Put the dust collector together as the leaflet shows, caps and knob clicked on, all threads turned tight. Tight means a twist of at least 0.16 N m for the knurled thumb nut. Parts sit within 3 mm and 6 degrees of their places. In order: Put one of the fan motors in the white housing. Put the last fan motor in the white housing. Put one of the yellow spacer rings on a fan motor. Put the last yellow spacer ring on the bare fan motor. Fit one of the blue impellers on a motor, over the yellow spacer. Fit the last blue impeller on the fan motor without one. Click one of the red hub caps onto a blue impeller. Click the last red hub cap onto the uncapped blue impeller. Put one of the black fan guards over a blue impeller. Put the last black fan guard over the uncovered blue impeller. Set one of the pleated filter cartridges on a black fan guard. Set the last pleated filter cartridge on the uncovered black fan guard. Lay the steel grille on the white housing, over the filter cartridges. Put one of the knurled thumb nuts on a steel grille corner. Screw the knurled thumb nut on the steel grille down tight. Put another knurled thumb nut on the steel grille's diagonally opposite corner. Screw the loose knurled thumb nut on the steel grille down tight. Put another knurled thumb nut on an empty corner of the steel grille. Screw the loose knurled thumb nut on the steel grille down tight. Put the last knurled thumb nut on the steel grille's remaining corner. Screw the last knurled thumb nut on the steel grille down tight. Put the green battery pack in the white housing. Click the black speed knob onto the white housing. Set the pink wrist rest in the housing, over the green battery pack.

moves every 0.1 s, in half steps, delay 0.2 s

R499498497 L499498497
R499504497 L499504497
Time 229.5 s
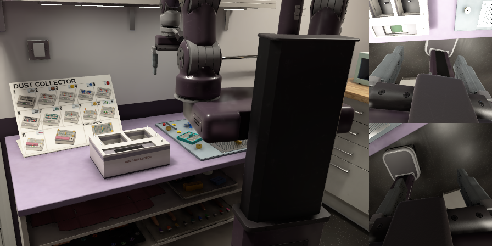C520 R641572587500600499596501527094e618469541 L486567554500600500596500528094e503464504

R499518497e500518500 L499518497e500518500
R499534497e500536500 L501534498e500536500
R499544497e500544500 L501546498e500544500
R501546498e501544503 L499548497e499544504
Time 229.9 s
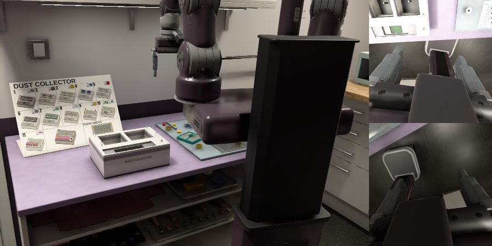C520 R640575587499600499596501527094e618471541 L486570554500600500596500528094e503465505

R501544498e502542501 L499544497e499542502
R499532497e497538495 L499532497e502538494
R499514497e496524492 L499516497e503526492
hold
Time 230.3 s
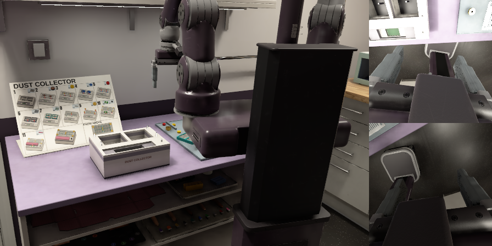C520 R641585587499600499596501527094e618481541 L486580554500600500596500528094e503475505

hold
hold
L501500498
hold
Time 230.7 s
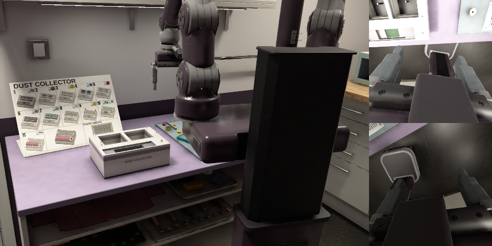C520 R641586587500600499596501527094e618484540 L486581554500600500596500528094e503478504

B500499502
B499498507
B497496513
B496494520
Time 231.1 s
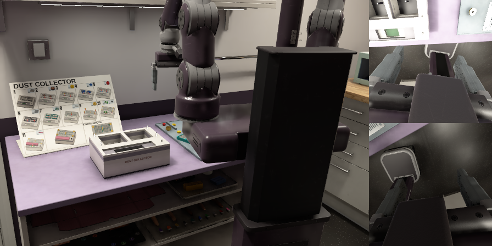C520 R640586588499600499596501527094e618484541 L486581554500600500596500528094e503478504

B495492526
B494490531
B493488537
B492486543
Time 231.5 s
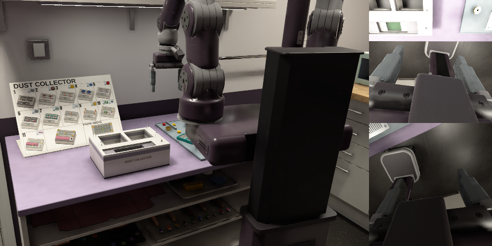C520 R636586592500600499594501533094e617484543 L485581548500600500594500534094e505478500

B491484548
B490483553
B489482558
B489480562
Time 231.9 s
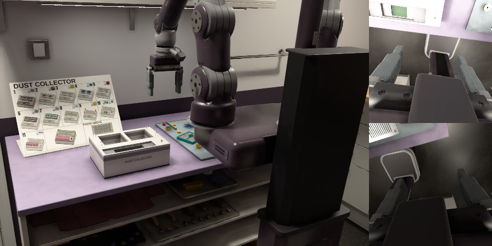C520 R628586600500600499589501546094e615484548 L483581536500600500589500547094e509478492

B488478566
B487477570
B487476574
B487475576
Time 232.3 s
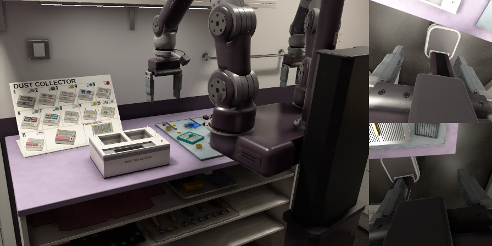C520 R614586608500600499579501562094e611484555 L484581518500600500578500563094e518478480

B486474579
B485474582
B485473583
B485472584
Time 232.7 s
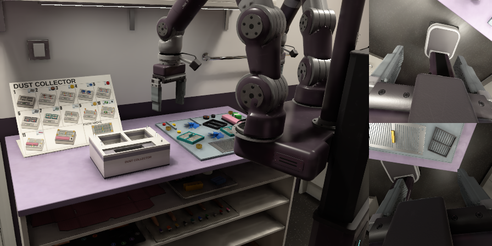C520 R595586615500600499562501578094e605484563 L490581497500600500561500579094e531478468

B485472585
B485472586
B485472586
B485472585
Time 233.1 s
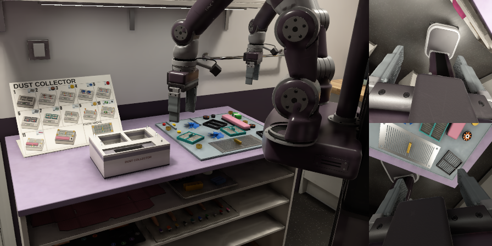C520 R573586617500600499540501592094e596484569 L501581477500600500539500592094e548478459

B486473584
B486473583
B486473582
B486474579
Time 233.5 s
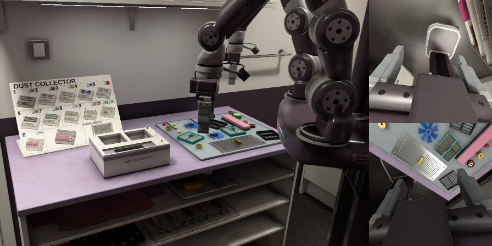C520 R551586614501600499515501599094e586484573 L518581460500600500514500599094e568478454

B486475577
B487477573
B488478570
B488478566
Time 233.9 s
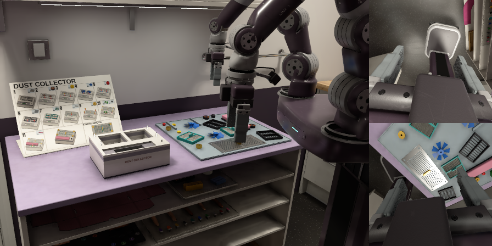C520 R533586606501600499492501600094e575484575 L536581448500600500491500600094e586478455

B488479563
B489482558
B490483553
B491484548
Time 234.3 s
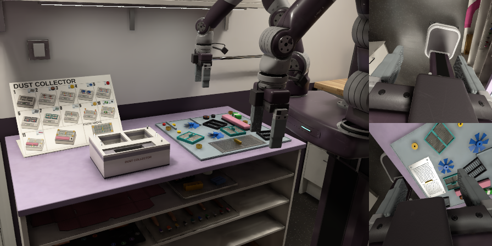C520 R519586596501600499472501596094e566484574 L553581442500600500471500596094e602478459

B492486543
B493489537
B494490532
B495492526
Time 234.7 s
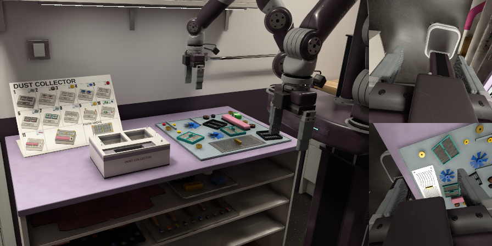C520 R510586588501600500459501591094e560484572 L566581440500600500458500591094e612478463

B496494520
B498496513
B499497507
hold
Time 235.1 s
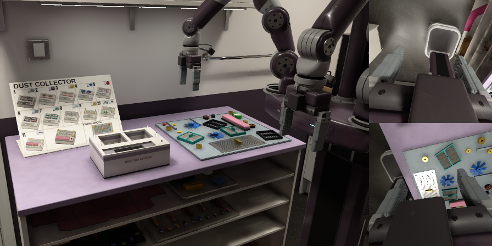C520 R506586583501600500453501588094e557484570 L573581439500600500452500588094e618478466

hold
hold
hold
R505498504
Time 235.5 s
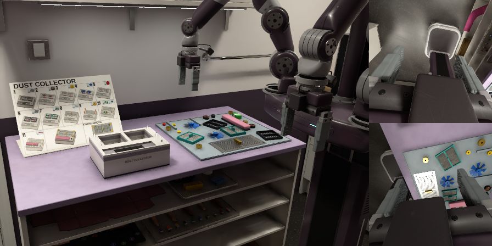C520 R506586582501600500452501588094e557484570 L573581439500600500451500587094e618478467

R513498519500504500500
R526498541497508501500
R541498560497510501500
R557498576497514503500
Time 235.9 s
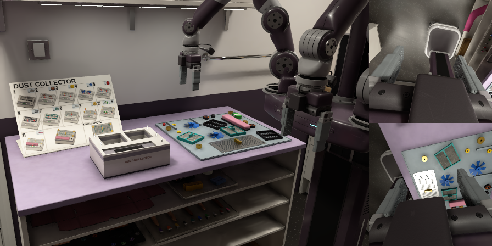C520 R507586585501600499454501589094e557484571 L573581439500600500451500587094e618478467

R573498584497518503500
R590500589497520503500
R605500588497522503500
R617500584498526506500
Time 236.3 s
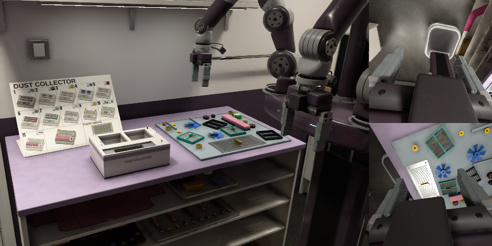C520 R520586601498600496464503593094e564482577 L573581439500600500451500587094e618478467

R626502570500528506500
R633504555501528504500
R633504538503526503500e558498490 Le500498500
R627504524503526503500
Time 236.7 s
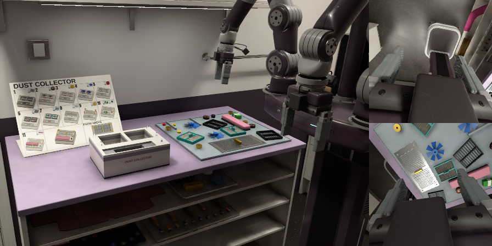C520 R545587617491599494482505598094e576480582 L573581440500600500451500587094e618478467

R615504509504526501500
R604504499504524499500
R587506493504520499500
R569506489504516499500
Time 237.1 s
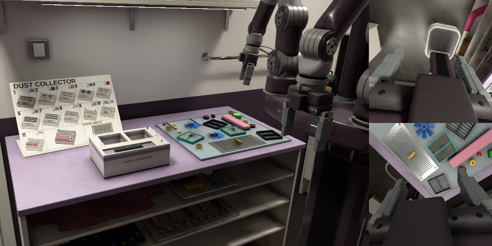C520 R571588622486599497501503600094e588479580 L574581439500600500451500587094e618478467

R552504490503512499500
R535502491503508499500
R516500495
R505500497
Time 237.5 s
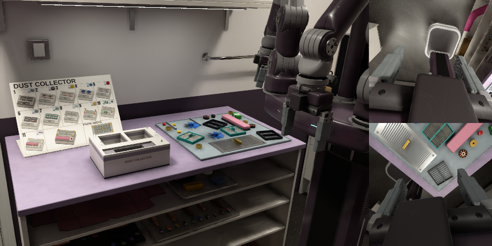C520 R584589620484599501513501599094e592478576 L574581439500600500451500587094e618478467

hold
hold
hold
R503524516501492496493
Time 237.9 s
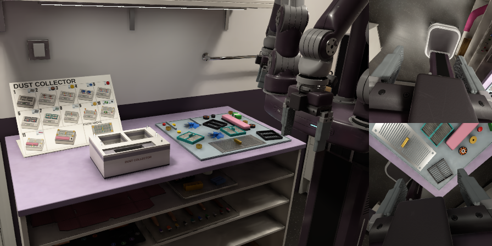C520 R585589619485599502513500599094e593478575 L573581439500600500451500587094e618478467

R506550532502482494483
R507572547503474492500
R509582554503470491490
R509586556503468491500
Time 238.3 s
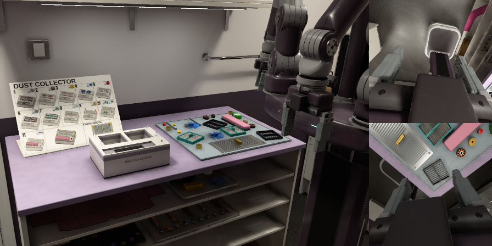C520 R586597624487599501504499600077e593480583 L574581439500600500451500587094e618478467

R509586556503468492490
R509586554504468493500
R509586554505468491490
R509586554503468491500
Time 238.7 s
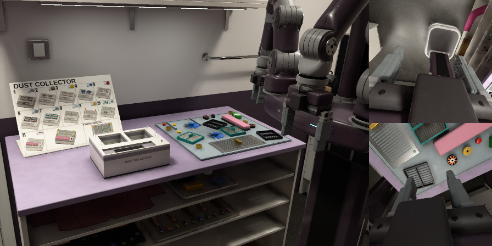C520 R588616636493600499480499598057e592493606 L573581440500600500451500587094e618478467

R509584554503468492494
R508572545502472494500
R506554534502478494500
R504528518
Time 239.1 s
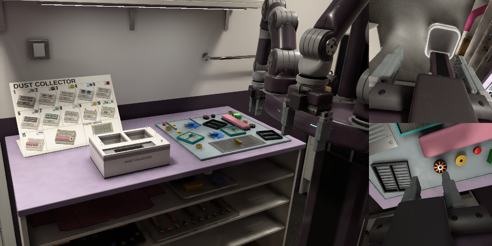C520 R590634648499600499458500591041e591510622 L573581440500600500451500587094e618478467

R503508505
hold
hold
hold
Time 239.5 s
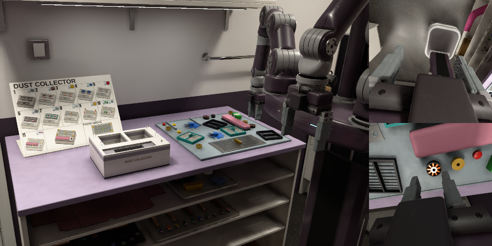C520 R591640651501600499451501587041e591517627 L574581440500600500451500587094e618478467

hold
hold
R499496497
hold
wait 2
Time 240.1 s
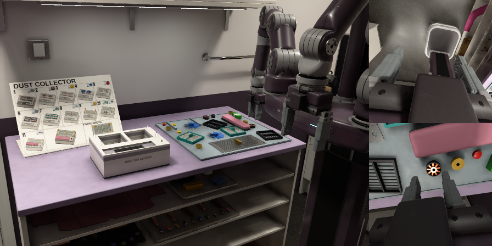C520 R590639651501600500452501587041e591517627 L574581440500600500451500587094e618478467

R499516504500498500500
R497534508501498503500
R498544506
R499544502
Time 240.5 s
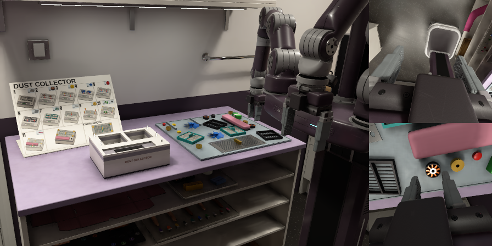C520 R590642652501600500451501587041e591518628 L574581439500600500451500587094e618478467

R500536500
R501524498
R501510498
hold
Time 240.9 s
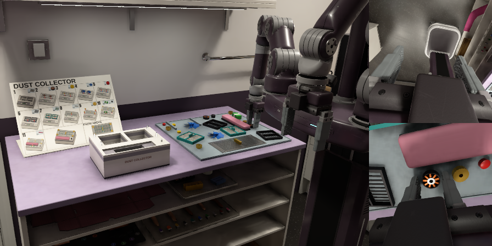C520 R590651653500600500451500587041e591527631 L574581440500600500451500587094e618478467

hold
R501498498500500500481
hold
hold
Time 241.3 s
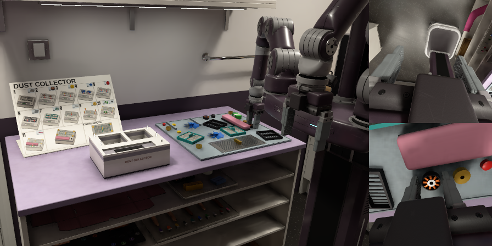C520 R590652653500600500451500587040e591528632 L574581440500600500451500587094e618478467

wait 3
R501468498
R495438496
R475428479
R452438461
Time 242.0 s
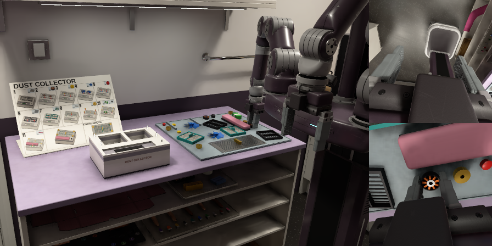C520 R590650653500600500451500587033e591526631 L573581440500600500451500587094e618478467

R431456447
R419474439
R414482437
R412484435
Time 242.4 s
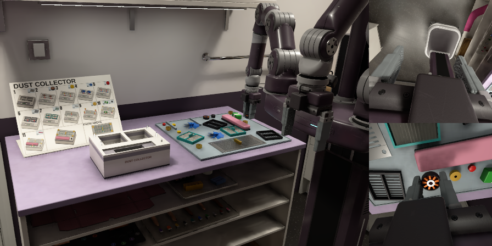C520 R581637646500600501451499587033e584514624 L574581439500600500451500587094e618478467

R415484433
R414484435
R415482433
R415482433
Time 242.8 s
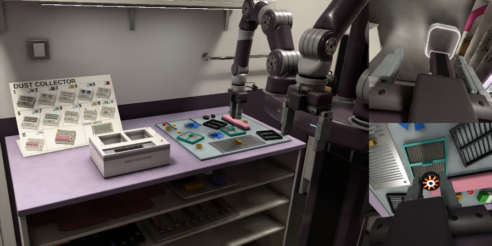C520 R562634633501600501451500587033e569509616 L573581440500600500451500587094e618478467

R415484433
R415484433
R415484433
R414482435497502503500
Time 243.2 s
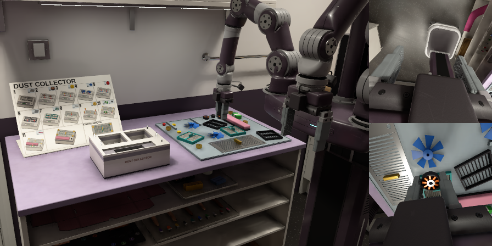C520 R544630619501600501451500587033e556506604 L573581439500600500451500587094e618478467

R414482435
R415484433
R415484433
R416484436
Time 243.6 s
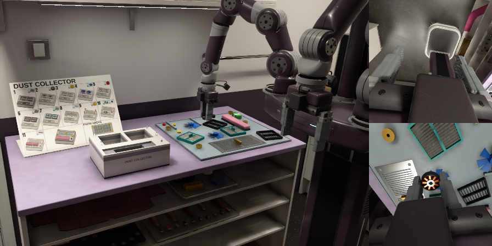C520 R526627606501600501452500588033e546505592 L573581439500600500451500587094e618478467

R416482436
R416484436
R416486436
R418488437
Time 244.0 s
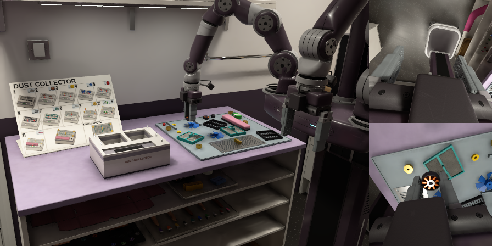C520 R507624593501600501452500587033e538505581 L573581439500600500451500587094e618478467

R430498445
R448508459
R472506478
R492500491
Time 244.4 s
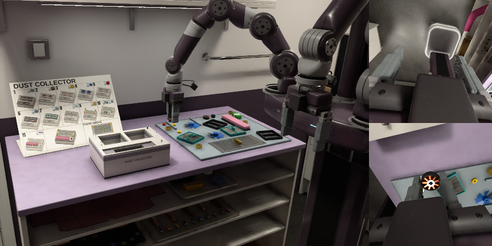C520 R490622580501600501451500587033e531510573 L573581439500600500451500587094e618478467

hold
hold
hold
hold
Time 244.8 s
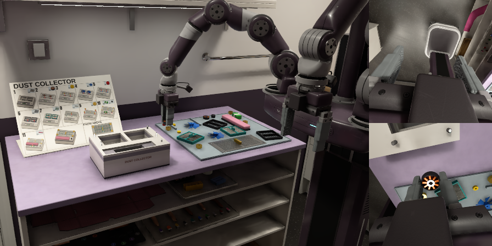C520 R486623577500600500452500587033e529512571 L573581439500600500451500587094e618478467

B504500501
B515499501
B529499502
B542499503
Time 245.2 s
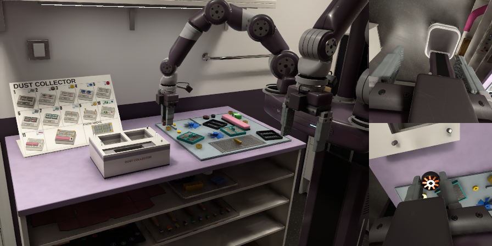C520 R486623577500600500451500587033e529512571 L573581439500600500451500587094e618478467

B549499503
B550498503
B545498503
B534499502
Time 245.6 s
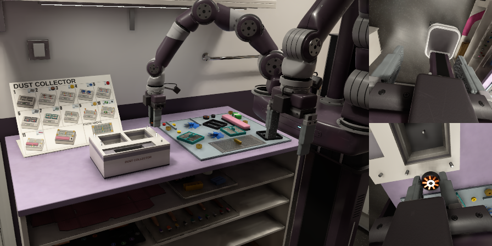C520 R471623568500600500451500587033e514512562 L559581431500600500450500587094e603478459

B519500501
hold
hold
hold
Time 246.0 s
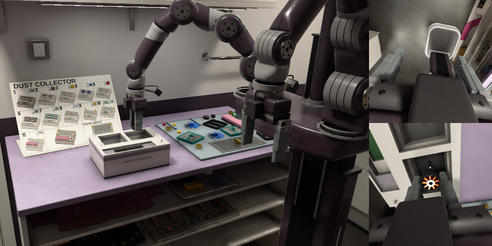C520 R456624560501600500450500587033e501511555 L545581424501600500450500587094e591478453

hold
hold
hold
hold
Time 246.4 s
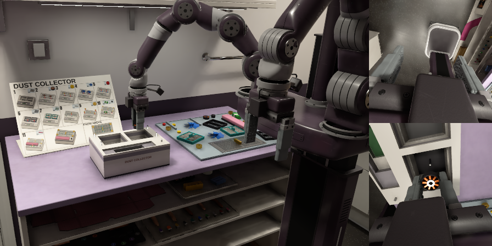C520 R458623561500600500450500587033e500512555 L547581424500600500450500586094e591478452

hold
hold
hold
R506520500
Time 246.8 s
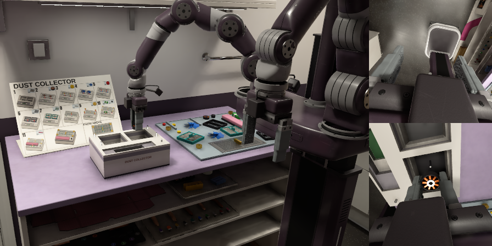C520 R457623560500600500450500587033e500512555 L546581424500600500450500586094e591478452

R511540504
R511552504
R508554503
R504550501
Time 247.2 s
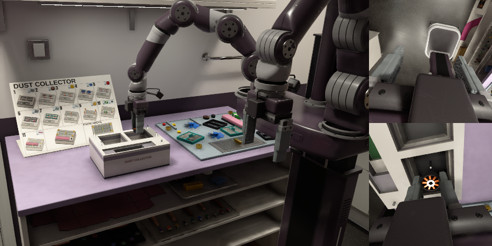C520 R458628561501600500450500587033e499515555 L546581424500600500450500587094e591478452

R503542499
R503524499
hold
hold
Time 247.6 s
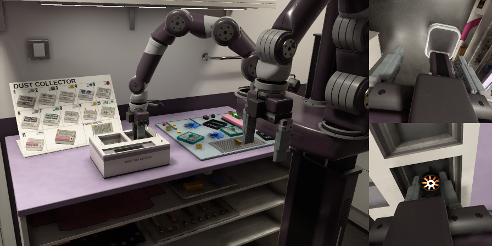C520 R459639561501600500450500587033e495523556 L546581424500600500450500587094e591478452

hold
hold
hold
hold
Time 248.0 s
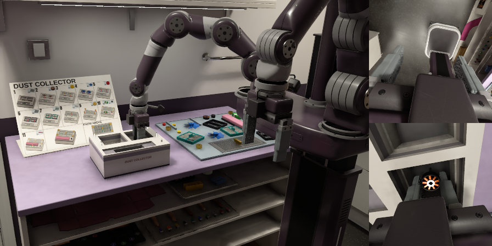C520 R459640561500600500450500587033e495523556 L546581424500600500450500587094e591478452

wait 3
R502500501
R502504501
R503508499
R503508499
R503508499
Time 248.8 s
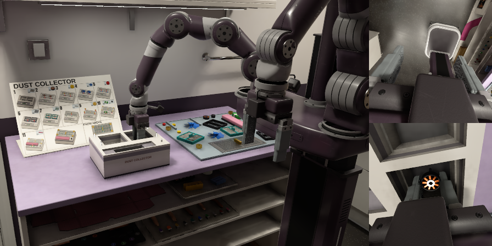C520 R459641561500600500450500587033e495524556 L546581424500600500450500587094e591478452

R502508501498500499500
R502508501
R503508499500500500500
R503508499
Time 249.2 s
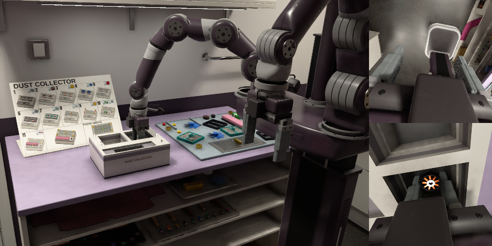C520 R459643561501600499450501587033e494526557 L546581424500600500450500587094e591478452

R503508499
R502508501
R502508501
R503508499
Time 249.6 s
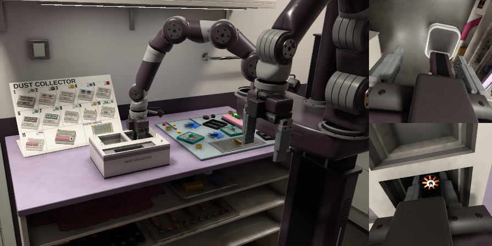C520 R459646561501600500450501587033e493528557 L546581424500600500450500587094e591478452

R503508499
R502508501
R502508501
R503508499
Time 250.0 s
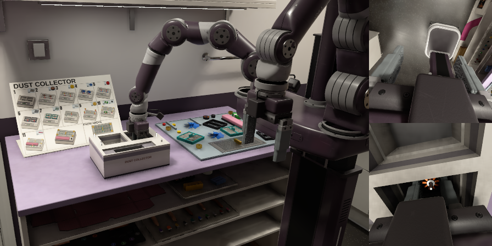C520 R459648561501600500450501587033e492530557 L546581424500600500450500587094e591478452

R503508499
R503508499
R502504501500500500510
R502500501500500500509
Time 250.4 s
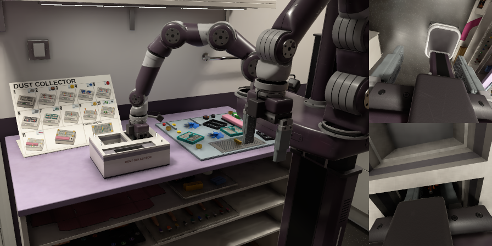C520 R459651561501600500450501587033e492532557 L546581424500600500450500587094e591478452

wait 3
R503498499
hold
hold
R503466499
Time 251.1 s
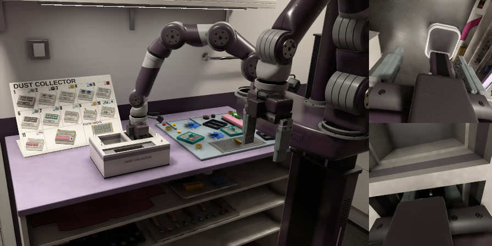C520 R459651561501600500450501587042e492533557 L546581424500600500450500587094e591478452

R502430501
R502404501
R504394501
R508392507501504498500
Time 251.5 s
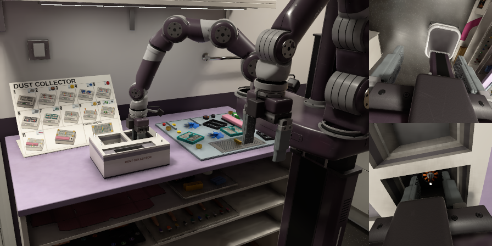C520 R459642561501600500450501587042e493527557 L546581424500600500450500587094e591478452

R516402520501508498500
R534440549500518500500
R552480577500530500500
R562498592501536498500
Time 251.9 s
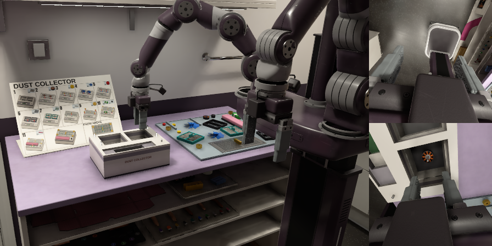C520 R461621564500600500454500589042e502510557 L546581424500600500450500587094e591478452

R565502596501538498500
R564506593500536500500
R562510592502536501500
R562522591503534499500
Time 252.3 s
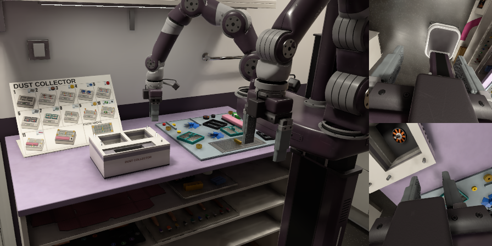C520 R473621584500600499479501598042e509506568 L546581424500600500450500586094e591478452

R561534588503534499500
R560542586503534499500
R560544586502534501500
R559536587504534501500
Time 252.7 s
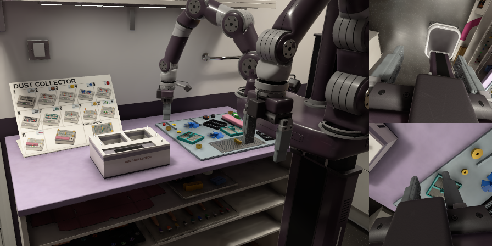C520 R486627603500600500504500600042e514509581 L546581424500600500450500586094e591478452

R562524592508536503500
R561514594511536506500
R563508595510536508500
R563504595510536508500
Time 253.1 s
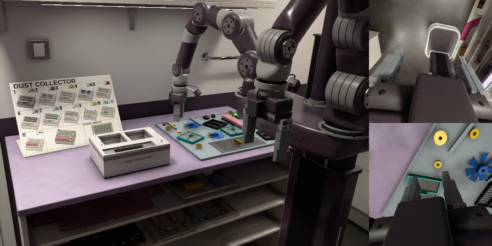C520 R498634622498600502530498595042e520515594 L546581424500600500450500587094e591478452

R563504595510536508500
R562504597510536508500
R562504597509536510500
R562504597509536510500
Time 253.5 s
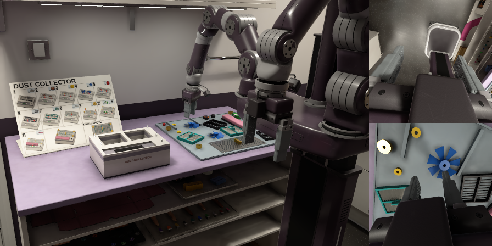C520 R511636642494599509554496584042e531519604 L547581424500600500450500586094e591478452

R561504594509536510500
R561504594509536511500
R562504592509536511500
R553502581507532511500
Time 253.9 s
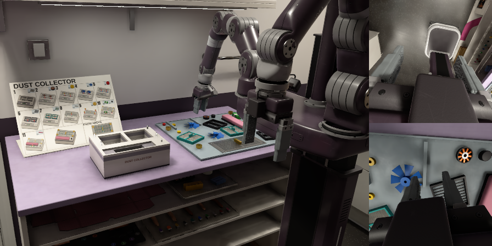C520 R524637662490598517575496566042e541524613 L547581424500600500450500586094e591478452

R540502562506524508500
R524500535504514506500
hold
R502496501
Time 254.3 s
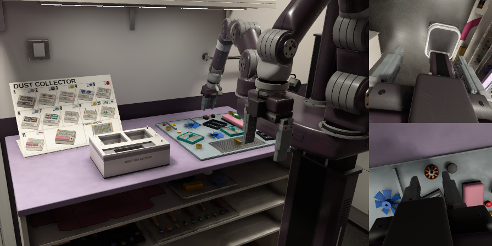C520 R534638678487597523587500550042e550531619 L547581424500600500450500586094e591478452

hold
R500500500
R494516500
R490534499503498499500
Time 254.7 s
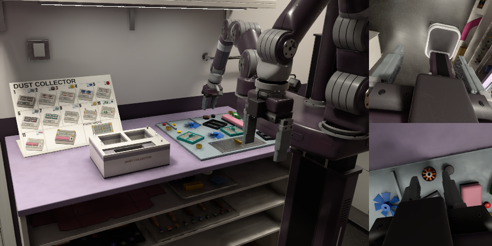C520 R534638679486596523587500549042e551532619 L547581424500600500450500586094e591478452

R492544499
R496544499
R498536499
R501524498
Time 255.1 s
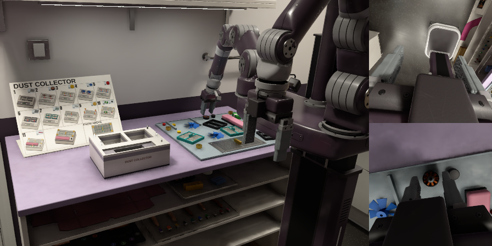C520 R532646679487596524587499550042e549537620 L547581424500600500450500587094e591478452

R501510498
hold
hold
R501498498500500500480
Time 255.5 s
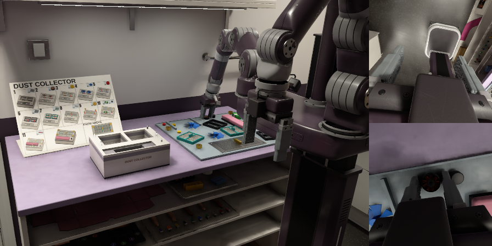C520 R532651679487596524587499550042e549543621 L547581424500600500450500586094e591478452

hold
hold
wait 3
R501468498
R496438494
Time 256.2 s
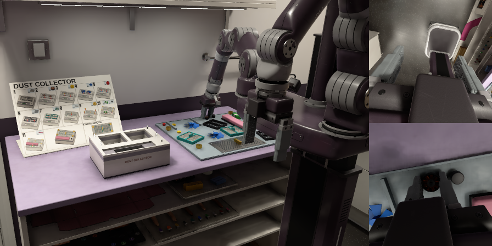C520 R532651679487596524587499550032e549543621 L547581424500600500450500586094e591478452

R480430472
R466442451
R475466462
R491488484498500499500
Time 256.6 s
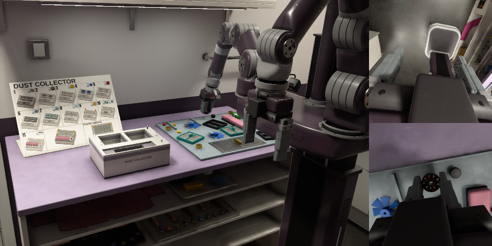C520 R530641677487596525587499550032e548533619 L547581424500600500450500586094e591478452

R499498497
hold
hold
hold
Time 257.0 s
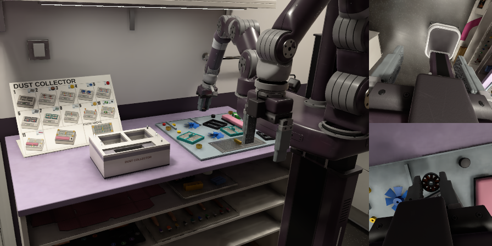C520 R527637672487596524587499549032e546528616 L547581424500600500450500587094e591478452

Re503512486 Le498500499
Re506522477 Le499500497
Re506524475 Le498500499
Re506526477 Le501500498
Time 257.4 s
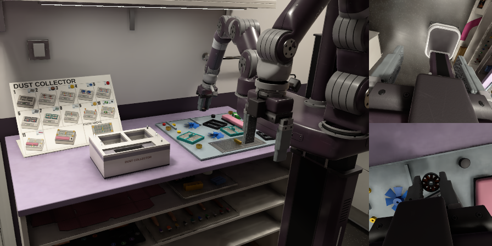C520 R527638672487596524587499549032e546529615 L547581424500600500450500586094e591478452

Re506528475 Le501500498
Re506530475 Le501500498
Re506532475 Le501500498
Re507536473 Le501500498
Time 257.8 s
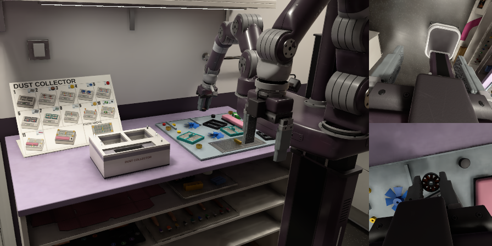C520 R527637672487596524587499549032e548535610 L547581424500600500450500586094e591478452

Re507540473 Le501500498
Re506542475 Le501500498
Re506544475 Le501500498
Re505540479 Le501500498
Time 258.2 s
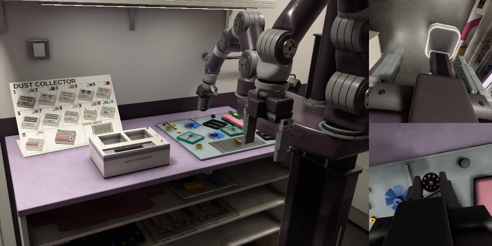C520 R527637672487596524587499549032e549542604 L547581424500600500450500586094e591478452

hold
hold
hold
R482496473e492482487 Le500500500
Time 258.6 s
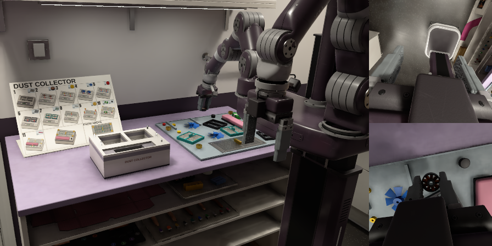C520 R527637672487596524587499549032e550549600 L547581424500600500450500587094e591478452

R462496445e481462475 Le500500500
R445492425e472448470 Le499500502
R438492416e468444470 Le499500502
R434494413e465444473 Le499500502
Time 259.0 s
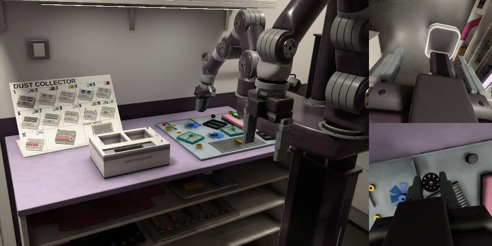C520 R523637667487596524587499549032e548545597 L547581424500600500450500586094e591478452

R435496411e462448475 Le502500501
R436494409e462458468 Le502500501
R436492409e463466464 Le499500502
R434492408e465474459
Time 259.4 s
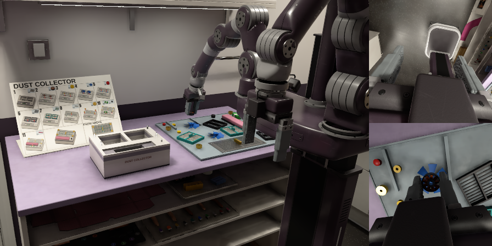C520 R509637649488596525587498549032e541534590 L546581424500600500450500586094e591478452

R433490410499500504500e468480458 Le497498497
R437480411e470474458 Le498502499
R439470412497498501500
R441456417
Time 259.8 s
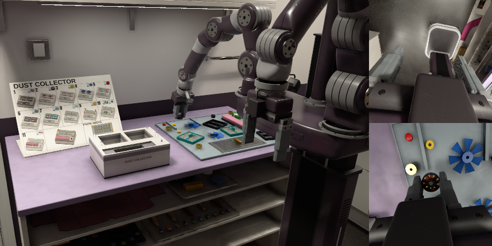C520 R495635630488596525587498549032e533528581 L546581424500600500450500586094e590477452

R445448420
R445448420
R441450419
R439464416
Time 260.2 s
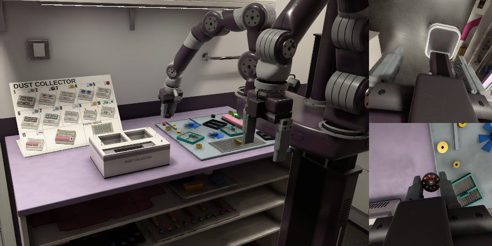C520 R483627612487596525587499549032e530522571 L546581424500600500450500587094e590478452

R436480413497500501500
R434494413
R437502411
R435502411
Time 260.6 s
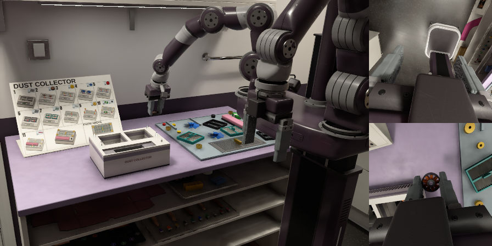C520 R469620594487596525587499549032e525519561 L547581424500600500450500587094e591478452

R435502411
R436502409
R437502411
R437502411
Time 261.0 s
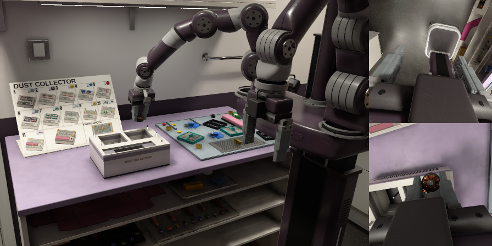C520 R455620576488596525587499549032e517523554 L546581424500600500450500587094e591478452

R438502414
R447500425
R458500442e465516471 Le498502499
R477498467e478506484
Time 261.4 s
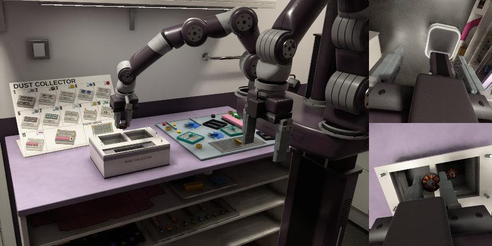C520 R441621557488596525587498549032e507529545 L546581424500600500450500587094e591478452

R493498489e493502496
Re500500500
hold
R502500501
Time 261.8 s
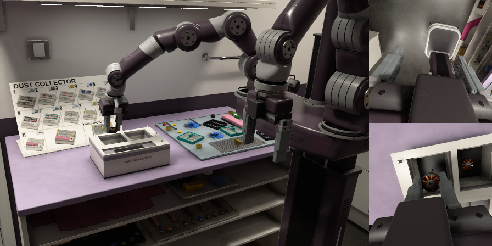C520 R435622549487596525587499549032e503531541 L546581424500600500450500587094e591478452

R502520501
R502542501
R501554503
R502556501
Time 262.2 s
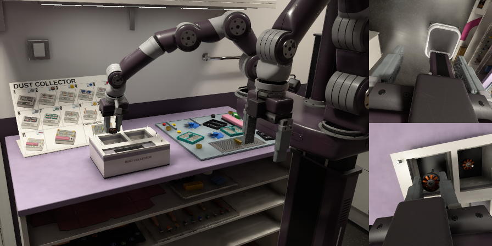C520 R436624549487596524587499549032e502533541 L547581424500600500450500586094e591478452

R502552501
R504544499
R503524499
hold
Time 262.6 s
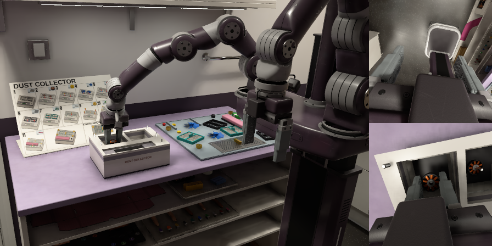C520 R435636549488596525587499549032e499541541 L546581424500600500450500587094e591478452

R502498501
R504498501
hold
hold
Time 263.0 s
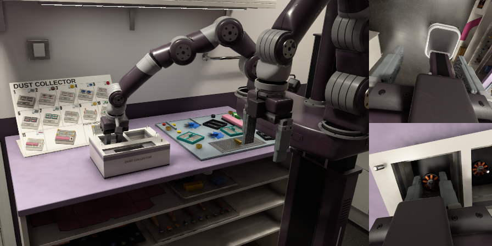C520 R435639549487596524587499549032e499543541 L546581424500600500450500587094e591478452

R502500501
R502504501501500498500
R503506499
R503508499
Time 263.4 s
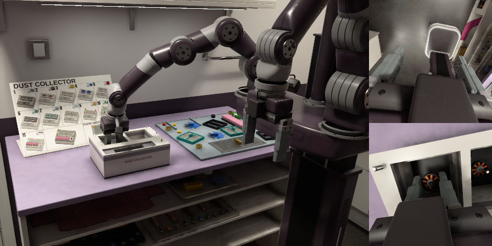C520 R435640549487596524587499549032e499543541 L546581424500600500450500587094e591478452

R502508501
R502508501
R502508501
R502508501
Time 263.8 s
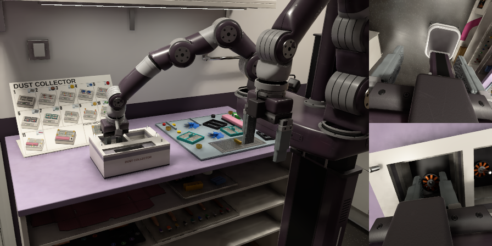C520 R436642549488596525587498549032e498545540 L546581424500600500450500586094e591478452

R502508501
R504508501
R504508501
R504508501
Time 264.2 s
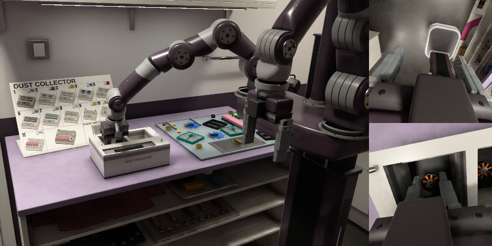C520 R435644549488596525587498549032e498547540 L546581424500600500450500586094e591478452

R502508501
R502508501
R502508501
R502508501
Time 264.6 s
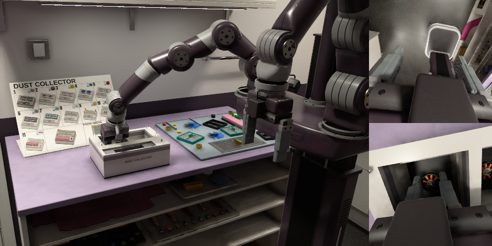C520 R435646549488596525587498549032e497549540 L546581424500600500450500586094e591478452

R504508501499500502510
hold
R503500499
hold
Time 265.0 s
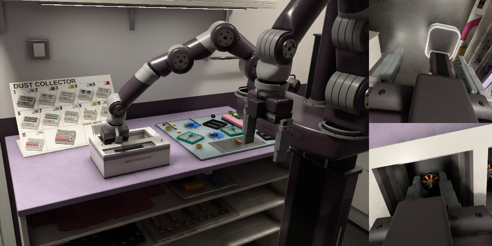C520 R436649549488596524587499549042e497551540 L546581424500600500450500587094e591478452

hold
hold
R502466501
R502432501
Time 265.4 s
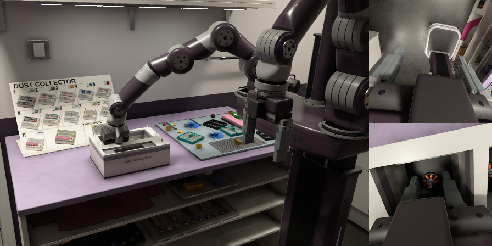C520 R436649549487596524587499549042e497551540 L546581424500600500450500587094e591478452

R502408501
R504398501
R510396508499500497500
R520408522494496494497
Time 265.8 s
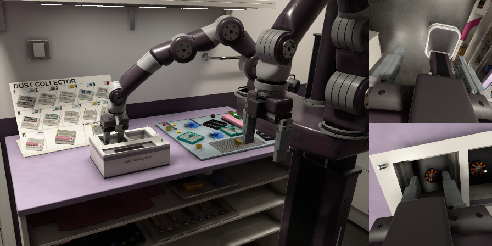C520 R436635549487596524587500549042e499541541 L546581424500600500450500586094e591478452

R542444546487492487497e519436538 Le498502499
R562482567480488485500
R571498579478484484500
R574500582482484485500
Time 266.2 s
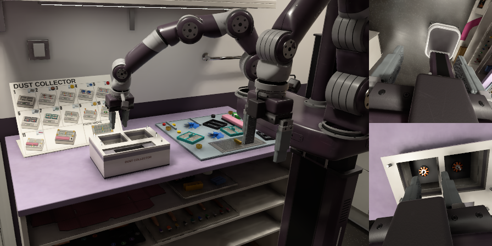C520 R442620556491598517585499553039e504526545 L547581424500600500450500587094e591478452

R574500582485484489500
R574500582488484492497
R572500581494484494500
R571500583499484496500
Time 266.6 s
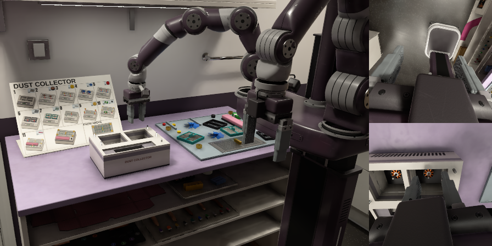C520 R457620573498600502577500564036e510520558 L546581424500600500450500586094e591478452

R571502583501484498500
R571506583501484498497
R569516582501486498500
R570528580501486498500
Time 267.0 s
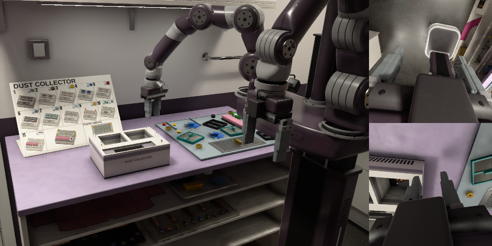C520 R472621590500600500569500572033e517517568 L546581424500600500450500586094e591478452

R567538577503484499500
R563544576503486499500
R563546576503486499500e523538546 Le500500500
R562546574503486499497
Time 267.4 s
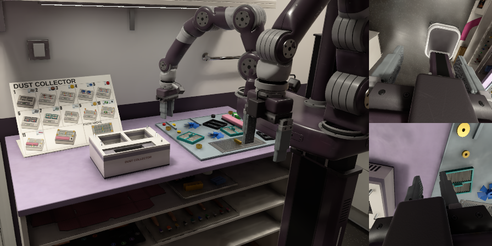C520 R485628607500600499560500580033e522519578 L546581424500600500450500586094e591478452

R555540563502488501500
R543532548502490501500
R525516525
R509504510
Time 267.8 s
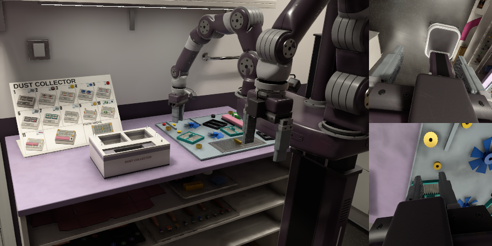C520 R497638622500600499553501585030e527527588 L546581424500600500450500586094e591478452

hold
hold
R499516497
R496536499
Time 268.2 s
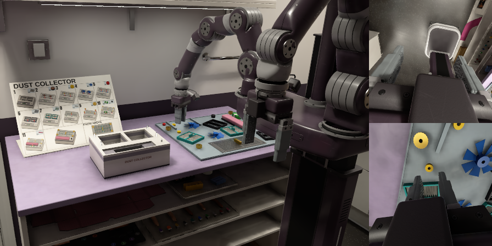C520 R499639624500600500551500586030e528528590 L547581424500600500450500586094e591478452

R499546497
R499546497502500501500
R501538498
R503524499
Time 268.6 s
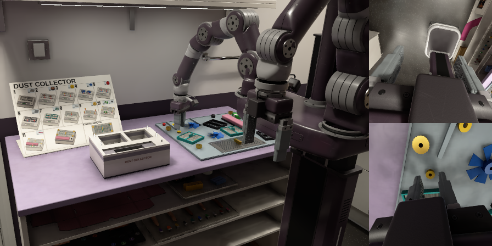C520 R498647624500600500551500586030e526534592 L546581424500600500450500587094e591478452

R503510499
R503502499
hold
R502498501500500500478
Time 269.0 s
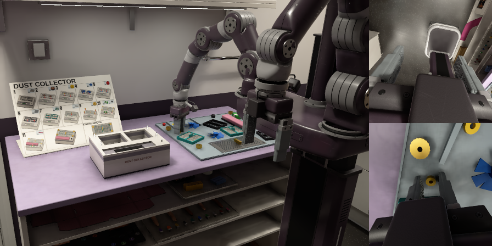C520 R498652624500600501551499586030e525538593 L547581424500600500450500586094e591478452

hold
hold
hold
hold
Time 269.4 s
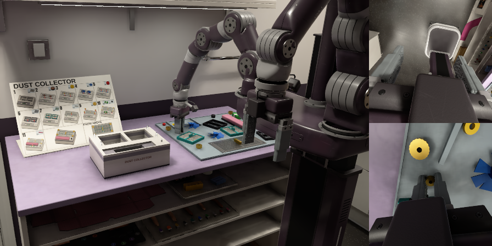C520 R498652624500600500551499586017e525539593 L546581424500600500450500587094e591478452

hold
R501468498
R499438496
R492420480
R479420461
R466426444
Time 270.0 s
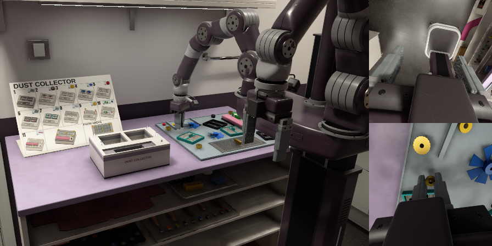C520 R498644623500600501552499586017e526533591 L546581424500600500450500586094e591478452

R460438432
R456444424
R455448421
R453456419
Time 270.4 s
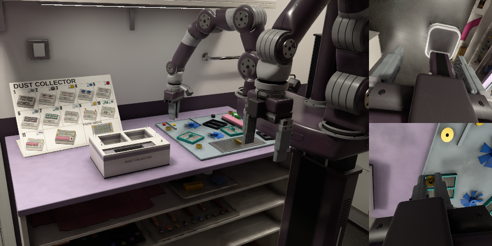C520 R490629611500600502551498586017e525521582 L546581424500600500450500586094e591478452

R450466416
R449482413
R447494413
R446502410e476512458 Le501500498
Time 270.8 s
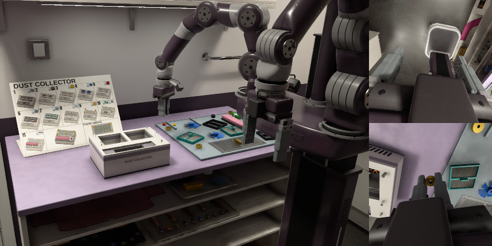C520 R479621594501600502551498586017e522514571 L547581424500600500450500587094e591478452

R448504411
R448504411
R449504413
R455504426497500503500
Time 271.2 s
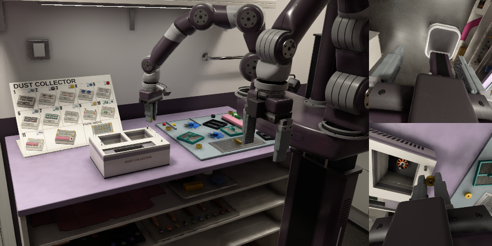C520 R468622575501600502551498586017e517516562 L546581424500600500450500587094e591478452

R467502440
R484500467
hold
hold
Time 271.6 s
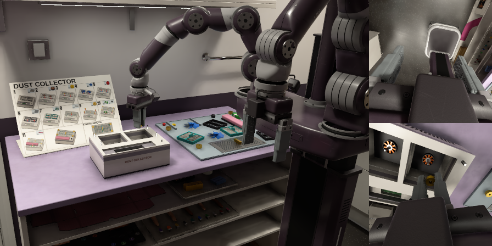C520 R459623561500600501551499586017e511519554 L546581424500600500450500587094e591478452

R502496501
R501502498
R500522500
R502542501499500497500
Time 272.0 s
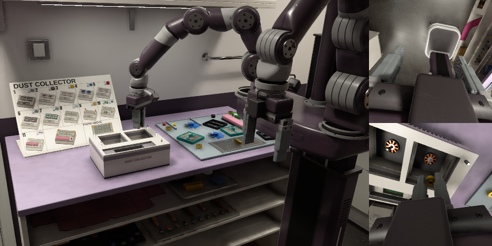C520 R459623561500600500551500586017e510519554 L547581424500600500450500586094e591478452

R504556501
R502558501
R502554501
R502544501
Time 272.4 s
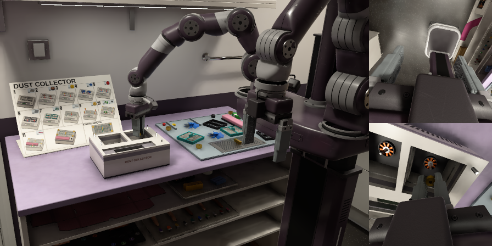C520 R459633561502600500551499586017e507525554 L546581424500600500450500586094e591478452

R504526499
hold
R503498499
hold
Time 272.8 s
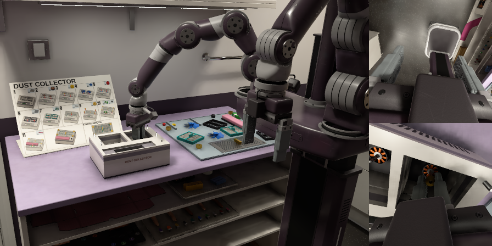C520 R459641561501600500551499586017e504532555 L546581424500600500450500586094e591478452

hold
R502498501
R502500501
R502504501501500503500
R502506501
R503508499
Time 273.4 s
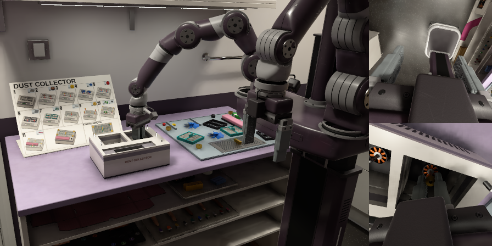C520 R459641561501600500551499586017e504532555 L546581424500600500450500587094e591478452

R503508499
R503508499
R502508501
R502508501
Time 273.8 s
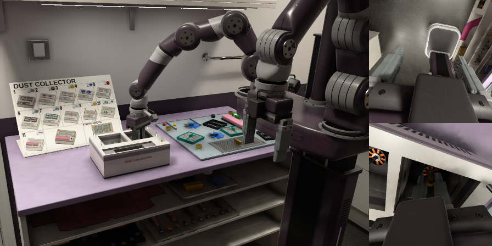C520 R459643561500600500551500586017e504533555 L546581424500600500450500587094e591478452

R502506501
R503506499
R503508499
R502508501
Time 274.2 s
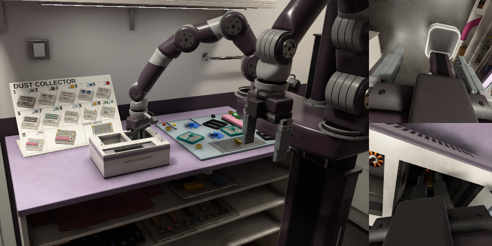C520 R459645561500600500551499586017e503535555 L546581424500600500450500587094e591478452

R502508501
R502508501
R503506499500500500510
R503502499500500500509
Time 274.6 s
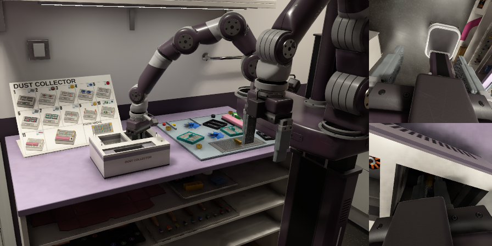C520 R459647561500600500551500586017e503537555 L546581424500600500450500587094e591478452

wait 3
R502498501
hold
hold
R503466499
R503430499
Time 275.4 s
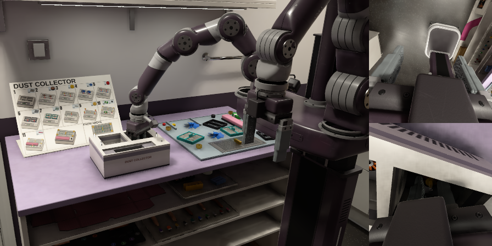C520 R459649561501600500551499586026e502538555 L546581424500600500450500586094e591478452

R502406501
R505396504500498500500
R510404520499492497500e534440507
R518424542499486497500e534456518
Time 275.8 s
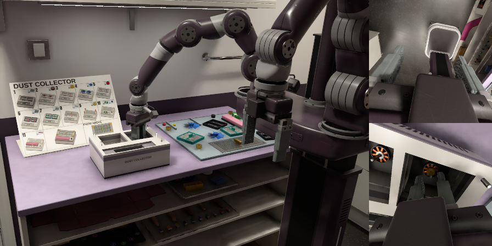C520 R459637561500600500551500586026e506528555 L546581424500600500450500586094e591478452

R529458571501476498500
R538488593501468498500
R541502603501464498500
R541504603500464500503
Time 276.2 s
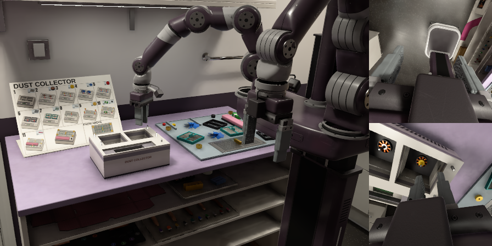C520 R462621570500600500542500591026e513518558 L547581424500600500450500587094e591478452

R543506603502464501500
R543512603503466499500
R542526601503466499500
R539538597503466499500
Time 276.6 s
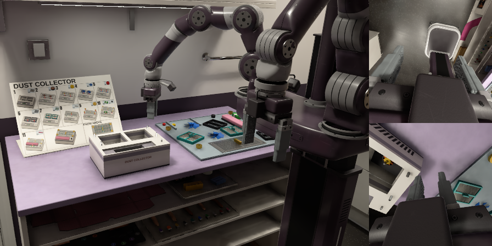C520 R470622591500600499516501599029e517518570 L546581424500600500450500586094e591478452

R540544596502468501500
R540544594502468501500
R540538596504466499500
R541530598504466499500
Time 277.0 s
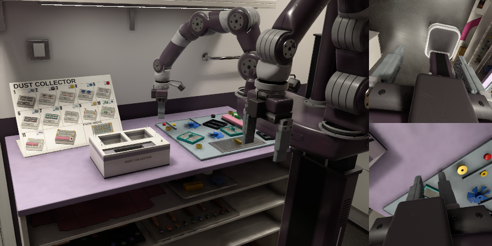C520 R478630612500600499491501600029e518525582 L546581424500600500450500586094e591478452

R542522601502466501500
R543518599502466501500
R536514586502470501500
R528512566502476501500
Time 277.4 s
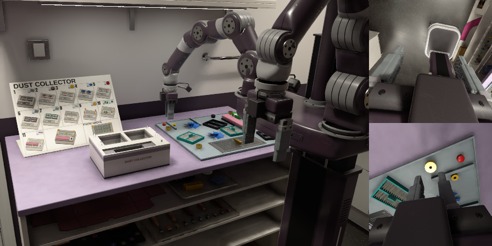C520 R487637633500600499467501594029e521534595 L546581424500600500450500586094e591478452

R517506537
R506500513504496499500
hold
hold
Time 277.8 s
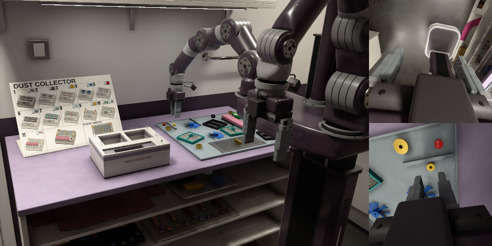C520 R493640648500600498451501587029e525541603 L547581424500600500450500586094e591478452

R501528496
R501556496
R503560499e497552503 Le500500500
R503544499e499540502
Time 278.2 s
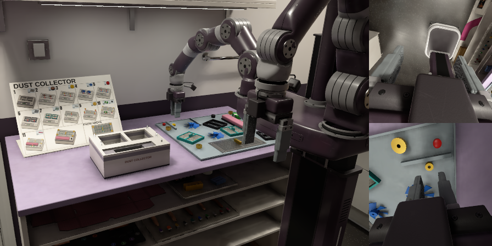C520 R493642648500600500451500587029e524542603 L547581424500600500450500587094e591478452

R503524497e499520502
R501504498e499506502
Re500502500
R501498498500500500479
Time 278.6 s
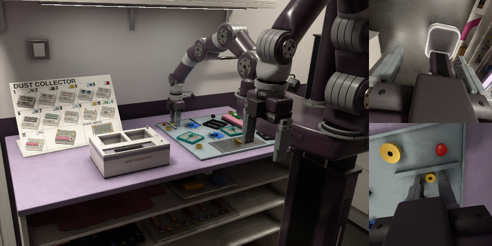C520 R493652647500600500451500587029e523550604 L546581424500600500450500587094e591478452

hold
hold
hold
R503498499
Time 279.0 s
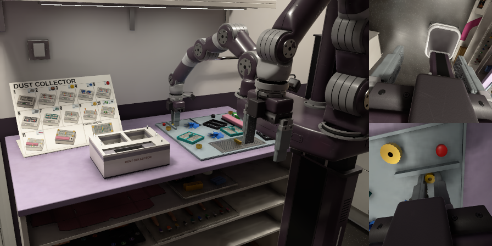C520 R492652647500600500451500587017e523550604 L547581424500600500450500587094e591478452

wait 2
R503468499
R499438496
R486430472
R472440444
R460458425
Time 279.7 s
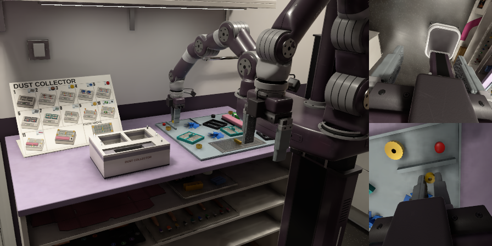C520 R492646647500600500451500587017e524545603 L546581424500600500450500587094e591478452

R453474413
R450476409
R452470410
R455458413497500501500
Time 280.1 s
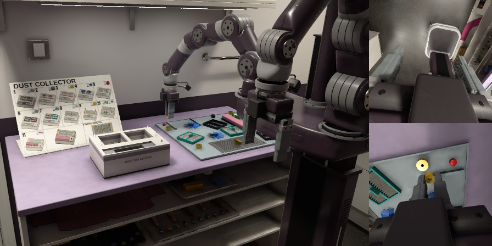C520 R484637633501600501451499587017e520534594 L547581424500600500450500586094e591478452

R457450416
R458446418
R456450418
R455462413
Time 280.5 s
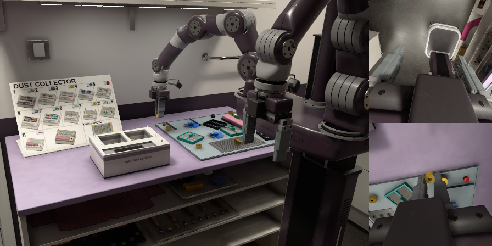C520 R474629614500600501451499587017e516526583 L546581424500600500450500587094e591478452

R453476408
R452488406e481504451 Le500498500
R452498406
R451502408
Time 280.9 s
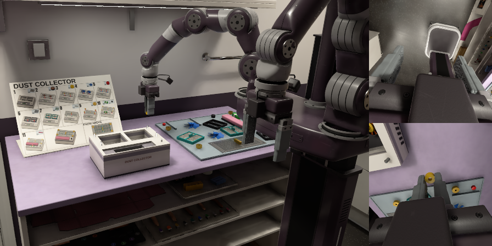C520 R464621596500600501451500587017e513521572 L546581424500600500450500587094e591478453

R449502407
R450502405e465506454 Le500498500
R450502405e465508454
R451502408e465510454 Le499498497
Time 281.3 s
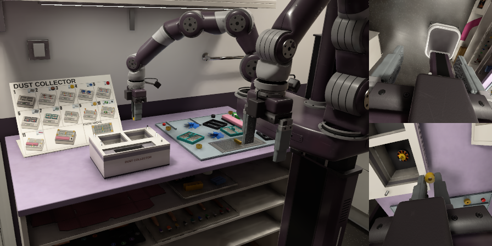C520 R453621577501600501451500587017e507524562 L546581424500600500450500587094e591478452

R452502410e464512456 Le499500497
R461502421499502504500e471514461
R470500439e477510469 Le500500500
R484498465e485506482
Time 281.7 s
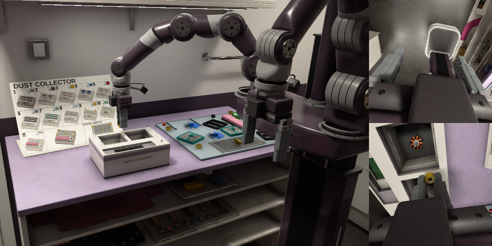C520 R442622557501600501451500587017e498526552 L546581424500600500450500587094e591478452

R496498488e493504496
R501498498e496502499
hold
R502502501
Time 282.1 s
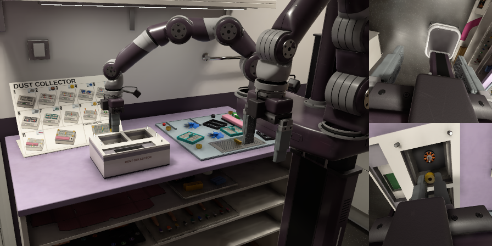C520 R437622549500600500452499588017e496527548 L546581424500600500450500587094e591478452

R502522501499500497500
R503542499
R503556499
R503558499
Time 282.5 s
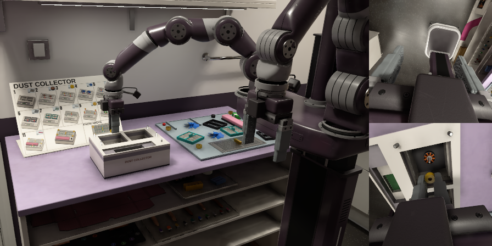C520 R437624549501600500452500588017e495529548 L547581424500600500450500586094e591478452

R504554501
R504546501
R503526499
hold
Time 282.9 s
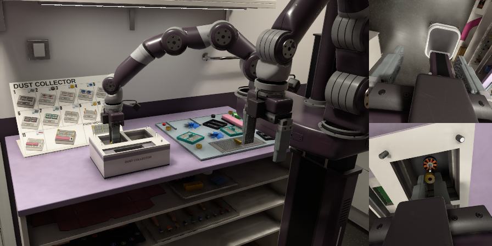C520 R437637549501600500452501588017e492538548 L546581424500600500450500586094e591478452

R503498499
hold
hold
R502496501
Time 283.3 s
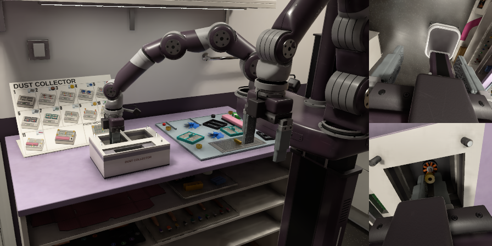C520 R437641549501600500452501588017e491540548 L546581424500600500450500587094e591478452

hold
R502496501
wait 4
R503502499
R503506499
R502508501
R502508501
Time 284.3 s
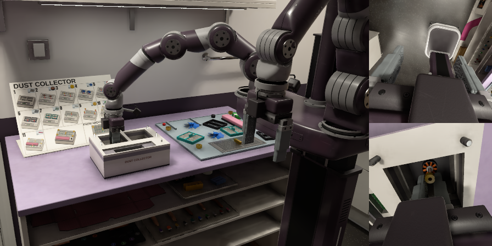C520 R437641549501600500452501588017e491540548 L546581424500600500450500586094e591478452

R503510499
R503510499
R502508501
R502508501
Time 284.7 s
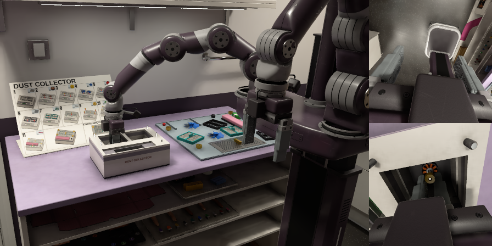C520 R437643549501600500452501588017e491542548 L546581424500600500450500586094e591478452

R503508499
R503510499
R502508501
R502508501
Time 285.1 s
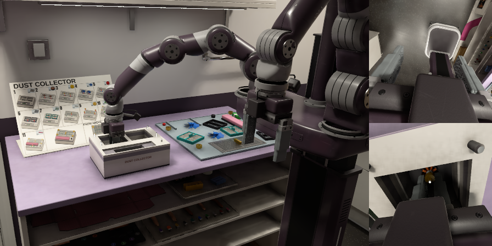C520 R437646549501600500452501588017e491544548 L546581424500600500450500586094e591478452

R503506499500500500510
hold
R502498501
R502498501
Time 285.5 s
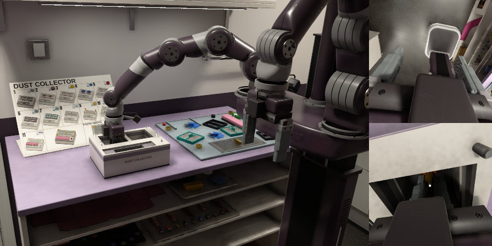C520 R437648549501600500452501588017e490546548 L546581424500600500450500587094e591478452

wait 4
R503498499
hold
hold
hold
R503468499
R503434499
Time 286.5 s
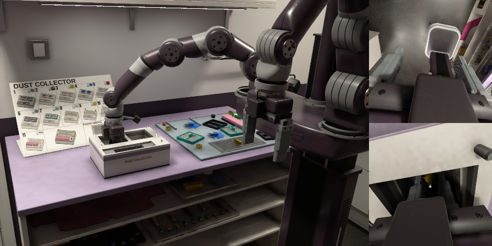C520 R437648549501600500452501588027e490547548 L546581424500600500450500586094e591478452

R503408499
R506398502
R518402510501504498500
R535418522501508498500
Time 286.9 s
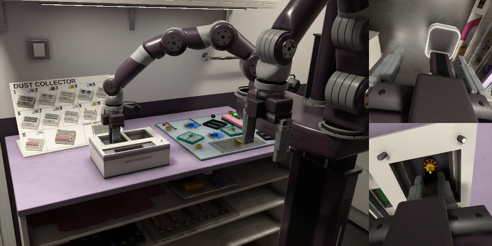C520 R437634549500600500452500588027e492537548 L546581424500600500450500586094e591478452

R559452539501516498500
R581482553500524500500
R592498560500526500500
R592500560501526498503
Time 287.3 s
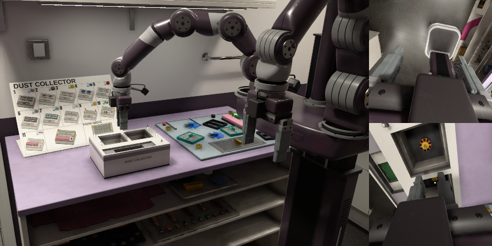C520 R446621555500600500459500591027e499521551 L546581424500600500450500587094e591478452

R592500560501526498500
R592500558501526498500
R593502561501526498500
R592502560501524498500
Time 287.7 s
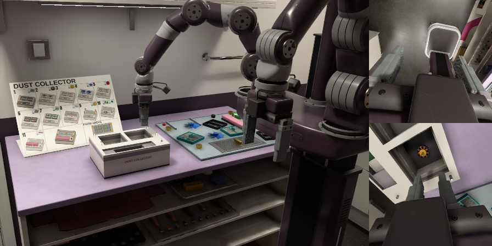C520 R466621568500600500478500598030e509512557 L546581424500600500450500586094e591478452

R592504560501524498500
R592508560500526500503
R592514560502526501500
R592518560503526499500
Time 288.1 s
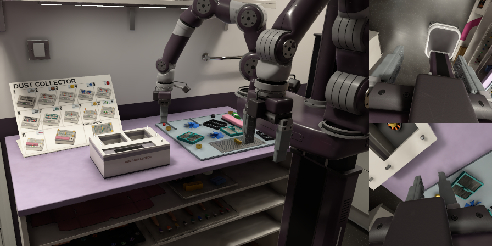C520 R485622580500600499496501600030e519507565 L546581424500600500450500586094e590478452

R590520558501526496500e538506538
R590522558501524498500e539510541
R588524557503524499500e539512541 Le502500501
R590524558501526498503
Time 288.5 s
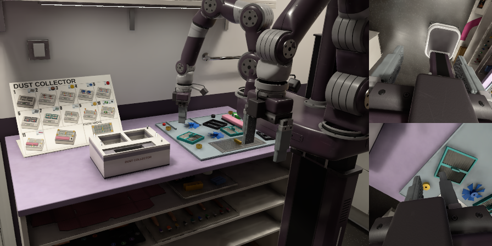C520 R504627593499600499515501599033e528507573 L547581424500600500450500586094e591478452

R590524560501526498500
R592524560503524499500
R590524558503524497500
R587522555503524497500
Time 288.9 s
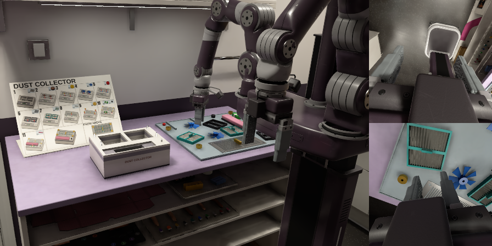C520 R522632605499600499533502594036e537510583 L547581424500600500450500586094e591478452

R576520549501522498500
R559516537501518498500
R535508522
hold
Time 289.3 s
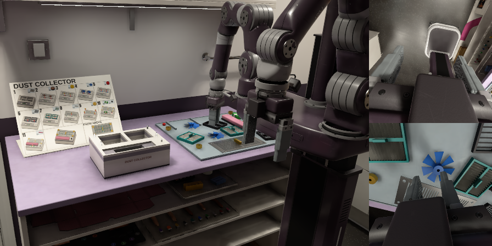C520 R539637616499600499548502588036e547514593 L547581424500600500450500586094e591478452

hold
hold
R503498499
R503502499
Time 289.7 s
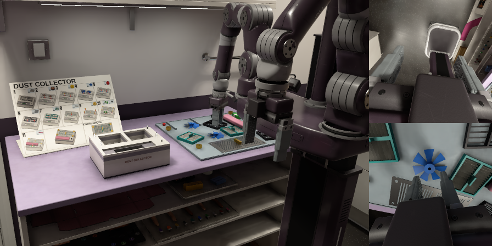C520 R542637618500600500550500586036e549515595 L547581424500600500450500587094e591478452

R498518499
R496534499503502499500
R499544497
R499546497
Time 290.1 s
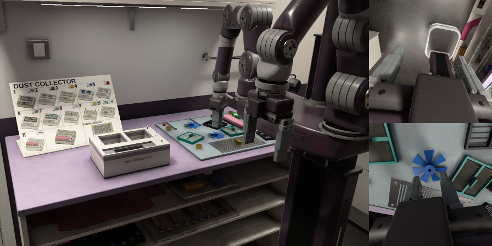C520 R541640618500600500550500586036e549517595 L547581424500600500450500587094e591478452

R501536498
R501524498
R503512499
hold
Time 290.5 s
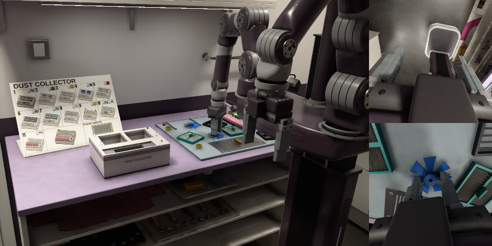C520 R541649618501600501551499586036e547525599 L547581424500600500450500587094e591478452

hold
hold
R501500498500500500477
hold
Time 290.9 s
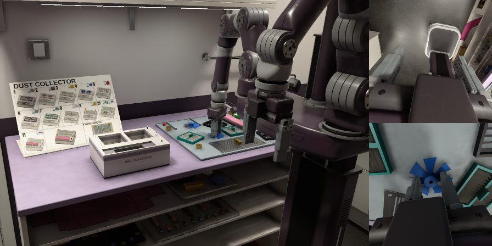C520 R541650618501600501551499586036e547526600 L547581424500600500450500586094e591478452

hold
hold
hold
hold
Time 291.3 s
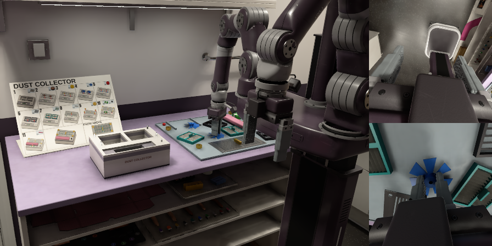C520 R541650618501600500551499586022e547526600 L547581424500600500450500587094e591478452

R501470498
R497440497
R480426485
R458428469
R437444454
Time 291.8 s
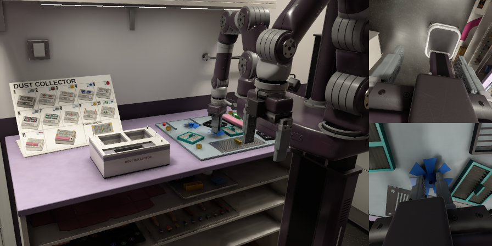C520 R541644618501600501551499586022e547521597 L547581424500600500450500586094e591478452

R424460445497500501500
R419466441
R419466441
R419466441
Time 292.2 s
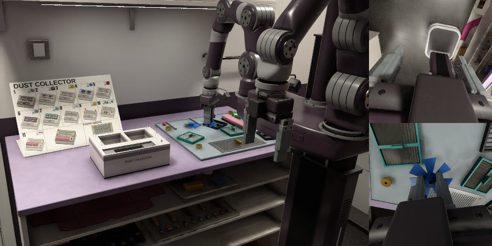C520 R529632609501600501551498586022e541510587 L547581424500600500450500586094e591478452

R419466439
R419466441
R419468439
R419470441
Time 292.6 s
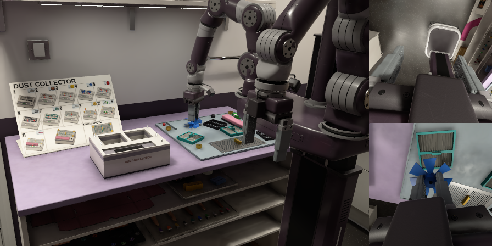C520 R511625597501600502551498586021e533505576 L547581424500600500450500587094e591478452

R417474438e473500461 Le500498500
R417484438
R415492438497500503500
R415500438
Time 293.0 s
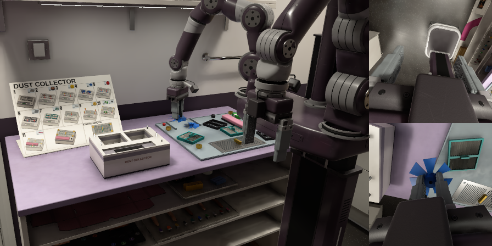C520 R494620585502600502551498586021e526504567 L546581424500600500450500587094e591478452

R415502438
R415504438
R419504441
R431504449
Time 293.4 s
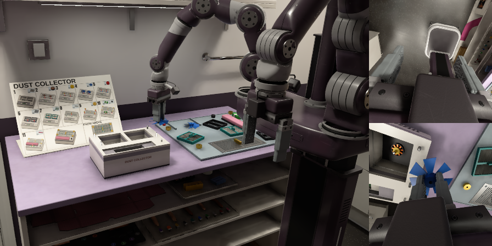C520 R475619572501600501551499586021e516508560 L546581424500600500450500587094e591478452

R448502459
R472498478
R491496490
R501496498
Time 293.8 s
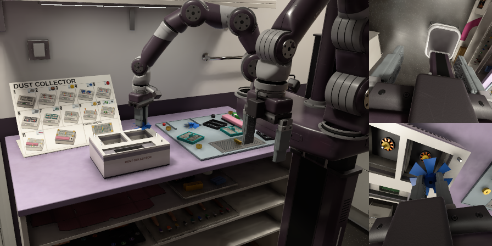C520 R460621562501600501551499586021e508514555 L546581424500600500450500587094e591478452

hold
R502502501
R501522503
R501542503498500499500
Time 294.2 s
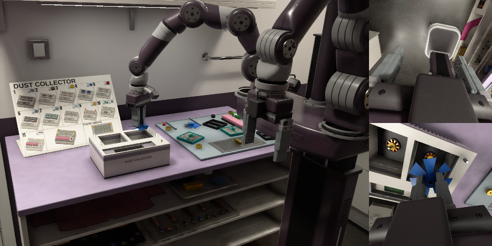C520 R459621561500600500551500586021e507514554 L547581424500600500450500586094e591478452

R502556501
R500558500500500500500
R502554501
R504546499
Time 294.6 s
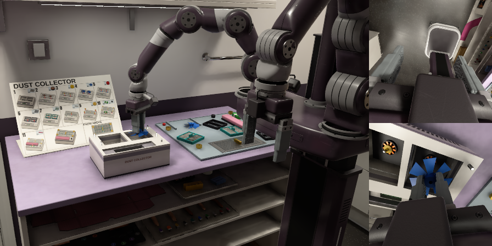C520 R459629561501600499551500586021e504520555 L546581424500600500450500586094e591478452

R504526499
hold
hold
hold
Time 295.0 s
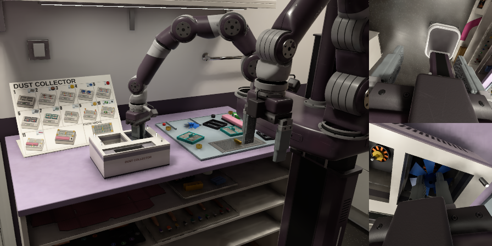C520 R459639561501600500551499586021e501527556 L546581424500600500450500587094e591478452

hold
R500500500
hold
R501502498
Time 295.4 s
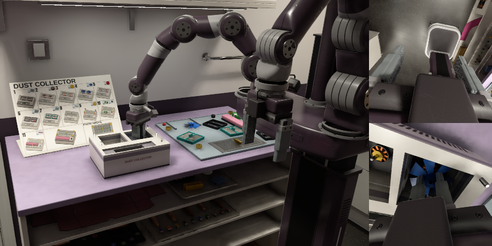C520 R459639561501600500551500586021e501527556 L546581424500600500450500587094e591478452

R503506499
R503508499
R502508501
R502508501
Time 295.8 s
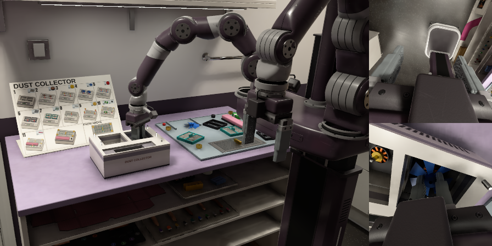C520 R459640561501600500551499586021e500528556 L546581424500600500450500587094e591478452

R503508499
R503508499
R502508501
R502508501
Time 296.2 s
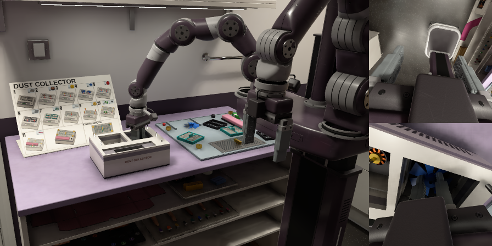C520 R458642561501600500551500586021e499529556 L546581424500600500450500587094e591478452

R503506499500500500511
R503502499
R502500501
hold
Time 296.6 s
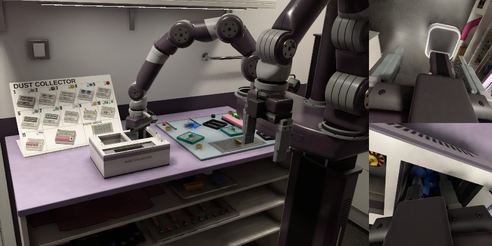C520 R458644561501600500551499586032e499531556 L546581424500600500450500586094e591478452

hold
hold
R503468499
R503436499
R503412499
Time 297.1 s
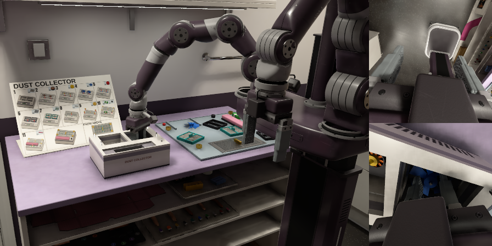C520 R459644561502600500551499586032e499531556 L546581424500600500450500587094e591478452

R507404504
R519418525500500500500
R532442551
R545470572500500500500
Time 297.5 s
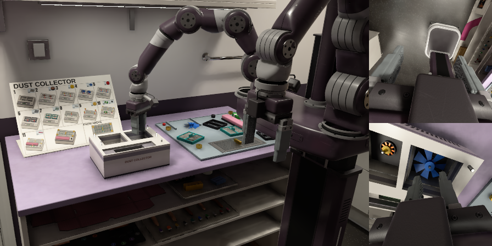C520 R459626562501600500551500586032e504519555 L546581424500600500450500586094e591478452

R554492584
R557502589
R556502591502500501500
R557508589
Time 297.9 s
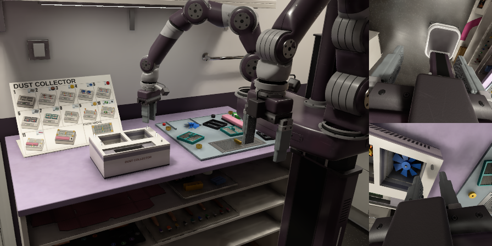C520 R469621577500600499551501586032e511512563 L546581424500600500450500586094e591478452

R557514587
R557524587
R554532586503500499503
R554534584
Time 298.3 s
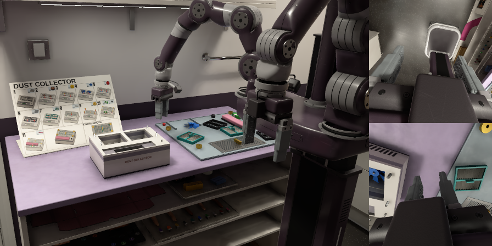C520 R480624596499600499551501586032e517512573 L546581424500600500450500586094e591478452

R554532584e525532551 Le500498500
R555528586
R557522587
R557516587
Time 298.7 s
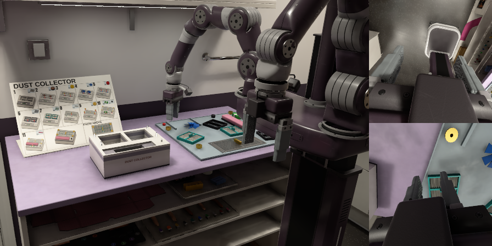C520 R491631614500600499551501586035e521517585 L546581424500600500450500587094e591478452

R557514589
R557512589
R555510586
R550508572
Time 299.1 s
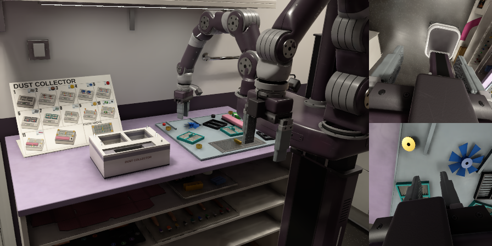C520 R503636633499600499551501586035e528523596 L547581424500600500450500587094e591478452

R538506555
R521502532
R509500510
R502498501
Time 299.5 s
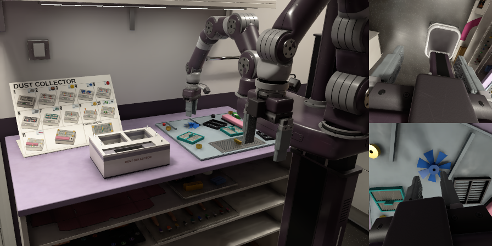C520 R512637647499600499551501586035e534529605 L547581424500600500450500586094e591478452

hold
hold
hold
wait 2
R501498498
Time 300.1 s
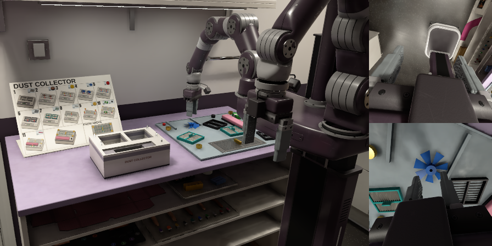C520 R512638647500600500551500586035e534529606 L547581424500600500450500587094e591478452

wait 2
R503518499
R505536497503498499500
R505544497
R503544497500500500500
R501536498
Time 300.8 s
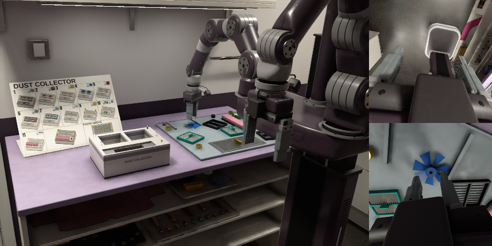C520 R513642647500600500551500586035e534532607 L547581424500600500450500586094e591478452

R501524498
R500510500
hold
hold
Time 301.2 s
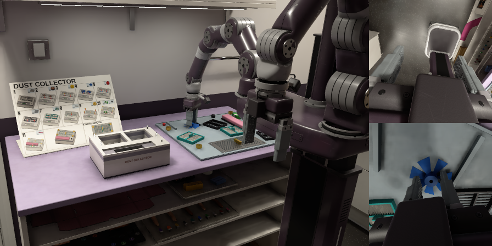C520 R513650647500600500551500586035e533539608 L547581424500600500450500587094e591478452

R503500499500500500477
hold
hold
hold
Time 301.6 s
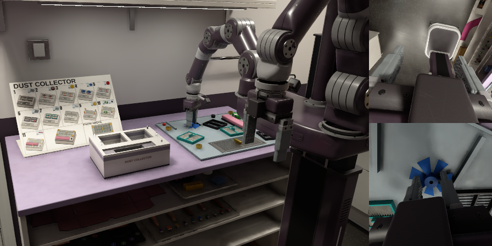C520 R513650647500600500551500586034e533539608 L547581424500600500450500586094e591478452

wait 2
R501468498
R497440495
R482430473
R463442447500500500500
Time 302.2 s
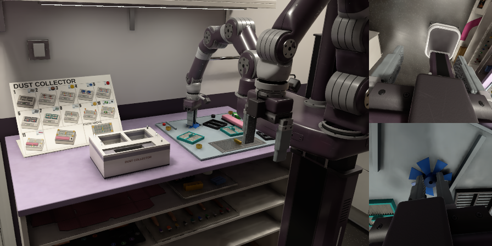C520 R513648647500600500551500586023e533537608 L547581424500600500450500587094e591478452

R448462430
R439480418
R436486415
R436480415
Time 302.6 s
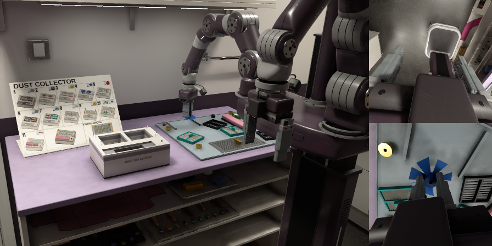C520 R506636638500600501551499586023e530526600 L547581424500600500450500586094e591478452

R439470416
R441460417
R444450422
R445446425
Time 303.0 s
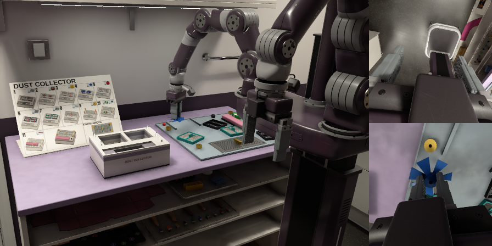C520 R492632621501600501551498586023e522520589 L546581424500600500450500587094e591478452

R443452424
R440462421497500501500
R439476416
R438490414
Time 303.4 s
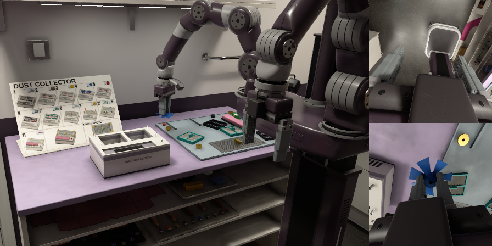C520 R480622604501600502551498586023e518513578 L546581424500600500450500587094e591478452

R436498413
R436502413
R436504413
R438502414
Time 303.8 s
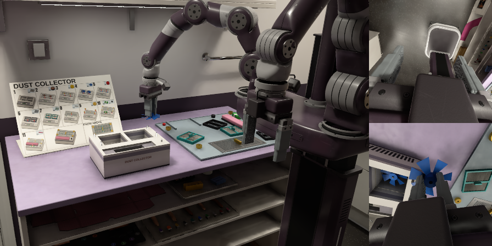C520 R466619587501600501551498586023e511513568 L546581424500600500450500587094e591478452

R436502413
R436502413
R436502413
R439502416
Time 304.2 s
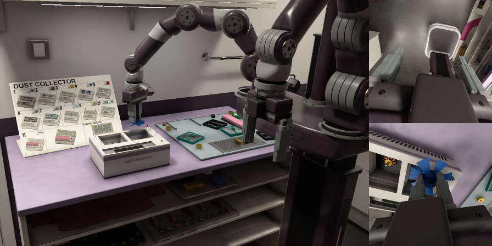C520 R452620569501600501551498586023e503518558 L546581424500600500450500587094e591478452

R448502428
R460502444
R479500468
R494498487
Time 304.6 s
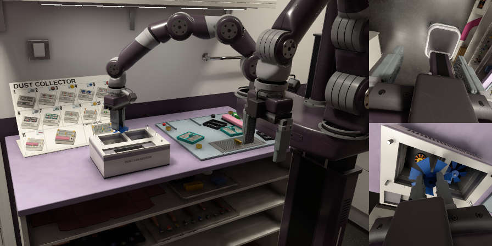C520 R439621552501600501551498586023e496525549 L546581424500600500450500587094e591478452

hold
hold
hold
hold
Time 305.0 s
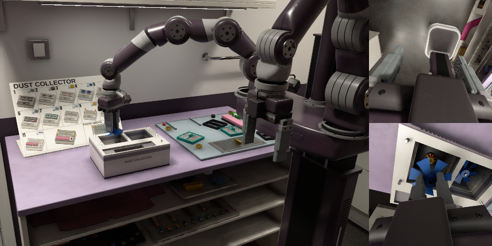C520 R436622548500600501551499586023e494527547 L546581424500600500450500587094e591478452

R502520501
R504542501
R504554501
R502554501
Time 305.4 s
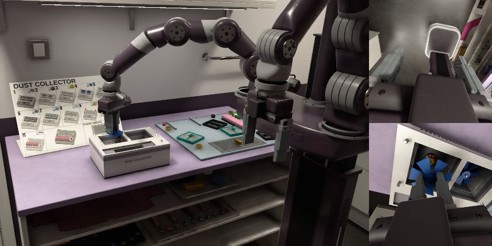C520 R436625548501600501551499586023e494529547 L547581424500600500450500586094e591478452

R502550501
R502542501
R502524501
hold
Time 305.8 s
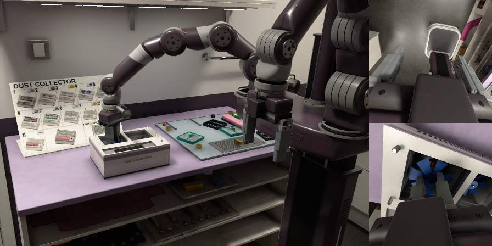C520 R436637548501600501551499586023e491537547 L546581424500600500450500587094e591478452

hold
hold
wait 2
R504496499
hold
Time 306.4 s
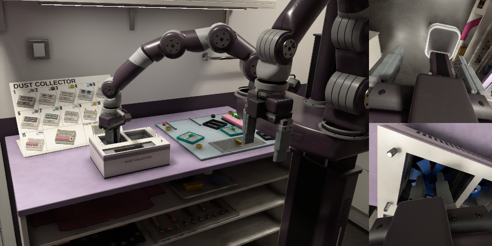C520 R436639548500600501551499586023e491539547 L546581424500600500450500587094e591478452

hold
hold
R502498501
R500500500
R500502500498500499500
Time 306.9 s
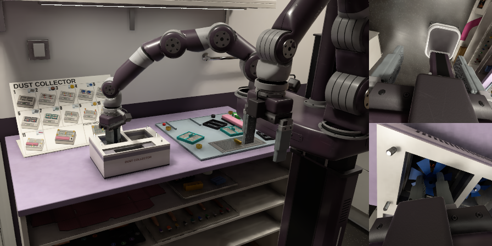C520 R436639548500600501551499586023e491539547 L546581424500600500450500586094e591478452

R502504501
R502508501
R503508499
R503512499
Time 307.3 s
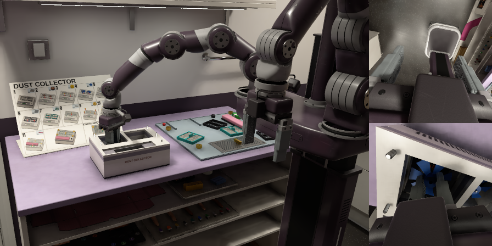C520 R436640548501600500551500586023e491540548 L546581424500600500450500587094e591478452

R502512501
R502508501
R502506501
R502506501
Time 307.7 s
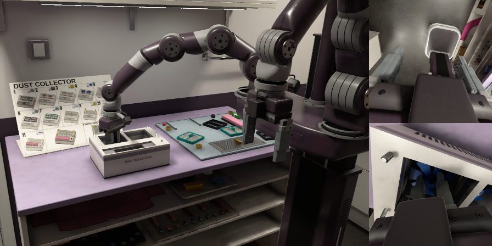C520 R436642548501600500551499586023e490542548 L546581424500600500450500586094e591478452

R502508501
R503506499499500502510
R503502499499500502509
hold
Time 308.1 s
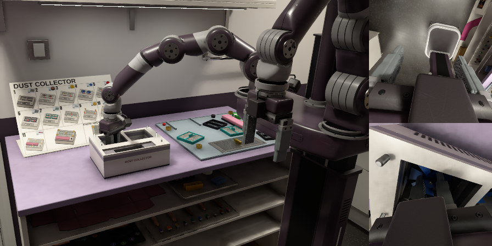C520 R436644548501600500551500586023e490544548 L546581424500600500450500586094e591478452

hold
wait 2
R502468501
R502436501
R503412499
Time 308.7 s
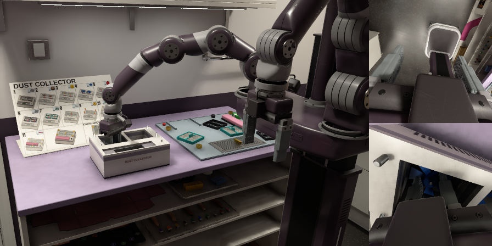C520 R436645548500600500551500586032e490544548 L546581424500600500450500587094e591478452

R506404502
R518414516501492498500
R532436536501482498500
R547464554501474498500
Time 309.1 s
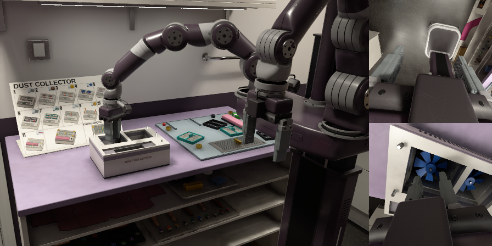C520 R436628548499600500551500586032e493531548 L546581424500600500450500586094e591478452

R558486566501468498500
R562498572503464499500
R564500572503464499500
R561500575501464498500
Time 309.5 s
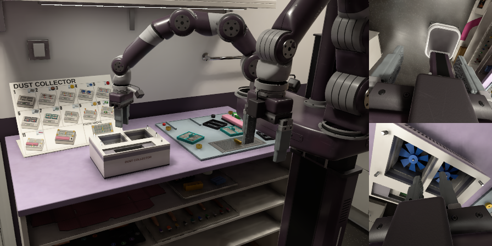C520 R445620559500600500535500594032e500520554 L546581424500600500450500587094e591478452

R555500580503464499497
R542500588504464501500
R529502596504466501500
R512504601504470501500
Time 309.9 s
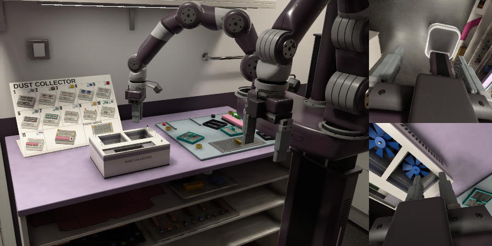C520 R457620575499600500509500600029e506515562 L546581424500600500450500586094e591478452

R501508604506472502500
R495520602508474503500
R494532599508474503500
R495540595505474504500
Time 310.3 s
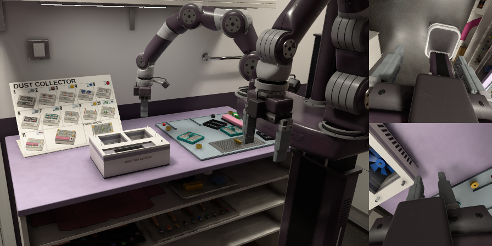C520 R460622596498600502485498599029e508517573 L546581424500600500450500586094e591478452

R498542594505474504500
R495542595508476503500
R496542594508476503500
R497536577507480504500
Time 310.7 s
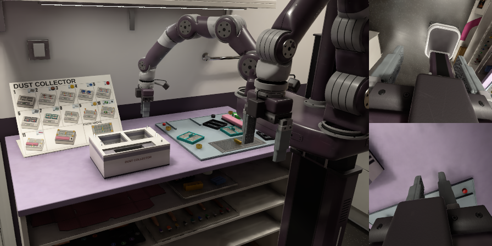C520 R459630616495600503467495594029e506529585 L546581424500600500450500587094e591478452

R499528561505484504500
R499514534
R501502511504498501500
hold
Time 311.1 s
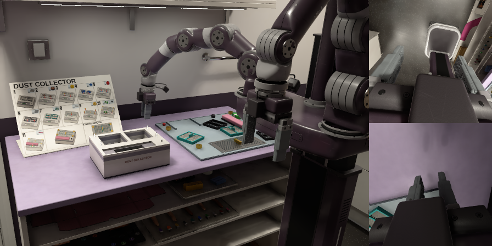C520 R457638633493600506453492588029e506542594 L546581424500600500450500586094e591478452

hold
B499500500
B491500500
B476500500
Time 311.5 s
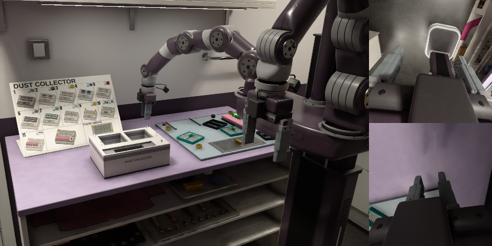C520 R457639634493599507452490587029e506543594 L546581424500600500450500586094e591478452

B461501500
B453501501
B454501501
B463501500
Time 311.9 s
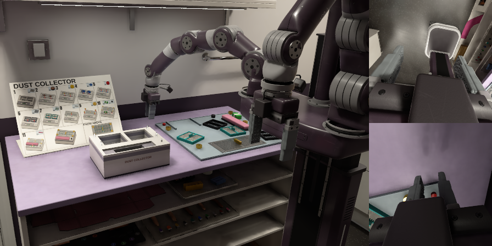C520 R464639639493599507452490587029e515542599 L553582428501600500450500587094e599478457

B478501500
R490502492
hold
hold
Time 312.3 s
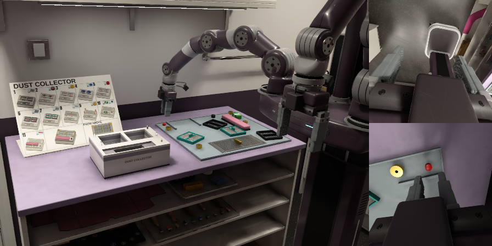C520 R481638647492599507452490587029e528543606 L571580437499600499450500586094e613478464

hold
hold
hold
hold
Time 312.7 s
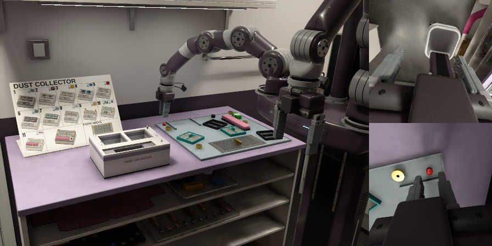C520 R478639646493599507452490587029e528543606 L568581435500600500450500586094e613478464

hold
hold
hold
R504518501
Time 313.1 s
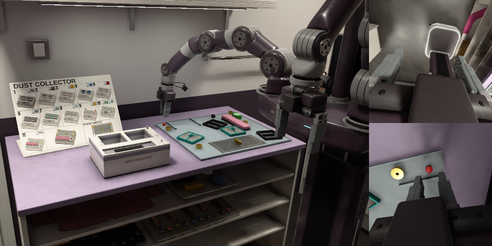C520 R479639646493599507452490587029e528543606 L569581436500600500450500586094e613478464

R504538501
R502546501499498502500
R500538500499498502500
R503522499
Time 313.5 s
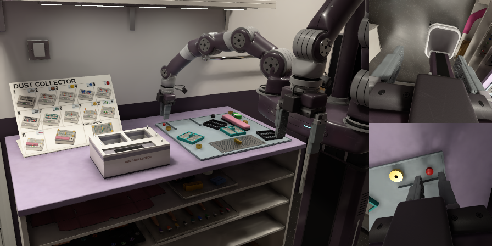C520 R479643646493600507452490587029e527546606 L569581436500600500450500586094e613478464

hold
hold
hold
hold
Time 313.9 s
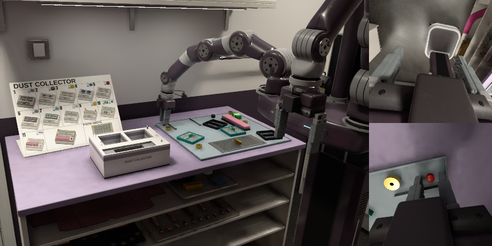C520 R479649646492599506451491587029e527551607 L568581436500600500450500586094e613478464

hold
R504498501
R504500501
R503504499
R503506499
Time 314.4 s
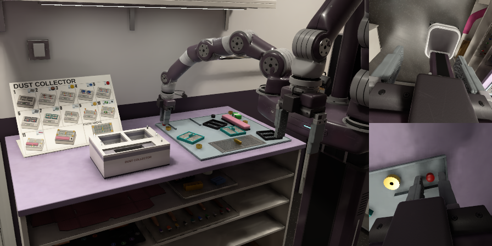C520 R479649647492599507451490587029e527551607 L568581436500600500450500586094e613478464

R503506499
R503506499
R503506499
hold
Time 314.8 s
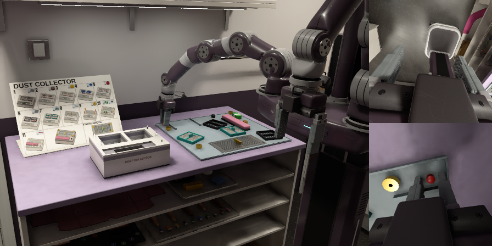C520 R479650647492599506451491587029e527552607 L569581436500600500450500586094e613478464

R502500501
R502498501500500500478
hold
hold
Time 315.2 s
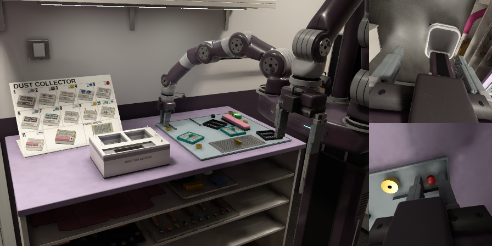C520 R479652647492599506451490587029e527554607 L569581436500600500450500586094e613478464

hold
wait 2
R503468499
R502438494
R495428471
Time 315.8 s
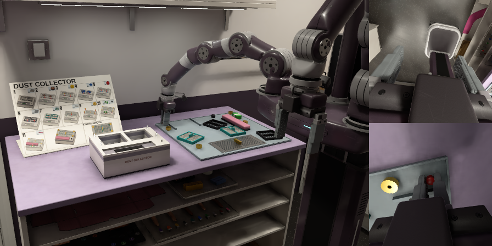C520 R479651647492600506451491587015e527554607 L568581436500600500450500586094e613478464

R488436441
R483450418497500497500
R481464407
R477464404
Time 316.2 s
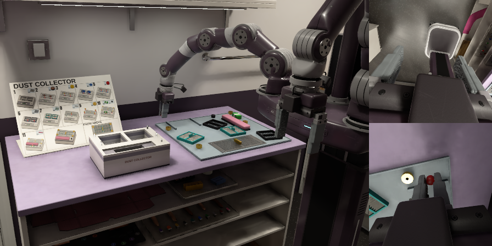C520 R477637639492599507452490587015e527540603 L569581436500600500450500586094e613478464

R479456404
R481448407496500499500
R481444411
R481452407496500499500
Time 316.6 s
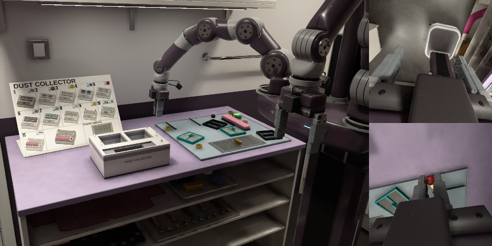C520 R472629619493600506452491587015e525530592 L568581436500600500450500586094e613478464

R480466403
R477480399496498499500
R477494397
R478500396496500499500
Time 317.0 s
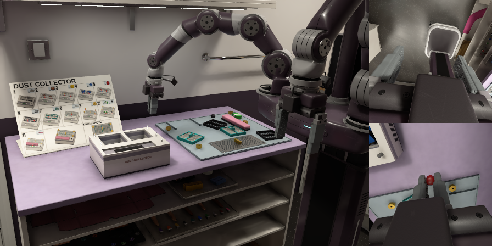C520 R467621599494600505452493587015e524522581 L569581436500600500450500586094e613478464

R478502396
R478504396496500501500
R481504401
R482502414
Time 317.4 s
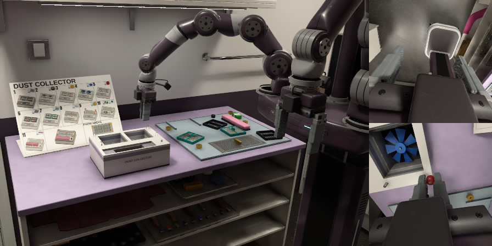C520 R462621577495600503452495587015e520522569 L568581436500600500450500586094e613478464

R487502432
R494500462
hold
R502498501498500499500
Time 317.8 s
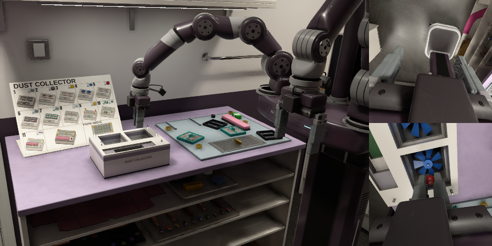C520 R458622560495600502451495587015e518524560 L568581436500600500450500586094e613478464

hold
hold
B501500500
B509500500
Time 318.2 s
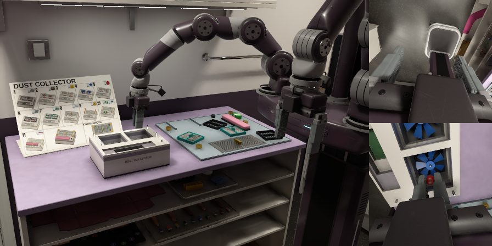C520 R458622560495600502451496587015e517525559 L569581436500600500450500586094e613478464

B522500499
B536500499
B544500499
B545499499
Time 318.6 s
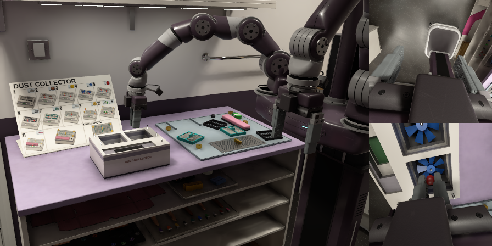C520 R454621558494600501452496587015e514525557 L564580434499600500450500586094e609478462

B538499499
B527500499
hold
hold
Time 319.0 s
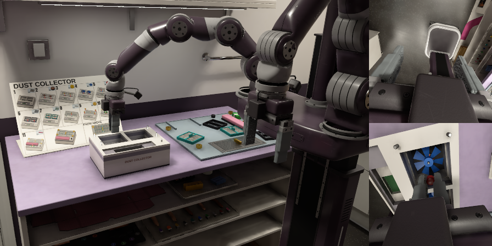C520 R436623548496600502452496587015e498525548 L546582424501600500450500587094e593478453

hold
hold
hold
hold
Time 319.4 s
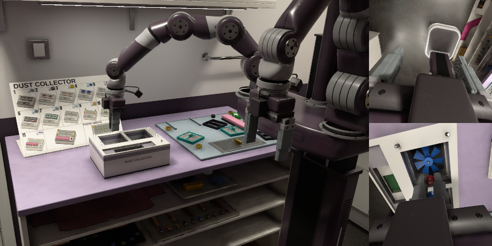C520 R437621549495600501452496588015e496524547 L548581424500600500450500587094e591478452

hold
hold
hold
hold
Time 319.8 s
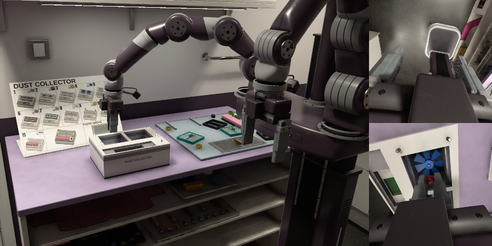C520 R436622548495600502452496588015e495525547 L546581423500600500450500587094e590478452

R501520498506500502500
R501542496509500503500
R501554496
R503558499
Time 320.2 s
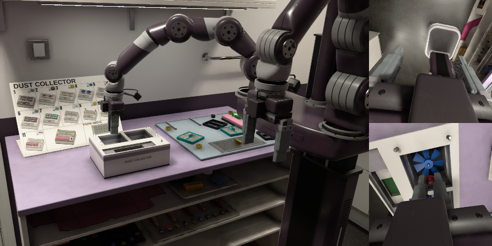C520 R436625548495600504452494587015e495526547 L546581424500600500450500587094e591478452

R504556501501500503500
R504548501
R504528499
hold
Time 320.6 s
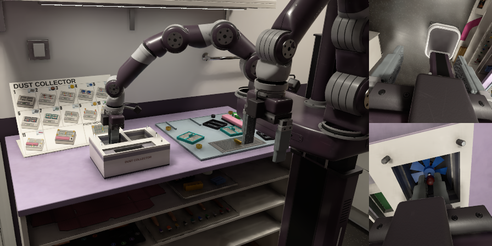C520 R436638548494600506452491587015e493534546 L546581424500600500450500587094e591478452

hold
hold
R500498500
hold
R500502500
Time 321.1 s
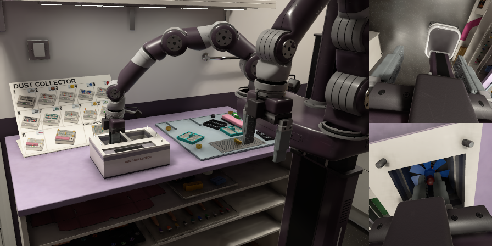C520 R436640548493600506452491587015e492537546 L546581424500600500450500587094e591478452

R501504498
R503508499
R503510499
R500512500
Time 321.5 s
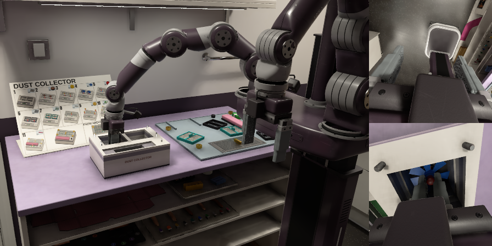C520 R436641548493600507452491587015e492538545 L546581424500600500450500587094e591478452

R500514500
R500516500
hold
R500512500
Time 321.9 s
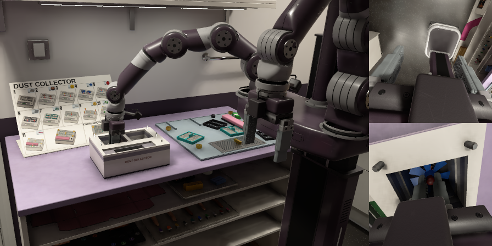C520 R436642548493600507452491587015e491539545 L547581424500600500450500587094e590478452

R500508500
R500502500
R500498500
R500494500500500500500
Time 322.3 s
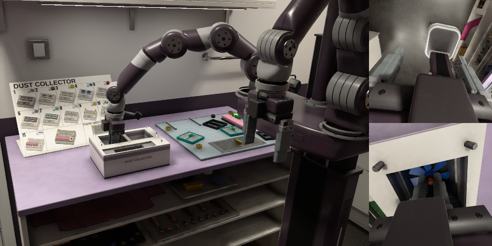C520 R436642548493600507452491587015e491539545 L546581424500600500450500587094e590478452

hold
hold
R503496499500500500500
hold
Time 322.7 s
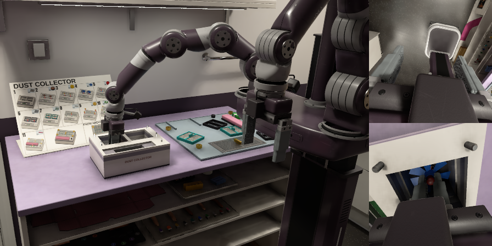C520 R436642548494600506452492587015e491539545 L546581424500600500450500587094e591478452

hold
hold
hold
hold
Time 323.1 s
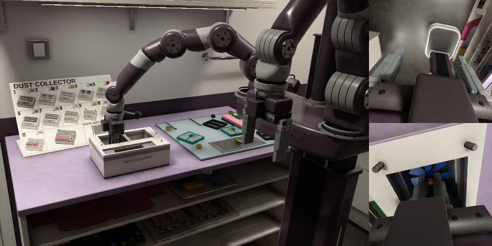C520 R436642548495600506452492587015e491539545 L546581424500600500450500587094e591478452

hold
hold
hold
R503498499500500500510
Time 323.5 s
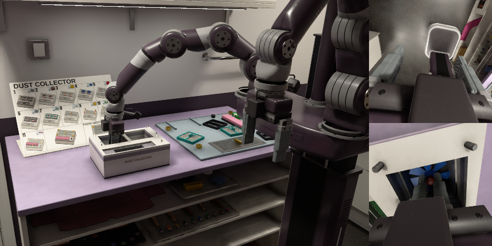C520 R436642548494600506452492587015e491539545 L546581424500600500450500587094e591478452

R503498499500500500509
hold
hold
R502482501
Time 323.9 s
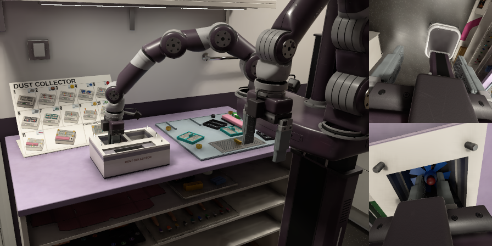C520 R436642548494600506452492587024e491539545 L546581424500600500450500587094e591478452

R500452500499500502500
R502424501
R504406501
R517412512
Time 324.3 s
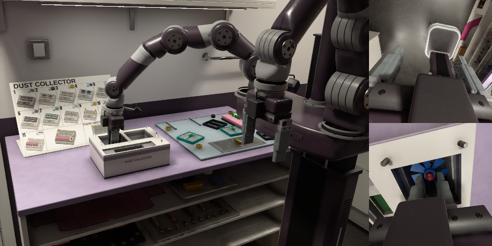C520 R436635548494600506452491587024e492535546 L546581424500600500450500587094e591478452

R543438536499500497500
R565468558497500495500
R574488569496500494500
R580498571496500494500
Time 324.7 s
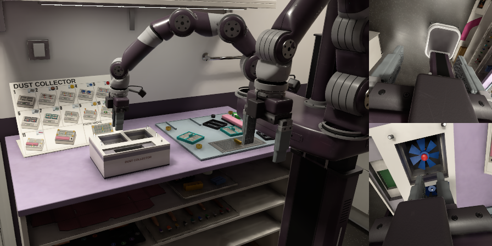C520 R442620553494600505452492587024e498521548 L546581423500600500450500587094e591478452

R581502572497500495500
R581502572497500495500
R581502572497500495500
R581502572497500495500
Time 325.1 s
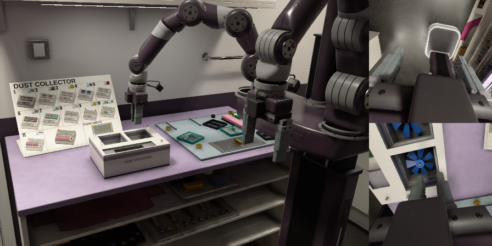C520 R458620568497600502451496587024e506513557 L546581424500600500450500587094e591478452

R581502574
R581504572499500497500
R581506574
R579510573
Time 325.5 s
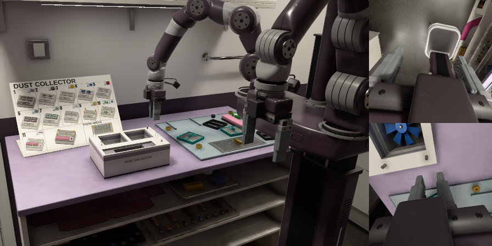C520 R474621584498600500451499587024e514509566 L546581424500600500450500587094e590478452

R580516571
R580518571
R581518572
R581518572
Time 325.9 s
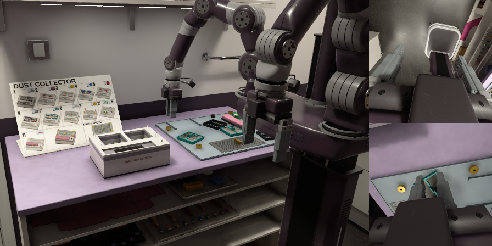C520 R491624599498600499451500587024e522508576 L546581424500600500450500587094e590478452

R580518571
R580518571
R580520571503500497500
R580520571
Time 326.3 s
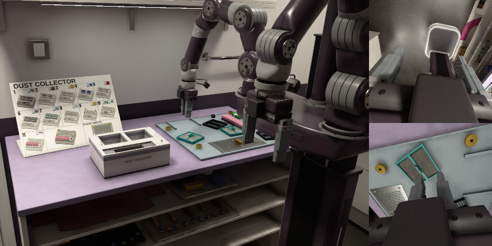C520 R507628614498600499451500587024e530510586 L546581424500600500450500587094e590478452

R580518571
R580518571
R578518568
R578518570
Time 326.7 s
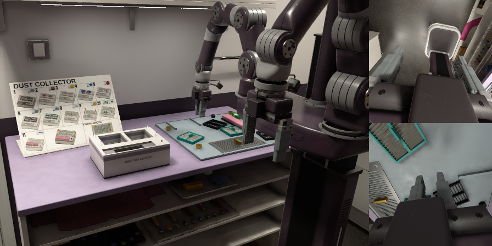C520 R524632630499600499451500587024e539514597 L546581424500600500450500587094e590478452

R580518571
R580518571
R578518568
R573516565
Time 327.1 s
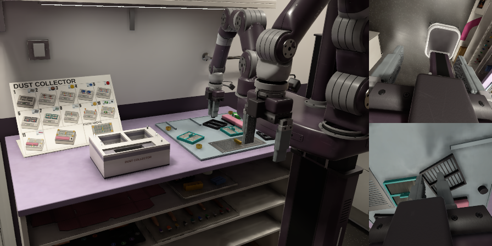C520 R540636645499600499451500587024e549520606 L546581424500600500450500587094e590478452

R560514554
R543510536
R522504516
hold
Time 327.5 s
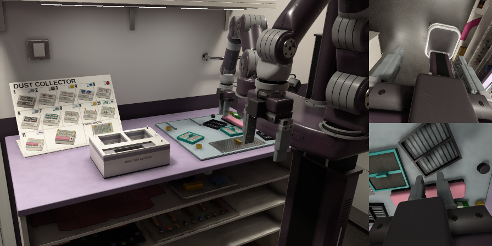C520 R554640657498600499451500587024e558528613 L547581424500600500450500587094e590478452

hold
hold
hold
R498500499
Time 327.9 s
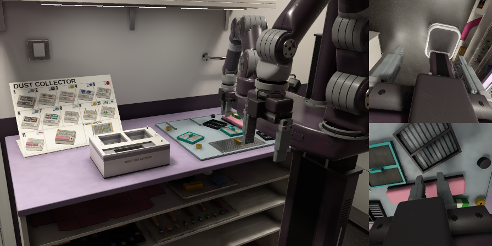C520 R555640659499600500451500587024e559529614 L546581424500600500450500587094e590478452

hold
hold
hold
B497500500
B485500500
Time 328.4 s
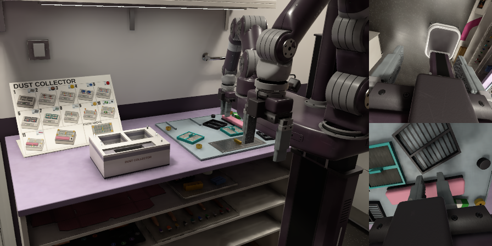C520 R555640659499600500451500587024e559530614 L546581424500600500450500587094e590478452

B470500501
B458500502
R511500504 B454500501
B457499501
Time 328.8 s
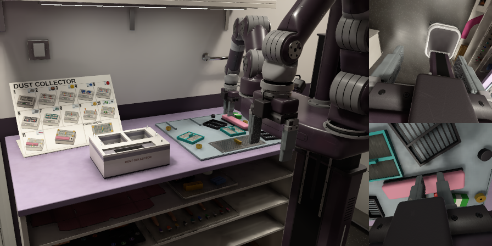C520 R561640662500600500451500587024e565530618 L553581427501600500450500587094e596478455

B468499501
B484500500
hold
hold
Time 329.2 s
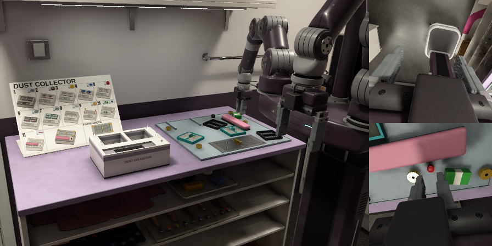C520 R577641672498600499451500587024e579530626 L570580437499600499450500586094e611478464

hold
hold
hold
hold
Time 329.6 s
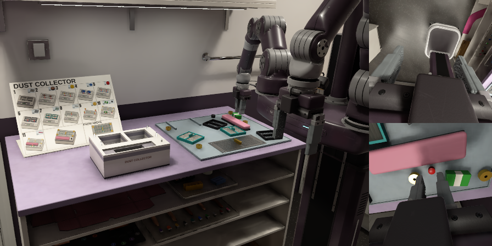C520 R575640670499600500451500587024e580530626 L568581435500600500450500586094e612478464

hold
hold
R497516497501500498500
R494534498
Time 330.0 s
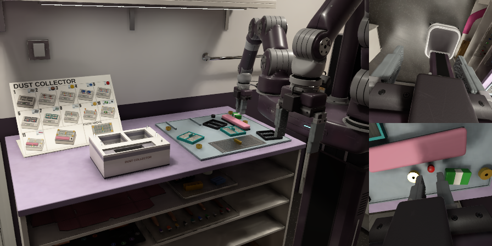C520 R576640671499600500451500587024e580530627 L568581436500600500450500586094e612478464

R496540499
R498532499
R501518498
hold
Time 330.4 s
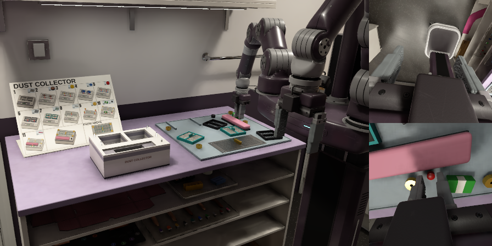C520 R575647671500600499451500587024e579535628 L568581436500600500450500586094e612478464

hold
hold
hold
R501500498501500498500
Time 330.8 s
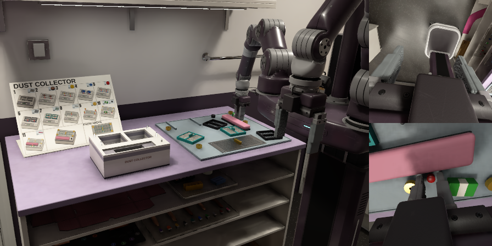C520 R575649671500600500451500587024e579537629 L568581436500600500450500586094e612478464

R502502501
R502504501
R501506498
R501506496
R501506498
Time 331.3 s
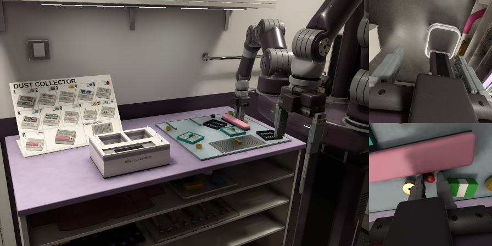C520 R575650671501600500451500587024e579537629 L568581436500600500450500586094e612478464

R501506498
R501506498
hold
hold
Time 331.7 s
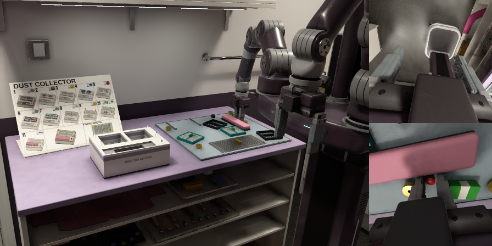C520 R575651671501600500451500587024e579539629 L568581436500600500450500586094e612478464

R501498498502502501483
hold
R501498498500500500500
hold
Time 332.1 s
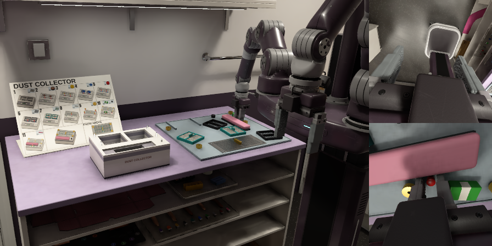C520 R576652671501600500451500587019e579539629 L568581436500600500450500586094e612478464

hold
hold
R499468497
R496438494
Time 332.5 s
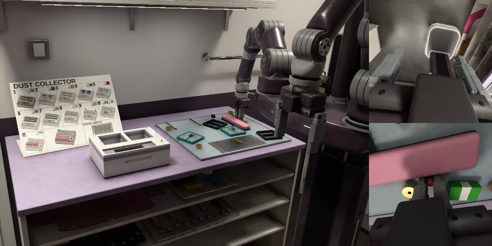C520 R576652671501600500451500587015e579539629 L568581436500600500450500586094e612478464

R478428478
R457436458
R440454440
R429474430
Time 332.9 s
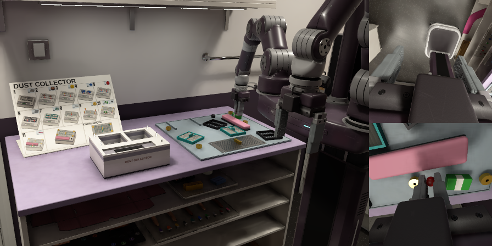C520 R572640668501600501451499587015e578530626 L569581436500600500450500586094e612478464

R424482426
R424482426
R426482426
R426482425
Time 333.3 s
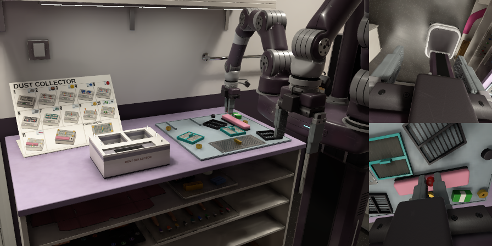C520 R557635654501600501451500587015e569520618 L568581436500600500450500586094e612478464

R424482426
R424484424
R424482424
R424482426
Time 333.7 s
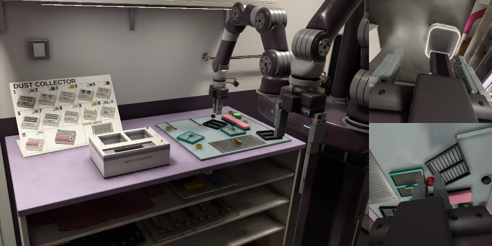C520 R541631639502600501451500587015e559514609 L568581436500600500450500586094e612478464

R424482426
R426482425497500503500
R426482425
R426482426
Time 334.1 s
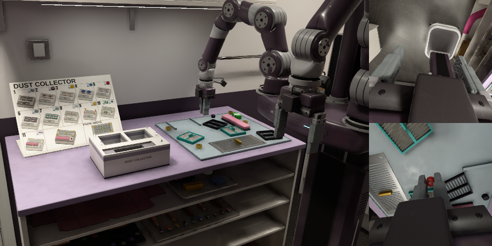C520 R525628623502600501451500587015e549511599 L568581436500600500450500586094e612478464

R424482426
R424482424
R424482426
R426484425
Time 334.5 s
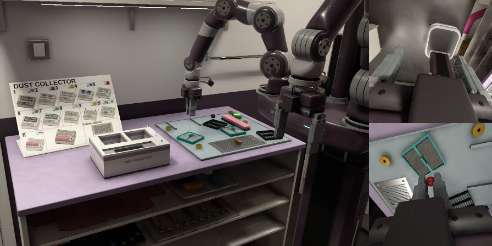C520 R508624608501600501451500587015e541509588 L568581436500600500450500586094e612478464

R426484425
R426486426
R426492426
R426500425
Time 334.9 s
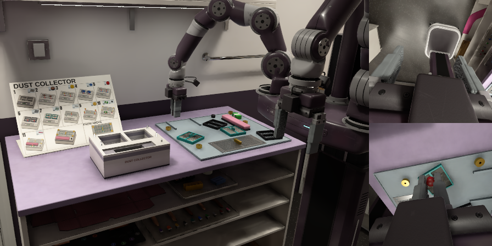C520 R492621593501600501451500587015e534510579 L568581436500600500450500586094e612478464

R426504425
R426504425
R424504426
R427504427
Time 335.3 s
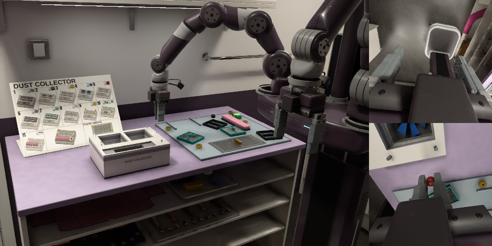C520 R476621577501600501451500587015e525515570 L568581436500600500450500586094e612478464

R439504437
R453504451
R475500473
R494498492
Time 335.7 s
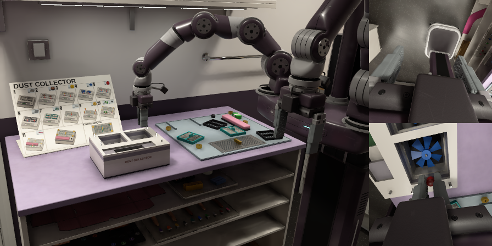C520 R461622563502600501451500587015e517523562 L568581436500600500450500586094e612478464

hold
R503498499
R503502499
R501522496
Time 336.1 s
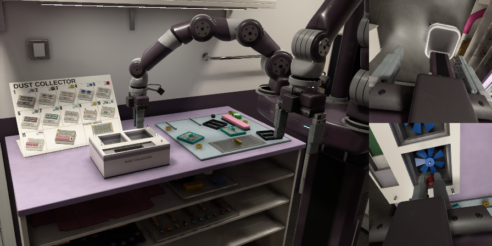C520 R459623561501600501451500587015e515526560 L568581436500600500450500586094e612478464

R501544496498500499500
R501556498
R500558500
R502554501
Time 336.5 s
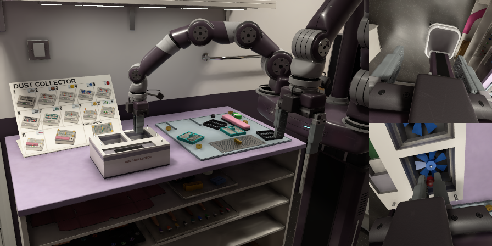C520 R459629561502600500451501587015e514530560 L568581436500600500450500586094e612478464

R504546499
R503526499
hold
hold
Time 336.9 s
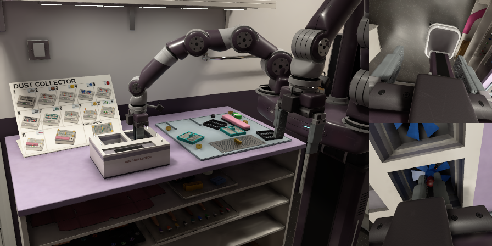C520 R459641561502600500451501587015e511538560 L568581436500600500450500586094e612478464

hold
hold
hold
R504498501
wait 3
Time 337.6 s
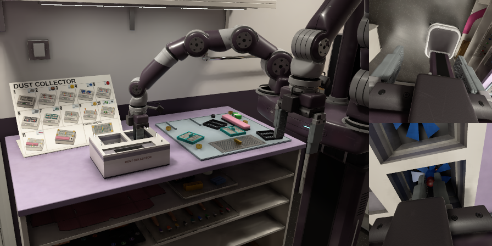C520 R459641561501600500451501587015e511539560 L568581436500600500450500586094e612478464

hold
R500498500503500499500
R500500500
R503504499
R503506499
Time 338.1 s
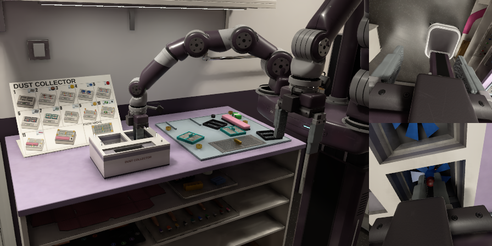C520 R459641561502600501451500587015e511539560 L568581436500600500450500586094e612478464

R502508501
R502508501
R502512501
R502514501
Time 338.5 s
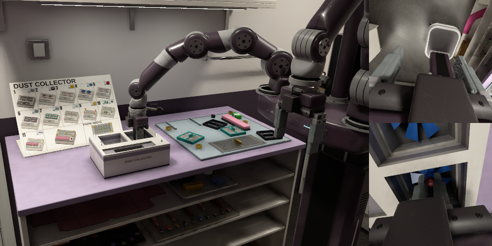C520 R459642561502600501451500587015e511541560 L568581436500600500450500586094e612478464

hold
R503510499
R503506499
R503500499
R503496499
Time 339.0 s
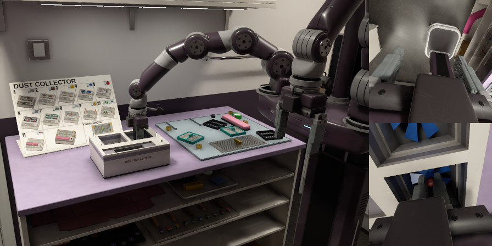C520 R459643561501600501451500587015e511541560 L568581436500600500450500586094e612478464

R503492499
hold
hold
R504496499
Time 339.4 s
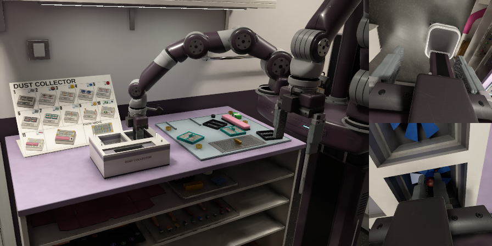C520 R459643561502600501451500587015e511541560 L568581436500600500450500586094e612478464

hold
hold
hold
R504496499500500500510
R504496499500500500509
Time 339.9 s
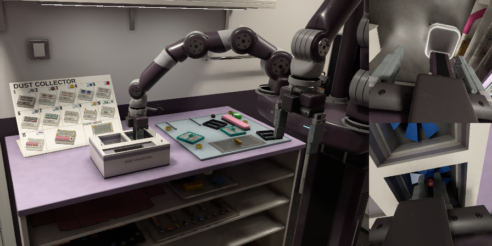C520 R459643561502600501451500587015e511540560 L568581436500600500450500586094e612478464

hold
hold
R501490498
R500462500
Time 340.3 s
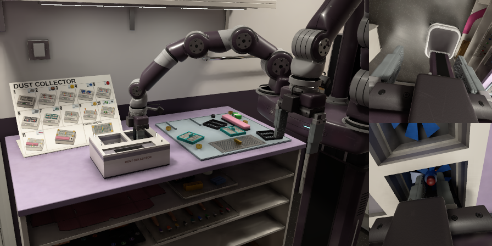C520 R459642561502600501451500587024e511540560 L568581436500600500450500586094e612478464

R502430501
R506406502
R517402506
R549432518500502500500
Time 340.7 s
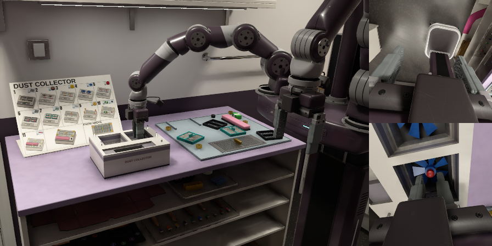C520 R459632561501600501451500587024e512535560 L568581436500600500450500586094e612478464

R580468531498504499500
R599490539498504499500
R604498543500504500497
R602504543500504500497
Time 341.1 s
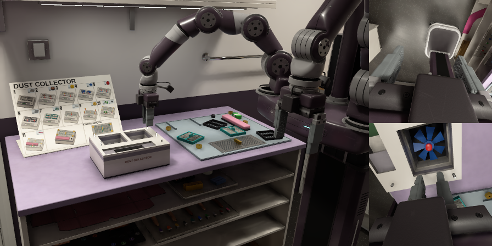C520 R470621566500600500453500588024e520519562 L568581436500600500450500586094e612478464

R602506541500506500500
R602510541
R604514541501504498500
R604518541501506498500
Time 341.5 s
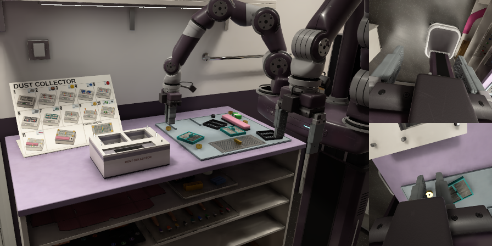C520 R492622574499600500456500590021e531509567 L568581436500600500450500586094e612478464

R602518543501506498500
R604518543501504498500
R593516538501504498500
R556508521
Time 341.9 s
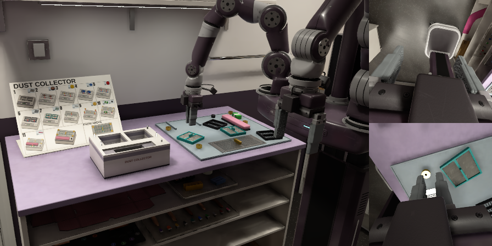C520 R513626583499600499459500591021e540505573 L568581436500600500450500586094e612478464

R523502506
hold
hold
hold
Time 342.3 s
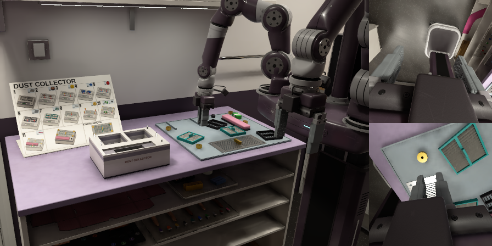C520 R523627587499600499461500592021e545504578 L568581436500600500450500586094e612478464

hold
R502498501e510506495 Le499500502
Re525512489 Le500500500
Re532516486 Le501500498
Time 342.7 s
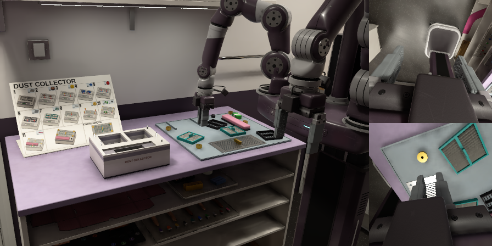C520 R523627587500600500461500592021e544505578 L568581436500600500450500586094e612478464

Re535518484 Le501500498
Re537520485 Le501500498
Re537522483 Le501500498
Re535522484 Le501500498
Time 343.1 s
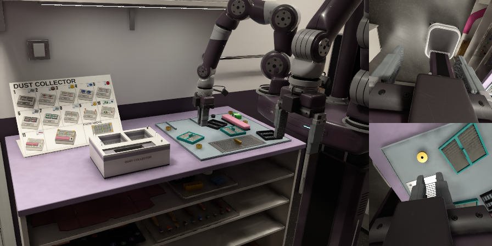C520 R523628587500600500461500592021e551508575 L568581436500600500450500586094e612478464

hold
hold
hold
R505500504
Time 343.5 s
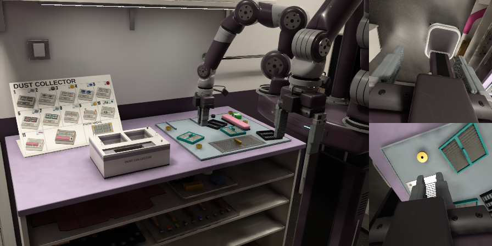C520 R523627587500600500461500592021e557512572 L568581436500600500450500586094e612478464

R524504517500502500500
R547508530500502500497e505490523 Le501500498
R568512544500504500500e502484539 Le500500500
R579514554e502486551 Le499500502
R583516555503504499500e508492558 Le499500502
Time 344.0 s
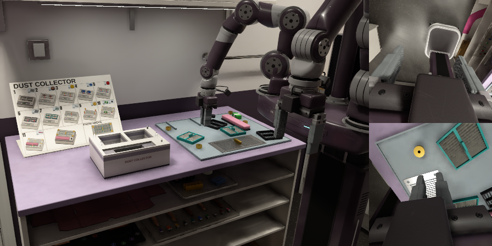C520 R528629590499600499461501592018e558511574 L568581436500600500450500586094e612478464

R585516556503506499500e520500553
R588516553
R589516549503504499500
R594516540503506497500
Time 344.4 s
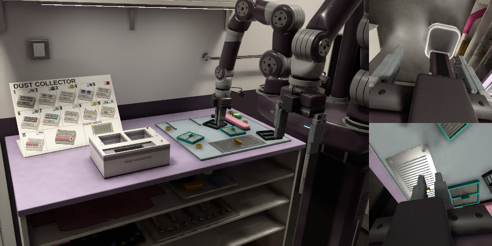C520 R544632602499600499465501594018e561509586 L568581436500600500450500586094e612478464

R599518531
R601518521503504497500
R597514514
R585512503501504498500
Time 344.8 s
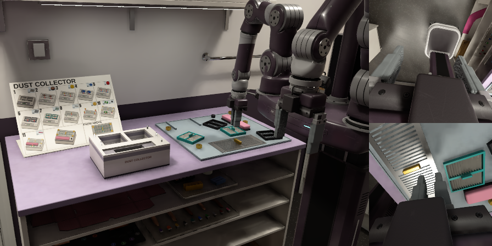C520 R564636610499600499468501595018e571511594 L568581436500600500450500586094e612478464

R566510497501504498500
R539504496
hold
hold
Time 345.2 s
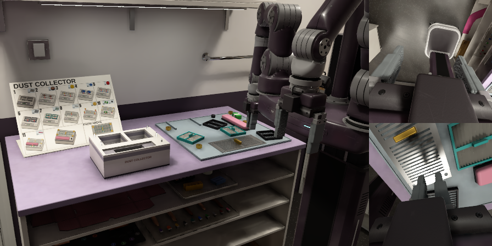C520 R581639612498600499470500595018e583514596 L568581436500600500450500586094e612478464

hold
hold
hold
hold
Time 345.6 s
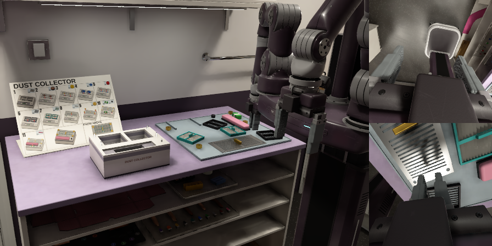C520 R582639612499600500470500596018e584514597 L568581436500600500450500586094e612478464

R500500500
hold
hold
hold
B496500500
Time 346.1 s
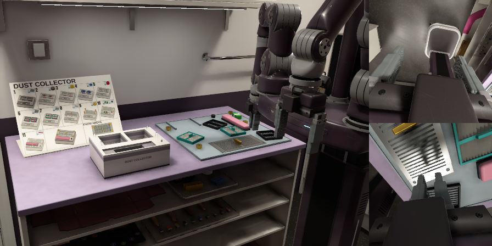C520 R582639612500600500470500596018e584514597 L568581436500600500450500586094e612478464

B484500500
B468500500
R509500503 B456499499
B452499499
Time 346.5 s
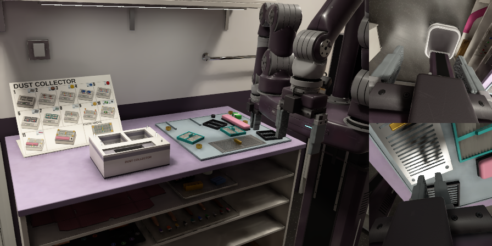C520 R585639613500600500470500596018e586514599 L571582437501600500450500586094e614478465

B456500499
B469500500
B486500500
hold
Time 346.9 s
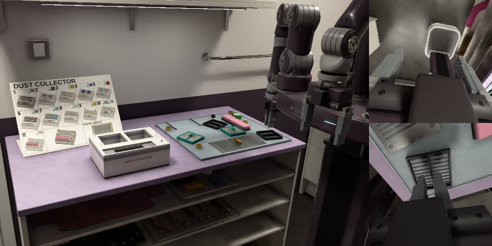C520 R605639624499600499471500596018e603514608 L590580449499600499450500587094e631478475

hold
hold
hold
hold
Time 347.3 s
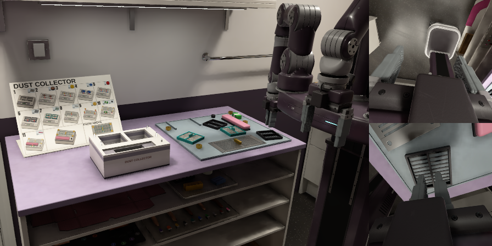C520 R604639624500600500471500596018e606514610 L589582448500600500450500587094e633478476

hold
hold
hold
R499528497
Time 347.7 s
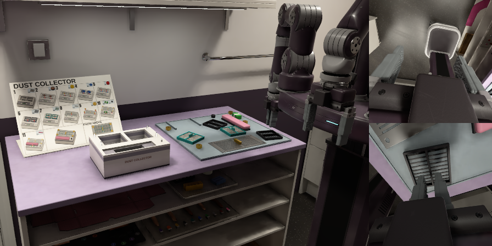C520 R605639625499600500471500596018e606514610 L591581449500600500450500587094e634478477

R499556497
R501558498e495552547 Le499500502
R503544499501500498500e495538551
R501524498e498522531
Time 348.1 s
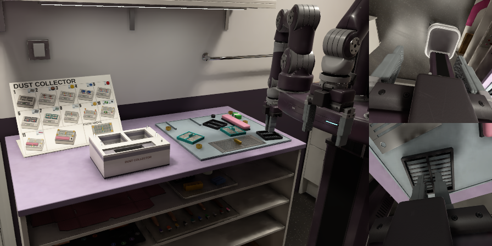C520 R605647624500600500471500596018e606520613 L590581449500600500450500587094e634478477

R501506498e499506508
hold
hold
R501498498502500501482
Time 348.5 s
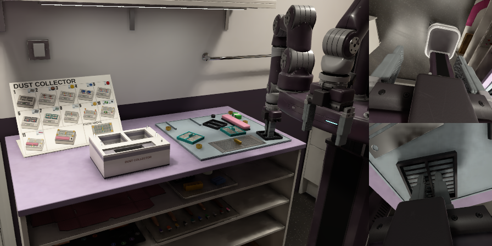C520 R605652624500600500471500596018e605525620 L590581449500600500450500587094e634477477

hold
hold
hold
hold
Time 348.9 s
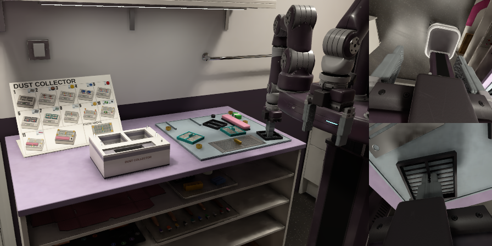C520 R605652624500600500471500596003e605525619 L590581449500600500450500587094e634477477

hold
Re499500516 Le500502500
R500500500e498500537 Le500502500
Re497500547 Le502500501
Re498502550 Le499500502
Re498504550 Le499500502
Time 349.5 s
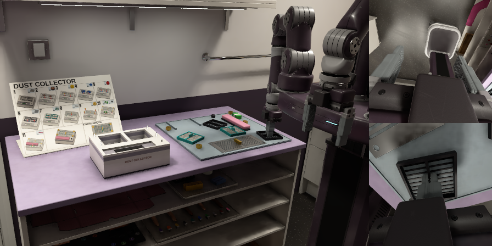C520 R605651624500600500471500596003e605525623 L590581449500600500450500587094e634478477

Re497506547 Le499500502
Re498508544 Le499500502
Re499508542 Le502500501
Re498508537 Le502500501
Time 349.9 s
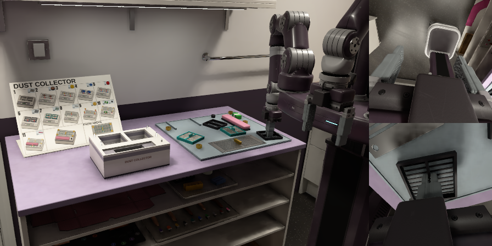C520 R605651624500600500471500596003e604525633 L590581449500600500450500587094e634478477

Re499510535 Le502500501
Re498510531 Le502500501
Re499508527 Le500502500
Re499508523 Le500502500
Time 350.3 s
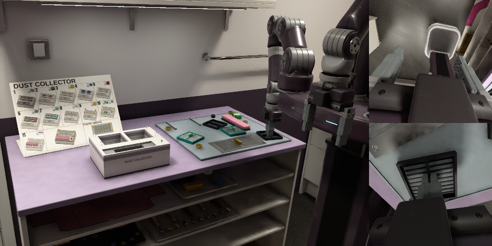C520 R605651624501600500471500596003e604527642 L590581449500600500450500587094e634478477

hold
hold
hold
R501470498
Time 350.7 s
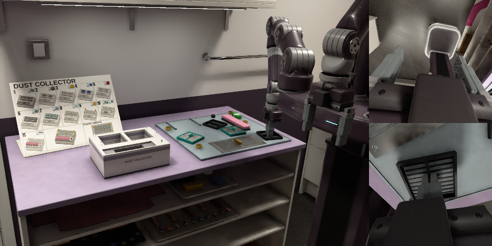C520 R605651624500600500471500596003e604528646 L590581449500600500450500587094e634478477

R501438498e504428463 Le498500499
R501414498e507398441
R499402496e504386419 Le502500501
R487400500e493388407
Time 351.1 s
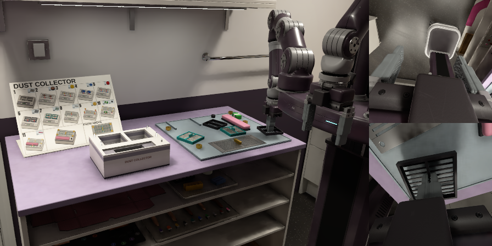C520 R605643624500600501471499596003e604521643 L590581449500600500450500587094e634478477

R469410504497498501500e476404403 Le500498500
R437442506497496501500e450442430
R409474507498494499500e429478459
R398494497499494502500e425498458 Le500500500
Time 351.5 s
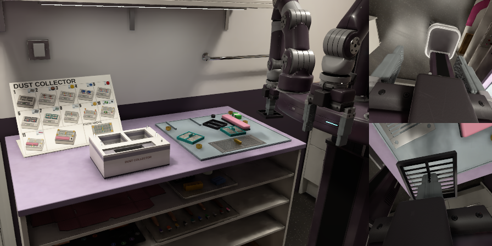C520 R600623625500600501470499595003e602498624 L590581449500600500450500587094e634478477

R396498482499494502500e432504445 Le500498500
R398492470499494502500e436502440
R401492462500494500500e435500442
R401496454500494500500e438504445 Le502500501
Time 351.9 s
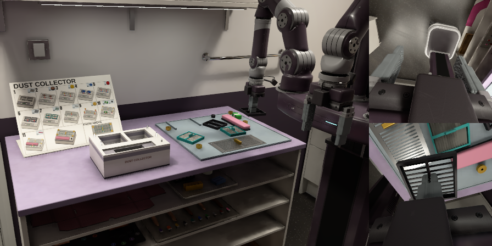C520 R579623623500600500466500594003e586496615 L590581449500600500450500587094e634478477

R403496450499494502500e439504450
R403498449499494502500e439506454
R403500449499494502500e443510456
R405500449497494501500e450512456
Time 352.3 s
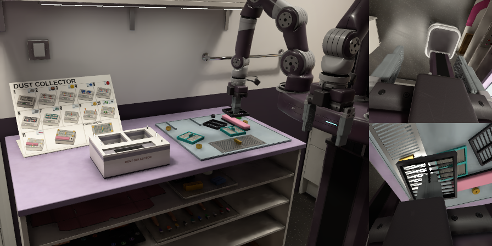C520 R559622614501600501462499593003e573497604 L590581449500600500450500587094e634478477

R406498447497494503500e453514459
R407498450497494503500e456516460
R407498450499494502500
R407498450499492502500
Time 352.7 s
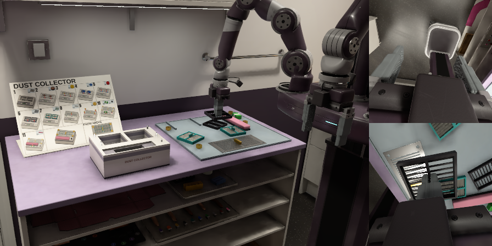C520 R538622603501600501458500591003e561499594 L590581449500600500450500587094e634478477

R407498450
R407498450497494501500
R410498453497494501500
R421498459499494504500
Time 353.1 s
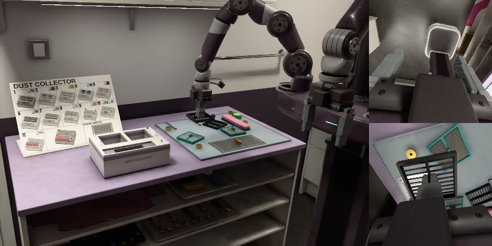C520 R518622593501600501454500589003e552503586 L590581449500600500450500587094e634478477

R441498468
R468496481499498502500
hold
hold
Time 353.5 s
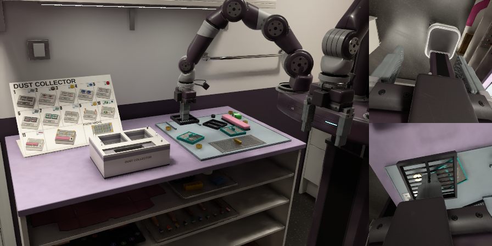C520 R503622586500600501451500587003e545509580 L590581449500600500450500587094e634478477

R502498501
hold
B507500500
B519500500
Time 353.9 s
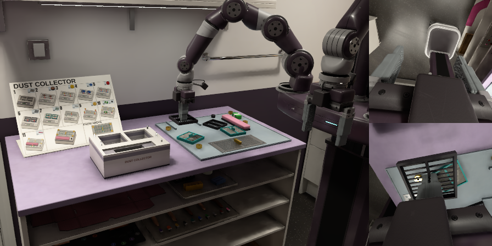C520 R502622585500600500451500587003e545510580 L590581449500600500450500587094e634478477

B532500500
B542500500
B551500500
B556501500
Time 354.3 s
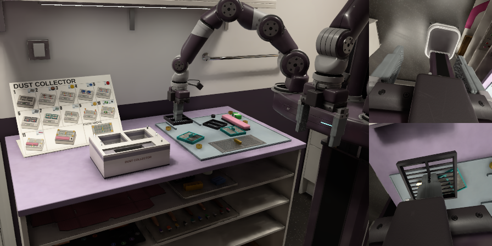C520 R494621581500600500451500587003e538510576 L582581444500600500450500587094e628478473

B557501500
B555500500
B550500500
B542500500
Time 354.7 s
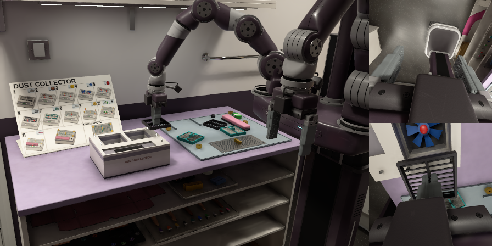C520 R472622568500600501451500587003e518510564 L560581432500600500450500587094e608478462

B530500500
B517500500
hold
hold
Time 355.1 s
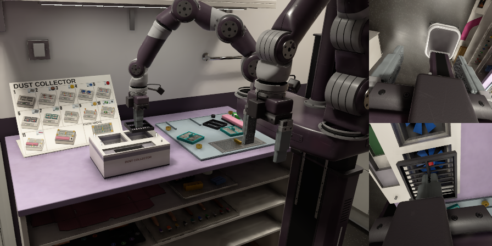C520 R458622560501600501451500587003e502510556 L546581424500600500450500587094e592478453

hold
hold
hold
hold
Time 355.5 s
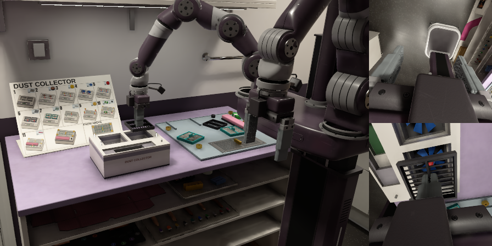C520 R459621561500600500451500587003e501510555 L547581424500600500450500587094e591478452

hold
hold
hold
hold
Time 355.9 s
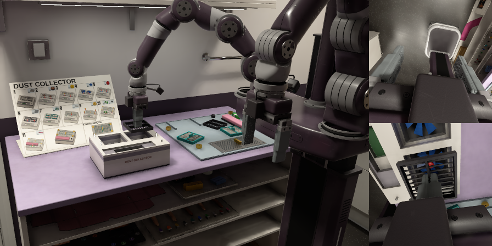C520 R458622560500600500451500587003e501510555 L546581424500600500450500587094e591478452

R502512501
R502524501
R502528501
R502524501500500500500
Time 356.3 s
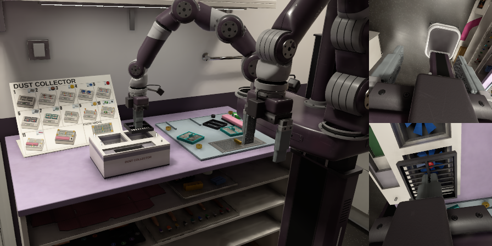C520 R458624561500600500451500587003e500511555 L546581424500600500450500587094e590478452

R504514501
hold
hold
hold
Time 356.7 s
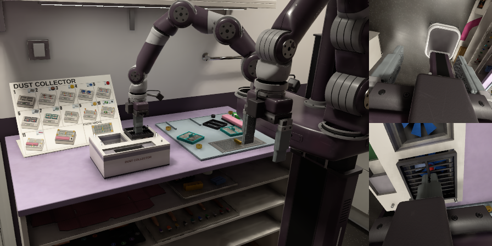C520 R458628561501600500451500587003e498514555 L546581424500600500450500587094e591478452

hold
R503498499
R503500499
R501504498499500497500
R501506498
R503508499
R503510499
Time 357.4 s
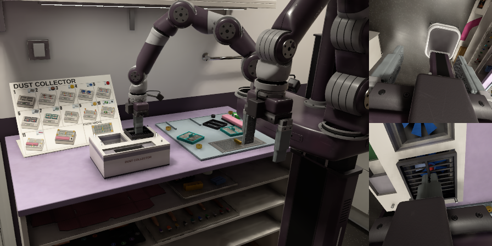C520 R458629561501600500451501587003e498515555 L546581424500600500450500587094e591478452

R503510499
R502508501
R504508501
R504510499
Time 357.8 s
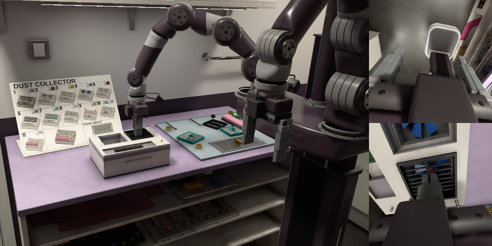C520 R458631560502600500451501587003e497517556 L546581424500600500450500587094e591478452

R503510499
R501508498
R503508499
R503508499
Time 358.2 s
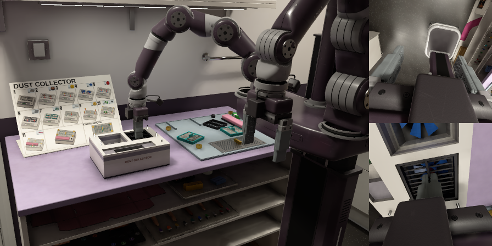C520 R458634561502600500451501587003e496519556 L546581424500600500450500587094e591478452

R504510501
R502510501
R503508499
R503508499
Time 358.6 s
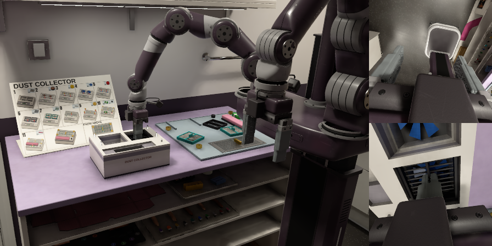C520 R458636561502600500451501587003e495521556 L546581424500600500450500587094e591478452

R503508499499500502510
R503504499499500502509
hold
hold
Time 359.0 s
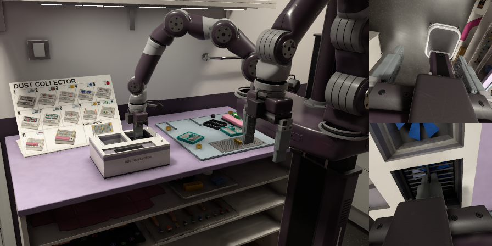C520 R458639560501600500451501587013e494523556 L546581424500600500450500587094e591478452

hold
R502498501
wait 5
R503496499
hold
hold
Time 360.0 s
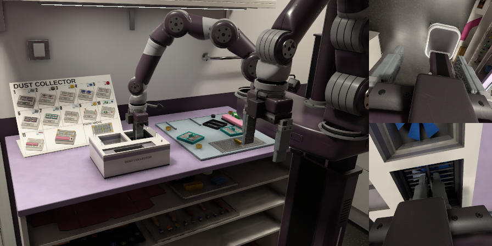C520 R458639561501600500451501587012e494523556 L546581424500600500450500587094e591478452

hold
R502466501
R504432501
R510412508500504500500
R523412520501508498500
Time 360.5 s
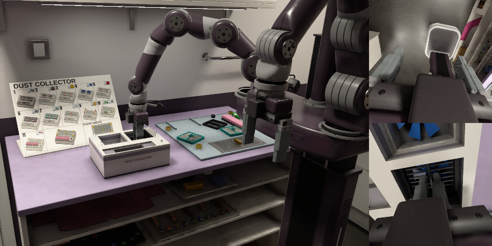C520 R458637560501600500451501587012e495521556 L546581424500600500450500587094e591478452

R544444544501516498500
R564482568500526500500
R574500580500530500500
R576502582502530501500
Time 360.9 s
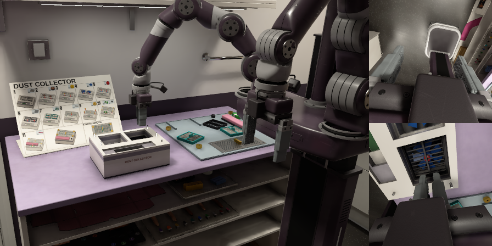C520 R463621565501600500456501590012e503508558 L546581424500600500450500587094e591478452

R576502582502530501500
R576504581503530499500
R578510581503530499500
R576514581503530499503
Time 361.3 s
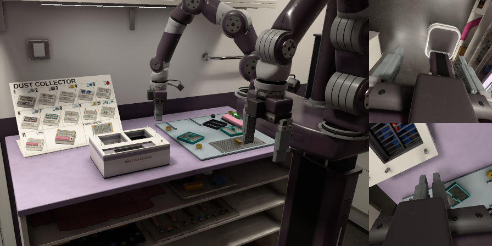C520 R478621583500600500477500597012e511504569 L546581424500600500450500587094e590478452

R577518579501530498500
R576518581501530498500
R576518581502530501500
R576518581502530501500
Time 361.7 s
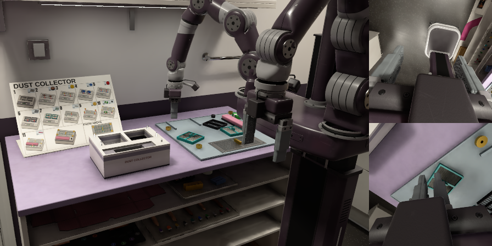C520 R494625600500600500499500600015e518505582 L546581424500600500450500587094e590478452

R577518579503530499500
R577518579503530499500
R574518580503530499500
R574518580503530499500
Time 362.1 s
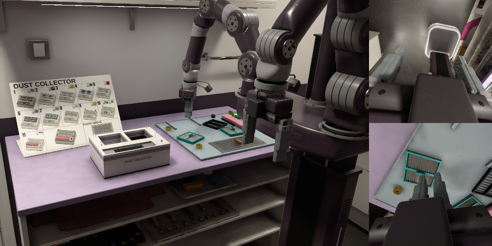C520 R510629617500600499521501598015e528508594 L546581424500600500450500587094e590478452

R577518579501530498500
R577520579501530498500
R575518578503530499500
R573518577503528499500
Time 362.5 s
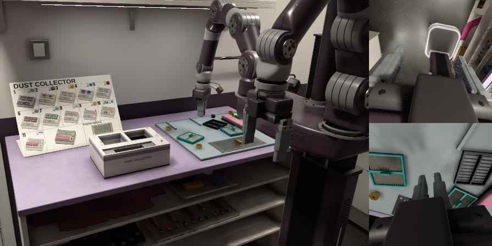C520 R525633634500600499542501591015e538514606 L546581424500600500450500587094e590478452

R564516566503524499500
R550512551503520499500
R528506529503512499500
R509500510
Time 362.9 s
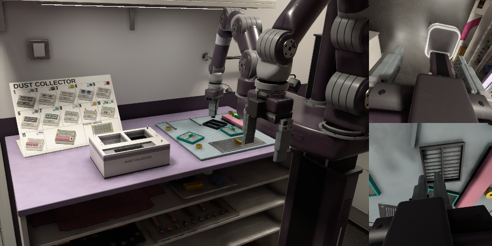C520 R540637650500600499560501580015e549521614 L547581424500600500450500587094e590478452

hold
hold
hold
hold
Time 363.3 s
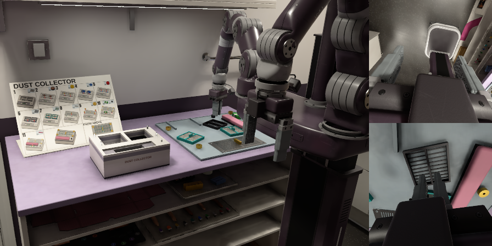C520 R544638654500600500564500577015e551523616 L547581424500600500450500587094e590478452

hold
R499498497
hold
hold
hold
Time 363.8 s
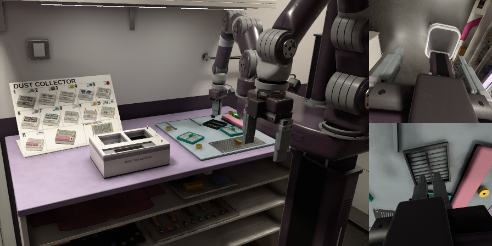C520 R543638654500600500564500577015e551523616 L547581424500600500450500587094e590478452

R498518499
R498538499
R498548499
R499546497500500500500
R499536497
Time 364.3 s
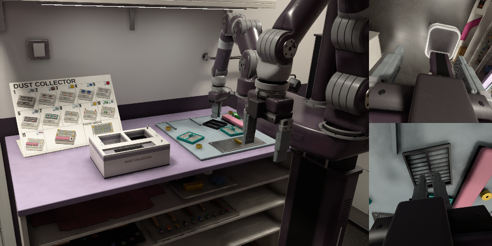C520 R543643654500600500564500577015e550527617 L547581424500600500450500587094e590478452

R501524498
R501510498
hold
R501498498
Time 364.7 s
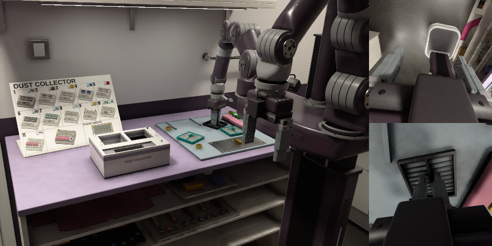C520 R543651654500600500564500577015e550534619 L546581424500600500450500587094e590478452

R501498498500500500485
hold
hold
hold
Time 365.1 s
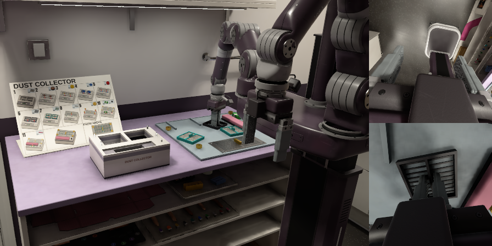C520 R543651654500600500564500577003e550534619 L547581424500600500450500587094e590478452

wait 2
R501468498
R497438495
R480426478500494500500
R459432459500486500500
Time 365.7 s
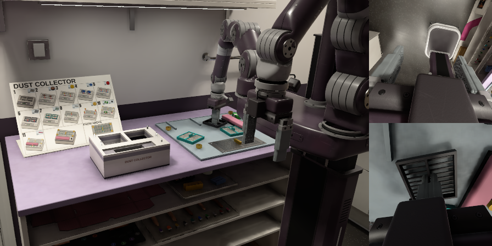C520 R543647654500600500564500577003e550532619 L546581424500600500450500587094e590478452

R442450440498480499500
R431466428498478499500
R426474426497476501500
R426476425497476501500
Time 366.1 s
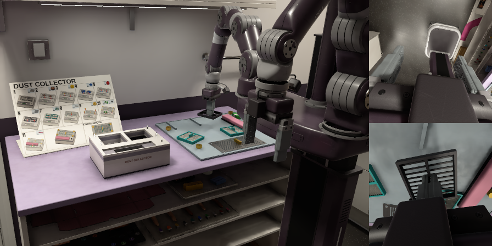C520 R533635644501600501555499584003e545519611 L547581424500600500450500587094e590478452

R427474423497476501500
R427474423499476502500
R426476425499476502500
R426476425497476501500
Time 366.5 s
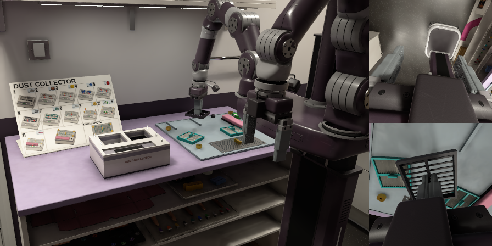C520 R517630629501600501539499592003e534511602 L546581424500600500450500587094e590478452

R426474425497476501500
R426474425497476501500
R429474423497476501500
R426474425497476501500
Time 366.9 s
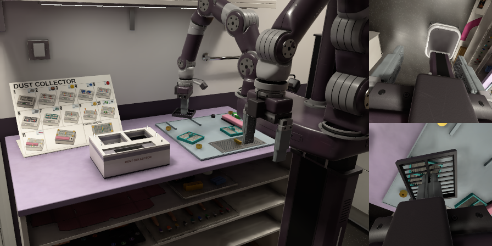C520 R501625613501600501523499597003e525506590 L546581424500600500450500587094e591478452

R426480425499476502500
R427486423499474502500
R425492422497474501500
R425498422497476501500
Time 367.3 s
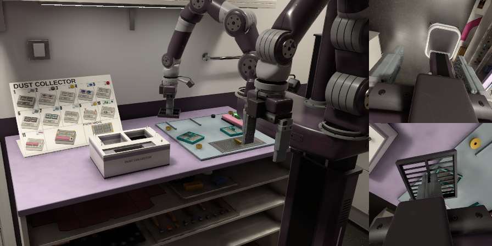C520 R485620597500600501505499600003e517504579 L546581424500600500450500587094e591478452

R425502422499476502500
R427504423499476502500
R426502425497474501500
R426502425497474501500
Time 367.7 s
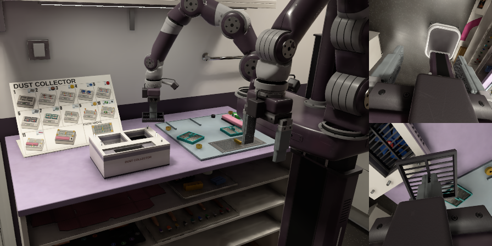C520 R469620581501600501486499599003e508506568 L546581424500600500450500587094e591478452

R425502422499476502500
R427502423499476502500
R427502423499474504500
R428502425499476504500
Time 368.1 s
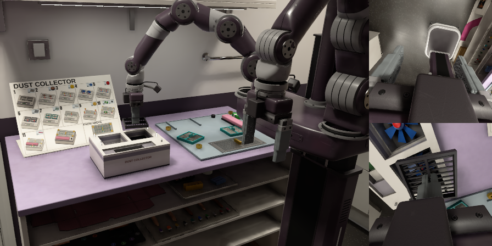C520 R453621565501600501469500595003e500512558 L546581424500600500450500587094e591478452

R438502435499480502500
R451502450499484502500
R474500472499490502500
hold
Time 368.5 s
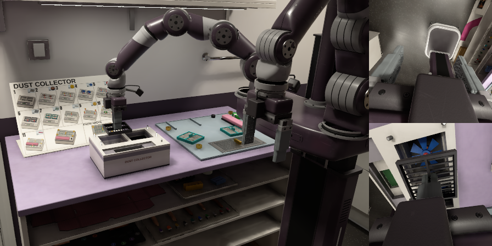C520 R438622550500600500453500588003e493521550 L546581424500600500450500587094e591478452

hold
hold
R503498499
hold
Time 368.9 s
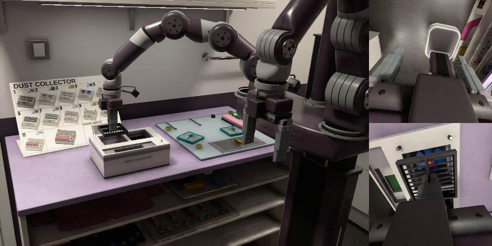C520 R436622548500600500451500587003e492523548 L546581424500600500450500587094e591478452

R501506498
R503518499
R503526499498500499500
R503528499
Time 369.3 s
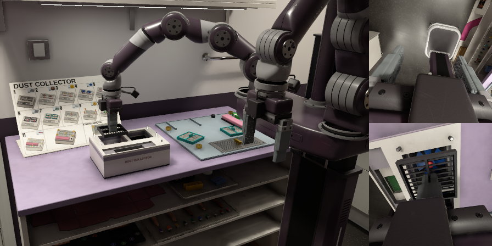C520 R436623548500600500451500587003e492524548 L546581424500600500450500587094e591478452

R502520501
R504508499
hold
R503498499
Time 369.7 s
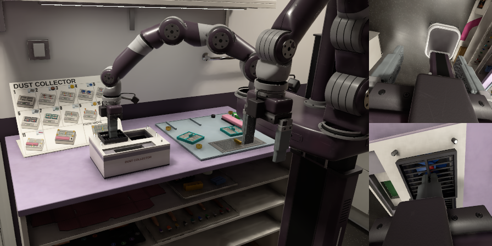C520 R436629548500600499451501587003e490528548 L546581424500600500450500587094e591478452

hold
hold
hold
R504498501502500501500
R504500501
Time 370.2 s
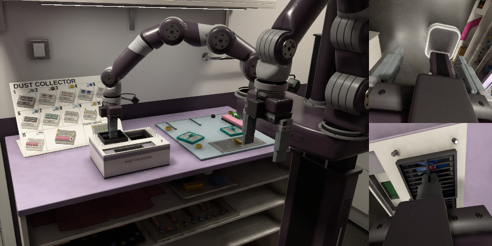C520 R436629548500600499451501587003e490528548 L546581424500600500450500587094e591478452

R502504501
R502508501
R502508501
R502508501
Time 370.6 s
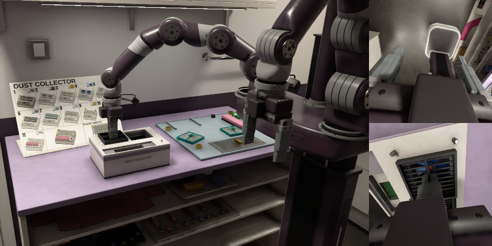C520 R436630548500600500451500587003e490529548 L546581424500600500450500587094e591478452

R503508499
R503508499499500502500
R503508499
R502508501
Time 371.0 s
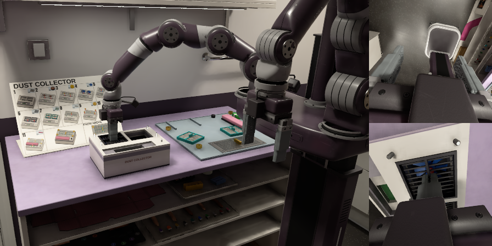C520 R436632548500600500451500587003e489530548 L546581424500600500450500587094e591478452

R502506501
R502508501
R503508499
R503508499
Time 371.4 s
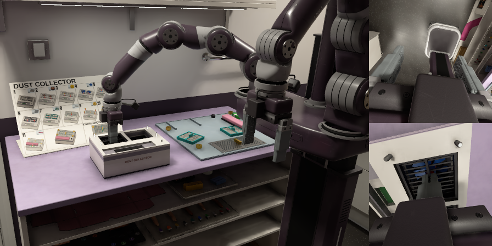C520 R436634548500600500451500587003e489532548 L546581424500600500450500587094e591478452

R503508499
R502508501
R502508501
R503508499
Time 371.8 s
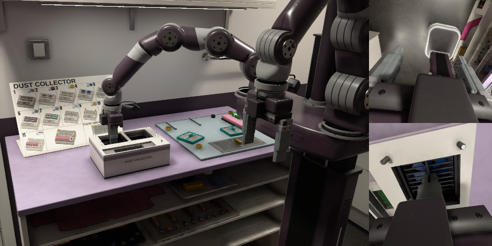C520 R436637548500600500451500587003e488534548 L546581424500600500450500587094e591478452

R504508499
R504504501500500500510
R502500501500500500509
hold
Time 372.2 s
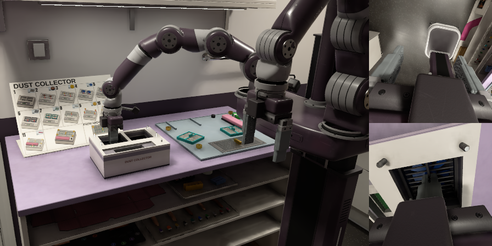C520 R436639548500600500451500587003e488535548 L546581424500600500450500587094e591478452

hold
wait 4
R504496499
hold
hold
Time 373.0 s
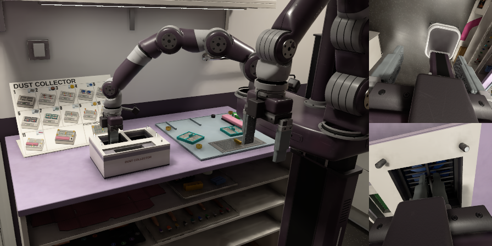C520 R436639548500600500451500587012e488536548 L546581424500600500450500587094e591478452

R502498501
hold
R502492501
R503464499
R504434499
R515414507500504500500
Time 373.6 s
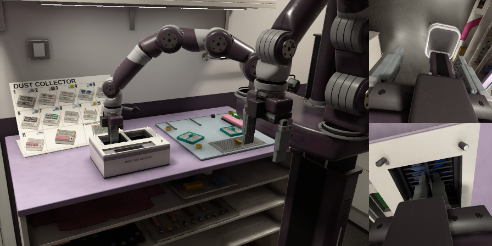C520 R436638548500600500451500587012e488535548 L546581424500600500450500587094e591478452

R528412516500508500500
R556442536501518498500
R580480552501528498500
R593498561501534498500
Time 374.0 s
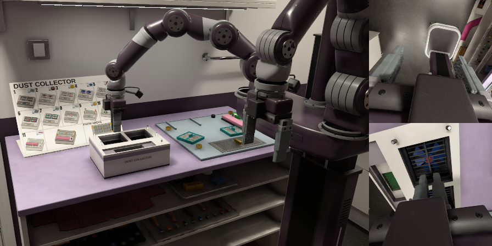C520 R440621551499600500455499589012e493521549 L546581424500600500450500587094e591478452

R595502562501534498500e533454539 Le500500500
R597502562500534500500
R597500562500534500500
R597500562499534497500
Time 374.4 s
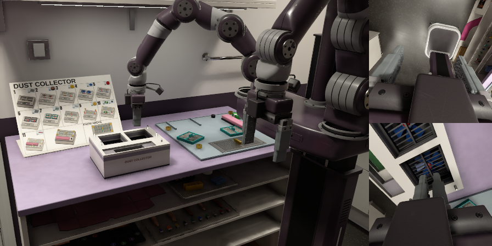C520 R459621563499600500477500597012e501510556 L546581424500600500450500587094e591478452

R595502562501534498500
R595502562501534498500
R595504562501534498503
R595508562501534498500
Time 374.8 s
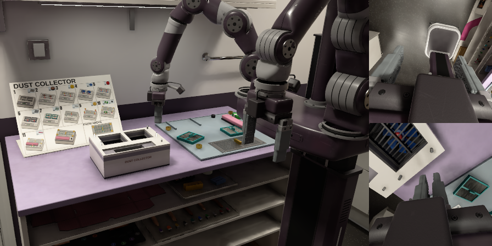C520 R479622577499600500503500600012e510503565 L546581424500600500450500587094e591478452

R597512562501534498500
R597516562501532498500
R595516562501532498500
R595516562501534498500
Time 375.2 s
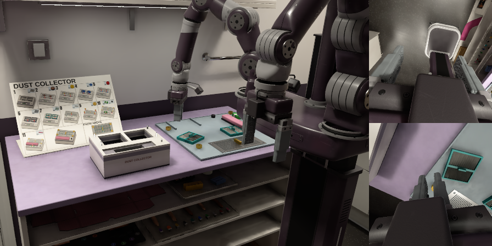C520 R499624590499600499527501596015e519501575 L546581424500600500450500587094e590478452

R596516560503534499500
R596516560503534499500
R596516560501534498500
R595516562501532498500
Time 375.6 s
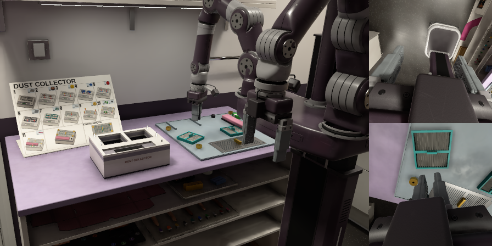C520 R519628603499600499550501587015e529503587 L546581424500600500450500587094e590478452

R598516560501534496500
R596516560503534497500
R596516560503534499500
R595516562501534498500
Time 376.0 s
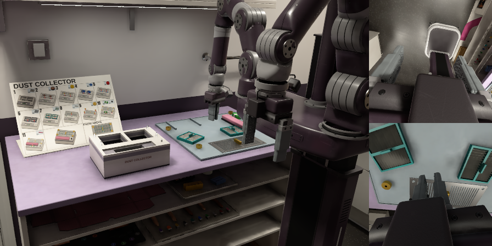C520 R539631616499600499570501572015e543506599 L546581424500600500450500587094e590478452

R594516559501532498500
R582514551501528498500
R564510541503522499500
R537504521503512499500
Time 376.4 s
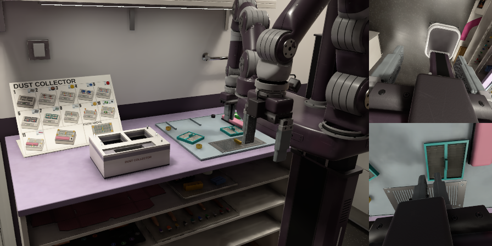C520 R558635629499600499585501553015e558511607 L547581424500600500450500587094e590478452

hold
R503498499501502498500
hold
R501500498
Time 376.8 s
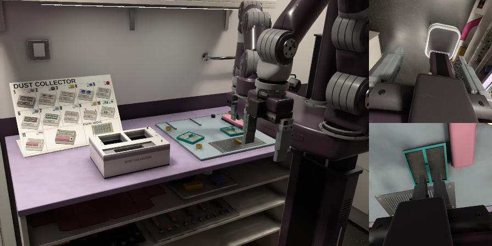C520 R564636633499600500589501546015e565513609 L547581424500600500450500587094e591478452

hold
hold
R499498497
hold
R499500497
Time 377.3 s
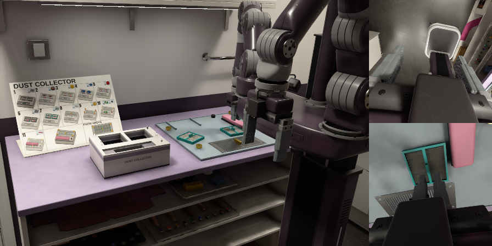C520 R564636633500600500589500546015e565513609 L547581424500600500450500587094e591478452

hold
hold
hold
R495514496
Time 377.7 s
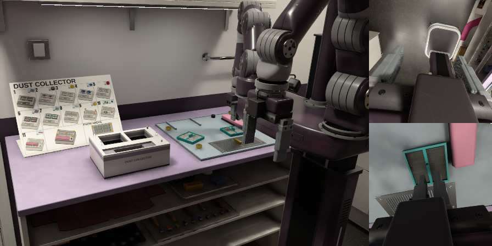C520 R564636633500600500589500546015e564513609 L547581424500600500450500587094e591478452

R491534495501498498500
R494544498
R496544499
R498534499
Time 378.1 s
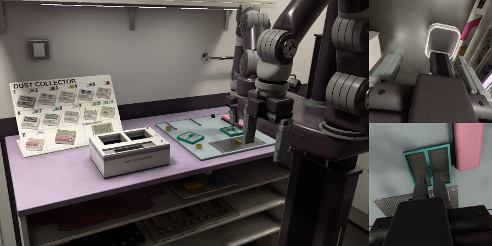C520 R563641632500600500588500547015e563516611 L547581424500600500450500587094e591478452

R501524496
R501512496
hold
hold
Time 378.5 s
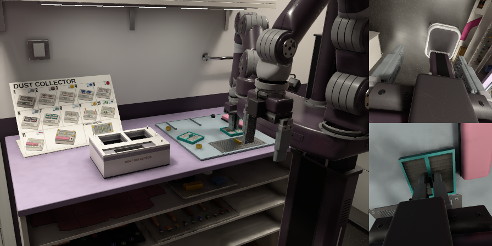C520 R563649632501600500588500547015e563523614 L547581424500600500450500587094e591478452

R501498498500500500485
hold
hold
hold
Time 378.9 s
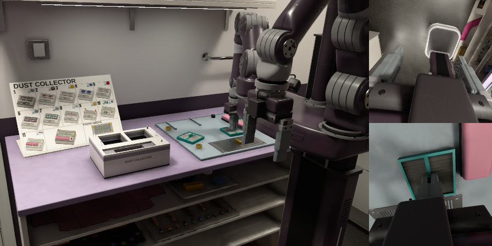C520 R563649632501600500588500547004e563524615 L547581424500600500450500587094e591478452

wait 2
R501466498
R497436497500502500500
R476426483500510500500
R453432465500520500500
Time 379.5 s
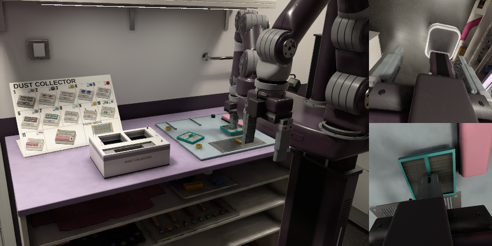C520 R563644632501600500589499546004e563522613 L546581424500600500450500587094e591478452

R432448452499528502500
R420466444499532502500
R415474440499536502500
R413474439499536502500
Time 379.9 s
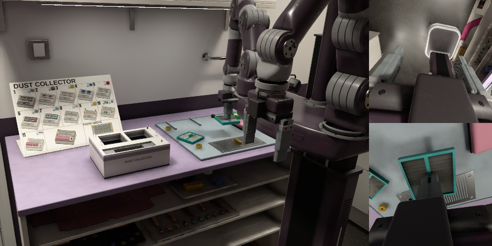C520 R552632625501600501595499531004e556509605 L547581424500600500450500587094e591478452

R413472439497536503500
R414472437499536504500
R415472438499538504500
R415474438499536502500
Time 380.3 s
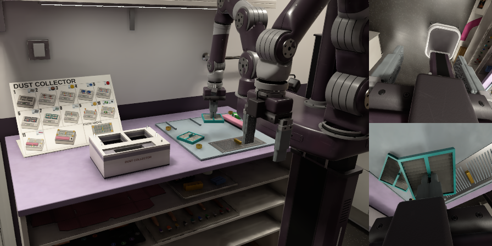C520 R533626612501600501600499505004e543503595 L546581424500600500450500587094e591478452

R413474439497536501500
R414474437497536503500
R414474437499538504500
R413474439499538504500
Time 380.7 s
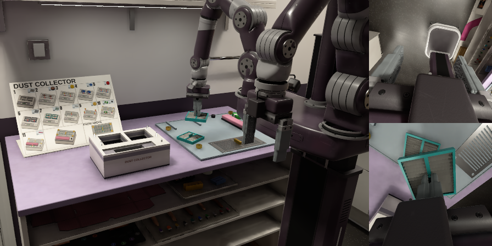C520 R515621600502600501598498478004e532499583 L546581424500600500450500587094e591478452

R414482437497536503500
R414490437497536503500
R415498440499536504500
R413502439499538502500
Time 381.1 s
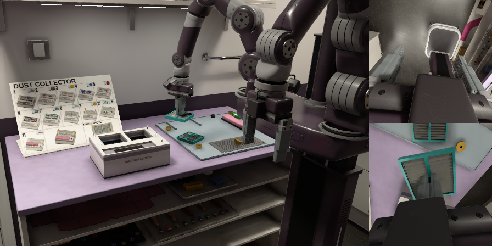C520 R496617587501600501588499452004e523497572 L546581424500600500450500587094e591478452

R414504437497538501500
R415504438497536503500
R415504440499536504500
R417504440499536504500
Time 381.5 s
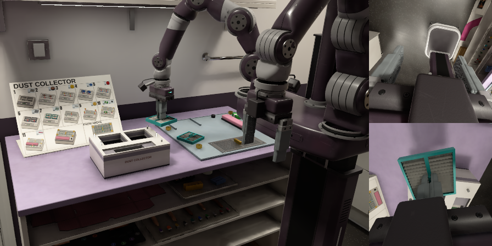C520 R478618574502600501572499430004e513501564 L546581424500600500450500587094e591478452

R427502448499532502500
R446500461499524502500
R470498477499514502500
hold
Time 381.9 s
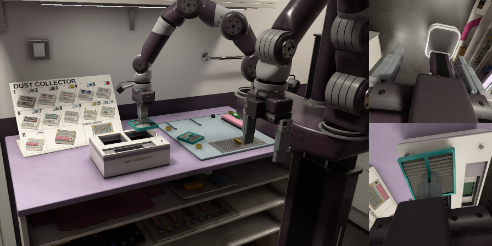C520 R461619562501600501553500415004e504507556 L546581424500600500450500587094e591478452

hold
R503498499499500502500
hold
hold
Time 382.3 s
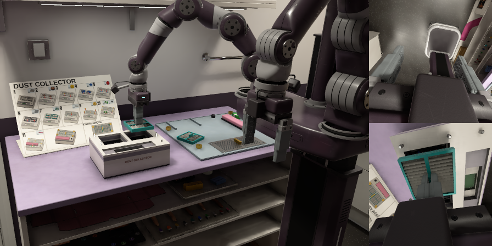C520 R459619561501600500549500413004e503508555 L546581424500600500450500587094e591478452

R502512501501500498500
R502526501
R502532501
R502526501
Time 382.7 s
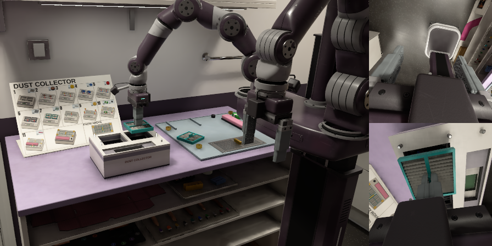C520 R458621561501600500549500413004e502509555 L546581424500600500450500587094e591478452

R504516501500500500500
hold
R503498499
hold
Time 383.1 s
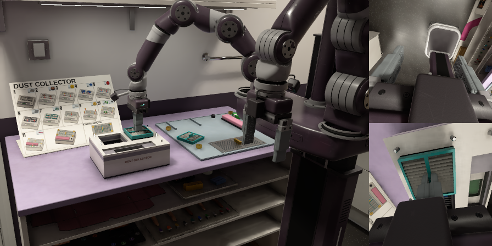C520 R458626561502600500549499413004e500514555 L546581424500600500450500587094e591478452

hold
hold
R504498501
R504496501
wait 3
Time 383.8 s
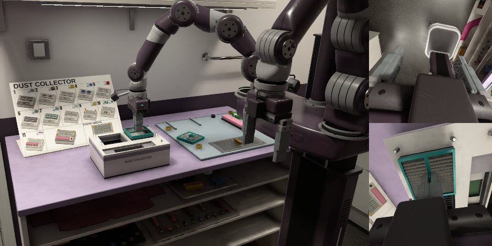C520 R458626561501600500549499413004e500513555 L546581424500600500450500587094e591478452

R503500499
R503502499
R503504499
R503506499
R503508499
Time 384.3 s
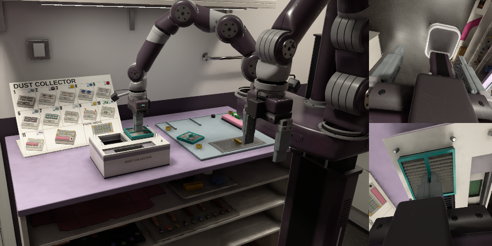C520 R458626561501600500549499413004e499514555 L546581424500600500450500587094e591478452

R503508499
R502508501
R502508501
R502508501
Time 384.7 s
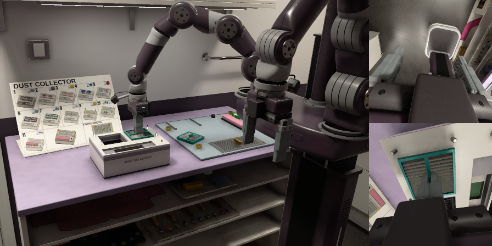C520 R458629561502600500549499413004e499515555 L546581424500600500450500587094e591478452

R503508499
R503508499
R503506499
R502506501
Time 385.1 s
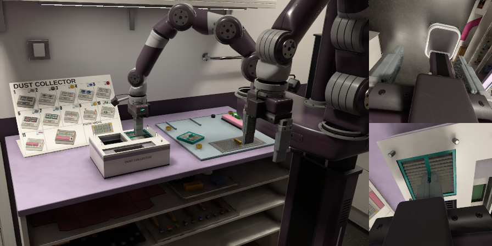C520 R458631561502600500549499413004e498517555 L546581424500600500450500587094e591478452

R502508501
R504506501500500500510
R504502499500500500509
hold
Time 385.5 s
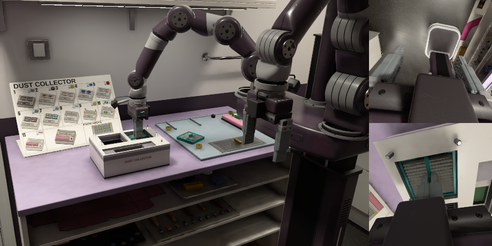C520 R458633561502600500549499413005e497519556 L546581424500600500450500587094e591478452

R503498499
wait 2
R502466501
R505438504
R527436520499496502500
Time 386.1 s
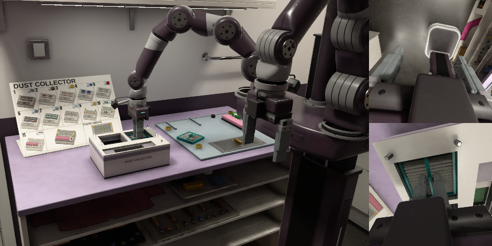C520 R459633561502600500549499413013e497519556 L546581424500600500450500587094e591478452

R552452541499490502500
R569472557500486500500
R579492567500484500500
R582500570500482500500
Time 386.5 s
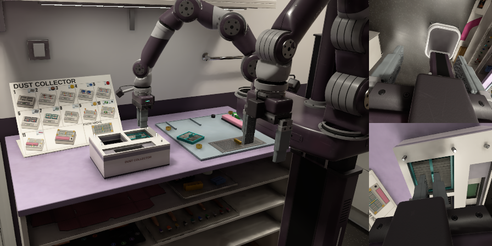C520 R464622565500600500552500415013e504508558 L546581424500600500450500587094e591478452

R584502570502482501503
R584502570503482499500
R584506570503482499500
R582516570501484498500
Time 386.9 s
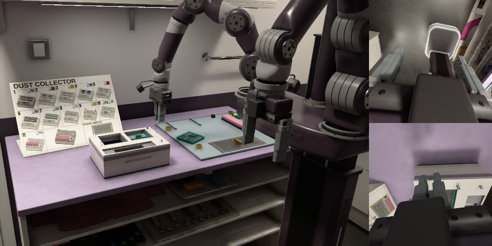C520 R480621580499600499563500422016e513503567 L546581424500600500450500587094e590478452

R581528567501484498500
R576544563503484499500e516526565
R569552557503486499500
R559550549503488499500
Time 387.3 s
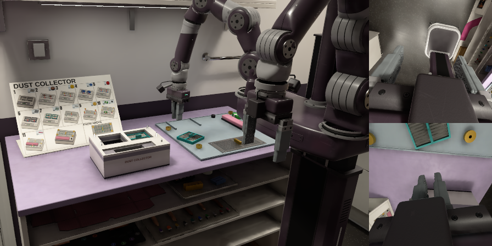C520 R498625594499600499572500430016e520504579 L546581424500600500450500587094e590478452

R549538537503490499500
R529520520
hold
hold
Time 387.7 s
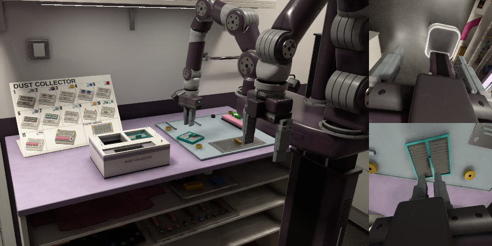C520 R510635605500600499578500437016e523511591 L546581424500600500450500587094e590477452

hold
R502516501
R504536501
R504544501
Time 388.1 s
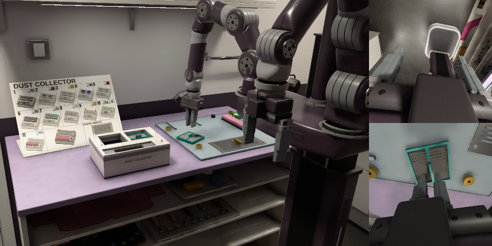C520 R511636606500600500578500438016e524512592 L546581424500600500450500587094e590477452

R502544501500498500500
R503536499
R503522499
R503510499
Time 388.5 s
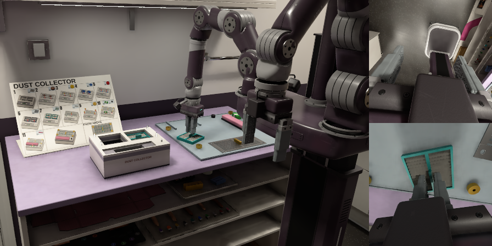C520 R511645606500600500579500438016e521520595 L546581424500600500450500587094e590477452

hold
hold
R503498499500500500484
hold
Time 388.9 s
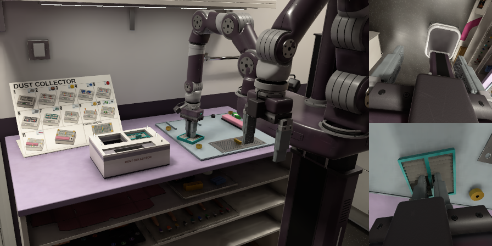C520 R511649606500600500579500438016e520523596 L546581424500600500450500587094e590477452

hold
hold
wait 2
R500468500
R499436497
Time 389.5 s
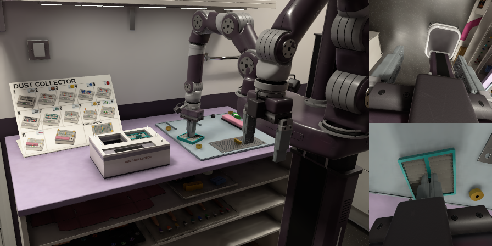C520 R512649606500600500579500438004e520523596 L546581424500600500450500587094e590477452

R489416488500502500500
R478408478500504500500
R460410468500506500500
R448422459498508499500
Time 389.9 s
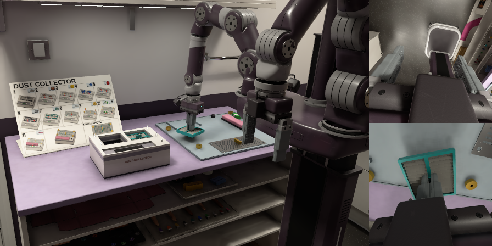C520 R511638605500600500578500438004e523513592 L546581424500600500450500587094e590477452

R438434452498510499500
R430448445498510499500
R424470438497512501500
R420488435497512501500
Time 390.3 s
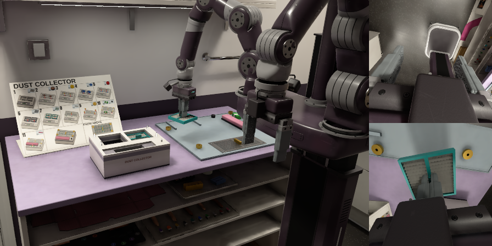C520 R500621597501600501575500434004e523500579 L546581424500600500450500587094e590477452

R419498435499512502500
R417500434499512504500
R419502435499512504500
R419502435499512502500
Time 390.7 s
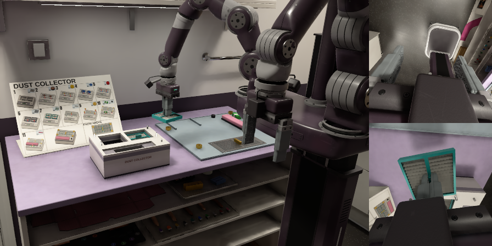C520 R483617584501600501569500427004e515500569 L546581424500600500450500587094e590477452

R419502433497512501500
R419500435497514501500
R419500435499514502500
R417502434499512504500
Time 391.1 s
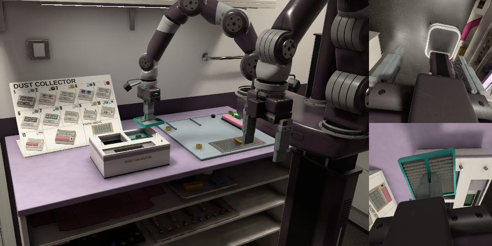C520 R465618571501600501562500421004e506506561 L546581424500600500450500587094e590477452

R419502435499512504500
R422500436499512502500
R432500444499510502500
R449500458499508502500
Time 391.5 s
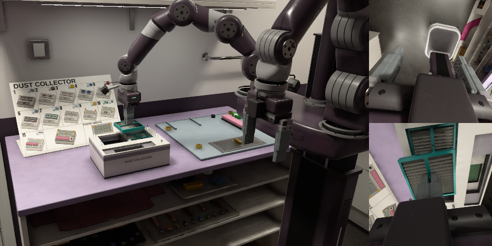C520 R447619557501600500554500416004e497514553 L546581424500600500450500587094e590477452

R472500476
hold
R501496498
hold
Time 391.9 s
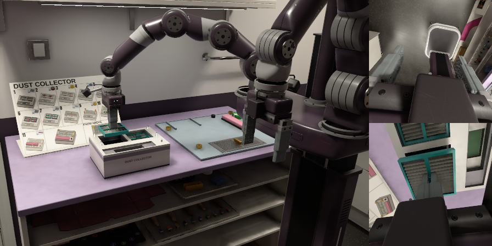C520 R436619548501600501549500413004e492522548 L546581424500600500450500587094e590477452

R503500499
R503512499
R503524499
R502526501
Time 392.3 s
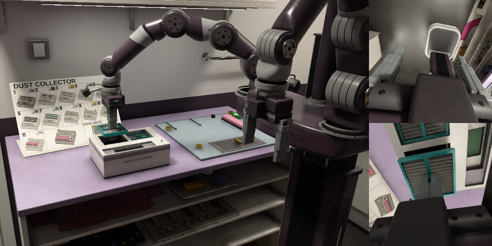C520 R436619548501600500549500413004e492522547 L546581424500600500450500587094e590477452

R504524501
R504512501
R503502499
hold
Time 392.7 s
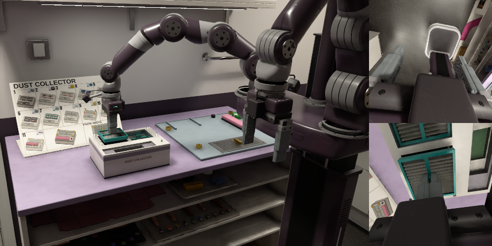C520 R436625548501600500549500413004e491526547 L546581424500600500450500587094e590477452

hold
hold
R502500501
R502502501
R503504499
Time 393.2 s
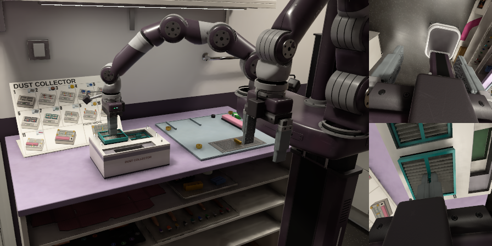C520 R436626548501600500549500413004e491526547 L546581424500600500450500587094e590477452

R503506499
R503508499
R502508501
R502508501
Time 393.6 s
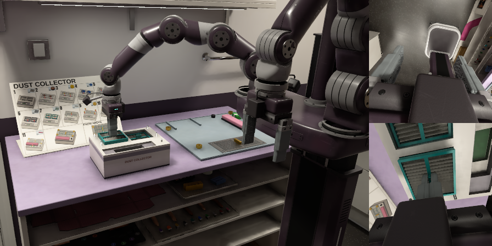C520 R436627548501600500549500413004e490527547 L546581424500600500450500587094e590477452

R503508499
R504508499
R504508499
R502508501
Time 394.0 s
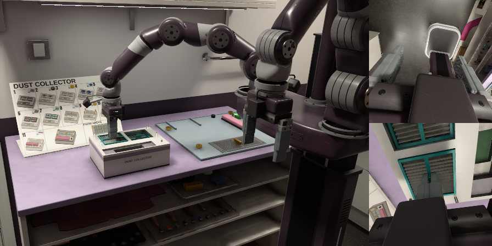C520 R436630548501600500549500413004e490529547 L546581424500600500450500587094e590477452

R502508501
R502508501
R503506499497500501510
R503502499498500499509
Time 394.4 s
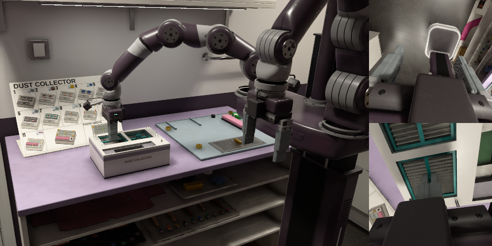C520 R436632548501600500549500413004e489530547 L546581424500600500450500587094e590477452

R503500499500500500500
hold
hold
hold
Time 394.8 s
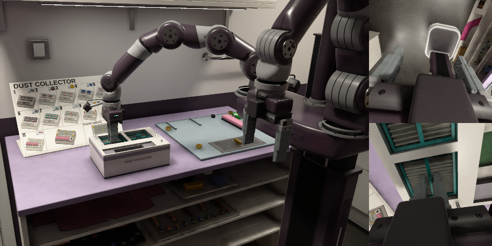C520 R436633548501600500549499413013e489532548 L546581424500600500450500587094e590477452

R502466501
R508438503500498500500
R530434510500490500500
R558448522500482500500
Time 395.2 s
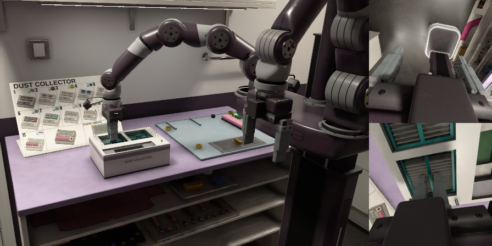C520 R436629548500600500549500413013e489530548 L546581424500600500450500587094e590477452

R580470531500474500500
R595490538501468498500
R600500540501464498500
R600500540501464498503
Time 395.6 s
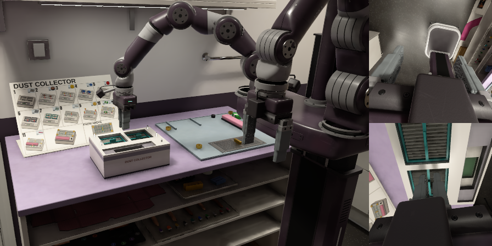C520 R449620553500600500562500422013e497515550 L546581424500600500450500587094e590477452

R601500538501466498500
R603500539501466498500
R603500539503466499500
R595500536503468499500
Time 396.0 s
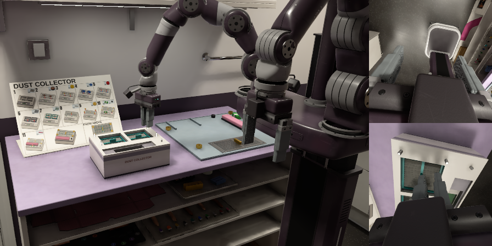C520 R470621561500600499580500440016e506506555 L546581424500600500450500587094e590477452

R562500523501480498500
R523500508501492498500
R504500501
hold
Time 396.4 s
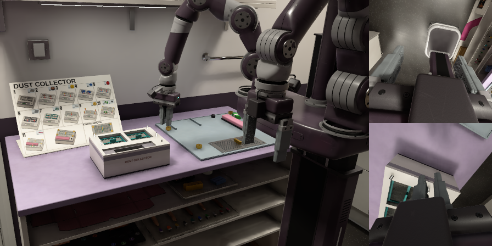C520 R486621567500600500590500456016e514501560 L547581424500600500450500587094e590477452

hold
hold
R504498501
hold
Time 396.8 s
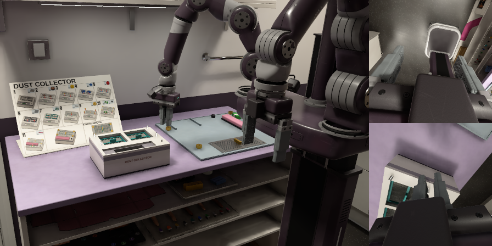C520 R485621567500600500590500456016e513501560 L546581424500600500450500587094e590477452

R504498501
hold
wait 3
Re513506498 Le500502500
Re525514494 Le500504500
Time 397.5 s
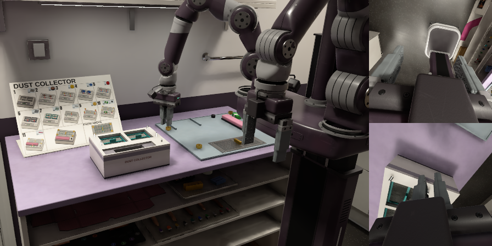C520 R486621568500600500590500456016e514501560 L546581424500600500450500587094e590477452

Re532518492 Le502504501
Re534520492 Le504502501
Re534522492 Le500502500
Re535524491 Le500500500
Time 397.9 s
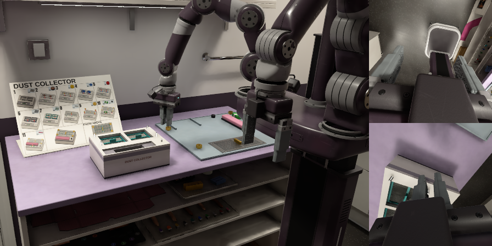C520 R486621568500600500590500456016e518503559 L546581424500600500450500587094e590478452

Re537526491 Le501500498
Re537530491 Le501500498
Re537532491 Le501500498
Re537534491 Le501500498
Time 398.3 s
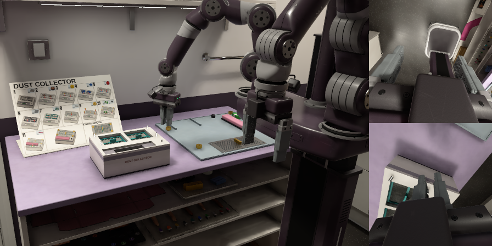C520 R486621568500600500590500456016e526508557 L546581424500600500450500587094e590478452

Re537536491 Le501500498
Re527528494 Le500500500
hold
hold
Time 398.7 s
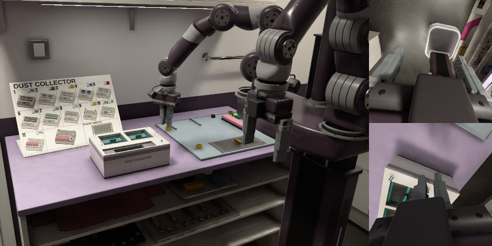C520 R486621568500600500590500456016e533516555 L546581424500600500450500587094e590478452

hold
R525500515500490500500
R551500532500482500500e515474513 Le500500500
R570502543499474502500e514460522 Le500500500
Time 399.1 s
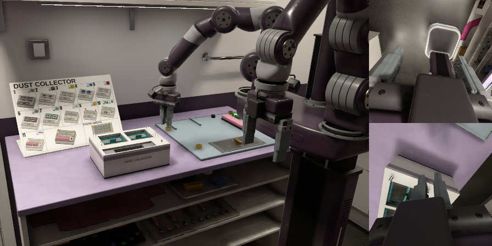C520 R486621568500600500590500457016e535517554 L546581424500600500450500587094e590478452

R583508549500470500500e513462525 Le500500500
R586514552501468498500e511472531 Le499500502
R583518553503468499500e504478537 Le499500502
R583522553503468499500e502482545 Le499500502
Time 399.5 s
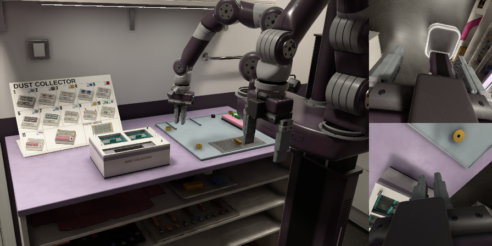C520 R501623577499600499597500476016e538511558 L546581424500600500450500587094e590478452

R586522552503468499503e501488553 Le499500502
R586522552503470499500e505494561 Le499500502
R586522552503468499500e512500565 Le499500502
R587522548503468497500e525508557
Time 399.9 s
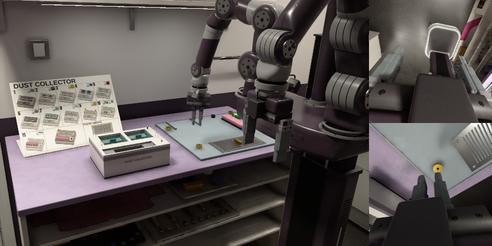C520 R519628588499600499600501499019e540507568 L546581424500600500450500587094e590478452

R592522541503468497500e539512547
R595522532501468496500e549514537
R599522520501470496500e556518527 Le504502501
R602522509503470499500e560514522
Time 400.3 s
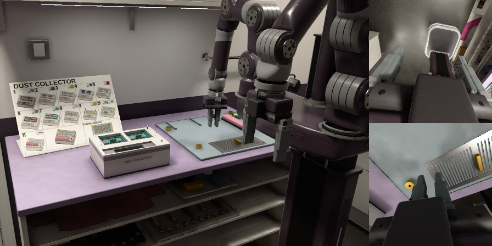C520 R537633598499600499597501523019e545508580 L546581424500600500450500587094e590478452

R599518501503472499500e561514514 Le500496500
R585516497501476496500e554510510
R566512493501482496500e539508511
R537506496e524506504
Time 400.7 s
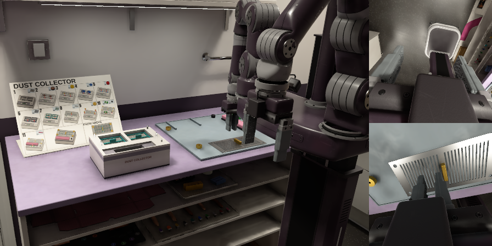C520 R557637600498600499590502543019e559512584 L547581424500600500450500587094e591478452

R513502498501496498500
hold
hold
hold
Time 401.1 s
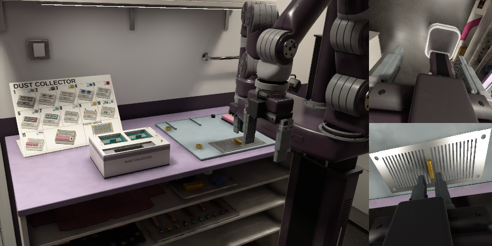C520 R564639599499600499587501549019e564513585 L547581424500600500450500587094e591479452

hold
hold
R499500497
hold
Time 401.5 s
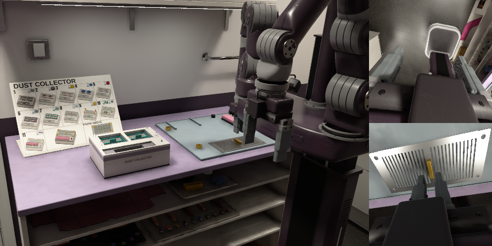C520 R564639599500600499587500549019e564513585 L547581424500600500450500587094e591479452

hold
hold
R502516501
R502536501e500534513 Le500498500
R500546500502500501500
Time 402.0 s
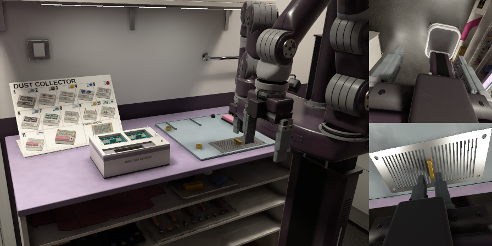C520 R564639599500600499587500549019e564513585 L547581424500600500450500587094e591479452

R500544500
R501536498
R501524498
R500510500
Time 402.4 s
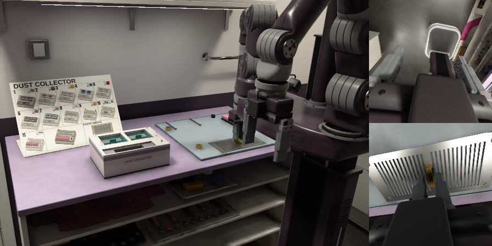C520 R564648599500600500587500549019e564522589 L547581424500600500450500587094e591478452

hold
R500498500500500500500
hold
R503498499500500500481
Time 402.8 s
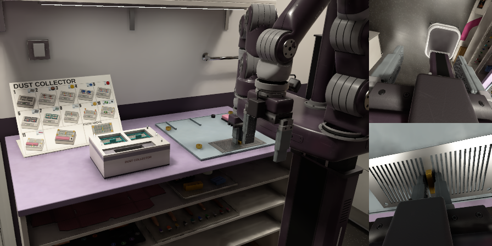C520 R564651599500600500587500549019e564525589 L547581424500600500450500587094e591478452

hold
hold
hold
hold
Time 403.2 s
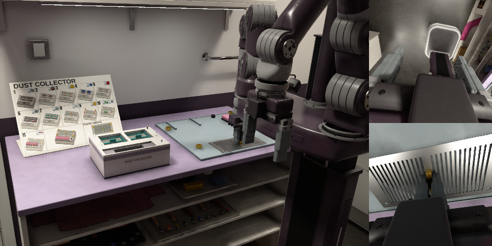C520 R564651599500600500587500549010e564525589 L547581424500600500450500587094e591478452

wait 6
R500468500e499468508 Le500498500
R496436499e496436507 Le500496500
R473422497e477424501 Le498496499
R446424497e456426500 Le499498497
R422438495e435440497 Le498500499
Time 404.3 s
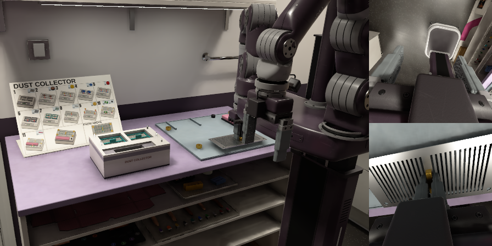C520 R564645599500600500587500549010e564518590 L546581424500600500450500587094e591478452

R405452493e422454488 Le499500502
R398456491
R399454487
R404454478
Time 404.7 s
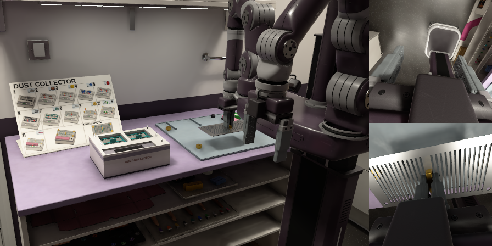C520 R549632598501600500587499549010e550505592 L547581424500600500450500587094e590478452

R411454470
R434464469
R458476475499500502500
R469480479
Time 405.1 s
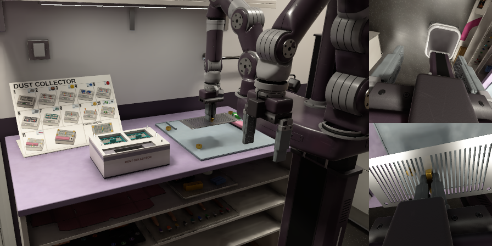C520 R528623593501600501587499549010e532496587 L546581424500600500450500587094e590478452

R472482478499500504500
R472484478
R470482477
R452480461e485490451 Le500500500
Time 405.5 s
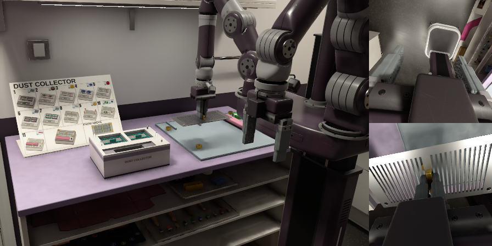C520 R520619588500600500587500549010e527493582 L546581424500600500450500587094e591478452

R428480444500500500500e482494428
R415482431e482500416 Le509510505
R412486430e470504431
R417500428e458516448
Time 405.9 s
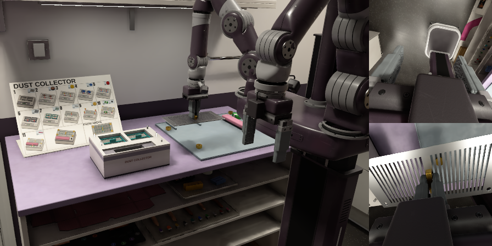C520 R510617580500600500587500549010e523491573 L546581424500600500450500587094e591478452

R415502431e460516451
R417502432e462518451
R417500432e465520452
R415500431e465524454
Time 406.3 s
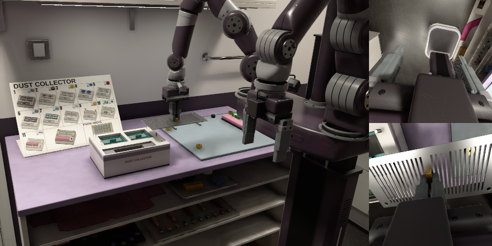C520 R492616566501600502587498549010e515493559 L546581424500600500450500587094e591478452

R415500431e466528457
R417500432e466530457
R419500435e467532459
R429500442e472532465
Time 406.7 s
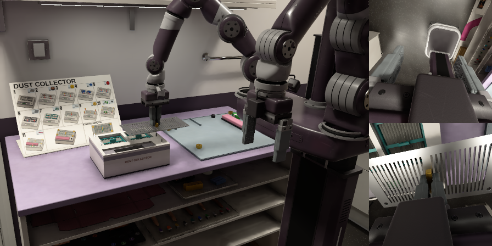C520 R473617552501600502587498549010e507499549 L546581424500600500450500587094e591478452

R444500454e477528473
R467498472e486518485
R489496490e496506494
Re501500498
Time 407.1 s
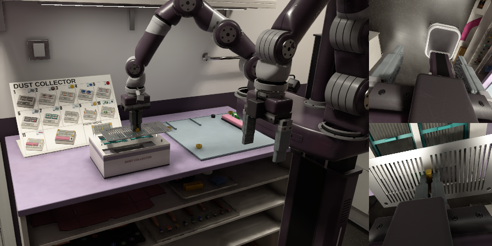C520 R458617539501600502587499549010e501506542 L546581424500600500450500587094e591478452

hold
hold
hold
R494502519
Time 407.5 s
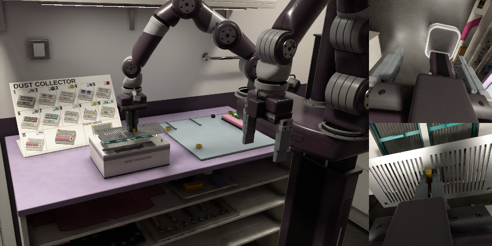C520 R456617538500600501587500549010e500506541 L546581424500600500450500587094e591478452

R483506539
R475510555502500501500
R473512561
R482522542
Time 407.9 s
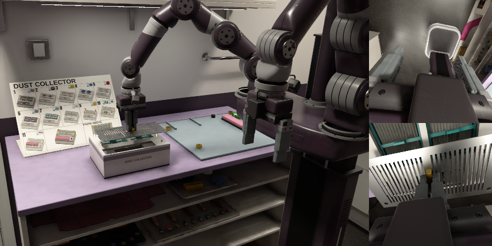C520 R454618542500600501587499549010e499508544 L546581423500600500450500587094e591478452

R492528518
R498518506
hold
hold
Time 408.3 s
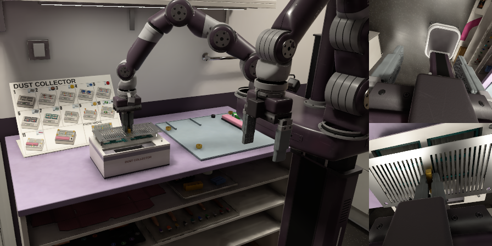C520 R449623551500600502587499549010e495514549 L546581424500600500450500587094e591478452

hold
hold
R503496499
hold
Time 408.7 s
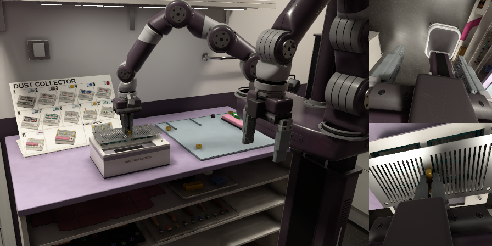C520 R449624551500600502587499549010e495514549 L546581424500600500450500587094e591478452

R503494499
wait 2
R504496499
hold
R502496501
R499498504
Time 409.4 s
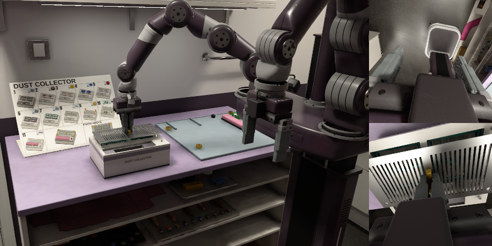C520 R450624551500600502587499549010e495514549 L546581424500600500450500587094e591478452

R497498508500498500500
R497498508
R499498508
R500498506
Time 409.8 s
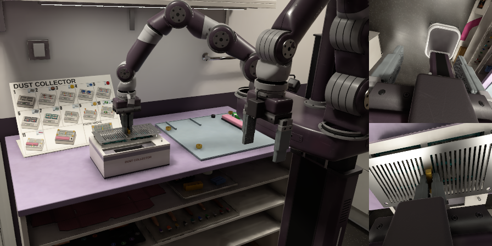C520 R449624552500600502587499550010e495514549 L546581424500600500450500587094e591478452

R498498506498500499500
R497498508
R498500506
R501504503
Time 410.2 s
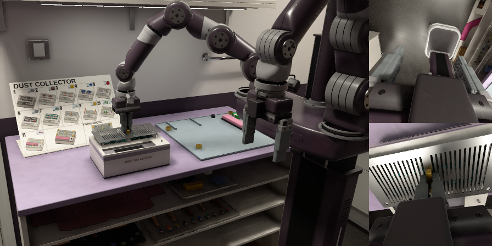C520 R448625554501600501587499550010e494515551 L546581424500600500450500587094e591478452

R502506501
R503506499
R503508499
R504508499
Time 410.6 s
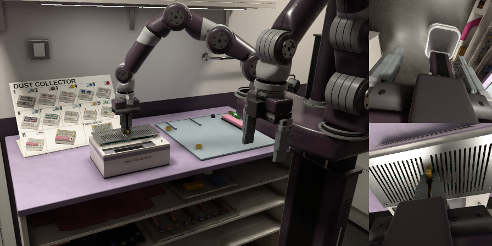C520 R447626554500600501587499550010e493517551 L546581424500600500450500587094e591478452

R504508499
R503506499
R503506499500500500510
R502500501500500500507
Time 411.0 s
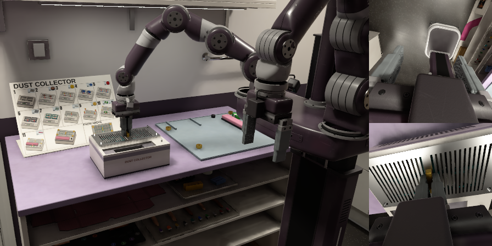C520 R448629554500600501587499549010e493518551 L546581424500600500450500587094e591478452

hold
hold
R503498499
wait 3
R508468503499498502500
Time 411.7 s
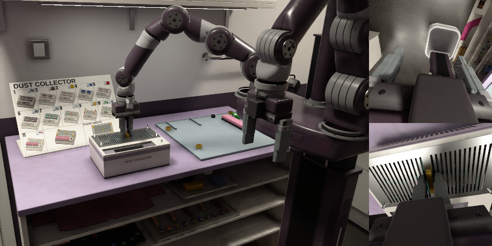C520 R448629554501600501587499549017e492519551 L546581424500600500450500587094e591478452

R515442511499494502500
R541450535500486500500
R569478557501478498503
R582494570500472500500
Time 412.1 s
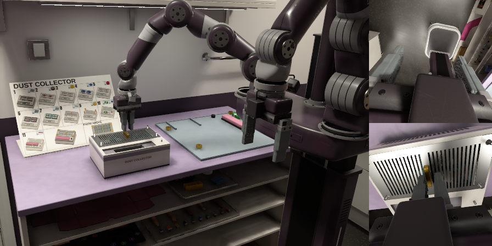C520 R450622556499600501585500552017e495514552 L546581424500600500450500587094e591478452

R586502571500470500500
R586502571501470498500
R584502570501470498504
R586502571501470498500
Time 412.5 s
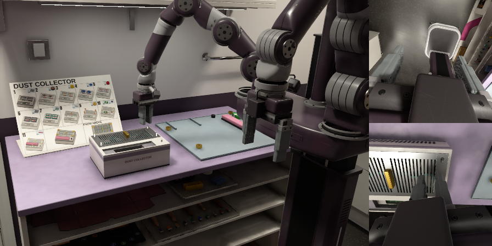C520 R467621571499600500573501569020e502506561 L546581424500600500450500587094e591478452

R586504571503470499500
R586508571503472499500
R586512571503472499503
R584514570503470499500
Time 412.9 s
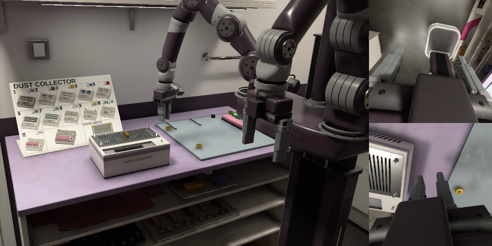C520 R484623586499600500555501583024e510502572 L546581424500600500450500587094e591478452

R586518571501470498500
R586518571501472498500
R586518571503472499504
R586516571503470499500
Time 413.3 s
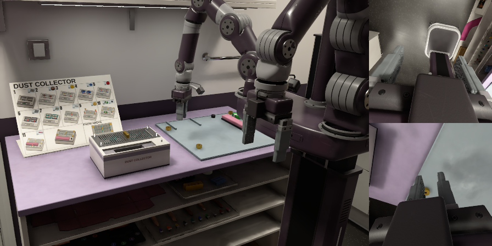C520 R502626601499600499536501593027e518503585 L546581424500600500450500587094e590478452

R584516570503470499500
R586518571503472499500
R586518571503472497503
R586518571503470497500
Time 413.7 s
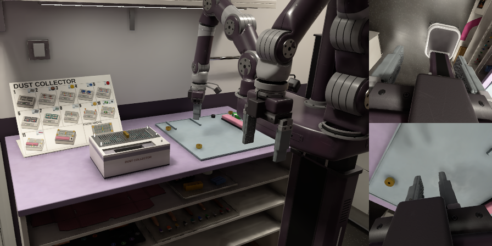C520 R520630616498600499515501599031e530506598 L546581424500600500450500587094e590478452

R584516570503470499500
R586516571503472499500
R586518569503472499503
R586518569501470496500
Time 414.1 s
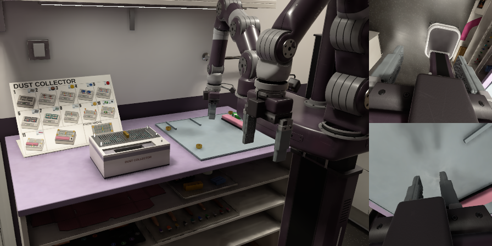C520 R537634632498600499493501600034e543511609 L546581424500600500450500587094e590478452

R581516567501472496500
R569514559503476499500
R554510546503482499500
R532504525503490499500
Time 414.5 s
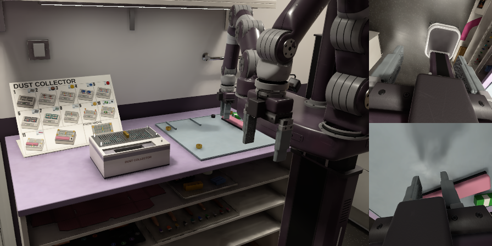C520 R555638646499600499472501596037e557517616 L547581424500600500450500587094e590478452

R512500508503496499500
hold
hold
hold
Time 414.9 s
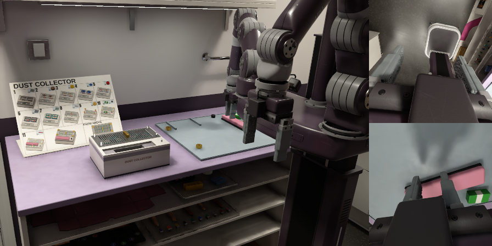C520 R560639651499600500466500594037e562521618 L547581424500600500450500587094e590478452

hold
R498498499
R498500499
hold
hold
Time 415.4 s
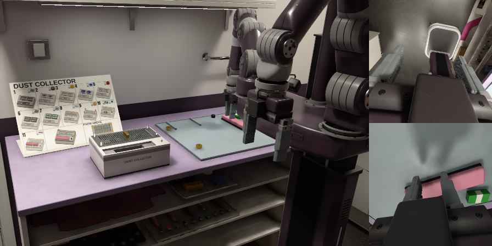C520 R560639651499600500466500594037e562521618 L547581424500600500450500587094e591478452

hold
B496500500
B484500500
B468500499
B457500498
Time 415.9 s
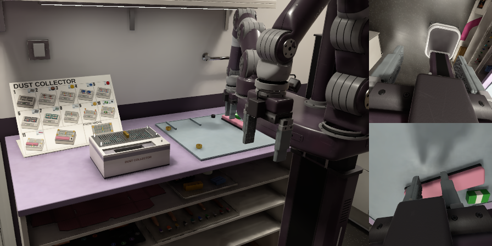C520 R560640651500600500466500594037e562521619 L547581424500600500450500587094e591478452

B453500498
B457500499
B469500499
B485500500
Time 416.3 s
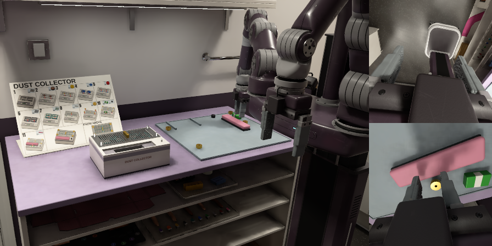C520 R576640660499600500466500594037e577521627 L562581433500600500450500587094e606478461

hold
hold
hold
hold
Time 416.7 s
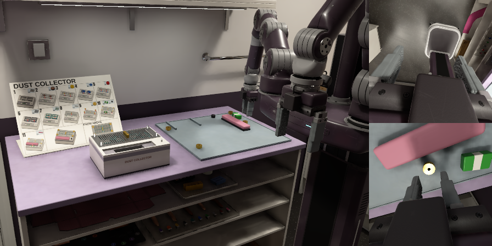C520 R583640664499600500466500594037e584521631 L568581437500600500450500587094e612478464

hold
hold
hold
hold
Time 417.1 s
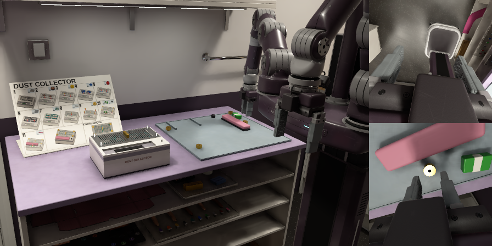C520 R583640664499600500466500594037e584521631 L568581437500600500450500587094e612478464

R497526495
R496552492501500498500
R497554495
R499540497
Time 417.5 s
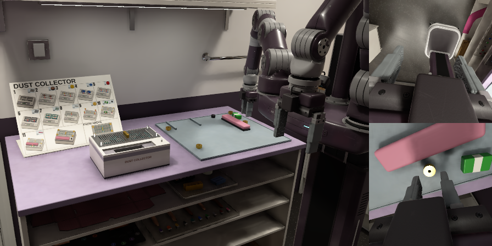C520 R582642664499600500466500594037e584523632 L568581436500600500450500587094e612478464

R499522496
hold
R501498498
hold
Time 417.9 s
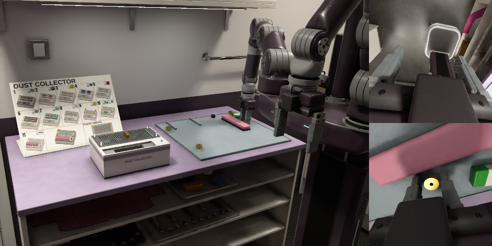C520 R582651663500600500466500594037e583530634 L568581437500600500450500587094e612478464

R500498500500500500478
hold
hold
hold
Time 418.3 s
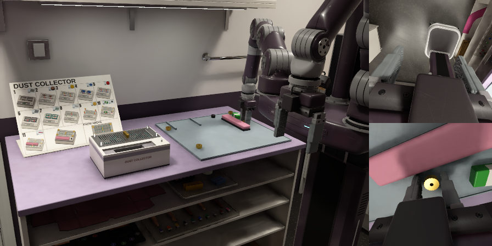C520 R582651663500600500466500594028e583531634 L568581437500600500450500587094e612478464

hold
hold
R501468498
R497438495
R480428478500494500500
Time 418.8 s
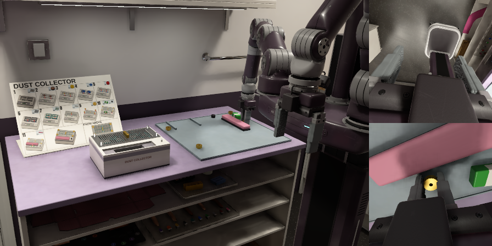C520 R582651663500600500466500594025e583531634 L568581437500600500450500587094e612478464

R460438457500486500500
R442456440498482499500
R429474430498478499500
R424482424497476501500
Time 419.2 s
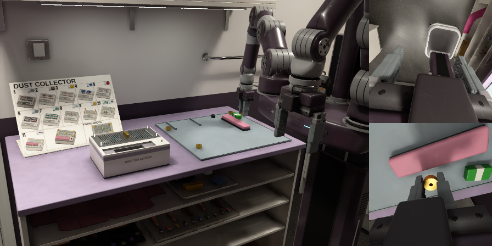C520 R576637657500600501460499592025e580518629 L568581437500600500450500587094e612478464

R427484423497476501500
R427484423499476502500
R427482423499474502500
R426482425497476501500
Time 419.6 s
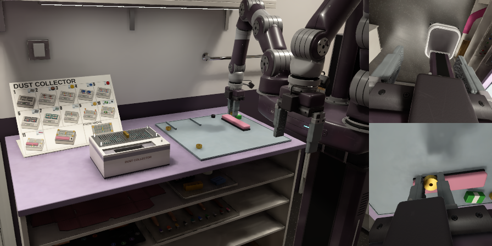C520 R560633642501600501445500584025e568511622 L568581437500600500450500587094e612478464

R427484423497476501500
R427484423499476502500
R426482425499476502500
R427484423497476501500
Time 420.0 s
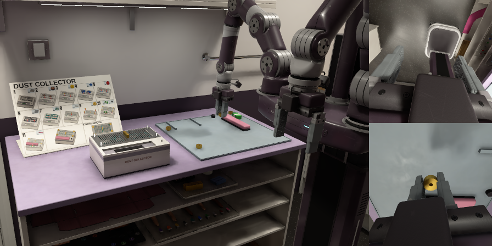C520 R545630626501600501431500572025e556506612 L568581437500600500450500587094e612478464

R427484421497476501500
R427482423497474501500
R426482425497476501500
R426484425497476501500
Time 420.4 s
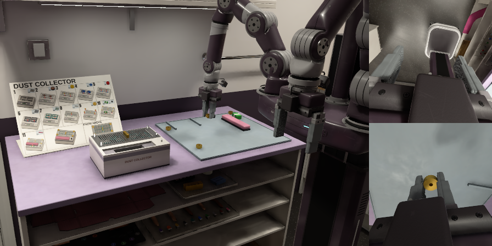C520 R529627610500600501419500559025e544503599 L568581437500600500450500587094e612478464

R427484423499476502500
R427482423499476502500
R429482423497476501500
R428484425497476501500
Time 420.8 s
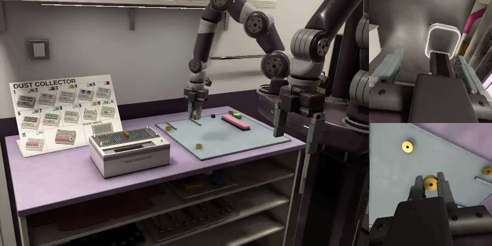C520 R513623595500600501410500543025e536501585 L568581436500600500450500587094e612478464

R426484425497474501500
R429488423498476499500
R429494423499476502500
R426502425499476502500
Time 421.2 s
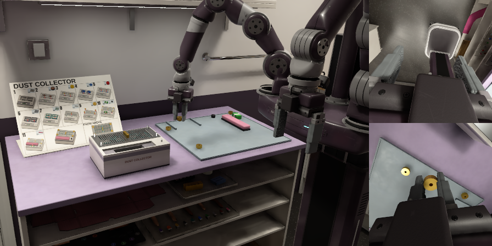C520 R497620579500600501403500526025e530502573 L568581436500600500450500587094e612478464

R427506427497476501500
R441506438497480501500
R455504451499484502500
R476502471499490502500
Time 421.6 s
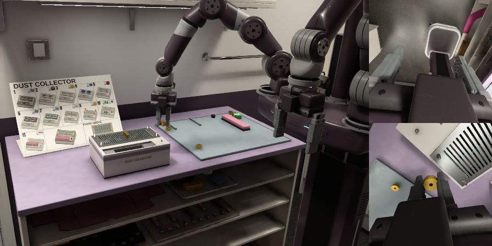C520 R481621563501600501400501509025e523507563 L568581436500600500450500587094e612478464

hold
hold
hold
hold
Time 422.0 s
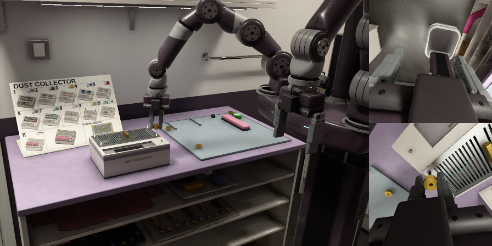C520 R476622558500600501400500503025e520510559 L568581436500600500450500587094e612478465

hold
R502498501
R504498501
hold
hold
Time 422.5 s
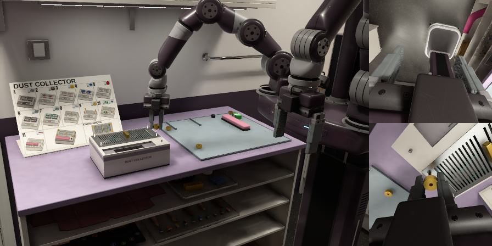C520 R476622558500600501400500503025e520510559 L568581436500600500450500587094e612478464

hold
R503510499
R503520497499500497500
R503514497
hold
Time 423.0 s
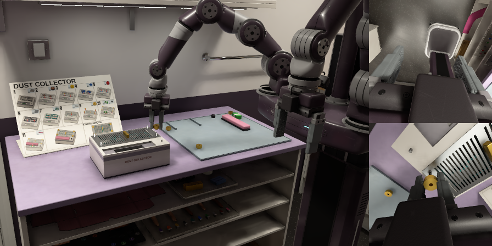C520 R477623559500600501400500503025e520511559 L568581436500600500450500587094e612478464

hold
hold
hold
hold
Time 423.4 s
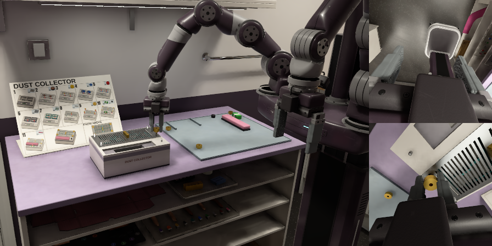C520 R477625558501600500400501503025e519513559 L568581436500600500450500587094e612478464

R500500500
R500500500502500501500
R502502501
R503506499
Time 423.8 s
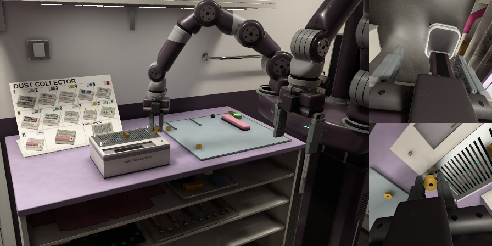C520 R477625558501600500400501503025e519513559 L568581436500600500450500587094e612478464

R503508499
R502508501
R502508501
R502508501
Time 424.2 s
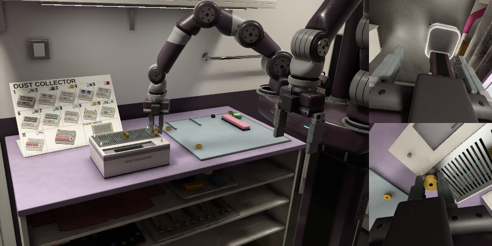C520 R477627558501600501400501503025e518514558 L568581436500600500450500587094e612478464

hold
hold
hold
R500500500499546502500
R500500500499590502500
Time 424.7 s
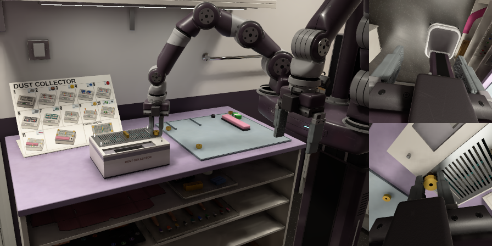C520 R477628558501600501400501503025e518515558 L568581436500600500450500587094e612478464

R500500500499606502500
R500500500499608502500
R500500500499608502500
R499500502499608502500
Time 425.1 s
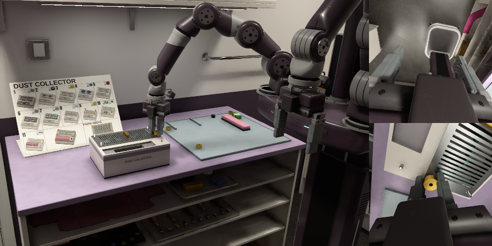C520 R476628558501600501415501553025e518515558 L568581436500600500450500587094e612478464

R499500502501608503500
R501500503501610503500
R501500503501608503500
R502500501499608502500
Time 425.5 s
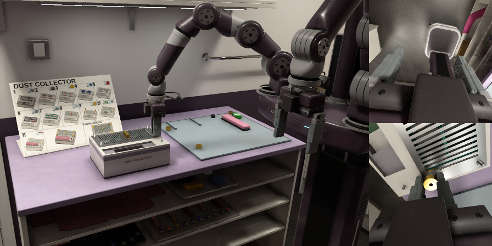C520 R476628558501600501480500598025e517516559 L568581436500600500450500587094e612478464

R502500501499608502500
R502500501499608502500
R502500501499608502500
R502500501501608503500
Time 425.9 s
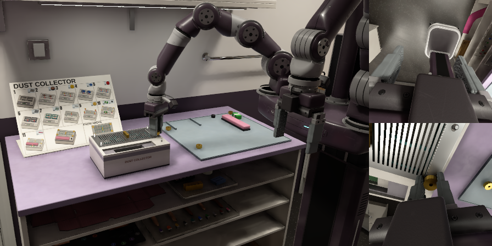C520 R476628559501600500557499582025e518516559 L568581436500600500450500587094e612478464

R502500501501608503500
R502500501499606502500
R502500501499606502500
R503500499499608502500e494494500 Le499500502
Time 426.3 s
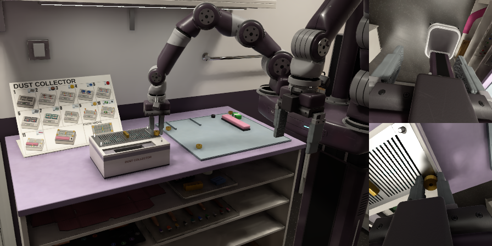C520 R477628559501600501599499515025e518516559 L568581436500600500450500587094e612478464

R503500499499608502500
R503500499501608503500
R503500499501606503500
R503500499501600503510
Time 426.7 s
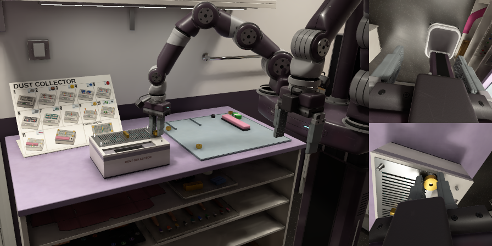C520 R477628559501600500579499438025e517515559 L568581436500600500450500587094e612478464

R503500499499564502509
hold
R502496501
R502496501502492501500
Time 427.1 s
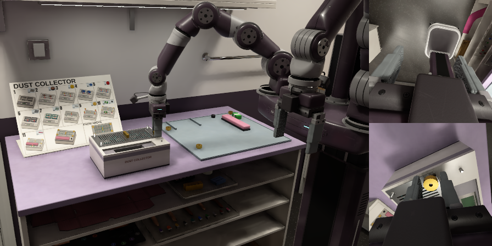C520 R477629559501600500524500403034e517515559 L568581436500600500450500587094e612478464

R502498501502454501500
R502498501500412500500
R502498501501392498500
R502498501501390498500
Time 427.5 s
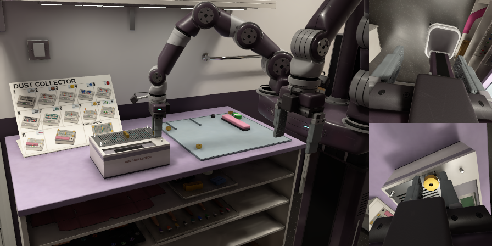C520 R477629559501600501536501407034e517515559 L568581436500600500450500587094e612478465

R500498500500390500500
R499498502500390500500
R500498500500390500500
R500498500501390498500
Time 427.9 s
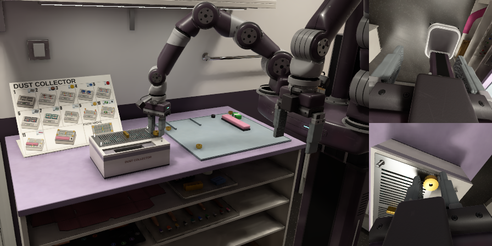C520 R477629559501600501593500462034e517515559 L568581436500600500450500587094e612478464

R500498500501390498500
R503498499499390497500
R503498499498390499500
R503498499500390500500
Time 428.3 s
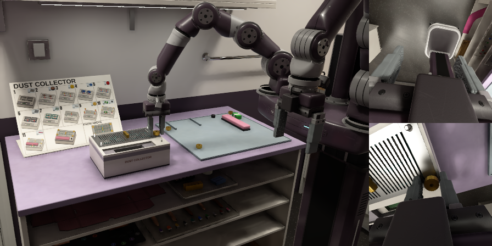C520 R476629559501600501590499543034e517515559 L568581436500600500450500587094e612478464

R501498498500390500500
R501496498500390500500
R503498499500390500500
R503498499500388500500
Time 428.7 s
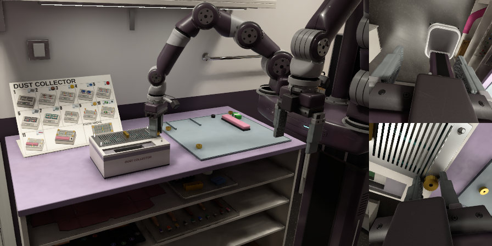C520 R476629559501600500530499596034e517515559 L568581436500600500450500587094e612478464

R503498499500388500500
R503498499503390499500
R503498499503390499500
R504498499500390500500
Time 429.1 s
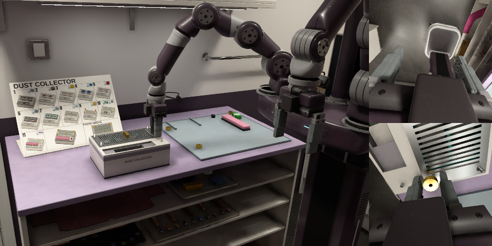C520 R476629558501600500449500586034e517515559 L568581436500600500450500587094e612478464

R504498499500392500500
R504498499500390500500
R504496499500390500500
R504496501500390500500
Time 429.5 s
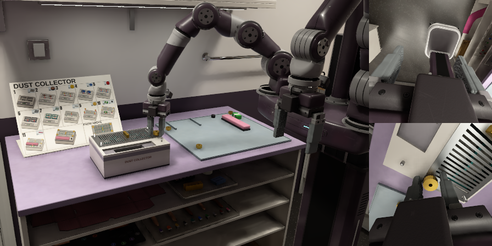C520 R476629558501600501402501521034e517515559 L568581436500600500450500587094e612478464

R504498501501390498500
R504498501501388498500
R504498501500390500500
R502498501500398500500
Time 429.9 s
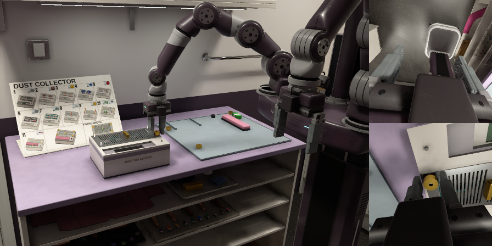C520 R477628558501600501419501442034e518515559 L568581436500600500450500587094e612478464

R502498501500436500500
R503498499500478500500
hold
hold
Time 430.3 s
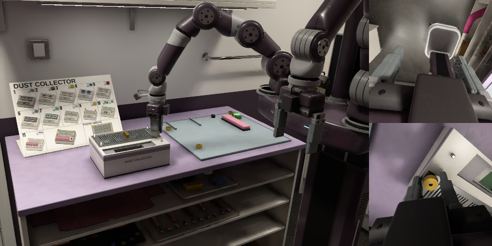C520 R477628558501600501474501403034e518515559 L568581436500600500450500587094e612478464

R502498501499500502480
hold
R502498501500500500500
hold
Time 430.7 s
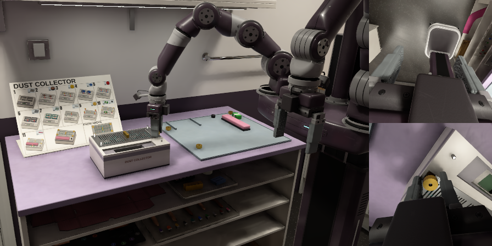C520 R477629558501600501476501403034e518515559 L568581436500600500450500587094e612478464

R502498501500508500500
R502498501500546500500
R502498501500588500500
R502498501500606500500
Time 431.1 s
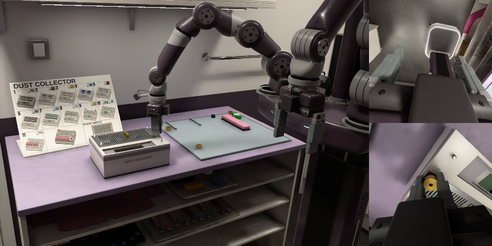C520 R477629558501600501474501404025e518515559 L568581436500600500450500587094e612478464

R502498501499608502500
R502498501499610502500
R504498501500610500500
R504498501500610500500
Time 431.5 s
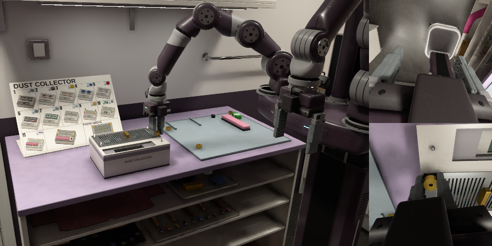C520 R477629558501600500416501445025e518515559 L568581436500600500450500587094e612478464

R504498501500612500500
R504498501502612501500
R506498502501610503500e494496498 Le500500500
R506498502499610502500
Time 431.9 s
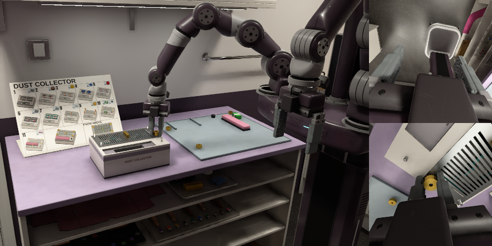C520 R477629558501600500403501525024e518516559 L568581436500600500450500587094e613478465

R506498502500610500500
R506498500500610500500
R506498500500610500500
R506498500500610500500
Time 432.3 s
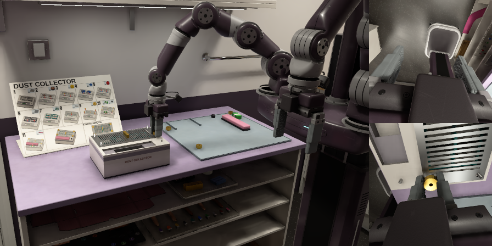C520 R476629558500600501454500589024e517515559 L568581436500600500450500587094e613478465

R506498500500612500500
R507498498500610500500
R507498498500610500500
R507498498497610501500
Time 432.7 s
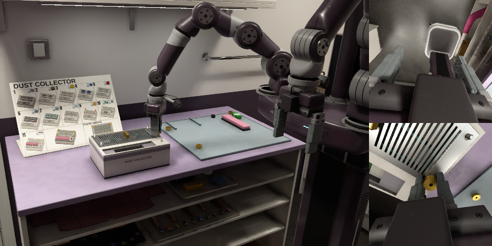C520 R476629559500600501534499594024e517515559 L568581436500600500450500587094e613478465

R507498498499610502500
R505498497500610500500
R505498497500610500500
R505498497499610502500
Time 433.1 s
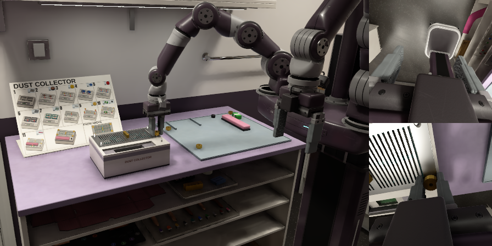C520 R477629559501600501592499538024e517515559 L568581436500600500450500587094e613478465

R505498497499610502500
R503498497499610502500
R503498497499610502500
R503498497499610502500
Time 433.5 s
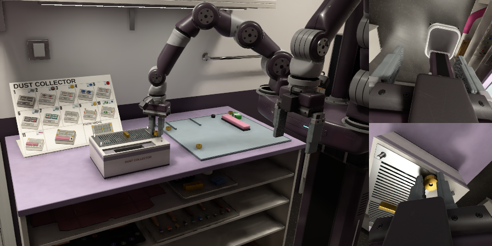C520 R477629559501600501591499458024e517515559 L568581436500600500450500587094e613478465

R503498499499604502510
R503498499499566502500
hold
hold
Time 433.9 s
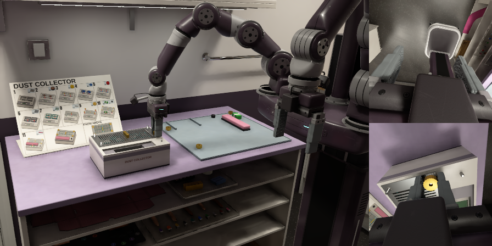C520 R477629559501600500532500405034e518515559 L568581436500600500450500587094e612478465

R503498499500492500500
R503498499501454498500
R503498499501412498500
R502498501500392500500
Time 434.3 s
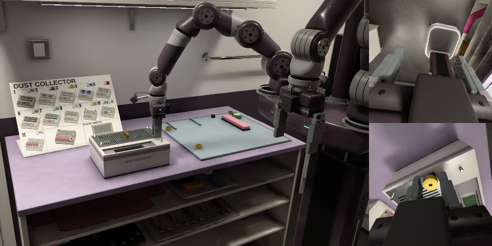C520 R477629558501600500524500403034e518515559 L568581436500600500450500587094e613478465

R502498501500390500500
R502498501500390500500
R502496501500390500500
R502496501500390500500
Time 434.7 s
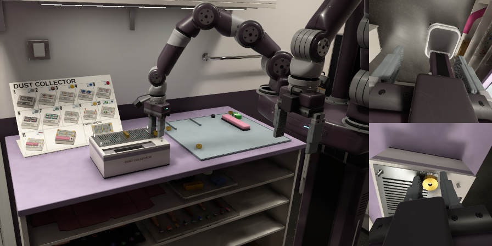C520 R477629558501600501583500444034e518516559 L568581436500600500450500587094e612478465

R503498499500390500500
R503498499500390500500
R502498501501388498500
R502498501501390498500
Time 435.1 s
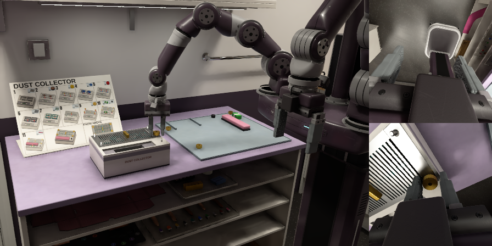C520 R477629558500600501597499523034e518515559 L568581436500600500450500587094e612478465

R502498501501390498500
R502498501500390500500
R503498499500390500500
R504498499501390498500
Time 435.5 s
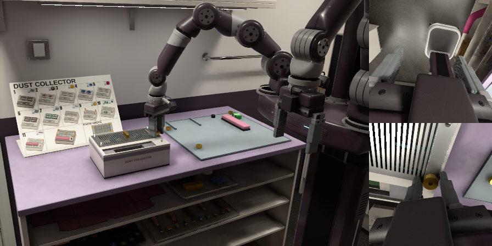C520 R477629559501600501549499587034e518516559 L568581436500600500450500587094e612478465

R503498499501388498500
R502498501500388500500e494496500 Le498502499
R502498501500390500500
R502498501501390498500
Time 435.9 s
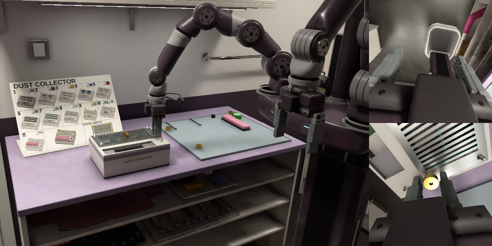C520 R477629558501600501468500595034e518516559 L568581436500600500450500587094e612478465

R503498499501390498500
R503498499500390500500
R502498501500390500500
R502498501500392500500
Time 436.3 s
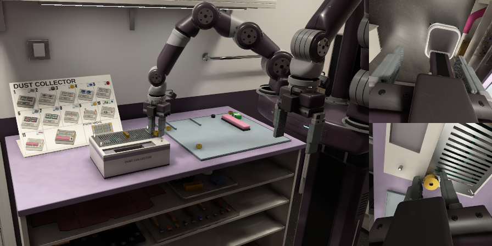C520 R477629558501600501408501540034e517515559 L568581436500600500450500587094e613478465

R502498501500390500500
R502498501500390500500
R504498499500390500500
R504496499500388500500
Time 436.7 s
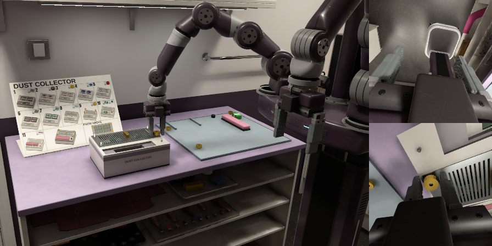C520 R477629558501600501409501459034e517515559 L568581436500600500450500587094e613478465

R502496501500398500500
R502498501500438500500
R502498501500478500500
hold
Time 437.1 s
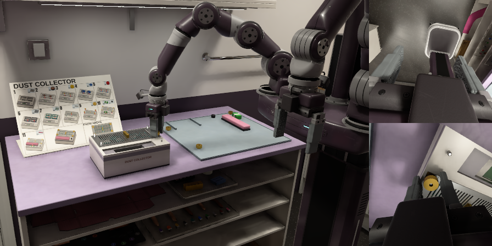C520 R477629558501600501466501406034e517515559 L568581436500600500450500587094e613478465

hold
R503498499500502500480
hold
hold
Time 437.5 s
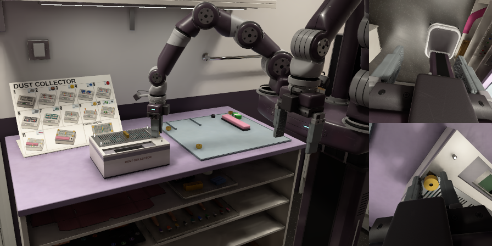C520 R477629559501600501476501403034e517515559 L568581436500600500450500587094e613478465

hold
R502498501500506500500
R502498501500546500500
R502498501499588502500
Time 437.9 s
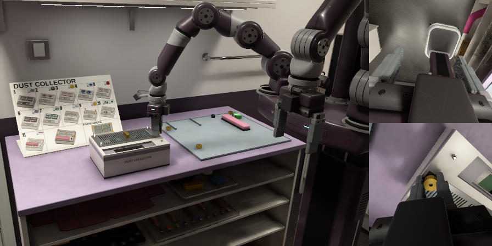C520 R477629558501600501475501403023e517515559 L568581436500600500450500587094e613478465

R502498501499606502500
R502498501499610502500
R502498501499610502500
R502498501501610503500
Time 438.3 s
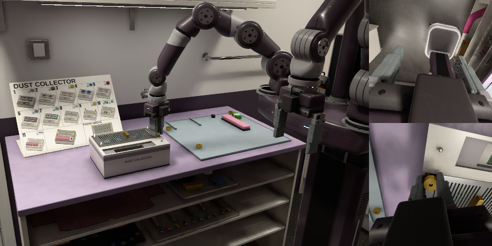C520 R477629558501600500429501430023e517515559 L568581436500600500450500587094e613478465

R504498501502610501500
R504498501499610502500
R504498501499610502500
R506498502500610500500
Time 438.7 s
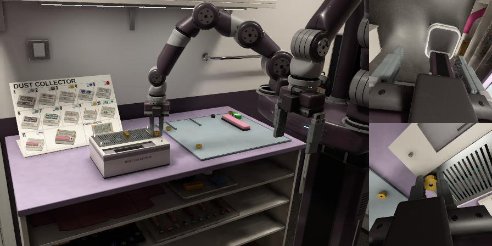C520 R477629558501600501400501505023e517515559 L568581436500600500450500587094e613478465

R506498502500610500500
R506498502500612500500
R506498500500610500500
R506498500500610500500
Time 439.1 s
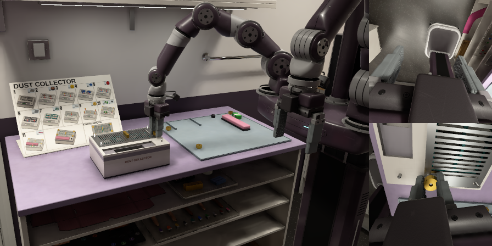C520 R476629558501600500436500577023e518515559 L568581436500600500450500587094e613478465

R506498500500610500500
R506498500502610501500
R507498498502610501500
R507498498499610502500
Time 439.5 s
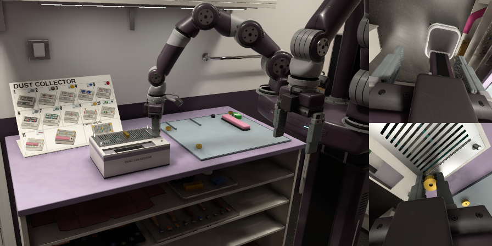C520 R476629559501600500513500599023e518516559 L568581436500600500450500587094e613478465

R507498498499612502500
R507498498499610502500
R505498497499610502500
R505498497499610502500
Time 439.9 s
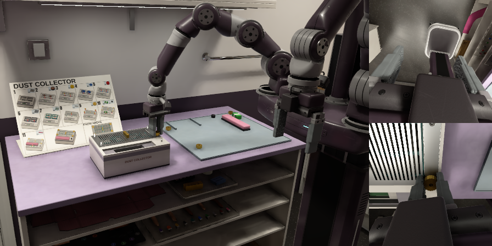C520 R476629559501600501582499557023e518516559 L568581437500600500450500587094e613478465

R505498497499612502500e494496498 Le498502499
R505498497499610502500
R503498497499610502500
R503498497499610502500
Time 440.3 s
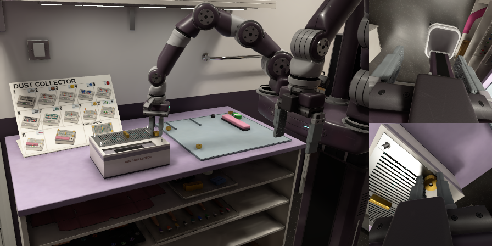C520 R477629559501600501597499477023e517515559 L568581436500600500450500587094e613478465

R503498497501610503500
R503498497501602503511
R503498499501564503500
R503498499
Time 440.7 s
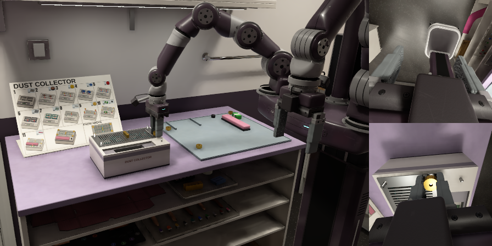C520 R477629559501600500549500413023e517515559 L568581436500600500450500587094e613478465

R503498499500504500500
R503498499500492500500
R502498501500456500500
R502498501500418500500
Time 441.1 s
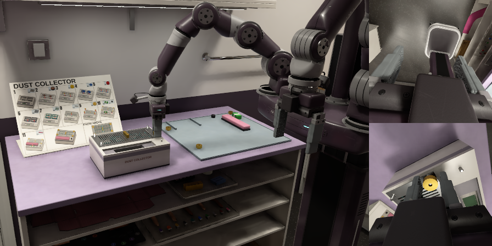C520 R477629558501600501522500402034e517515559 L568581436500600500450500587094e613478465

R502496501500402500500
R502496501500398500500
R503498499500398500500
R503498499500396500500
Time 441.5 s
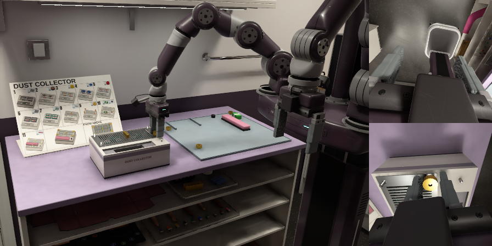C520 R477629558501600501567500426034e517515559 L568581436500600500450500587094e613478465

R502498501501396498500
R502498501501398498500
R502498501500398500500
R503498499500398500500
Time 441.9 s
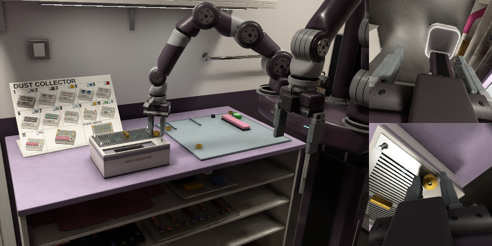C520 R477629558501600501600499494034e517515559 L568581436500600500450500587094e613478465

R503498499501398498500
R502498501501396498500
R502498501500398500500
R502498501500398500500
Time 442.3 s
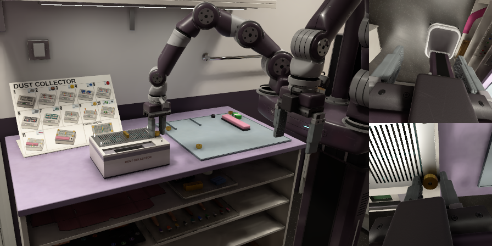C520 R477629558501600501576499565034e517515558 L568581436500600500450500587094e613478465

R503498499501396498500
R503498499501398498500
R502498501500398500500
R502498501500398500500
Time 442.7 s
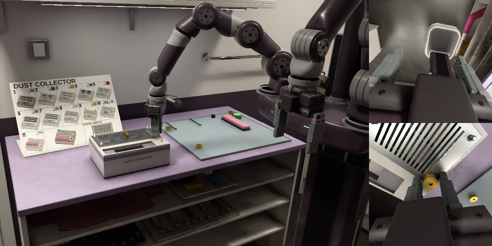C520 R477629558501600501509499600034e517515559 L568581436500600500450500587094e613478465

R504498501501398498500
R503498499501398498500
R503498499500398500500
R502498501500398500500
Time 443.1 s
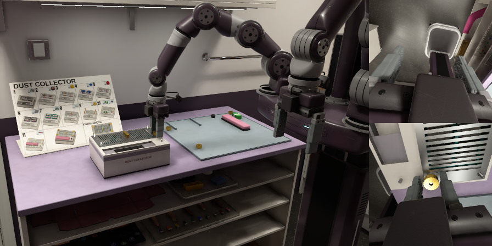C520 R477629559501600501437500578034e518516559 L568581436500600500450500587094e613478465

R502496501500396500500
R502496501500404500500
R502498501500440500500
hold
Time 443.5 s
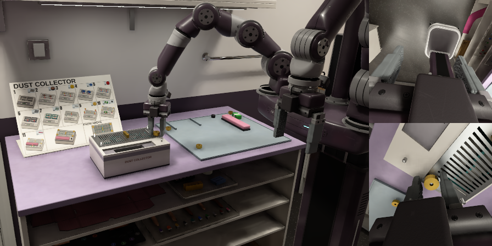C520 R477629558501600501401501511034e518516559 L568581436500600500450500587094e613478465

hold
hold
R503496499500500500480
hold
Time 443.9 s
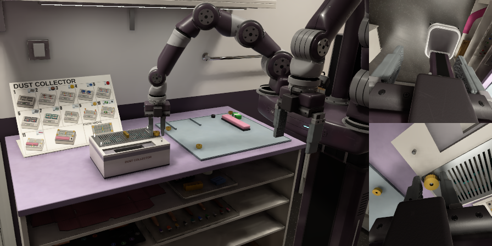C520 R477629559501600501401501485034e518516559 L568581436500600500450500587094e613478465

R504498499
hold
R504498499500524500500
R504498499500568500500
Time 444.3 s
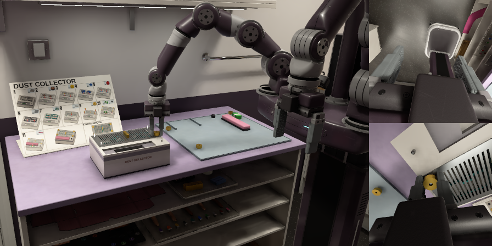C520 R477629559501600501401501485025e518516559 L568581436500600500450500587094e613478465

R504498499499598502500
R504498499499608502500
R504498499500610500500
R504498499500610500500
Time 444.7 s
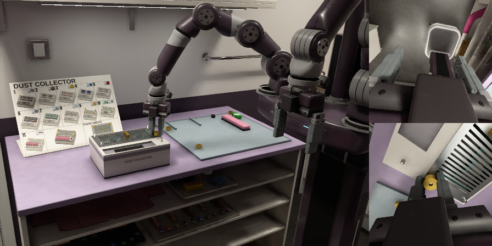C520 R477629559501600500407500537025e518516559 L568581436500600500450500587094e613478465

R504498499500610500500
R504498499500608500500
R504498499501608503500
R504498499501610503500
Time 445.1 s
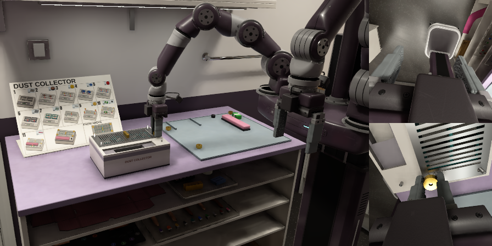C520 R477629559501600500464500593025e518516559 L568581436500600500450500587094e613478465

R504498499500608500500
R504498499500610500500
R504498499500610500500
R504498499499608502500
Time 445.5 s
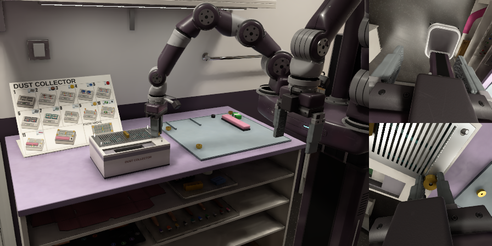C520 R477629559501600501544499590025e518516559 L568581436500600500450500587094e613478465

R504498499499592502500
R504498499499562502500
R504498499500542500500
R504498499500536500500
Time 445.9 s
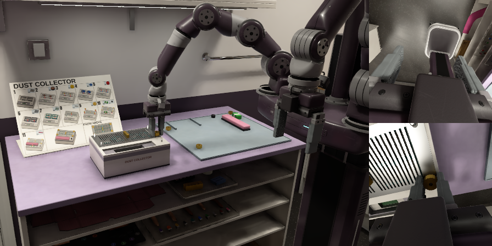C520 R477629559501600501592499538025e518516559 L568581436500600500450500587094e613478465

R504498499500536500500
R504498499499536502500
R504498499499536502500
R504498499500536500500
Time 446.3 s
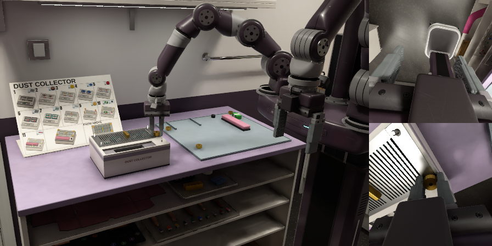C520 R477629559501600501599499512025e518516559 L568581436500600500450500587094e613478465

R504498499500536500500
R504498499500536500500
R504498499500530500500
R504498499500522500500
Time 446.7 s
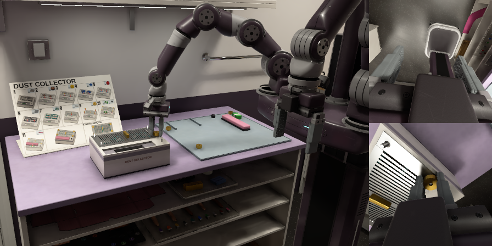C520 R477629559501600501599499485025e518516559 L568581436500600500450500587094e613478465

R504498499500516500500
R504498499500514500500
R504498499500514500500
R503498499500496500500
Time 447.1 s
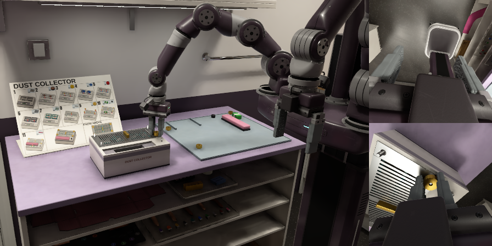C520 R477629559501600501595499470025e518516559 L568581436500600500450500587094e613478465

hold
hold
hold
hold
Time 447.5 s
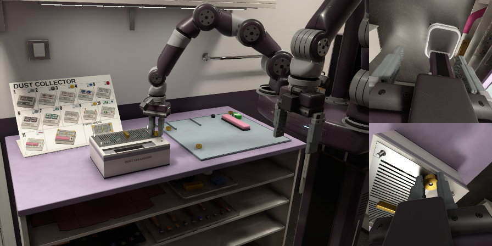C520 R477629559501600501596499471024e518516559 L568581436500600500450500587094e613478465

R503498499500500500510
hold
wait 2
R503484503
R506456506500498500500
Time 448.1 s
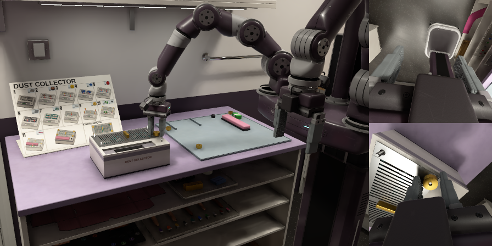C520 R477629558501600501596499471034e518516558 L568581436500600500450500587094e613478465

R518444523500496500500
R537462554499490502500
R552486579500486500500
R559500589500486500500
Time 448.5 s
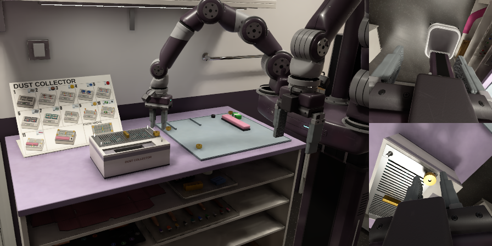C520 R479621562501600501596500473034e521511560 L568581436500600500450500587094e613478465

R560504592500486500500
R559506589500486500500
R559508589503486499500
R561510590503484499500
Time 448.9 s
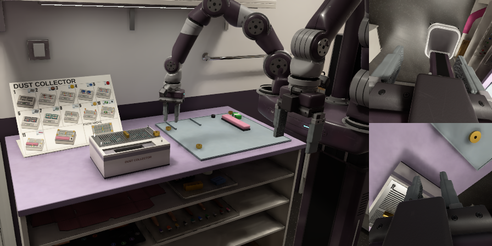C520 R491621581500600500599500483034e527506571 L568581436500600500450500587094e613478465

R562510591503484499500
R561510590502486501500
R562512591501486498500
R561512590501486498500
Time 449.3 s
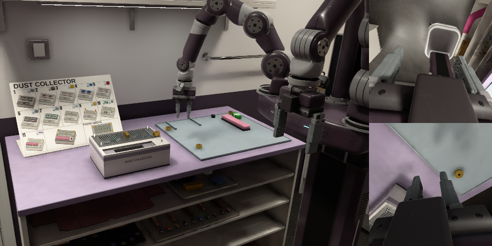C520 R504624600500600500600500495034e532505584 L568581436500600500450500587094e612478464

R561512590503486499500
R561510590504484501500
R561510590506484502503
R560512592508486501500
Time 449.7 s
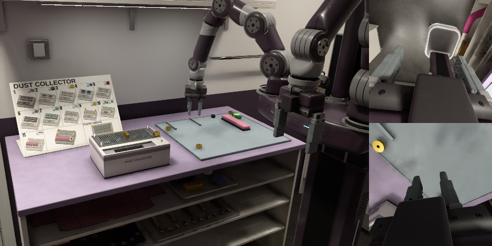C520 R516627619500600499600500506034e539507597 L568581437500600500450500587094e612478464

R560512592508486501500
R559510594509486503500
R560510592511486504500
R560510592513486504500
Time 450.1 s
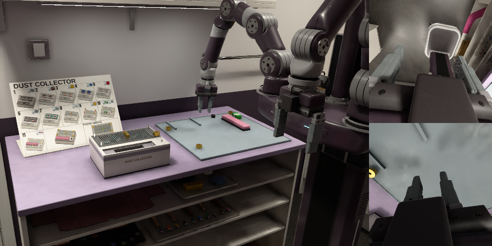C520 R529630638497600503599502517034e548510609 L568581437500600500450500587094e612478464

R558510591514486503500
R559512594514486503500
R558512591514486503500
R558510591514486503500
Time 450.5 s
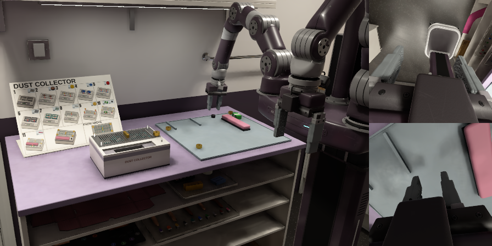C520 R541632658493599510596504528037e558515619 L568581437500600500450500587094e612478464

R558510591514486503500
R560510592514486503500
R560510592514486503500
R558510591514486503500
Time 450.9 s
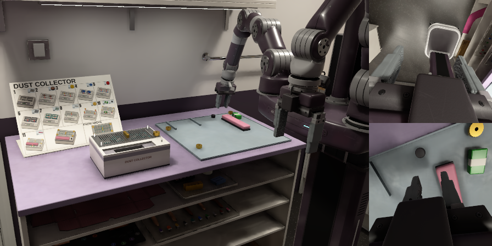C520 R553635678489598518592504538037e568522627 L568581437500600500450500587094e612478464

R554510586515486501500
R543506572513490500500
R530504548508494501500
R516500522
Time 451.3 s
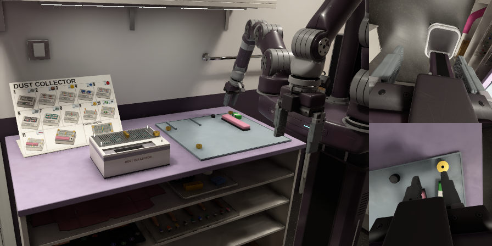C520 R565637697485596525588501548037e578532633 L568581437500600500450500587094e612478464

hold
hold
hold
hold
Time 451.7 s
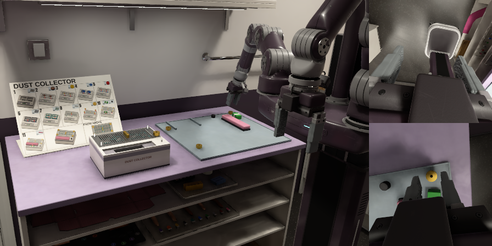C520 R568638701484595527587501549037e581536635 L568581437500600500450500587094e612478464

hold
R497498497
hold
hold
hold
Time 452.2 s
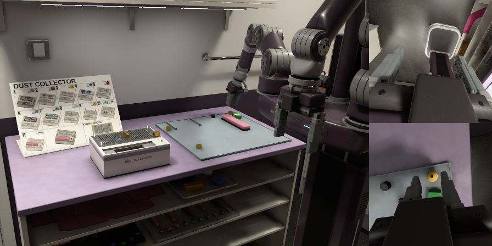C520 R567638701484595527587500549037e581536635 L568581437500600500450500587094e612478464

R503516497502500501500
R504534495503500499500
R504544495
R501544496
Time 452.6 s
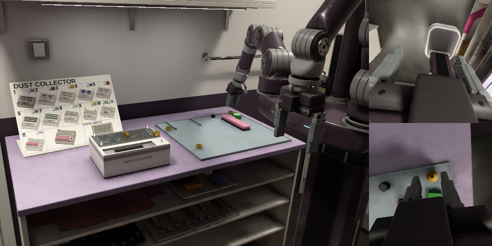C520 R568640701484595527587500549037e581537635 L568581437500600500450500587094e612478464

R501536498
R501524498
R501510498
R501502496
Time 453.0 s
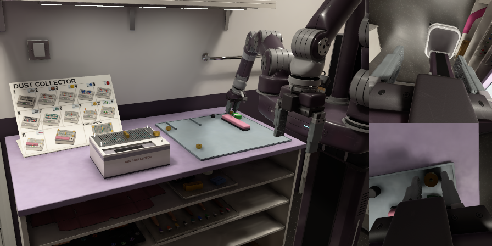C520 R568649701485595528587500549037e581544636 L568581437500600500450500587094e612478464

hold
hold
R501498498500500500477
hold
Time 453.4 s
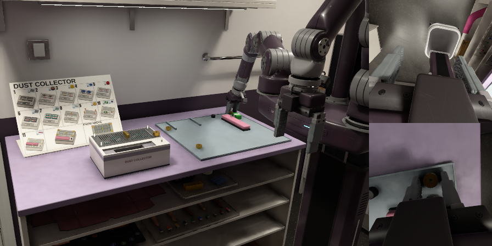C520 R568650701485595528587499549037e581546636 L568581437500600500450500587094e612478464

hold
hold
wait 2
R499466497
R496438494500498500500
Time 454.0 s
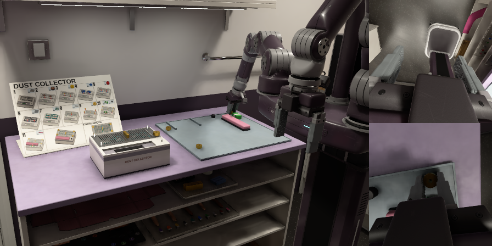C520 R568650701485595528587499549025e581546636 L568581437500600500450500587094e612478464

R479432474500492500500
R460444449498486499500
R444466428497482497500
R433486418497478497500
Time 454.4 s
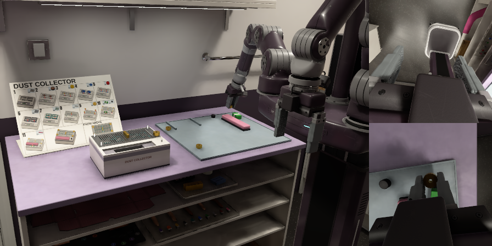C520 R565639697484595528585499553025e580536634 L568581437500600500450500587094e612478464

R429496415497478497500
R429496415496478499500
R429496415496476499500
R430496413496476499500
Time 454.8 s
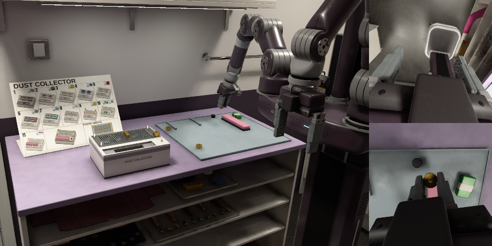C520 R551637680482596524576498565025e572526628 L568581437500600500450500587094e612478465

R430496413496476499500
R430496413498476499500e455484464
R429496415498476499500e458484463
R429496415498476499500e456488460
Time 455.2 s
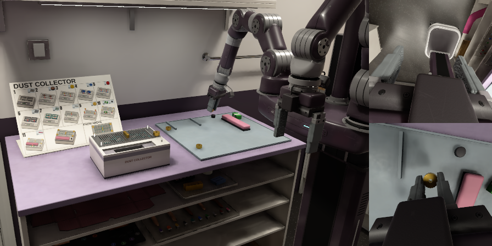C520 R536636662480596519564498577025e562521620 L568581437500600500450500587094e613478465

R431496416497478501500
R431494416497478501500
R431494416497476501500
R429496415497476501500
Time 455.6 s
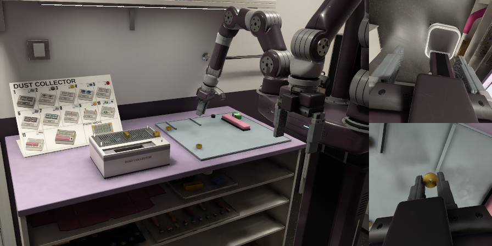C520 R520636645478596514550499587025e553518611 L568581437500600500450500587094e613478465

R429494415497476501500
R430492413499476502500
R431482416499478504500
R433472418499478504500
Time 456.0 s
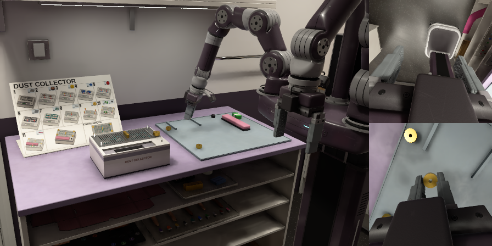C520 R505635627476597510534499594025e543517602 L568581437500600500450500587094e613478465

R436458421499478504500
R437448424499478502500
R438444426497480501500
R439450425497480503500
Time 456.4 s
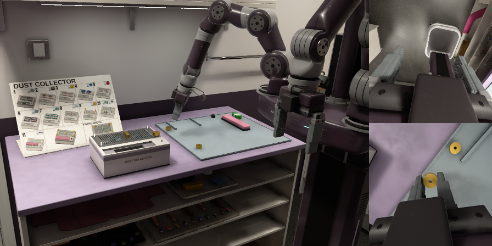C520 R491628610473596506519499598025e536513591 L568581436500600500450500587094e613478465

R434466421499478504500
R431482416499476504500
R429494415501476504500
R433500418501478504500
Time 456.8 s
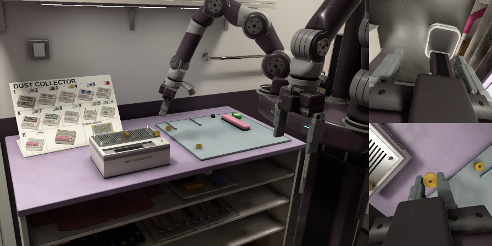C520 R478620594471596501503500600025e530506581 L568581436500600500450500587094e613478465

R441502430500482506500
R455502445498484506500
R475498468
R491496489
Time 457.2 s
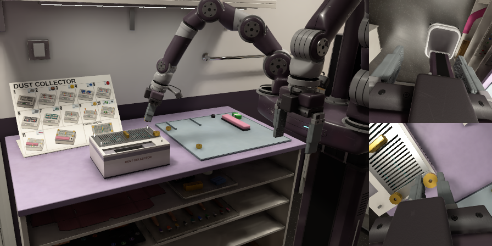C520 R464621578469595497488499599025e523510572 L568581436500600500450500587094e613478465

hold
hold
hold
hold
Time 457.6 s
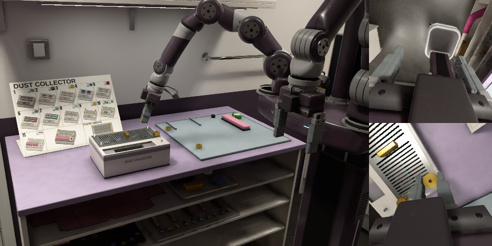C520 R462621575468595496486500599025e522512571 L568581436500600500450500587094e613478465

hold
R504498499
hold
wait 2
B503500500
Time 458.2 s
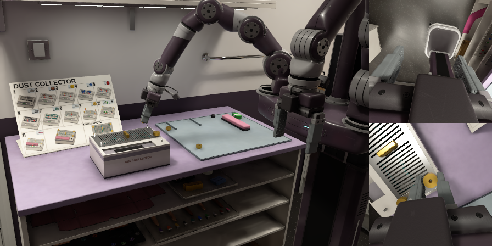C520 R462621575468595496486500599025e522512571 L568581436500600500450500587094e613478465

B512500500
B525500500
R497500497 B537500500
B547500501
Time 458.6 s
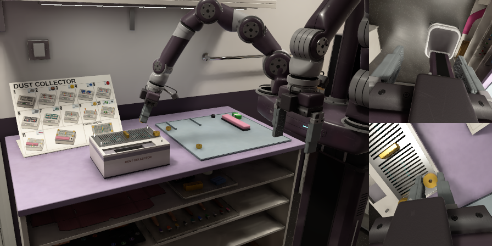C520 R460621574468595495486500599025e520512570 L566581435500600500450500587094e611478464

B554500501
B557500501
B557500500
B554500500
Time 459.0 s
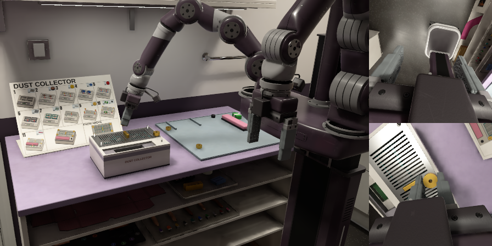C520 R441621563468595496486500599025e504512560 L547581424500600500450500587094e594478454

B547499501
B537499501
B524500500
B511500500
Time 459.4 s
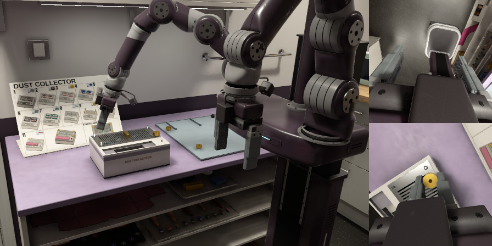C520 R421621552469595496485500599025e483511549 L527581413500600500450500587094e574478443

hold
hold
hold
hold
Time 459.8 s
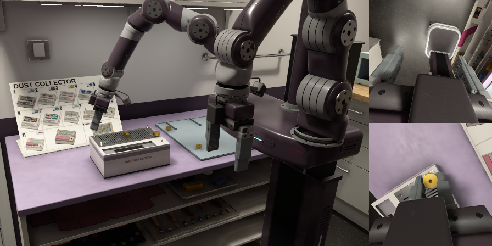C520 R418621550468595496485500599025e478511546 L524581412500600500450500587094e569478440

hold
hold
hold
hold
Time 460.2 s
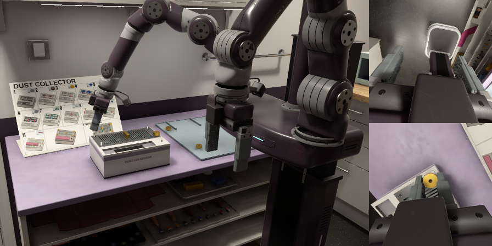C520 R417621550469595496485500599025e478512546 L524581411500600500450500587094e568478440

hold
R503508499501500498500
R503518499
R502512501
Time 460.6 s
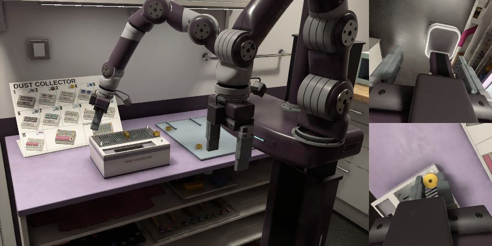C520 R418621550469595496486500599025e478511546 L524581412500600500450500587094e569478440

hold
R504496501498500499500
hold
hold
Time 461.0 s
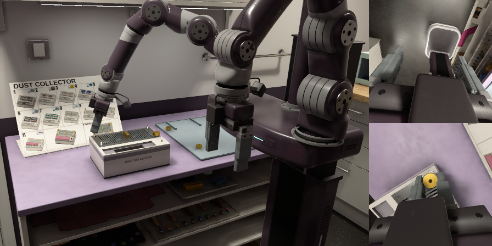C520 R418624550469595496486500599025e477513546 L524581412500600500450500587094e569478440

hold
R503500497
R503502497502502501500
R503504499
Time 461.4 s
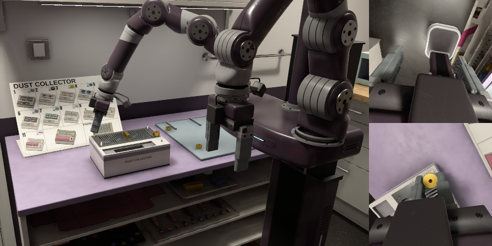C520 R418624550470595495485501599025e477513546 L524581412500600500450500587094e569478440

R502506501500500500500
R504508501
R504510499
R501510498
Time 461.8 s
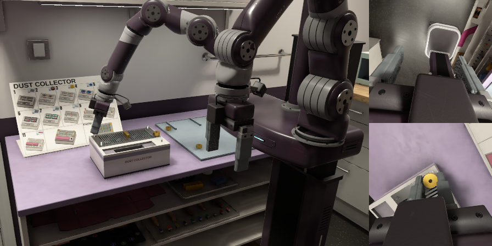C520 R418625550470595496486500599025e476514546 L524581412500600500450500587094e569478440

R503506499
R503502499
hold
hold
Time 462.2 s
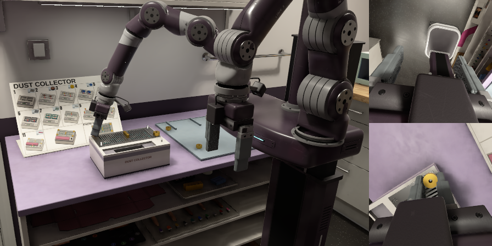C520 R418627550470595496486500599025e475516546 L524581412500600500450500587094e569478440

hold
R503500499500500500510
R503500499500500500509
hold
hold
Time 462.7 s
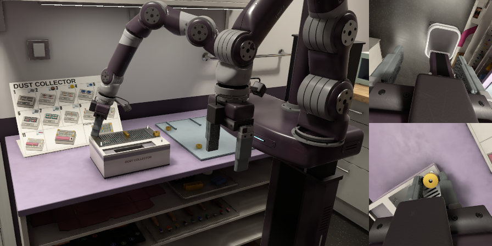C520 R418628550470595496486500599035e475516546 L524581412500600500450500587094e569478440

R503496499501496498500
R503498499504488493500
R501500498508480490500
R500498500508474488500
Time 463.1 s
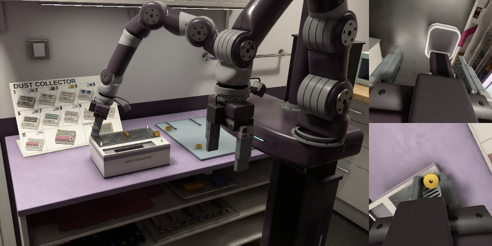C520 R418628550471596496484500599034e475516546 L524581412500600500450500587094e569478440

R502498501509472486500
R502498501509470486500
R503500499507470485500
R503500499505470485500
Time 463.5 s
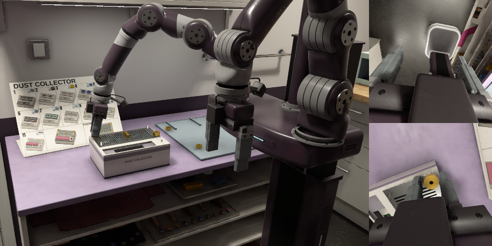C520 R418628550482598497464496593034e473518545 L524581412500600500450500587094e569478440

R503498499505470485500
R503498499505470485500
R501498498504474487500
R503500499502478488500
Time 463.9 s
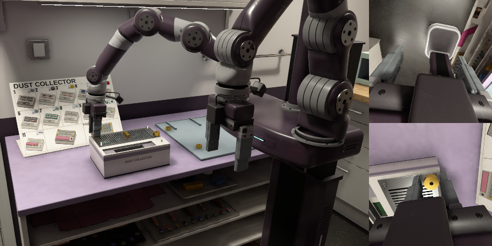C520 R418628550494600498444498583034e471521545 L524581412500600500450500587094e569478440

R502498501501486492500
R502498501501494496500
hold
hold
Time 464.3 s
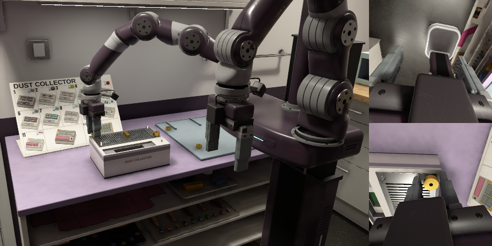C520 R418628550502600499433502574034e469525544 L524581412500600500450500587094e569478440

R503496499
hold
R503498499500500500480
hold
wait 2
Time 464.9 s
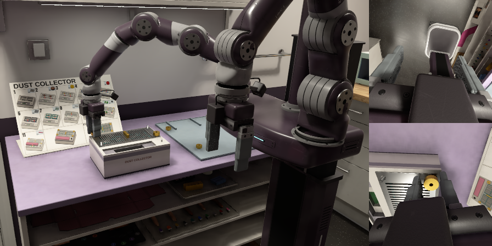C520 R418628550502600500433501574025e469525544 L524581412500600500450500587094e569478440

R503498499499508502500
R503498499500542500500
R503498499500580500500
R503498499502598501500
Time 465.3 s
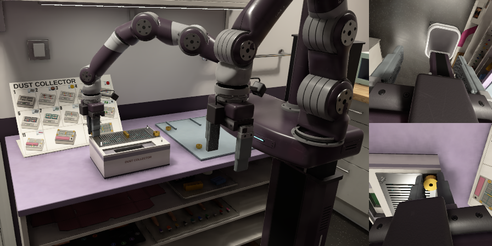C520 R418628550501600499437501578024e469525544 L524581412500600500450500587094e569478440

R504498499500600500500
R504498499500600500500
R505498497500600500500
R503496497500602500500
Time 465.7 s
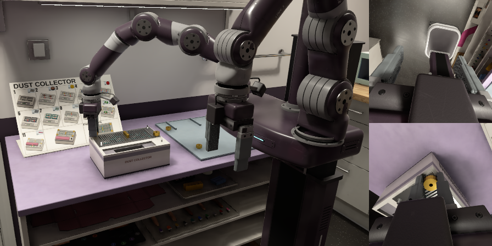C520 R418628550501600500504500600024e469525544 L524581412500600500450500587094e569478440

R503496497500602500500
R503496497500602500500
R503496497500600500500
R501498496502602501500
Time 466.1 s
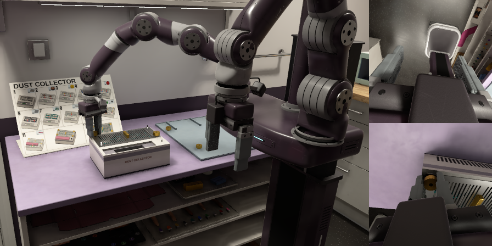C520 R418628551501600499572499569023e469525544 L524581412500600500450500587094e569478440

R501498496502602501500
R502496494500600500500
R502496494500602500500
R499496496500602500500
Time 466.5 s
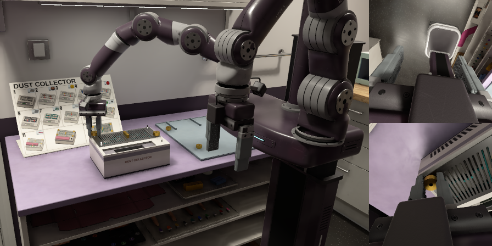C520 R418628551501600500600499500023e469525544 L524581412500600500450500587094e569478440

R499496496500600500500
R499496496500600500500
R499496496500602500500
R499496496500602500500
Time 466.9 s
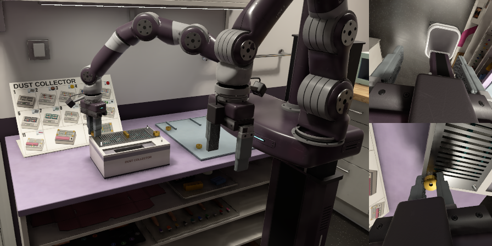C520 R418628551501600500573499432023e469525544 L524581412500600500450500587094e569478440

R499496496500594500511
R497496497500558500500
R499498497500520500500
hold
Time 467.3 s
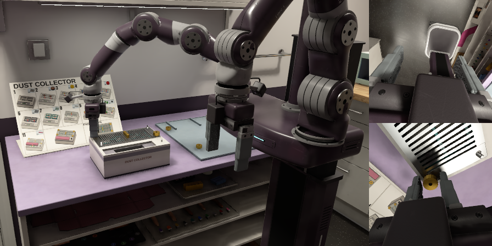C520 R418628550501600499511499401034e469525544 L524581412500600500450500587094e569478440

R504496501500492500500
R504496501500454500500
R504498499500412500500
R503498499500392500500
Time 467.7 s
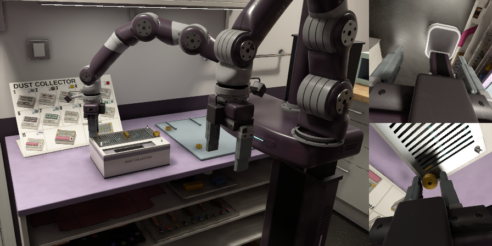C520 R418628550502600499514499401034e469526544 L524581412500600500450500587094e569478440

R503498499499390502500
R503498499497390501500
R502496501500390500500
R502496501500388500500
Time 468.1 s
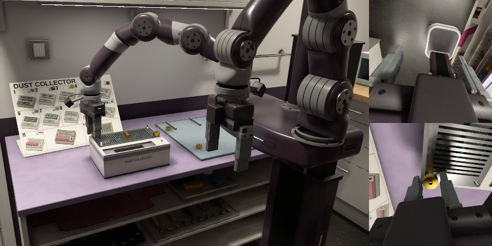C520 R418628550501600500580499440034e469525544 L524581412500600500450500587094e569478440

R503498499500390500500
R504498499498390499500
R503498499498390499500
R502498501500390500500
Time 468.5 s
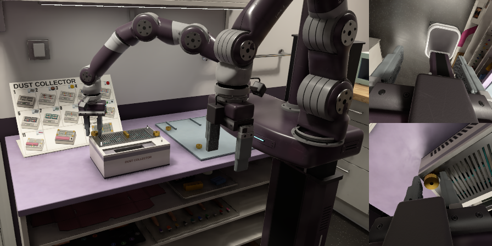C520 R418628550501600500598499519034e469526544 L524581412500600500450500587094e569478440

R503498499500390500500
R503496499500390500500
R503496499500390500500
R503498499498390499500
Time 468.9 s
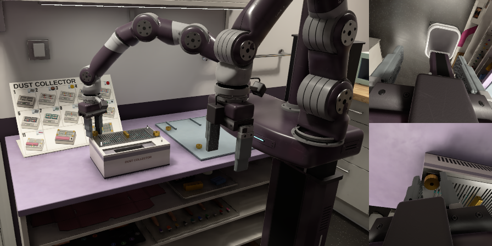C520 R418628550502600500553499585034e469526544 L524581412500600500450500587094e569478440

R502498501498390499500
R502498501499390502500
R502496501499388502500
R504498499500390500500
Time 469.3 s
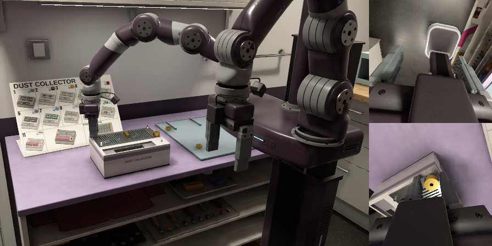C520 R418628550502600499473501596034e469526544 L524581412500600500450500587094e569478440

R504498499500390500500
R503498499500390500500
R503496499500390500500
R503498499500390500500
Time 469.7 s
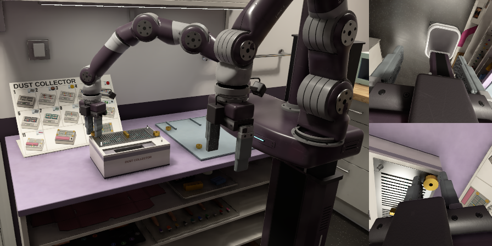C520 R418628550502600500410502544034e469526544 L524581412500600500450500587094e569478440

R503498499499390502500
R502498501497390501500e496494501 Le498502499
R502496501500390500500
R502498501500390500500
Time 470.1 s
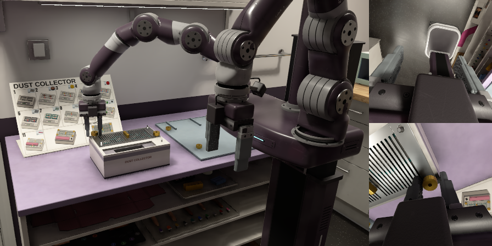C520 R418628550501600500407501464034e469526544 L524581412500600500450500587094e569478440

R503496499499396502500
R504496499500436500500
R503496499500478500500
hold
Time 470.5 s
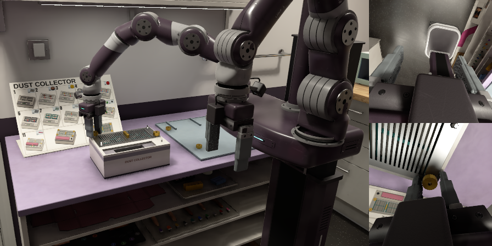C520 R418628550501600500458500409034e469525544 L524581412500600500450500587094e569478440

hold
R502498501500500500480
hold
hold
hold
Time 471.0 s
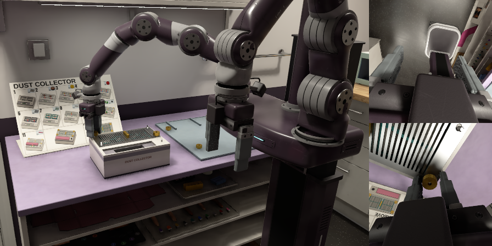C520 R418628550502600500461500408034e469525544 L524581412500600500450500587094e569478440

R503498499500508500500
R503498499500546500500
R503498499500588500500
R503498497502606501500
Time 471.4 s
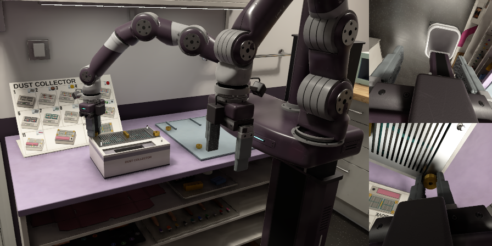C520 R418628550502600500459501409024e468525544 L524581412500600500450500587094e569478440

R503498497502610501500
R503498497500610500500
R501498498500610500500
R501498498500612500500
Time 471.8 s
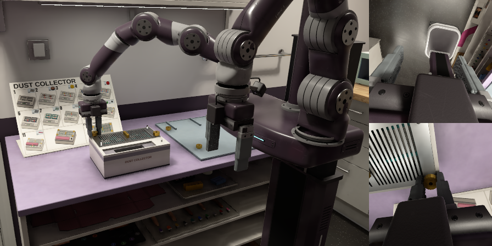C520 R418628550502600500409501459024e469525544 L524581412500600500450500587094e569478440

R501498498500612500500
R501498498502610501500
R501498498502612501500
R501498498500610500500
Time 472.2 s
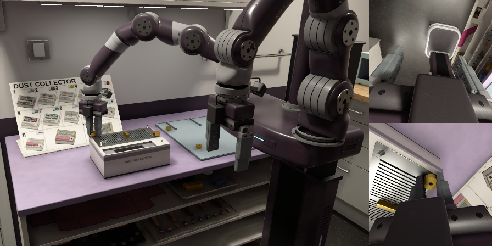C520 R418628550501600499408502539023e469525544 L524581412500600500450500587094e569478440

R501498498500610500500
R501498498500610500500
R501498498500612500500
R501498498500612500500
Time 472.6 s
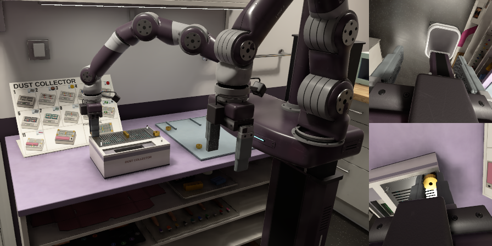C520 R418628550502600500467501594023e469525544 L524581412500600500450500587094e569478440

R501498498502610501500
R501498498502610501500
R500498500502610501500
R500498500502612501500
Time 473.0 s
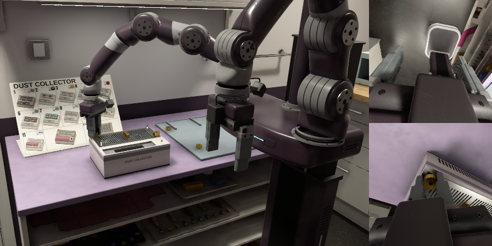C520 R418628550502600500547500588023e469525544 L524581412500600500450500587094e569478440

R500498500502612501500
R500498500502610501500
R500498500502610501500
R500498500502610501500
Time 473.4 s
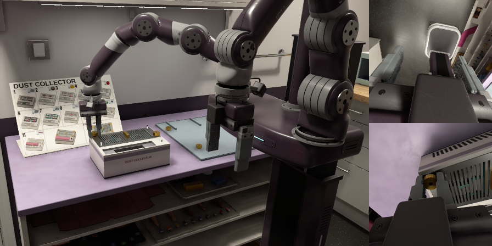C520 R418628550502600499597499524023e469526544 L524581412500600500450500587094e569478440

R500498500502612501500
R500498500502610501500
R503498499500610500500
R503498499500612500500
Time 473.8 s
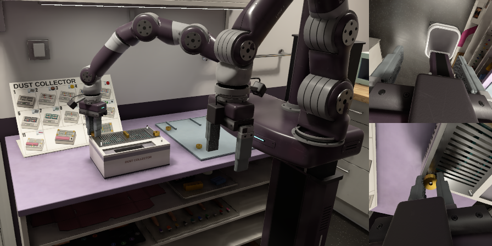C520 R418629550501600499583499445023e469526544 L524581412500600500450500587094e569478440

R503498499501602498511
R503498499501564498500
R503498499502524501500
hold
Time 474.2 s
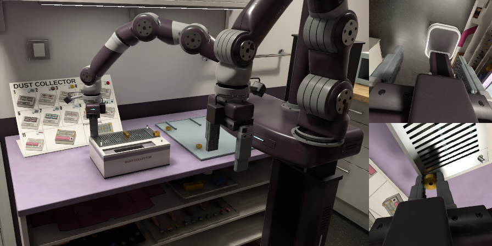C520 R418629550502600499518499402034e469526544 L524581412500600500450500587094e569478440

R502496501500492500500
R502496501500452500500
R503498499500412500500
R503498499498392499500
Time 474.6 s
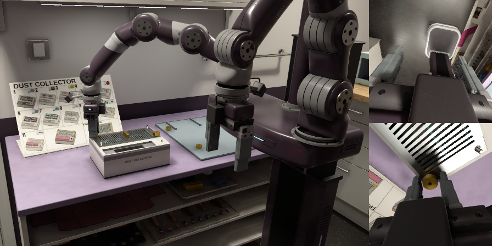C520 R418629550502600500509500400034e469526544 L524581412500600500450500587094e569478440

R503498499498390499500
R502496501499390502500
R502496501499390502500
R504498499500390500500
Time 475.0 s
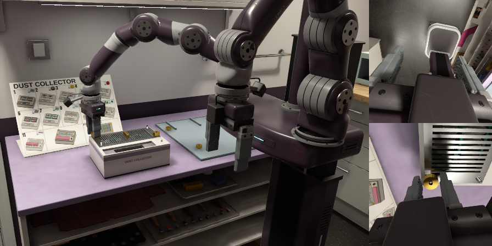C520 R418629550502600500573498432034e469526544 L524581412500600500450500587094e569478440

R504498499498388499500
R503498499498390499500
R502498501500390500500
R503498499500390500500
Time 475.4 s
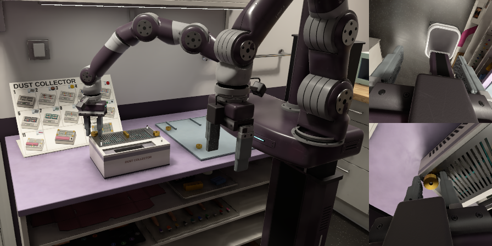C520 R418628550501600500600499509034e469526544 L524581412500600500450500587094e569478440

R503498499500390500500
R503498499500390500500
R503498499500390500500
R504496499498392499500
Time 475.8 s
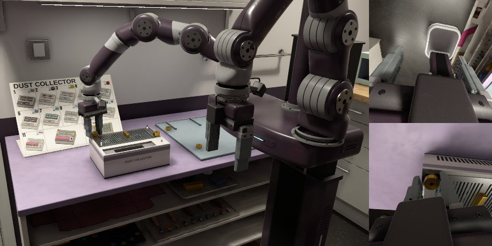C520 R418629550501600500561499579034e469526544 L524581412500600500450500587094e569478440

R504496501498392499500
R502498501500390500500e494496500 Le498502499
R503498499499388502500
R503498499499390502500
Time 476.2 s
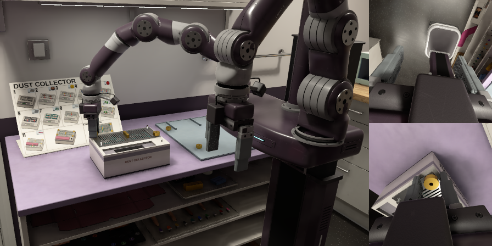C520 R418628550502600499483501599034e469526544 L524581412500600500450500587094e569478440

R502496501500390500500
R502496501500390500500
R503498499500390500500
R503498499499390502500
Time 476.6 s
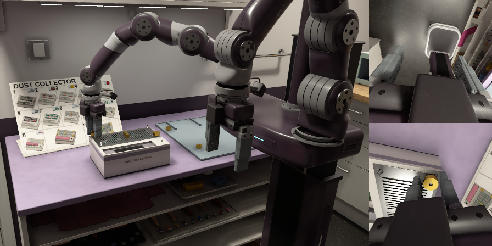C520 R418629550502600500415502553034e468525544 L524581412500600500450500587094e569478440

R503498499499390502500
R502496501500388500500
R502496501500388500500
R503498499500390500500
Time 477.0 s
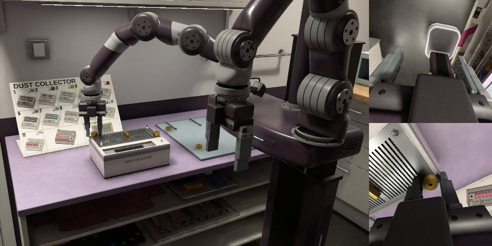C520 R418629550501600500403501475034e469525544 L524581412500600500450500587094e569478440

R503498499500398500500
R503498499498436499500
hold
R502498501499498502500
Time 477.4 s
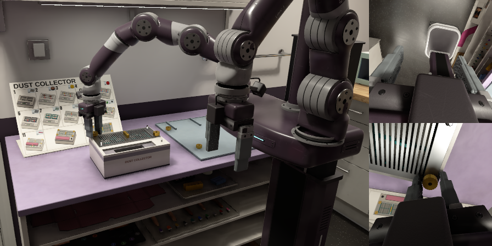C520 R418629550502600500452501412034e469525544 L524581412500600500450500587094e569478440

R502496501
hold
R503498499500500500500
hold
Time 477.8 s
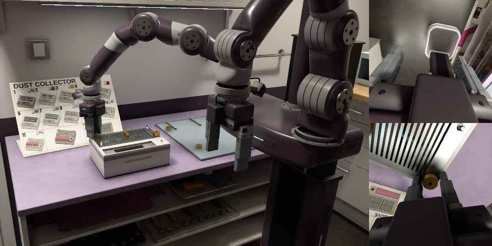C520 R418629550501600500461500408034e469525544 L524581412500600500450500587094e569478440

R503498499500500500480
hold
hold
hold
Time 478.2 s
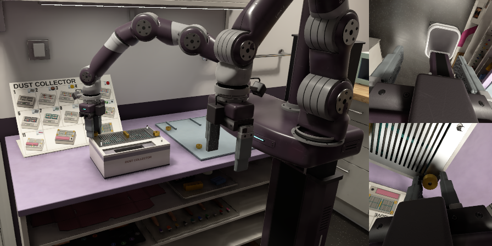C520 R418629550502600500461500408032e469526544 L524581412500600500450500587094e569478440

R503496499500524500500
R503496499500568500500
R503496499502600501500
R503496499502610501500
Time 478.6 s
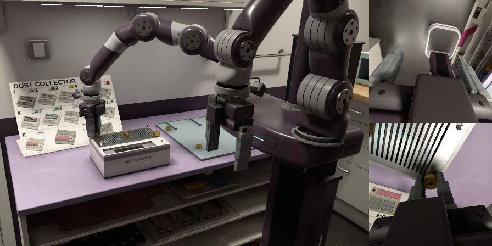C520 R418629550502600500455500411024e469526544 L524581412500600500450500587094e569478440

R503496499500610500500
R503496499500610500500
R501496498500610500500
R501496498500612500500
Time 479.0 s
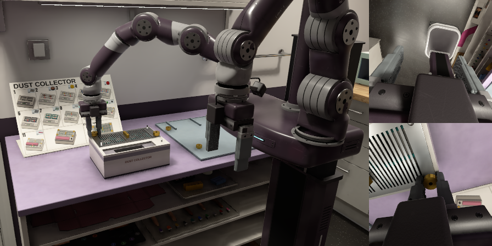C520 R418629550501600500405501469024e469525544 L524581412500600500450500587094e569478440

R501498498502610501500
R501498498503610499500
R501498498500610500500
R501498498500610500500
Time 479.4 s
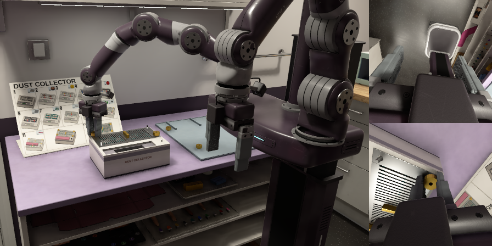C520 R418629550501600500413501549023e469525544 L524581412500600500450500587094e569478440

R501498498500610500500
R501498498500612500500
R500498500500612500500
R500498500502610501500
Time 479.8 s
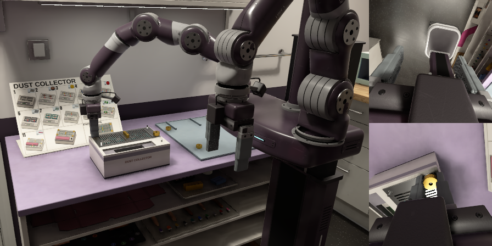C520 R418629550502600500477501597023e469526544 L524581412500600500450500587094e569478440

R500498500502610501500
R500496500502610501500
R500496500502610501500
R500498500502610501500
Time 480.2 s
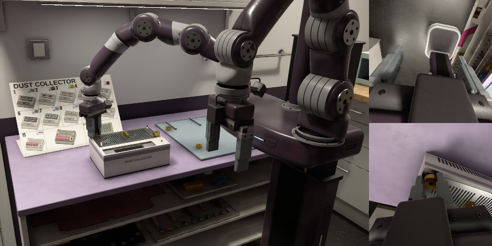C520 R418629550502600499556499583023e469526544 L524581412500600500450500587094e569478440

R500496500502610501500
R500496500502612501500
R502496501502612501500
R502496501503610499500
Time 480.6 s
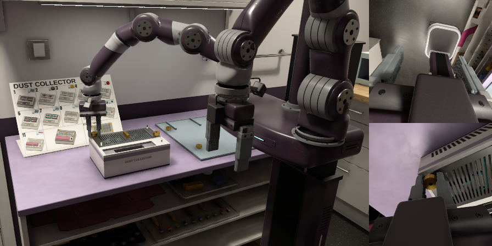C520 R418629550501600499599499515023e469526544 L524581412500600500450500587094e569478440

R502496501503610499500
R502496501502610501500
R502496501500610500500
R502496501502610501500
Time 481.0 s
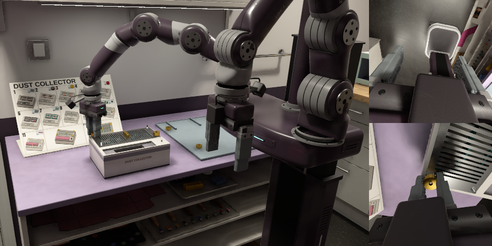C520 R418629550502600500577499436023e469526544 L524581412500600500450500587094e569478440

R502496501502586501511
R503496499500542500500
hold
hold
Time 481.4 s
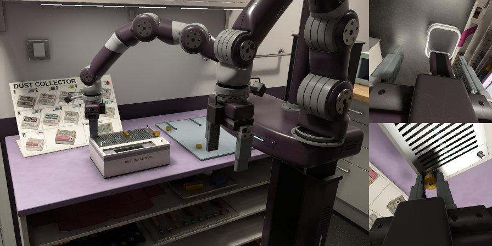C520 R418629550501600499512499401029e469526544 L524581412500600500450500587094e569478440

R503500499502476501500
R502498501500432500500
R502498501500402500500
R504498499500392500500
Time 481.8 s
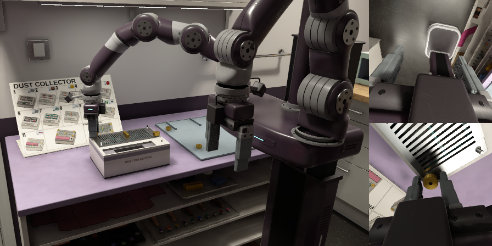C520 R418629550501600500514499401034e469526544 L524581412500600500450500587094e569478440

R504498499500394500500
R503496499500392500500
R503496499498392499500
R503498499498392499500
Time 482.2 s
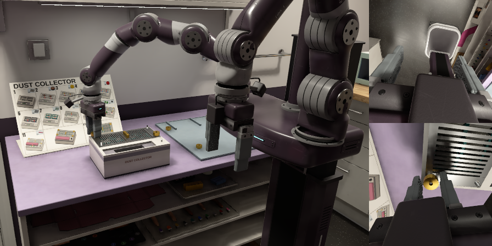C520 R418629550501600500579499439034e469526544 L524581412500600500450500587094e569478440

R502498501500392500500
R502498501500392500500
R503498499498394499500
R503498499498392499500e496494501 Le498502499
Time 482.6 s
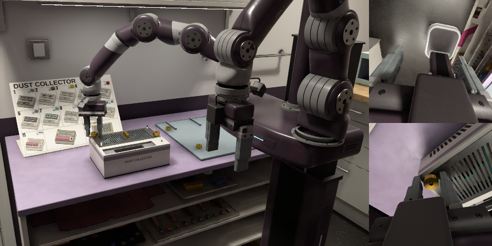C520 R418629550502600500599498516034e469526544 L524581412500600500450500587094e569478440

R503496499499392502500
R504498499499392502500
R502498501500392500500
R502496501500392500500
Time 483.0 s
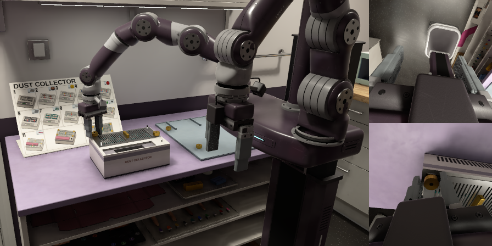C520 R418629550502600500557499582034e468525544 L524581412500600500450500587094e569478440

R503496499500392500500
R503498499500392500500
R503498499500392500500
R502498501500392500500
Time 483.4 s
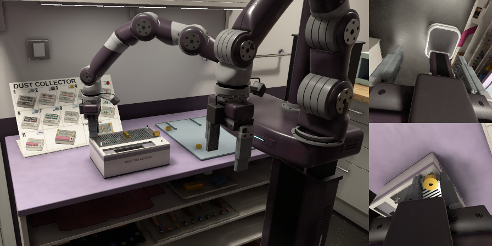C520 R418629550501600500479501598034e469525544 L524581412500600500450500587094e569478440

R502496501500392500500
R503496499498392499500
R503496499498392499500
R502498501499392502500
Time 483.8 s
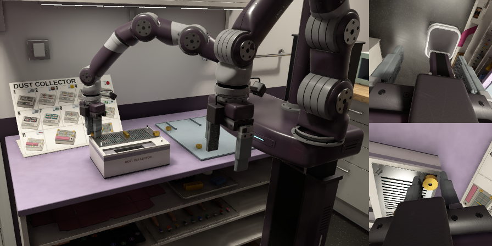C520 R418629550502600500415501552034e468526544 L524581412500600500450500587094e569478440

R502498501499392502500
R504498499500392500500
R504498499500418500500
R503498499500460500500
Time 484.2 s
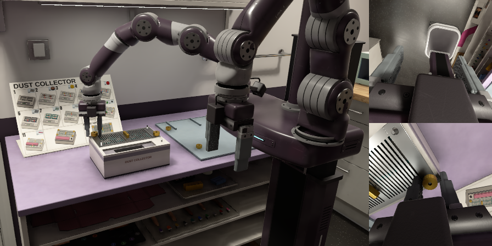C520 R418629550502600499404501473034e469526544 L524581412500600500450500587094e569478440

hold
hold
R503496499499500502500
hold
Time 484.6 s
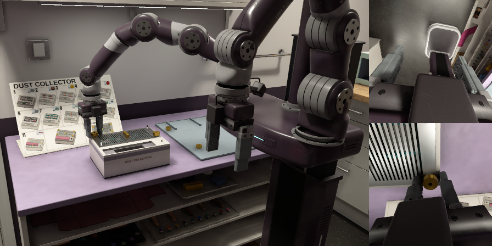C520 R418629550502600500420501440034e468526544 L524581412500600500450500587094e569478440

hold
R502498501500500500480
hold
hold
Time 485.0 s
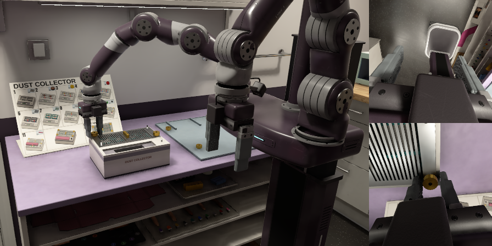C520 R418629550501600500420501439034e469525544 L524581412500600500450500587094e569478440

hold
R503498499500524500500
R503498499500566500500
R503498499500594500500
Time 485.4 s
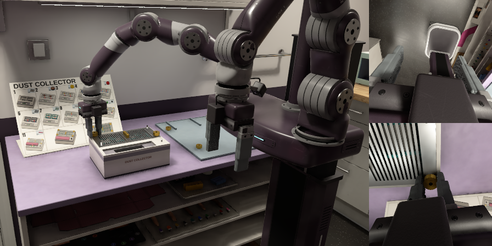C520 R418629550502600500419501441025e469526544 L524581412500600500450500587094e569479440

R503498499502602501500
R502498501502602501500
R501498498500604500500
R501498498500604500500
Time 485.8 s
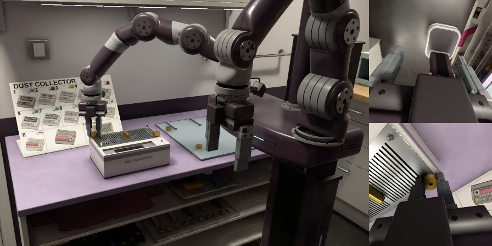C520 R418629550501600500400501506025e469525544 L524581412500600500450500587094e569479440

R501498498500604500500
R501498498500602500500
R500498500500604500500
R500498500500604500500
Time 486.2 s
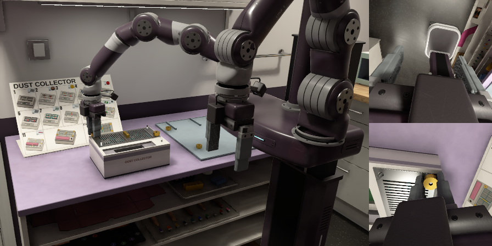C520 R418629550501600500433501574025e469526544 L524581412500600500450500587094e569479440

R500498500500604500500
R500498500502602501500
R500498500502604501500
R500498500500604500500
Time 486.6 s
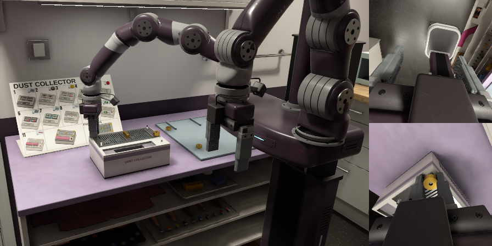C520 R418629550502600499505501600025e469526544 L524581412500600500450500587094e569479440

R500498500500604500500
R500498500502604501500
R500498500502604501500
R500498500502588501500
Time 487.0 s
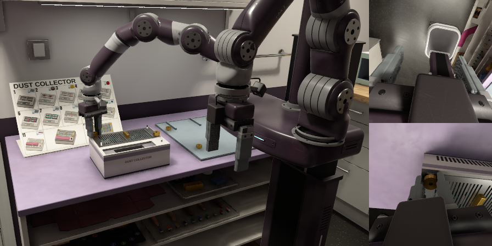C520 R418629550502600499574499567025e469526544 L524581412500600500450500587094e569479440

R500498500500562500500
R500498500500542500500
R502498501500536500500
R502498501500534500500
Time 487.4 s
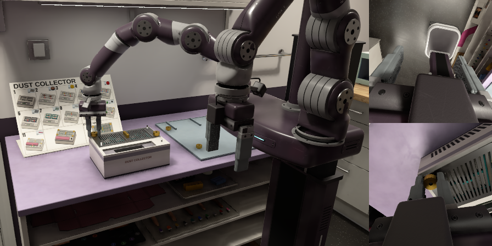C520 R418629550502600500599499516025e469526544 L524581412500600500450500587094e569479440

R500498500500534500500
R500498500500536500500
R500498500500536500500
R500498500500536500500
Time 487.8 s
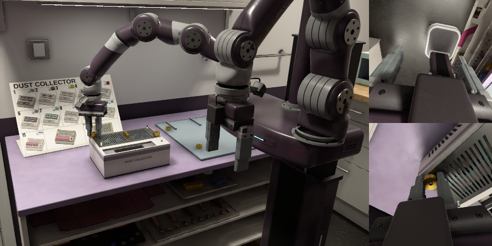C520 R418629550501600499599499490025e469526544 L524581412500600500450500587094e569479440

R502498501500536500500
R502498501500534500500
R502498501500534500500
R502498501500536500500
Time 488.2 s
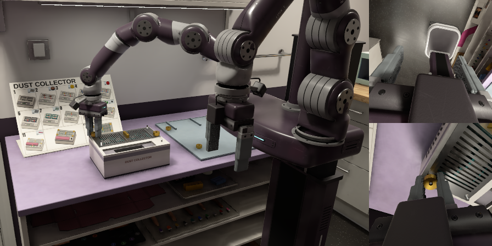C520 R418629550501600499593499463025e469526544 L524581412500600500450500587094e569479440

R502498501500536500500
R501498498501536498500
R501498498501536498500
R500498500500530500500
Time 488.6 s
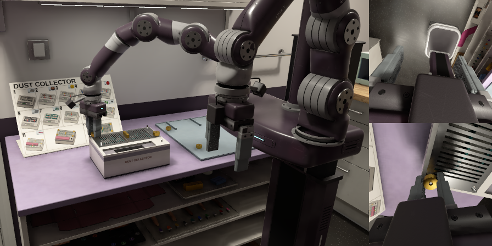C520 R418629550501600499580499440025e469526544 L524581412500600500450500587094e569479440

R502498501500522500500
R502498501500516500500
R502498501500514500500
R502498501500514500500
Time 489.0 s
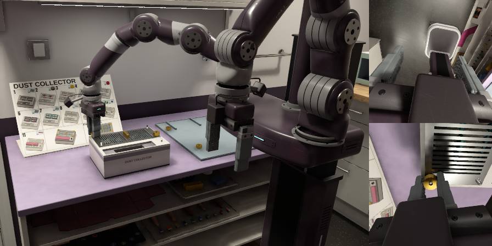C520 R418629550502600500567498426025e469526544 L524581412500600500450500587094e569479440

R502498501500512500500
R502498501500498500500
hold
hold
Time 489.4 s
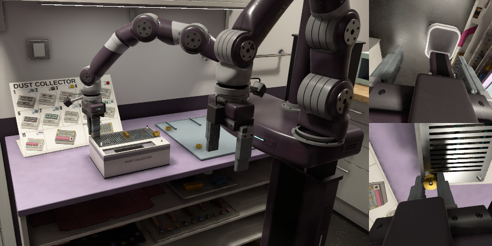C520 R418629550502600499562498421025e469526544 L524581412500600500450500587094e569479440

hold
hold
R502498501500498500510
hold
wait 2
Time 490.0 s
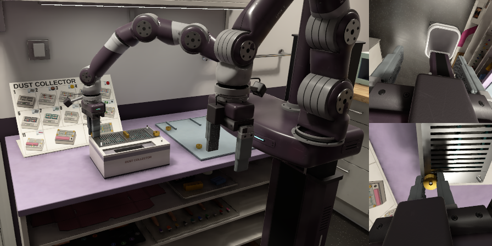C520 R418629550502600500564498423026e469526544 L524581412500600500450500587094e569478440

R504490499
R506466502
R513446511
R534456537499496502500
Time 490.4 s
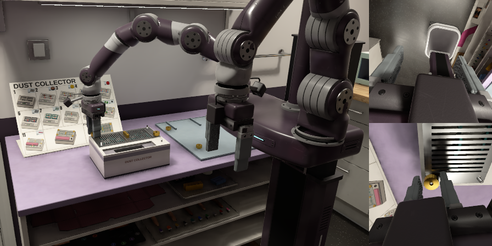C520 R418628550502600499564498423035e469526544 L524581412500600500450500587094e569478440

R557478563499492502500
R567492577502490501500
R567498582502490501500
R566500579502490501500
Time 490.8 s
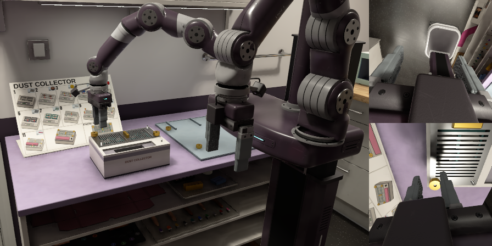C520 R424620558501600499566499425035e474517548 L524581412500600500450500587094e569478440

R567500577500490500500
R568500580500490500500
R568502580503490499500
R568504580503490499500
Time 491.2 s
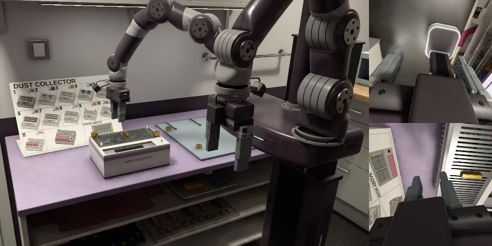C520 R438621575499600499572500430035e482511559 L524581412500600500450500587094e569479440

R569506578503490499500
R567514577503490499500
R567524575501490498503
R564534574501490498500
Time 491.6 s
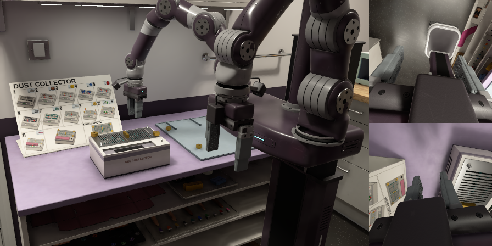C520 R452622592499600500577500436035e489510569 L524581412500600500450500587094e569479440

R562538574503490499500
R564538574503490499500
R564536574502490501500
R564532574502490501500
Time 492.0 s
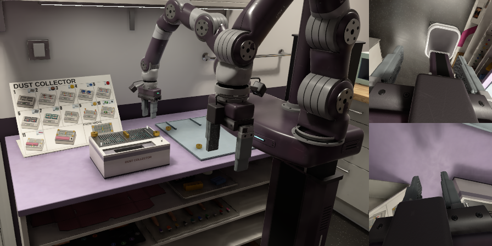C520 R466629608500600499581500441038e495514581 L524581412500600500450500587094e569479440

R564528572503492499500
R553522562503492499500
R541516548
R523508527
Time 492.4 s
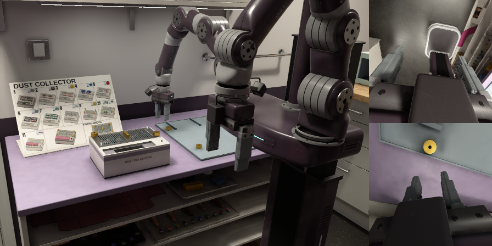C520 R479636624499600499585500447038e502521592 L524581412500600500450500587094e569479440

hold
hold
R501498498500498500500
R501498498
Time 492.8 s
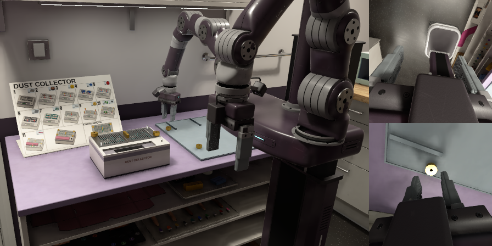C520 R485638631500600500586500449038e506524596 L524581412500600500450500587094e569479440

R501506498500500500500
R503532497
R503554497501502498500
R503554499
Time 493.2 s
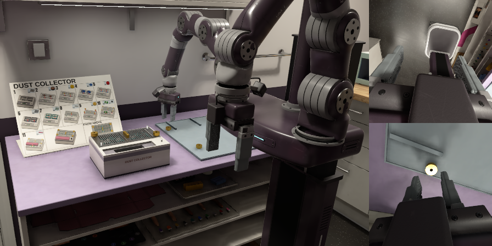C520 R484639630500600500586500450038e505525596 L524581412500600500450500587094e569479440

R501540498
R501520498
hold
hold
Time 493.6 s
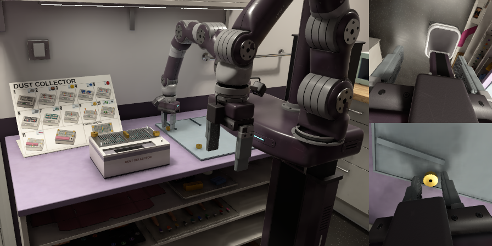C520 R485650630501600500586499449038e504534598 L524581412500600500450500587094e569479440

hold
R503498499500500500477
hold
hold
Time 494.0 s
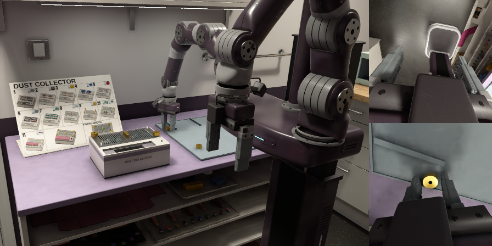C520 R485651630501600500586500449038e504534598 L524581412500600500450500587094e569479440

hold
hold
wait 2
Re504506495 Le498500499
R500498500e509512486 Le500498500
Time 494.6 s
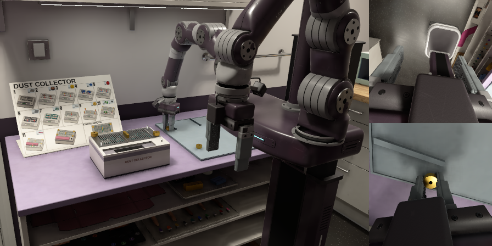C520 R485651630501600500586499449023e504534598 L524581412500600500450500587094e569479440

Re513516481 Le500498500
Re514520477 Le500498500
Re515522475 Le500498500
Re515524475 Le498500499
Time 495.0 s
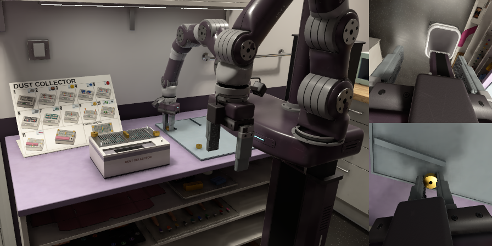C520 R485651630501600500586499449023e505537596 L524581412500600500450500587094e569478440

Re517526474 Le498500499
Re518530472 Le498500499
Re518534472 Le498500499
Re518536472 Le501500498
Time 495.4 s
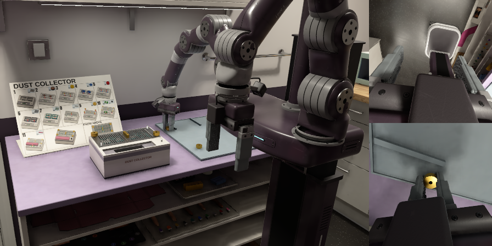C520 R485651630501600500586500449023e508542590 L524581412500600500450500587094e568478440

Re517538474 Le501500498
Re517540474 Le501500498
Re515542473 Le498500499
R501498498e512530483
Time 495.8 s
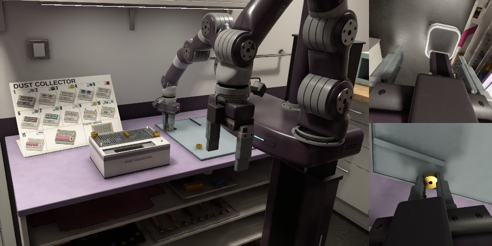C520 R485651630501600500586499449023e512549584 L524581412500600500450500587094e568478440

Re505516491 Le504502501
hold
hold
hold
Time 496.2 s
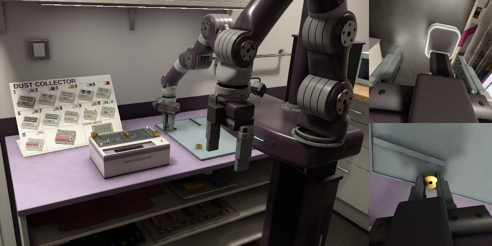C520 R485651630501600500586499449023e514556580 L524581412500600500450500587094e569478440

R502468501e502468501 Le499500502
R501434498500498500500e501436498 Le499500502
R495412484500492500500e499414491 Le502500501
R486408466500484500500e496406482 Le501500503
R474410451498476499500e490406473 Le501500503
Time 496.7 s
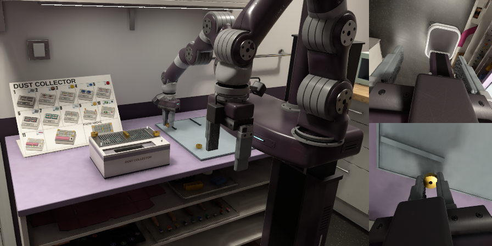C520 R485644630500600500586500449023e515549580 L524581412500600500450500587094e569478440

R467418440498470499500e487410470 Le500502500
R463432433498466499500e486418468 Le500502500
R463446428498464499500e483428469 Le500502500
R463466427498462499500e480450470 Le500502500
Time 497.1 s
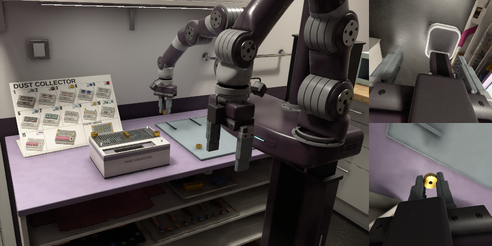C520 R480626621500600501593501464023e513529574 L524581412500600500450500587094e569479440

R462486426498462499500
R462496426498462499500
R462500426498464499500
R462500426497464501500
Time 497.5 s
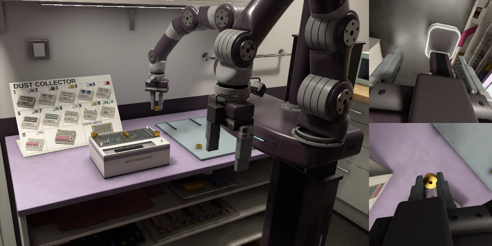C520 R471619606500600501600500491023e509518567 L524581412500600500450500587094e569479440

R462500426497462501500
R463500428499462502500
R463500428500464500500
R461500428500464500500
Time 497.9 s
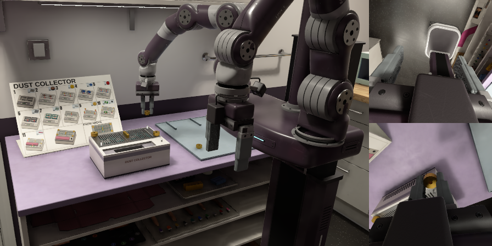C520 R463619590500600501598500519023e506517560 L524581412500600500450500587094e569479440

R462500426497462501500
R462500426497462501500
R463500428499462502500
R463500428499464502500
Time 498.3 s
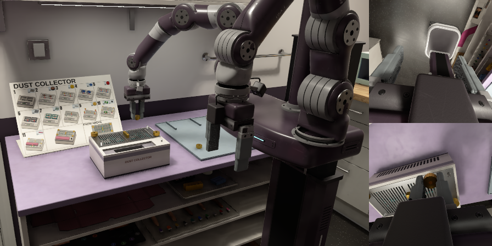C520 R454619575500600501589499545023e502517553 L524581412500600500450500587094e569479440

R461500428499464502500
R461500428500462500500
R463500427498462499500
R462500426497462501500e481518468 Le501500498
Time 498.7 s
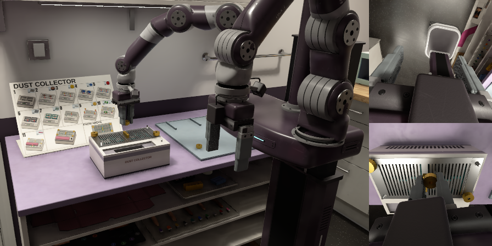C520 R445620560500600501574500567023e497518546 L524581412500600500450500587094e569479440

R461500428499464502500
R463500428499464502500
R465500429499464502500e468506468 Le500500500
R470500439499468502500e472504471
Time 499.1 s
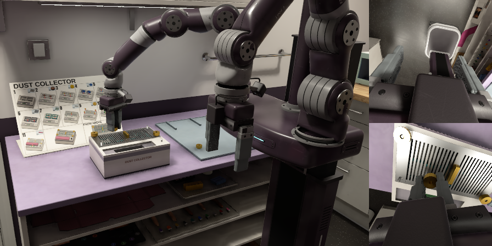C520 R437620545500600501553499585023e492521539 L524581412500600500450500587094e569479440

R477500454500476500500e480506478
R487498475498486499500e487504489
Re497500497
R503498499
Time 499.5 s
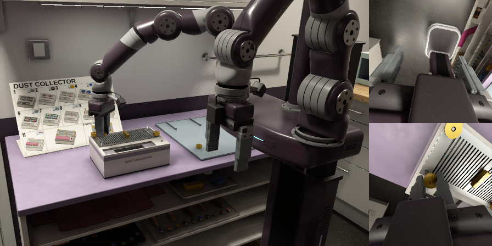C520 R430621532500600501532499595023e486523533 L524581411500600500450500587094e569479440

hold
R502500501
R502512501
R502522501
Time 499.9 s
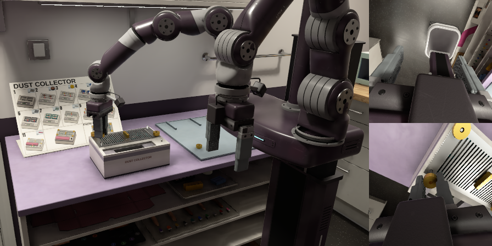C520 R429621531500600500530500595023e486523533 L524581412500600500450500587094e569478440

R502516501
R502504501500500500500
R504498501
hold
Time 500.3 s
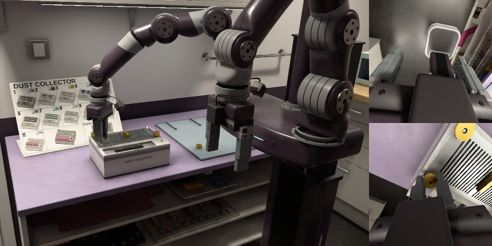C520 R429624531500600500530500595023e484525533 L524581412500600500450500587094e569478440

hold
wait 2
R500498500
R500502500
R502506501
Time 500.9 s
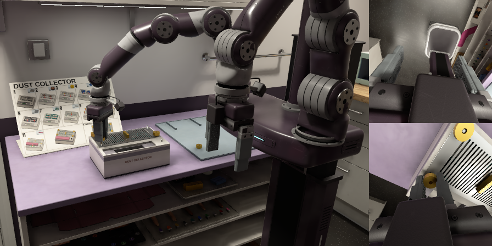C520 R429624531500600500530500595023e484525533 L524581412500600500450500587094e569478440

R502506501500500500500
R502506501
R503508499
R503508499
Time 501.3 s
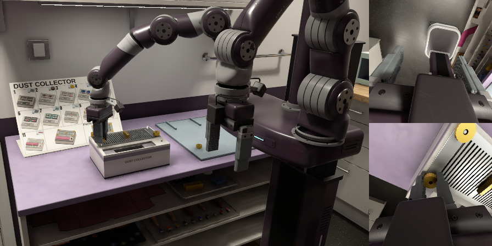C520 R429626531501600500530500595023e484526533 L524581412500600500450500587094e569478440

R502506501
hold
hold
hold
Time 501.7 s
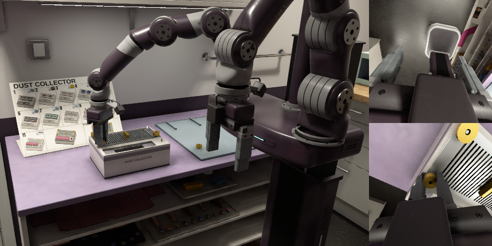C520 R429628531500600500530500595023e483527533 L524581412500600500450500587094e569478440

R502500501500540500500
R500500500500582500500
R500500500500598500500
R500500500500600500500
R500500500500598500500
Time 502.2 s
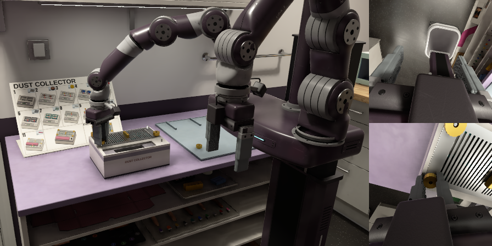C520 R429628531501600500557499582023e483527533 L524581411500600500450500587094e569478440

R500500500499598502500
R502500501499600502500
R502500501500600500500
R502500501499598502500
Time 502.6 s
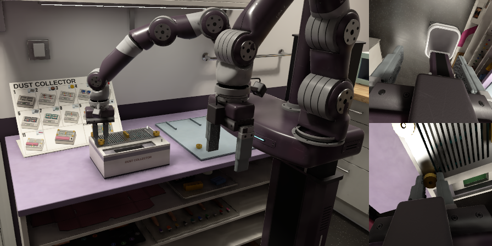C520 R429628531501600500597499523023e483527533 L524581411500600500450500587094e569478440

R502500501499598502500
R502500501500600500500
R502500501500600500500e500504500
R502500501499598502500
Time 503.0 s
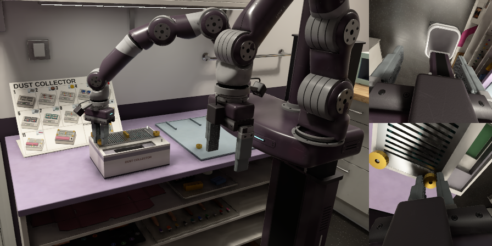C520 R429628531501600500587499450023e482527533 L524581412500600500450500587094e569478440

R502500501499592502511
R502500501500558500500
R502498501500520500500
hold
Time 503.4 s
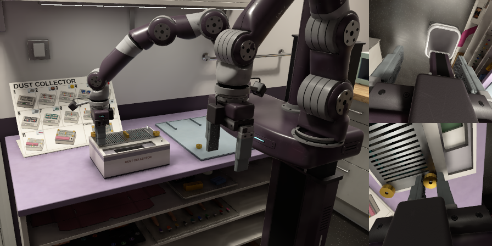C520 R429628531501600500532500405034e482527533 L524581412500600500450500587094e569479440

R502498501500492500500
R502498501500454500500
R503498499500412500500
R503498499500392500500e504504499 Le499500497
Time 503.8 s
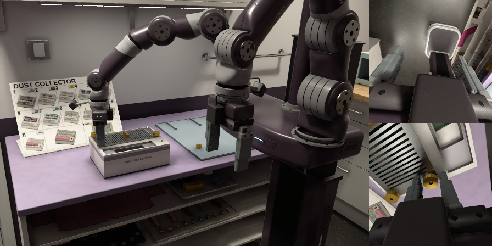C520 R429628531501600500525500403034e482527533 L524581412500600500450500587094e569479440

R503498499500392500500
R503498499500390500500
R502496501499388502500
R504496501500388500500
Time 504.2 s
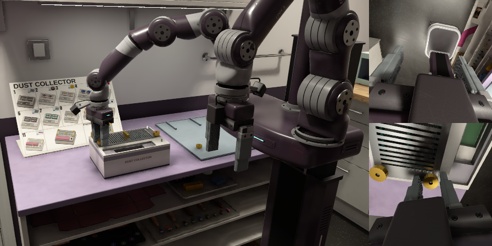C520 R429628531501600500583499444034e482528533 L524581412500600500450500587094e569479440

R504498501500390500500
R503498499500390500500
R503498499500390500500
R502498501500390500500
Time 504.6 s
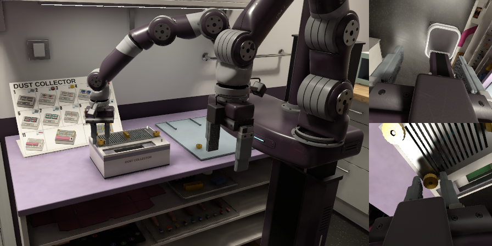C520 R429628531501600500597499525034e482527533 L524581412500600500450500587094e569479440

R504498501500390500500e504506501 Le498500499
R504498501500390500500
R502498501502390501500
R502498501502390501500
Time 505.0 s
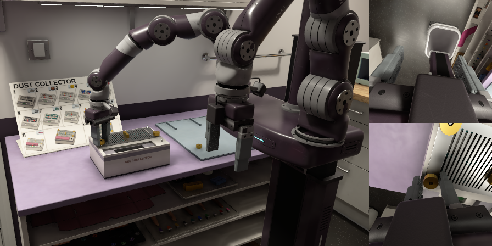C520 R429628531501600500548500588034e483527533 L524581412500600500450500587094e569479440

R502498501501390498500
R502498501501392498500
R502498501500390500500
R502498501500390500500
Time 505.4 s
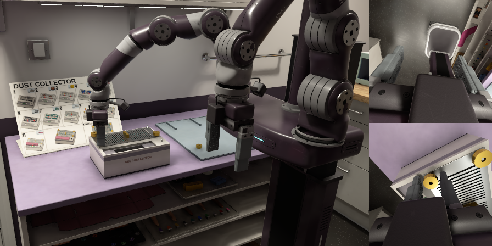C520 R429628531501600500467500594034e483527533 L524581412500600500450500587094e569479440

R502498501500390500500
R502498501500390500500e504506499 Le497500501
R502498501500390500500
R502498501500390500500
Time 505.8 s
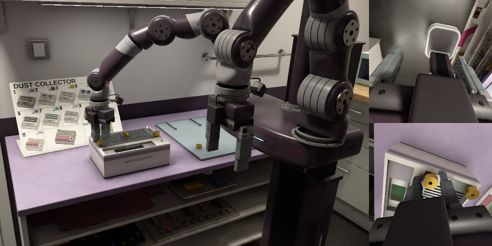C520 R429628531501600500408501540034e482527533 L524581412500600500450500587094e569479440

R500498500499390502500
R500498500499390502500
R503496499502390501500
R503498499502390501500
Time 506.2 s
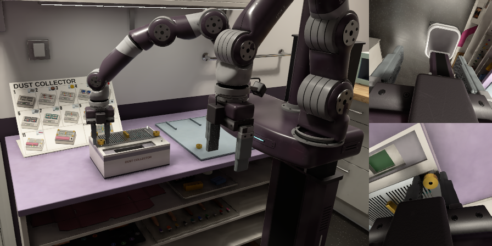C520 R429628531501600500409501459034e482527533 L524581412500600500450500587094e569479440

R503498499500398500500
R502498501500434500500
hold
hold
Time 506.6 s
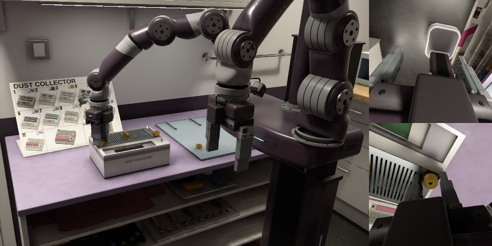C520 R429628531501600500466501406034e482527533 L524581412500600500450500587094e569479440

hold
R503498499500500500480
hold
hold
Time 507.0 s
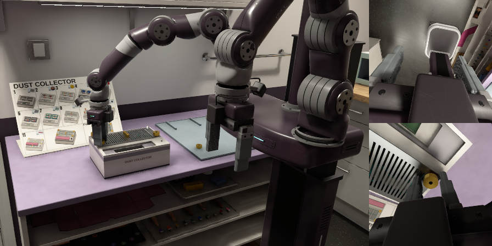C520 R429628531501600500476501403034e482527533 L524581412500600500450500587094e569479440

hold
R502498501500526500500
R502498501500570500500
R502498501499600502500e504506501 Le501500498
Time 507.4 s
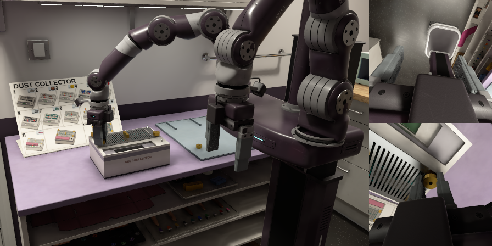C520 R429628531501600500474501403024e482527533 L524581412500600500450500587094e569479440

R502498501499608502500
R503498499500610500500
R503498499500610500500
R501498498500610500500
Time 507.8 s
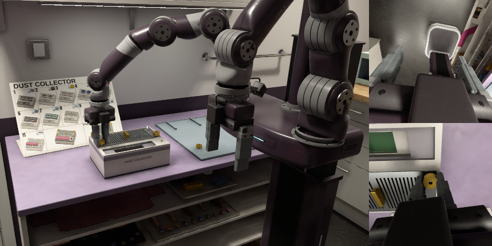C520 R429628531501600500416501445023e483527533 L524581412500600500450500587094e569479440

R501498498500610500500
R501498498499610502500
R501498498499610502500
R499498497499612502500
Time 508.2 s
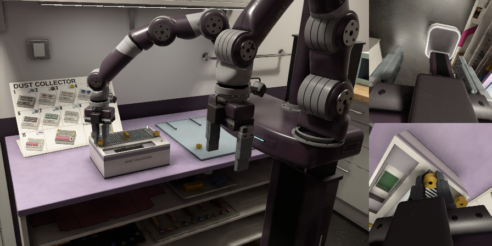C520 R429628531501600501403501524023e482527533 L524581412500600500450500587094e569479440

R499498497499610502500
R498498499499610502500e504506501 Le501500498
R498498499499610502500
R498498499499612502500
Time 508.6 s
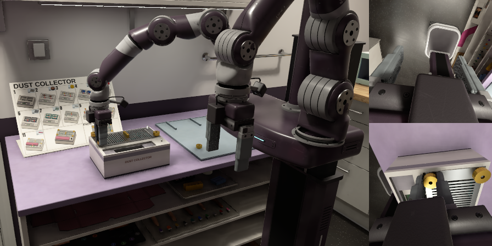C520 R429628531501600500452500588023e482527533 L524581412500600500450500587094e569479440

R498498499499612502500
R497498501501610503500
R497498501501610503500
R497498501501610503500
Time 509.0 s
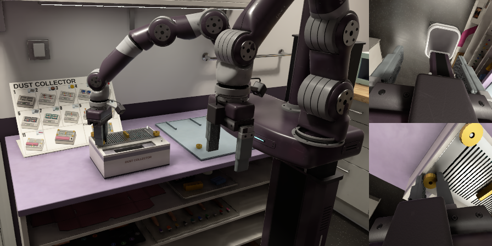C520 R429628531502600500533500594023e482528533 L524581411500600500450500587094e569479440

R497498501501610503500
R499498502501610503500
R499498502501610503500e504504499 Le501500498
R499498502502610501500
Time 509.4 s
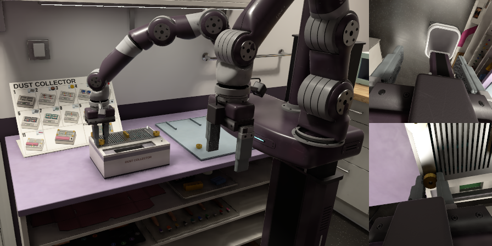C520 R429628531501600500592499539023e482527533 L524581411500600500450500587094e569479440

R499498502502610501500
R501498503502612501500
R501498503501612503500
R501498503502610501500
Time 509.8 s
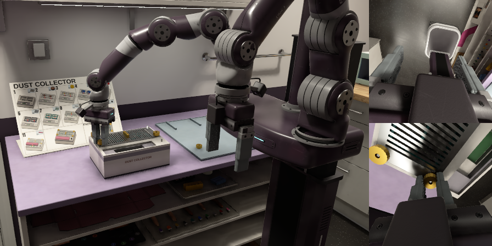C520 R429628531501600500591499459023e482528533 L524581411500600500450500587094e569479440

R501498503500610500500
R501498503500584500511
R502498501502542501500
hold
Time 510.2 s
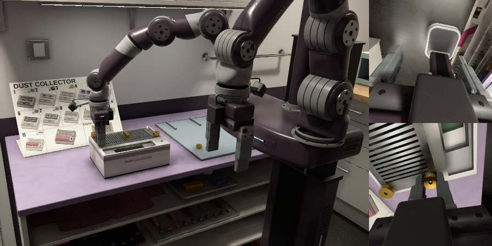C520 R429628531501600500533499406023e482527533 L524581411500600500450500587094e569479440

hold
R504498501500474500500
R504498501500430500500
R502498501500400500500e504506501 Le497500501
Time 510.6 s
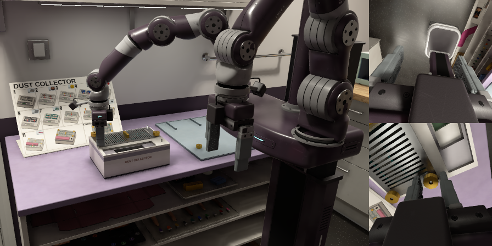C520 R429628531501600501525500403034e482527533 L524581412500600500450500587094e569479440

R503498499500390500500
R503498499500390500500
R502496501500388500500
R502498501500390500500
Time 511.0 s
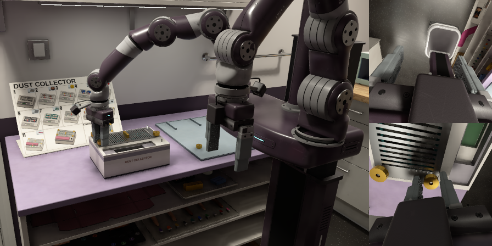C520 R429628531501600501583500444034e483528533 L524581412500600500450500587094e569479440

R502498501500390500500
R502498501501390498500
R502498501501390498500
R503498499500390500500e502506501 Le497500501
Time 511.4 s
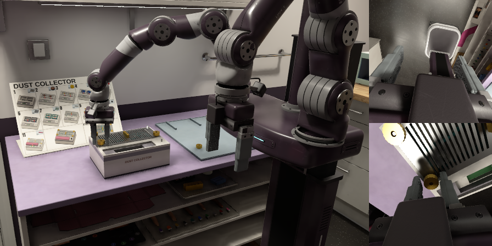C520 R429628531500600500597500524034e482527533 L524581412500600500450500587094e569479440

R503498499500390500500
R503498499500390500500
R502498501500390500500
R502498501500390500500
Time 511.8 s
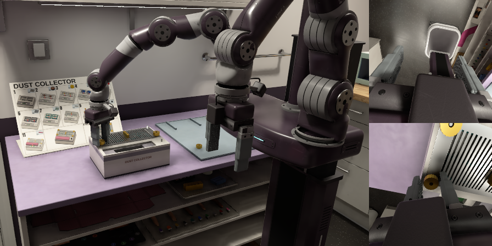C520 R429628531500600500547499588034e483528533 L524581412500600500450500587094e569478440

R502498501501390498500
R502498501501390498500
R503498499500390500500
R504498499500390500500e504504499 Le500500500
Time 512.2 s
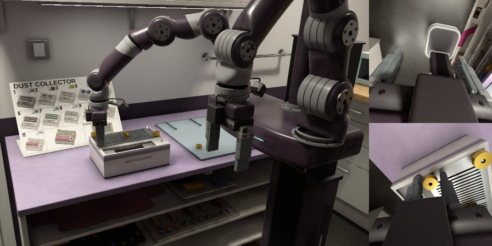C520 R428628531501600500467500595034e482527533 L524581412500600500450500587094e569478440

R502496501500390500500
R502498501500390500500
R502498501499390502500
R502498501500390500500
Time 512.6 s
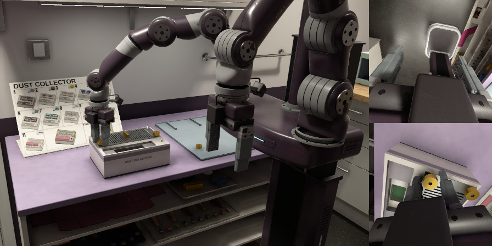C520 R429628531501600500408501539034e482528533 L524581412500600500450500587094e569479440

R502498501502390501500
R503498499502390501500
R504498499500390500500
R502498501500388500500
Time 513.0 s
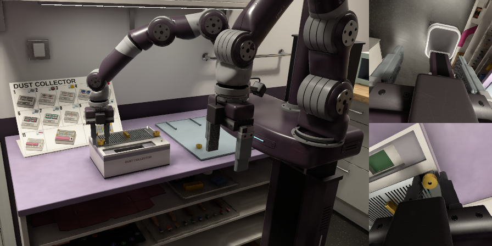C520 R429628531501600500409501459034e482527533 L524581412500600500450500587094e569479440

R502498501500390500500e504506501 Le498500499
R502498501500416500500
R503496499500458500500
hold
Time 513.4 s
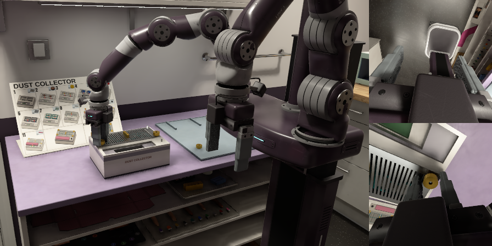C520 R429628531501600500466501406034e482528533 L524581412500600500450500587094e569478440

R502498501
hold
R502498501499502502480
hold
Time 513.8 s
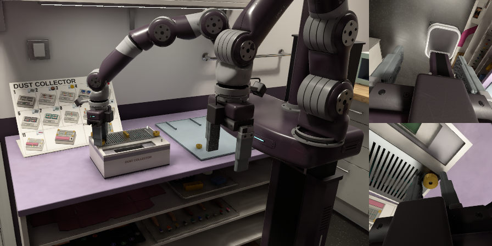C520 R429628531501600500477501403034e482528533 L524581412500600500450500587094e569478440

R502498501500500500500
hold
R502498501500524500500
R503498499500568500500
R503498499500600500500
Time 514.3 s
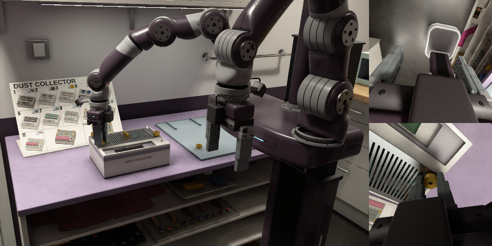C520 R429628531501600500476500403025e482528533 L524581412500600500450500587094e569478440

R503498499500610500500
R503498499500610500500
R503498499500610500500
R501498498499612502500
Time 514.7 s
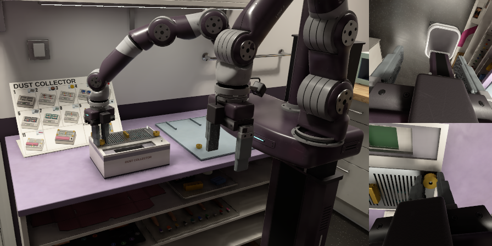C520 R429628531501600500422501437025e482527533 L524581412500600500450500587094e569478440

R501498498499610502500
R501498498499610502500e504506501 Le501500498
R501498498499610502500
R501498498499610502500
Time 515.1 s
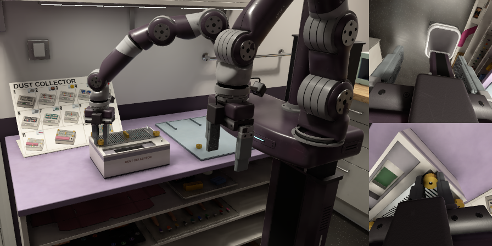C520 R429628531501600500401501515025e482527533 L524581412500600500450500587094e569478440

R499498497499610502500
R498498499499610502500
R498498499499610502500
R498498499499610502500
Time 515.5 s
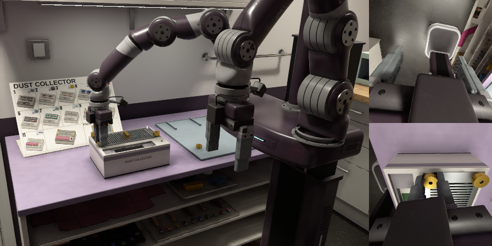C520 R429628531501600500444500583025e482528533 L524581412500600500450500587094e569478440

R498498499501610503500
R498498499501610503500
R497498501499612502500
R497498501499612502500e504506501 Le501500498
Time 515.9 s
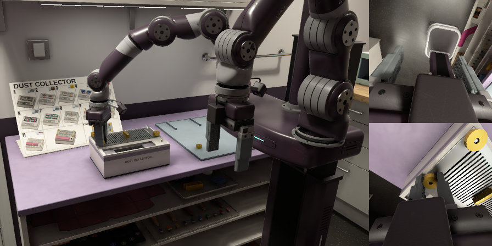C520 R429628531501600500523500597025e482527533 L524581411500600500450500587094e569478440

R499498502499610502500
R499498502501610503500
R499498502501610503500
R499498502499610502500
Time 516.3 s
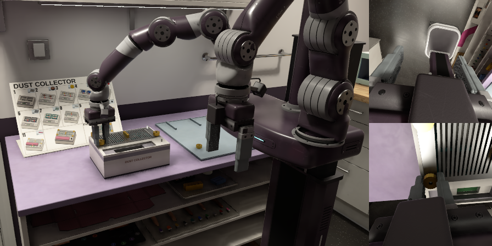C520 R429628531501600500588499548025e482528533 L524581411500600500450500587094e569478440

R499498502499610502500
R501498503499610502500
R501498503501610503500
R501498503502612501500
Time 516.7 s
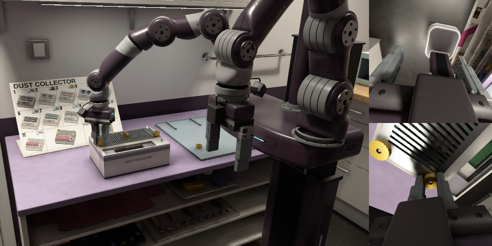C520 R429628531501600500595499468025e482528533 L524581411500600500450500587094e569478440

R501498503500610500500e503506499 Le497500501
R502498501500586500510
R502498501500542500500
hold
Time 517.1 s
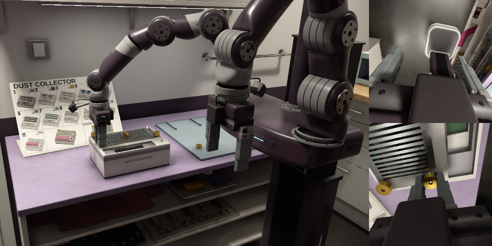C520 R429628531501600500541499409025e482528533 L524581411500600500450500587094e569478440

hold
R502496501502474501500
R502496501502430501500
R503498499500400500500
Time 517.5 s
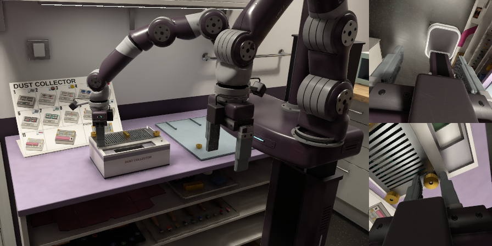C520 R429628531501600500523500403035e482528533 L524581412500600500450500587094e569478440

R503498499500390500500
R502498501500390500500
R502498501500390500500
R504498501500390500500
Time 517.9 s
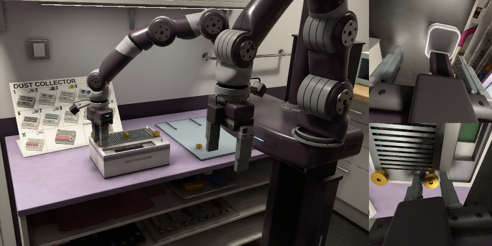C520 R429628531501600501577500436035e482527533 L524581412500600500450500587094e569478440

R504498501500390500500e502506501 Le497500501
R502498501500390500500
R503498499500390500500
R503498499501390498500
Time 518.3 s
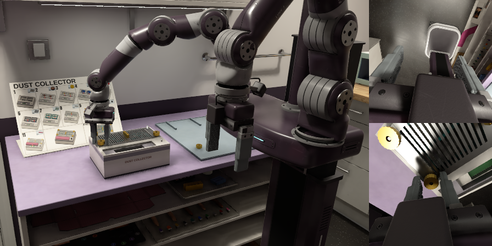C520 R429628531500600500599500514035e482527533 L524581412500600500450500587094e569478440

R502498501501390498500
R502498501500388500500
R502498501500388500500
R502498501500390500500
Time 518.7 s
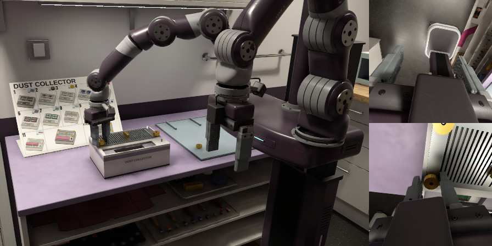C520 R429628531501600500557499582035e482527533 L524581412500600500450500587094e569478440

R503498499500392500500e503506499 Le500500500
R503498499500392500500
R503498499502390501500
R502498501502390501500
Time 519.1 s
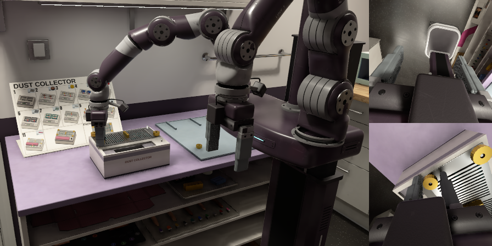C520 R429628531501600500477500597035e482528533 L524581412500600500450500587094e569478440

R502496501500388500500
R502498501500390500500
R502498501500390500500
R502498501500390500500
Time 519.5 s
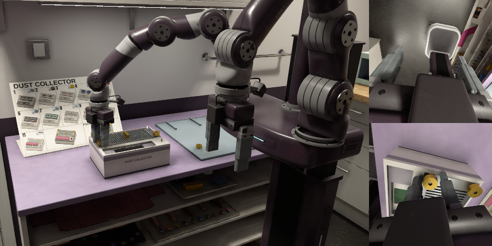C520 R429628531501600500413501549035e482527533 L524581412500600500450500587094e569478440

R504498501502390501500
R503498499502390501500e504506499 Le497500501
R503498499500390500500
R502498501500390500500
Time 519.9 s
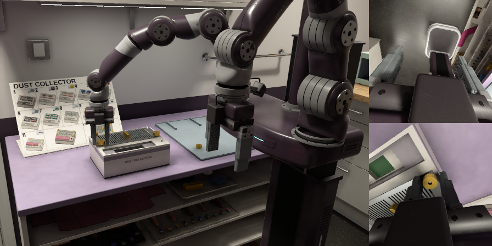C520 R429628531501600500405501469035e482527533 L524581412500600500450500587094e569478440

R502498501500390500500
R502498501500416500500
R503498499500458500500
hold
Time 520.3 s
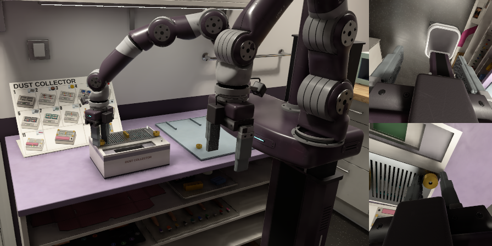C520 R429628531501600500459501409035e482528533 L524581412500600500450500587094e569478440

hold
hold
R502498501500500500479
hold
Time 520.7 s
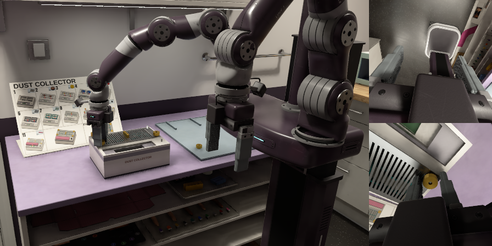C520 R429628531501600500476500403035e482528533 L524581412500600500450500587094e569478440

hold
hold
R502498501499524502500
R502498501499566502500
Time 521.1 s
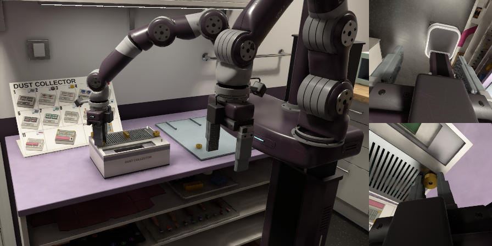C520 R429628531501600500477501403025e482528533 L524581412500600500450500587094e569478440

R502498501500594500500
R503498499500602500500
R503498499500604500500
R503498499499606502500
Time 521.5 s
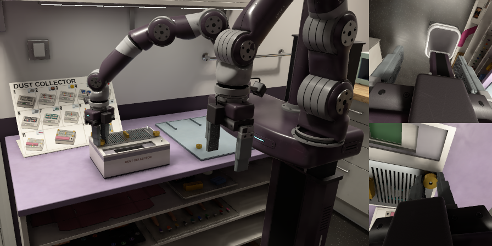C520 R429628531501600500432501427025e482527533 L524581412500600500450500587094e569478440

R501498498499606502500e504506501 Le497500501
R501498498499604502500
R501498498499604502500
R501498498499606502500
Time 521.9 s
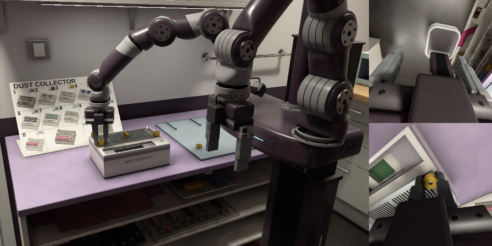C520 R429629531501600500400501497025e482528533 L524581412500600500450500587094e569478440

R501498498499606502500
R500498500499604502500
R498498499499604502500
R498498499499604502500
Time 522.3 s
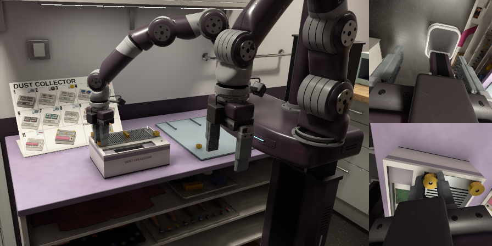C520 R429629531501600500427501569025e482528533 L524581412500600500450500587094e569478440

R498498499499604502500
R498498499501606503500e504504499 Le499500502
R498498499501606503500
R497498501499604502500
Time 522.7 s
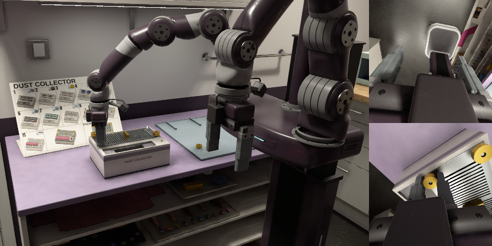C520 R429629531501600500497500600025e482527533 L524581412500600500450500587094e569478440

R497498501499604502500
R497498501499604502500
R499498502501604503500
R499498502501604503500
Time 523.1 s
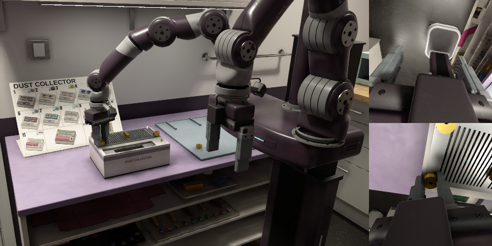C520 R429629531501600500569499573025e482528533 L524581411500600500450500587094e569478440

R499498502499606502500
R499498502499606502500
R499498502499590502500e504506501 Le501500498
R501498503499562502500
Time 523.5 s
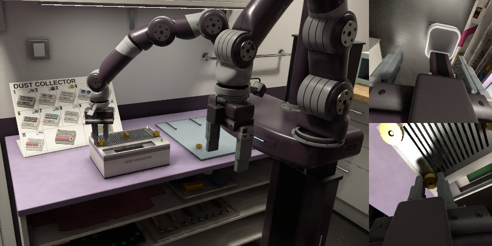C520 R429629531501600500600499503025e482527533 L524581411500600500450500587094e569478440

R501496503499542502500
R501496503502536501500
R501496503502536501500
R501496503500536500500
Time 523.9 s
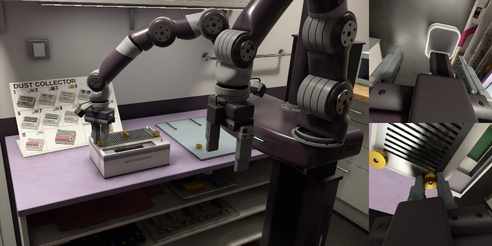C520 R429629531501600500591499459025e482528533 L524581411500600500450500587094e569478440

R501496503499536502500
R501496503499536502500
R501496503502536501500
R501498503502536501500
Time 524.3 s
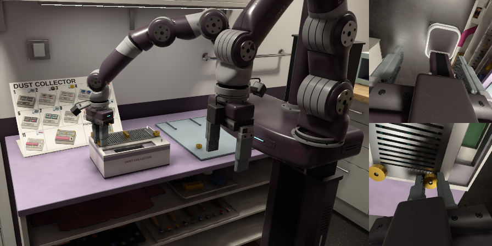C520 R429629531501600500577499436025e482528533 L524581411500600500450500587094e569478440

R501498503500536500500
R501498503500536500500
R501498503500532500500
R502498501500522500500
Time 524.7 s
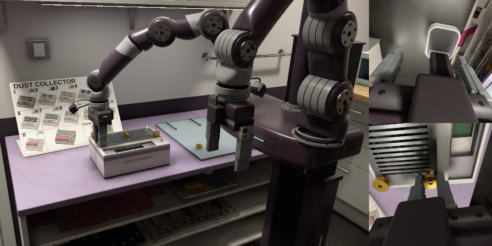C520 R429629531501600500557499418025e482528533 L524581411500600500450500587094e569478440

R502498501500516500500
R502498501500498500500
hold
hold
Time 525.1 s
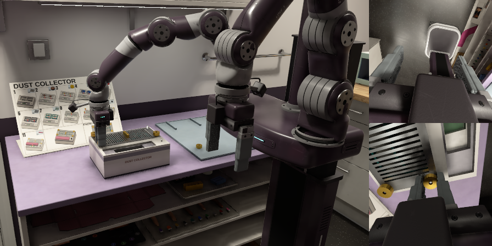C520 R429629531501600500544499410025e482528533 L524581412500600500450500587094e569478440

hold
hold
R502498501500498500510
R502498501500498500509
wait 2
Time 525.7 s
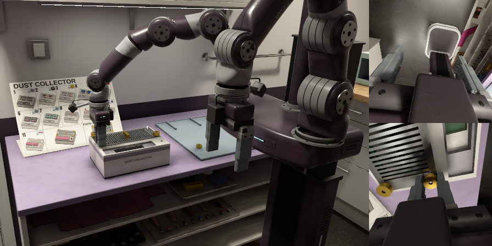C520 R429629531501600500547499412033e482528533 L524581412500600500450500587094e569478440

hold
R502486501
R502472501
R503466499
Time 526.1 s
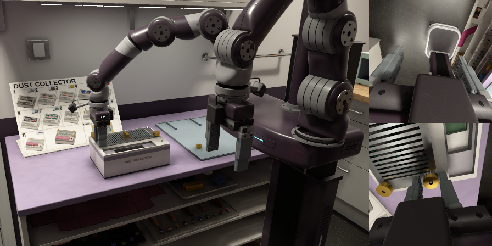C520 R429629531501600500548499412034e482528533 L524581412500600500450500587094e569478440

R503468499
R502478501
R502490501
hold
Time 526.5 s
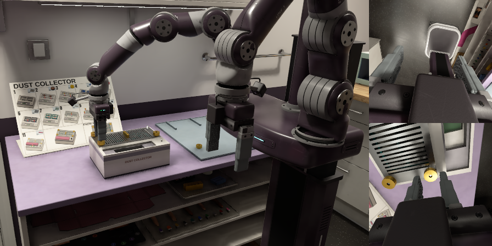C520 R429622531501600500548499412034e484524533 L524581412500600500450500587094e569478440

hold
B497500500
B487500500
B473500499
B459501499
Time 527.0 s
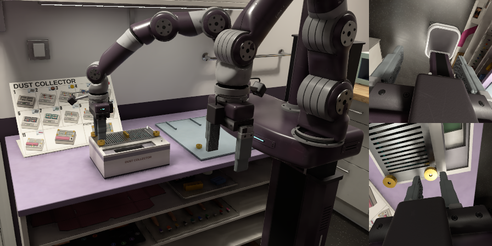C520 R429622531501600500548499412034e484523533 L524581412500600500450500587094e569478440

B449501499
B443501499
B442501498
B444501498
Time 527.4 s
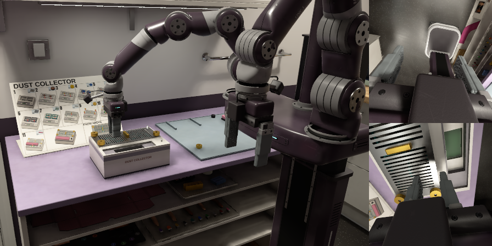C520 R443622539501600500547499412034e499523541 L538581420500600500450500587094e584478448

B452501499
B464500500
B477500500
hold
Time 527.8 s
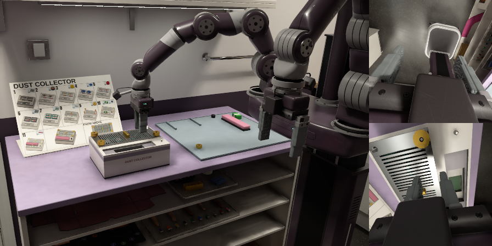C520 R465622551501600500547499412034e519524553 L559581431500600500451500587094e603478459

hold
hold
hold
hold
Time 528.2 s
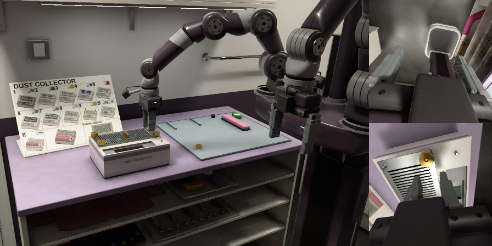C520 R469622554501600500547499412034e524524555 L564581434500600500451500587094e608478462

hold
hold
hold
hold
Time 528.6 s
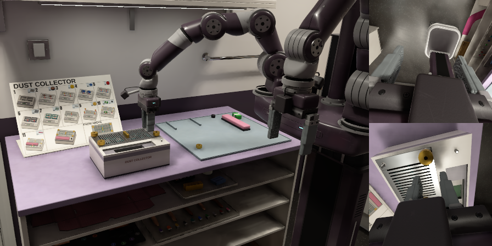C520 R469622554501600500547499412034e524523555 L564581434500600500451500587094e609478462

hold
R516498508500490500500
R531496515500478500500
R542496520499470502500
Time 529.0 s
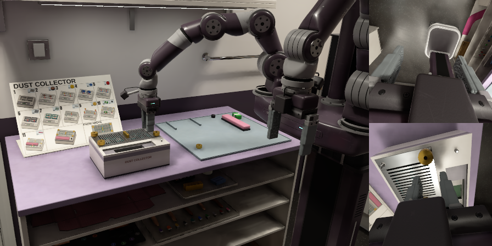C520 R469622554501600500547499412034e524524555 L563581434500600500451500587094e608478462

R545498524500466500500
R547498524500464500500
R547498524500464500500
R547498524502464501500
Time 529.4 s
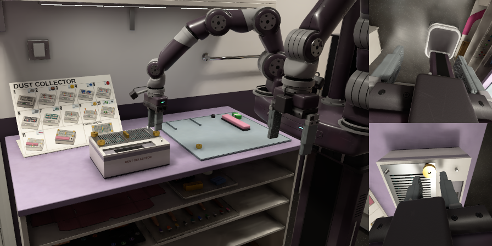C520 R476622558501600500564499423034e529520557 L564581434500600500451500587094e608478462

R547498524502464501500
R547498524501464498500
R547498524501464498503
R549498525500464500500
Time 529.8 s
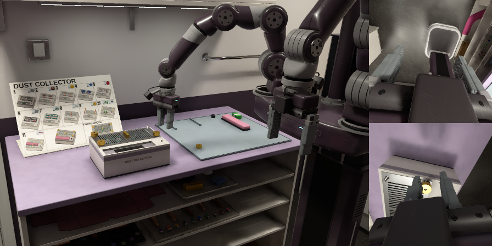C520 R486622563500600500583500444034e535515560 L564581434500600500451500587094e608478462

R549498525500464500500
R547504524503464499500
R547510524503464499500
R547522524500464500500
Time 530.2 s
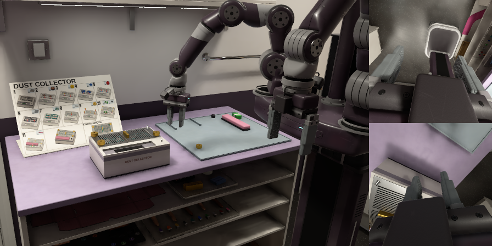C520 R496622568500600499595500469037e541512562 L563581434500600500451500587094e608478462

R547530524500464500500
R547536524501464498500
R549538525503464499500e510520514 Le500500500
R549538525502464501500
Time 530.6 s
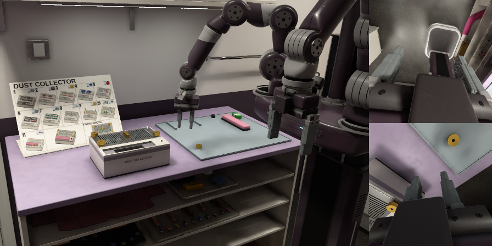C520 R506627573499600500600501496037e545512565 L564581434500600500451500587094e608478462

R545536524502466501500
R540532520501470498500
R530524517500476500500
R518512510
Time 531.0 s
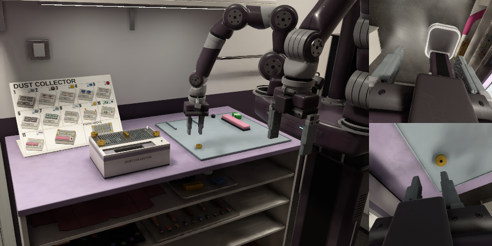C520 R516635579500600500597500522037e546516569 L564581434500600500451500587094e608478462

R508502503502496501500
hold
hold
R504518501501502498500
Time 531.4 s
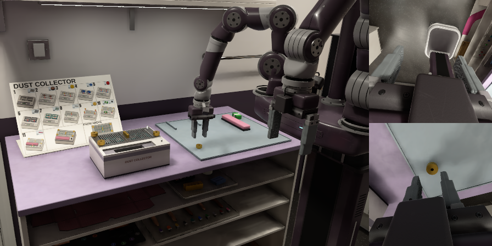C520 R520639581499600500594501533037e547518571 L564581434500600500451500587094e608478462

R507536504
R505546504e472532514
R503546503e465532516
R504538501e473528512
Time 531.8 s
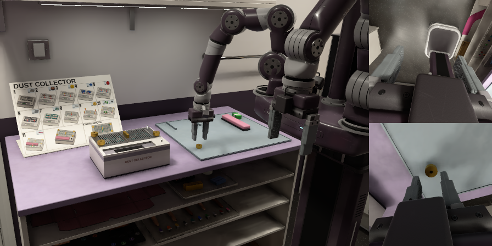C520 R520643581501600500595499533037e545521571 L564581434500600500451500587094e608478462

R503524499
R503510499
hold
hold
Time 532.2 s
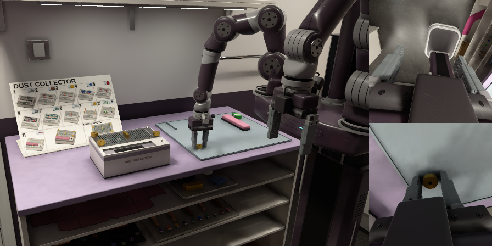C520 R521651581501600500595499533037e539527574 L563581434500600500451500587094e608478462

R500498500500500500477
hold
hold
hold
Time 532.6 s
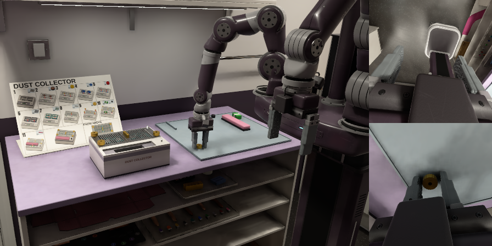C520 R521651581501600500595499533024e539527574 L564581434500600500451500587094e608478462

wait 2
R503466499
R498434499500498500500
R484420499500488500500
R467424497499476497500
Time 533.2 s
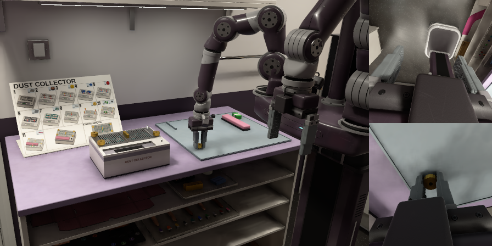C520 R520649581500600500595500533023e540525573 L563581434500600500451500587094e608478462

R451438496499468497500
R442452495500464500500
R439456494500462500500
R441458495500462500500
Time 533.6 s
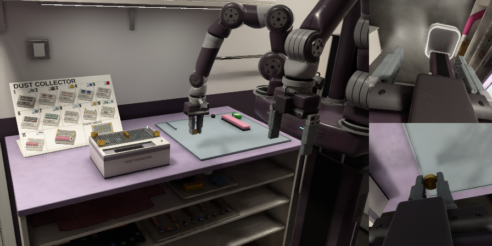C520 R514633581501600500589499546023e543514570 L564581434500600500451500587094e608478462

R441458495500462500500
R442460495500462500500
R443468494499462502500
R442478495499462502500
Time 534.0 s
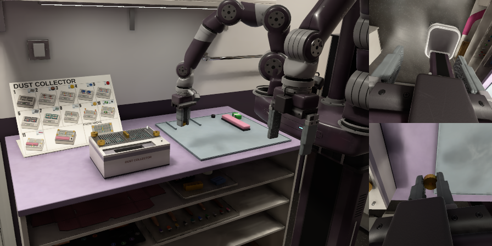C520 R501625580501600501572499570023e540512568 L564581434500600500451500587094e608478462

R441488495500462500500
R442498495500462500500
R442504495499462502500
R442504495499462502500
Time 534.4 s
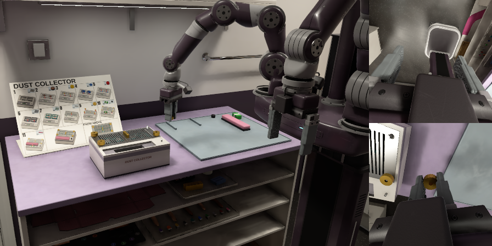C520 R488620579501600500549499587023e534513568 L564581434500600500451500587094e608478462

R443504494501462503500
R445504494501464503500
R453502497499470502500
R463502496499476502500
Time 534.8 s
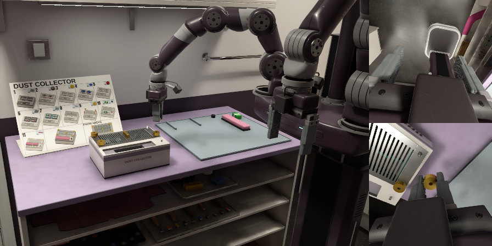C520 R474621578501600500522500598023e526519568 L563581434500600500451500587094e608478462

R480500497499486502500
hold
hold
hold
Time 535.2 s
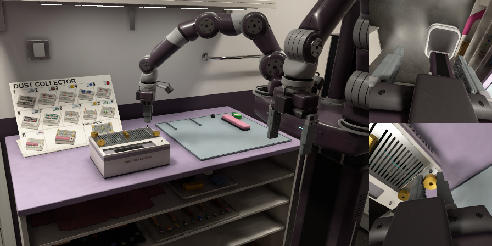C520 R466622577501600500504500600023e521524568 L563581434500600500451500587094e609478462

hold
hold
R500510500501500498500
R500520500
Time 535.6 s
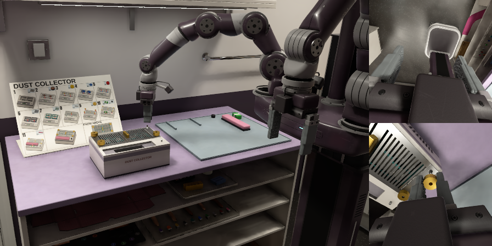C520 R466622577500600500504500600023e521524568 L564581434500600500451500587094e608478462

R502516501
hold
hold
hold
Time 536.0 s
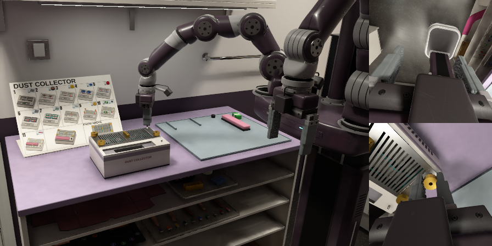C520 R466625577501600500504500600023e520526568 L563581434500600500451500587094e608478462

hold
R503498499501500498500
hold
R501500498
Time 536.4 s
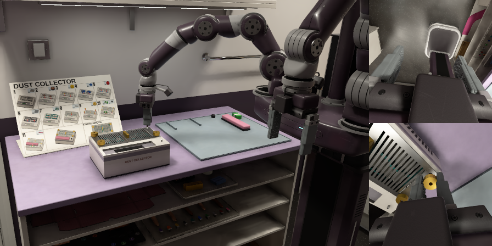C520 R466625577501600500504500600023e520526568 L564581434500600500451500587094e608478462

R500504500
R502506501
R502506501
R503508499
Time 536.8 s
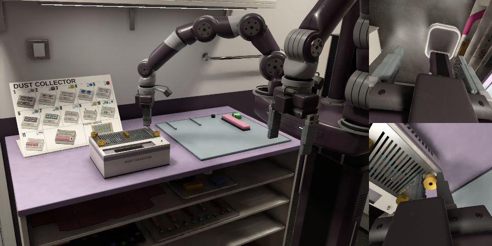C520 R466626577502600500504500600023e519527568 L564581434500600500451500587094e608478462

R503508499
R503508499
hold
hold
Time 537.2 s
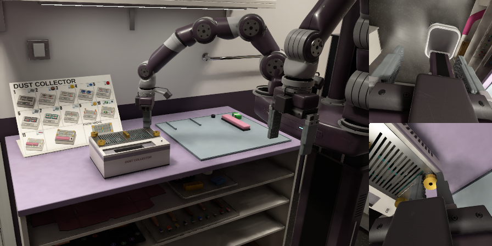C520 R466628577502600500504500600023e519528568 L564581434500600500451500587094e608478462

hold
R503498499500542500500
R503498499500584500500
R503498499502602501500
R503498499502602501500
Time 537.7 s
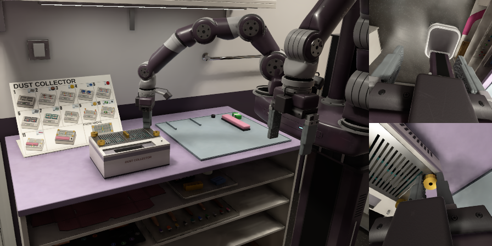C520 R466628577502600500515500599023e519529568 L564581434500600500451500587094e608478462

R503498499502602501500
R501498498502602501500
R501498498502602501500
R501498498502602501500
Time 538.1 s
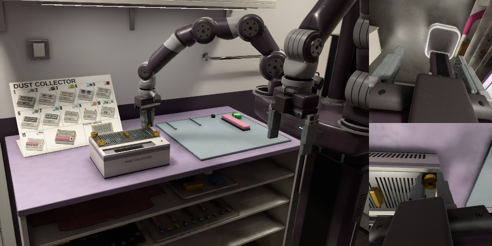C520 R466628577502600500580499560023e518528568 L563581434500600500451500587094e608478462

R501498498502602501500
R501498498502602501500
R503498499502602501500
R503498499502602501500
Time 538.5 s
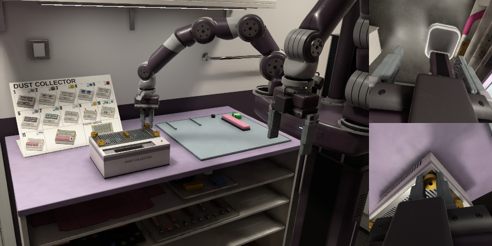C520 R466628577502600500599498488023e518528568 L563581434500600500451500587094e608478462

R503498499502602501500
R502498501502602501500
R502498501502602501500
R502498501504594501511
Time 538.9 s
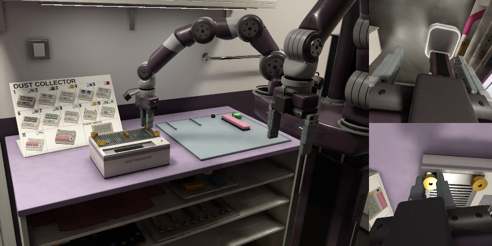C520 R465628577502600500563498422023e518528568 L563581434500600500451500587094e608478462

R503498499502558501500
R503498499502522501500
R502498501
R502498501500492500500
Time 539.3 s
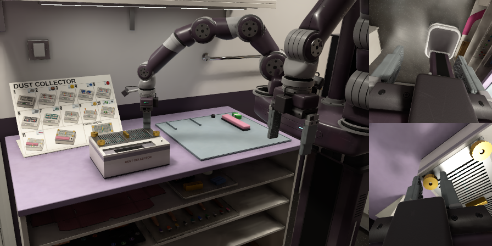C520 R465629577502600500505500400034e518528568 L563581434500600500451500587094e608478462

R503498499500454500500
R503498499500412500500
R503496499500392500500
R503496499498390499500
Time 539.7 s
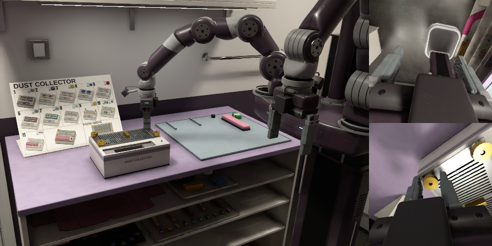C520 R465629577502600500517500401034e518528568 L564581434500600500451500587094e608478462

R503498499498390499500
R504500499498390499500
R504498499498390499500
R504496501498388499500
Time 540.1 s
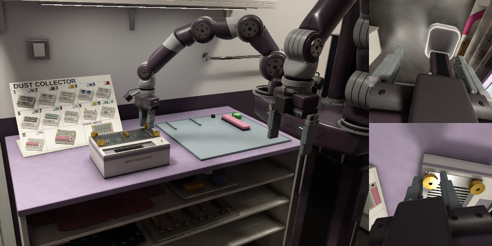C520 R465629577502600500584499445034e518528568 L564581434500600500451500587094e608478462

R502496501498390499500
R503498499500390500500
R503498499500390500500e505506497 Le499500497
R504498499498390499500
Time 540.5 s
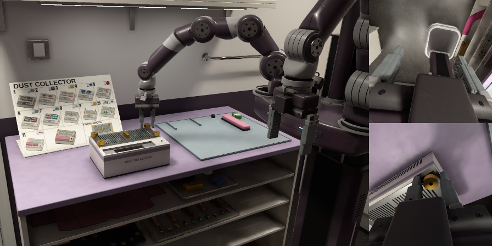C520 R466628577502600500597498525034e517528568 L564581434500600500451500587094e608478462

R504498501498390499500
R502498501500390500500
R502498501500388500500
R503498499498390499500
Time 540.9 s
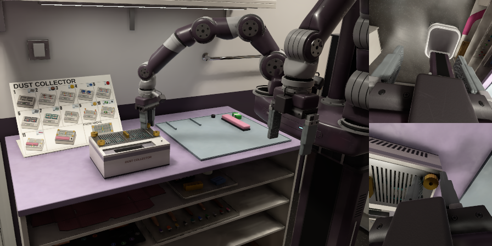C520 R466629577502600500547499588034e518528568 L564581434500600500451500587094e608478462

R502498501498392499500
R502496501500390500500
R502496501500390500500
R503498499500390500500
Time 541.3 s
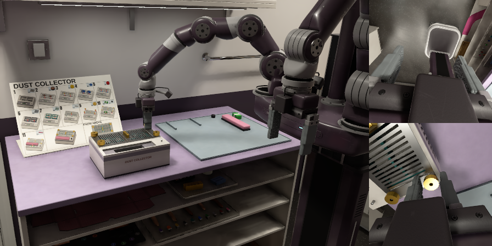C520 R466629577502600500467501594034e518528568 L563581434500600500451500587094e608478462

R503498499500390500500
R502498501498390499500
R502498501498388499500
R502498501500390500500
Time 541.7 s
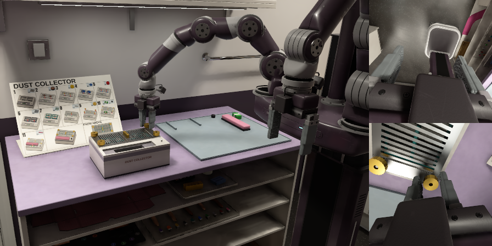C520 R465629577502600500408501539034e518528568 L563581434500600500451500587094e608478462

R503496499500390500500
R503496499500390500500
R501498498498390499500e504506499 Le497500501
R501498498498398499500
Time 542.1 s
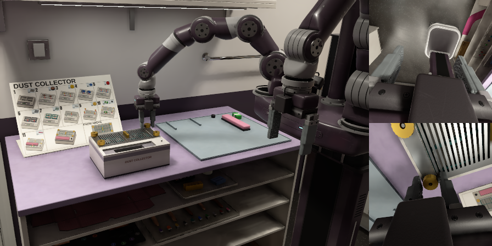C520 R465629578502600500409502458034e517528568 L563581434500600500451500587094e608478462

R502498501499438502500
R502496501499478502500
hold
R503498499
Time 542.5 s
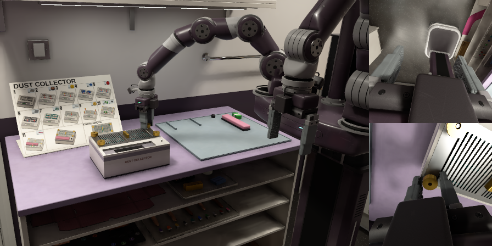C520 R465629577502600500456501410034e518528568 L563581434500600500451500587094e608478462

R503498499500502500480
hold
R503498499500500500500
R503498499
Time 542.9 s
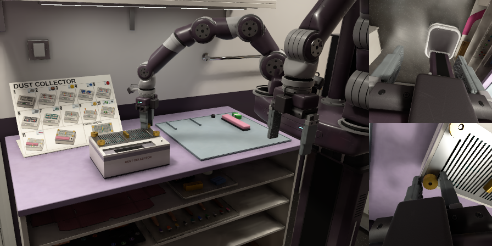C520 R465629577502600500457501410032e518528568 L564581434500600500451500587094e608478462

R503498499500508500500
R503498499500546500500
R503498499502586501500
R503498499502606501500
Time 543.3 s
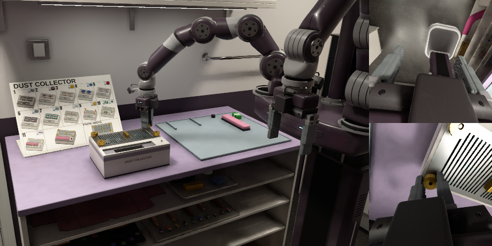C520 R465628578502600500455501411024e518528568 L564581434500600500451500587094e608478462

R503498499502610501500
R503498499502610501500
R501498498502612501500
R501498498502610501500
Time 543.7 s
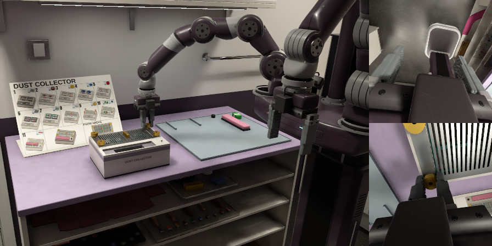C520 R465629578502600500407502462023e518528568 L563581434500600500451500587094e608478462

R501498498502610501500
R501498498502610501500
R499498497502610501500
R499498497502610501500
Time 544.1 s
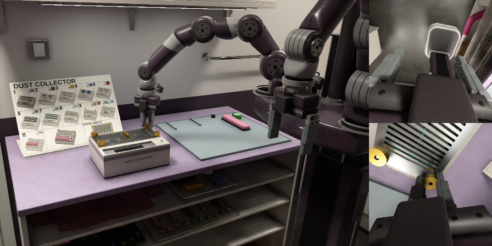C520 R466629578502600500410502544023e518528568 L564581434500600500451500587094e608478462

R499498497502610501500
R498498499501610503500
R498498499501610503500e504506499 Le501500498
R498498499501610503500
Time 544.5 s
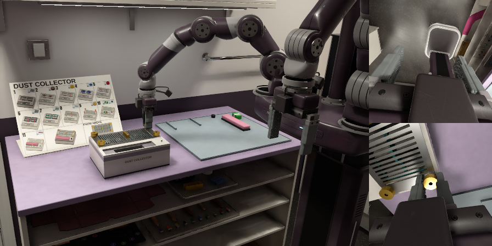C520 R466629578502600500471500596023e517528568 L564581434500600500451500587094e608478462

R498498499501610503500
R498498499504610501500
R497498501504610501500
R499498502504612501500
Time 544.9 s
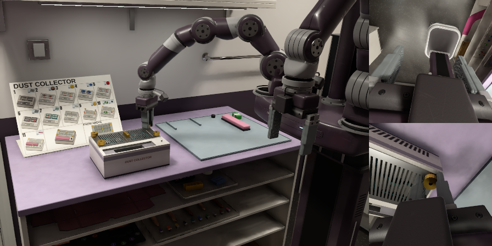C520 R466629577502600499551499586023e518528568 L564581434500600500451500587094e608478462

R499498502504612501500
R499498502504610501500
R499498502502610501500
R499498502502610501500
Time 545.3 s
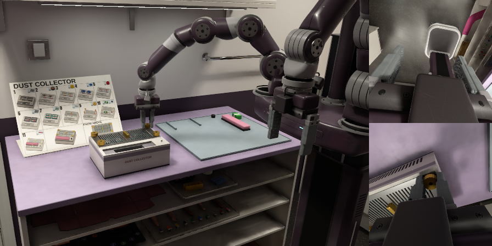C520 R466629577502600500598498520023e518528568 L564581434500600500451500587094e608478462

R501498503504610501500
R501498503504610501500
R502498501502610501500
R502498501502610501500
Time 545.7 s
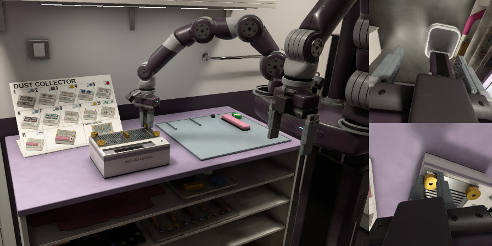C520 R465629577502600500581498441023e517528568 L564581434500600500451500587094e608478462

R502498501502604501511
R502498501502566501500
hold
hold
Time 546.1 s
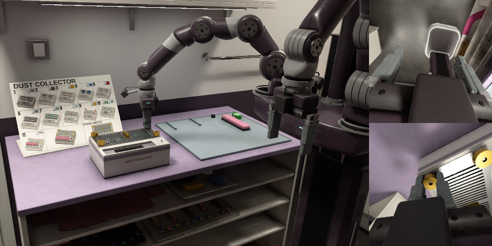C520 R465629577502600499514499401029e517528568 L564581434500600500451500587094e608478462

R503498499502492501500
R504498499500454500500e505506497 Le497500501
R504498499500412500500
R502496501500392500500
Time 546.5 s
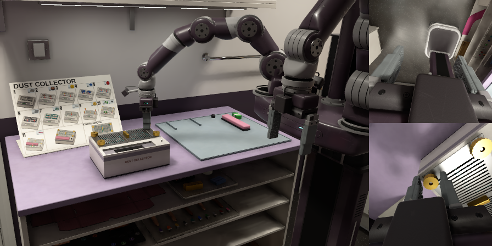C520 R465629577502600500505500400034e517528568 L563581434500600500451500587094e608478462

R503498499498390499500
R503498499498390499500
R502498501498390499500
R502498501500390500500
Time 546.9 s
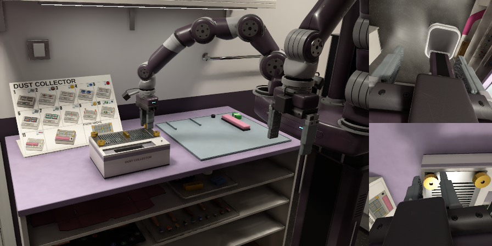C520 R465629577502600500571499429034e518528568 L564581434500600500451500587094e608478462

R503498499500390500500
R503496499498390499500
R502496501498390499500
R502498501498390499500
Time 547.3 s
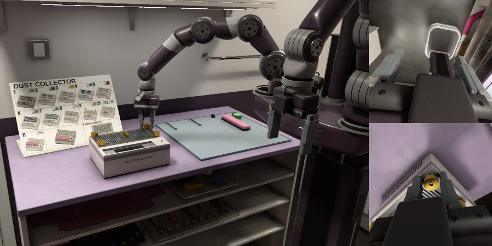C520 R465629577502600501600498504034e518528568 L563581434500600500451500587094e608478462

R503498499500388500500
R503498499500390500500
R503496499498390499500
R504498499498390499500
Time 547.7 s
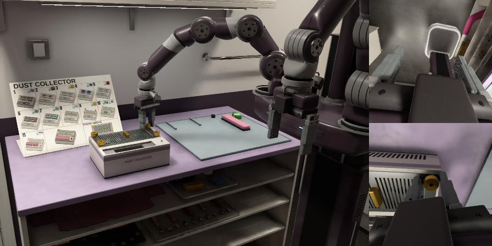C520 R465629577502600500564499577034e518528568 L563581434500600500451500587094e608478462

R504498501500390500500e503506499 Le500500500
R502498501500390500500
R503496499500390500500
R503498499500390500500
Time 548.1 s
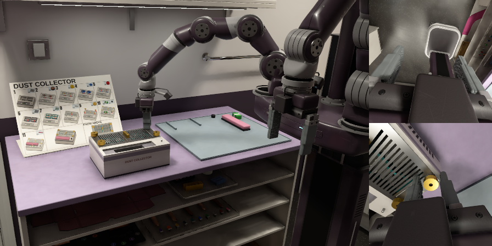C520 R465629578502600500487500599034e518528568 L563581434500600500451500587094e608478462

R503498499500388500500
R503498499498388499500
R502496501498390499500
R502498501500390500500
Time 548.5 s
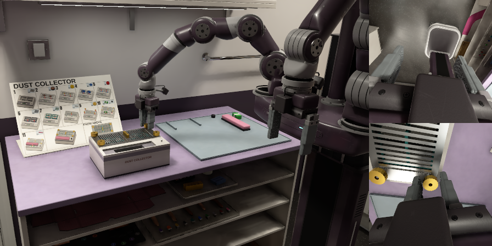C520 R465629577502600500418501557034e518528568 L563581434500600500451500587094e608478462

R503498499500390500500
R503498499500392500500
R502496501500390500500
R502496501498390499500
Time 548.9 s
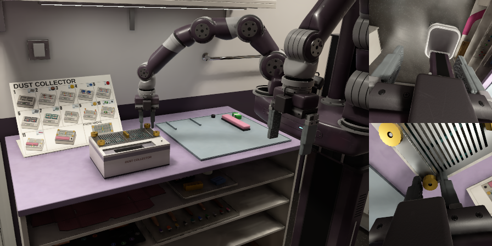C520 R465629577502600500403502478034e517528568 L563581434500600500451500587094e608478462

R503498499498396499500
R503498499500436500500
R503498499500476500500
hold
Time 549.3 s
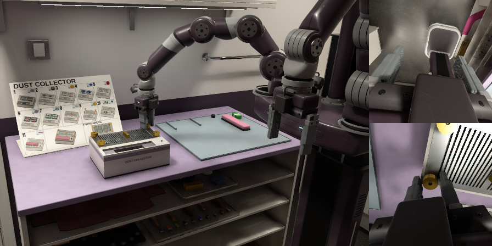C520 R465629577502600500448501414034e517528568 L563581434500600500451500587094e608478462

hold
R502498501499502502480
hold
hold
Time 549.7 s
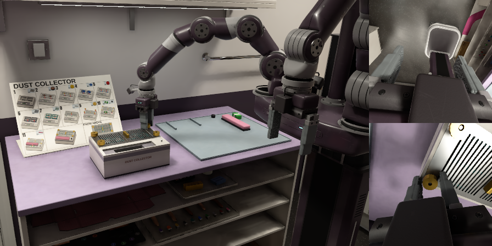C520 R465629577502600500458501409034e517528568 L563581434500600500451500587094e608478462

hold
R503496499500508500500
R503496499500546500500
R503496499502586501500e504506499 Le501500498
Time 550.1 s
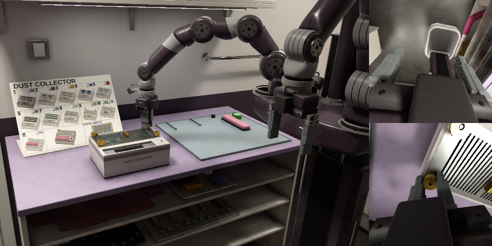C520 R465629578502600500457501410024e517528568 L563581434500600500451500587094e608478462

R503496499502606501500
R503496499502610501500
R503496499502610501500
R501498498502610501500
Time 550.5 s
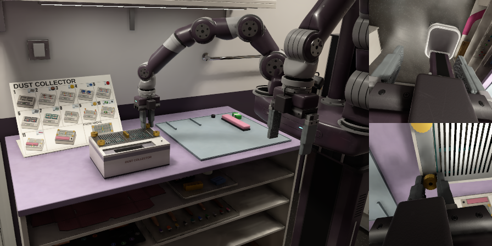C520 R465629578502600500412501453024e518528568 L564581434500600500451500587094e608478462

R501498498502610501500
R501498498500610500500
R501498498500612500500
R499496497502610501500
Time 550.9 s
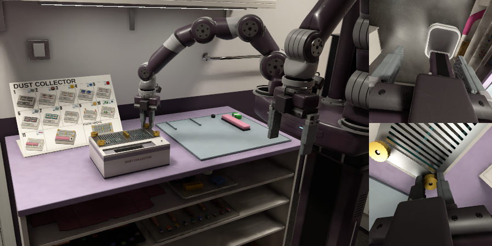C520 R466629578502600501406501533024e518528568 L564581434500600500451500587094e608478462

R499496497502610501500
R499498497499610502500
R500498500499610502500
R500498500501610503500
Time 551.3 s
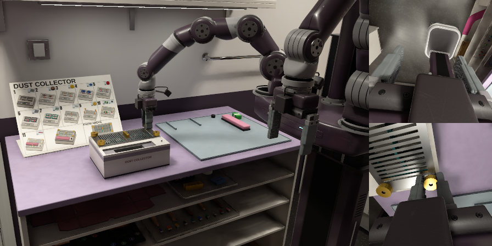C520 R466629577503600501461500592024e517528568 L563581434500600500451500587094e608478462

R500498500501610503500
R500498500503610503500
R500498500504610501500
R500498500502610501500e505506497 Le501500498
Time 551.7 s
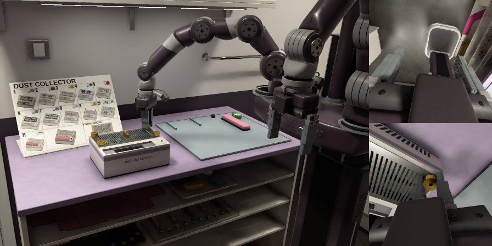C520 R466629577502600499542499591023e517528568 L564581434500600500451500587094e608478462

R500498500502612501500
R500498500504610501500
R500498500504610501500
R500496500502610501500
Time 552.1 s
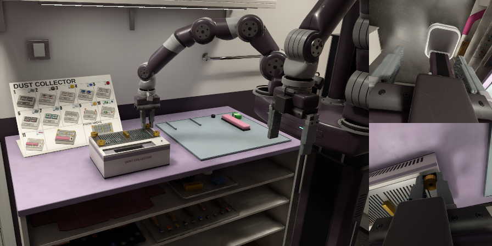C520 R466629577502600499595498530023e518529568 L564581434500600500451500587094e608478462

R500498500502610501500
R500498500502610501500
R500498500502610501500
R500498500502610501500
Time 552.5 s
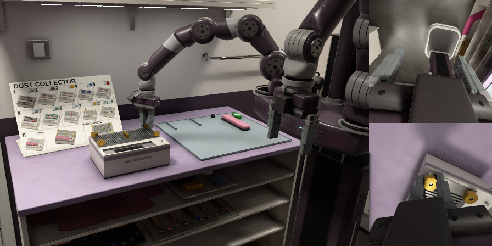C520 R466629577502600500587498450023e518529568 L564581434500600500451500587094e608478462

R500498500504610501500
R500496500504602501511
R500496500502564501500
hold
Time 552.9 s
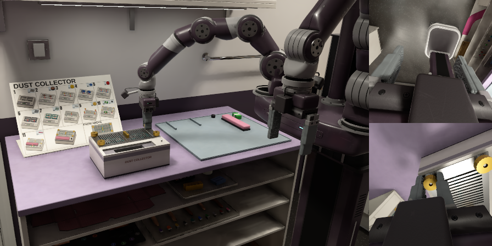C520 R466629577502600500522499402024e518528568 L564581434500600500451500587094e608478462

hold
R504498499502492501500
R503498499500454500500
R503498499498412499500
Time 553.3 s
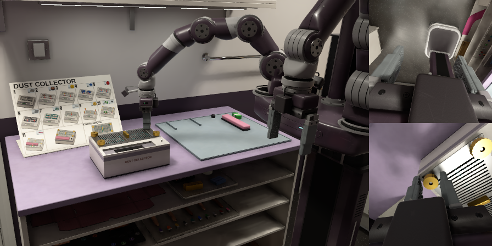C520 R465629578502600500504500400034e517528568 L563581434500600500451500587094e608478462

R502498501498394499500
R502498501500390500500
R503498499500390500500
R504498499498388499500e504506499 Le501500498
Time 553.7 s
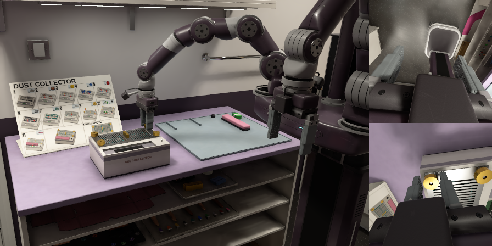C520 R465629578502600500562499422034e517528568 L563581434500600500451500587094e608478462

R504498499498390499500
R502496501498390499500
R503498499498390499500
R503498499498390499500
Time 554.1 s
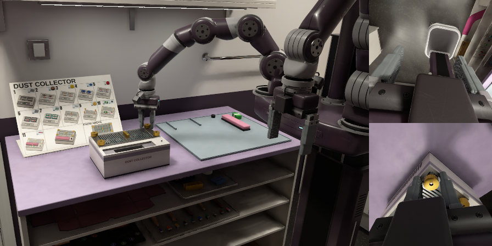C520 R465629577502600500600498494034e518529568 L564581434500600500451500587094e608478462

R502498501500390500500
R502498501500390500500
R503496499498390499500
R503496499498390499500
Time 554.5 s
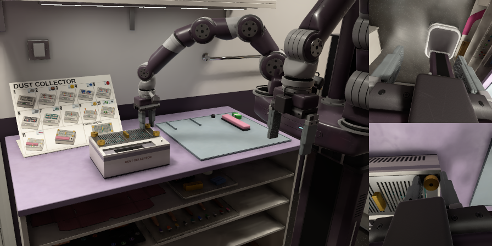C520 R465629578502600501572498570034e518528568 L563581434500600500451500587094e608478462

R502498501500390500500
R502498501500390500500
R503498499498390499500
R504498499498390499500
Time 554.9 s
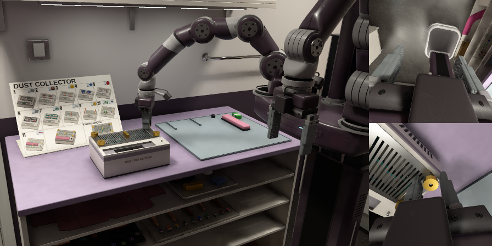C520 R465629578502600500497500600034e518528568 L564581434500600500451500587094e608478462

R504498499500390500500
R503496499500390500500
R503496499500390500500e503506499 Le497500501
R502498501500390500500
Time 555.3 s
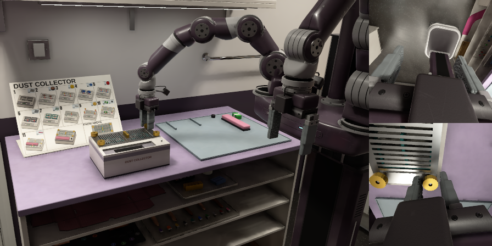C520 R465629577502600500424501565034e517528568 L563581434500600500451500587094e608478462

R502498501500392500500
R503498499498390499500
R503498499498390499500
R502498501500390500500
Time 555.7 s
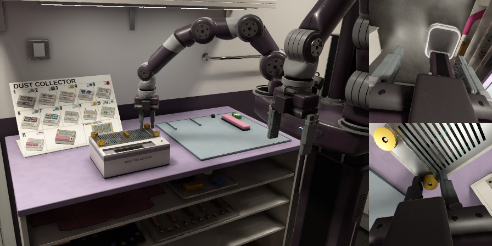C520 R465629578502600500401502488034e518528568 L563581434500600500451500587094e608478462

R502496501500390500500
R503496499498398499500
R503498499498436499500
R502498501499478502500
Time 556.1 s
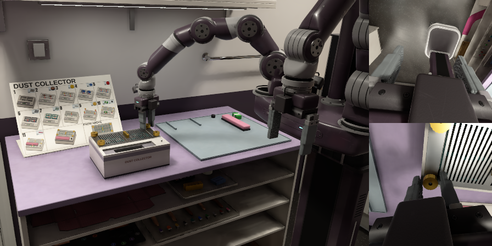C520 R465629578502600500441502419034e517528568 L563581434500600500451500587094e608478462

hold
hold
R503498499500500500480
hold
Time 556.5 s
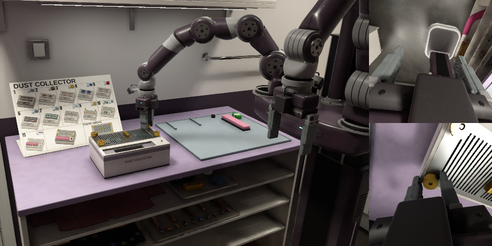C520 R465629578502600500458501409034e517528568 L563581434500600500451500587094e608478462

hold
hold
R503498499500508500500
R503498499500544500500
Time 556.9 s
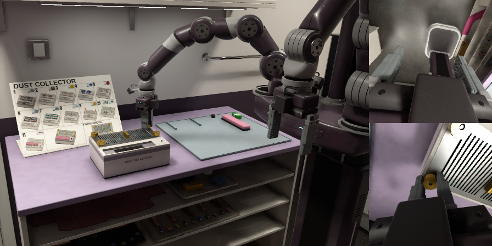C520 R465629578502600500458501409024e517528568 L564581434500600500451500587094e608478462

R503498499502582501500
R503498499502600501500
R503498499502602501500
R503498497502602501500
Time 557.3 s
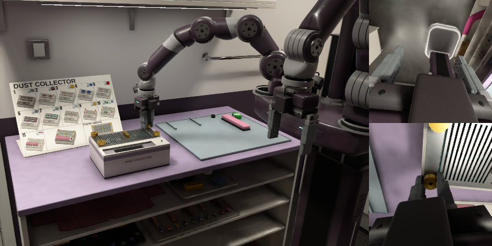C520 R465629578502600500425501434024e517528568 L564581434500600500451500587094e608478462

R503498497502602501500
R501498496500602500500
R501498498500602500500e503508499 Le500500500
R501498498502604501500
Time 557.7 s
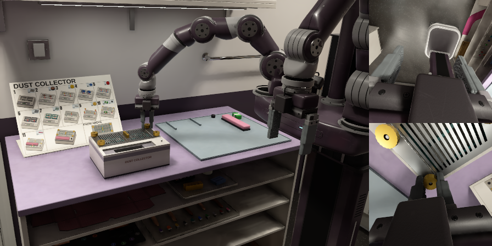C520 R466629578502600500400502505023e517528568 L563581434500600500451500587094e608478462

R501498498502602501500
R499498497502602501500
R499498497502604501500
R499498497501602503500
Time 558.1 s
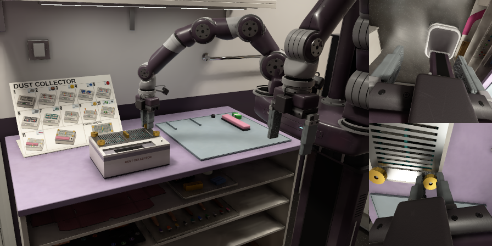C520 R466629578502600500432501573023e518529568 L564581434500600500451500587094e608478462

R498498499501602503500
R498498499501604503500
R498498499501604503500
R498498499503602503500
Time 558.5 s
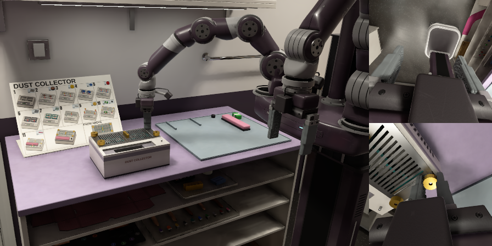C520 R466629577503600500502500600023e518529568 L564581434500600500451500587094e608478462

R498498499504602501500
R497498501502602501500
R497498501502604501500
R499498502504602501500
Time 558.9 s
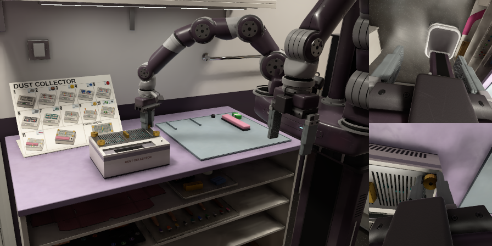C520 R466629577502600500571499570023e517528568 L564581434500600500451500587094e608478462

R499498502504598501500
R499498502502574501500
R499498502502548501500
R501498503502538501500
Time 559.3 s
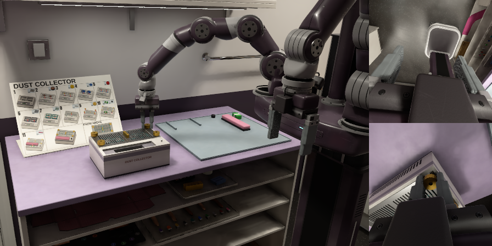C520 R466629577502600500600498505023e517528568 L564581434500600500451500587094e608478462

R501498503502534501500
R501498503502534501500
R501498503502534501500e505506497 Le501500498
R501498503502534501500
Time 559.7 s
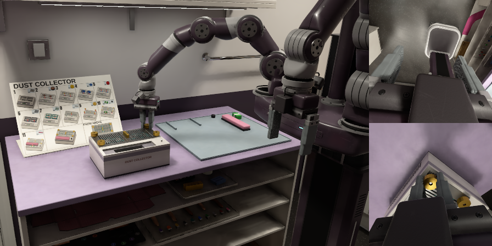C520 R465629577502600499597498476023e517528568 L564581434500600500451500587094e608478462

R501498503502534501500
R501498503502534501500
R501498503502534501500
R501498503502534501500
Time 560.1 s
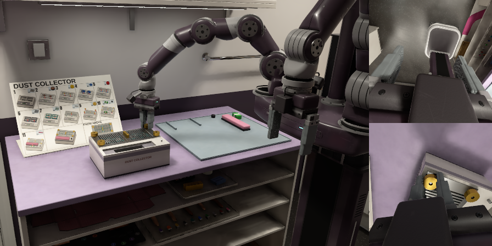C520 R465629577502600499588498452023e518529568 L564581434500600500451500587094e608478462

R501498503502534501500
R502498501502534501500
R502498501502534501500
R502498501503534499500
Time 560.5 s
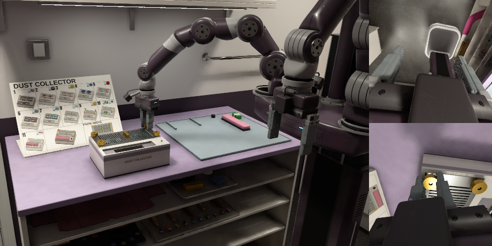C520 R465629577502600499572498431023e518529568 L564581434500600500451500587094e608478462

R504498501503534499500
R504498501502534501500
R504498501502536501500
R504498501502536501500
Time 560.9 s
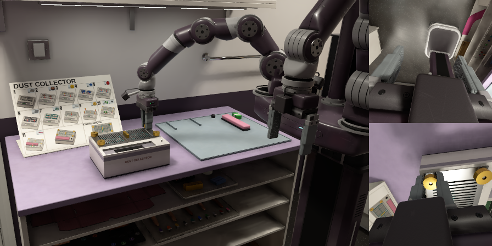C520 R465629577502600500552499415023e518529568 L563581434500600500451500587094e608478462

R504498501502534501500
R502498501502526501500
R502498501502518501500
R502498501500498500500
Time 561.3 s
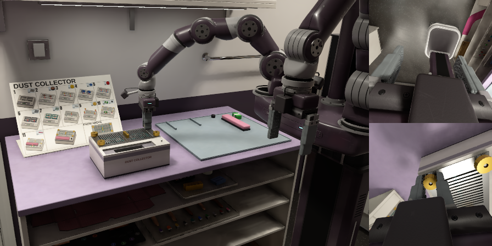C520 R465629577502600500530499405023e518529568 L563581434500600500451500587094e608478462

hold
hold
hold
hold
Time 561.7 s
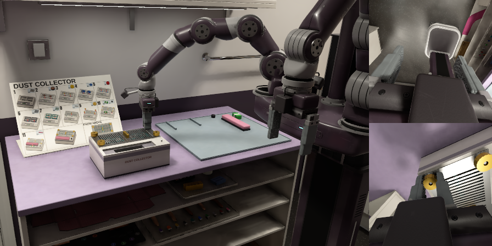C520 R465629577502600500529499404023e518529568 L564581434500600500451500587094e608478462

R502498501500498500511
hold
hold
hold
R504492499
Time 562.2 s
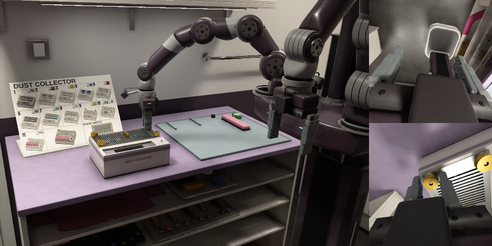C520 R465629578502600500529499404034e518529568 L564581434500600500451500587094e608478462

R508468503
R513446511
R537454536499500502503
R562478559500500500505
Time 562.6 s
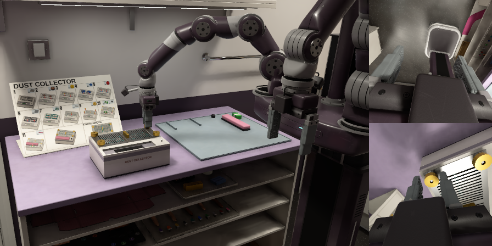C520 R466625578502600500530499404034e518527568 L563581434500600500451500587094e608478462

R574496574500500500500
R578504577
R578510577
R576516574502500501504
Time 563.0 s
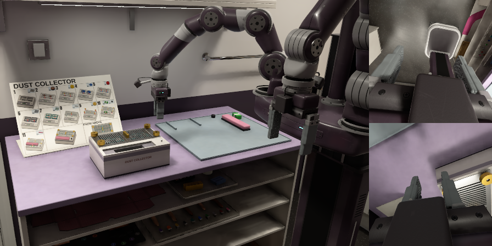C520 R478621591500600499530499404039e526518574 L564581434500600500451500587094e608478462

R573526571
R573534571
R573534573
R573532573503500499505
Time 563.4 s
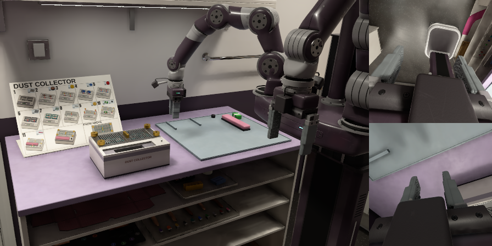C520 R494626606500600499530500404043e534517583 L564581434500600500451500587094e608478462

R574524574
R578514575
R578506575
R578504575501500498505
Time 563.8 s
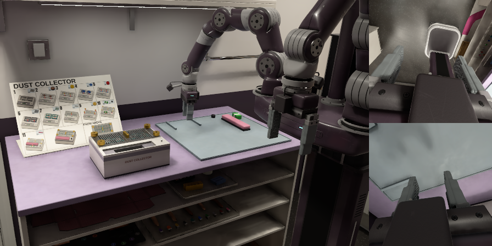C520 R509632622500600500530500404048e540520593 L563581434500600500451500587094e608478462

R576504576
R576504576
R578504577
R578504577503500499504e545520536 Le500500500
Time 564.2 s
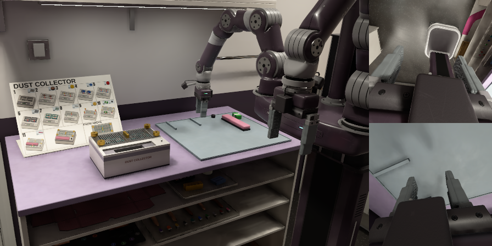C520 R525634638500600499530499404053e549521603 L564581434500600500451500587094e608478462

R576504574
R576504574503498499503
R576504576
R578506577
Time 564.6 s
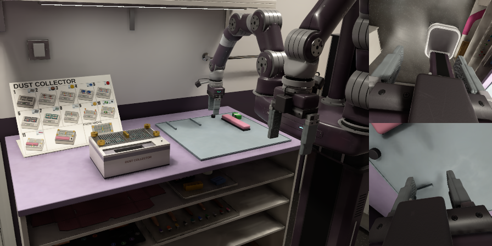C520 R541635655500600499530499405060e558525611 L564581434500600500451500587094e608478462

R576506576
R576504576503502499504
R578504575
R575504572
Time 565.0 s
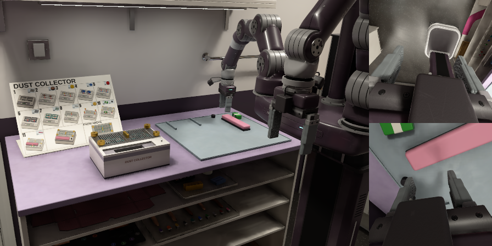C520 R557636671499600499530500405064e567531620 L564581434500600500451500587094e608478462

R563504563
R549502548e526530530 Le500500500
R527500526e514514520
Re504504508
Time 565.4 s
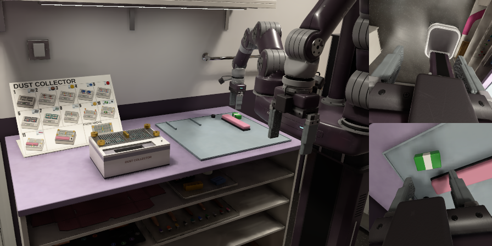C520 R572637686499600499530500404064e576540628 L564581434500600500451500587094e608478462

hold
hold
R501500498
hold
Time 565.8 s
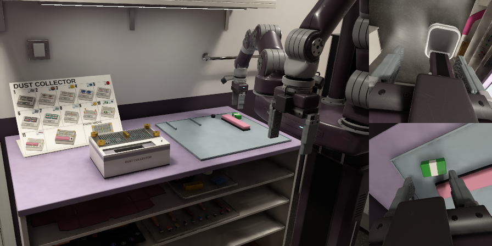C520 R574637688500600500530500404064e578542630 L564581434500600500451500587094e608478462

hold
R499500497
hold
hold
hold
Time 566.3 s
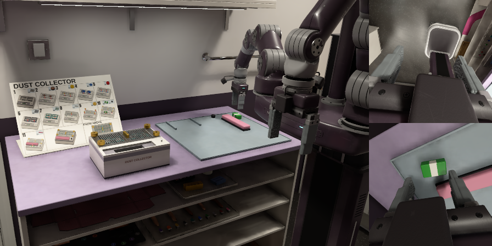C520 R574637688500600500530500404064e578542630 L564581434500600500451500587094e608478462

R503526492
R504552487498500499500
R504556489
R501542496
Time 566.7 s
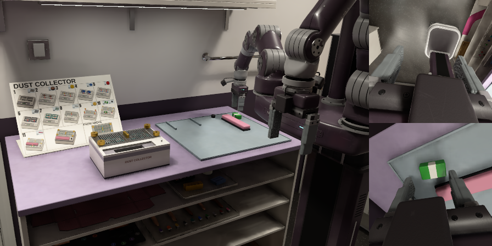C520 R574642687500600500530500404064e578543630 L564581434500600500451500587094e608478462

R499522497
R499504497
R501498496
hold
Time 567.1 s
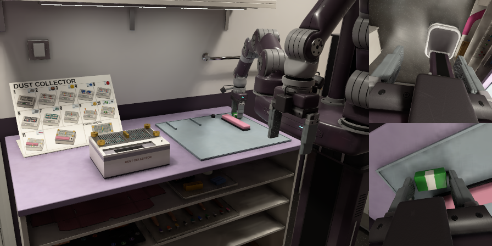C520 R574649686500600499530499404064e578550631 L564581434500600500451500587094e608478462

hold
R499498497500500500478
hold
R501498498
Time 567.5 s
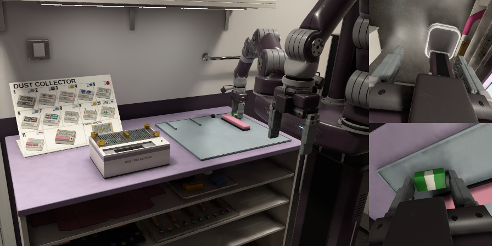C520 R575649686500600499530499404063e578550631 L564581434500600500451500587094e608478462

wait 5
R499496497
hold
hold
hold
R501466498
R498436493502498501500
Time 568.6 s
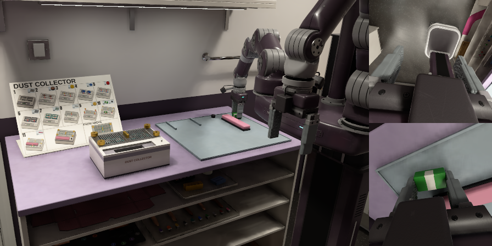C520 R574649686500600499530499404053e578550631 L564581434500600500451500587094e608478462

R482426473500492500500
R464436450498484499500
R447454432500478500500
R439474418500474500500
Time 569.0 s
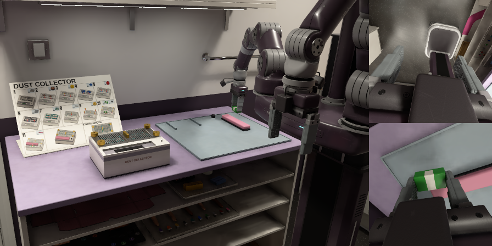C520 R572638683500600500534500406053e577540629 L564581434500600500451500587094e608478462

R436482413498474499500
R436484413498474499500
R436482413497472501500
R436482413497470501500
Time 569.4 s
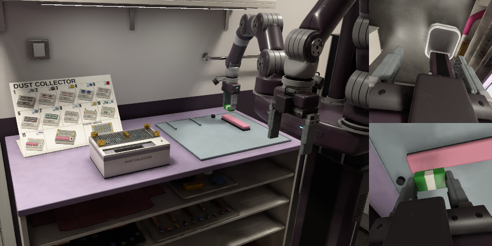C520 R559632666501600501550500414053e570526620 L564581434500600500451500587094e608478462

R436482413497472501500
R436484413498472499500
R436484413498472499500
R437484411499472502500
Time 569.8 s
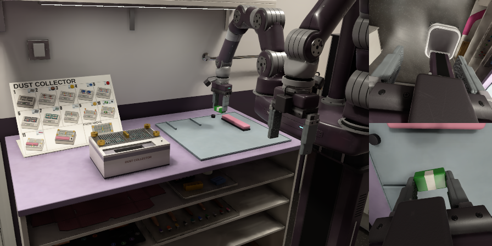C520 R545629648501600501567500426053e562517610 L564581434500600500451500587094e608478462

R436484413499472502500
R436482413497472501500
R436482413497472501500
R436484413497472501500
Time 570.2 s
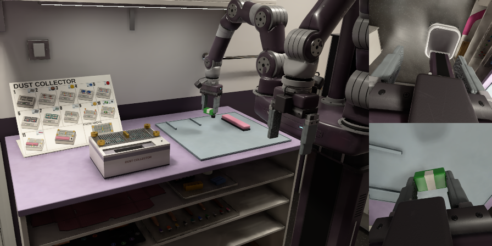C520 R532626630501600501581500442053e554511599 L564581434500600500451500587094e608478462

R437484411497472501500
R439484412497474501500
R438484414497474501500
R436484413497472501500
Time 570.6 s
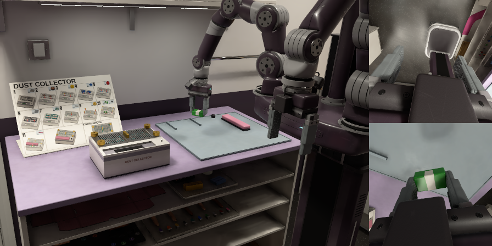C520 R518623611501600501591500459053e547507588 L564581434500600500451500587094e608478462

R436482413499472502500
R438482414499472502500
R436484413497472501500
R436488413497472501500
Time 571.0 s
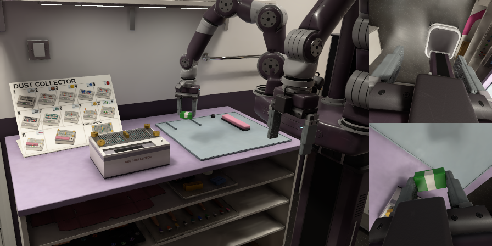C520 R504620593501600502598500479053e540506577 L564581434500600500451500587094e608478462

R436492413497472501500
R438496414497472501500
R436500413497472501500
R437502411499472502500
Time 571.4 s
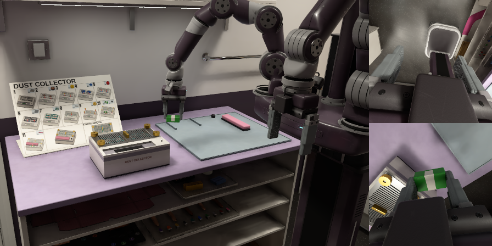C520 R490618575501600501600499499053e534507567 L564581434500600500451500587094e608478462

R437502411499472502500
R436502413497472501500
R438502414497472501500
R438502414499472502500
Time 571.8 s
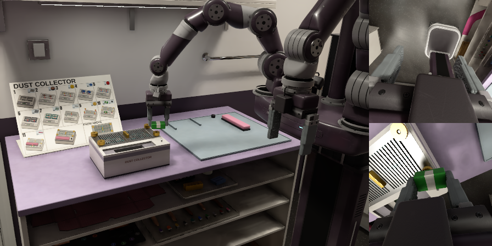C520 R476619557501600501598499520053e526512558 L563581434500600500451500587094e608478462

R438502414499472502500
R439502416499472502500
R446502427499476502500
R460500442497482501500
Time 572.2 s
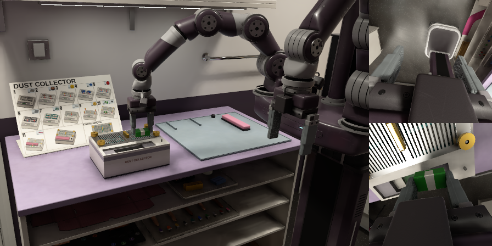C520 R463620539501600501592498540053e518520548 L564581434500600500451500587094e608478462

R479498468497490501500e482516484 Le498502499
R493498489499496502500
hold
hold
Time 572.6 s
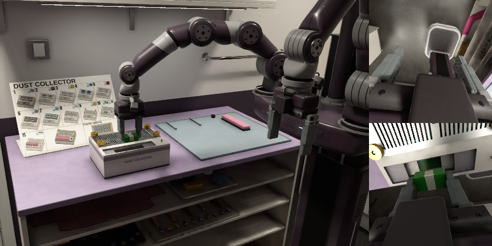C520 R455620529501600501587499550053e513527541 L563581434500600500451500587094e608478462

hold
hold
hold
hold
R503496503
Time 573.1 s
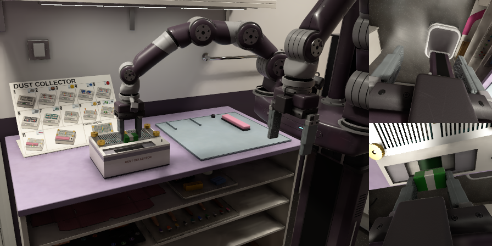C520 R455621529501600501587499550053e513527541 L563581434500600500451500587094e608478462

hold
R502498501
hold
R502510501
R501532503498500499500
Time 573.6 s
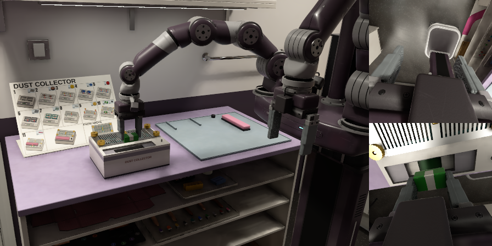C520 R455620529501600501587499550053e513527541 L564581434500600500451500587094e608478462

R501548504
R501554503498500499500
R502538501
R504516501
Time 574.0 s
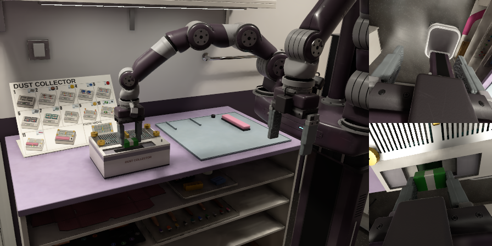C520 R455627530502600500587498550053e511532542 L564581434500600500451500587094e608478462

hold
hold
hold
hold
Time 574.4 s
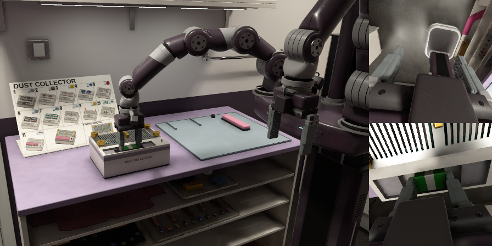C520 R455632530502600500587499550053e510535542 L564581434500600500451500587094e608478462

hold
R500498500
R500500500
R502504501
R502506501
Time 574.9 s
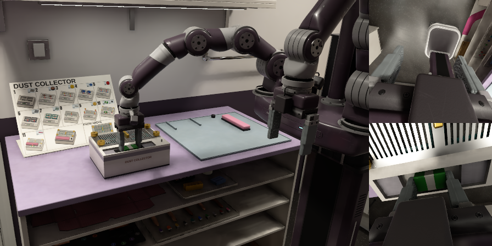C520 R455632530502600500587499550053e510535542 L563581434500600500451500587094e608478462

R502506501
R503506499
R503506499
R502506501
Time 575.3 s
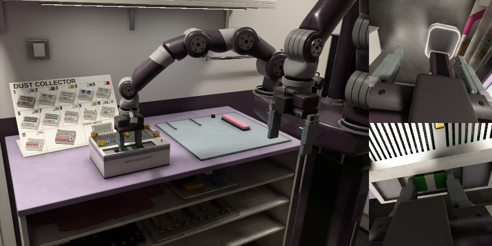C520 R455634530502600500587499550053e509537542 L564581434500600500451500587094e608478462

hold
R502500501500500500510
R503498499500500500509
hold
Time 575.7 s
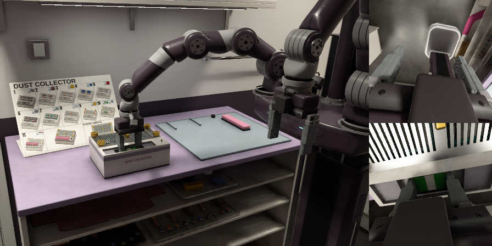C520 R455636530502600500587499550053e509538542 L564581434500600500451500587094e608478462

R504498501
hold
R502498501
hold
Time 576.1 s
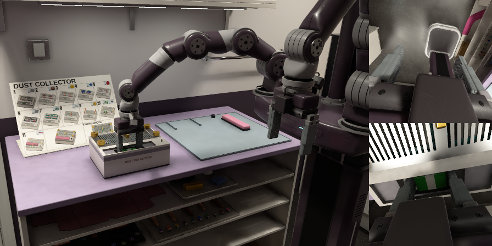C520 R455636530502600500587499550062e509538542 L564581434500600500451500587094e608478462

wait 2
R502466501
R505434504
R514422522
R526432542500500500497
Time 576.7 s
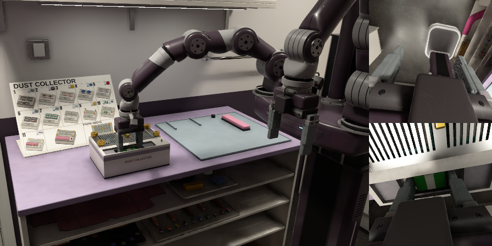C520 R455634530502600500587499550062e510536542 L563581434500600500451500587094e608478462

R541458567
R551486587500500500497
R555498594
R556500597
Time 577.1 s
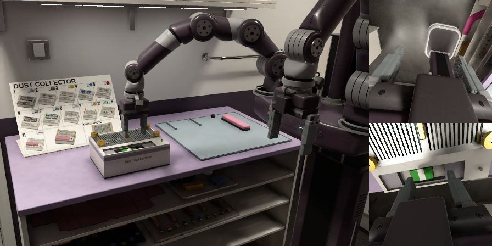C520 R460620538501600499587500550059e515522547 L564581434500600500451500587094e608478462

R557500595503500499500
R557500595502500501496
R557500595502500501500
R557502595
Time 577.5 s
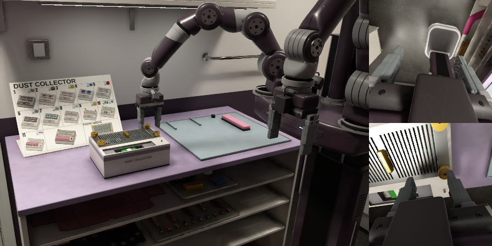C520 R471621558500600499587500550058e521515558 L564581434500600500451500587094e608478462

R557504595
R557504595503500499496
R557508595
R557512595
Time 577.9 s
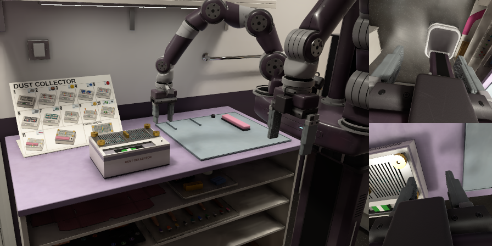C520 R483622579500600499587501550054e527511569 L564581434500600500451500587094e608478462

R559514596504500499500
R559514596504500501496
R556514597506500502500
R556514597508500503500
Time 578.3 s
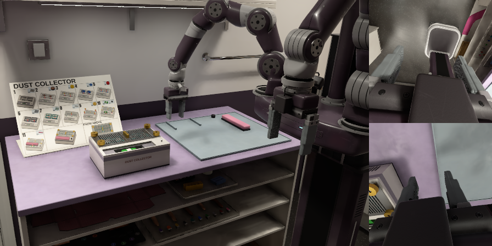C520 R495624599500600500587501550050e532511581 L563581434500600500451500587094e608478462

R557514595509500503500
R556514597509500503497
R554514596509500503500
R556514597511500504500
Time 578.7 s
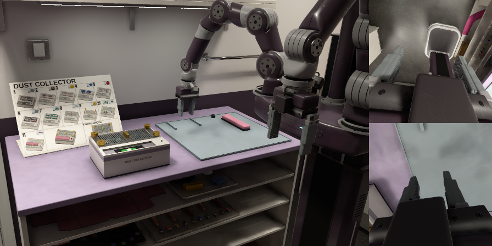C520 R506628619497600503587501550046e538513593 L564581434500600500451500587094e608478462

R556514597511500504500
R557514595511500504496
R556512597511502504500
R556512597511502504500
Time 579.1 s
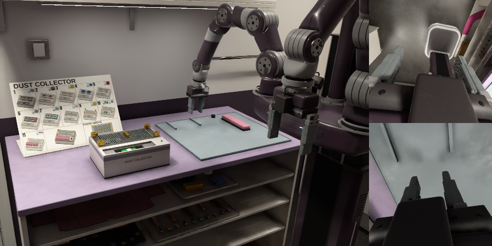C520 R518631640494599509587501550043e545517604 L564581434500600500451500587094e608478462

R556514597511500504500
R556514597511500504496
R554512596509500503500
R555512592509500503500
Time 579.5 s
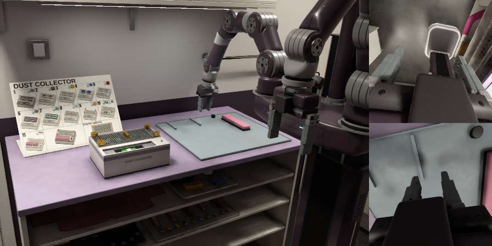C520 R529635660491598515587501549039e554523614 L564581434500600500451500587094e608478462

R549512582509500503500
R538508563509500503500
R522504535
hold
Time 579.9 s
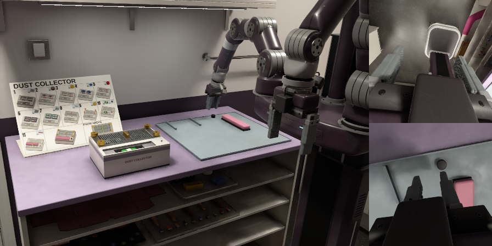C520 R540638680488597520587501550035e561531623 L564581434500600500451500587094e608478462

hold
hold
R500498500
hold
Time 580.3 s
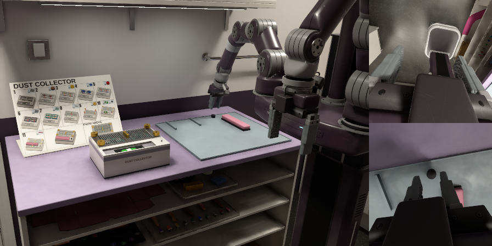C520 R543639684487596523587500550035e563533624 L564581434500600500451500587094e608478462

R501514498
R501542498
R501556498
R501552498
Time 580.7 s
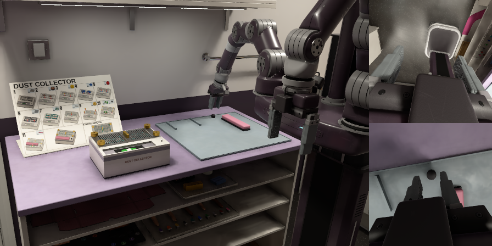C520 R543640684487596523587500550035e563534625 L564581434500600500451500587094e608478462

R501532498
hold
hold
R501498498
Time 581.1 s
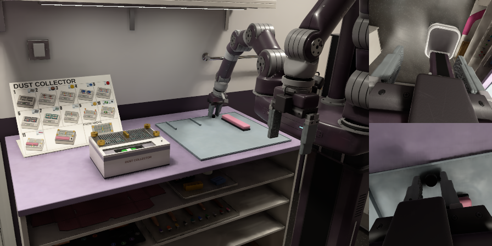C520 R542651684487597523587500550035e563543627 L564581434500600500451500587094e608478462

hold
R501498498500502500475
hold
hold
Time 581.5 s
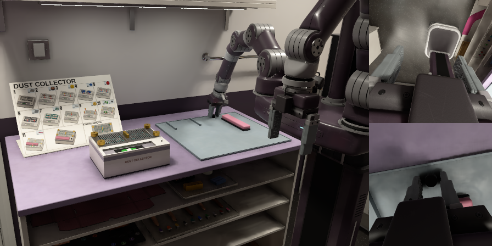C520 R542651684487596523587500550035e563544627 L564581434500600500451500587094e608478462

hold
hold
hold
R502468501
R499438496
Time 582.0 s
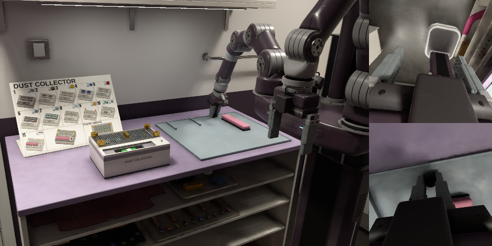C520 R542651684487596523587500549021e563543627 L564581434500600500451500587094e608478462

R489428469
R477436442
R466454419
R460472406
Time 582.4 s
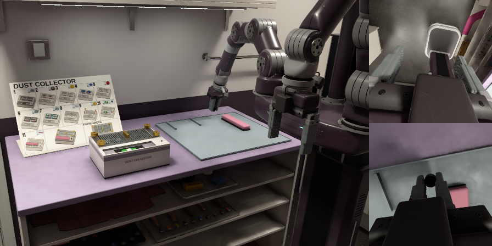C520 R541639681487596524587500549021e562534624 L564581434500600500451500587094e608478462

R459482402497498501500
R459484402
R459484402
R458482399
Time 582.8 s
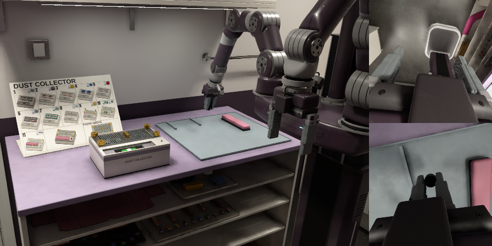C520 R533633661487596524587500549021e557521614 L564581434500600500451500587094e608478462

R458482399
R457482397
R457482397
R459484397
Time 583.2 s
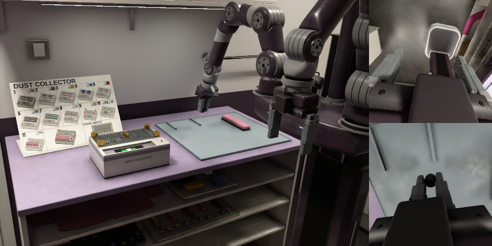C520 R524630641487596524587499549021e552514602 L564581434500600500451500587094e608478462

R460484398497498501500
R460484398
R460484398
R460486398
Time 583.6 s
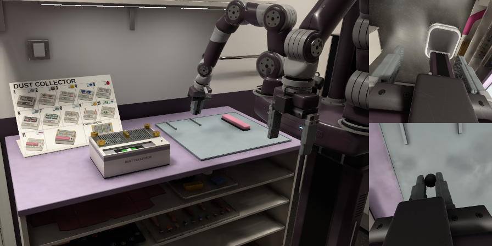C520 R515626620487596524587499549021e551512584 L564581434500600500451500587094e608478462

R460486398496500501500e481482456 Le502500501
R462484401e475480460
R462484401e476482458
R460484400e477486456 Le497496497
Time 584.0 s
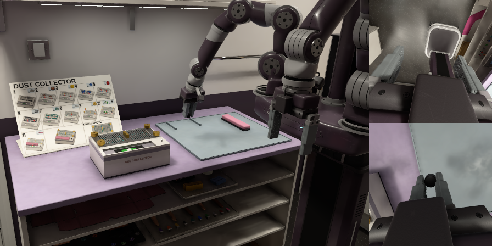C520 R506622599487596524587499549021e550511571 L564581434500600500451500587094e608478462

R462488401e479494457
R460492398e481502456
R460496398e477506454
R462502401
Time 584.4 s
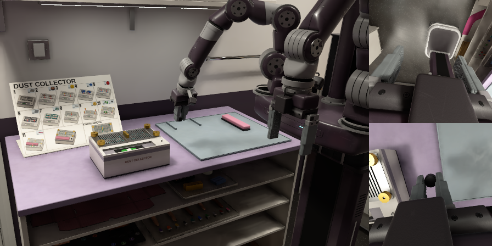C520 R497620578487596524587499549021e546508561 L564581434500600500451500587094e608478462

R462506401
R461506403
R467506417497498501500
R475504437
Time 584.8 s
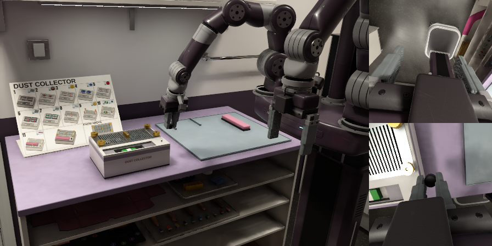C520 R488620557487596524587499549021e540511551 L564581434500600500451500587094e608478462

R487502464
R498500487
hold
hold
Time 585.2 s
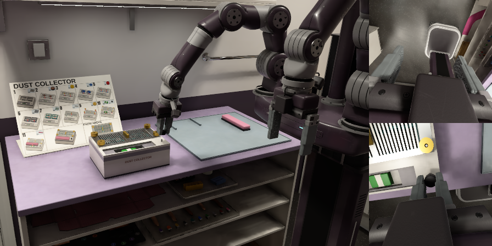C520 R484621546487596523587500550021e536514544 L564581433500600500451500587094e608478462

R499516504498500499500
R496530507499500497500
R496524505
hold
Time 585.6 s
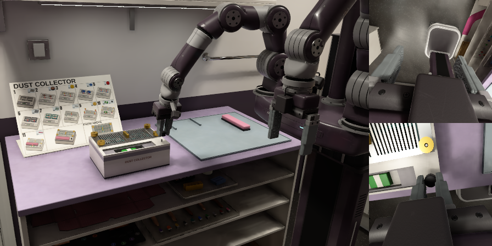C520 R483624546488597523587500550021e536515544 L564581434500600500451500587094e608478462

R502498501
hold
hold
hold
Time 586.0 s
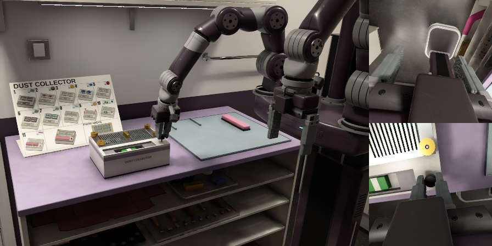C520 R483626546488597522587499550021e534518544 L564581434500600500451500587094e608478462

hold
R500500500
R502502501
R502504501
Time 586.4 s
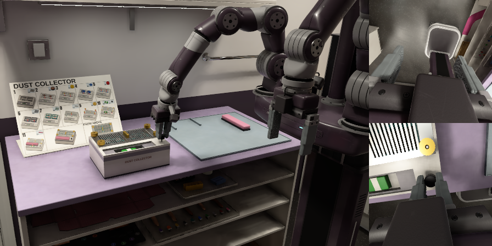C520 R483626546488597523587499550021e534518544 L563581434500600500451500587094e608478462

R502506501
R502508501
R502508501
R502508501
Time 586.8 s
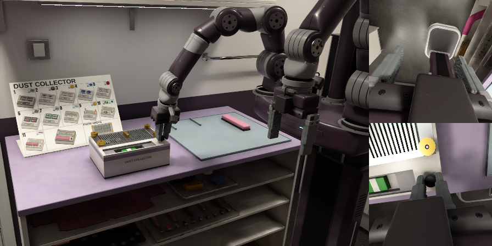C520 R483627546488597523587499550021e533519544 L564581434500600500451500587094e608478462

R502508501
R502508501
R502510501
R502514501
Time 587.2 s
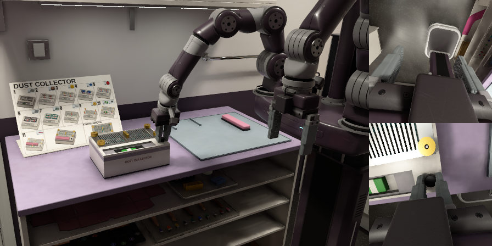C520 R483629546488597523587499550021e532520544 L564581434500600500451500587094e608478462

R502516501
hold
R502512501
R502508501
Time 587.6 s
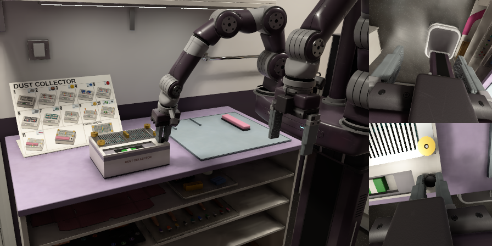C520 R483629546487596523587499550021e532520544 L564581434500600500451500587094e608478462

R502502501
R502498501
R502494501
hold
hold
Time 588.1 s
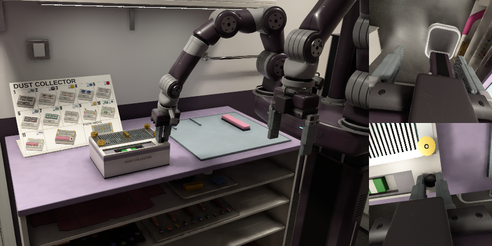C520 R483629546488597523587499550021e532520544 L563581434500600500451500587094e608478462

hold
R502498501
hold
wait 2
R502498501500500500510
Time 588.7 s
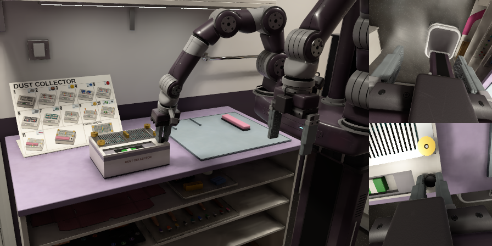C520 R483629546488597523587499550021e532520544 L564581434500600500451500587094e608478462

hold
hold
R504478501
R505448504
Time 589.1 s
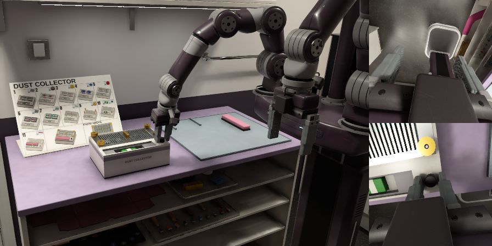C520 R483629546488597523587499550031e532520544 L564581434500600500451500587094e608478462

R521446524496500499500
R546468551489502494504
R563490570486502491500
R569502576484500490500
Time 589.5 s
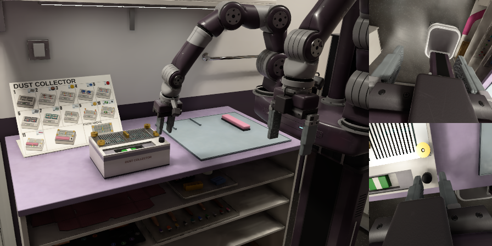C520 R486621550488597520586500550031e536514546 L564581433500600500451500587094e608478462

R571508577484500490500
R572510575486500491504
R571512577488500492500
R571512577490500492500
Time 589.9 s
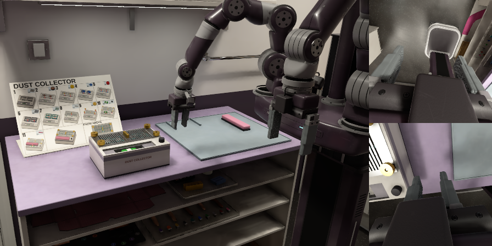C520 R500621565495600508587501550039e542507557 L564581434500600500451500587094e608478462

R571512579494500494500
R571512579497502495504
R571512579
R573514579501500498500e529508546
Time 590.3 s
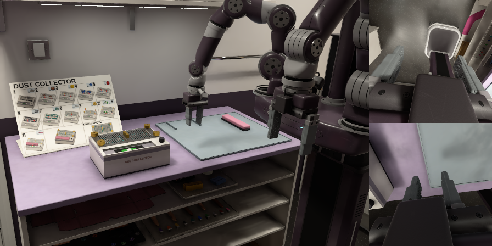C520 R515624582499600500586501550043e546506569 L564581434500600500451500587094e608478462

R570512580e533508545
R570512580503500499504e533510545 Le504502501
R571512579
R573514579
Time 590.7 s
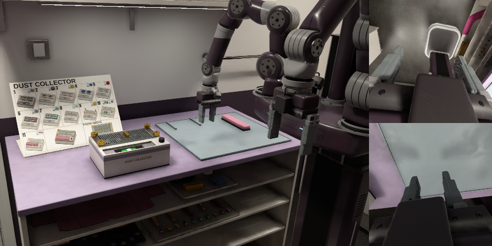C520 R529627598499600499587502550047e552507579 L564581434500600500451500587094e609479462

R570512580
R568512580503500497504
R571512579
R571512579
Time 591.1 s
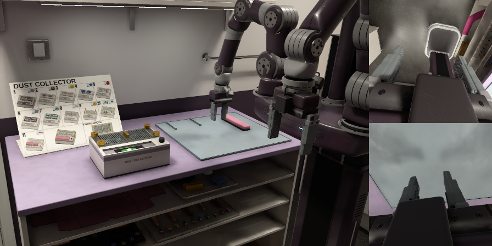C520 R544630615498600499586502550051e560509589 L564581434500600500451500587094e609479462

R571512579
R571514579503500497504
R571512579
R569512578
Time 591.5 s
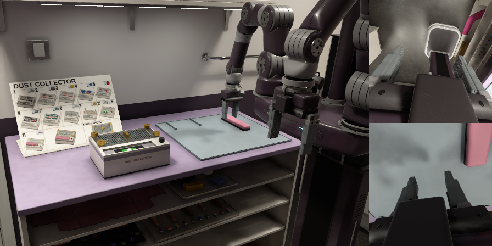C520 R558633632499600499586502550055e568514600 L564581434500600500451500587094e608479462

R563510570
R553510556
R532506536
R514500515
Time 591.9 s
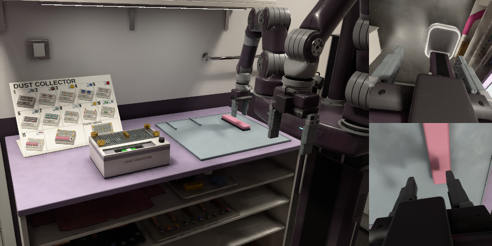C520 R572636648499600500586501550055e576519609 L564581434500600500451500587094e608479462

hold
R501498498
hold
hold
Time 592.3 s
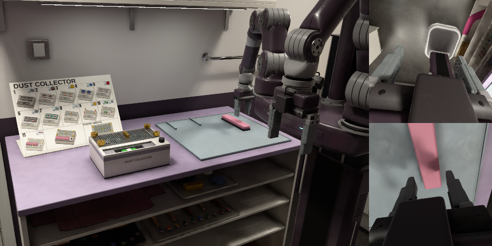C520 R575636651500600500586500550055e578521612 L564581434500600500451500587094e609479462

R501518498500502500500
R499538497
R499546497500502500500
R499546497
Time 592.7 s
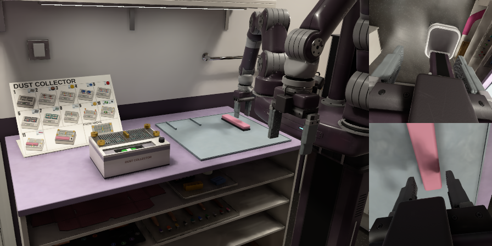C520 R575639651500600500587500550055e578523613 L564581434500600500451500587094e609479462

R501538498
R501526498
R501510498
hold
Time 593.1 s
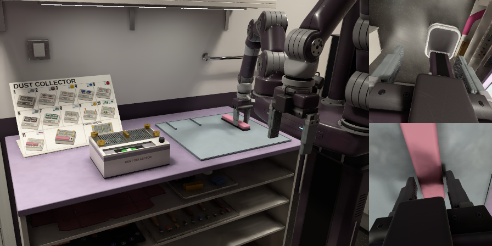C520 R575649651500600500587500549055e578530616 L564581434500600500451500587094e609479462

hold
R501498498
R501498498500500500477
hold
hold
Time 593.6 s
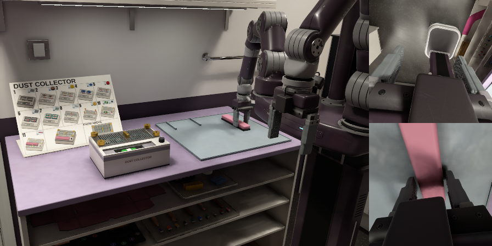C520 R574649651500600500587500549055e577532617 L564581434500600500451500587094e609479462

hold
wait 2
R501468498
R497438495
R480428478500492500500e489442463
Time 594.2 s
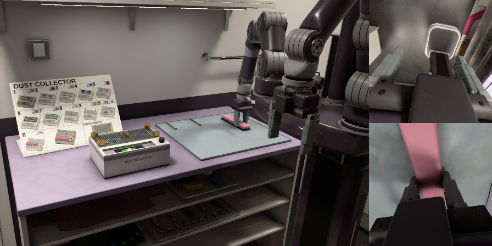C520 R575649651500600500587500549044e577532617 L564581434500600500451500587094e609479462

R462432458498484499500e478446453
R444450441498478499500
R432468431500472500500
R426476425499470502500
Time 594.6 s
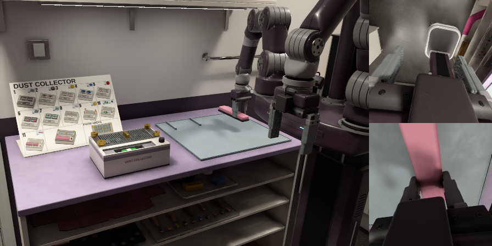C520 R569635645500600500583499555044e575520609 L564581434500600500451500587094e608478462

R427476423497470501500
R429476421497470501500
R429476423497472501500
R429476423497472501500
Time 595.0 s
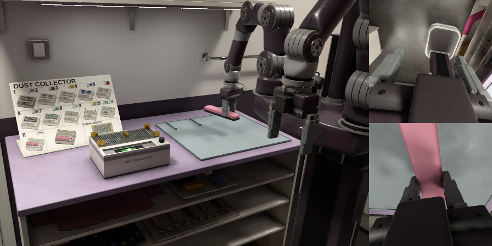C520 R554630629501600501569499572044e567513599 L564581434500600500451500587094e608478462

R429476423497470501500
R429476423499470504500
R427476423499470504500
R427476423497470501500
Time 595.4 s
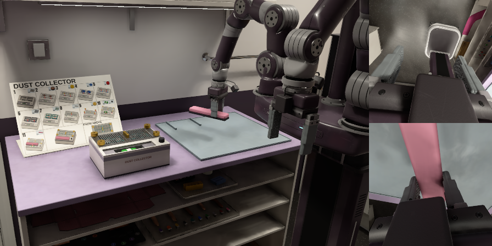C520 R538625613501600501552499585044e559507588 L564581434500600500451500587094e608478462

R429476423497470501500
R429478423497470501500
R429480423497472503500
R427486423497472503500
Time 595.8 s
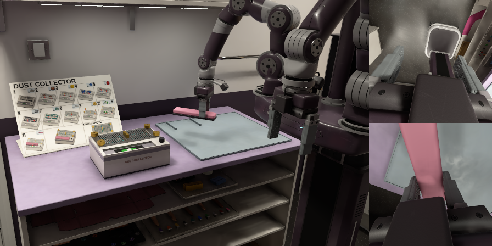C520 R523620597501600501532499595044e553504578 L564581434500600500451500587094e608478462

R427492423497470501500
R427498421497468501500e466516463 Le498500499
R427500421497470503500
R427500421497470501500
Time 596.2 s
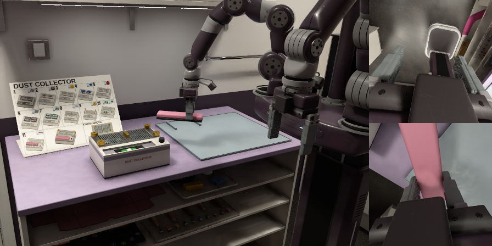C520 R507618581501600501511499599044e546504570 L564581434500600500451500587094e608478462

R427500423497470501500
R427502423499470502500
R427502423499470504500
R427502423497470503500
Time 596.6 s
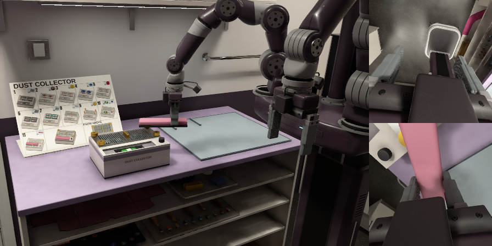C520 R491619565501600500488500599044e537508562 L564581434500600500451500587094e608478462

R429502421497470501500
R429502421499470502500
R431500424499470504500
R439500435499474504500
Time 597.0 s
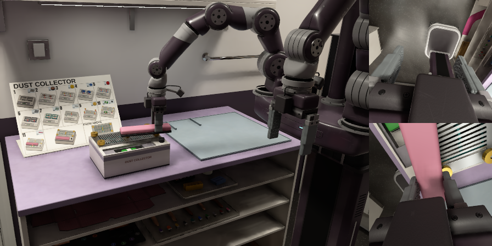C520 R476620549502600500467500594044e527515554 L564581434500600500451500587094e608478462

R453500451499480504500
R476498471
R493498489497496501500
hold
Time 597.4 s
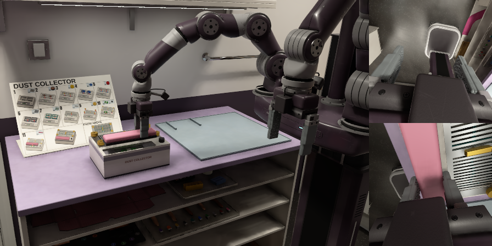C520 R464620536500600500451500587044e520522546 L563581434500600500451500587094e608478462

hold
R503510499
R506522496
R506528496
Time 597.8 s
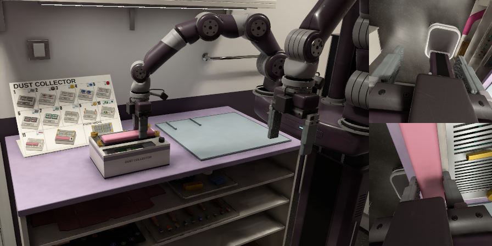C520 R463621536500600499451501587044e519523546 L564581434500600500451500587094e608478462

R504524499
R504512501
hold
hold
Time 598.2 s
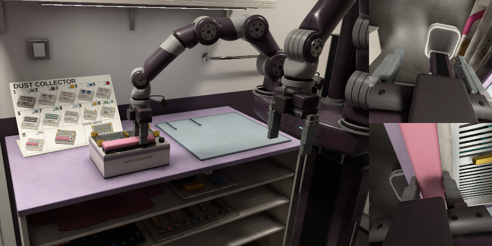C520 R464627535501600499451501587044e518527545 L563581434500600500451500587094e608478462

hold
R502500501
R502502501
R503504499501498503500
R504506499
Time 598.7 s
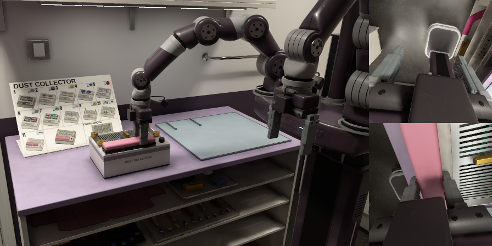C520 R464627535500600499451501587044e518527545 L564581434500600500451500587094e608478462

R504508501500500500500
R502508501
R500506500
hold
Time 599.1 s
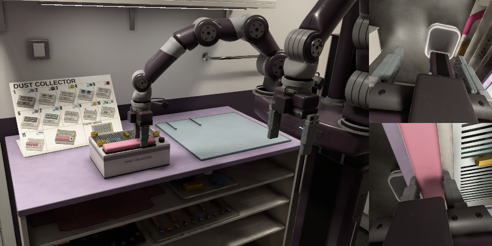C520 R464629535500600500450500587044e518528545 L564581434500600500451500587094e608478462

R502500501500500500510
R503500499500500500508
hold
hold
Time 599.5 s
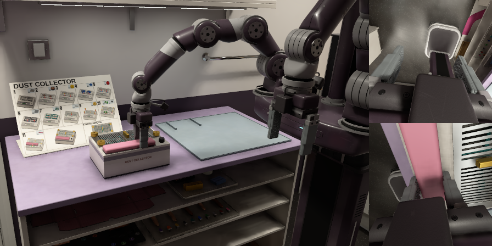C520 R464630535500600500450500587053e517529545 L564581434500600500451500587094e608478462

hold
hold
R504466501
R509434505500500500515
R525414515
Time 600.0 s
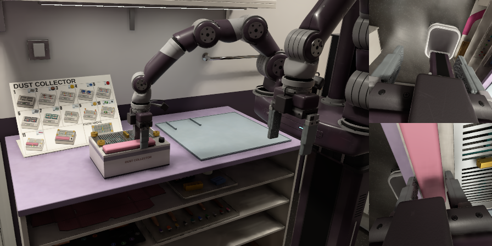C520 R464630535500600500450500587052e517529545 L564581434500600500451500587094e608478462

R541410522500500500527
R552408528
R555414531501500498510
R550428527
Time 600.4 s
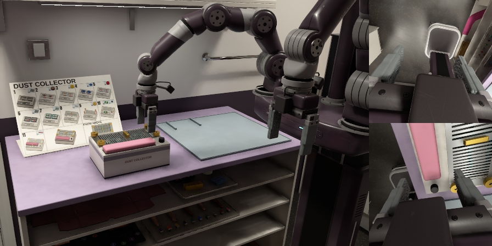C520 R470612539499600500450500587084e524516547 L564581434500600500451500587094e608478462

R539444522
R523468512
hold
hold
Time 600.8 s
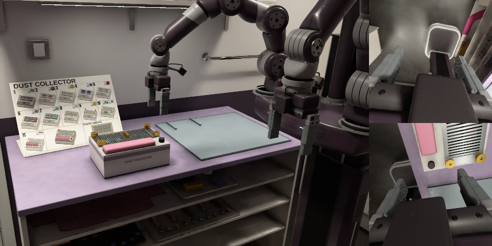C520 R479598544499600500450500587094e536503551 L564581434500600500451500587094e608478462

hold
hold
hold
hold
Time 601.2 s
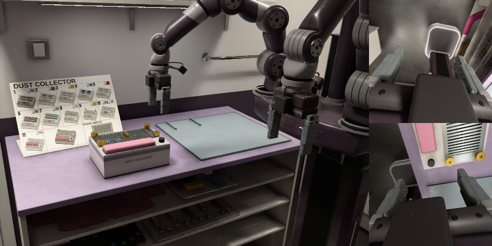C520 R479598544500600500450500587094e537502551 L563581434500600500451500587094e608478462

hold
hold
hold
hold
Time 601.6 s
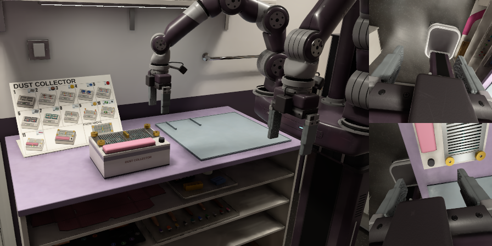C520 R479597544500600500450500587094e537502551 L564581434500600500451500587094e608478462

hold
hold
hold
hold
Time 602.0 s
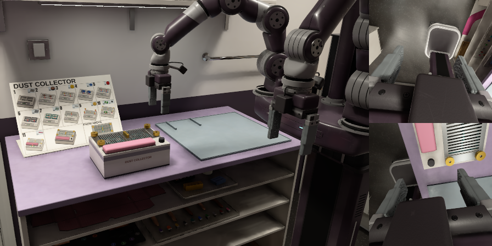C520 R479597544500600500450500587094e537502551 L564581434500600500451500587094e608478462

done
